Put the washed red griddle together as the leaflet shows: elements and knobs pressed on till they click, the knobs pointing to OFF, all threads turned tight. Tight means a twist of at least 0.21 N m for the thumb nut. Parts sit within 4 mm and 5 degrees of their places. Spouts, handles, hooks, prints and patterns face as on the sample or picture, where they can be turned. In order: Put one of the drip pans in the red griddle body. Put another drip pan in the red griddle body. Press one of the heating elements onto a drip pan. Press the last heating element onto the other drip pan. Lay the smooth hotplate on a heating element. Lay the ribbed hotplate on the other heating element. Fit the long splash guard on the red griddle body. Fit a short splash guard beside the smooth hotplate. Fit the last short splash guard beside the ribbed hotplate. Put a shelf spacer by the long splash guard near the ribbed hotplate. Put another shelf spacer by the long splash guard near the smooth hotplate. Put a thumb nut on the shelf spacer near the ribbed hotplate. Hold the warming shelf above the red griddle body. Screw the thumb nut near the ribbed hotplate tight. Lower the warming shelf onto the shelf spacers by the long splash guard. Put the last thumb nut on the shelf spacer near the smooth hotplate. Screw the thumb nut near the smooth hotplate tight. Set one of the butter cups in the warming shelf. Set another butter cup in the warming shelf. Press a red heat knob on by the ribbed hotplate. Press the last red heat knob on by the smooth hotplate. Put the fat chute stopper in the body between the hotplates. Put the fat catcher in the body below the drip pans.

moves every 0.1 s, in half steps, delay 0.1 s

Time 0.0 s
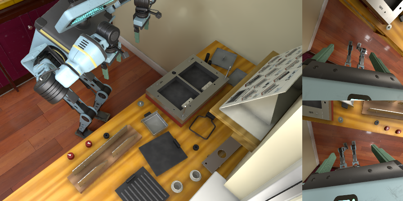C554 R467716448501600500460500408110e416686395 L499724518501600499461499408110e506689593

hold
R500494500e513512496 L500494500e507508496
R499480501e533526494 L499480501e516514488
R499464501499500499500e543526496 L500464500e518508484
R500452500e535506503 L500452500499500499500e513498482
R500446500e517480506 L499448501e509490481
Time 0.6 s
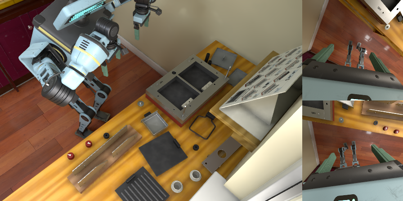C554 R467708448501600499460500408110e424689395 L499716518501600498461499408110e509690590

R499454501e503466506 L499454501e506484486
R499458501e494460503 L500458500e502480487
R500462500e493460504 L499462499e502480487
R501466499e494464503 L500466500e500482489
R501472499e494468500 L503472500e500486492
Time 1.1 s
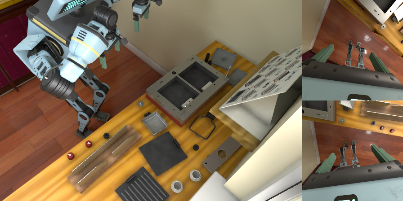C554 R466696448501600499460500408110e423679396 L499704518501600498461499408110e510685587

R503486500501500501500e493474498 L503486500501500501500e500488497
R503500500e496490498 L501500499
L501506499
hold
hold
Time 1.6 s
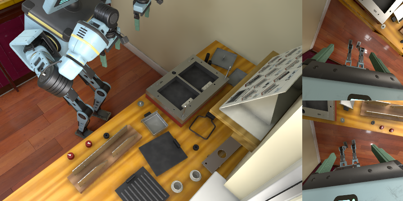C554 R467695448500600500460500408110e423676396 L499703518501600499461499408110e510684586

hold
B501502498
B505507492
B511514482
B518522473
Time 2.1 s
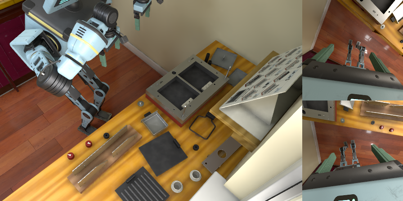C554 R467695448501600500458500409110e422676397 L501702517501600499458500409110e515684585

B522527467
B524530464
R501500499 B524529463
B522527466
B518522472
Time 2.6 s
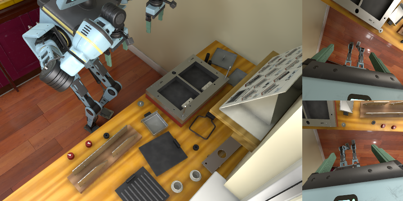C554 R475695447501600500446500416110e423676403 L518703511500600499447499415110e539684577

B513516480
B507508489
B502504495
B503507492
B507515484
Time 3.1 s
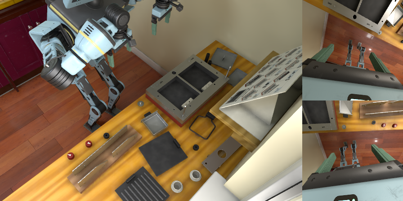C554 R476695446501600500442500418110e423676405 L522702508501600499443500418110e548684573

B512523476
B515528470
B516531466
B516532465
B516530467
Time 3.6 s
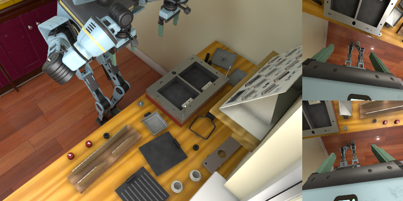C554 R481695448501600500433500426110e423676413 L534703505500600499434499425110e566684566

B514526472
B511520478
B507513485
hold
hold
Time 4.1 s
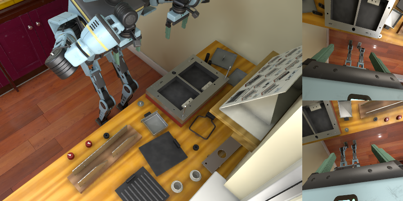C554 R485695449500600500428500431110e424676418 L542703501500600499428499430110e577684560

hold
hold
L503500500
hold
hold
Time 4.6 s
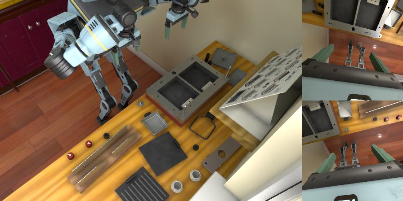C554 R484695448500600500428500430110e423676417 L541703501500600499429499430110e577684560

hold
L529522514500484500460e510494543
L558546528500468500460e516488581
L569554536500462500460e511482591
L567552534500462500460e507488584
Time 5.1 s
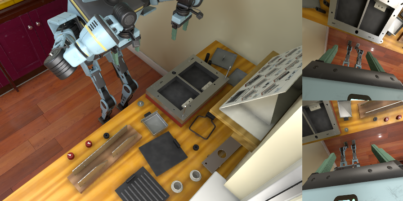C554 R484695449500600500428500430110e423676417 L551711506500600499443499418073e579682573

L567550531500462500460e506504568
L567552531500462500472
L567554534500462500500
L567552534501464499500
L568550532501464499500
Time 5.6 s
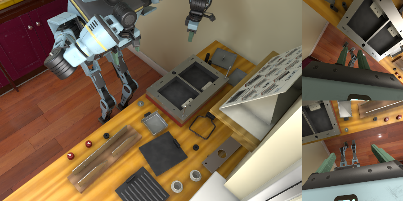C554 R484695448501600500428500430110e423676418 L569725515500600499476499403031e581688589

L567552531500462500500
L567554531500462500500
L568552532501462499500e499522537
L567552534501462499500e496518537
L565552532500464500500e496518531
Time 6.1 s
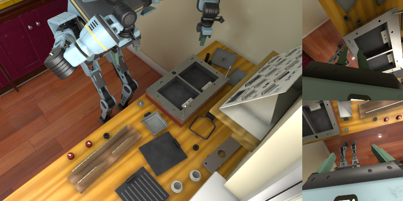C554 R484695448501600500428500430110e423676418 L588739523500600500512500401031e581695600

L565552532500464500500
L567552531500462497500
L565554532501462499500
L565552532500462500500
L567552531499464499500
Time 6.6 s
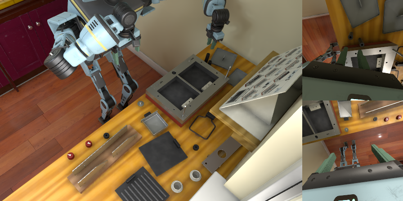C554 R484695448501600500428500430110e423676418 L606754532500600500546500411031e580701605

L568552532499464499500
L567552534500462500500
L565552532501462499500
L565552529501464499500
L567552531500464500500
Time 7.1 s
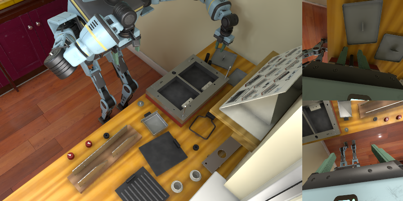C554 R484695448501600500428500430110e423676418 L625768541500600500574500432031e581706604

L565552532500462500500
L561548530500464497500
L539530518500478497500
hold
hold
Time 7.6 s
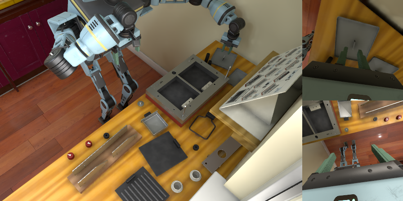C554 R484695448500600500428500430110e423676418 L637778547500600500588500452031e581710599

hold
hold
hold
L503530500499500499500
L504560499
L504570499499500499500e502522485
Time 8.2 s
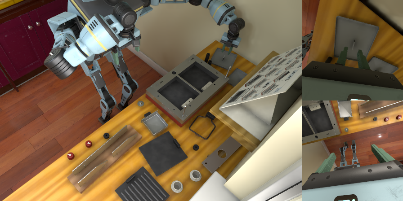C554 R484695448501600500428500430110e423676418 L637782547501600500588499452031e581713598

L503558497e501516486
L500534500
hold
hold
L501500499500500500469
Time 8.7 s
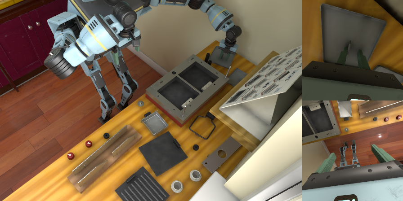C554 R484695449501600500428500430110e423676418 L638792547501600499588499452031e582715596

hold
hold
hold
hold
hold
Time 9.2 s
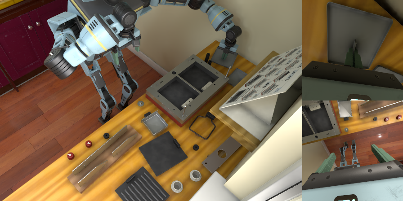C554 R484695448500600500428500430110e423676418 L638792547501600499588499452003e582715596

L500488500
L500472494
L500444473500504500500
L498420448500510500500
L494410435501514501500
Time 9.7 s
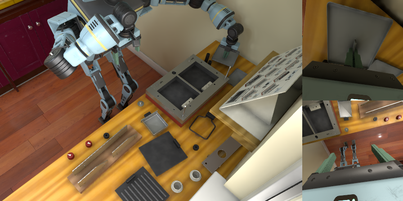C554 R484695449500600499428500430110e423676418 L638781541501600499586498449003e582711594

L484414436501514501500
L460428439500512500500e503468483
L436444443500512500500e502468496
L420466443501514501500
L414484438501514501500
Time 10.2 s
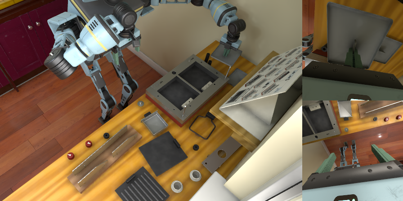C554 R484695449501600499428500430110e423676418 L625763524501600500579499439003e583704589

L412496435500512500500
L412500435500512500500
L409500434501514501500e500494467
L409502434501512501500e500492453
L410502433500508500500e499498452
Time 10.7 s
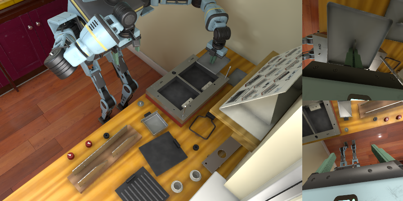C554 R484695448500600500428500430110e423676418 L600763506501600501571500430003e583703581

L413504436e496498449
L423506443499502501500
L438508454
L464514473
L486514488
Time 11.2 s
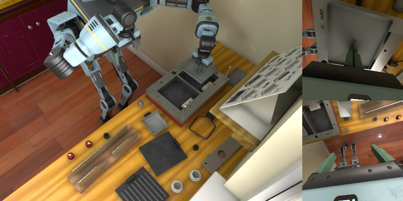C554 R484695448500600500428500430110e423676418 L582765492500600500569500428003e582704569

L496510498
hold
hold
hold
hold
L501506499494500503500
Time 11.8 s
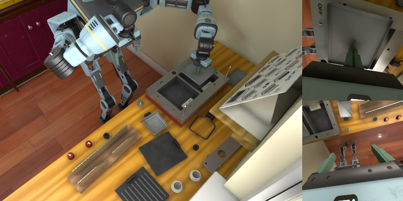C554 R484695448500600500428500430110e423676418 L581767492500600500569500428003e582705569

L502514496491500505500
L500522497
L499522499499502501500
L497516500499502501500
hold
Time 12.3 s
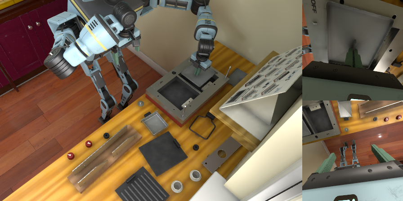C554 R484695448501600500428500430110e423676418 L581771491498600497569499428003e582707570

hold
hold
L500486500
L500468500
L501470501
hold
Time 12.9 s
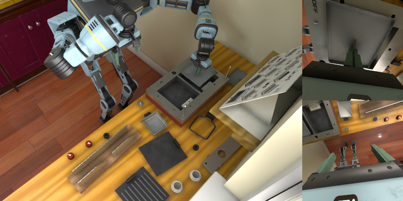C554 R484695448500600500428500430110e423676418 L581767491497600495569498428003e582706571

hold
hold
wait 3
L495510491499500501500e499498490
L488520484497498503500
L490526490
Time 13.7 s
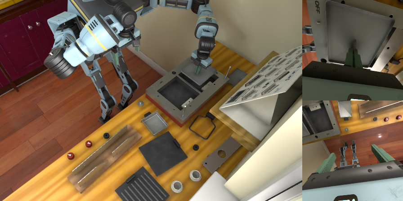C554 R484695449500600500428500430110e423676418 L580768490496600495569499428003e582706570

L497524497
L500514500
hold
L500506500
hold
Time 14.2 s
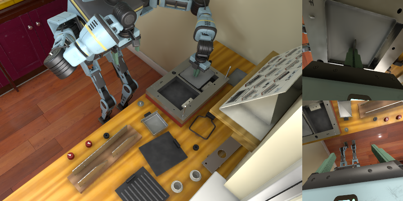C554 R484695448501600500428500430110e423676418 L580771489497600495570499428003e582707569

L500502500
L500484500
L500466500
L500470500
hold
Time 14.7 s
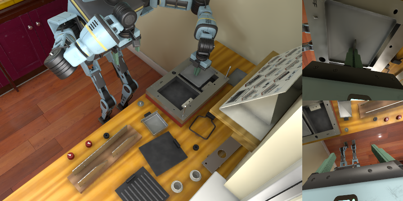C554 R484695448500600500428500430110e423676418 L580767489496600494570498428003e582706570

hold
hold
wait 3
L495506494497500503500
L488514490494502505500
L490522493
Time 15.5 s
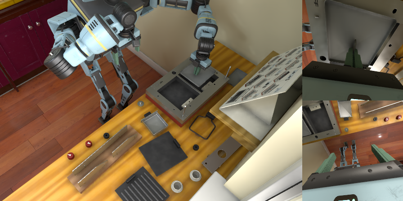C554 R484695448500600500428500430110e423676418 L579768489494600493570499428003e582707570

L496522496499500501500
L499516499
hold
hold
hold
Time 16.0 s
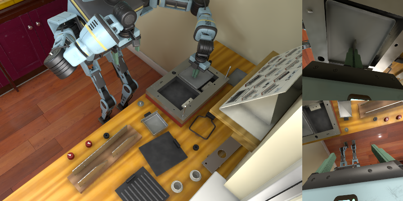C554 R484695449500600500428500430110e423676418 L578771488492599490569499428003e582709570

L501486501
L501468501
L499470499
L499488501
hold
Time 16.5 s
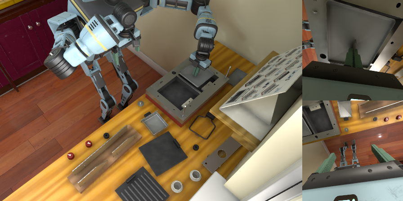C554 R484695448501600500428500430110e423676418 L578767488493599491569498428003e582707570

hold
hold
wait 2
L503508500503498497500e499494490
L503518500506498495500
L501524499506498495500
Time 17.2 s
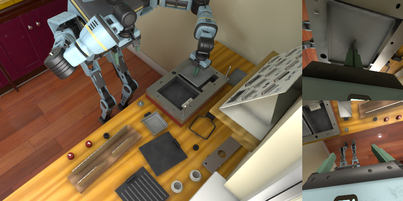C554 R484695448500600500428500430110e423676418 L578768488495600493570499428003e582706568

L501526501
L501516501500500500500
hold
hold
hold
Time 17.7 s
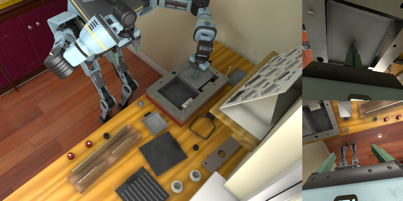C554 R484695449501600500428500430110e423676418 L578771488495600493570499429003e582707568

L500486503
L500468503
L500470500
hold
hold
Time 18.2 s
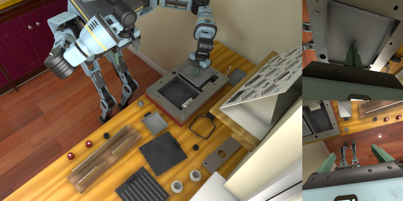C554 R484695448500600500428500430110e423676418 L578767488496600494570499429003e582706568

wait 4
L501508501503500497500
L503518506504500493500
L501524504
L500522500501500499500
L500514500
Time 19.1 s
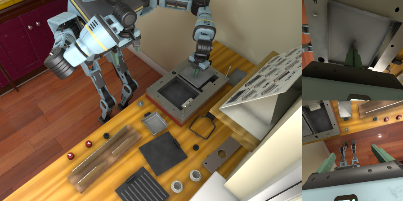C554 R484695448500600500428500430110e423676418 L579771489499600497570498429003e582707567

hold
L500500500
hold
L500504500
L500522500
L500540500e499512496
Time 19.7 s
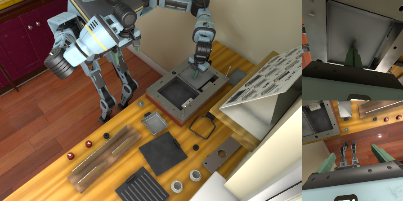C554 R484695448501600500428500430110e423676418 L579774489499600497570499429003e582709567

L500538500
L500520500
L500508500
hold
hold
hold
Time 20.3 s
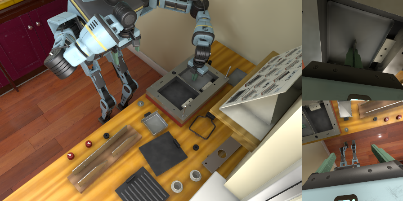C554 R484695448501600500428500430110e423676418 L579779489499600497570499429003e581710566

L500502500500500500513
hold
hold
hold
L500484500
L500456500
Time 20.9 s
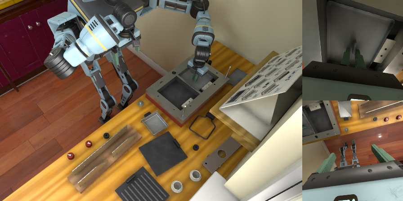C554 R484695448500600500428500430110e423676418 L579779489499600497570499429016e581710566

L522442512503512494500
L561450530509534489500
L592464543513550482514e503472521
L604476548513556479500e503472527
L606482546511558479500
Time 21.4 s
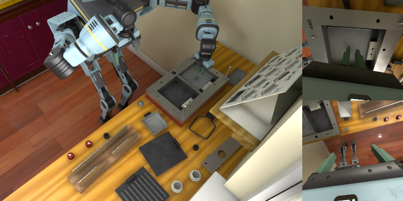C554 R484695448500600500428500430110e423676418 L593767496509600503548498412029e582703571

L609484543509558478500
L610488536507558475500
L612494529504558475500
L613504515499558476500e502504528
L612516500497556476500e501510516
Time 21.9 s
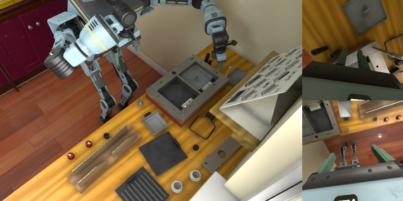C554 R484695448501600500428500430110e423676417 L623764506532595498495499400030e583702581

L610524483494556476500e500520500
L606534473491558476500e500532489
L596538468489556477500
L580536472489548483500
L569530477489542485500
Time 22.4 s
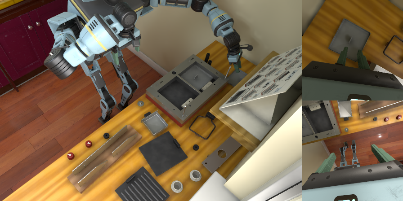C554 R484695448500600500428500430110e423676418 L652772501544585472446500416030e583711577

L544520486490528490500
L517510495
L502500496
hold
hold
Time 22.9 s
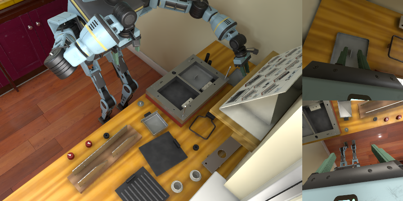C554 R484695448501600500428500430110e423676418 L660775499544581460433500426030e582715574

hold
hold
L500534500499500499500
L501566499499502499500
L501576499
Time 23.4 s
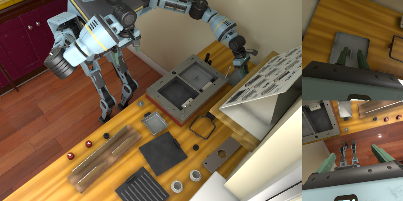C554 R484695449501600500428500430110e423676418 L660782498544580460433500426030e581719572

L501560499
L500536500
hold
hold
L499500501500500500470
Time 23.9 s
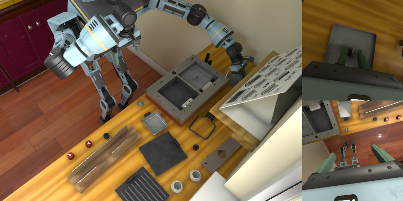C554 R484695448501600500428500430110e423676418 L660790498544580460432500426030e580724569

hold
hold
hold
hold
hold
L500488500
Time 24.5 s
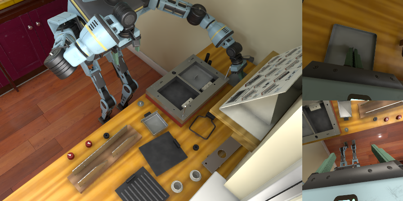C554 R484695448500600500428500430110e423676418 L660790498544580459432500426004e580724569

L497474503500502500500e508478517
L482448519500514500500e515460560
L463428537499528501500e514454597
L452420551499540501500
L442426552499548501500
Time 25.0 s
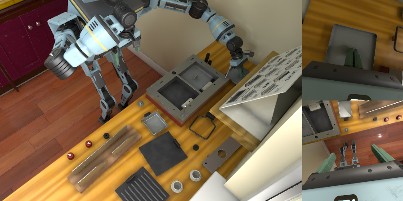C554 R484694448501600500428500430110e423676418 L655778504538580454423500436003e583715587

L430436548500550500500
L421440541500552500500
L408452534500552503500
L399464523500552503500
L392476510500552500500
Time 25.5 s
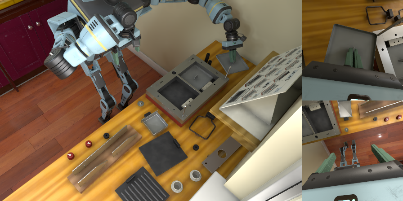C554 R484695448500600500428500430110e423676418 L633763515513580442403500478003e579711609

L390486502500552500500
L389492489500552503500e494496517
L392494475500552503500e503492494
L397496460500552500500
L401498450500550500500
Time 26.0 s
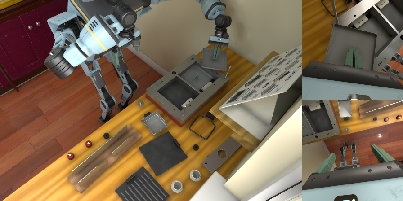C554 R484695449500600500428500430110e423676418 L604760512485581443403500525003e578710612

L409500443500550500500
L413502436500550500500
L419502431499548501500
L425502428500544503500e513506411
L430502425500526500500e509500415
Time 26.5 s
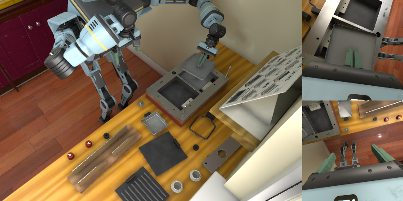C554 R484695448500600500428500430110e423676418 L580761495461581456425500566003e582713592

L431502423e504500428
L431502423e500502432
L433502423e497500429
L433502423
L435506424500500500500
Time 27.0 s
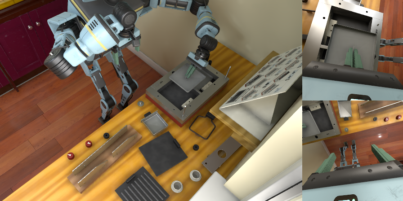C554 R484695449500600500428500430110e423676418 L561762474458581459430500572003e582713571

L444504434
L456510450
L476514471
L490514490e496500487
L499508499
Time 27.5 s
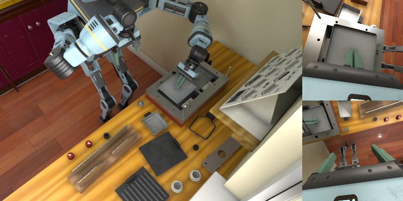C554 R484695448500600500428500430110e423676418 L549765460458581459430500572003e580715560

hold
hold
hold
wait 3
L500508500499500499500
L500516500496500498500
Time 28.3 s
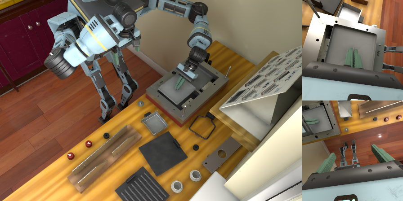C554 R484695448500600500428500430110e423676418 L549766460458581459430501572003e579715560

L500522500
L500522500
L500516500
hold
hold
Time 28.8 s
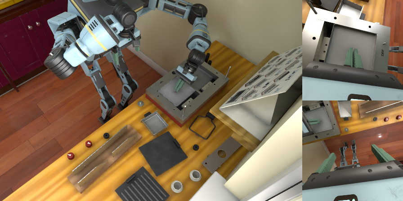C554 R484695448500600500428500430110e423676418 L549770460459581458430502572003e579718560

hold
L500522500
L500542500
L499540501
L500520500
L500508500
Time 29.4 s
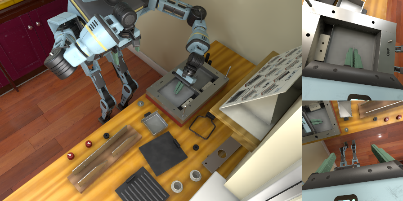C554 R484695448500600500428500430110e423676418 L549777460458580458430502572003e579722560

hold
hold
L500502500500500500513
hold
hold
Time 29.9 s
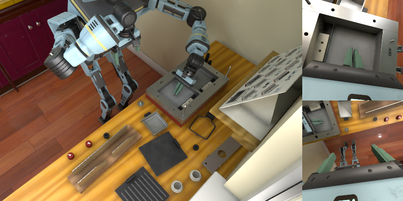C554 R484695448500600500428500430110e423676418 L549778460458581458430502572016e578722559

hold
L500494500
L500470500e504478502
L501444499
L499434499
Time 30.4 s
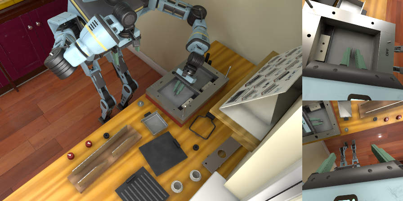C554 R484695448501600500428500430110e423676418 L549772460459581458430502572016e579718560

L494436497
L499434499
L503438503
L503462503e503478503
Le501488501
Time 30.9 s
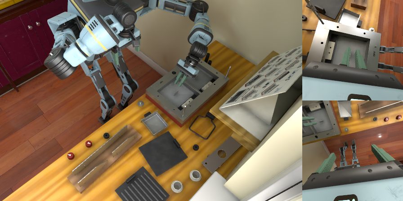C554 R484695448500600500428500430110e423676418 L549756460459581458430502572016e580711560

hold
hold
B500500499
B502500490
B507500473
B511501455
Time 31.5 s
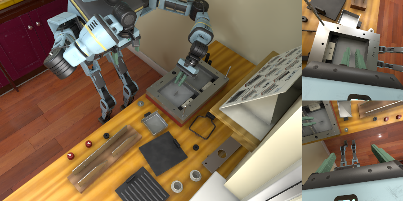C554 R482695448500600499427500432110e420676418 L548756458458581459432502573016e581710555

L502502496 B514501444
B514501440
B513501444
L499498501 B511501455
B507501472
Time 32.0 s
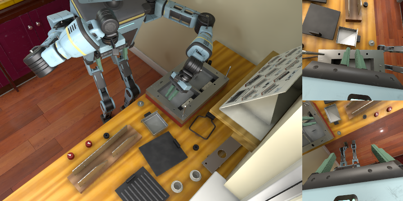C554 R466695436500600499414500448110e398676420 L532756433450581469449502586016e585710521

B503500487
B503501486
B506502471
B510504454
B513505443
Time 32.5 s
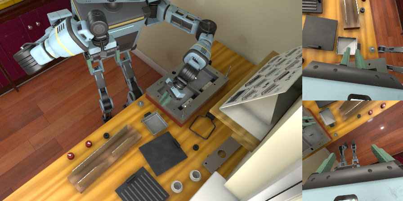C554 R458695434500600499410500457110e389676424 L523756424447581473457502590016e584710506

B514505440
B513504445
B510503458
B505502476
hold
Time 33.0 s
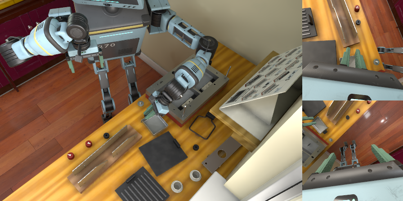C554 R442695429500600499403500475110e373676432 L504756407443581484475501597016e580710478

hold
hold
hold
hold
L527502494502474496540
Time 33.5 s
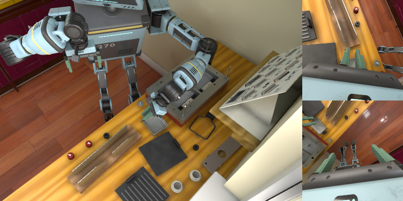C554 R442695429500600499403500475110e373676432 L504756407443581484475502597016e580710479

L553504489503450492540
L566504488505440490540
L567506487505436490533e522468523
L570506487507434490500e516468520
L570504490509434492500e509476513
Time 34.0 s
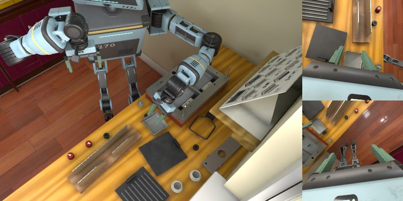C554 R442695429500600499403500475110e373676432 L519758404462585464433502574067e587704486

L571502491509432492500e507478510
L574508491510432493500e504482507
L574504491510432496500
L571506494511432498500
L571506497511432498500
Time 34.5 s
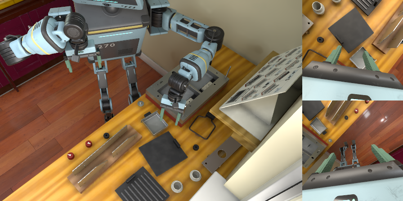C554 R442695429500600499403500475110e373676432 L539759402492590458402501520066e587700487

L571504497510432499500
L569506501511430500500e493492493
L569508504511432503500e493490493
L568508508511432503500
L566510512510432505500
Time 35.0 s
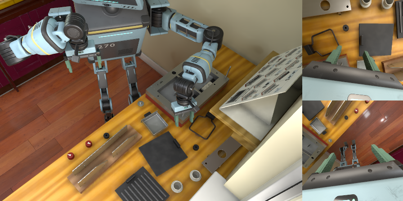C554 R441695429500600499403500475110e373676432 L558760402515594470410501457066e586698485

L563512518508432506500
L563516521507432507500
L560516523507434507500e503502503
L557516529505434509500
L551518534504432510500
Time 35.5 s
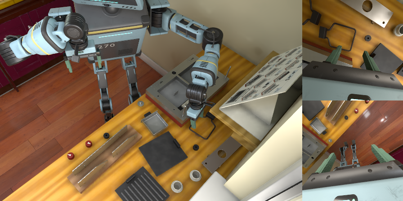C554 R442695429500600499403500475110e373676432 L575764408521597490454501411066e587700486

L547522538504432510500
L547522541501432510500
L542524543500432508500
L541524544498434510500e523508533
L538526544495434510500
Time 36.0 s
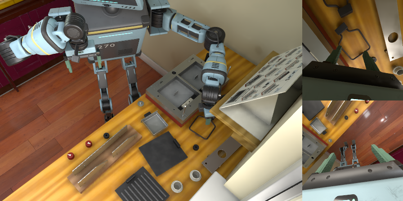C554 R442695429500600499403500475110e373676432 L588770419512599503517501401066e592704494

L537524542495432510500
L537528542495432510500
L534532539493432507500
L528536536494438505500
L516524523496462504500e512506527
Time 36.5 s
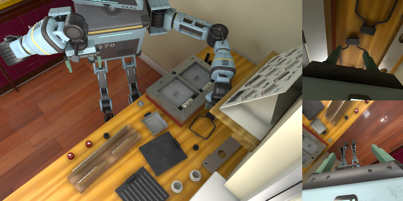C554 R442695429500600499403500475110e373676432 L597778430502600502573500431066e598709506

Le504496510
hold
L500498497500500500500
hold
L500500500
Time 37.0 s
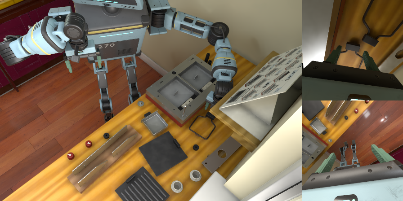C554 R441695429500600499403500475110e373676432 L599780432500600500580500440066e599708507

hold
hold
L500516500
L499532499499500499500
L499548499
L500552497
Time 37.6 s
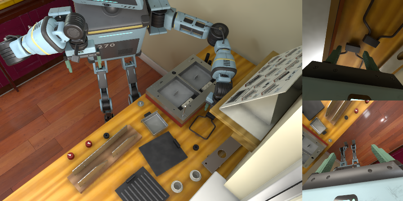C554 R442695429500600499403500475110e373676432 L599785432500600500580500440066e598711506

L499534499
L500510500
L500500500
L500500500500500500471
hold
hold
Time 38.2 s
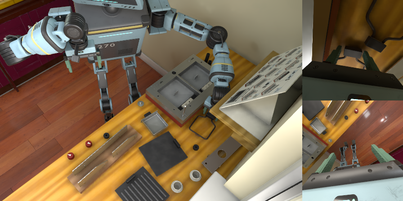C554 R442695429500600499403500475110e373676432 L598791431500600500580500440060e598713505

hold
hold
hold
L500488500
L501470501
L511438506
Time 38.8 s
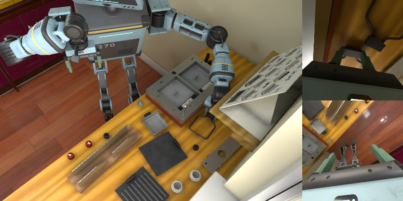C554 R442695429500600499403500475110e373676432 L599788431500600500580500440049e598712506

L519412515e513464529
L517402528499500501500e517460542
L511412541499504501500e518470552
L501438545501526501500e514478547
L491464544501550501500
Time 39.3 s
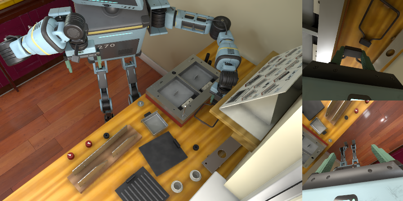C554 R442695429500600499403500475110e373676432 L602766440500600499575499433049e602703517

L483478538501562501500
L482482533501566501500
L474484525500570500500
L468486516500570500500
L463492507501568501500
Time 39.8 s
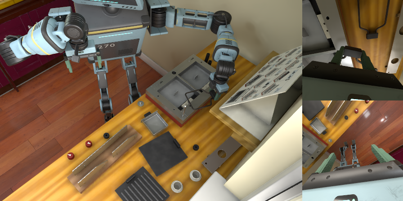C554 R442695429500600499403500475110e373676432 L596761448501600500520499402049e604703525

L459496500501568501500e499494493
L456500497501570501500e498492489
L458498496500570500500
L458500496500568500500
L456502494501566501500
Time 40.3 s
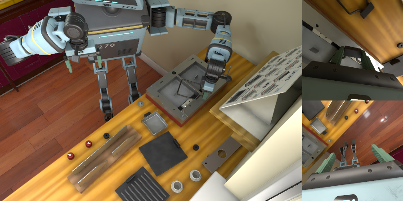C554 R442695429500600499403500475110e373676432 L584761447501600500456500410049e603702522

L446502492500558503500
L435502492500546503500
L432506492500526500500e491494467
L439510491e490494466
L462512494e494500479
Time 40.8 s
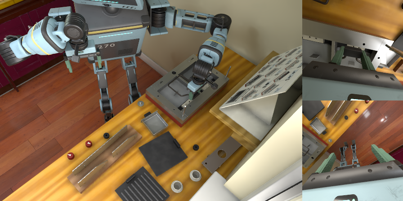C554 R441695429500600499403500475110e373676432 L568763445501600499428500430049e601702514

L486514499e497504491
L497510500
hold
hold
hold
hold
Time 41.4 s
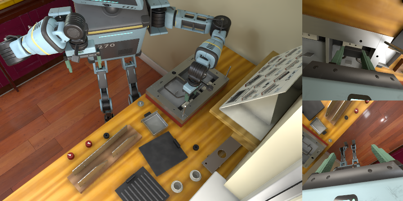C554 R442695429500600499403500475110e373676432 L566765445501600499428500430049e601702513

L499518501
L497536503497500500500
L499544501
L501538499
L501526499
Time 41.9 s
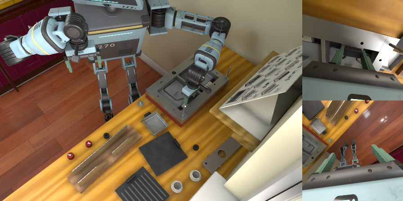C554 R442695429500600499403500475110e373676432 L566773445501600498428499430049e601706513

L499514499
L500510500
L500510500
hold
hold
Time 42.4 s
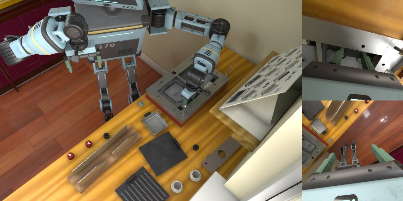C554 R442695429500600499403500475110e373676432 L566777445501600498428499430049e601707513

hold
L500504500
L500510500
L500516500
L500522500
L500528500
L500532500
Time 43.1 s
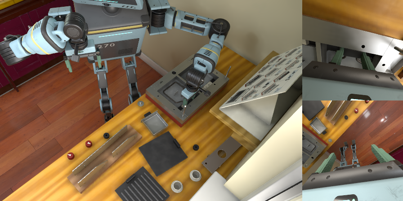C554 R441695430500600499403500475110e373676432 L566777445501600498428499430049e601707512

L500532500
hold
hold
L500524500
L500514500
L500506500e500494500
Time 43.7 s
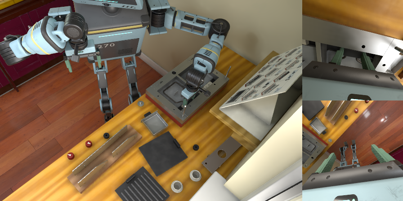C554 R441695429500600499403500475110e373676432 L566777445501600498428499430049e601707513

L500498500
L500496500
hold
hold
L500496500500502500513
hold
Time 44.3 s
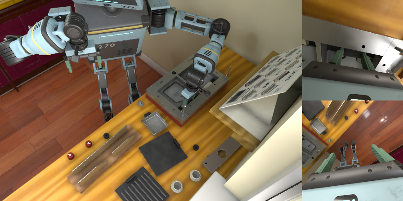C554 R442695429500600499403500475110e373676432 L566777445501600498428499430053e601706513

hold
hold
L500486500
L500458500
L516448491500506500500
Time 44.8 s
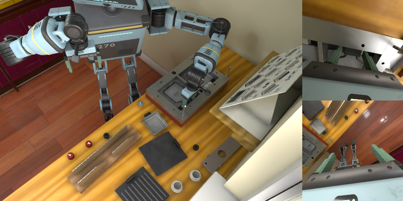C554 R442695429500600499403500475110e373676432 L566772445501600498428499431062e601705513

L545464475500516500500
L566482466500534500504
L569492468501554499500
L566496474501564499500e499494496
L562498478499568499500
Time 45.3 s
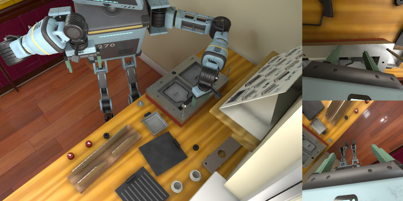C554 R442695429500600499403500475110e373676432 L582766437501600498408500462066e601703513

L564504481499570499500
L564514484501570499500
L561524487503570500500
L561530489503570500500
L558534492503570500500e495510486
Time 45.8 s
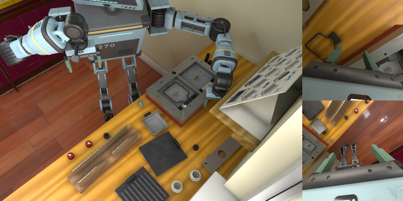C554 R442695429500600499403500475110e373676432 L599771433500600498404501526066e600706511

L555536492503570500500e492508480
L558536492501568501500e492512480
L561540492501566501500
L547532495500550500500
L521512497499524499500
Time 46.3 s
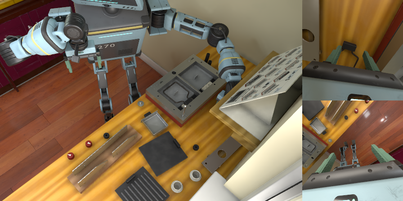C554 R442695429500600499403500475110e373676432 L614780431499600500435499576066e598710505

hold
hold
L500500500
hold
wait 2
L500514497
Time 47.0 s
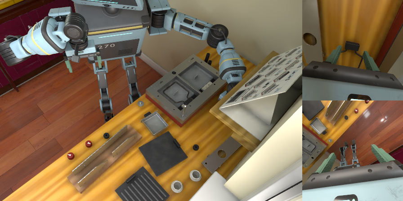C554 R442695429500600499403500475110e373676432 L615781431500600500437500577066e598710505

L502530496
L502548496499500501500
L501552499
L500536500
hold
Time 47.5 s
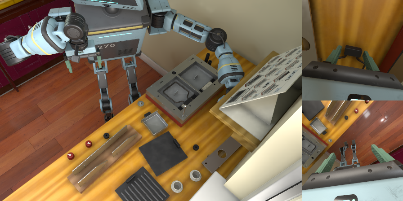C554 R442695429500600499403500475110e373676432 L615791431499600499437500577066e597715503

hold
L500498500500500500471
hold
hold
hold
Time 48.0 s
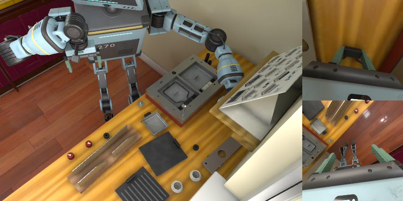C554 R442695429500600499403500475110e373676432 L615791431499600499437500577050e597715503

hold
hold
L500488500
L497474500499500499500
L483448502492500491500e516464532
L469426505485500484500e524456555
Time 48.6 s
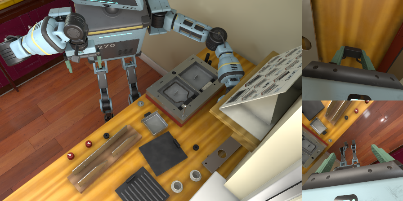C554 R442695429500600499403500475110e373676432 L613785431502600497437504577049e598711506

L462418506480500478500
L460426507478500477500
L457432504475500476500
L457440504475500476500
L454446507474500475500
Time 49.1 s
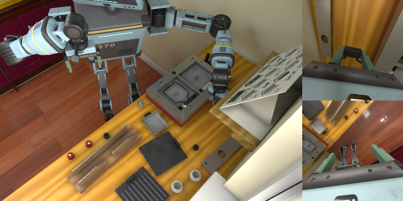C554 R442695429500600499403500475110e373676432 L602766432524594475441534573049e603704521

L450452508475500476500
L444464514493502493500
L443478518514502512500
L444488519523500522500
L445492521526500525500e494484473
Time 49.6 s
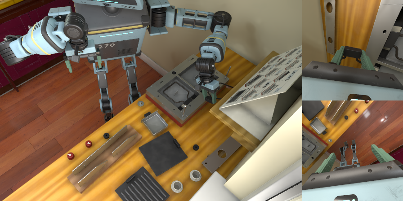C554 R442695429500600499403500475110e373676432 L587757436525593474441536572049e603703522

L445496524527500526500e493484471
L443498523527500526500
L440502523525500524500
L434504526522500521500
L420504528514500515500
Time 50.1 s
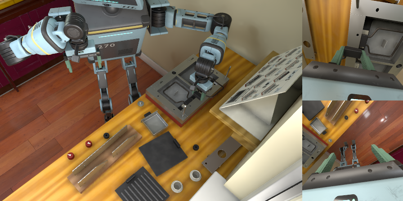C554 R442695429500600499403500475110e373676432 L571757443502600497436504577049e602701515

L411504531
L436502522501500501500
L474500508
hold
L503500500
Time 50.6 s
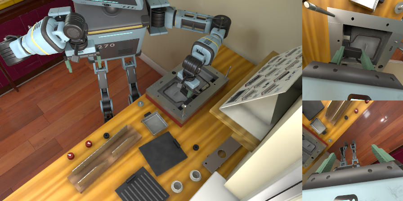C554 R442695429500600499403500475110e373676432 L558758447499600499436500577049e601701512

hold
B500499507
B500498521
B501496537
B502494551
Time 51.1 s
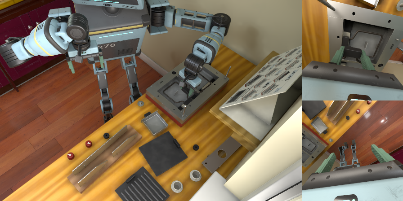C554 R447695428500600499405500470110e379676427 L562758453499600499432500573049e601701521

B502492561
B502492566
L499498501501500499500 B502492567
B502493564
L500500500 B502494555
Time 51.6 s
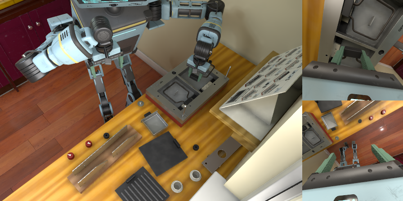C554 R470695427500600500415500447110e404676409 L576758479500600499416500554049e597701553

B502495543
B501496528
B500498512
B500499510
B500498522
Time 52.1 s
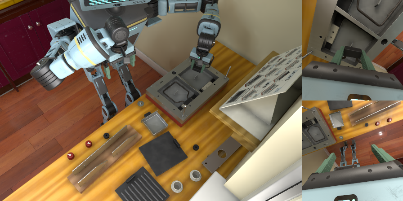C554 R479695427500600500421500439110e415676404 L579758490500600499411500546049e593701566

B499495539
B499493553
B499492563
B499491567
B499491566
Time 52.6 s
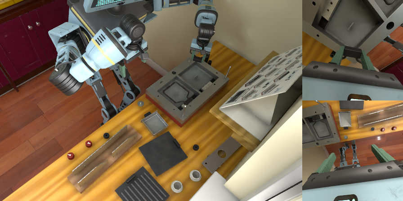C554 R497695433500600500434500424110e439676397 L582758515500600499404500527049e580701592

B500492561
B500494552
B499496539
B499498523
hold
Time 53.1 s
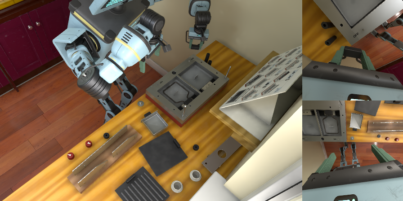C554 R511695441500600500449500414110e460676395 L580758536500600499400500510049e565701612

hold
L501500499
hold
hold
L510502466500486500500
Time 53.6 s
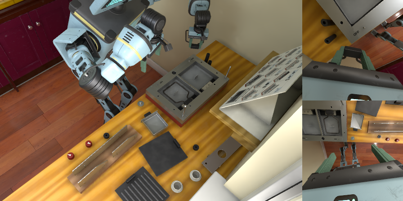C554 R511695441501600500449500414110e460676395 L581758536500600499400500510049e565701612

L519504430500470500500
L524504415501466499500
L523504416501466499500
L521506420500466500500
L523506422499466499500e514494421
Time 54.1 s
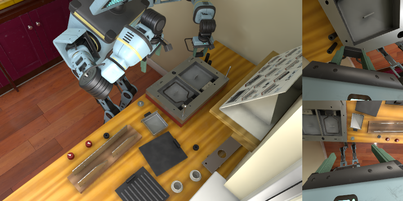C554 R511695441501600500449500414110e460676395 L587760515500600500402500479049e572701591

L523504419499466499500
L524502417501466499500
L523506419501466499500
L523506419499466499500
L521506420500466500500
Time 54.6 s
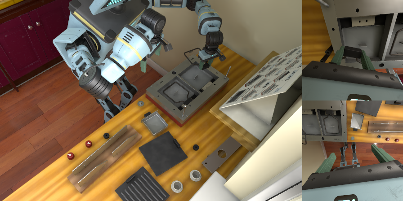C554 R511695441501600500449500414110e460676395 L593761493500600500414500449049e574702567

L521506423500468500500
L518508434499472499500
L514512451499478499500
L508514473500488500500
L503512489500496500500
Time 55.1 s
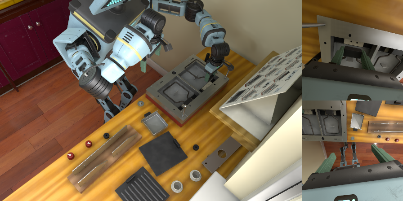C554 R511695441501600500449500414110e460676395 L598764477500600500428500431049e570705549

L501508499
hold
hold
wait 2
L500514497
L500532494499502499500e499510496
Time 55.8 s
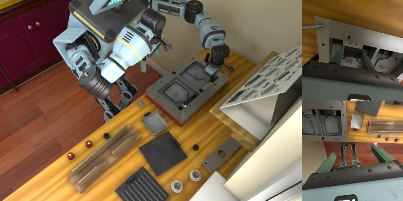C554 R511695441501600500449500414110e460676395 L598765477500600499428500430049e570706549

L500542494e499514496
L500536497
L499526499
L500514500
L500510500
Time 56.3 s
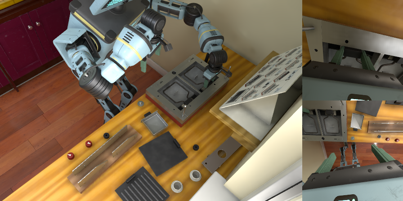C554 R511695441501600500449500414110e460676395 L598775476501600499428500431049e570710548

L500508500
L500504500
hold
hold
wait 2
L500506500
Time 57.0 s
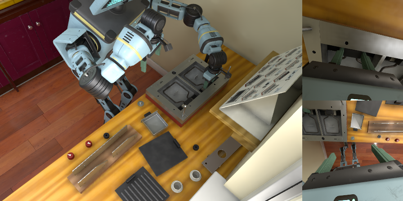C554 R511695441501600500449500414110e460676395 L598776476501600499428500431049e570710548

L500512500
L500514500
L499520501
L499526501
L499532501
hold
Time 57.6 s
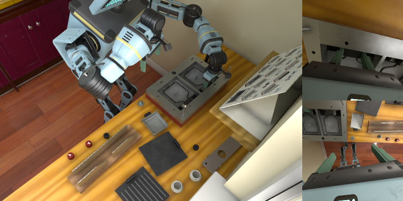C554 R510695441501600500449500414110e460676395 L598777476501600498428500431049e570711547

L499532501
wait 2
L499522501
L499514501
L500504500
L500496500
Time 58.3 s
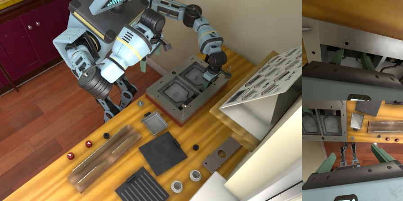C554 R510695441501600500449500414110e460676395 L598777476501600499428500431049e570711548

L500494500
hold
hold
L500498500500500500500
hold
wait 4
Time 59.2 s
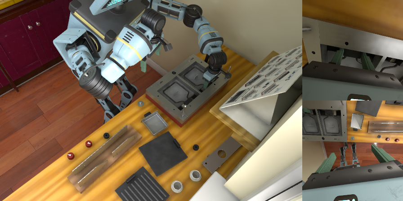C554 R511695441501600500449500414110e460676395 L598777476501600499428500431049e570711548

hold
hold
L500500500500500500513
hold
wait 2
R503508494499502499460 L500494500
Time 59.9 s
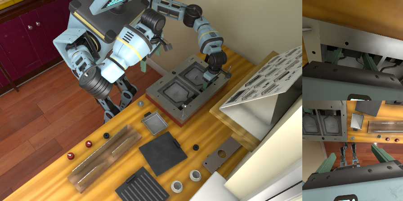C554 R511695441501600500449500414110e460676395 L598777476501600498428500431062e570711548

R518538475496506493460e476496492 L499466501
R533566456492512488460e457492486 L500440508
R537578446489514485460e458498484 L499438537
R537580446491512484460e472514485 L496448566
R539580448489512485465 L496458586
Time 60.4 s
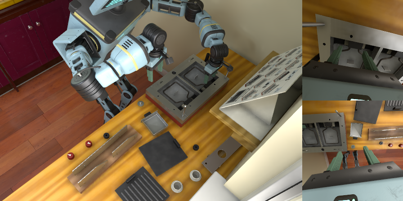C554 R518711430510599492441500420050e452677392 L598764483501600498428500431062e572704558

R539578448488514484500 L495464592
R539578445488514484500 L495468592
R536578445488514487500 L494470590e500480591
R537578446488514487500 L492470592
R537578446486514485500 L494472593
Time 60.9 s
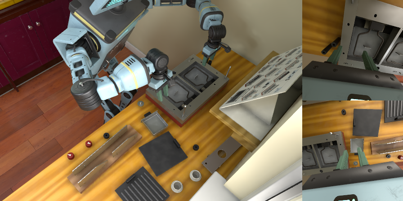C554 R529733415521595479430500428029e451688388 L596755508501600498428500431062e573699584

R537580446485514487500 L492482595
R537578446486514488500 L494492593
R537576446486514488500 L497506593
R536578445485514487500 L497514585
R536578445485514487500 L498510551
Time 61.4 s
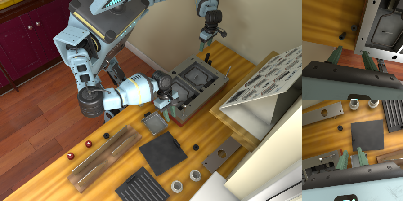C554 R539754400528589464422500438029e454699387 L594754534501600498428500431062e567701607

R536578445486514488500
R537578443485514490500
R533570450486512491500
R519540474492506494500
R506510492
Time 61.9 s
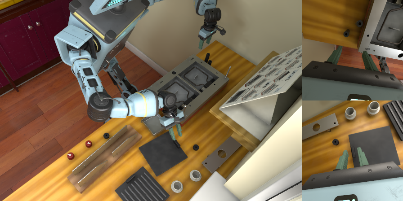C554 R548772387531581451415500447029e460709389 L594754535501600499428500431062e567701609

hold
hold
hold
R504530499499502499500
R506560500
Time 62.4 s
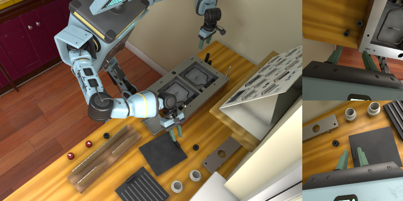C554 R548774387531581450415500447029e461710390 L594754536501600499428500431062e567701609

R503572500499500499500
R503558500
R500534500
hold
hold
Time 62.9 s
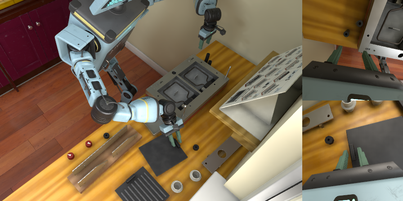C554 R549787387532580449415500447029e463716391 L594754535501600499428500431062e567701609

R499502501500500500471
hold
R500500500
hold
hold
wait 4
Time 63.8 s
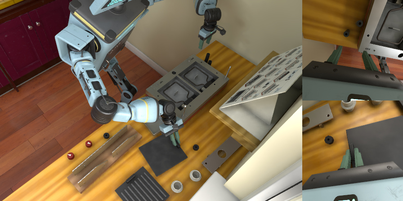C554 R549787387532580449415501447013e463716391 L594754535501600499428500431062e567701609

R500498500
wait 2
R500486500 L498496524
R500470503501498501500 L497494544e483496535
R498440515499486501500 L496496534e486492526
R496416531497474503500 L498498513
R494408541499466501500
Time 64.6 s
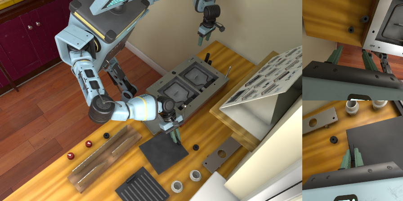C554 R548775390537580453421501439013e459710389 L594753542501600498428500431062e564700614

R494414546499462501500e469450488
R493414548499462501500e468452489
R493414548499464501500e471458492
R493416548499464501500e473462495
R494414549499462501500e475464496
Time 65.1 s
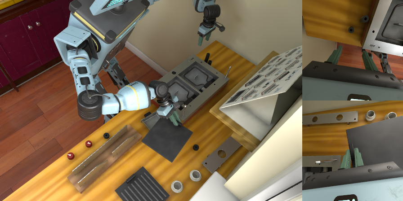C554 R546753403551580469447501415013e450699386 L594753542501600498428500431062e564700614

R494416552499462501500e480462499
R497422558497464500500e487464501
R501426565497464500500e497466503
R502434572499462501500e507472504
R507442581499462499500e517474512
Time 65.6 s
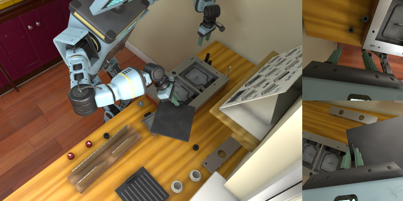C554 R545732420558581489480501402013e447690387 L594753542501600499428500431062e564700614

R512456587499464499500e528478512
R515474593497464500500e539482516
R521482596497462500500e549486520
R523498596497462500500e554498520
R526510593499464499500e556506522
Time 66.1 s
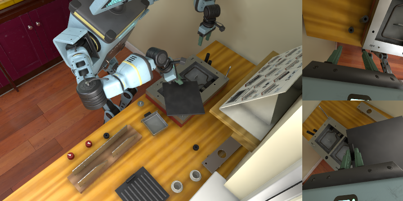C554 R550727446558581510516501401013e459687391 L594754542501600499428500431062e564700614

R528510592499464499500e557502526
R525522591497464500500e561508530
R527524590499464499500e558514530
R525532586499464499500e560520535
R527534582499464499500e558526536
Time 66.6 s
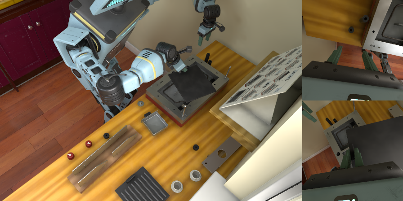C554 R557733471551581530549502413013e475691400 L594753542501600499428500431062e564700614

R528540580497464497500e555526539
R528548580499470499500e556534543
R531548580500476497500e556534549
R531558580499486499500e556534554
R534552578e553520563
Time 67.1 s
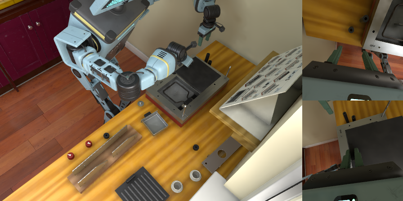C554 R566747493541581543570502429013e491700413 L594753541501600499428500431062e564701614

R530552568
R525546553
R513538529
R505520509
R501506499
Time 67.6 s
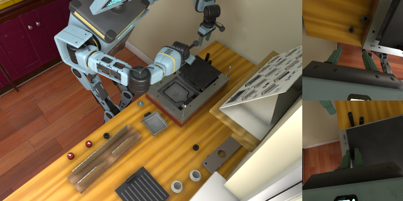C554 R571758505541581542570501429013e499706424 L594754542501600499428500431062e564700614

R499500499
hold
R500498497499500496500
hold
hold
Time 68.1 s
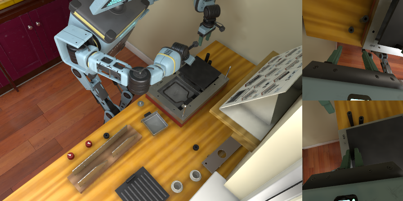C554 R571759505542580542570501429013e498706423 L594753542501600499428500431062e564700614

hold
R500518500496502496500
R500536500495502494500
R499536501
R501522499
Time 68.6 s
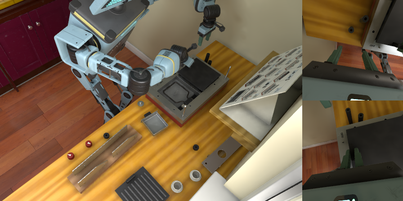C554 R571765505544580541569498428013e499709424 L594753542501600499428500431062e564700614

R501516499
R499512499
R499506499
hold
hold
R501502499500500500512
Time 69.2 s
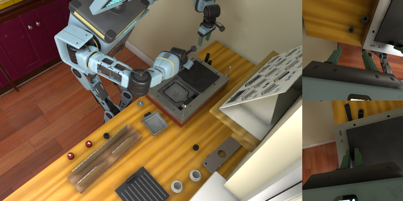C554 R571767505544580541569499428013e499710424 L594753542501600499428500431062e564700614

hold
hold
hold
R500484500
R500458500
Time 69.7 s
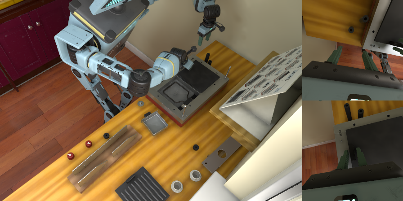C554 R571767505544580541570499428025e499710424 L594753542501600499428500431062e564700614

R489450477499512501500
R471466437494534505500
R458486405494550508500
R453502394495554510500 L499500499
R451510392497556511500e456478450
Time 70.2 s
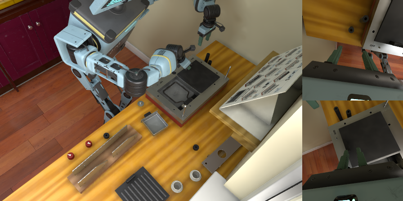C554 R564759490549583525548498412025e491701413 L594753542501600498428500431062e564700614

R450512394497556511500e455484452
R450510394497556511500e455492455
R449512395498556513500e456492462
R449510395498556513500
R449510395501556513500
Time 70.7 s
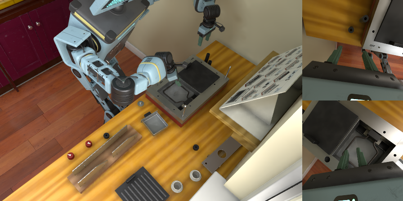C554 R551761461547588498497499400025e478698401 L594753541501600498428500431062e564700614

R447512396504556513500
R447510396502556511500
R446510398502556511500
R446510400505556512500
R446510400507556510500e436498469
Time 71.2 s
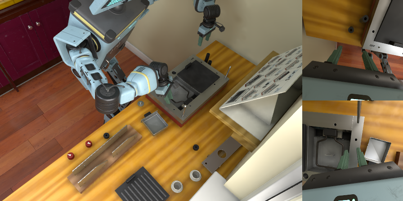C554 R536764432531593479446499416025e463700391 L594753542501600498428500431062e564700614

R446510400508554509500
R447508402507554507500
R447510402508556506500
R447508402510556505500
R445508403510556505500
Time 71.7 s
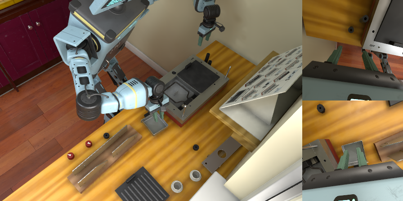C554 R522767405512596476411500454025e445702385 L594753542501600498428500431062e564700614

R447508405510556505500e444504490
R448510403511556503500e449502493
R450508405511554500500e455504496
R450508405510554499500
R450510405510556499500
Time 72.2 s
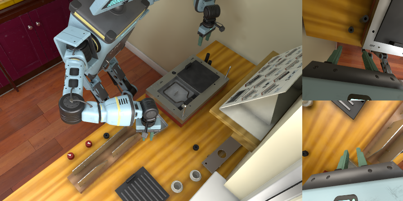C554 R507769379499599485400500506025e431703383 L594753541501600498428500431062e564700614

R448510406510556499500
R451506406510554496500
R452508405509554495500
R452510405507556493504
R452508405507556493500
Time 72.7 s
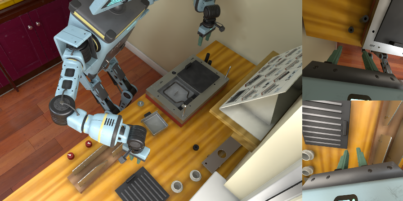C554 R494772353497600496417500555025e424706382 L594753542501600499428500431062e564700614

R464506427506542495500
R484502465500520497500
hold
hold
hold
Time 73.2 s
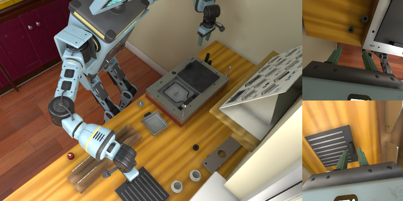C554 R488773340500600499433501575029e424707382 L594753542501600499428500431062e564700614

hold
hold
hold
R511536506e511504500
R521568511501498499500
R515574508
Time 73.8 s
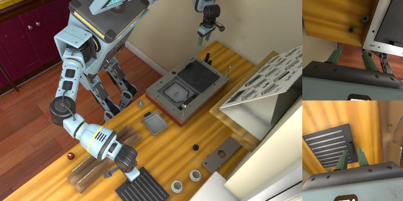C554 R490780342500600500433501574029e426709382 L594754542501600499428500431062e564700614

R506560503
R501536501
R500512500
hold
R500500500500500500471
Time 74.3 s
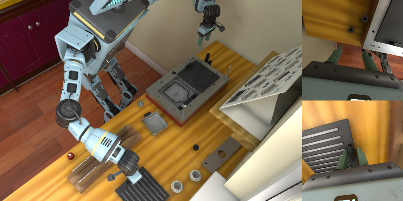C554 R491789342501600500433501574029e428712383 L594753541501600499428500431062e564700614

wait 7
R499500501
hold
R499502501
hold
hold
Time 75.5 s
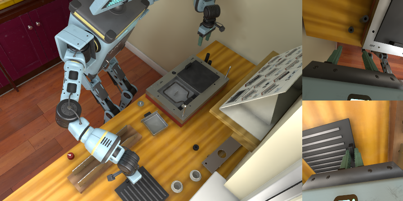C554 R491789342501600500433501574013e428712383 L594753542501600499428500431062e564700614

R499490501
R498474504
R496442523
R493418545
R490418569
R496434586
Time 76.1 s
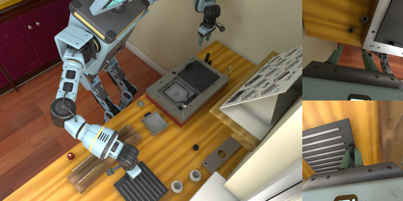C554 R489776349500600500433499574013e419707383 L594753541501600499428500431062e564700614

R504452595497498497500
R508462599e469486505
R511468602e486486502
R512472604
R512474604
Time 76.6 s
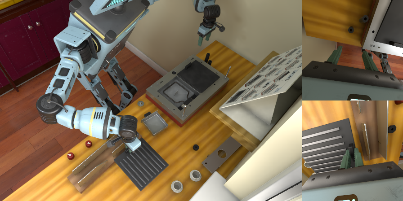C554 R490766376500600500432500573013e413704383 L594754541501600499428500431062e564700614

R512474604
R513474605500498497500
R513476605
R515476604e538486497
R515476604e547480497
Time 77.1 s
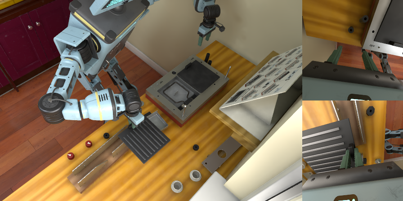C554 R492760404500600500432500573013e419702383 L594753541501600499428500431062e564700614

R518478604e559478499
R522480603499498499500
R530482600
R539486598
R548488592
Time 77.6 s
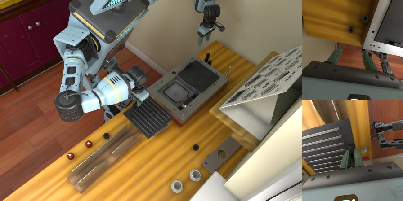C554 R498756432499600500431499573013e441697384 L594753541501600499428500431062e564700614

R556492587e608480531
R565496582e608482539
R572498578499498496500e604488548
R577502573e599496553
R580502568e591500557
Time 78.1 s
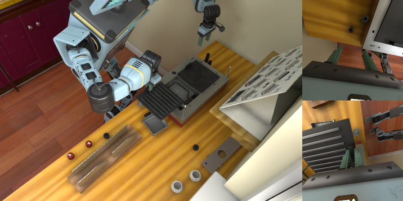C554 R515755455500600501431499572013e471694396 L594754541501600499428500431062e564700614

R580504565e586502562
R580506562e578502566
R569508553497498497500e563504559
R554510540e546508547
R532514522e526508528
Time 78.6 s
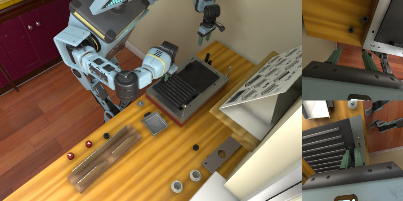C554 R535758472499600501430499571013e490697412 L594754542501600499428500431062e564700614

R514510506e508506509
R501506499e501500501
R499500499499500499500e500496500
hold
R501496499497500497500
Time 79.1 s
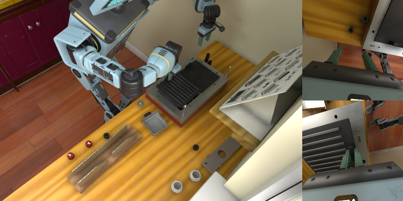C554 R538761474499600501430499571013e491698413 L594754541501600499428500431062e564700614

R501496499496500496500
hold
hold
R503514497496502496500
R506532495495502494500
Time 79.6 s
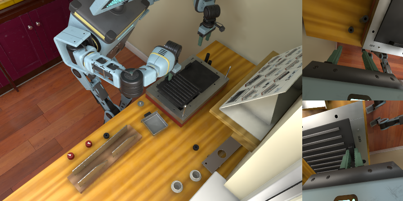C554 R538761474501600500430501572013e491698413 L594753541501600499428500431062e564700614

R504532496
R503520497496500496500
R501514499
R500512500
hold
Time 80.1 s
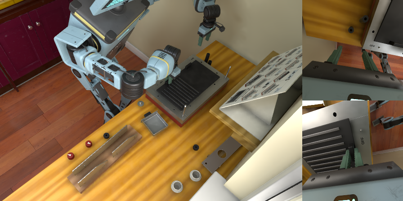C554 R539768473503600498431504572013e492701414 L594753541501600499428500431062e564700614

hold
hold
R500498500
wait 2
R500496500497500497500
hold
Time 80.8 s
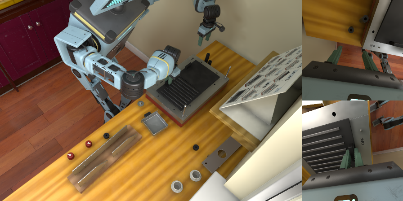C554 R539769473503600498431503572013e492701414 L594754541501600499428500431062e564700614

R500496500499500499500
hold
hold
R500500500499500499512
hold
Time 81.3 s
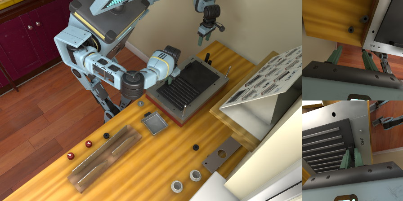C554 R539769474502600498431503572013e492702414 L594753541501600499428500431062e564700614

R500500500
hold
R500494500500500500500
R500470500
R500448497
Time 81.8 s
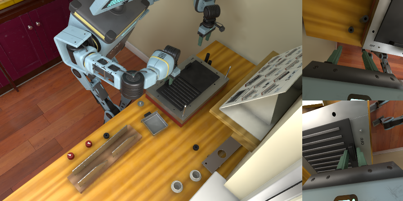C554 R539767474503600498431503572025e492700414 L594754541501600499428500431062e564700614

R500444497
R500452500499500499500
R501474501
R500492500
R500500500
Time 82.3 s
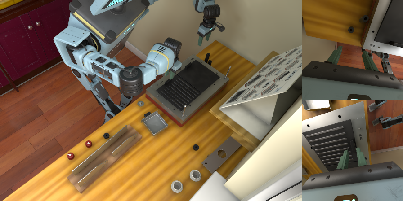C554 R539756473504600497431504572025e491695413 L594754542501600499428500431062e564700614

hold
B500499499
B497494490
B492486476
B487479463
B485475456
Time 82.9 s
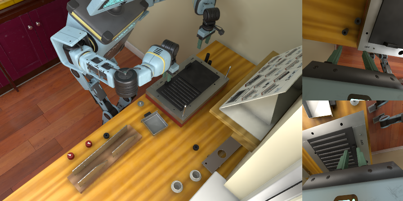C554 R530756465503600497435504576025e478695408 L589754529501600498424499436062e564700603

B485474456
B487478463
B492487476
B497495489
B498494490
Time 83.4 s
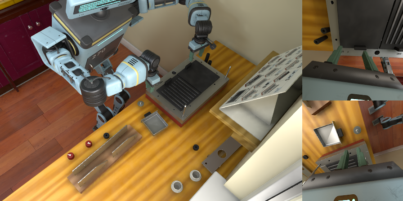C554 R511756450503600497445504583025e454695400 L578753507501600499417500445062e562700584

B496487479
B492479466
B490473458
B490472458
B491477463
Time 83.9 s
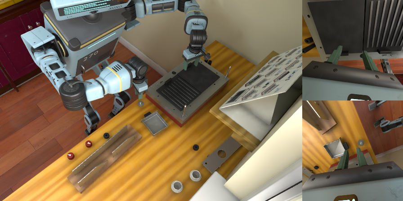C554 R492756435503600497455504589025e429695392 L565753483501600498410500456062e559700561

B494484474
B497492487
B499495492
B499490484
B497482472
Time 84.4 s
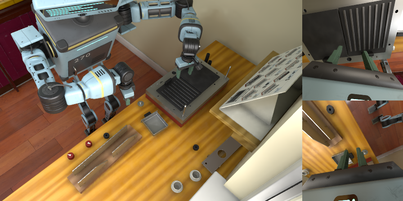C554 R481756428502600496462504592025e414695389 L557754471500600498408499462062e555700549

B496475462
B495472459
B495473461
B496479468
B498487480
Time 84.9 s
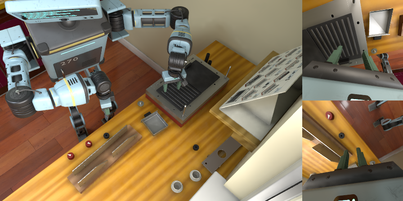C554 R455756413502600496475504597025e384695384 L537753445500600498403500475062e547700523

B499495492
hold
hold
hold
hold
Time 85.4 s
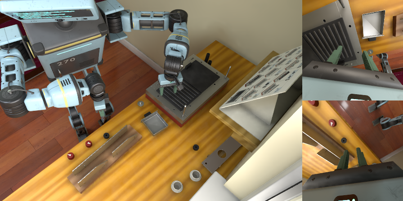C554 R454756412502600496476504597025e382695384 L535754443500600498403500477062e546700520

R461498487 L460502472500514500466
R423496479 L424506445500528500500
R406496473 L406506434500534500500
R408498471 L407504436500532500500e482492413
R410496474 L412506437500532500500e475492409
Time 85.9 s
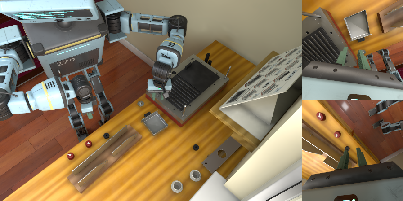C554 R435755406502600496476504597025e363695380 L517755430500600499400500499028e544700504

R410496474 L412506437500532500500e469496408
R410496474 L410506436501532501500e465498412
R408498474 L410506436500532500500e457502409
R409496473500500500500 L410506436500534500500e452500416
R417496476 L410506439500534500500e445498417
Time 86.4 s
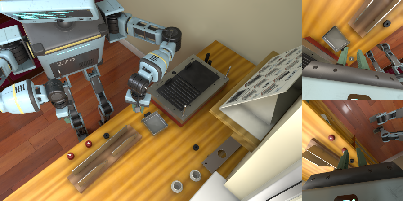C554 R410754399502600496476504597025e335696381 L492756413500600500405500530028e533699479

R450498487 L412506437500532500500
R483502497 L412508437500532500500
L413504436499532501500
R501498499 L412506437499532501500
L409506437500532500500e413506433
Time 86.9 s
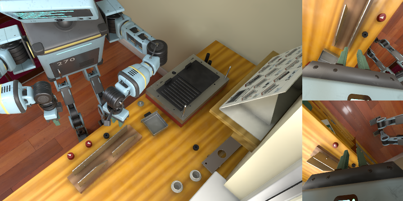C554 R404754397502600496476504597025e327696383 L468758395500600500418500558028e514701457

L416506442500530500500e413502442
L448502464500520500500e444498470
L483500488e482498492
R503502503
hold
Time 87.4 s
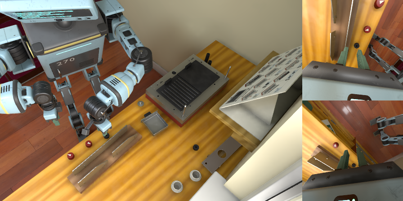C554 R404754397502600496476504597025e327696383 L456759387500600501428499570028e501702449

hold
hold
hold
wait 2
L510520490
L519542482497498500500
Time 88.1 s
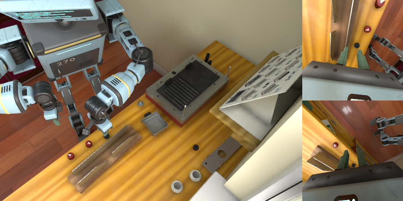C554 R404754397502600496476504597025e327696383 L457759387500600500428500569028e501702449

L523552481
L520548484
L513548491
L504548496
L501548499
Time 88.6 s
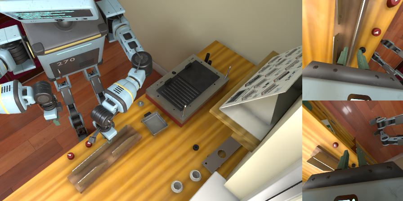C554 R404754397502600496476504597025e327696383 L461772383500600499427500569028e501711449

L501544499
L500526500
L500508500
hold
L500500500500500500472
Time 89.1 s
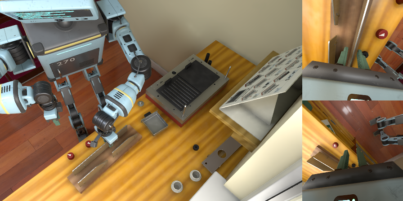C554 R404754397502600496476504597025e327696383 L461780383500600499427501569028e500714449

hold
hold
hold
hold
hold
L500478500e501480499
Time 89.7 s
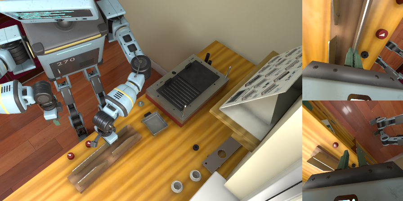C554 R404754397502600496476504597025e327696383 L461780383500600499427501569003e500714449

L507454504
L527440524
L552440547
L570444561
L574450565e580468559
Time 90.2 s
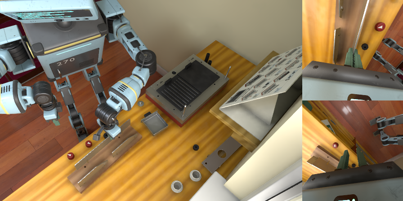C554 R404754397502600496476504597025e327696383 L469767390500600499427501569003e513706457

L573454566e574468565
L573454566e570472572
L575456566e564476574
L578460566e558482577
L581464564500502500500e554486581
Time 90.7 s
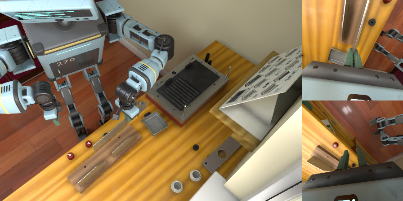C554 R404754397502600496476504597025e327696383 L489756408500600499427501569003e531699476

L581466561500502500500e548488584
L584474561e540494578
L589478557e537498583
L593486556e530502579
L594488551500502500500e524504576
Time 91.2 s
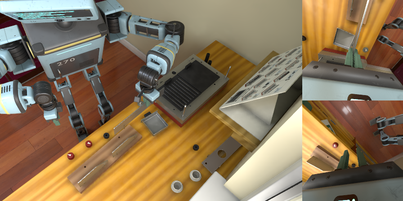C554 R404754397502600496476504597025e327696383 L513749425500600499428501570003e542697499

L594496549e519504570
L596502547e515508566
L596502544500500500500e511510558
L598504543e507506551
L598506543501500501500
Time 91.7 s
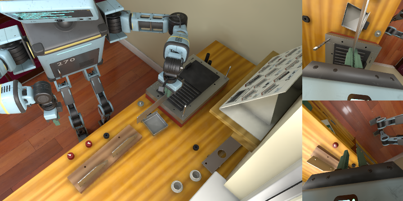C554 R404754397502600496476504597025e327696383 L539748438500600499429500571003e546699516

L598506543
L596508544500502500500
L598504543
L598504543
L596504544500500500500
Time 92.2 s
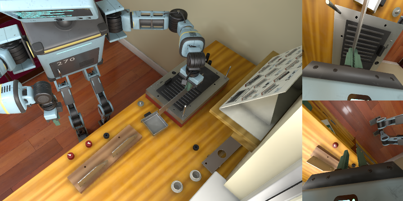C554 R404754397502600496476504597025e327696383 L566750450500600500430500571003e546702524

L596506544e501496504
L593506542
L582506535
L564508528500502500500
L538514514500502500500
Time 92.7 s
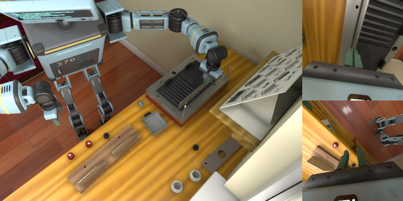C554 R404754397502600496476504597025e327696383 L591752461499600500430500572003e546702523

L515514505
L503508500
hold
hold
hold
hold
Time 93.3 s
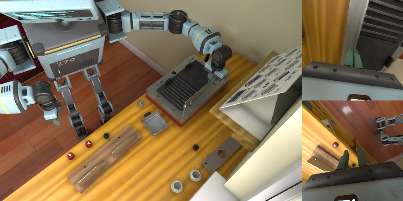C554 R404754397502600496476504597025e327696383 L594755463500600500431500572003e546703523

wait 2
L500510500497500500500
L501522501496498498500
L500522503
L499514501
L500510500
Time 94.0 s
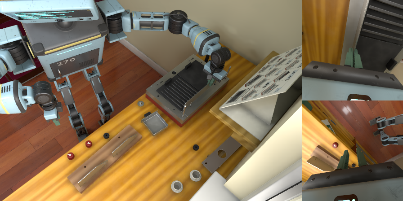C554 R404754397502600496476504597025e327696383 L594759463501600499430501571003e546705524

L500510500
hold
hold
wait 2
L501506499
L501514499
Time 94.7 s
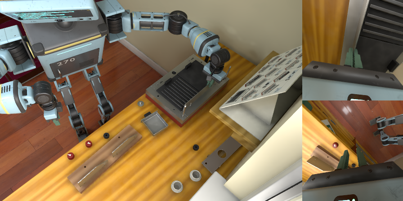C554 R404754397502600496476504597025e327696383 L595761463501600499430501571003e546705524

L500514497
L500510500
hold
hold
L500500500
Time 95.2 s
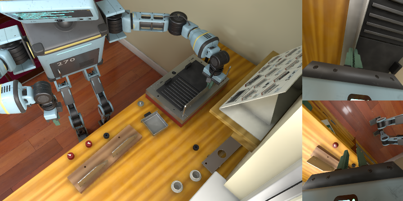C554 R404754397502600496476504597025e327696383 L595764463501600499430501572003e546706524

hold
L500502500499500501510
L500502500499500501505
L500500500500500500500
hold
hold
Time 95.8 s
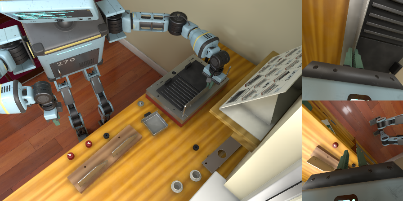C554 R404754397502600496476504597025e327696383 L595764463501600499430501571005e546706524

hold
hold
hold
hold
hold
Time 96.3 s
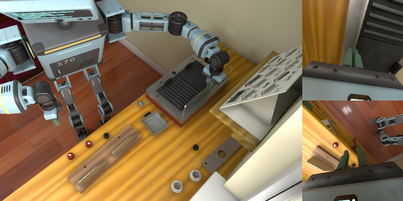C554 R404754397502600496476504597025e327696383 L595764463501600499430501572005e546706524

hold
hold
hold
hold
hold
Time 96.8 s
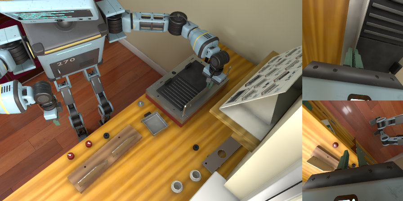C554 R404754397502600496476504597025e327696383 L595764463501600499430501572005e546706524

hold
hold
L500500500500500500518
hold
hold
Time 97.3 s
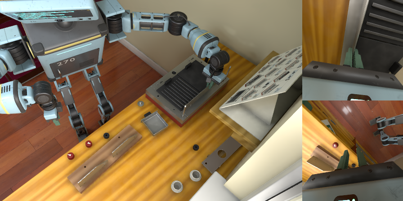C554 R404754397502600496476504597025e327696383 L595764463501600499430501572015e546706524

hold
L500496500
L500470500
L494440497e500472500
L465442478e500474500
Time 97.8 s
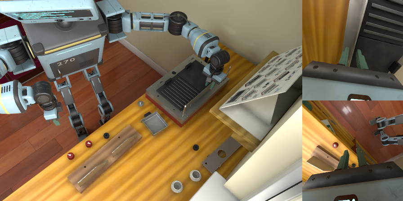C554 R404754397502600496476504597025e327696383 L595760462501600498430502572023e546704524

L432464457500500500505
L417486446
L413494442
L410498442
L409500443e500492470
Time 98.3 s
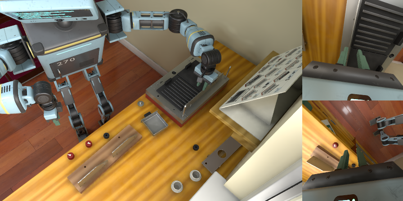C554 R404754397502600496476504597025e327696383 L575752450501600498430502572028e546702522

L410500442
L411498443500498500500
L411500443
L410500442
L410500442e489490442
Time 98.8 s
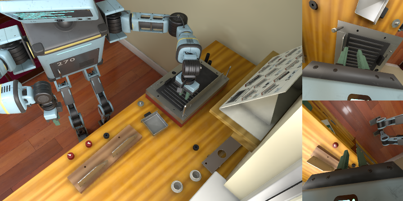C554 R404754397502600496476504597025e327696383 L550752434501600499429501571028e545701510

L410500442
L411498443500498500500
L411500443501498501500
L412500440e474494431
L412502440e469490428
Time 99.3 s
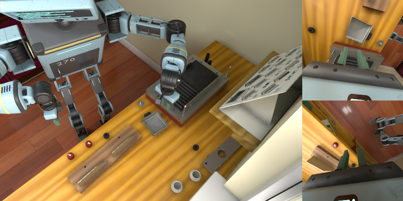C554 R404754397502600496476504597025e327696383 L526752418500600500429500570028e540699492

L412504440500498500500
L412506440
L412510440
L413512442
L413514442e444502432
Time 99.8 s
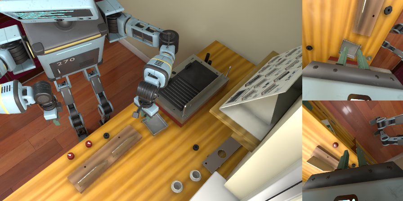C554 R404754397502600496476504597025e327696383 L501754402500600500428500569028e528700472

L411514443500498500500e439500434
L410516444e433504437
L414516449
L445510467
L481504488
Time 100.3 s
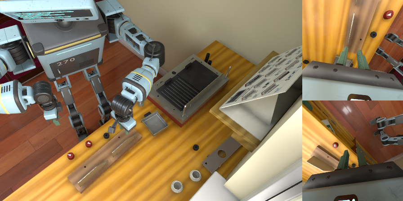C554 R404754397502600496476504597025e327696383 L478758387500600501428500569028e511701455

hold
hold
hold
hold
hold
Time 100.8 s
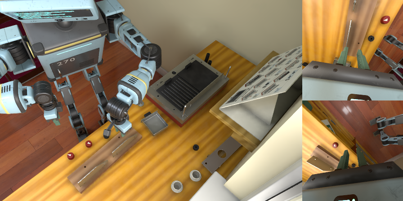C554 R404754397502600496476504597025e327696383 L477758386500600500427500569028e511702456

hold
hold
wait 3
L509522492
L518542484
L518552481
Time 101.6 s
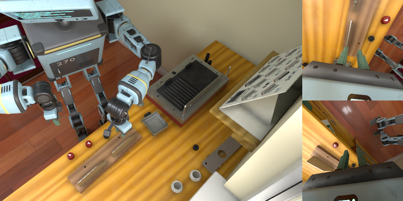C554 R404754397502600496476504597025e327696383 L479761385500600500427500569028e511704455

L515550484
L509550489
L504548496
L501548499e497518500
L501544499
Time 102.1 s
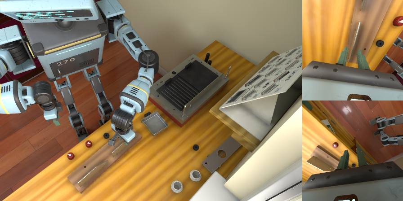C554 R404754397502600496476504597025e327696383 L482775382500600500427500569028e508711454

L500526500
L499508501
hold
L500500500499500501472
hold
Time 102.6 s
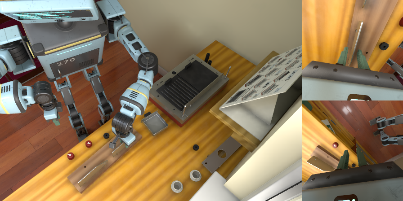C554 R404754397502600496476504597025e327696383 L482780382500600500427500569026e508713454

hold
hold
hold
hold
L500478500
L503454503
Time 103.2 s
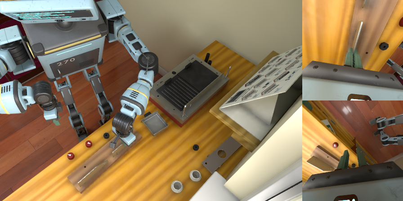C554 R404754397502600496476504597025e327697383 L482779382499600500427500569003e509712454

L522440521
L542438543
L556440554500498500500e562462549
L560446559e562464557
L562450560e557474559
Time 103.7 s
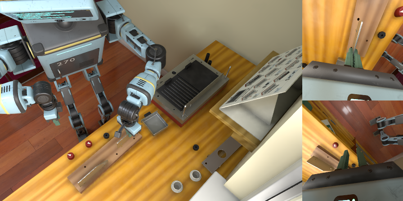C554 R404754397502600496476504597025e327696383 L491764391500600499427501568003e522703465

L560452559e553476563
L560452559e547474563
L560450562e543476564
L560450562e539478565
L556454554
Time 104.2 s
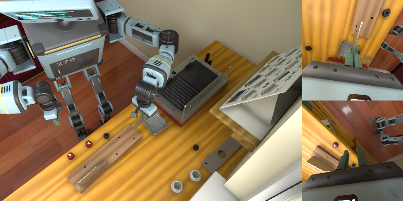C554 R404754397502600496476504597025e327696383 L508750408500600499427501568003e535697483

L534474534
L511490512
hold
hold
B500501501
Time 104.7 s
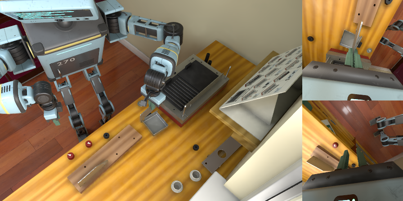C554 R404754397502600496476504597025e327696383 L514745414500600499427500568003e538696488

B501505503
B502511508
B503519514
B503525519
L504500502 B504530522
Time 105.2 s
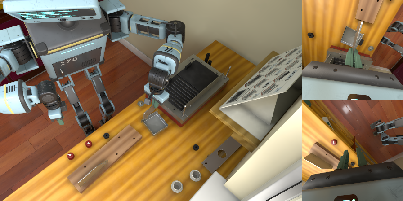C554 R412754399502600496473504596025e339696383 L522745419500600499425500566003e545696496

B504532524
B505531523
B504528521
B503524518
B502517513
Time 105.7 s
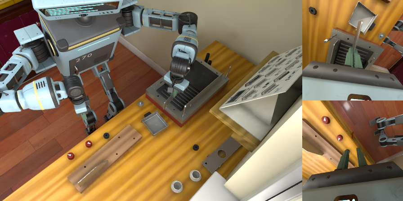C554 R437754407502600496465504594025e365696385 L545746437500600499420500559003e560696514

B502509507
B501504504
B502506505
B504514511
B507522517
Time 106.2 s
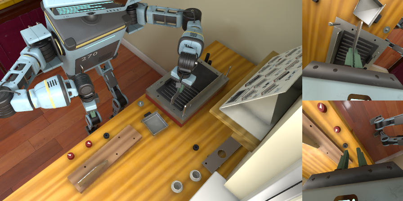C554 R444754410503600496463504593025e373696385 L550745442500600500418501557003e565696520

B508528522
B509531524
B509532524
B508530523
B507525520
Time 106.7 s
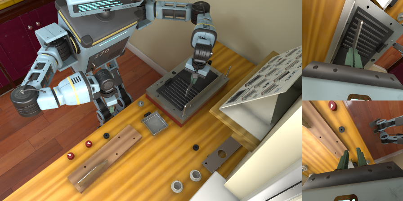C554 R469754418503600497455504589025e401696387 L572745460500600499413500550003e580696539

B506519515
B504511509
hold
hold
hold
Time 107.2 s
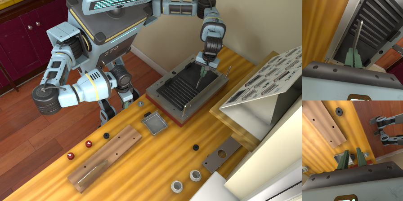C554 R480754423503600497451504587025e410696389 L582746468500600499411500546003e585696545

hold
hold
hold
hold
L516502537500476500500
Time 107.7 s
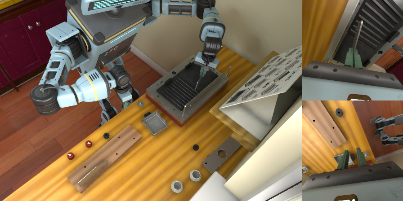C554 R480754423503600497451504587025e410696389 L581745468500600499411500546003e585696545

L531504575500448500500
L538504590500434500500
L535504585500430500500
L534506580500428500500e497500579
L535510579501428499500
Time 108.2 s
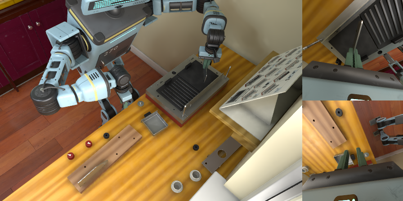C554 R480754423503600497451504587025e410696389 L589747488500600499400500496003e586697567

L538518579501428499500
L541526574501430501500
L543522555500438500500
L544516536500450500500
L529514517500470500500
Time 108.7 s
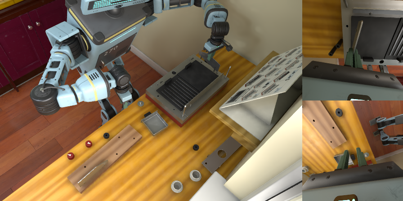C554 R480754423503600497451504587025e410696389 L600752506500600499422500437003e583701582

L511516506500488500500
L501510501501496499500
hold
hold
L500500500
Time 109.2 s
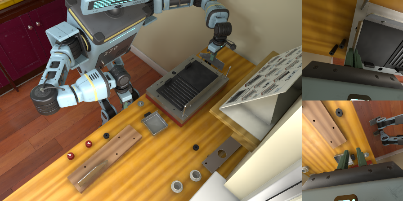C554 R480754423503600497451504587025e410696389 L603755507501600500429500430003e583702582

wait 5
L499498499
hold
hold
hold
L499514499497500500500
L500526497
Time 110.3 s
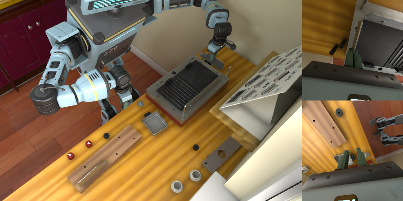C554 R480754423503600497451504587025e410696389 L603756507501600499429500430003e583702582

L500526497
L500516497
L500512500
L500510500
L500512500
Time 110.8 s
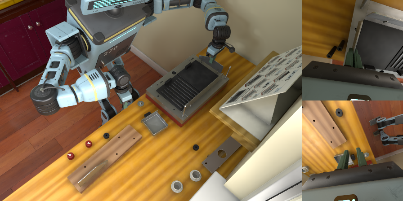C554 R480754423503600497451504587025e410696389 L603759506500600499429499430003e584703582

hold
hold
L501504501
L501500501e498492507
L501504501
L501510501
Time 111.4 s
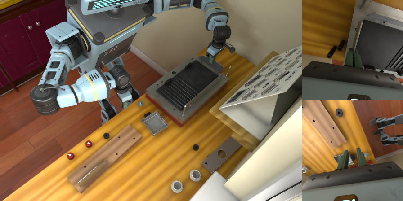C554 R480754423503600497451504587025e410697389 L603760507500600499429499430003e584702582

hold
hold
hold
hold
L499496501
L499484501
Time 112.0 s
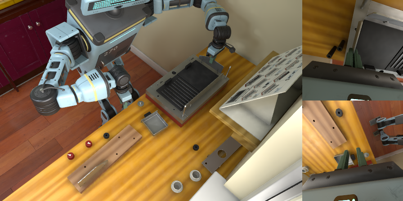C554 R480754423503600497451504587025e410697389 L603760507500600499429499430003e584702582

L500482500
hold
hold
hold
L500498500
hold
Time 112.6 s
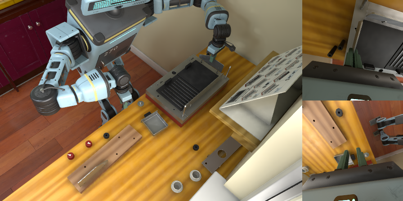C554 R480754423503600497451504587025e410696389 L603757507501600498429499430003e583702582

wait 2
L501504501500502500500
L501510501
L501512501
L500512500
L500512500
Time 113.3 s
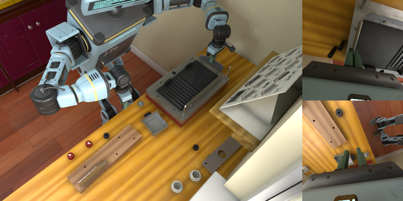C554 R480754423503600497451504587025e410696389 L603760507501600498428499431003e583703583

L500512500
hold
hold
hold
L500506500
L501514499
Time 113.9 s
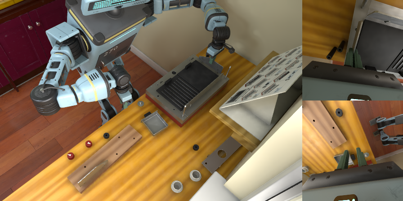C554 R480754423503600497451504587025e410696389 L603761507501600498428499431003e583703582

L501516499
L500512500
L499506501
hold
hold
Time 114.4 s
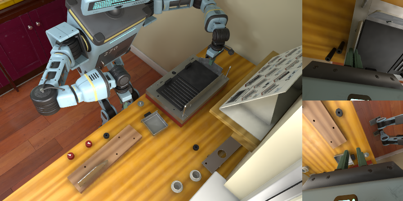C554 R480754423503600497451504587025e410696389 L603764507500600498428499431003e584704582

L500500500
hold
hold
hold
L500500500500500500510
L500500500500500500505
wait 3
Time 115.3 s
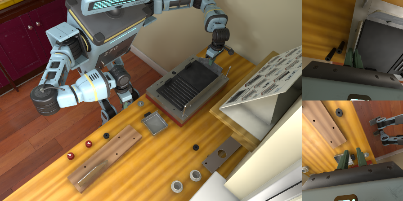C554 R480754423503600497451504587025e410696389 L603764507500600498428499431005e584704582

hold
hold
L500500500500500500518
hold
hold
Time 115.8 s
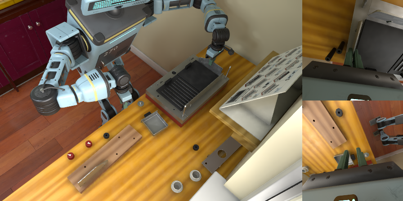C554 R480754423503600497451504587025e410696389 L603764507500600498428499431016e584704582

hold
R495500486500498500503 L500488500
R482502448500494500500 L500458500
R470506418501492501500 L499434499
R466506408501490501500 L497432500
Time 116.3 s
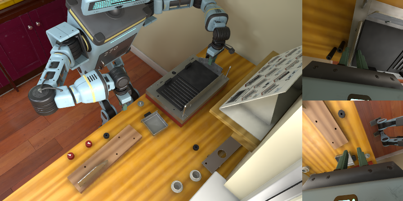C554 R477754415503600497449504586028e402698389 L603758507501600498428499431023e583702582

R468506407500490500500 L500448500
R469506408500490500500 L500476500
R469506408501490501500e460502510
R468504407501490501500
R468504407499490501500
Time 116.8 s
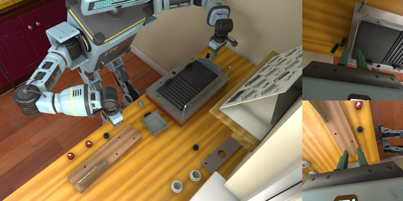C554 R469756390502600499441502581028e389701392 L603749507501600498428499431023e583700582

R466506408499490501500
R468506410500490500500
R469506408501490501500
R469506408500490503500
R469504408499490501500
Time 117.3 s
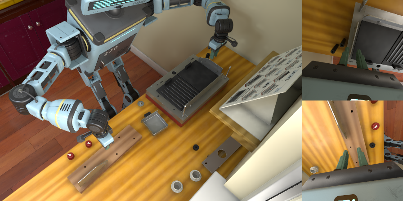C554 R460757365501600500434501575028e387703392 L603749507501600498428499431023e583700582

R468504407500490500500e513498496
R468504407500490500500e521496494
R474504423499490501500e526498492
R487502460
hold
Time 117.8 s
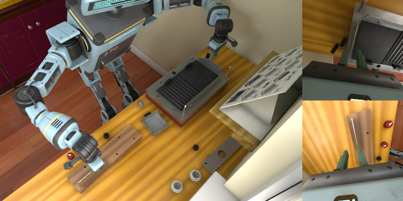C554 R452759342500600501427500569028e392702391 L603749507501600498428499431023e583700582

R500500500
R500500500
hold
hold
hold
R487542518
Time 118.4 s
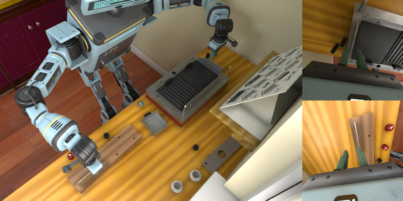C554 R452759341500600500427500569028e392702391 L603749507501600498428499431023e583700582

R473580533500502500500
R476578525
R491556508
R499548501
R501544501
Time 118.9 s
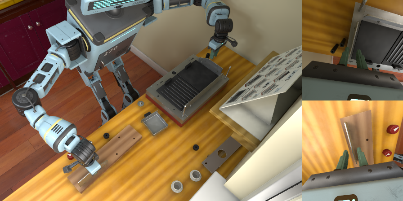C554 R448776346500600500428500569028e387708392 L603749507501600498428499431023e583700582

R500528500
hold
hold
R501498499500500500472
hold
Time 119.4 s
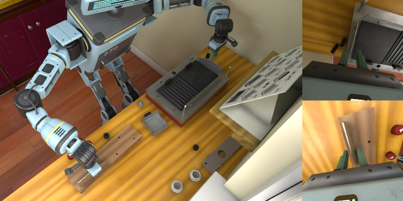C554 R448780346500600500428500569024e388709392 L603749507501600498428499431023e583700582

hold
hold
hold
hold
R501478501
R507456507500498500500
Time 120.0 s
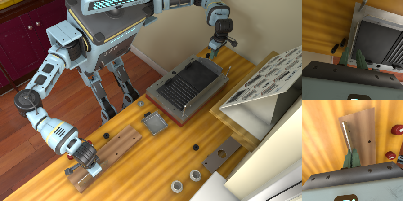C554 R448780346500600500428500569002e388709392 L603749507501600498428499431023e583700582

R530450532500486500500
R556458560500472500500e509478497
R572468575500464500500
R574478579500462500500
R575484580503462500500
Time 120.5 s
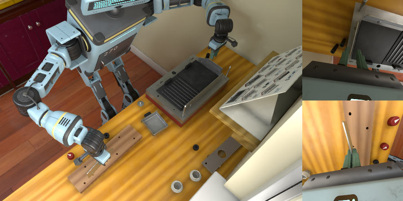C554 R461768359500600499415501552002e391705391 L603749507501600499428499431023e583700582

R576484579501462499500
R576484579500464500500
R574482579500464500500e557486491
R575482580501462499500e564484492
R575482580501462499500
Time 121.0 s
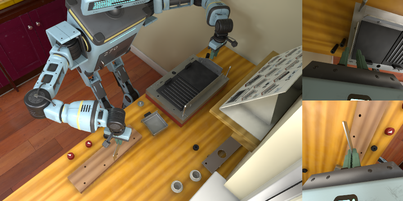C554 R481764381500600499402500519002e406702388 L603749507501600499428499431023e583700582

R574482579500462500500
R575482578500462500500
R576482579500464500500
R575484580500464500500e587486512
R575482580501462499500e587484517
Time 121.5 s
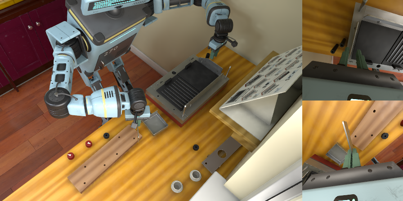C554 R501759403500600500401500483002e428700389 L603749507501600499428499431023e583700582

R575482578501462499500e590488523
R575482578500464500500
R575482580500464500500
R576480579501462499500
R574484576501462499500
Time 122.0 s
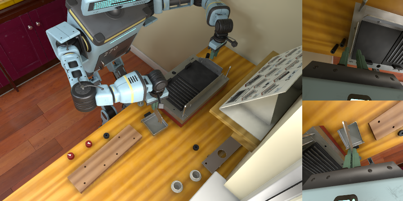C554 R522754425500600500413500450002e453698398 L603749507501600499428499431023e583700582

R564490569500468500500
R553496557499474499500
R531504534499484499500
R512510513500494500500
R501508501
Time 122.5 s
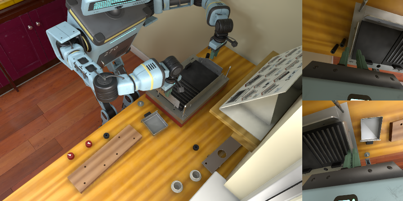C554 R536754440500600500428499431002e466698407 L603749507501600498428499431023e583700582

R500504500501500499500
hold
hold
hold
R499512501
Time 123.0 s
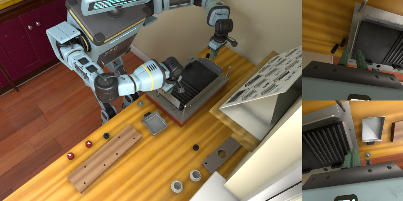C554 R536754440500600500428500431002e466699407 L603749507501600498428499431023e583700582

R499526501
R499524501
R500516500499500499500
R500512500e500498500
R500512500
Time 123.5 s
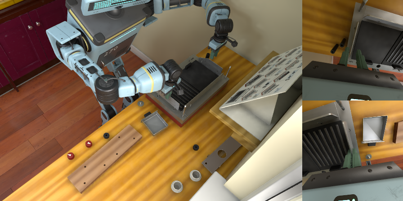C554 R536760440501600500428500431002e466701407 L603749507501600498428499431023e583700582

hold
hold
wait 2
R500506503
R500514503
R499516501
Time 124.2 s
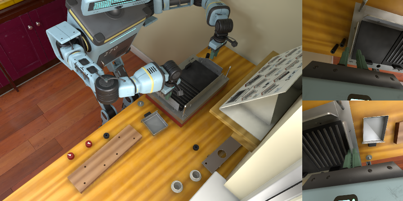C554 R536762440501600500428500431002e466702407 L603749507501600498428499431023e583700582

R500512500
R500506500
hold
hold
R500502500500500500510
R500502500500500500505
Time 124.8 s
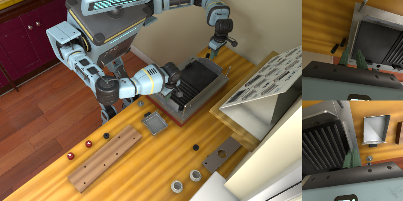C554 R536764440501600500428500431002e466703407 L603749507501600498428499431023e583700582

hold
hold
hold
hold
hold
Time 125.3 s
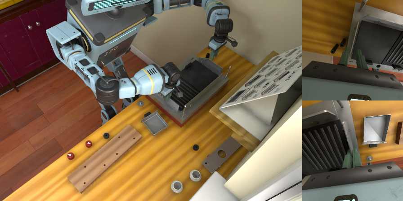C554 R536764440501600500428500431005e466703407 L603749507501600498428499431023e583700582

hold
hold
hold
hold
hold
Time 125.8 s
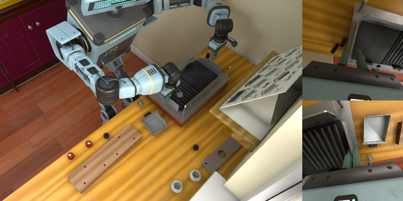C554 R536764440501600500428500431005e466703407 L603749507501600498428499431023e583700582

R500500500500500500518
hold
hold
hold
R500498500 L501500501500500500517
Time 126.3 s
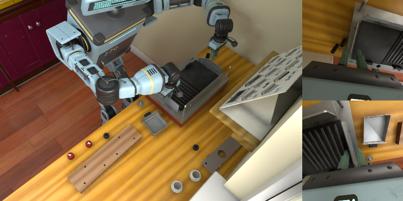C554 R536764440501600500428500431023e466703407 L603749507501600498428499431023e583700582

R500474500 L502502523505504506500
R500442500 L502504555514508515500
R481422491 L503508574521510519500e494498522
R453420476 L506512577523512519500
R432428462 L505518572522512518500
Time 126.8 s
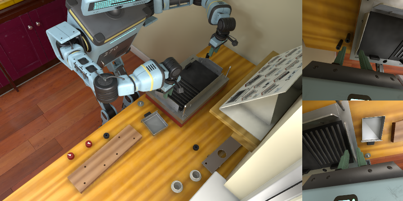C554 R533751439501600500428500431023e461695404 L604751519490599510424499435040e582701586

R424436459 L502530567523510516500
R417444460e416468463 L503540562523510516500
R412454459 L504546557523512516500
R408464457 L503534538517508512500
R404476458 L501514516
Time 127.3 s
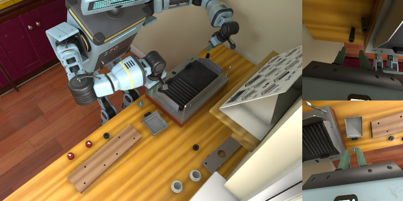C554 R510736428501600500428501431023e438689394 L605760536477592532418499443040e582704587

R430484469
R471494486
hold
hold
R501500501
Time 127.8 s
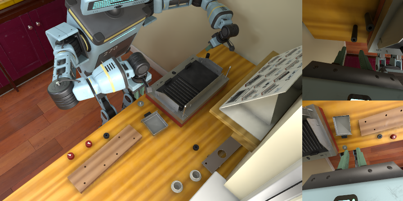C554 R499733423501600500428500431023e429689391 L605761537477591533418499443040e582704587

hold
hold
hold
hold
hold
L499536499
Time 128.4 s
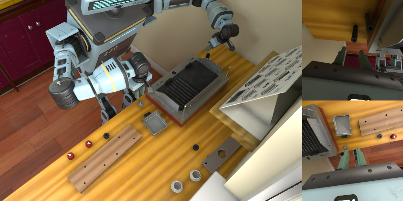C554 R499733423501600500428500431023e429689391 L605761537477591533418499443040e582704587

L500570497500500497500
L501576499
L501560499
L500534500
hold
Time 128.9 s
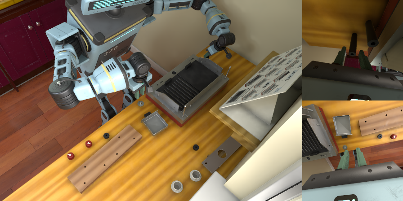C554 R499733423501600500428500431023e429689391 L605777536478592533418500443040e583709585

hold
L500500500500500500470
hold
hold
hold
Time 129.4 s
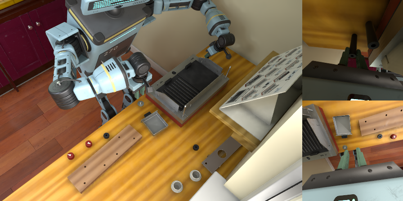C554 R499733423501600500428500431023e429689391 L605777536478592533418500443021e583709585

hold
hold
R475526488 L500488500
R453546479 L497472500
R462534483 L487438495
L476408489e497470511
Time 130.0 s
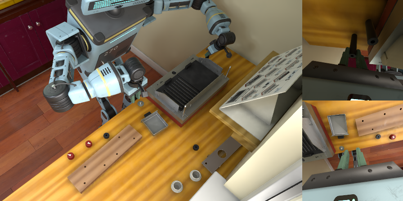C554 R492739420501600500428501431023e422693389 L604770536478592533418500443021e582707586

Re501494501 L469398488499502501500e497466508
R501500501 L465400486501508501500
L461406470501528501500
L459418453501548501500e510460461
Re500498500 L458432435500558500500e509446442
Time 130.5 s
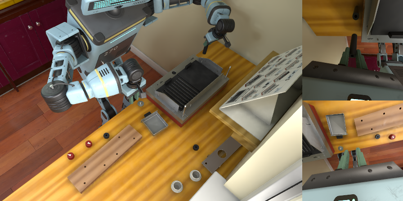C554 R492739420501600500428500431023e422692390 L594744529485592537408500461021e583698583

L457446422500560500500e507442431
L458462414500558503500e503442418
L459472407500558503500e493430408
L461478402500558500500e484426406
L461482400499558499500e475430406
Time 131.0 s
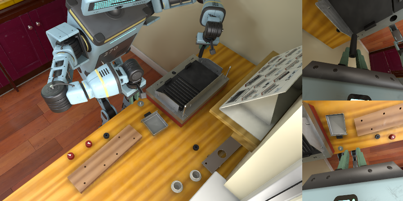C554 R492739420501600500428500431023e422692390 L583733505507591540401500517021e582680560

L462486401499558501500e475452409
L462484401499560501500e475470414
L463486398499560501500e475486414
L461486397500558500500e472490417
L460484398497558500500e467490421
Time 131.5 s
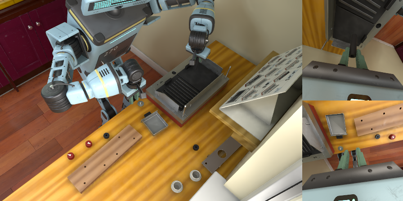C554 R492739420501600500428500431023e422692390 L572729477527591530426500567021e575672535

L460486398497560500500e466492428
L460486398500560500500e463498428
L460484395500558500500e460498433
L458486397500558500500e460504436
L458484397497560500500e458502440
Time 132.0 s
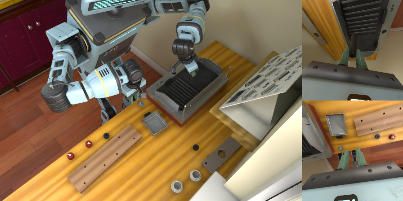C554 R492739420501600500428500431023e422692390 L561725449539591511473500596021e564671516

L460484395497560500500e457504445
L464486397499558501500e455508446
L471490407499552501500
L479496424499542499500
L489506456499524499500
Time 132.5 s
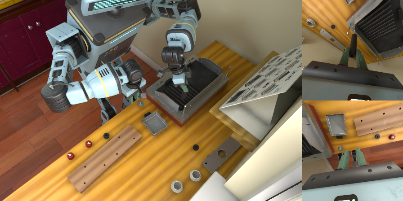C554 R492739420501600500428500431023e422692390 L552722423540591491523500597021e553674502

L496512484499510501500
hold
L503504500
hold
L500500500
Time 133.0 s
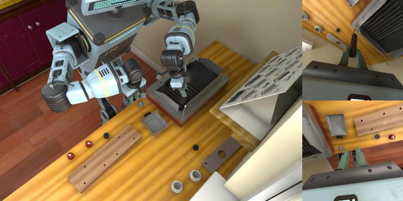C554 R492739420501600500428500431023e422692390 L552724421539591488527501596021e553675501

hold
hold
hold
L516508496499500499500
L529516493499500496500
L524516494
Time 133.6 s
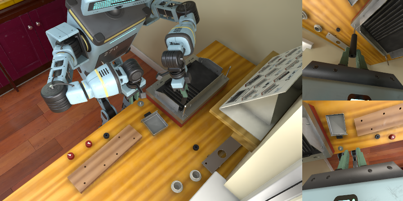C554 R492739420501600500428500431023e422692390 L555725420540591488527501596021e554676501

L509512497
L500512500
L499512499
L500510500
L500510500
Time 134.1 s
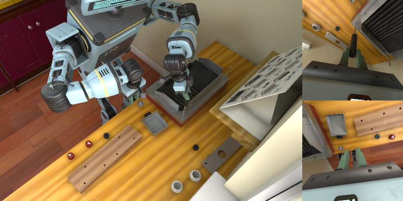C554 R492739420501600500428500431023e422692390 L556728419540591488527501596021e554678500

hold
L500502500
hold
hold
L497502491507500499500
L495504486511500498500
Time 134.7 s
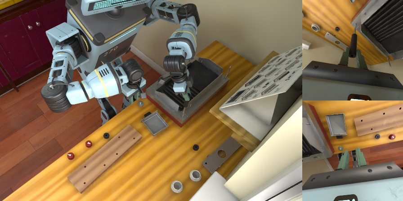C554 R492739420501600500428500431023e422692390 L556729419541591490527499596021e553679499

L495508488509500497500
L497510494
L497512497
L497512497
hold
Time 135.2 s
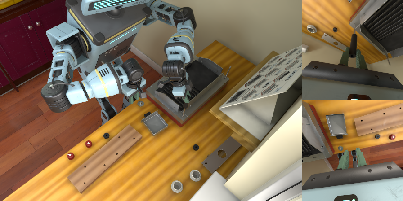C554 R492739420501600500428500431023e422692390 L556732418542590494527494596021e550681496

hold
hold
hold
L500506503491500503500e518492519
L501514510486500505500
L501532507488500505500
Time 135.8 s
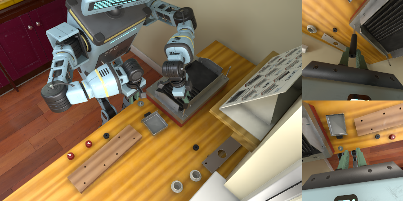C554 R492739420501600500428500431023e421692390 L556733419542590491527497596021e554680499

L500552503
L500562500
L500562500e504524496
L500560500
L499556501
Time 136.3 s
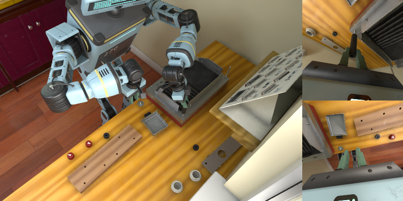C554 R492739420501600500428500431023e421692390 L556747419540591488527501596021e556687498

L499540501
L500518500
L500506500
hold
hold
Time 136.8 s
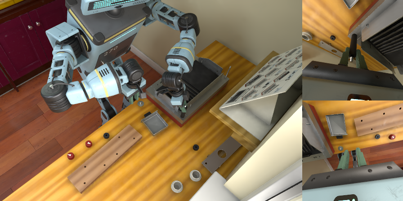C554 R492739420501600500428500431023e421692390 L556754419540591488527501596021e557690498

hold
L500500500
hold
hold
hold
L500500500500500500513
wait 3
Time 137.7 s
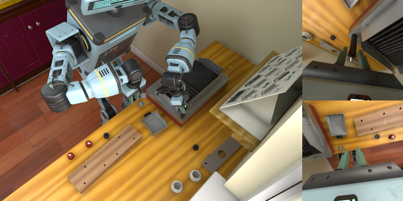C554 R492739420501600500428500431023e421692390 L556754419540591488527501596034e557690498

L500490500
L500464500
L500440511
L496430539
L503438565500500500506e535448555
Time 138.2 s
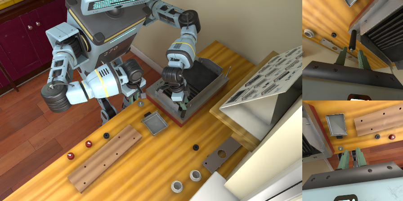C554 R492739420501600500428500431023e421692390 L555744423540591488527501596034e559684502

L525462583
L545486589500496500500
L551500584501486501500
L547504574503472503500
L535506558503452506500e513494526
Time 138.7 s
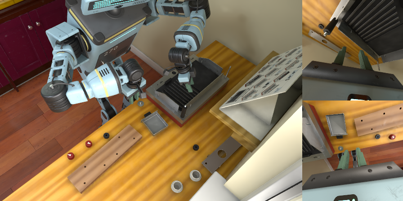C554 R493739420501600500428500431023e421692390 L565739445540591492516501599040e571679520

L527506546501436507500
L524506540500430506500
L524506540500430506500
L523506542498430507500
L523506542498430507500e509502516
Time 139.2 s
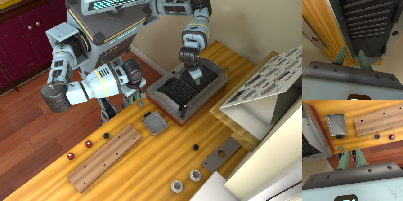C554 R492739420501600500428500431023e421692390 L572740457531594515454501589040e573680523

L523506539497430506500
L521504538496430504500
L521506538496430504500
L520504536494432503500
L520506536494432503500e514502533
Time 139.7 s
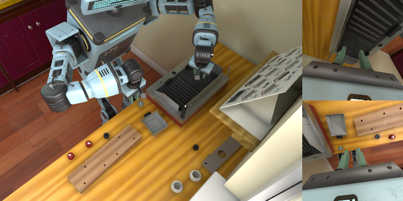C554 R492739420501600500428500431023e421692390 L578742467512596525409501542040e577682530

L521506535493430501500
L523504533493430501500
L523504533492432500500
L523506533493430498500e514504547
L523506533494430497500e511500547
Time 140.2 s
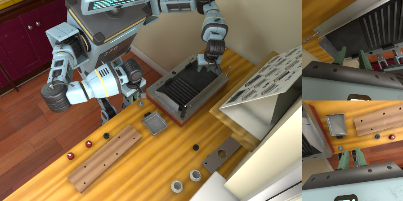C554 R492739420501600500428500431023e421692390 L584743477495598521403500477040e581683542

L524504532494430497500e510500548
L524504532494432497500e508500553
L524508532495432494500e508506553
L526504531495430494500e505502553
L526506533497430494500e502500550
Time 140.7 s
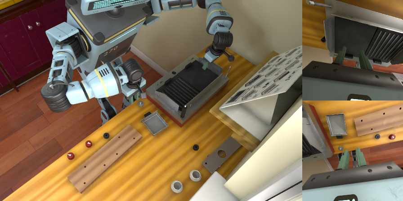C554 R492739420501600500428500431023e421692390 L591745486489599509438500422040e583684556

L527506532496430493500e501500548
L527506532497432491500
L529506534499432493500
L526506533499430493500
L527506535500430492500
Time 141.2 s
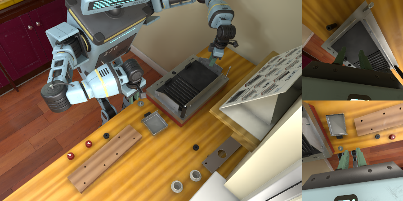C554 R492739420501600500428500431023e421692390 L598746495492600500499500400040e583685569

L526508536502430493500e495496535
L526510536503430492500e496506534
L524510535503430492500e497516535
L524518543503438494500e497522538
L526526558503454494500
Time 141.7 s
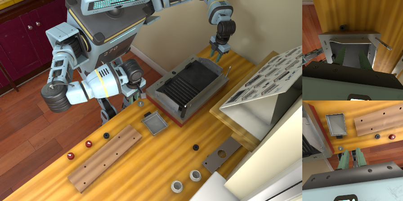C554 R492739420501600500428500431023e421692390 L605749505499600499559500419040e582688579

L519544570503470497500
L503560571501486499500
L491560558
L490536531e493528531
hold
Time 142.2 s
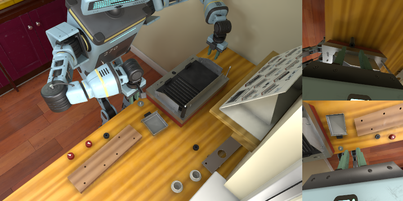C554 R492739420501600500428500431023e421692390 L606762520500600500570500428040e580696592

hold
hold
hold
L501534499
L502566496
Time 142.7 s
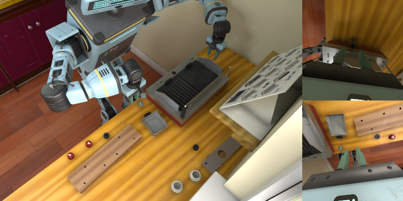C554 R492739420501600500428500431023e421692390 L606765520500600500570500428040e580697592

L502574496
L501560499499500499500
L500534500
hold
L500500500
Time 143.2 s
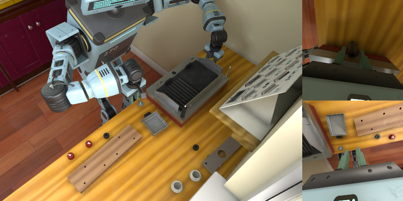C554 R492739420501600500428500431023e421692390 L606777520501600500570499428040e581701589

L500500500500500500470
hold
hold
hold
hold
hold
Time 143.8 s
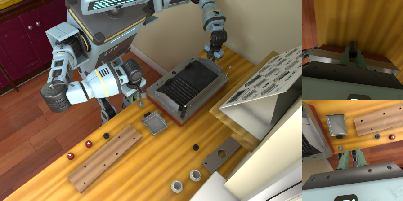C554 R492739420501600500428500431023e421692390 L606778520501600500570499428020e581701589

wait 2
L500488500
L504472499
L527450485
L553432475e511470465
L566424466
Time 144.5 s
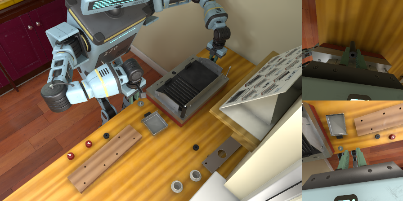C554 R492739420501600500428500431023e421692390 L612767517501600500570499428020e582697586

L566424466
L555420465
L541410465500500500500
L527406459e502460443
L515408448e498456439
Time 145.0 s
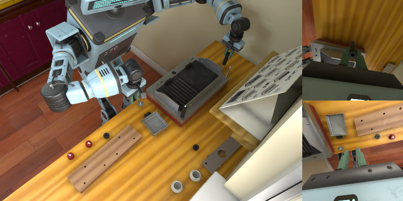C554 R492739420501600500428500431023e422692390 L626744507500600500570500428020e584688572

L505414438e497462432
L501420431e493464425
L498438436
L499454446
L500480467
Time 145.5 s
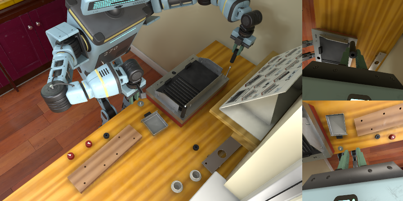C554 R492739420501600500428500431023e422692390 L626725490500600500570500428020e582680553

L500502489
L501506499
hold
hold
hold
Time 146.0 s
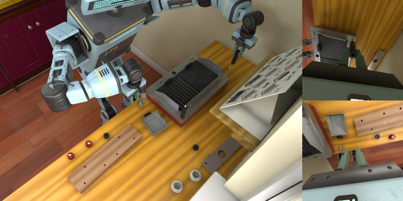C554 R492739420501600500428500431023e422692390 L626725489501600500570499428020e582680551

L500502500
hold
hold
hold
L490506490
L484512482500500497500
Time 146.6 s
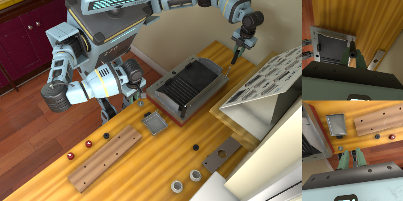C554 R492739420501600500428500431023e421692390 L626725489501600500570499428020e582680551

L486514485
L495512494
L499512501
L501510501
L500510500
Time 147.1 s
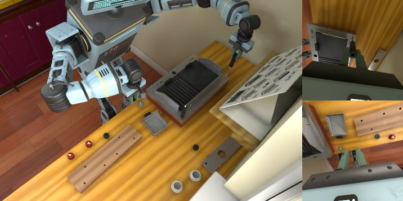C554 R492739420501600500428500431023e421692390 L624729486502600500570499428020e582681551

L500510500
L500506500
hold
hold
L496504507495500494500
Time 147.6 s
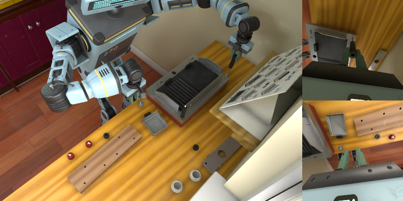C554 R492739420501600500428500431023e421692390 L624730486502600500570499428020e583682552

L491506511489500491500
L493506510492500494500
L496508504
L497512503
L497514503e500500494
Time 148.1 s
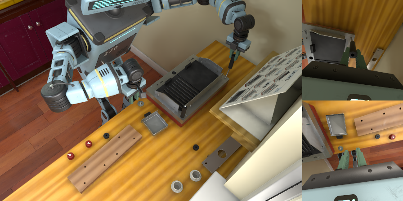C554 R492739420501600500428500431023e421692390 L623732487507600493569490429020e583683559

Le499496496
hold
hold
hold
L501506499510500507500
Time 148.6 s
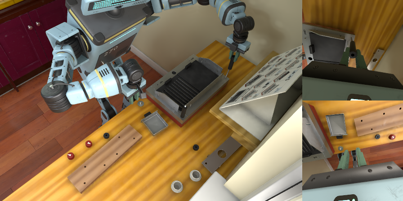C554 R492739420501600500428500431023e421692390 L623733487507600494569490429020e583682559

L507514493514500512500
L506536495
L503554497
L500560500
L501560501
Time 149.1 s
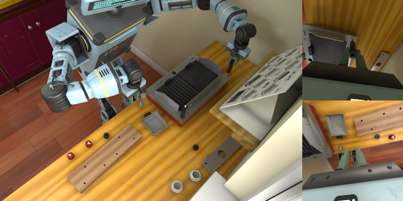C554 R492739420501600500428500431023e422692390 L624744486502600500570498428020e584687553

L501560501e504522502
L500558500e503516500
L500540500500500500500
L500520500
hold
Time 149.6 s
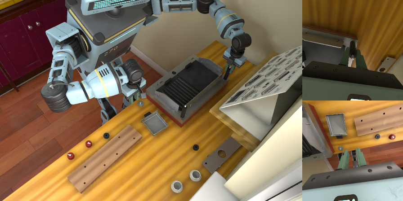C554 R492739420501600500428500431023e422692390 L624755486502600499570498428020e585691553

L500504500
hold
hold
L500500500
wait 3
L500500500500500500515
hold
hold
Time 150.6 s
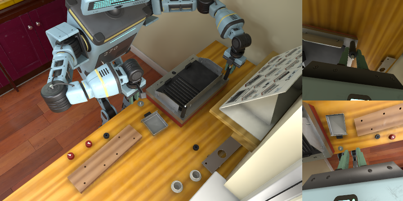C554 R492739420501600500428500431023e421692390 L624755486502600499570498428035e585691553

hold
R489512494500500500523 L500490500
R464540479500504500500 L500466500
R442562467500508500500 L499442501
R432570462500510500500 L494432503
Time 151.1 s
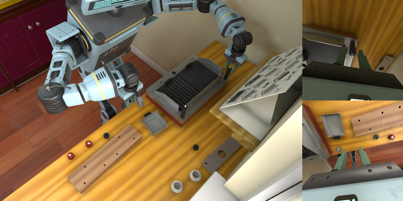C554 R486747416501600500426500433046e413697388 L624749486502600499570498428035e585689553

R432570462500510500500 L494442505
R435570462501508501500 L500472500
R436570464501508501500e423526511 L504498496
R436570461500508500500
R435570462499508501500 L501502499
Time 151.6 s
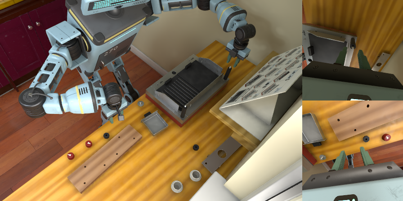C554 R468766405500600501421501439046e392706391 L624742486502600499570498428035e584687553

R433570464499510501500
R444558470500508500500
R471530483500504500500
R493508496
hold
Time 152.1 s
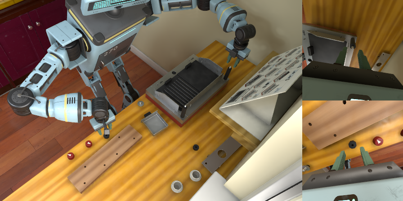C554 R456778399500600500418500443046e381710395 L624741486502600499570498428035e584687553

hold
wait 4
R501498499
hold
R501500499
hold
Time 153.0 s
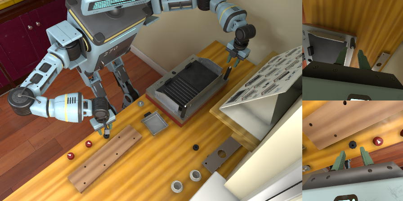C554 R457778399500600500418500443046e381709394 L624742486502600499570498428035e584687553

hold
R500534500
R500566500500502500500
R500574500
R500560500e513512496
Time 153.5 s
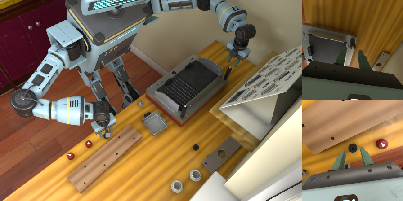C554 R457789398500600500417500444046e383713394 L624742486502600499570498428035e584687553

R500534500
R500510500 L500500500
hold
R500500500500500500471
R500500500
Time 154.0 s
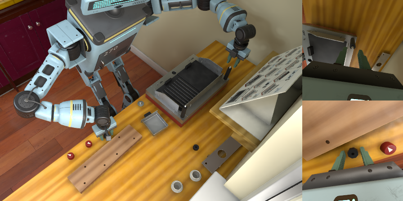C554 R457793398500600500417500444040e384714393 L624742486502600499570498428035e584687553

hold
hold
hold
hold
R500488500 L476492533e500490547
R501472501 L454482565e498486589
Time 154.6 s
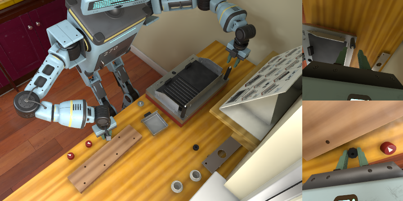C554 R457793398500600500417500444028e384713394 L622741488502600500570499428035e584686557

R508446509 L445478582e493490604
R517426512 L445478582e488496601
R524420514 L445480579
R525426515 L445480576
R515454510 L445480579
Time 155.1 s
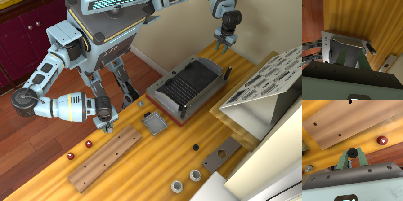C554 R461774401500600500417500444028e386708393 L607736510502600499570498428035e581686583

R504484504 L448482573
L466488545
hold
hold
hold
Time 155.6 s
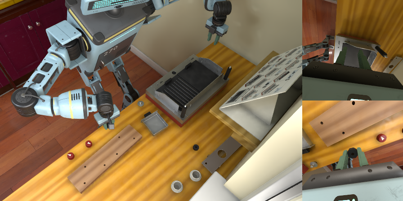C554 R462772402500600500417500444028e386708393 L599733520502600499570498428035e578690594

B500500499
B502496490
B505489473
B508481456
L496498493501500499500 B510476444
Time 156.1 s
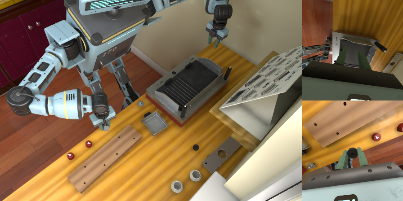C554 R451772397499600500413499450028e375708393 L597733505501600499564498423035e581690579

B511474440
B510476444
B508480455
B506487470
B503495486
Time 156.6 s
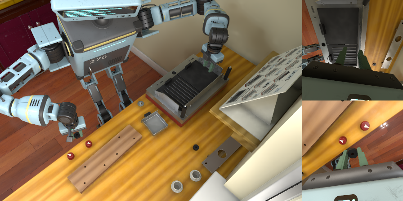C554 R421772387500600500405500467028e346708398 L584733465502600499549499413035e583689542

L504502504 B503496488
B507491474
B513484455
B516479443
B517478440
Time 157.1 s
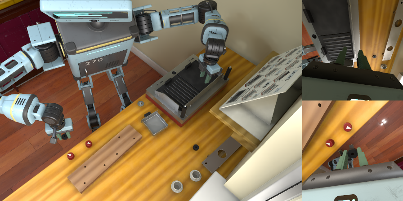C554 R403772383500600500402500479028e329708403 L575733441502600499538498407035e582690517

B516479444
B513483454
B508490470
B504496487
B504497488
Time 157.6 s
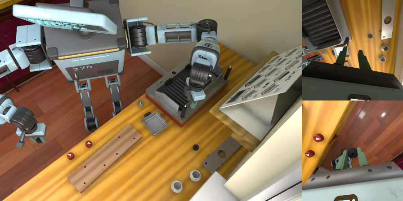C554 R380773381500600501400500494028e310708411 L558733412502600499524499403035e578689487

B510493473
B517488455
B521484444
B523482440
B521484444
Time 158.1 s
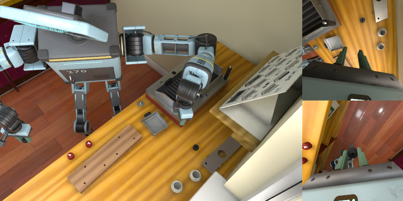C554 R358772381500600501401500511028e294708422 L539733383501600499507498400035e570690453

B517488455
B510492472
hold
hold
hold
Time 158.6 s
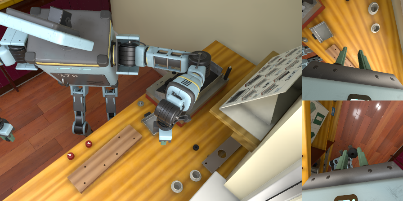C554 R345772383500600500402500520028e285708430 L526733368501600498498499400035e563690435

hold
hold
hold
hold
hold
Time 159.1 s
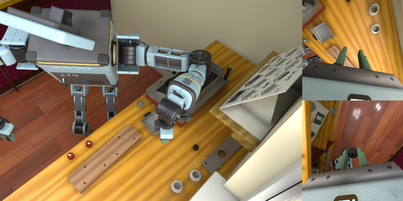C554 R345772383500600500402500519028e285708430 L526733368501600498498498400035e563690436

hold
L527524505502488490540
L555546512501476480540
L567556517502472476540
L567556517504472475537
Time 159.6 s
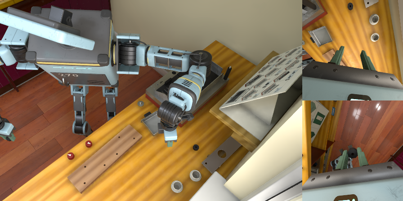C554 R345772383500600500402500519028e285708430 L535741370513599500512499401066e565693438

L566554515505474476500
L566552515506474478500
L566550515506472478500
L567552517508472476500e499508496
L566550518509474478500e496502490
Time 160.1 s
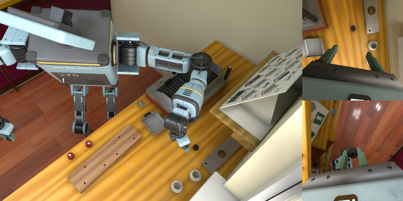C554 R345772383500600500402500519028e285708430 L554756375532594513538500407089e565697439

L566548515509474478500
L567546517511472479500
Re500498500 L569544518513472479500e495518480
L572540518512474481500
L574540521509478483500
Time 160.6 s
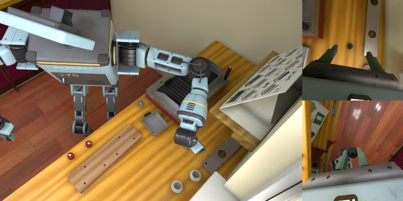C554 R345772382500600500402500520028e285707430 L573768379543584533560500420089e564701434

L583540521503488489500
L591540522499496493500
L597538522496500496500
L598534520e508528520
L600528519e504524510
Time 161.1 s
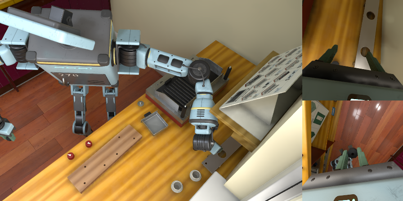C554 R345772383500600500402500519028e285708430 L598779385547581536565496424089e565706437

L600522519501502501500
L600508513504502504500
L594498510504500504500
L558494503
hold
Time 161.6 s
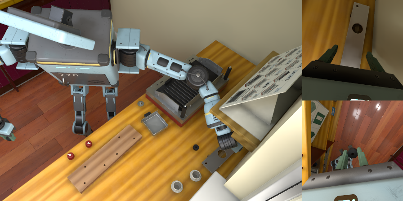C554 R345772382500600500402500519028e285707430 L622781389545581538565500424089e563710432

L500498497500502500500
L499498499
hold
hold
hold
L501516501499500501500
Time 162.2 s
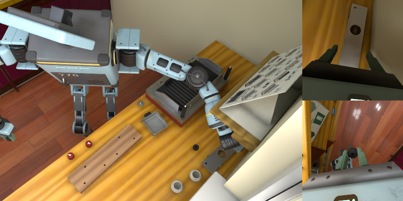C554 R345772383500600500402500519028e285707430 L622781389545581538565500424089e563710432

L504532504
L506548503
L503552500
L500534500
L500512500
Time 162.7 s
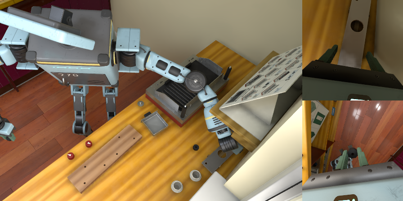C554 R345772383500600500402500519028e285707430 L623791390544581538565500424089e561715429

hold
L500500500500500500470
hold
hold
hold
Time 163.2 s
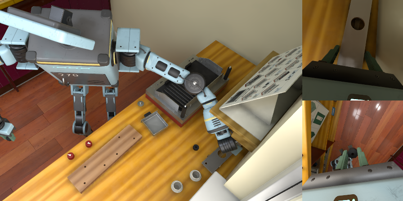C554 R345772383500600500402500519028e285707430 L623792390544581538565500424071e561715428

hold
hold
L500488500
L493474498
L465458489500508500500e516464529
L433448475500516500500
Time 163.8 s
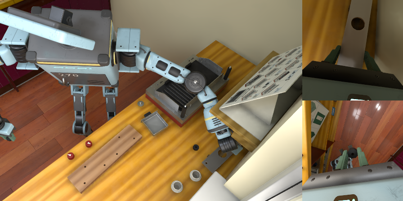C554 R346772382500600500402500519028e285707430 L622788389545581537564500423071e563711432

L413448469500518500500
L408456466500520500500
L404460464501520501500
L402460463501520501500
L402460463500520500500
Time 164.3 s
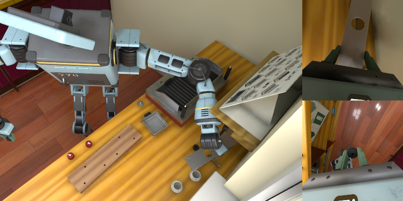C554 R345772383500600500402500520028e285707430 L597776380551581528549500413071e566706438

L401462464500522500500e495482486
L401460464501522501500
L402460463501520501500
L402462463500520500500
L402462463500522500500
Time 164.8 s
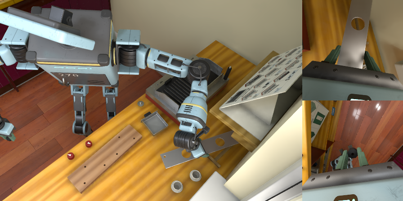C554 R345772383500600500402500519028e285707430 L571765370555581517530500405071e563702431

L401460464500522500500e476476454
L401460464501522501500e471470451
L402458463500520500500
L402460463499520501500
L402464465501522501500
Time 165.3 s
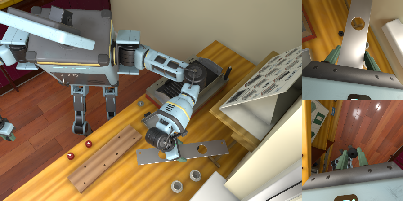C554 R345772383500600500402500520028e285707430 L544754360558581506510500401071e555696418

L402460465500522500500e454472445
Re500502500 L401460464500522500500e444454446
L401460464500520500500e440454450
L401460464500520500500e434454452
L401462464500522500500e429454456
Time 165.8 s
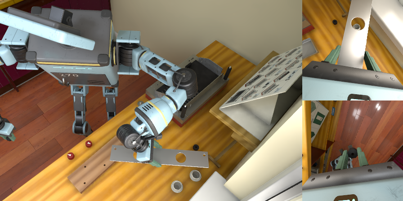C554 R345772383500600501402500519028e285708430 L517744351558582494490500400071e539686403

L402458463499522501500e429458462
L402460465500522500500e429470465
L401460464500522500500e425468469
L405462465500520500500e420460476
L439474478500512500500e448472488
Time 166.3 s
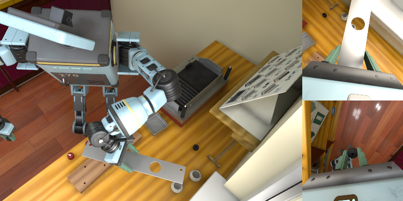C554 R345772382500600500402500519028e285708430 L490733340555582483470500405071e519675394

L478492494
hold
hold
hold
hold
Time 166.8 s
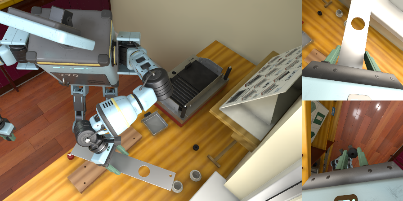C554 R346772383500600500402500519028e285708430 L484731339554582481466500406071e516674393

B500500503
B498502513
B496505529
B495508544
B494510556
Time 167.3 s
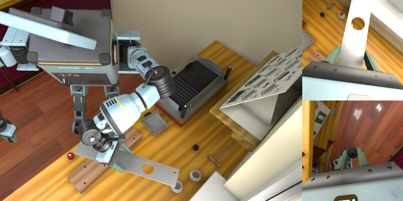C554 R352772379500600500401500514028e292708420 L494731344556582484472500404071e525674402

B493511565
B492511569
B491511569
L499496501 B492511564
B493509556
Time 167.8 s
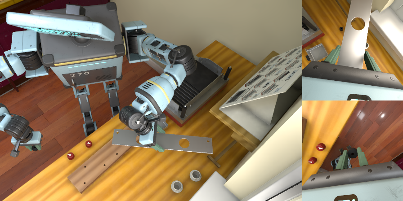C554 R386772369500600501401500489028e317708394 L532732370558582498497500400071e547674435

B495507545
B497505531
B499503515
B499502509
B499503517
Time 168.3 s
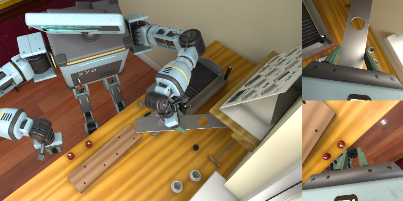C554 R403772367500600500403500476028e329708384 L548731386557582506509500400071e554674450

B499506533
B499510548
B498512559
B498513566
B497514569
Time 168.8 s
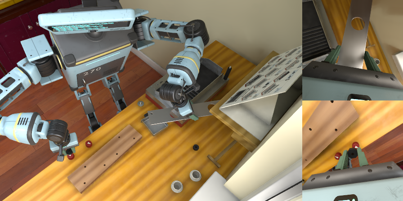C554 R427772367500600500408500461028e354708370 L567732409556582515525500403071e563674476

B497514568
B498512564
B498510555
B498508542
B499506527
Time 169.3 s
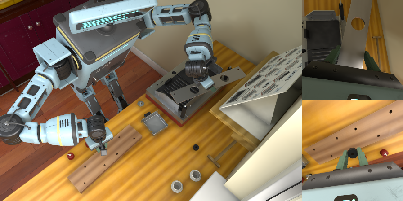C554 R461772373499600500420500440028e388708360 L587732447551582527547500412071e568674509

B500503513
B501502510
B501503520
B502507536
B503510550
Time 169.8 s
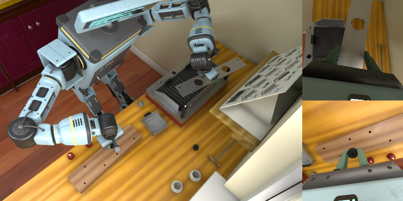C554 R471772376500600500425500434028e401708357 L591731459549581532554500416071e568674521

B503512560
B503514567
B504514569
B504513567
B503512561
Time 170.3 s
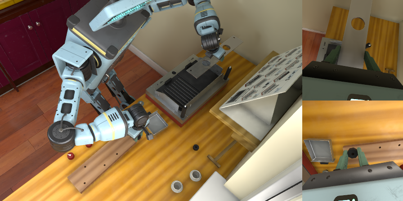C554 R505772392499600500442500418028e442708356 L602731501540582542572500431071e564674556

B502510551
B502508538
B501505523
hold
hold
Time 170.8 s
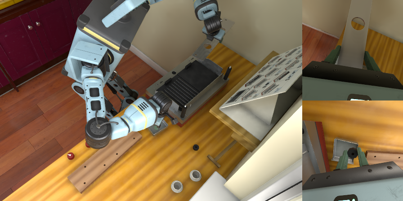C554 R524772405499600500455500411028e463708360 L604732528533582547582500443071e559674573

hold
hold
hold
hold
hold
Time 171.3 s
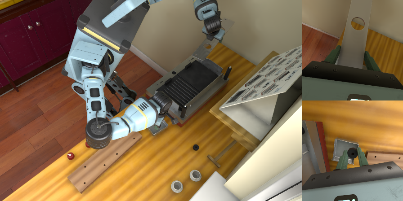C554 R524772405500600500455500411028e462708359 L603731527533582547582500442071e559674572

hold
R508476471 L499500479500526500500
R515456445 L499504457500554500500
R510468458 L496502449500562500500
R503490486 L496504449500562500500e495494515
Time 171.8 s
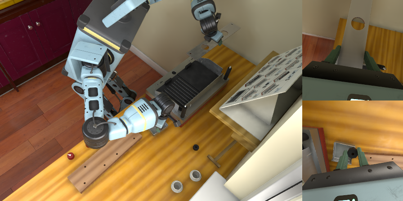C554 R526766397500600501455500411028e459706359 L603732520546581535559501420071e559674574

L499504449499562501500
L496504449499562501500
L493504449499562499500
L493504449499562499500e499508520
L492504447500560500500e498504518
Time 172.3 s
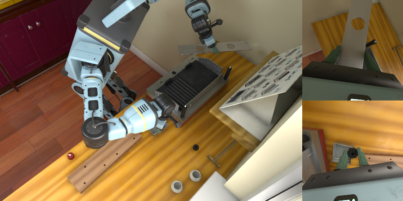C554 R526766397500600500455500411028e459706359 L602734505558581502503500400071e558676580

L491504449500560500500e499508517
L491504449499562501500
L489502447499562501500
L489504450500562500500
L486504450499562499500e504518507
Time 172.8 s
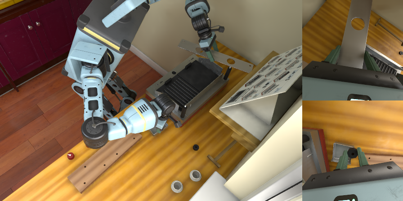C554 R526766397500600500455500411028e459706359 L599735491548582469446500416071e559680584

L485504451499562499500e506518500
L485504451500562500500e509522492
L485502451500562500500e510524488
L483506453499562501500
L482502454497562500500
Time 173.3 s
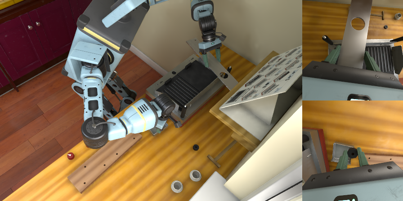C554 R526766397500600500455500411028e459706359 L595736477522581446408499461071e562687581

L482508457500562500500
L483502456499562499500
L482502457499562499500
L482504460499560499500
L482504460497560500500e507522425
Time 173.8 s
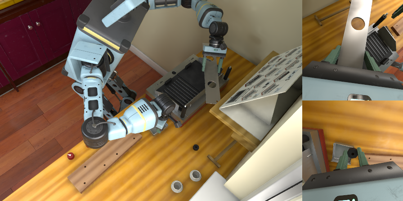C554 R526766397500600500455500411028e459706359 L590738466488581443402499519071e565698568

L483504461497562500500
L484504463499560499500
L486508467499554499500
L488510473499546499500
L493512484499530499500
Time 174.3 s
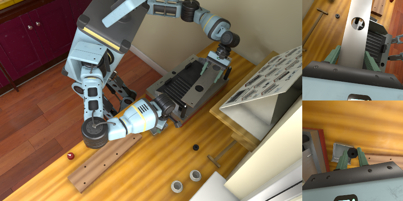C554 R526766397500600500455500411028e459706359 L586740456460581456426500567071e564703543

L497512494500514500500
L500508500
hold
L500500500500500500500
hold
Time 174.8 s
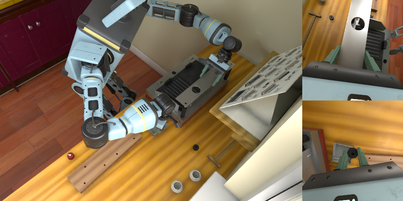C554 R526766397500600500455500411028e459706359 L586742455458581459430500571071e563704539

L500498500499502501500
hold
L501498501500500500500
hold
L500500500
L501510501499500499500
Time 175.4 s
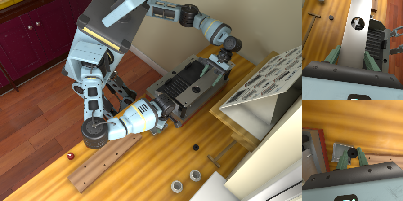C554 R526766397500600500455500411028e459706359 L586742455457581459431500572071e562704539

L506520503497500497500
L506520503
L501514501
L499510499
L499512499
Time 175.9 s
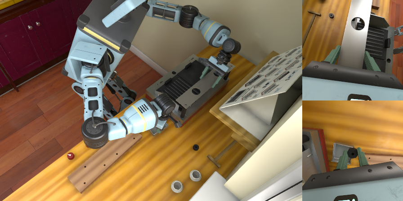C554 R526766397500600500455500411028e459706359 L587746456459581459430502572071e563707540

hold
R500500500
hold
hold
L499506501
L499510501e501502504
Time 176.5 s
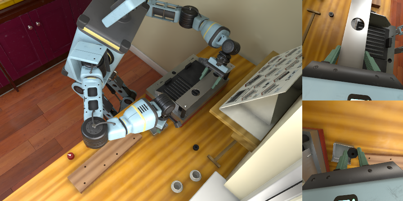C554 R526766397500600500455500411028e459706359 L587748456459582459431502572071e563707540

L499512499
L499518499
hold
hold
L500512500
L500508500
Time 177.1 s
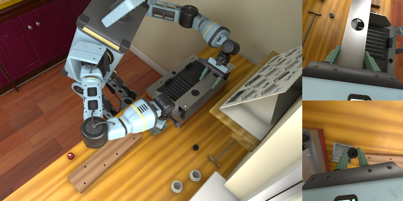C554 R526766397500600500455500411028e459706359 L587748456459581458431503572071e563707540

L500502500
L500500500
L499502499
L499508499
L500512500
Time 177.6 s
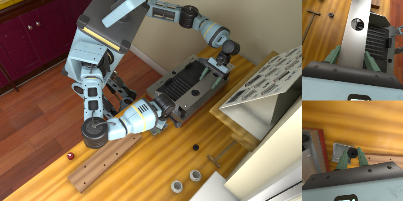C554 R526766397500600500455500411028e459706359 L586748455459581458431502572071e563707540

L500518500
hold
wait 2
L500516500
L500512500
L499508499
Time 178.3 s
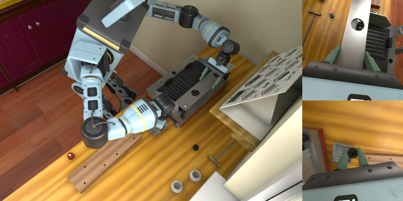C554 R526766397500600500455500411028e459706359 L586748455459581458431503572071e563708540

L500506500
L499504501
L500502503
L501502501
L503502500
L501504499
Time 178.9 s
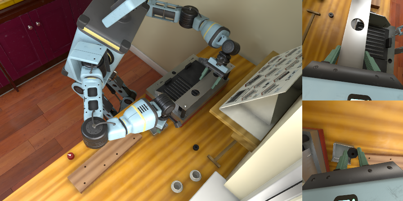C554 R526766397500600500455500411028e459706359 L587748456458581458431501572071e563708540

L501504499
L500504497
L499504496
L497502497
L496502498
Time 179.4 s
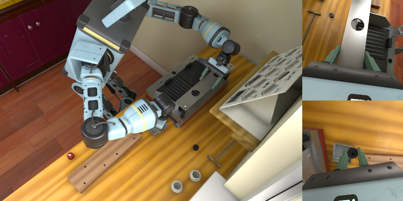C554 R526766397500600500455500411028e459706359 L587748455458581458431502572071e563708540

L494504500
L493502501
L494502503
L494502500
L497500497500500500500
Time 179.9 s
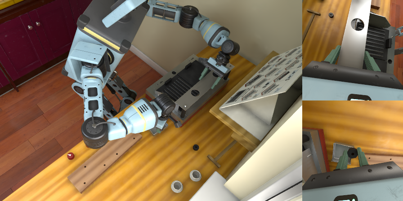C554 R526766397500600500455500411028e459706359 L586748456458580457430501571071e563708541

L499502499501498499500
L500502497501496499500
L500502497501496501500
L499502499500496503500
L499502499498500504500
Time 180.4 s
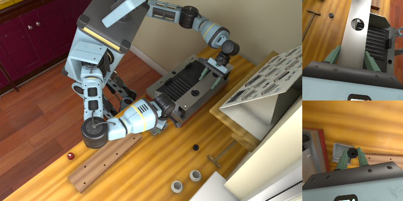C554 R526766397500600500455500411028e459706359 L586749456457579457429501571071e563709541

L499500499500502506500
L497500500500502506500
L497500500498502504500
L497502500498502504500
L497504500501502504500
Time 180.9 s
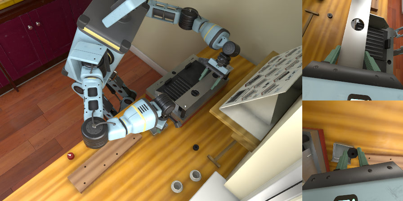C554 R526766397500600500455500411028e459706359 L586750456454578457430498571071e563710539

hold
L497506500501500504500
L499506501503498503500
hold
hold
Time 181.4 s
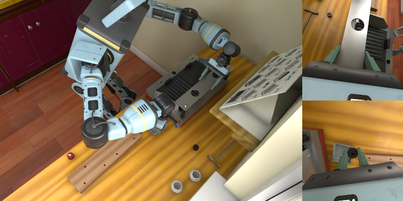C554 R526766397500600500455500411028e459706359 L586750456454578458430497571071e562710539

L500504500
hold
L500498500500500500500
hold
hold
hold
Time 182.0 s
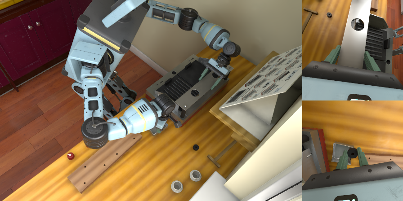C554 R526766397500600500455500411028e459706359 L586750456454578458430497571071e562710539

hold
R521478513500484500500
R540454528500468500500
R550444536500462500500 L500500500
R550446533500462500500
R548446531500462500500
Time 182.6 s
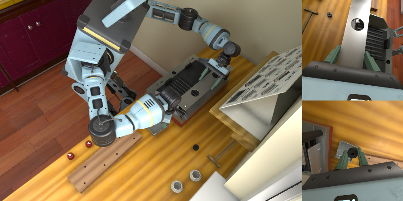C554 R534757403499600500476500403028e471703362 L586750456454578458430497571071e562710538

R550446533500462500500
R552450536500462500500
R552454536500462500500e560472529
R554458537501462499500
R555464539501462499500
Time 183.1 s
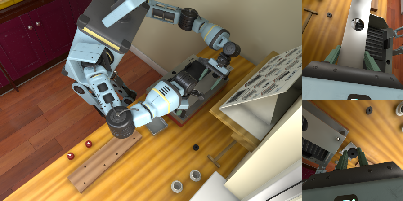C554 R548743412499600500513500401028e488696369 L586750456454578458430497571071e562710539

R554478537500466500500
R546492531500474500500
R528506518500484500500
R511512506
R501510501501498499500
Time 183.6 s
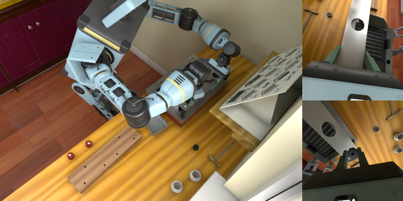C554 R559740420499600500536500407028e498695376 L586750456454578458430497571071e562710539

hold
hold
hold
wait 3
R489510497497500500500
R479520495
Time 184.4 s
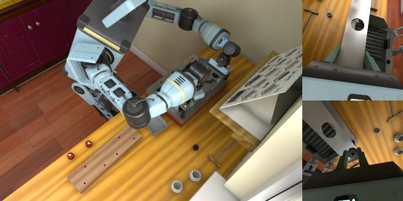C554 R559741420499600500537500407028e497696375 L586750456454578458430497571071e562710539

R483520497
R494514500
R499510501
R500510500
R500506500
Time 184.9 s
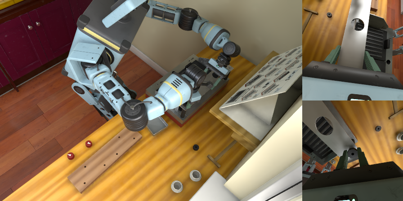C554 R556745420499600499537499407028e495698374 L586750456454578458430497571071e562710539

hold
hold
R500504500
R500508500500506500500
R500506500500544500500
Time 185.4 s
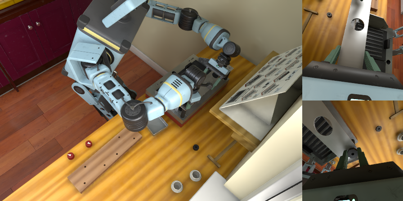C554 R556746420499600499535499406028e495698374 L586750456454578458430497571071e562710539

R500502500500586500500e496490498
R500502500499606499500
R500502500499608499500
R500502500497608500500
R500502503497608500500
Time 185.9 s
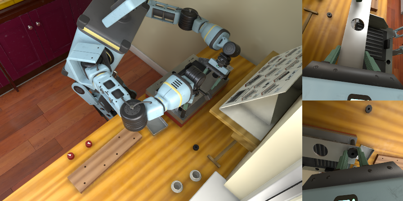C554 R556747420499600500446500416028e495697374 L586750456454578458430497571071e562710539

R500502503497608500500e503492503
R500502503497608500500
R500502503497608500500
R501502504497608500500e504490504
R503502503497610500500
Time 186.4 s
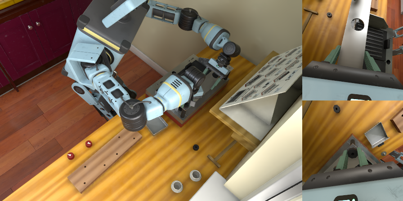C554 R556747419500600500400500502028e494695373 L586750456454578458430497571071e563710539

R503502503499610501500
R503502503499608501500e504492504
R504502504497608500500
R504502504497608500500
R506502503497608500500e504490504
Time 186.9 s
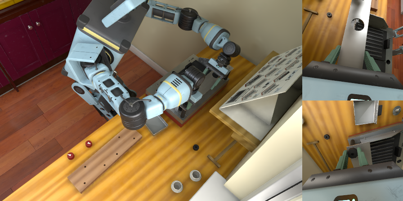C554 R556747420499600499450500586028e494694374 L586750456454578458430497571071e562710538

R506502503499608499500
R506502503499608499500
R506502500497608500500
R506502500497608500500e505488506
R506502500497610500500
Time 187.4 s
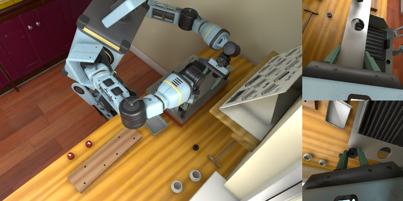C554 R556747420499600500547500588028e494692374 L586750456454578458430497571071e563710539

R506502500497610500500
R504502499496608501500
R504502499496608501500e505486506
R504502499496608501500
R504502499496608501500
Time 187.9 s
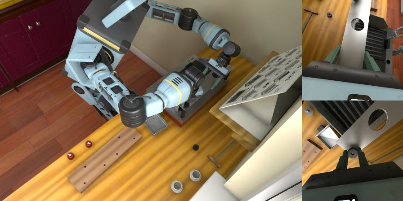C554 R556747420500600501600500505028e494689374 L586750456454578458430497571071e562710538

R503502497496608501500
R503502497496602501511e504486507
R501502499497564503500
R500500500499522501500
hold
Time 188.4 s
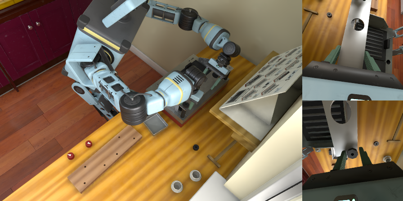C554 R556747420499600499580500440039e494687375 L586750456454578458430497571071e562710539

R500500500500492500500
R500500500500456500500
R500500500500416500500
R499500499501396501500
R500500500501394501500e501506499
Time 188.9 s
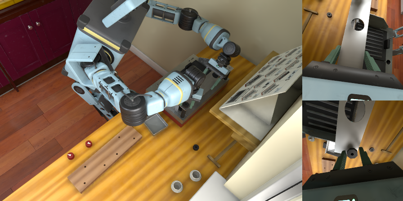C554 R556747420499600499599501489039e494689375 L586750456454578458430497571071e562710539

R500500500501394499500
R500498500501394499500
R500500500501394501500
R500500500501394501500e504506502
R500500500500394500500
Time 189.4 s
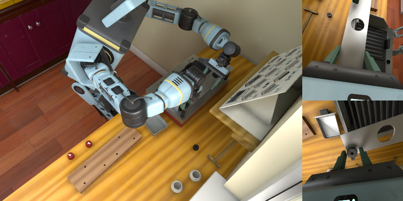C554 R556747420499600499563501578039e495692374 L586750456454578458430497571071e562710539

R500500500501394499500
R500500500501394501500e499502499
R500500500501394501500
R500500500500394500500
R500500500501394499500
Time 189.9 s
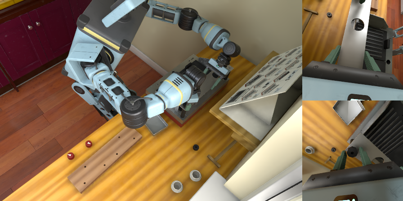C554 R556747420499600499469501595039e495693374 L586750456454578458430497571071e562710538

R500498500503392500500
R500500500501392501500e499502499
R500502500500394500500
R499500501500394500500
R497500500501394501500
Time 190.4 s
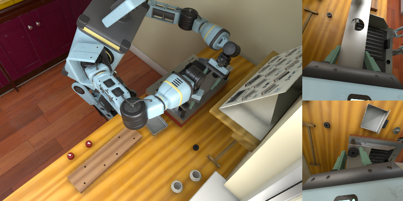C554 R556747420500600499403500524039e495695374 L586750456454578458430497571071e562710539

R500498500501394501500e499502499
R500500500501394501500
R500500500501394501500
R500500500503394500500
R500500500503394500500e500500500
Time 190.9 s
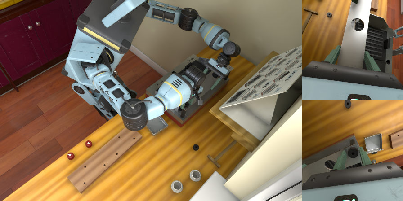C554 R556747420499600500428499431039e495697374 L586750456454578458430497571071e562710539

R500500500500394500500
R500498500500394500500
R500500500501394501500
R500500500501402501500
R500500500500438500500
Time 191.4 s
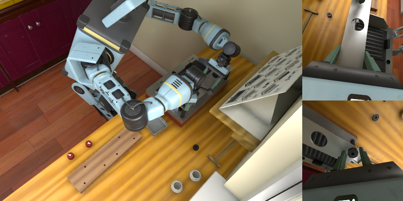C554 R556747420499600499517500401039e495698374 L586750456454578458430497571071e562710539

R500500500
R500500500500496500500
R500500500500500500486
hold
hold
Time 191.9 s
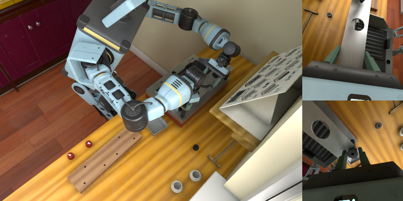C554 R556747420499600499526499404029e496699374 L586750456454578458430497571071e562710539

hold
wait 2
R500500500500544500500e496488498
R500500500499588499500
R500500500499606499500
R500500500500606500500
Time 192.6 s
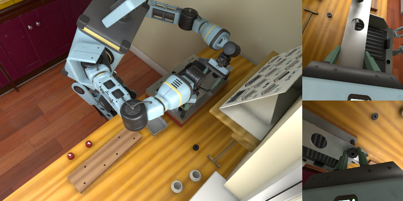C554 R556747420500600499474499403029e495697374 L586750456454578458430497571071e562710539

R499500501500606500500
R500500503497606500500e503492503
R500500503499606501500
R500500503500606500500
R501500504499606499500e497490500
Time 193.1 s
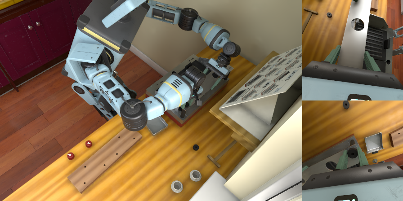C554 R556747419499600499405499470029e495696374 L586750456454578458430497571071e562710539

R501500504499606499500
R503500503499606499500
R503500503499608499500
R504500504499608499500e503492503
R504500504499606499500
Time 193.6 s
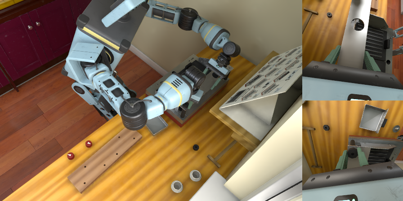C554 R556747419499600499424499564029e495694374 L586750456454578458430497571071e562710539

R506500503499606499500
R506500503497606497500e497490500
R506500503497606497500
R504500502497606497500
R506500500497606497500e499488501
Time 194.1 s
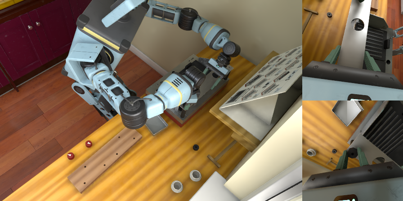C554 R556747420499600500513500599029e494693374 L586750456454578458430497571071e562710538

R506500500497606497500
R506500500496608498500
R506500500497608500500
R504500499497606500500e503488503
R504500499497606500500
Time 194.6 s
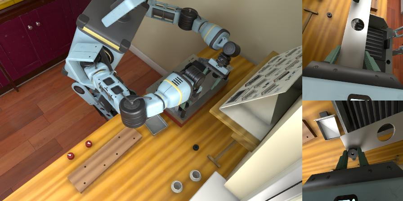C554 R556747420499600500591501542029e494690374 L586750456454578458430497571071e562710538

R504500499497606500500
R504500499497606500500
R503500497497606500500e501488504
R501500499497600500510
R501500499497564500500
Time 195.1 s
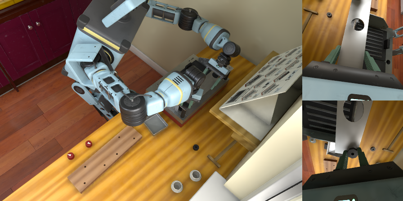C554 R556747420499600500586501448029e494688375 L586750456454578458430497571071e562709538

hold
hold
R500498500500492500500
R500500500500454500500
R500500500501416499500
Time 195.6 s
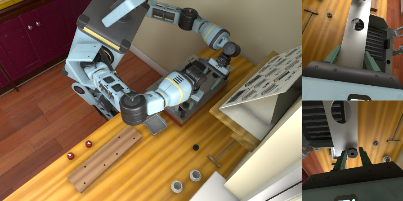C554 R556747420499600499588500452039e495688375 L586750456454578458430497571071e562710538

R500500500503398500500e500506497
R499500499501392501500
R500500500500392500500
R500500500500392500500
R500500500500392500500e499502499
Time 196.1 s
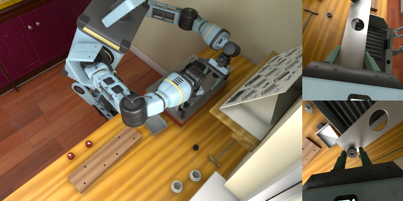C554 R556747420499600499588501548039e495691375 L586750456454578458430497571071e562710538

R500500500503394500500
R500500500503394500500
R500502500501392501500
R500500500500392500500
R500500500500392500500e499500499
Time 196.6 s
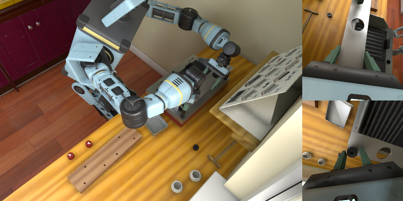C554 R556747420499600499506501600039e495693374 L586750456454578458430497571071e562709538

R500500500501392501500
R499498501501394501500
R500498500503394500500
R500500500503392500500
R500502500500392500500e500500500
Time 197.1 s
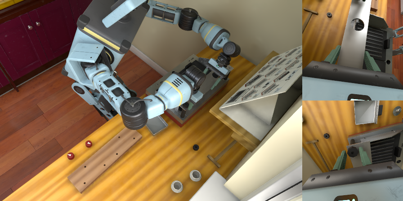C554 R556747420499600500419500558039e495695374 L586750456454578458430497571071e562710539

R500500500500392500500
R500498500501394501500
R499502499501394501500
R500500500503392500500
R500500500503392500500e499502499
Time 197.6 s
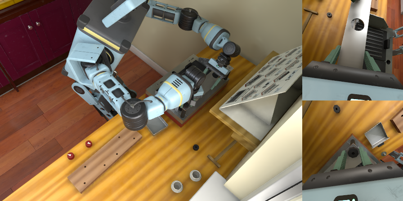C554 R556747420499600499408499462039e495697374 L586750456454578458430497571071e562710539

R500500500500394500500
R500500500500394500500
R499500501501392501500
R500500500501392501500e500502500
R500500500501392501500
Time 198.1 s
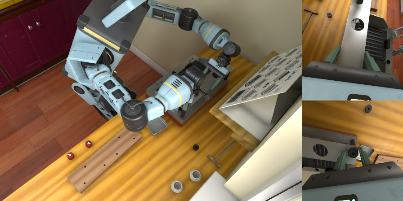C554 R556747420499600499484499401039e495698374 L586750456454578458430497571071e562710539

R500500500500400500500
R500500500500438500500
R500500500500478500500
R500500500
R500500500500500500486
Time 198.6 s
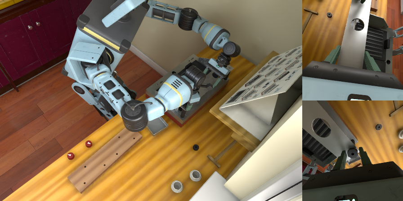C554 R556747420499600499531499405039e495699374 L586750456454578458430497571071e562710538

hold
hold
hold
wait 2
R500500500500546500500
R500500500500590500500e496490498
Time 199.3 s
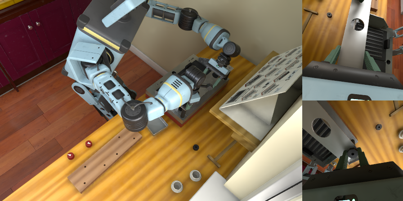C554 R556747420499600499518499402029e496699374 L586750456454578458430497571071e562710538

R500500500499606499500
R500500500499608499500
R499500501499608499500
R500500503497606500500
R500500503497606500500e501492501
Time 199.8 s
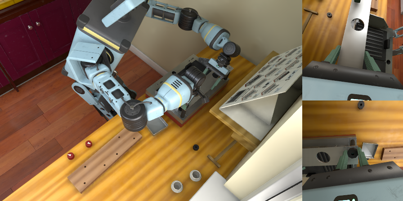C554 R556747419499600500427499432029e495697374 L586750456454578458430497571071e562710538

R500500503497608500500
R501500504499608499500
R501500504499608499500e499486501
R501500504499606499500
R503500503499606499500
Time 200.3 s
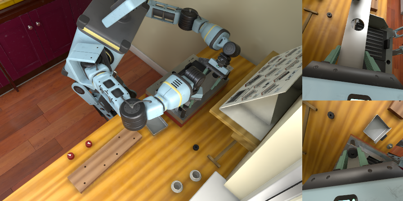C554 R556747419499600499403500526029e495695374 L586750456454578458430497571071e562710538

R504500504499608499500
R504500504499608499500
R506500503499608499500e504490504
R506500503499606499500
R506500503499606499500
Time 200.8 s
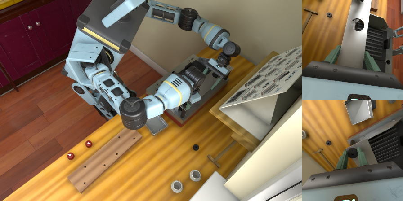C554 R556747420499600500471500596029e495693374 L586750456454578458430497571071e562710539

R507500502497608497500
R507500502497608497500e500486503
R506498500497608497500
R506498500496608498500
R506498500496608498500
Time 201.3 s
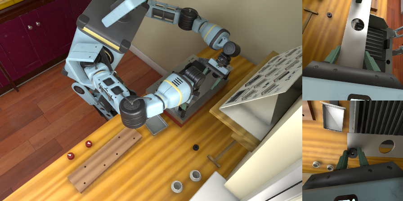C554 R556747420499600500566501575029e494692374 L586750456454578458430497571071e562710538

R504498499496608498500e503486503
R504498499496608498500
R504498499497606500500
R504498499497606500500
R503498497497608500500e501488504
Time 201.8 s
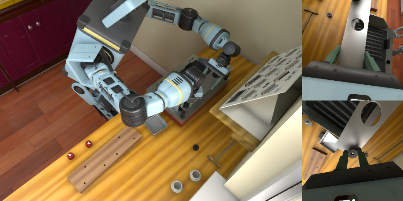C554 R556747420499600500599501484029e494690375 L586750456454578458430497571071e563710539

R503498497497600500510
R501498499497562500500
R500500500497522500500
hold
R499500499500492500500
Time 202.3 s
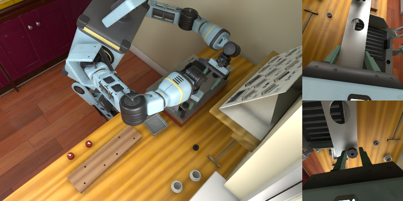C554 R556747420500600499580500440039e494688375 L586750456454578458430497571071e562710539

R499500499501456501500
R500500500501418501500e499504499
R500500500500398500500
R500500500501394499500
R500500500503396500500
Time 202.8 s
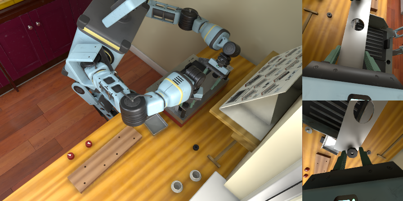C554 R556747420500600499600500508039e494690375 L586750456454578458430497571071e562710539

R500500500501396501500e501502499
R500500500500396500500
R500500500500394500500
R500500500500394500500
R500500500503396500500
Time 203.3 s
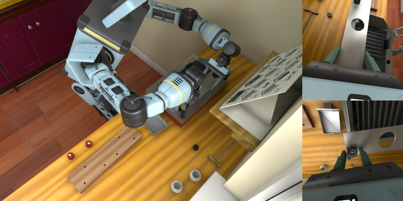C554 R556747420500600499548501587039e495692374 L586750456454578458430497571071e563710539

R500500500501396501500e499502499
R500500500500396500500
R500500500500394500500
R500500500501394501500
R500500500503396500500e499504499
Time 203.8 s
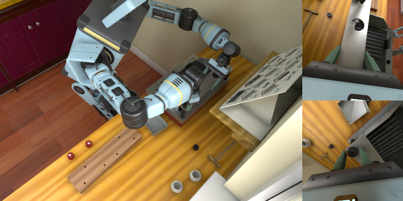C554 R556747420499600499453501588039e495694374 L586750456454578458430497571071e563710539

R500500500503396500500
R499500501501396501500
R499502501500396500500
R500500500500394500500e499502499
R499500499501394501500
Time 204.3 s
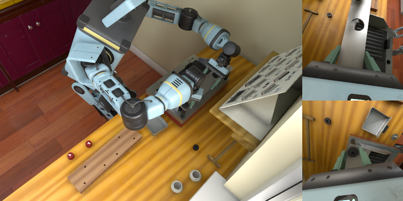C554 R556747420500600499400500510039e495695374 L586750456454578458430497571071e562710539

R500498500501396501500
R501500499503396500500
R500500500503396500500e500500500
R500500500500396500500
R500498500500394500500
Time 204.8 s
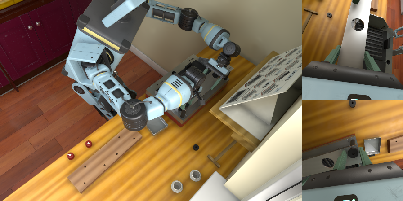C554 R556747420500600499437499422039e495697374 L586750456454578458430497571071e562710539

R499500501501394501500
R500500500501396501500
R500500500500402500500e500502500
R500500500500438500500
R500500500
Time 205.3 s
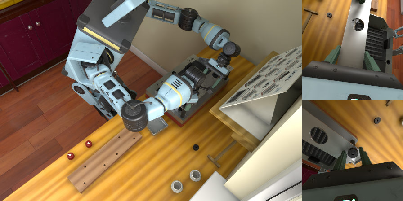C554 R556747420499600499518499402039e495698374 L586750456454578458430497571071e562710538

hold
R500500500500500500486
hold
hold
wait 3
R500500500500544500500
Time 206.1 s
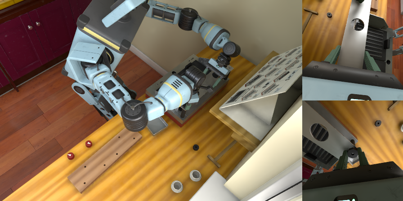C554 R556747420499600499519499402030e495698374 L586750456454578458430497571071e562710539

R500500500499590499500
R500500500499604499500e496490498
R499500501499604499500
R500500503500606500500
R500500503500606500500
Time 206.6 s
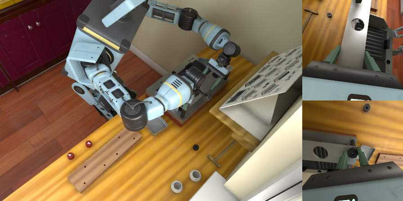C554 R556747419500600499441499419030e495697374 L586750456454578458430497571071e562710538

R500500503500604500500
R500500503499604499500e503490503
R501500504499604499500
R501500504500604500500
R503500503500606500500
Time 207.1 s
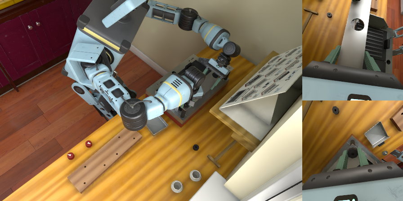C554 R556747420499600499400500505029e495696374 L586750456454578458430497571071e563710539

R503500503499606499500e499488501
R503500503499604499500
R504500502499604499500
R504500502499606499500
R504500502499606499500
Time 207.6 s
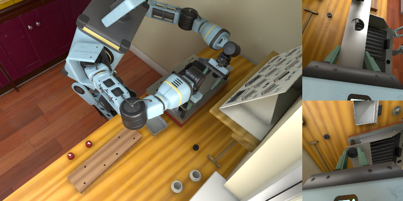C554 R556747420499600500449500586029e495694374 L586750456454578458430497571071e562710538

R504500502496604498500e499486501
R504500502496604498500
R504500502497606500500
R503500500497606500500
R503500500497604500500e499486501
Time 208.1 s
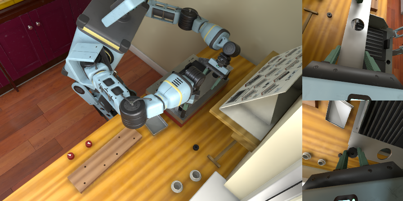C554 R556747420499600500545500590029e494692374 L586750456454578458430497571071e562710538

R503500500497604500500
R503500500497606500500
R503500500497606500500
R503500500497606500500
R503500500497604500500e504488504
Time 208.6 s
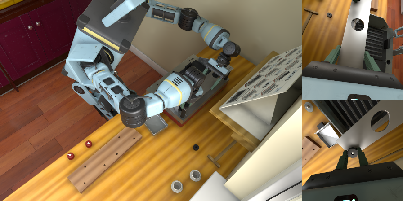C554 R556747420499600500599501512029e494690374 L586750456454578458430497571071e562710539

R503500500497604500500
R503500500497598500510
R503500500499562499500
R500500500500522500500
hold
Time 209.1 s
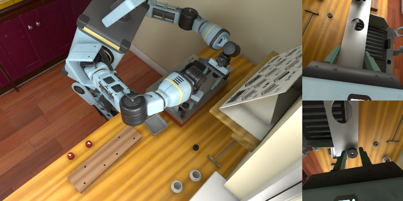C554 R556747420500600500580500440039e494689375 L586750456454578457430498571071e562710539

R500498500500492500500
R500500500500454500500
R499500499500414500500e501504499
R499500499500394500500
R500500500500390500500
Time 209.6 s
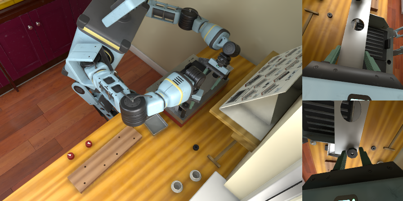C554 R556747420499600499598500479039e494690375 L586750456454578457430498571071e562710539

R500500500501390501500e503506500
R500500500501392501500
R500500500503392500500
R500500500503390500500e497504497
R500500500500390500500 L500498500503500503500
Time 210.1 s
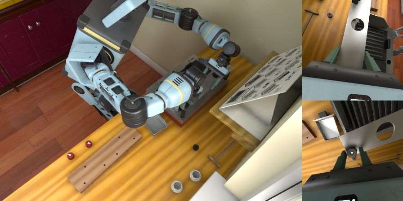C554 R556747420499600500568501573039e495692374 L586750456454578457430498571071e563710539

R500500500500392500500
R499500501501392501500
R500500500503390500500
R500500500503390500500e499502499
R499500499501392499500
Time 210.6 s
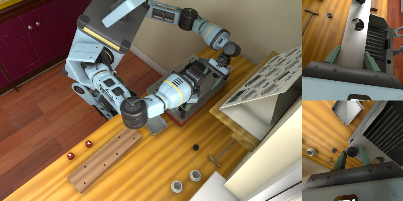C554 R556747420499600499472500596039e495694374 L586750456454578458430498572071e562710538

R500500500500390500500
R500500500501390501500 L499498501
R500500500501392501500 L499500501504498504500
R500500500500392500500e499504499
R500500500501390499500
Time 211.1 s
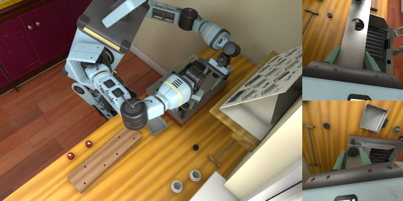C554 R556747420499600499403500526039e495696374 L586750456454578458430497571071e562710538

R500500500501390501500
R499502499501390501500e499502499
R500500500501390501500 L499498501
R500500500501392501500
R500500500501400501500
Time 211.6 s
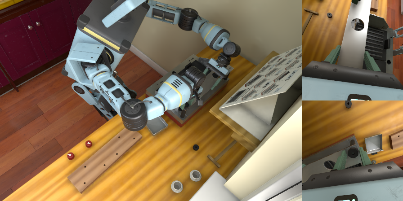C554 R556747420499600499429499430039e495697374 L586750456454578458430497571071e562710539

R500500500500436500500
hold
hold
R500500500500500500486
hold
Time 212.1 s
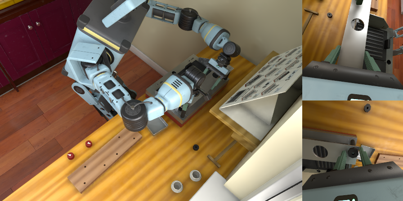C554 R556747420499600499460499408039e495698374 L586750456454578458430497571071e562710539

hold
hold
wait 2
R501500501501544499500e496490498
R501500501500586500500
R501500501499602499500
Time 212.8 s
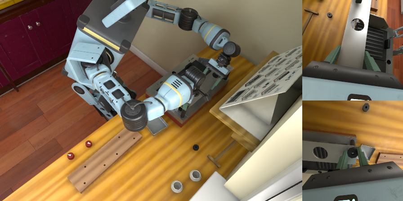C554 R556747420499600499441499419029e495697374 L586750456454578458430498571071e562710539

R500500503499600499500
R500500503499578499500
R503500503499552499500
R503500503500538500500
R503500503500536500500
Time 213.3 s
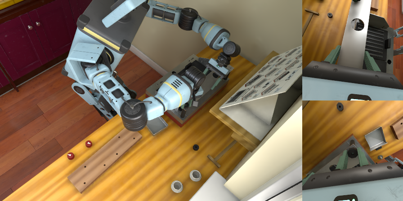C554 R556747419499600499403499475029e495697374 L586750456454578457430498571071e563710539

R503500503500536500500
R503500503500536500500e501494501
R503500503499536499500
R503500503499536499500
R503500503500536500500
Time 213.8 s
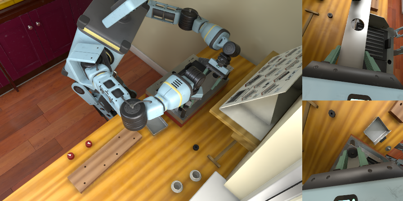C554 R556747419499600499400499507029e495696374 L586750456454578457430498571071e563710539

R503500503501538499500
R503500503500538497500
R503500503500536497500
R503500503501536499500e503494503
R503500503500536500500
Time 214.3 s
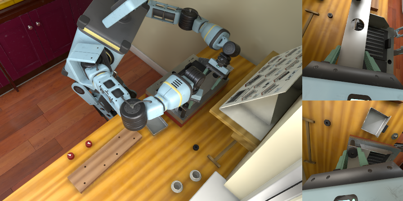C554 R556747419499600499408499538029e495695374 L586750456455578457430499571071e563710539

R503500503499536499500
R503500503499536499500
R503500503500538497500
R504500502500538497500
R504500502501536499500
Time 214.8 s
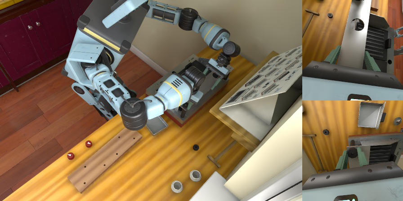C554 R556747419499600499425500566029e495695374 L586750456455578457430499571071e563710539

R504500502500536497500
R504500502499536499500
R504500502499538499500e499490501
R504500502500538497500
R504500502500536497500
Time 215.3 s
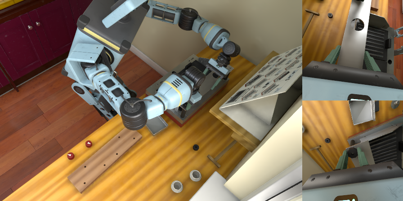C554 R556747420499600499450500586029e495694374 L586750456455578457430499571071e562709539

R504500502499536499500 L496498501507498507500
R504500502499538499500
R504500502500538497500
R504500502500536497500
R504500502499536499500
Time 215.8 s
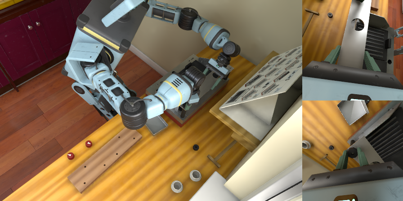C554 R556748420499600499479500598029e495694374 L586750456455578457430499571071e562710539

R504500502499536499500
R504500502500528497500
R504500502500520497500
R504500502500516497500
R500500500500496500500 L500498500504498504500
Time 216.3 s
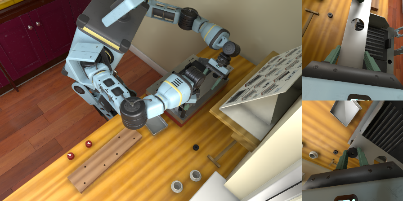C554 R556748420499600499503501600029e495694374 L586750456455578457430499571071e562710539

R500500500500490500500
hold
hold
hold
R500500500500524500490
R500500500500544500500
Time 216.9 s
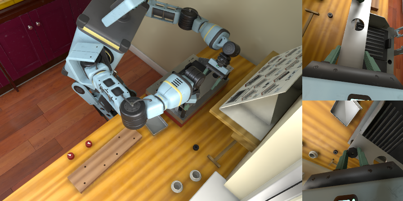C554 R556748420499600499501501600029e495694374 L586750456455578457430499571071e562710539

R500500500500534500500
R500500500500514500500
hold
hold
hold
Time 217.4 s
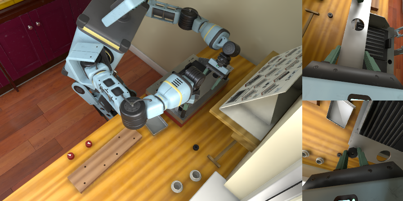C554 R556748420499600499520501598029e495694374 L586750456455578457430499571071e562710539

hold
R500500500500518500500
R500500500500530500500
R500500500500524500500 L500498500504498504500
hold
hold
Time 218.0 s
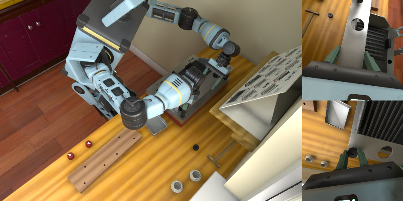C554 R556748420499600500534501594029e495694374 L586750456455578457430499571071e562710539

R500500500499516501500
R500500500497530500500
R500500500497524500500
hold
hold
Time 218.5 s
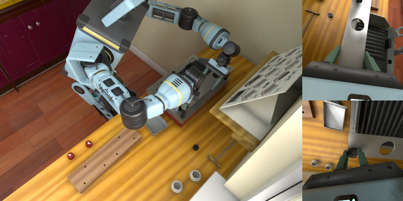C554 R556748420499600500546501589029e495694374 L586750456455578457430499571071e562710539

R500500500500518500500
R500500500500530500500e497490500
R500500500499524501500
hold
hold
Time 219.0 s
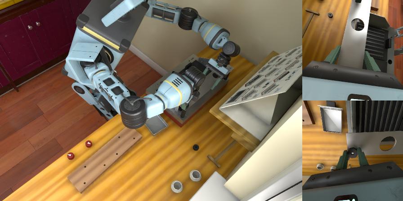C554 R556748420499600500558501581029e494692374 L586750456455578457430499571071e562710539

L500498500504498504500
hold
hold
hold
L500500500500500500513
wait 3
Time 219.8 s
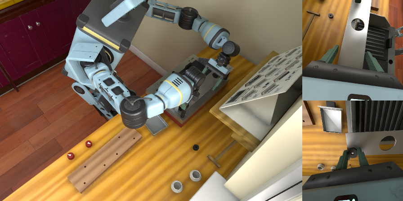C554 R556748420499600499559501581029e495692374 L587750456456578456430500572084e563710540

R499500499500502500513 L500498500
L500476500501500501500
R500498500 L500448500
R501476499 L496428501
R500450497499498499500 L491420505
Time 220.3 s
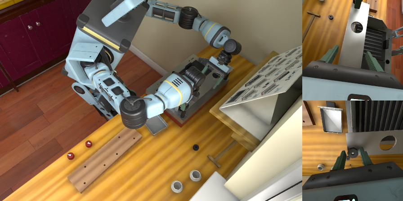C554 R556747420498600500559501581042e494692374 L586743456455578457430499571084e562705539

R501448483495488494500 L503426506
R500464462488478490504 L518442502
R500486448483470488500 L513492496
R499502443483468488500 L496546493e503518506
R498520448486468491500 L492552497
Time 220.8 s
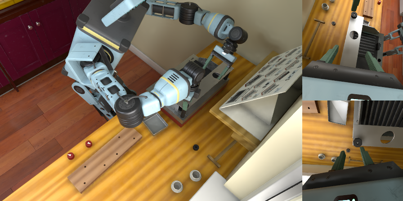C554 R556738411507599491544505590046e488689371 L587731456455578457430499571084e562701537

R495532453487466495500 L494522500
R492544459489464500500
R490550463493462501500
R493556466494462503500e476518486
R498558469493464504500
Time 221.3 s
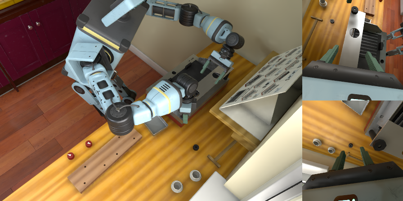C554 R554748399514598485512514598046e481695366 L586736456455578457430499571084e562702538

R514570465498476504500
R531584460505490506500
R545588461508498509500
R558584465510500510500
R560576471514502512500
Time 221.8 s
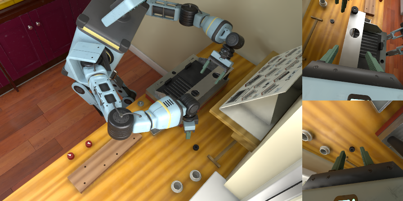C554 R562770389510599489496512599046e487704368 L586736456455578457430499571084e562702538

R558566474516502515500
R546550479515500513500
R526526490
hold
hold
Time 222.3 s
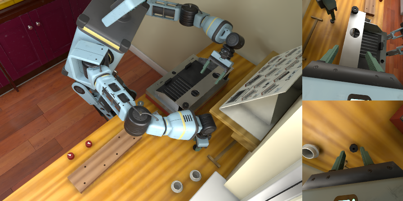C554 R573783384499600500496500600046e498711376 L587736456455578457430499571084e562702538

hold
R501500501
hold
hold
hold
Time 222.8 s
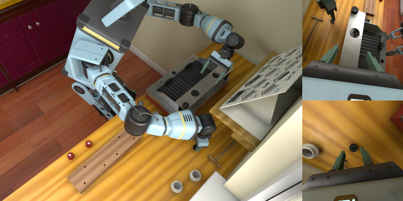C554 R573783384500600499496501600046e498711376 L586736456455578457430499571084e562702538

R503516500
R507532502
R506548503500498500500
R503552500
R500534500
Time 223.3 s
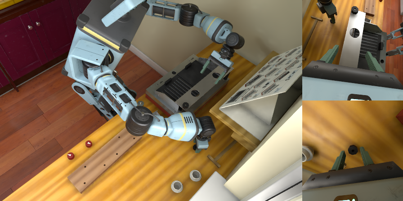C554 R574792384500600499495501600046e500716378 L586736456455578457430499571084e562702538

R500510500
hold
R500500500501500499471
hold
hold
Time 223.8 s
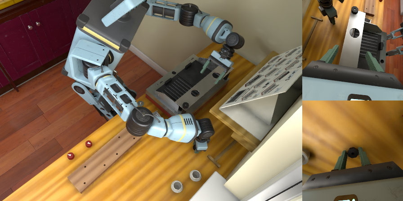C554 R574793384500600500495500600029e500716378 L586736456455578457430499571084e562702538

hold
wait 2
R500488500
R497472503e497478494
R485444511496500498500
R470424520492500494500
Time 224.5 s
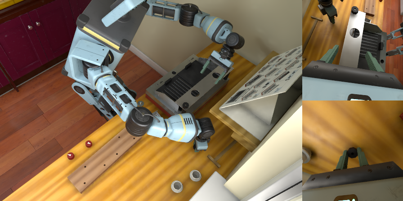C554 R573789385501600500495500600028e498712376 L587736456455578457430499571084e562702538

R458416525488500490500
R457418527485500484500
R461422528479500481500
R465426527478500479500
R468424527477500478500
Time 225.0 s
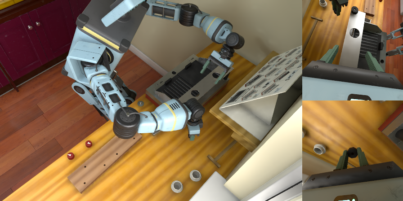C554 R563767392515598484496517599028e484700367 L586736456455578457430499571084e562702538

R469422529479500481500
R472426534497500497500e487464498
R476432542515500516500e503460506
R487434548523500525500
R497436555526500525500
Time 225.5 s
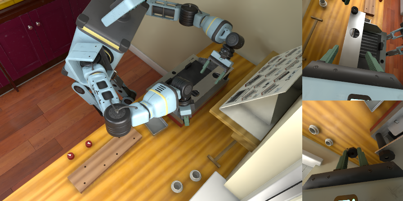C554 R555747401518596481497520598028e483691367 L586736456455578457430499571084e562703538

R508446567523500522500
R517462580519500518500
R527482590515500513500
R529498590508500509500
R519504556504500504500
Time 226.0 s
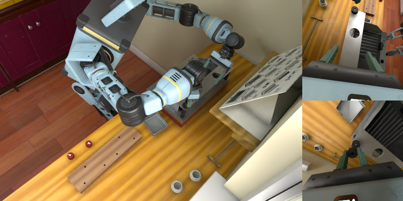C554 R559736422501600499495501600028e498688378 L586736456455578457430499571084e562703538

R506502519
hold
hold
hold
hold
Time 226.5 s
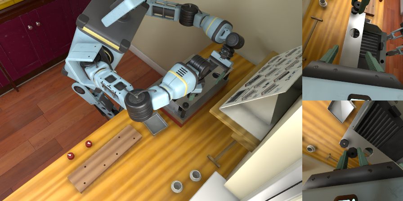C554 R560737426500600500495500600028e500688379 L586736456455578457430499571084e562702538

B502502505
B506509517
B512518532
B515523542
R507500507 B515522541
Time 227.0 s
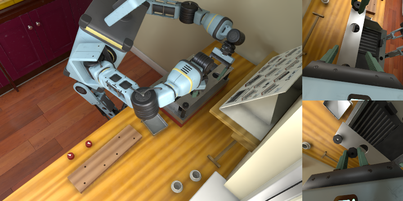C554 R570737437501600500489500599028e516688389 L594736468458578454425499567084e565702552

B511516529
B505507513
B505506514
B512513528
B518520542
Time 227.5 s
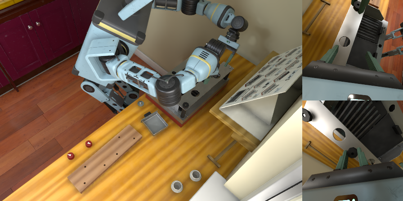C554 R582736454501600501479500598028e533688400 L603736487463579451419499559084e567702568

B519521543
B515516532
B507507514
hold
hold
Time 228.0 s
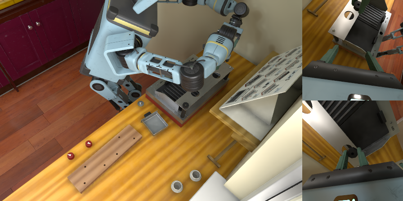C554 R597737477500600500468500595028e551688414 L615736512468578446413499550084e569703584

hold
hold
hold
hold
R501500499500496500500 L496498501
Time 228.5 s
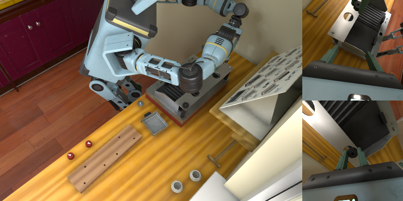C554 R597737476500600500469500595028e551688414 L614736511468578446413499550084e568703583

R514500503500478500500 L477498516
R525500509500460500500 L455496534
R534502513500448500500 L440494545
R539502513501438499500 L426492550e484502603
R543502511501432499500 L428494546e480500593
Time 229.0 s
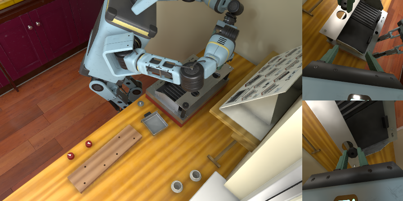C554 R602737477500600500440500580028e554689419 L603735518468578446413499550084e566704604

R545500510501430499500 L457496527
R543502511500428500500
R546500512500428497500
R546502512500428497500
R545502513500428500500
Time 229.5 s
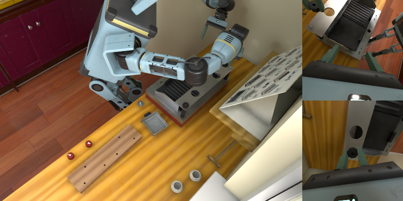C554 R615737480500600501403500525028e560692428 L596735522468578446413499550084e565704611

R542502513500430500500
R539506513501434499500
R532510508501444499500
R518514505500464500500 L500500500
R507514502499482499500
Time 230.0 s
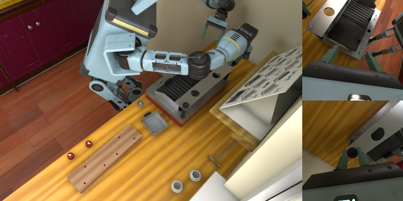C554 R625739483500600501405500468028e563694438 L596735522468578446413499550084e565704611

hold
hold
R500500500
hold
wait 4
R495508510
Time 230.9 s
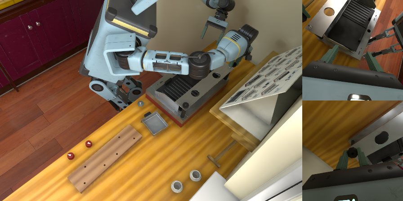C554 R625740484500600500407500463028e563694438 L596735522468578446413499550084e565704611

R491516519
R492516515499500499500
R497512506e500498500
R500510500
R500508500
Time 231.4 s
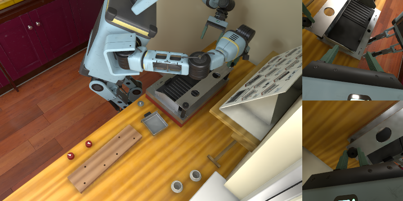C554 R624744487501600500407501463028e563695438 L596735522468578446413499550084e565704611

R500512500
R500510500
hold
hold
R500500500
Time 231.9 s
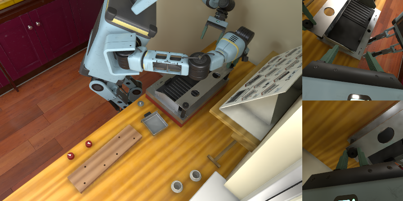C554 R624746487501600500407501463028e564696438 L596735522468578446413499550084e565704611

hold
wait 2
R500504500
R500508500500506500500
R499506499500546500500
R499504499500588500500
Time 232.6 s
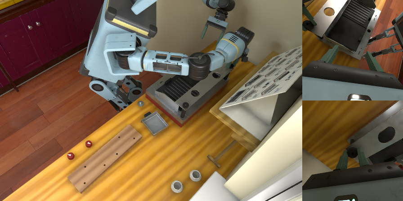C554 R624747487501600500403501477028e564696438 L596735523468578446413499550084e565704611

R499504499500606500500
R499504499500610500500
R499504499501610501500
R499504499500610500500
R499504499500610500500e499492499
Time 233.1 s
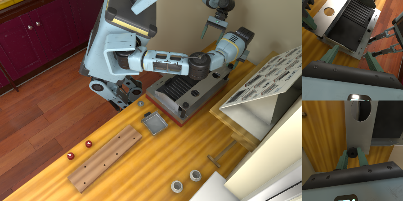C554 R624747487501600500429501570028e564696439 L596735523468578446413499550084e565704611

R499504499501612501500
R499504499500612500500
R499504499500610500500
R499504499500610500500
R499504499500612500500
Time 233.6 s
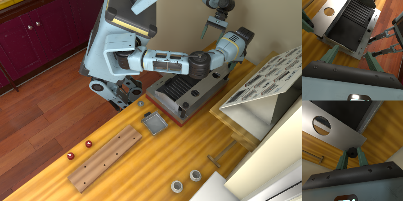C554 R624747487501600500523500597028e563695439 L596735522468578446413499550084e565704611

R499504499500612500500
R499504499500610500500
R499504499500610500500e499492499
R499502499500612500500
R499502499500612500500
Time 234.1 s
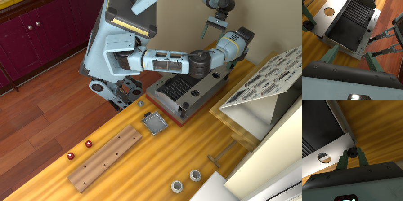C554 R624747487501600500596499529028e563693439 L596735522468578446413499550084e565704611

R499504499500610500500
R499504499500610500500
R499504499500602500511
R499504499500564500500
R500500500500524500500
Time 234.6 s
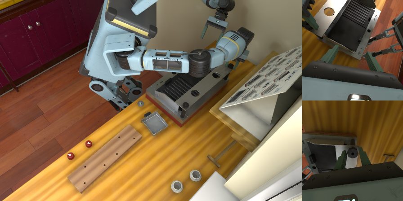C554 R624747487501600500583499444039e563692439 L596735522468578446413499550084e565704611

R500498500
R500500500500492500500
R500500500500454500500
R500500500500416500500
R500500500501398499500e499500496
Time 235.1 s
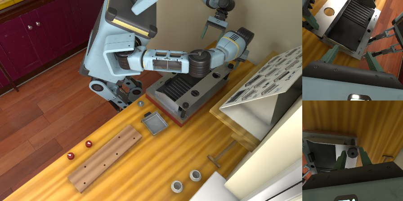C554 R624747487500600500596500472039e563693439 L596735522468578446413499550084e565704611

R500500500500394500500
R500498500500394500500
R500500500500394500500
R501500499500394500500
R500502500500394500500
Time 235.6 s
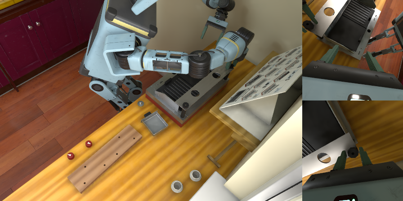C554 R624747486500600500575500566039e563694439 L596735522468578446413499550084e565704611

R500502500500394500500
R500500500500394500500
R500498500500392500500
R500500500500392500500
R500500500501394499500
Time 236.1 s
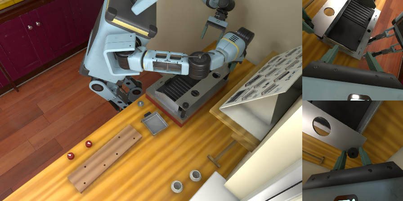C554 R624747486500600500485500599039e564696438 L596735522468578446413499550084e565704611

R500500500501394499500
R500500500500394500500e499494501
R500500500500394500500
R501498501500394500500
R500502500500394500500
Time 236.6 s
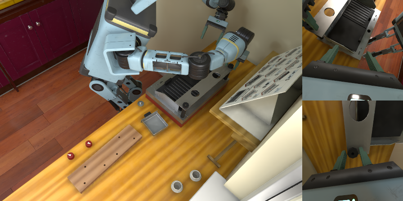C554 R624747486500600500409500541039e563696438 L596735522468578446413499550084e565704611

R500500500500394500500
R499500499500394500500
R500500500500394500500
R500500500500394500500
R500500500500394500500
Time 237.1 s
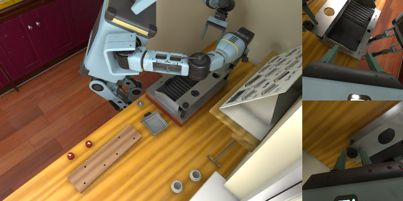C554 R624747486500600500417500445039e564697438 L596735522468578446413499550084e565704611

R500500500500394500500
R500500500500394500500
R500500500500394500500
R500500500500392500500
R500500500500400500500
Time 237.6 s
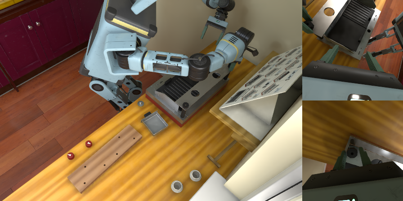C554 R624747486500600500502500400039e564698438 L596735522468578446413499550084e565704611

R500500500500438500500
hold
hold
R500500500500500500486
hold
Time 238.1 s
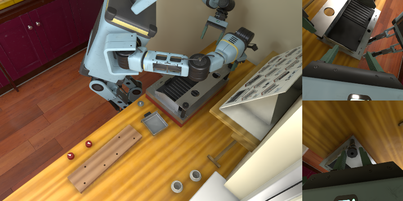C554 R624747486500600500529500404031e564698438 L596735522468578446413499550084e565704611

hold
hold
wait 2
R501500499500546500500
R501500499500590500500
R501500499500606500500e499490499
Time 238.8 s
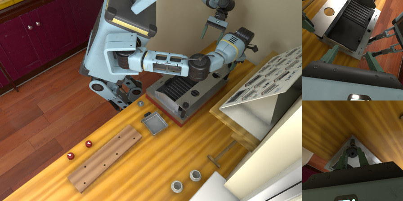C554 R624747487500600500497500400029e564698438 L596735523468578446413499550084e565704611

R501500499500608500500
R501500499500608500500
R500500497500608500500
R500500497500608500500
R500500497499608501500
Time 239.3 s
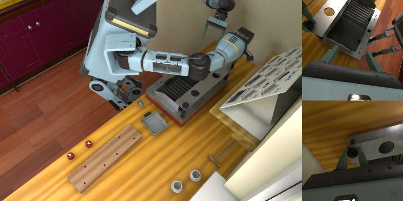C554 R624747487501600500414501448029e564697438 L596735523468578446413499550084e565704611

R500500497499608501500
R500500497500608500500
R500500497500608500500
R500500497499608501500
R497500497499608501500
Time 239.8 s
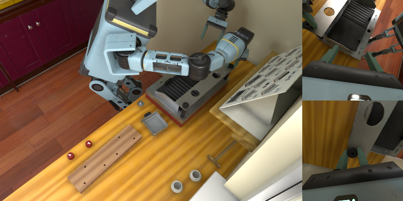C554 R624747487501600500411501545029e564697438 L596735523468578446413499550084e565704611

R497500497500608500500e499488499
R497500497500608500500
R497500497500608500500
R499500499501608501500
R499500499501608501500
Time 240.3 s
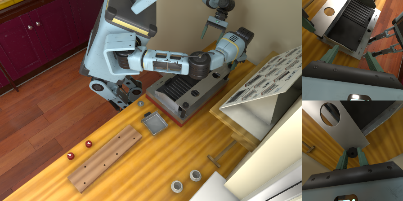C554 R624747487501600500490500599029e563695438 L596735523468578446413499550084e565704611

R499500499501608501500
R499500499500608500500
R499500499500608500500
R499500499500606500500
R497500500500606500500e500490500
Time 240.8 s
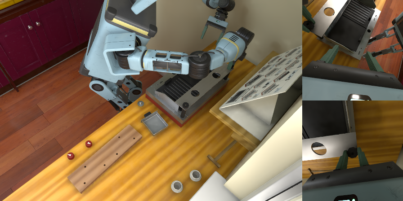C554 R624747487501600500579499562029e563694439 L596735522468578446413499550084e565704611

R497500500501606501500
R499500499500606500500
R499500499500606500500
R499500499501608501500
R500500500500600500510
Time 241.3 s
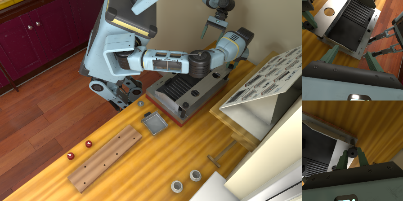C554 R624747487501600500594499467029e563692439 L596735523468578446413499550084e565704611

R500500500500562500500
hold
hold
R500500500500492500500
R500500500500456500500
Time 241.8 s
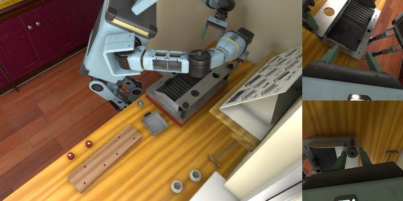C554 R624747486501600500583499444039e563692439 L596735522468578446413499550084e565704611

R500500500500414500500
R500500500500396500500
R500500500500394500500
R499500501500392500500e500500500
R500500500500392500500
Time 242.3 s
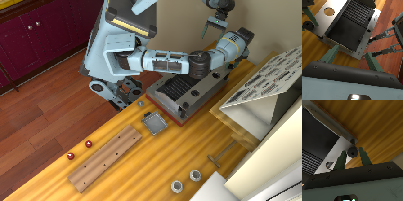C554 R624747486501600500595499532039e563693438 L596735522468578446413499550084e565704611

R500498500500392500500
R500500500500392500500
R500500500499392499500
R500500500500394500500
R500500500500392500500
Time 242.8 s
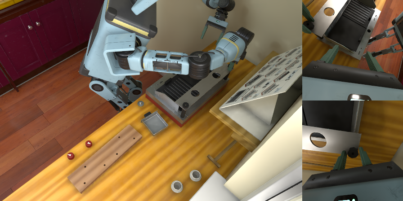C554 R624747487500600500523500597039e563695438 L596735522468578446413499550084e565704611

R500500500500392500500
R500500500500392500500
R500500500500392500500
R500500500500394500500
R500500500500394500500e499498499
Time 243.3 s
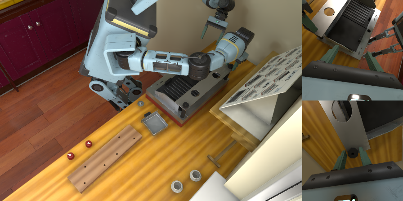C554 R624747487500600500430500571039e564696438 L596735522468578446413499550084e565704611

R500500500501392499500
R500500500501392499500
R500500500500392500500
R500500500500392500500
R500500500500392500500
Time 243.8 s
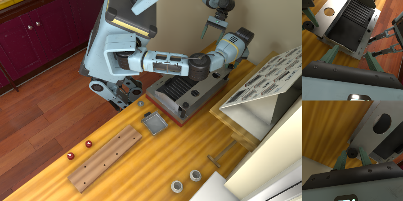C554 R624747486501600500403501477039e564697438 L596735522468578446413499550084e565704611

R500500500500394500500
R500500500500394500500
R500500500500392500500
R500500500500392500500
R500500500499392499500e500498500
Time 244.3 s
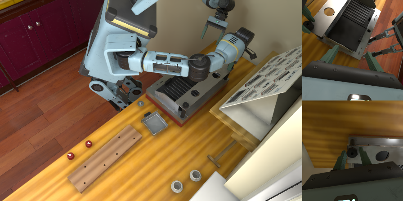C554 R624747486500600500468500405039e564698438 L596735522468578446413499550084e565704611

R500500500499392499500
R500500500500400500500
R500500500500438500500
R500500500500478500500
hold
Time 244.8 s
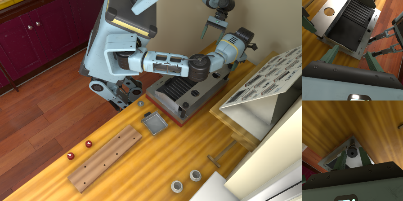C554 R624747486501600500535500406039e564698438 L596735522468578446413499550084e565704611

R500500500500500500486
hold
hold
hold
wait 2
R500500500500546500500
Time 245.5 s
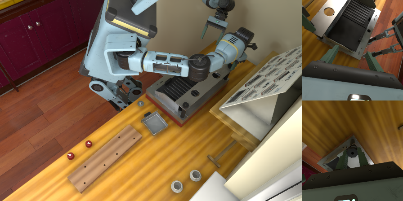C554 R624747487501600500535500406029e564698438 L596735522468578446413499550084e565704611

R501500499500590500500
R501500499500606500500
R501500499500608500500e499488501
R501500499500608500500
R500500497500608500500
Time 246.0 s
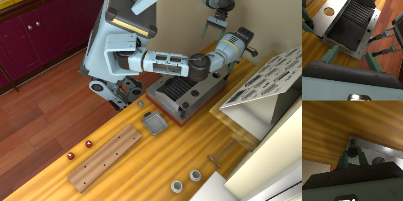C554 R624747487501600500454500411029e564697438 L596734523468578446413499550084e565704611

R500500497500608500500
R500500497500608500500
R500500497500608500500
R500500497500608500500
R500500497500608500500
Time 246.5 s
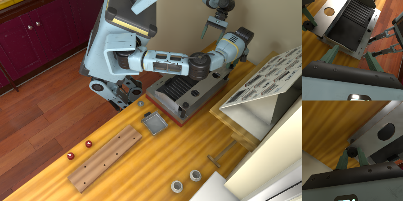C554 R624747487501600500400501492029e564697439 L596735523468578446413499550084e565704611

R499500496500608500500
R499500496500608500500
R497500497500608500500
R497500497500608500500
R497500497500608500500e499488499
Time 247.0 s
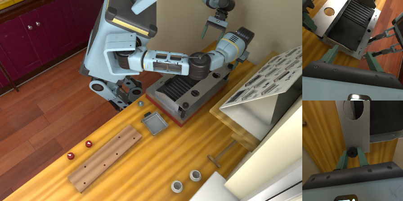C554 R624747487501600500441501580029e564696439 L596735523468578446413499550084e565704611

R497500497500608500500
R497500497500608500500
R496500498501608501500
R496500498501608501500
R497500500500608503500
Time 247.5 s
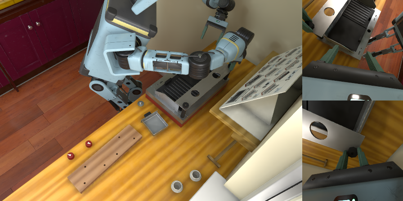C554 R624747487501600500537499593029e563694438 L596735522468578446413499550084e565704611

R497500500500608503500
R497500500501608501500
R497500500500608500500
R497500500500608500500
R497500500500608500500
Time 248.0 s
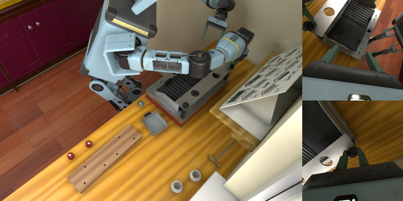C554 R624747486501600500599499517029e563693439 L596735522468578446413499550084e565704611

R499500501500606500500e499490501
R500500500500600500510
R500500500500562500500
R500498500500522500500
R500500500
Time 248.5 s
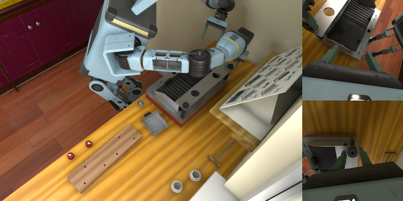C554 R624747487501600500582499443039e563692439 L596735522468578446413499550084e565704611

R500500500500492500500
R500500500500456500500
R500500500500416500500
R500500500500398500500
R500500500500394500500
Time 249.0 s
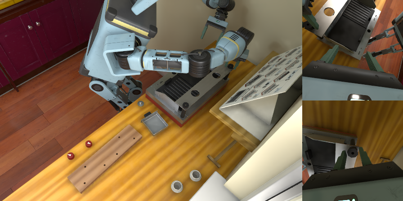C554 R624747487501600500598499481039e563693439 L596735522468578446413499550084e565704611

R500500500500394500500
R500500500500396500500
R500502500500396500500
R500502500500394500500e500500500
R500500500500394500500
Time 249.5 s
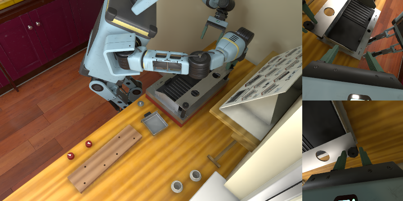C554 R624747487501600500569500572039e563694438 L596735522468578446413499550084e565704611

R500498500500394500500
R500500500500394500500
R500500500500394500500
R500500500500394500500
R500500500500394500500
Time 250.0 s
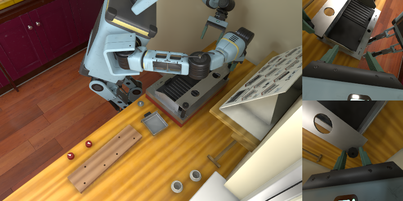C554 R624747486501600500477500597039e564696438 L596735522468578446413499550084e565704611

R500500500500396500500
R500502500500396500500
R500500500500394500500
R500500500500394500500
R500500500500394500500
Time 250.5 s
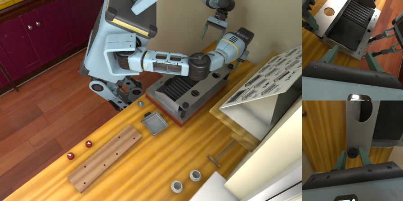C554 R624747486501600500406501534039e564697438 L596735522468578446413499550084e565704611

R500500500500394500500e500496500
R500500500500394500500
R500500500500394500500
R500500500500396500500
R500500500500396500500
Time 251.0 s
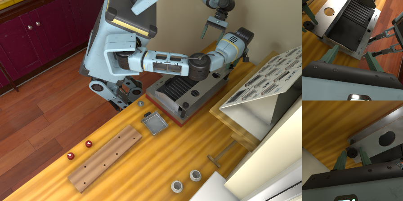C554 R624747486501600500421501439039e564697438 L596735522468578446413499550084e565704611

R500500500500394500500
R500500500500394500500
R500500500500394500500
R500500500500402500500
R500500500500440500500
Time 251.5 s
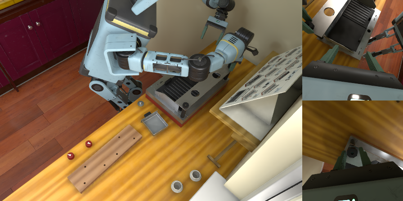C554 R624747486501600500507500400039e564699438 L596735522468578446413499550084e565704611

R500500500500478500500
hold
R500500500500500500486
hold
hold
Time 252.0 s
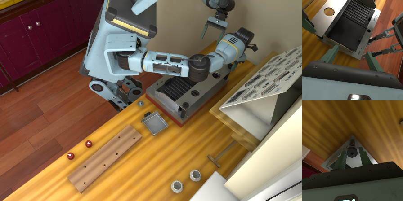C554 R624747487501600500526500403030e564699438 L596735522468578446413499550084e565704611

hold
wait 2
R501500499500546500500
R501500499499590501500
R501500499499604501500e497488503
R501500499500606500500
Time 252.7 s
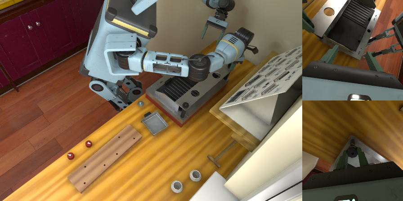C554 R624747487500600500483500401029e564698438 L595735522468578446413499550084e565704611

R500500497500606500500
R500500497500606500500
R500500497500606500500
R500500497500606500500
R500500497500606500500
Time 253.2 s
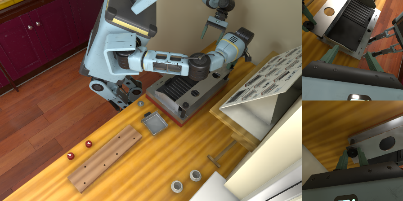C554 R624747487501600500408501460029e564697438 L596735523468578446413499550084e565704611

R500500497500606500500
R500500497500606500500
R499500499500606500500
R497500497500606500500
R497500497501606501500
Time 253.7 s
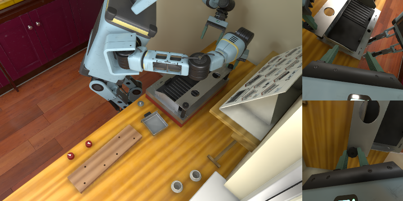C554 R624747487501600500417501555029e564697438 L596735522468578446413499550084e565704611

R497500497500606503500e499488501
R497500497500606503500
R497500497500606500500
R499500499500606500500
R499500499501606501500
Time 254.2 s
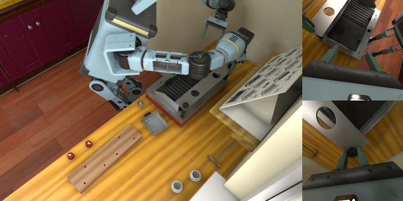C554 R624747487501600500501500600029e563695438 L596735523468578446413499550084e565704611

R499500499501606501500
R499500499501606501500
R497500500500606500500
R497500500500606500500
R497500500500606500500
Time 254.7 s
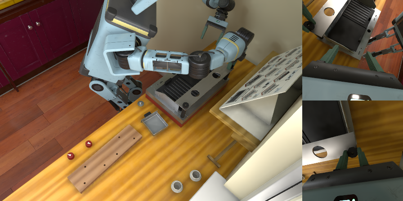C554 R624747487501600500585499553029e563694438 L596735522468578446413499550084e565704611

R499500499500606500500
R499500499501606501500
R499500499501606501500
R500500500501598501510e500490503
R500500500500562500500
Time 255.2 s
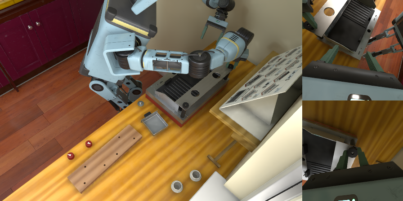C554 R624747487501600500591499458029e563692439 L596735523468578446413499550084e565704611

hold
hold
R499500501501492501500
R500500500501454501500
R500500500500414500500
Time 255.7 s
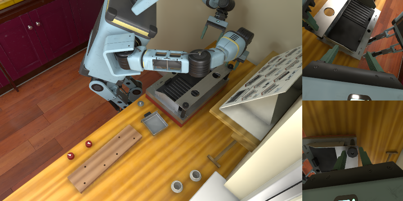C554 R624747487501600500585499448039e563692439 L596735522468578446413499550084e565704611

R500502500500396500500
R500500500500394500500
R500500500499394499500
R500500500499392499500
R500500500500392500500
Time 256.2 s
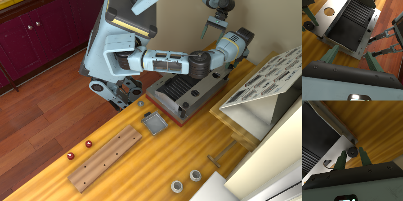C554 R624747487501600500591499541039e563694438 L596735522468578446413499550084e565704611

R500500500500392500500
R500500500500392500500
R500500500500394500500e500500500
R500500500500394500500
R500500500500392500500
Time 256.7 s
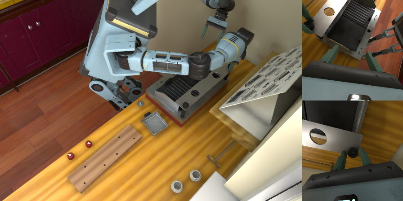C554 R624747486500600500514500599039e564695438 L596735522468578446413499550084e565704611

R500500500500392500500
R500500500500392500500
R500500500500392500500
R500500500500394500500
R500500500501394499500
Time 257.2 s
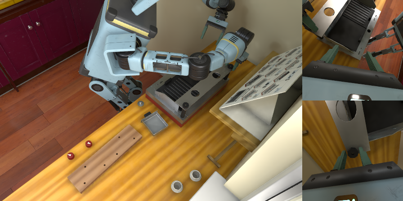C554 R624747486500600500423501564039e564697438 L596735522468578446413499550084e565704611

R500500500501392499500e499496499
R500500500500392500500
R501500501500392500500
R500506500499394501500
R500498500500394500500
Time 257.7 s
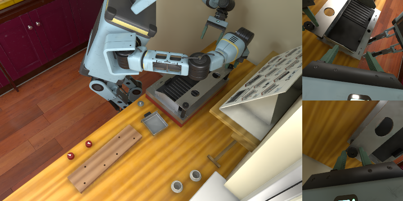C554 R624748487501600500405501468039e564697438 L596735522468578446413498550084e565704611

R500498500500392500500
R499500499500392500500
R500500500500394500500
R500500500500394500500
R500500500500392500500
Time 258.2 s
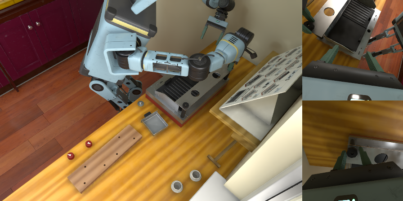C554 R624747486501600500476500403039e564698438 L596735522468578446413499550084e565704611

R500500500500400500500
R500500500500438500500
R500500500500478500500
hold
R500500500500500500486
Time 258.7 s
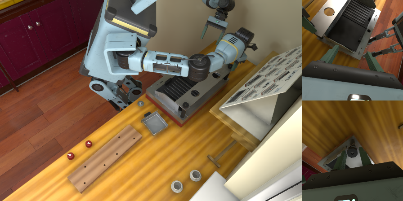C554 R624747486501600500534500406039e564699438 L596735522468578446413499550084e565704611

hold
hold
hold
hold
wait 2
R500500500500544500500
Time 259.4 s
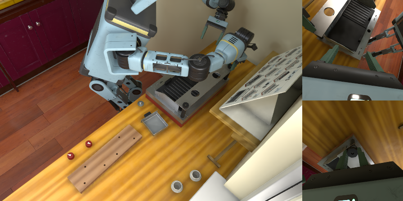C554 R624747487500600500534500406029e564699438 L596735522468578446413499550084e565704611

R501500499500586500500
R501500499500602500500
R501500499500602500500e499490499
R501500499500602500500
R500500497500604500500
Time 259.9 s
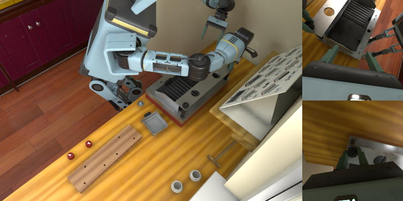C554 R624747487501600500448501414029e564697438 L595735523468578446413499550084e565704611

R500500497500604500500
R500500497500604500500
R500500497500604500500
R500500497500602500500
R500500497500602500500
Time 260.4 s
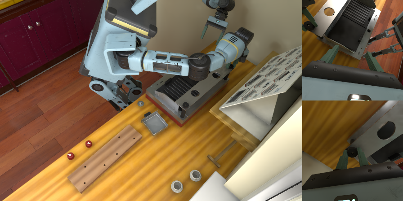C554 R624747487501600500400501495029e564697438 L596735523468578446413499550084e565704611

R499500496501604501500
R499500496501604501500
R497500497500604500500
R497500497499602501500e499488501
R497500497500602503500
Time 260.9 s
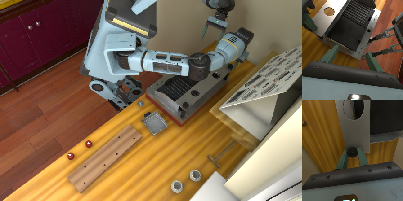C554 R624747487501600500439501580029e564696438 L596735522468578446413499550084e565704611

R497500497501604501500
R497500497501604501500
R497500497501602501500
R496500498501602501500
R497500500501604501500
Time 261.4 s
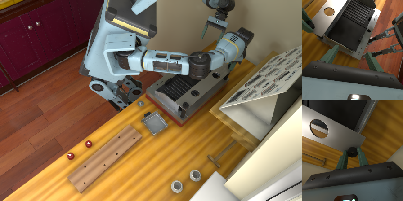C554 R624747487501600500532500595029e563695438 L596735523468578446413499550084e565704611

R497500500501598501500
R497500500501574501500
R497500500501550501500
R497500500501540501500
R497500500501538501500
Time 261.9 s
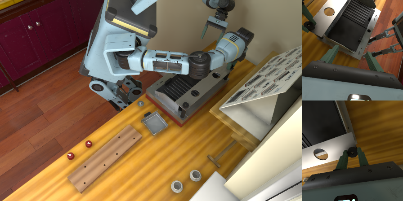C554 R624747487501600500582499557029e563695438 L596735522468578446413499550084e565704611

R497500500500536500500
R497500500500536500500
R497500500501536501500
R497500500501536501500
R497500500500538500500
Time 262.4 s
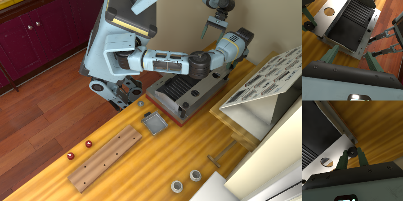C554 R624747486501600500597499526029e563694438 L596735522468578446413499550084e565704611

R499500501500536500500e499490501
R499500501500528500500
R500500500500498500500
hold
hold
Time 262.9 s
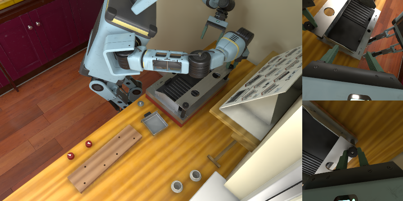C554 R624747486501600500599499512029e563693439 L596735522468578446413499550084e565704611

hold
hold
R500500500500532500490
R500500500500558500500
R500500500500546500500
hold
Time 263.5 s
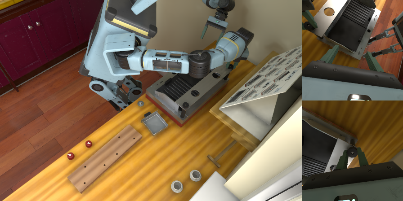C554 R624747486501600500599499487029e563693439 L596735522468578446413499550084e565704611

hold
hold
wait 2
R500500500500504500513
hold
hold
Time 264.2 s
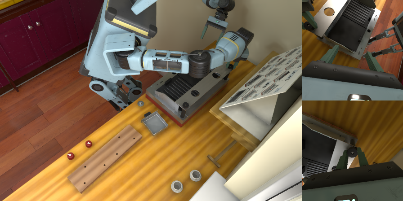C554 R624747486501600500599499485038e563693439 L596735522468578446413499550084e565704611

hold
R500484500
R500456500
R486436497
R465432489
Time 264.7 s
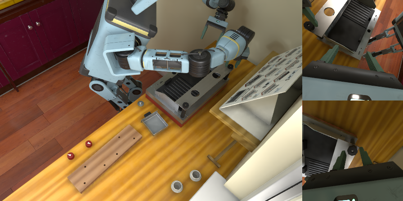C554 R624741486501600500599499484042e562689438 L596735522468578446413499550084e565704611

R446452480
R436486472
R449506474
R475506488
hold
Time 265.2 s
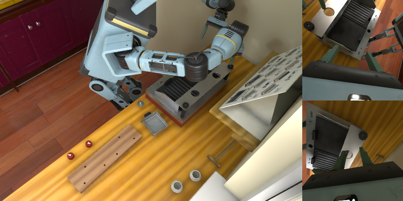C554 R610734481501600500599499484042e557685425 L595735522468578446413499550084e565704611

hold
hold
B498498497
B491491488
B483483476
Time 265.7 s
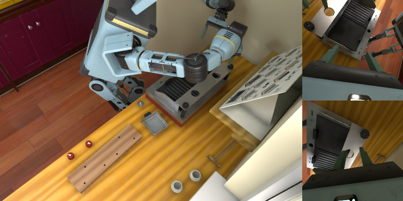C554 R610734480501600500599499483042e554685423 L595735521467578446414499551084e564704608

B476477467
B474475464
B477477468
B484484477
B493492489
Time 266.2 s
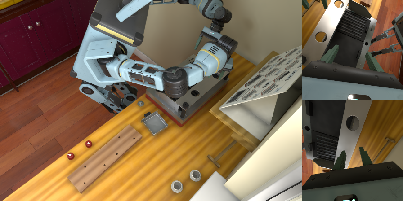C554 R590734451501600500596499472042e529685402 L580734494461578451420499561084e561704585

B496495493
B492490486
B486481476
B481475469
B479473467
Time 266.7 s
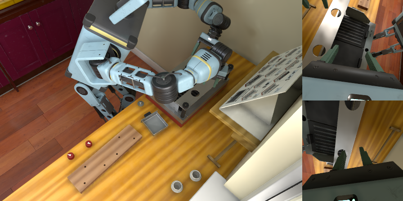C554 R581734438501600499594499466042e515685391 L574735482458578453424499565084e559704571

B481476471
B487483479
B494492489
hold
hold
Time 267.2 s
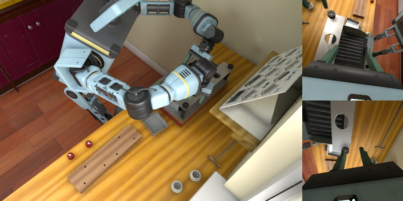C554 R565734419501600500591499458042e499686380 L562735463455578457430499571084e556704557

hold
hold
hold
hold
hold
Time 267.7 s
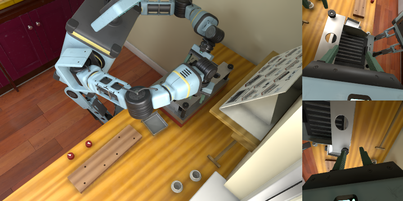C554 R566734420501600500591499458042e500685381 L562735464455578457430499571084e556704557

R483512464500504500516 L481498523
R464522427500510500500 L459496544
R455526411500516500500 L452494551
R455526413500522500500 L456494547
R458528414501526501500 L475496532
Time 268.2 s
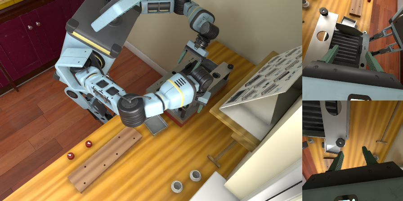C554 R559739405501600499587499450058e488689368 L554734473455578457430499571084e554705570

R458526414501526501500
R461528411499526501500
R464530411499526501500
R473536413500526500500e454514474
R485542413500526500500e467514482 Le500492500
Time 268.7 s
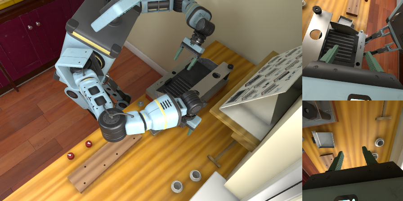C554 R548747381500600500572500430058e473694358 L552733475455578457430499571084e554705572

R490544413500526500500
R493548413500526500500
R492548412500526500500
R492548415499526501500
R492546415499526501500
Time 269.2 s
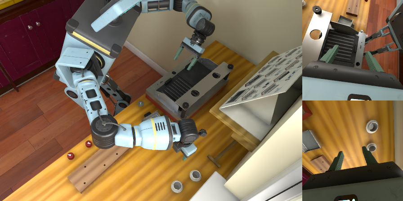C554 R546759357500600500552500415058e469700356 L552733475455578457430499571084e554704572

R493546413500522500500
R492548412500514500500
R493546419
R495528450
hold
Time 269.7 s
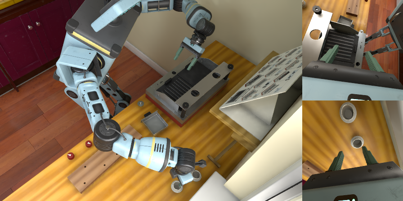C554 R544772334499600501540501408058e471706356 L552734475455578457430499571084e554704572

L499500501
hold
hold
hold
hold
R507534499
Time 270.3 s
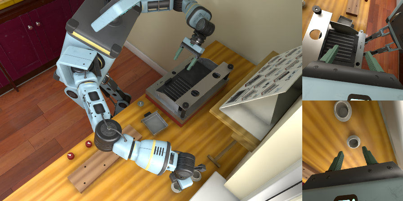C554 R544772334500600500540500408058e471706356 L552734475455578457430499571084e554704572

R511566498499498499500e525524509
R509576497e521526511
R504560499
R499536499
hold
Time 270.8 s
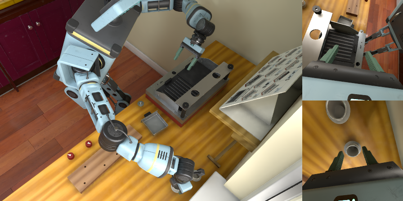C554 R545787333500600500541500409058e475712359 L552734475455578457430499571084e554704572

hold
R501500501500500500477
hold
R499500501
hold
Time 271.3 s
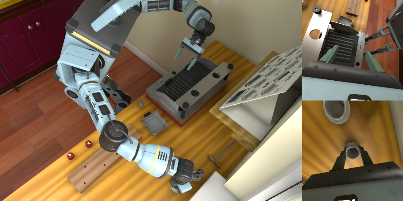C554 R546788333500600500541500409040e475712359 L552734475455578457430499571084e554704572

hold
hold
R501488499
R501472504
R500450533500494500500
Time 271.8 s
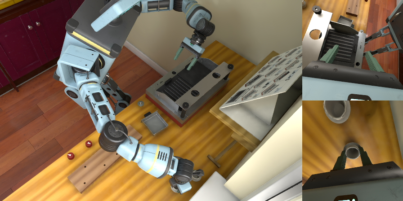C554 R545786334500600500541500409040e475711358 L552734475455578457430499571084e554704572

R499432564500486500500
R498428583501480501500
R498432589501476501500
R498436592501474501500
R498436592500474500500
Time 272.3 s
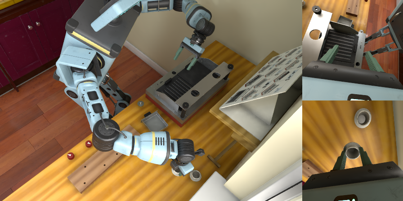C554 R545769353500600499555499417040e468702355 L552734475455578457430499571084e554704572

R500436591500472500500
R500436591501472501500e508468506
R498436592503474500500
R498436592501474501500
R501438592501474501500
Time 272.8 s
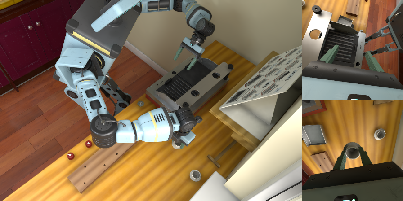C554 R544751378501600499574499433040e471694357 L552734475455578457430499571084e554704572

R507442595501474501500
R512446595500474500500
R519452597500474500500e547470533
R531460597501474499500e559470543
R539470598501472499500e563474550
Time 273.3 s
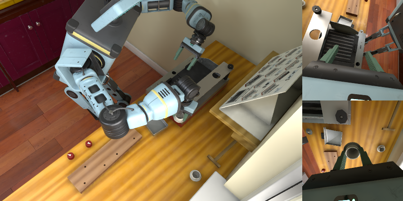C554 R547736404500600499589499454040e483687366 L552733475455578457430499571084e554703572

R548484595501472501500
R558492591500474500500
R565500590501474499500
R565508587501474499500
R558510577500478500500
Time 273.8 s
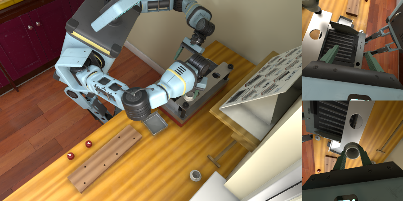C554 R562733429500600500598500478040e503685385 L552734475455578457430499571084e554704572

R547512563500482500500
R528514536500488497500
R511514512
R503508500
hold
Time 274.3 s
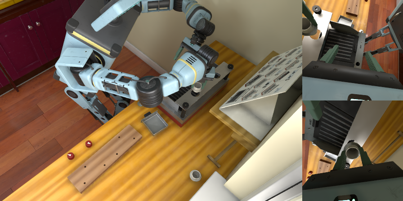C554 R571737441501600500599499490040e509687394 L552734475455578457430499571084e554704572

R500500500
hold
hold
hold
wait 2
R500516500
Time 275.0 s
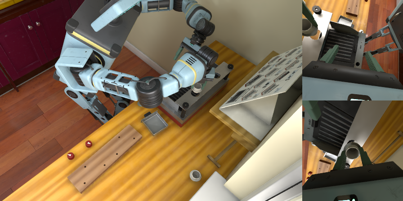C554 R571737441501600500599499489040e509687394 L552734475455578457430499571084e554704572

R501532499
R500544497
R500544500
R500534500
R500518500
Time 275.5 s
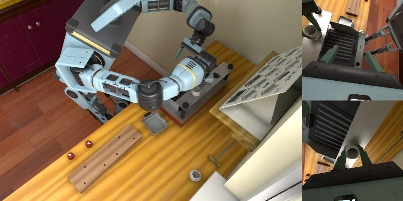C554 R571746440500600500599500489040e510692393 L552734475455578457430499571084e554704572

hold
R500502500
hold
hold
R500502500500500500514
hold
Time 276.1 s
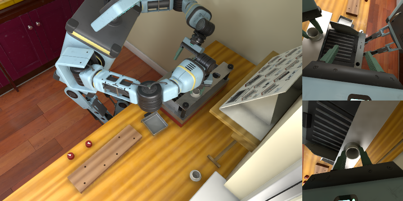C554 R571748441501600500599499489044e510692393 L552734475455578457430499571084e554704572

hold
hold
R500484500 L488510514
R500456500 L466526537
R501446483492494500500 L450538558
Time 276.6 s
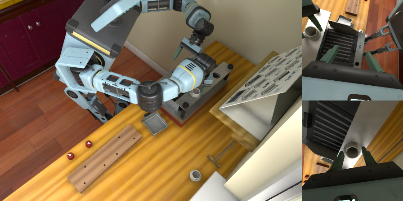C554 R571744440501600500599499489054e510691393 L549736479455578457430498571084e553705576

R502460455477488502500 L445542565
R502482432470484503504 L457534548
R503498424469482502500 L481516521
R501506422466482499500e492482491
R500510429465482497500e489482491 Le501492499
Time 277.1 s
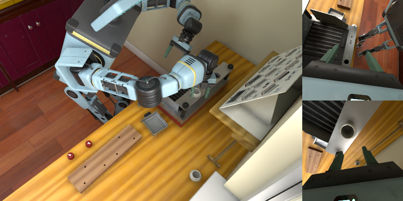C554 R571739423502597474600499504058e508685392 L540743488455578457430499571084e549709587

R499508438465484495500
R499508443466486490500
R500508448466488487500
R500510448465490486500
R500510448465490486500
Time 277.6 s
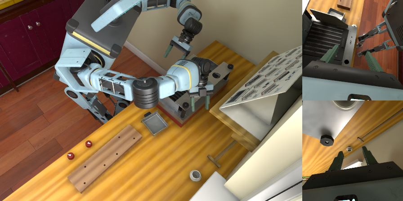C554 R571741408515582445598494518058e505682389 L540743488455578457430499571084e549708587

R502510449465490486500
R501516439468492483500
R500528418471496481500
R496542402e473514459
R494552402507500507500
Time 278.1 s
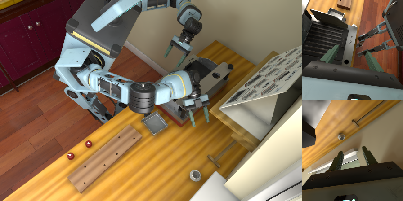C554 R571748388529563428596486526058e501684382 L540743489455578457430499571084e549708587

R491554405522500521500
R489560409526500525500
R491556408523500522500
R492556406518500516500
R493556405511500509500
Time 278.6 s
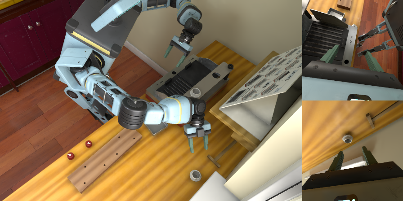C554 R569763362515580442597499524058e492693371 L540743488455578457430499571084e549708587

R495554404e486532483
R497540426e490520490
R498518466
hold
hold
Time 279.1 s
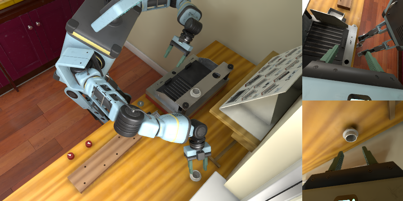C554 R569772346514581443597500524058e490698369 L540743488455578457430499571084e549708587

hold
R500500500
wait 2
R500528500
R501556499
R501568499
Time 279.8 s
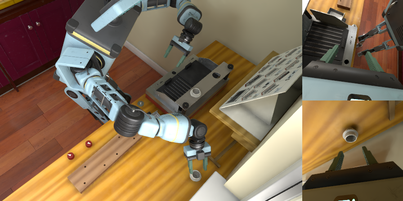C554 R568776347514581443597500524058e492701369 L540743489455578457430499571084e549708587

R501558499
R501536501
hold
hold
R499500499499500499477
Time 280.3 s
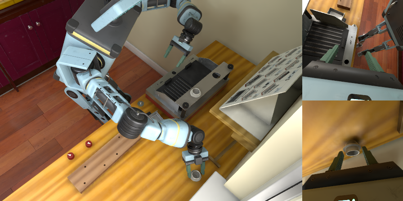C554 R569786347514581443597500524058e493706371 L540743488455578457430499571084e549708587

R499500499
hold
hold
hold
hold
R500488500
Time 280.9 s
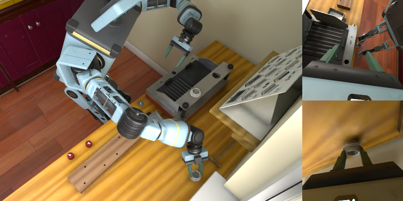C554 R569786346515581443597500524040e493706370 L540743488455578457430499571084e549708587

R503474506
R513458537
R523450569499500499500e522470521
R531450586497500497500e533468532
R534456592
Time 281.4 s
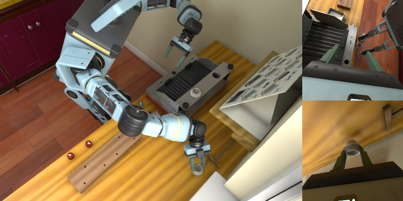C554 R572776356515580442597499524040e496700374 L540743488455578457430499571084e549708587

R532462593499500499500
R532462593
R532462593
R532460596501498501500
R533462595503492503500e535482555
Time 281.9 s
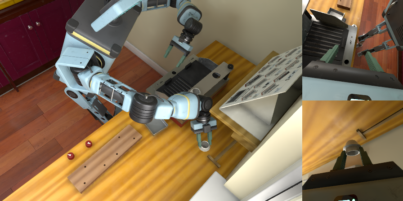C554 R581766382516579441597498525040e507696387 L540743488455578457430499571084e549708587

R535462593503482503500e528478551
R536462595501466501500e520478539
R538460596500454500500e512474530
R538462596500450500500
R539456598500448500500
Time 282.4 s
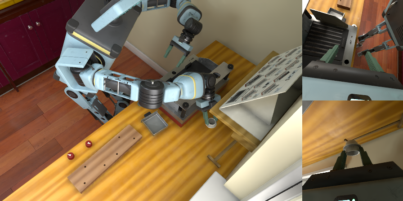C554 R591755408530580449586500551040e512689398 L540743488455578457430498571084e549708587

R535460599500448500500
R533456597499448499500
R532454599499448499500
R528452597500448497500
R523452598501448499500e505478526
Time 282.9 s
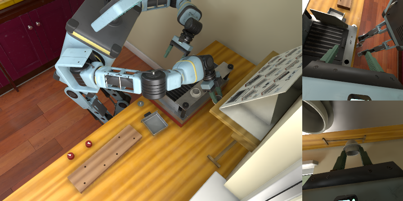C554 R600743436551580468552501586040e514685405 L540743488455578457430499571084e549708587

R519454600500450500500
R512462607500450500500
R506476606501450501500
R502488593501456501500 L500500500
R499500575501464501500
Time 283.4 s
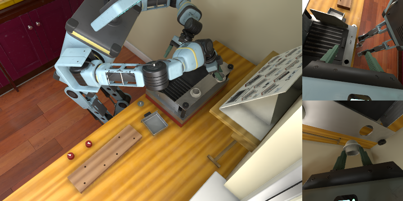C554 R603733464560580495507501600040e516683413 L540743489455578457430499571084e549708587

R498510545503478500500
R499514517
R499510501500498500500
hold
hold
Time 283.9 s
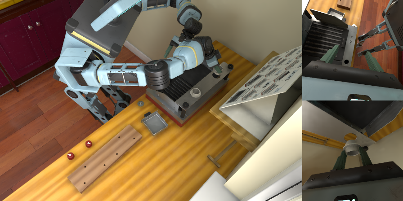C554 R603735472559580504493500600040e517685414 L540743488455578457430499571084e549708587

R500500500
hold
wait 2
R500516500
R501532501500502500500
R501542501
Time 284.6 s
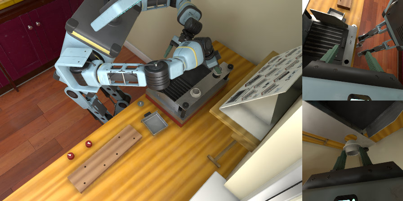C554 R603739472559580504493500600040e517687415 L540743488455578457430499571084e549708587

R501544501
R500534500
R500518500
R500508500
hold
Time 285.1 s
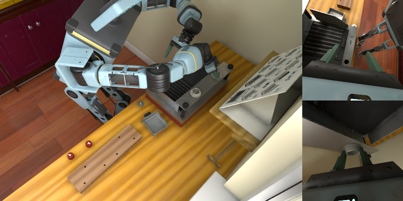C554 R603746472560580504494500600040e518690415 L540743488455578457430499571084e549708587

hold
R499502501500500500514
hold
hold
R500502500
hold
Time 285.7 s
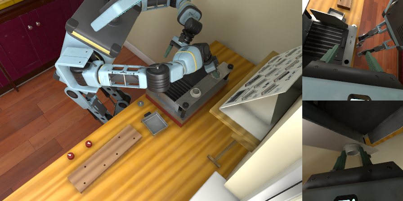C554 R603746472560580503494501600044e518690415 L540743488455578457430499571084e549708587

hold
R500484500
R500456500
R500432500e493460504
R500420497
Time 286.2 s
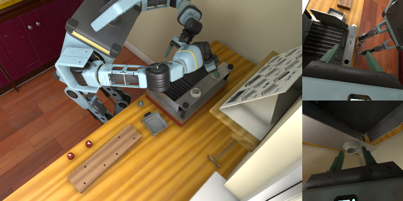C554 R603740472560580504494500600054e517686415 L540743488455578457430499571084e549708587

R500422500
R500438500
R500480500
R500538500
R500558500
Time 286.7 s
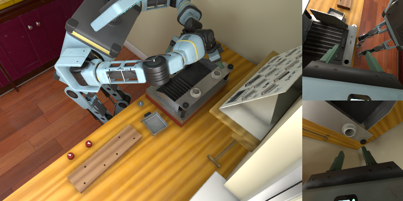C554 R603727472560580504494500600054e516682415 L540743489455578457430499571084e549708587

R501534499
hold
hold
hold
B499499499
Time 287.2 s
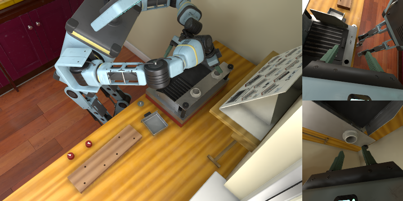C554 R603733472560580504494500600054e516684415 L540743489455578457430499571084e549708587

R500500500 B495494498
B490487495
B485480493
B481474491
B478470489
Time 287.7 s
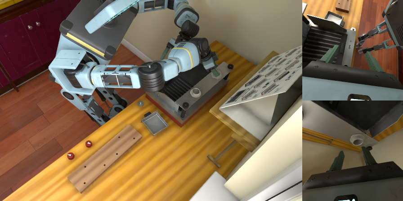C554 R594733463560580502496500600054e507684407 L532743481454578458431499573084e543708579

B477468488
B476467488
B476467488
B477469488
B480473490
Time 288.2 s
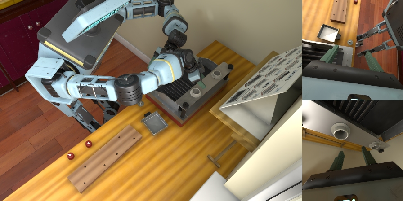C554 R575733442560580500500500600054e485684391 L513743463452578460435499576084e529708561

B483478492
B488484494
B493491496
B497496498
B497495498
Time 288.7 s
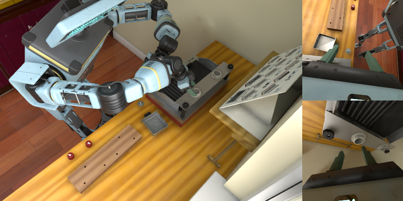C554 R566733434560580498502500600054e475684384 L505743455451578461436499577084e522708553

B494490497
B490483494
B486476492
B483471490
B480468489
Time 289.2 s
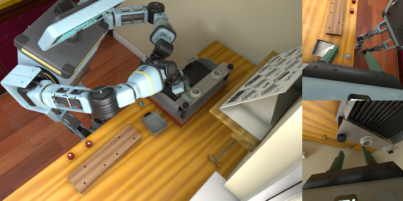C554 R556733423560580497505500600054e464684376 L495743446450578462438499579084e515708543

B479467488
B479466488
B480467489
B482470489
B484474490
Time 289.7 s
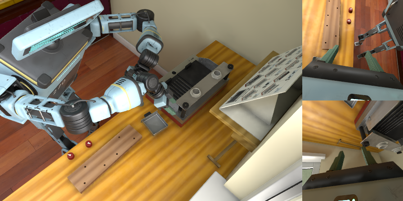C554 R536733403560580494509500600054e442684360 L477743429449578464442499581084e501708526

B487479492
B490484495
B494490497
hold
B498496498
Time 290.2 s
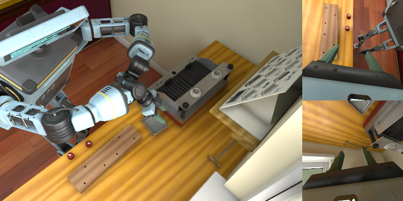C554 R527733395560580493511500599054e433684354 L469743422448578465443499582084e495708519

B496490497
B492483494
B488477492
B486472491
B484468490
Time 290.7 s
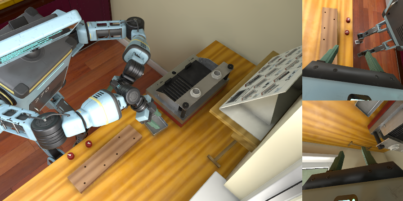C554 R518733385559580492513500599054e422684346 L460743414447578466445499584084e488708509

B483466489
B483466488
B484467488
B484469489
B486472491
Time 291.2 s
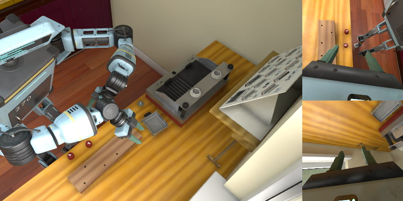C554 R499733367559580489518500598054e401684332 L442743398446578469449498586084e474708492

B488476492
B491481494
B494488496
B497494498
hold
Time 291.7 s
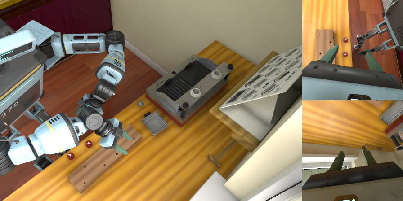C554 R489733358559580488520500598054e391684325 L433743390445578470451499587084e467708484

hold
hold
R500500500
hold
hold
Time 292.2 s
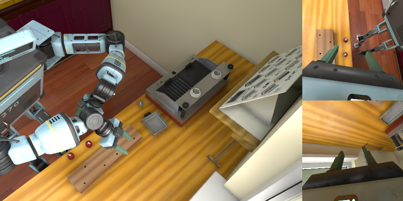C554 R489733358559580488520500598054e391684326 L433743390445578470451499587084e467708484

hold
R473506468 L489520488505490490464
R444512434 L480540475511478482500
R431514417 L473546468515474478500
R431516420 L473544471516476479500
R433516423e433500428 L475544474516476479500
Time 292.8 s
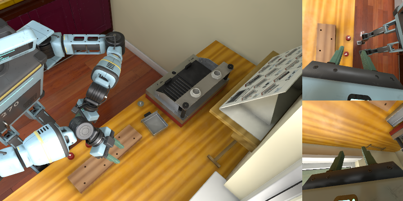C554 R478736345559580488520500598054e379684309 L429751385460587470438499578048e468706476

R439514431e437500438 L477546475516474479500
R460508458e460500463 L475544474518474481500
R486504485e486500488 L474544475519476482500
L475544476518476484500
L477544478519474485500
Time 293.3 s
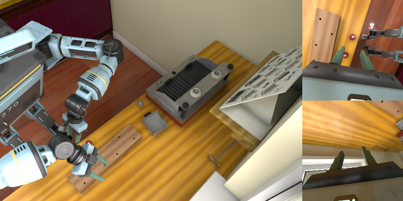C554 R467738333559580488520500598054e370684300 L422763378482596479421499562048e466702456

L474542478522474485500
L471542478522476485500e471496410
L471542478522476488500
L475538479520476489500
L483522488513486493500
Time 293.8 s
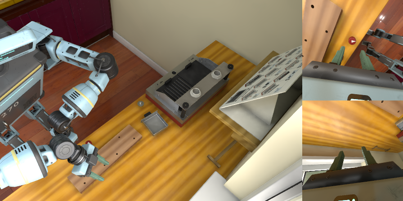C554 R467738333559580488520500598054e370684300 L415775372498600496409499541048e459703433

L494508497
L500502500500500500500
L501500501
hold
hold
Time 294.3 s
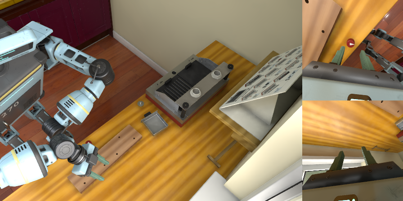C554 R468738333559580488520500598054e370684300 L413777371500600500407500538048e458704432

hold
L506536495
L510570490500502500500
L507576493
L503560497e493530493
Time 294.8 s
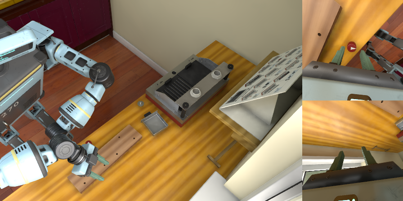C554 R468738333559580488520500598054e370684300 L415789370499600500408499538048e457711430

L500534500
L500510500
hold
L500500500500500500471
hold
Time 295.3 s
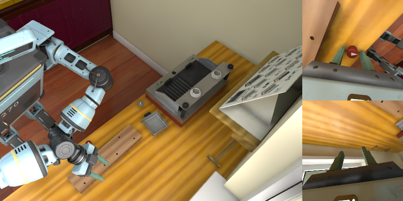C554 R468738333559580488520500598054e370684300 L415793370500600500408500538042e456713430

L500500500
hold
hold
hold
L500488500
L504476504500496500500
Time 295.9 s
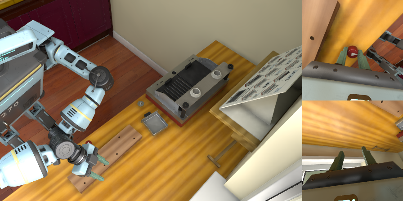C554 R468738333559580488520500598054e370684300 L415792370500600500408500538032e456712430

L523464522500474500500
L545458543500450500500
L559462554500438500500
L560470559500432500500e530474576
L560474559501430499500
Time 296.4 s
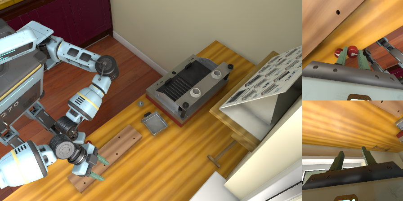C554 R468738333559580488520500598054e370684300 L426783381500600499400500494032e464706445

L560474559501432499500
L560476559501432501500
L562476557500430500500
L562478560501430499500e507482578
L562478560501432499500e503480579
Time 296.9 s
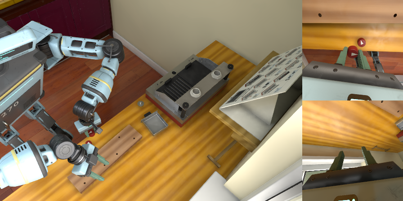C554 R468738333559580488520500598054e370684300 L443776397500600500425500434032e468702468

L560480559500432500500e499486578
L562482560500432500500
L563482562501430499500
L563482559501430499500
L563486559500432500500
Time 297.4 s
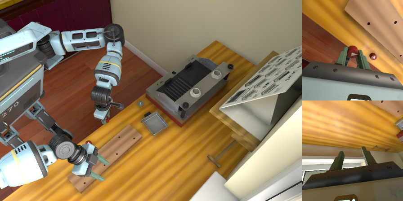C554 R468738333559580488520500598054e370684300 L460771414500600500481500402032e466700489

L562486560500432500500e482492566
L563488562501432499500
L563488562501432499500
L562490560503430500500
L563488559501430499500
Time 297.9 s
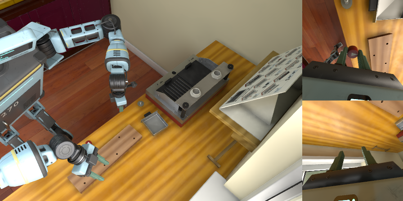C554 R468738333559580488520500598054e370684300 L477767431500600500545500411032e461699505

L563490562501432499500e482496539
L563490562500432500500
L562488560500432500500
L562490560501432499500
L563490562501432499500
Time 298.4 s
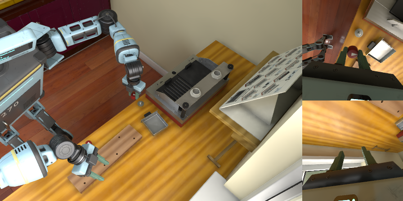C554 R468738333559580488520500598054e370684300 L494764447500600500590500457032e456700514

L563490562501432499500
L562490560501432499500e496492507
L562490560501430499500
L563488559501430499500
L560492559501434499500
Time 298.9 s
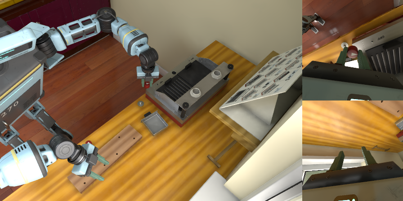C554 R467738333559580488520500598054e370683300 L512761464500600500597500522032e455699516

L553496551501442499500
L544500541501454499500
L525508524501472499500
L508512509501488499500
L501510501
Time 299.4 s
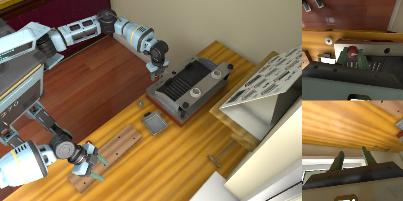C554 R468738333559580488520500598054e370683300 L521762474500600500583500556032e456700514

hold
hold
hold
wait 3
L510502488499498499500
L518506475
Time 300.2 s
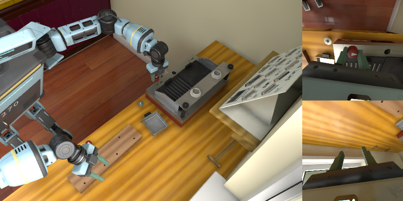C554 R467738333559580488520500598054e370683300 L522763473501600500583499556032e457700513

L515516481499498499500
L506524492
L501522501
L499516501
L500514500
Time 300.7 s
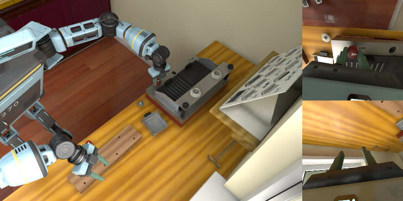C554 R468738333559580488520500598054e370683300 L524768470501600499582499557032e458702511

L500512500
L500506500
hold
hold
L500506500e503496497
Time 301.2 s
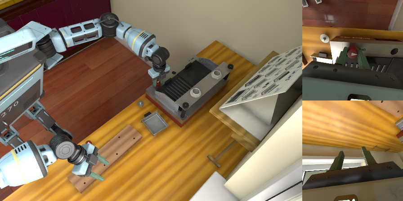C554 R468738333559580488520500598054e370683300 L524769470501600499582499557032e458703511

L500512500e503498497
L501514499e502500496
L501516499e500502497
L500522500
L500528500
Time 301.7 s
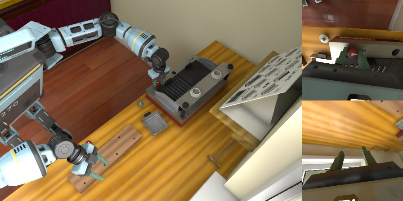C554 R467738333559580488520500598054e370684300 L524771470502600499582499557032e458702510

hold
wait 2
L501520499
L501512499
L501504499
L501496499500500500500
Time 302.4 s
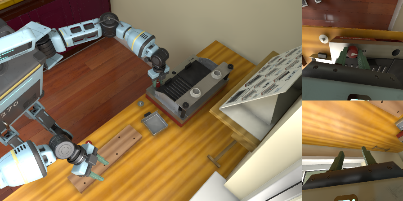C554 R467738333559580488520500598054e370684300 L524771470502600499582499557032e458702510

L501494499
hold
hold
hold
L500500500
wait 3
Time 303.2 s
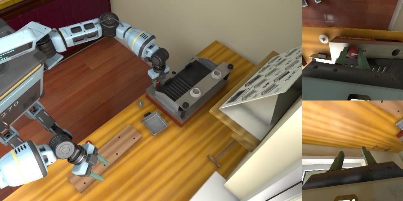C554 R468738333559580488520500598054e370683300 L524771470502600499582499557032e458702511

L500500500500500500513
hold
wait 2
L500498500
L500476500
L497446497
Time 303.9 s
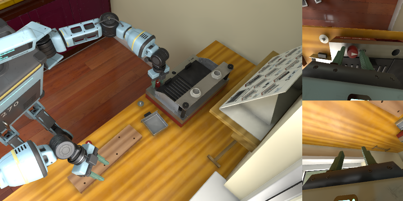C554 R468738333559580488520500598054e370684300 L524770470502600500582499557045e458702511

L477448481499510499500
L448472461500522500503
L438490454500540500500
L442500455499560501500
L446506460500570503500e496496507
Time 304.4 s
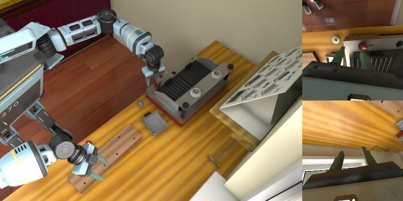C554 R467738333559580488520500598054e370684300 L513761462502600499593498536048e455700515

L446508460500572503500e499494501
L448506459499572501500
L449506460499570501500
L449508460500570503500
L449508457501572501500
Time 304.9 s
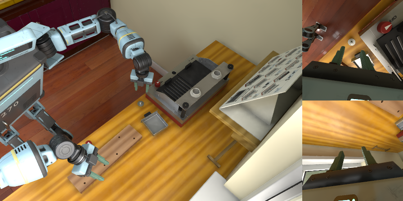C554 R467738333559580488520500598054e370683300 L499763451500600498595499469048e455700515

L451508456500572500500e508498488
L451508456499570501500e509494483
L452508457499570501500e511494479
L453508456500572500500
L452510454500572500500
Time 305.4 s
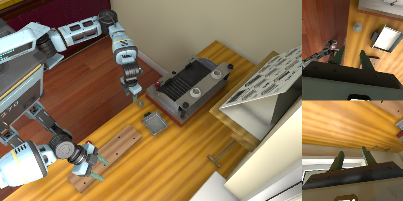C554 R468738333559580488520500598054e370683300 L485765439500600499554499416048e458699510

L454510453500570503500
L454510453500570503500
L455510455500570500500e515498464
L456512453500572500500e516496461
L456510453499572501500e516498452
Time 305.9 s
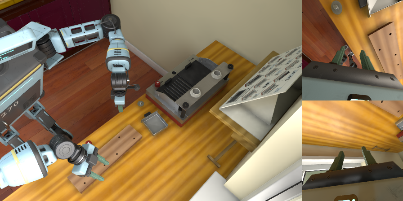C554 R468738333559580488520500598054e370684300 L472768426499600500490500401048e463699500

L455510452499570501500
L455512452500570500500
L456510450500572500500
L456510453499572501500
L456510453499570501500e509500448
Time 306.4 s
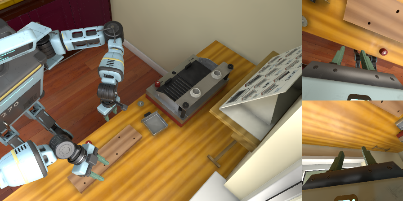C554 R467738333559580488520500598054e370684300 L460771413499600501429500430048e466700487

L456512453500570500500e508498444
L455510452500572500500e505500438
L455512452499572501500e503504442
L455512452499570501500e501506439
L455512452499568501500e498508436
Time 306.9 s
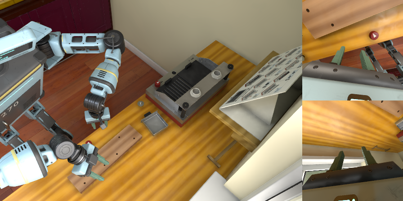C554 R468738333559580488520500598054e370684300 L448774400500600500401500490048e468701470

L447512440499550501500e494508426
L437516433500524500500
L454510450
hold
L499500499
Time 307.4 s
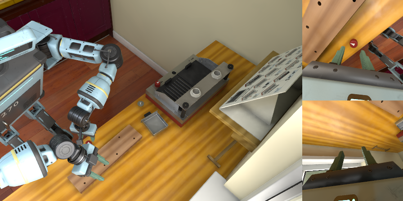C554 R467738333559580488520500598054e370684300 L435777386500600501402500520048e466703454

hold
L500500500
hold
hold
hold
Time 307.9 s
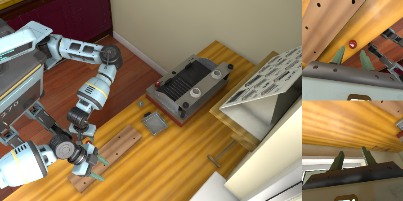C554 R468738333559580488520500598054e370683300 L435777386500600500402500520048e466703454

L499534501
L499568501
L499576501
L500562500499500499500e497532494
L499536501e499514496
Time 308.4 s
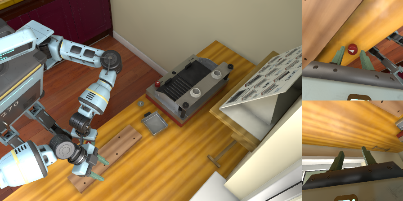C554 R468738333559580488520500598054e370684300 L435792386500600500402500520048e465712452

L500512500
hold
L500498500500498500471
hold
L500500500500500500500
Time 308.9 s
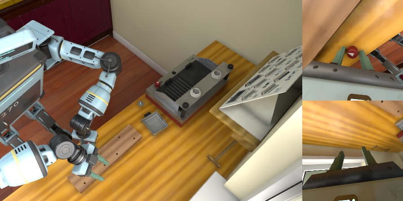C554 R468738333559580488520500598054e370684300 L435793386500600500402500519032e465712452

hold
hold
hold
R500474500 L501488501
R500450500 L504474504
R500460500 L512454519
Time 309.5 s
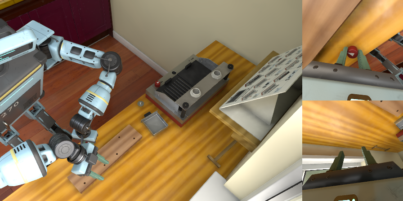C554 R468733333559580488520500598054e369681301 L435790386500600500402500519032e466711453

R500488500 L521440540
L529434552
L533436556e507456572
L535440558e503458574
L532444555e499466572
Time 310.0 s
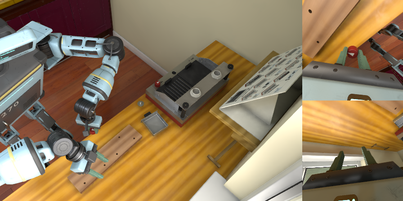C554 R468731333559580488520500598054e369681301 L443773400500600499402500519032e468700471

L519466535
hold
L500502500
hold
hold
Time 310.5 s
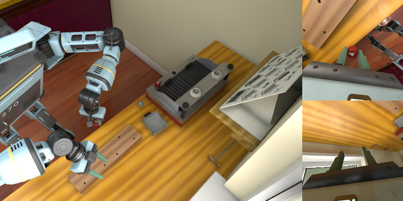C554 R468731333559580488520500598054e369681301 L445769405500600500402500519032e467698476

hold
B501501501
B502506502
B504512505
B506518508
B508524511
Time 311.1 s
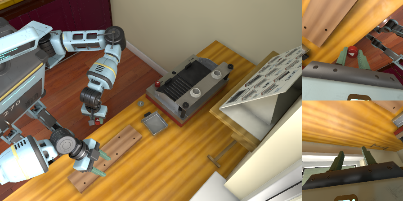C554 R472731338559580489518500598054e375681304 L449769409500600500402500518032e470698481

B510528513
L501500501 B512531515
B512534516
B512535516
B512535516
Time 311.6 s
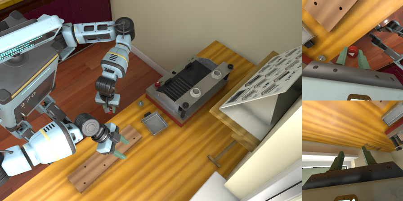C554 R491731358559580492513500599054e396681318 L464769427500600500401500512032e481698501

B512534516
B511531514
B509527513
B508523511
B506518508
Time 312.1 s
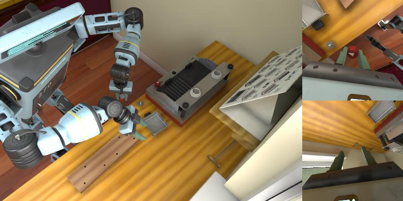C554 R508731377560580495507500600054e414681333 L477769445500600500400500507032e490698519

B504512505
B502505503
B502503502
R497500497 B504507503
B507513506
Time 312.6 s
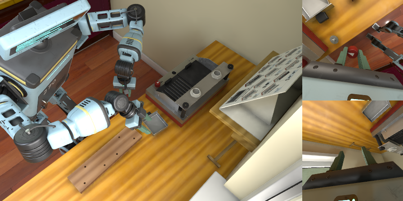C554 R512731382560580496506500600054e419681337 L480769449501600500400501506032e492698524

B510520510
B513526513
B516530515
B517533516
B517535517
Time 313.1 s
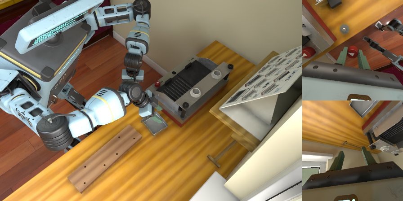C554 R528731399560580499501500600054e437681349 L493769465500600500400500501032e501698540

B517535518
B517533517
B516531515
B514527514
B512523512
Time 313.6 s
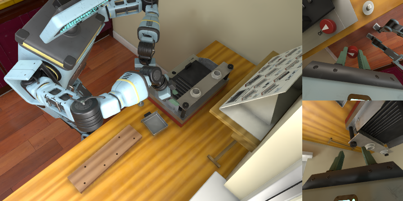C554 R546731422560580503495500600054e459681367 L507769486500600500400500494032e510698561

B509517509
B506511505
hold
hold
hold
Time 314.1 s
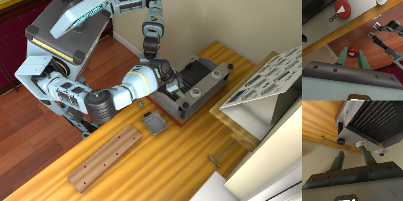C554 R551731429560580504493500600054e465681372 L511769492500600500400500493032e513698567

hold
hold
L539490516500486500500
L578478528500470500500
L592474534500466500500
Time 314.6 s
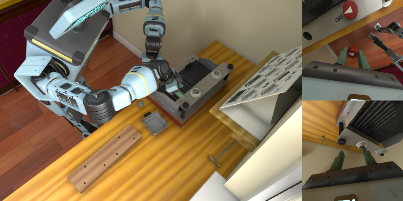C554 R551731429560580504493500600054e465681372 L519767495500600500402500482032e512697570

L591476536500466500500
L589476534500466500500e494488511
L591476533500466500500
L592478532501466499500
L592480534501464499500
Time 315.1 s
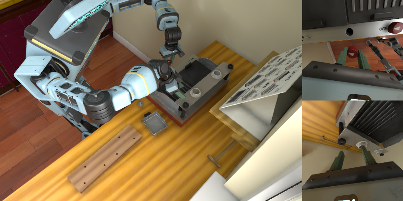C554 R551731429560580504493500600054e465681372 L544760504500600500413500451032e511695573

L592484534501464499500
L592490534500466500500
L592500534500466500500e511502471
L589508531500468497500e514502462
L576514525500472497500
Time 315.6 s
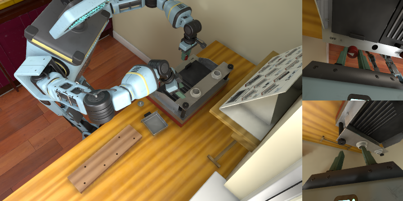C554 R551731429560580504493500600054e465681372 L569758514499600500433499426032e513696566

L554518520501478499500
L529520511501488499500
L511516503
L503510500
L500504500500500500500
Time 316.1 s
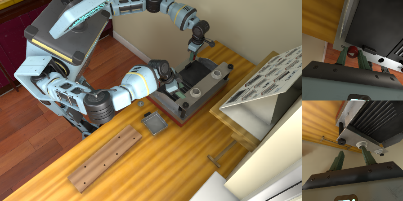C554 R551731429560580504493500600054e465681372 L577763517500600500441500419032e515699562

hold
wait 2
L487502509
L477508519499500499500
L482518516
L494524505
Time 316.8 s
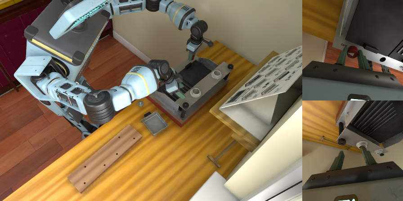C554 R551731429560580504493500600054e465681372 L574764519501600499441500419032e513700567

L501522499
L503516497
L500512500
L499510501
L499512501
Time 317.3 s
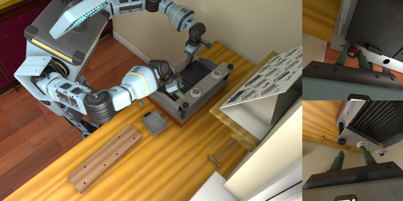C554 R551731429560580504493500600054e465681372 L574768519501600499441500419032e514702567

hold
hold
L499508501
L497504500
L496500501
L496498501
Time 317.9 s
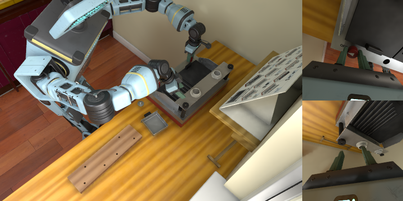C554 R551732429560580504493500600054e465681372 L574768519501600499441500419032e514702567

L499498501
L500504500
L500508500
L500508500
hold
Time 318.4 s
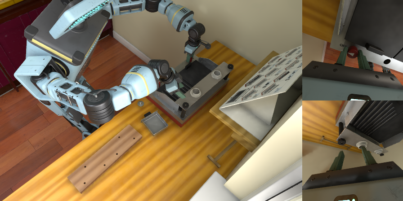C554 R551731429560580504493500600054e465681372 L574769519501600499441500419032e514702567

hold
L500500500
hold
L500502500
L500506500
L500512500
L500516500
L500518500
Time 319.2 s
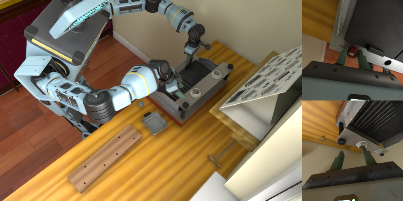C554 R551731429560580504493500600054e465681372 L574770519501600499441500419032e514703567

L500524500
L500530500
L499532501
L499530501
hold
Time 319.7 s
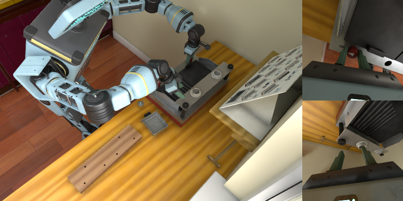C554 R550731429560580504493500600054e465681372 L574771519501600499442500419032e514704567

hold
L500522500e500498497
L500512500e499498501
L500504500500500500500e500500503
L500496500e497498506
L501494499e497498503
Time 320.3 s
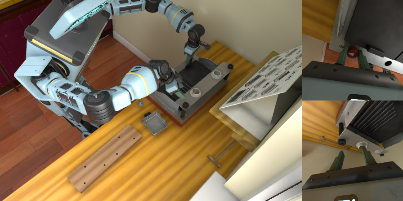C554 R551731429560580504493500600054e465681372 L574771519501600499442500419032e514703567

Le500496497
hold
hold
L500500500
hold
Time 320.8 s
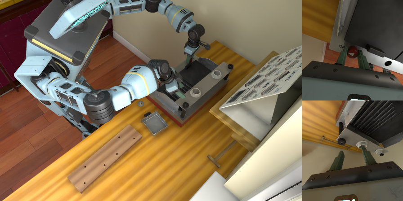C554 R551731429560580504493500600054e465681372 L574771519501600499442500419032e514702567

hold
hold
L500500500500500500513
hold
hold
hold
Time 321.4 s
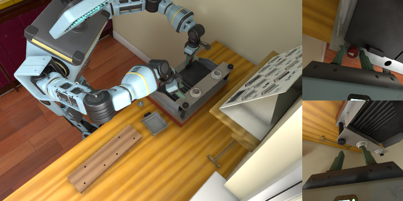C554 R551731429560580504493500600054e465681372 L574771519501600499442500419045e514702567

R499500499 L500498500
R479492481 L500476500
R456484456 L497446497
R441478443 L474444475499512499500
R440478444 L444464448500524500488
R460486463 L427484434501530501500e499482499
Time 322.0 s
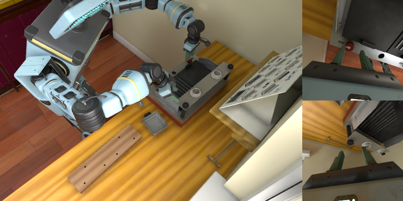C554 R540727418560580504493500600054e454679360 L568761514502600499435500424035e513698569

L423494429500532503500e500486494
L422500428499534501500e505490485
L422502428500534500500
L422498428500534500500
R499502499 L420500429500532503500
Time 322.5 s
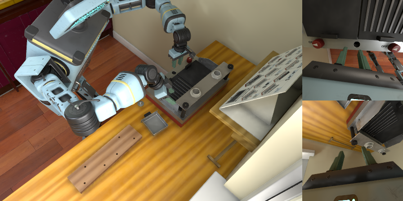C554 R538726417560580504493500600054e452679359 L546760494501600499414500449033e514695564

L423500429499532501500
L423502429500532500500e510492449
L422506428500532500500e509490445
L423506427500534500500
L423510427501534501500
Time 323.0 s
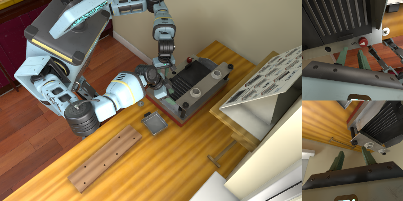C554 R538726417560580504493500600054e452679359 L525761474501600499403501477033e517694551

L425516428501532501500
L425520428499532501500e501506425
L426526429499532501500
L433542437500526500500
L443558444500516500500
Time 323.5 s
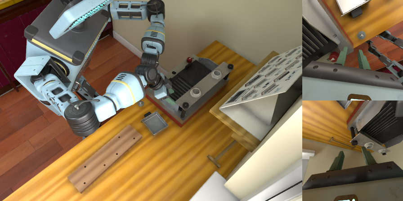C554 R538727417560580504493500600054e452679359 L505768455500600500400500506033e517698530

L463544463
L486518485
hold
hold
L501500501500502500500
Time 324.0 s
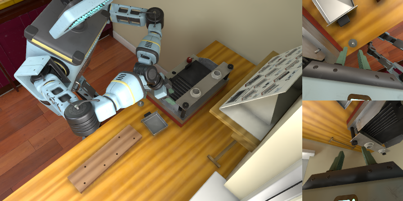C554 R538726417560580504493500600054e452679359 L500774450500600500400500509033e516702524

hold
hold
L499536501
L497570500
L497576500e497540491
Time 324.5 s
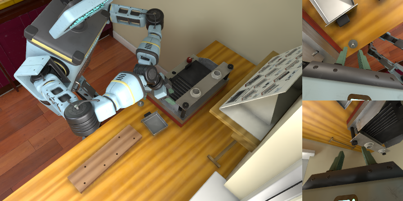C554 R538727417560580504493500600054e452679359 L500781451500600500401500510033e516706523

L500560500e497528494
L500536500e499518499
L500512500e500506500
hold
L500500500500500500468
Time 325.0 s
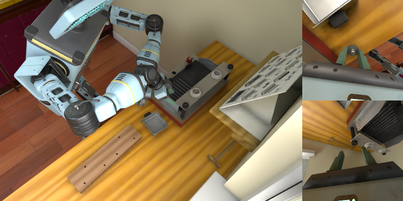C554 R538727417560580504493500600054e452679359 L500790450500600500400500510033e516711522

hold
hold
hold
hold
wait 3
L500488500
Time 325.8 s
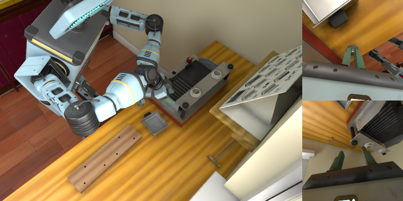C554 R538727417560580504493500600054e452679359 L500790450500600500400500510013e516711522

L498472504
L491446525
L483426549
L488422566e509446565
L502430575500498500500e506450579
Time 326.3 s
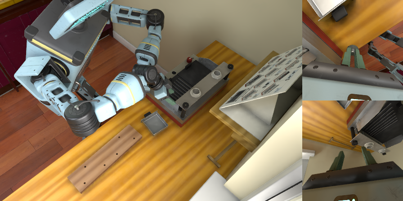C554 R538727416560580504493500600054e452679359 L498777458500600500400500510013e517701532

L524446570500488500500e501462581
L543460561501476501500e497472573
L553472554501468501500
L558478547501464501500
L561482545501464501500
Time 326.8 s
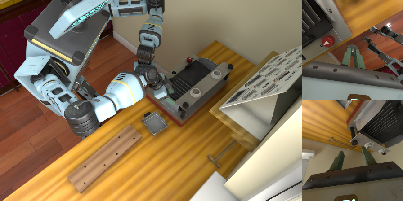C554 R538727417560580504493500600054e452679359 L507765475500600499400500491013e516695552

L562484540500464500500
L564486539500462500500
L567486536500464500500
L568488532501464499500
L571492529501466499500e495494515
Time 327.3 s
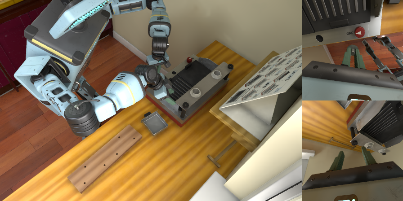C554 R538727417560580504493500600054e452679359 L525761486499600499410499457013e514694562

L581496526500476500500e498496504
L590498523500488500500e502502496
L584506520
L569510515500498500500
L541512509
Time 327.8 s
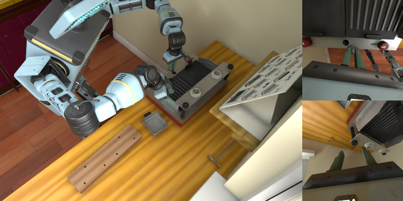C554 R538727417560580504493500600054e452679359 L547760492499600499417499444013e515696561

L515514502
hold
hold
hold
L500500500
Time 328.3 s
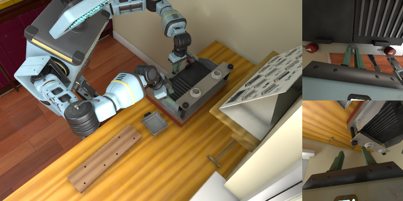C554 R538727417560580504493500600054e452679359 L550763493499600499418499443013e515697561

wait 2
L494514508500500497500
L488528514
L491534511499502499500
L498530504
L500524500500500500500
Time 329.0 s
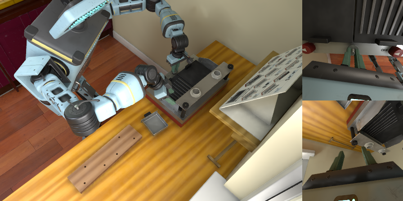C554 R538727417560580504493500600054e452679359 L549769495500600499417500444013e515700563

L500514500
L499508499
hold
R500500500
hold
L500500500
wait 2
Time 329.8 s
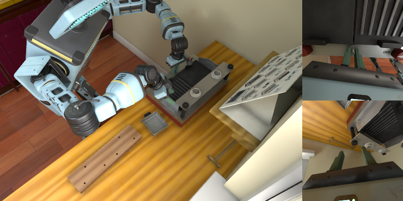C554 R538727417560580504493500600054e452679359 L549771495500600499417500444013e515701563

hold
L500500500500500500514
hold
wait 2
R500500497 L500498500
R491512473 L500478500
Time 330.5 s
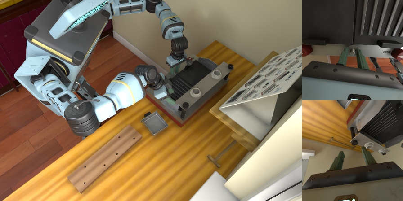C554 R538727416560580504493500600054e452679359 L549771495500600499417500444027e515701563

R478524441 L497452497
R472532423 L474450478
R472530423 L448464453500500500530
R481522447e461514473 L431482438e507482463
R492508480 L427494437e507486461
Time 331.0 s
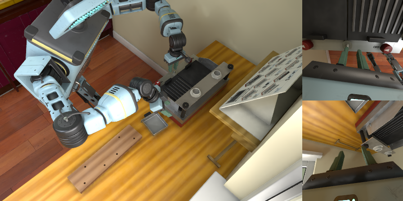C554 R532733400560580504493500600054e440686348 L541761488501600499417500444033e515696559

L427500437499500499500e507492458
L429502435496500498500e507498455
L429500432493498496500e506498456
L429500432492498494500e504498455
L430500431490500495500e502494446
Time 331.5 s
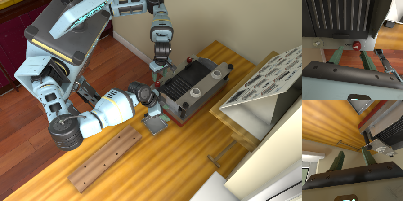C554 R532734399560580504493500600054e440685348 L521761470503600496418500443057e517694547

L430504431490500495500
L442516426490498493500
L457530422490498493500
L483540420490498495500
L506546418490498495500e492530433
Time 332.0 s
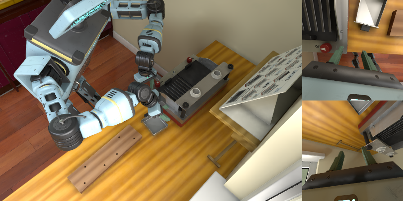C554 R532734399560580504493500600054e440685348 L506765450509599487418500442057e517698529

L520550419493500496500e488532432
L523550422496500496500e484536430
L516534447
hold
L504500499
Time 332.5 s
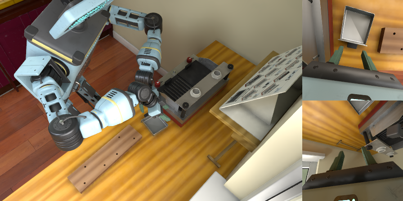C554 R532734399560580504493500600054e440685348 L510777431512598484419500442057e514705515

hold
hold
hold
hold
L501536501
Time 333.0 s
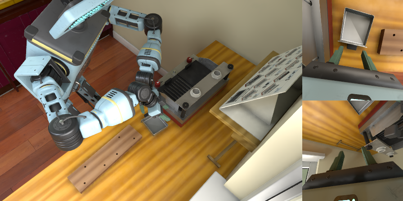C554 R532734399560580504493500600054e440685348 L510776431512598483419500442057e514704515

L500572500497500500500
L499578499
L501560499500500500500e495532491
L500536500e496514493
hold
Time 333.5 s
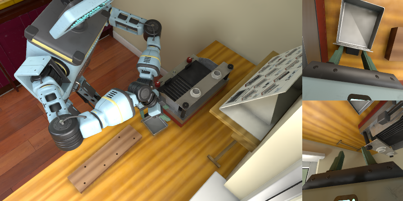C554 R532734399560580504493500600054e440685348 L511792431512598483419499442057e513714513

hold
L500500500500500500470
L500500500
hold
hold
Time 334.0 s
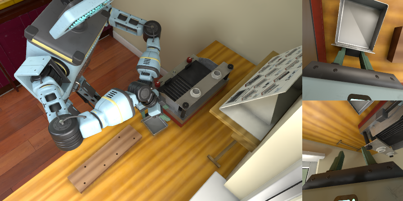C554 R532734399560580504493500600054e440685348 L511793431512598483419500442040e513714513

hold
hold
L500488500
L499470501
L497438506
L494410511
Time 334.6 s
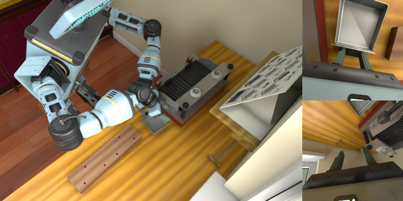C554 R532734399560580504493500600054e440685348 L510786432512598483419500442039e514710515

L491396517e509436524
L489398524e507434531
L489404535e507440543
L490410548e507446551
L491422563e506452565
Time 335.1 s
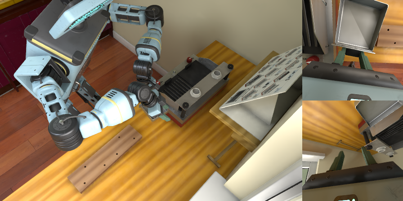C554 R532734399560580504493500600054e440685348 L507759440512598483419500442039e516694525

L489432576e504460575
L489440584500498500500e500462582
L490448589500496500500e497470588
L490454592500496500500e492476592
R500502500 L491462596500494500500e488482596
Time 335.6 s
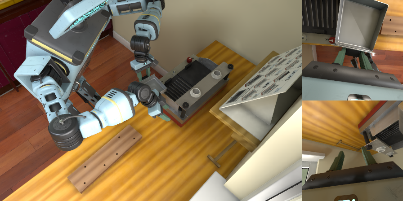C554 R532734399560580504493500600054e440686348 L504744463513598483420500440039e515685548

L492462597500494500500e478480600
L495470600e474492604
L501484600501496501500e469506605
L508498602501494501500e462516609
L515520598500494500500e457528606
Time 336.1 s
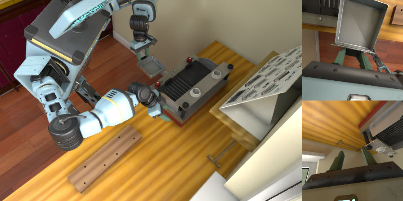C554 R532734399560580504493500600054e440685348 L503738490513598483423500436039e507684576

L521538593500496500500e454540597
L527556582500496500500e458544581
L533568571500494500500
L535576561
L536578554501496499500
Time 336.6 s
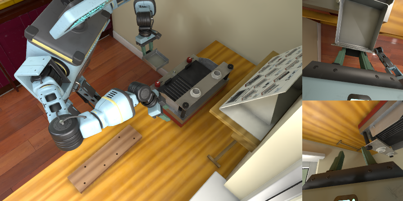C554 R532734399560580504493500600054e440685348 L511753511513598484425499433039e495696597

L535582552501494499500
L535580549500494500500
L531568542500496500500
L522554532
L511538517500498497500e491506508
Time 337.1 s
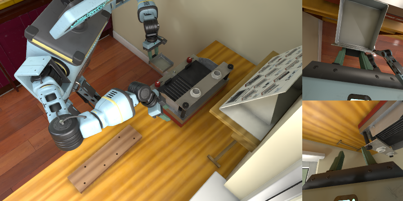C554 R532734399560580504493500600054e440685348 L519773524514598485428499431039e489705604

L503522506
L503508500
hold
L500498500
hold
hold
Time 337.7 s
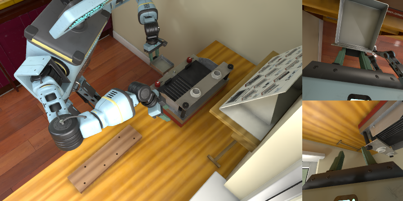C554 R532734399560580504493500600054e440685348 L520777524515598485429500430039e489705604

hold
L503520494
L505542490499500499500
L506550489497502497500
L506544489
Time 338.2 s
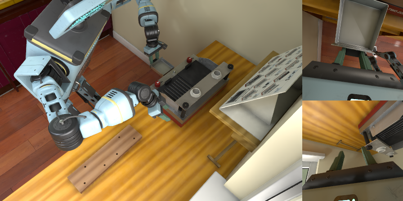C554 R532734399560580504493500600054e440685348 L521784523515598484428500430039e491708602

L509526489
L510508488
L512500486
L512500489
L509498492
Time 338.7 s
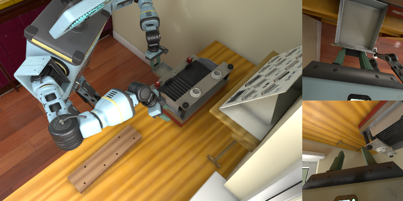C554 R532734399560580504493500600054e440685348 L524788520516597484428500431039e494710599

hold
hold
hold
L516498482
L532500467e531496466
L538500459
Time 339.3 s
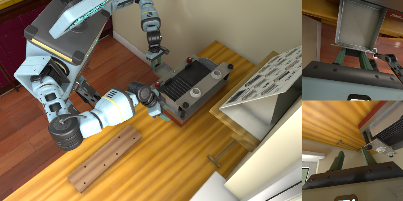C554 R532733399560580504493500600054e440685348 L526788517516597484428500431039e498710594

L540498460
L538498462
L537500460
L537500460
L537500463
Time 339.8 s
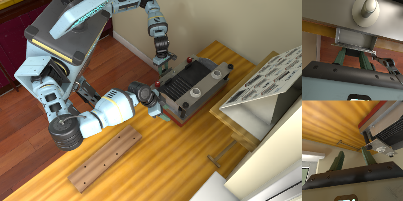C554 R532734399560580504493500600054e440685348 L537788506515598484428500431039e506711583

L526498473
L515498484
hold
L503498497
hold
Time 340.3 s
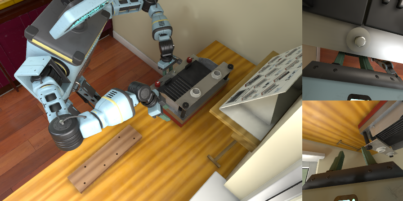C554 R532734399560580504493500600054e440685348 L542788501515598485428500430039e508711579

hold
L500500500500500500500
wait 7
L500500500500500500512
hold
hold
hold
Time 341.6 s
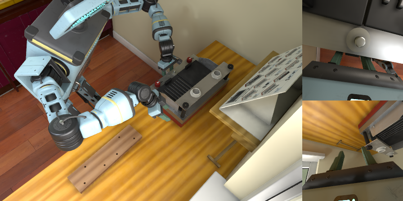C554 R532734399560580504493500600054e440685348 L542788501515598485428500430051e508711579

L500494500
L501468499499500499500
L506438497
L504420496
L503412494500500500519
L503408492e499456501
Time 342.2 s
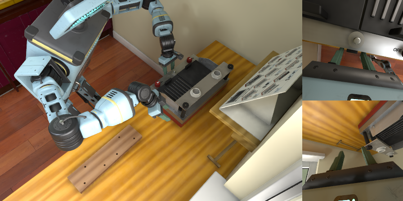C554 R532734399560580504493500600054e440685348 L542774501516597484428500430051e508705581

L503406492e499450499
L503406492
L499410496
L484416507
L467422520
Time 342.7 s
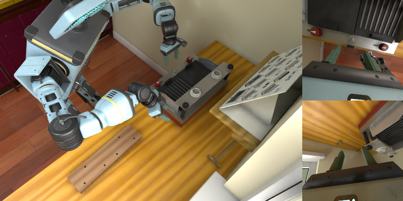C554 R532734399560580504493500600054e440685348 L542749499516597484428500430070e507694581

L462422527500500503500
Re500502500 L467430526e478470526
L481458515
L494488505
hold
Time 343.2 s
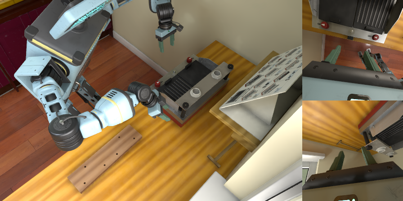C554 R532734399560580504493500600054e440686348 L534733504515598484428500431070e502688586

hold
hold
hold
hold
hold
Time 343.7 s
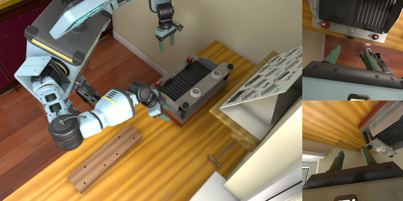C554 R532734399560580504493500600054e440686348 L534733505515598484428499430070e502688586

hold
hold
hold
hold
hold
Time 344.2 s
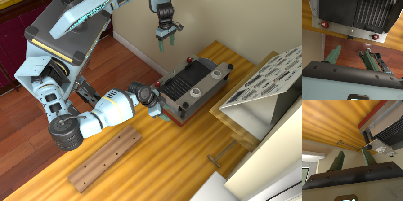C554 R532734399560580504493500600054e440686348 L535733505515598484428499430070e502688586

done
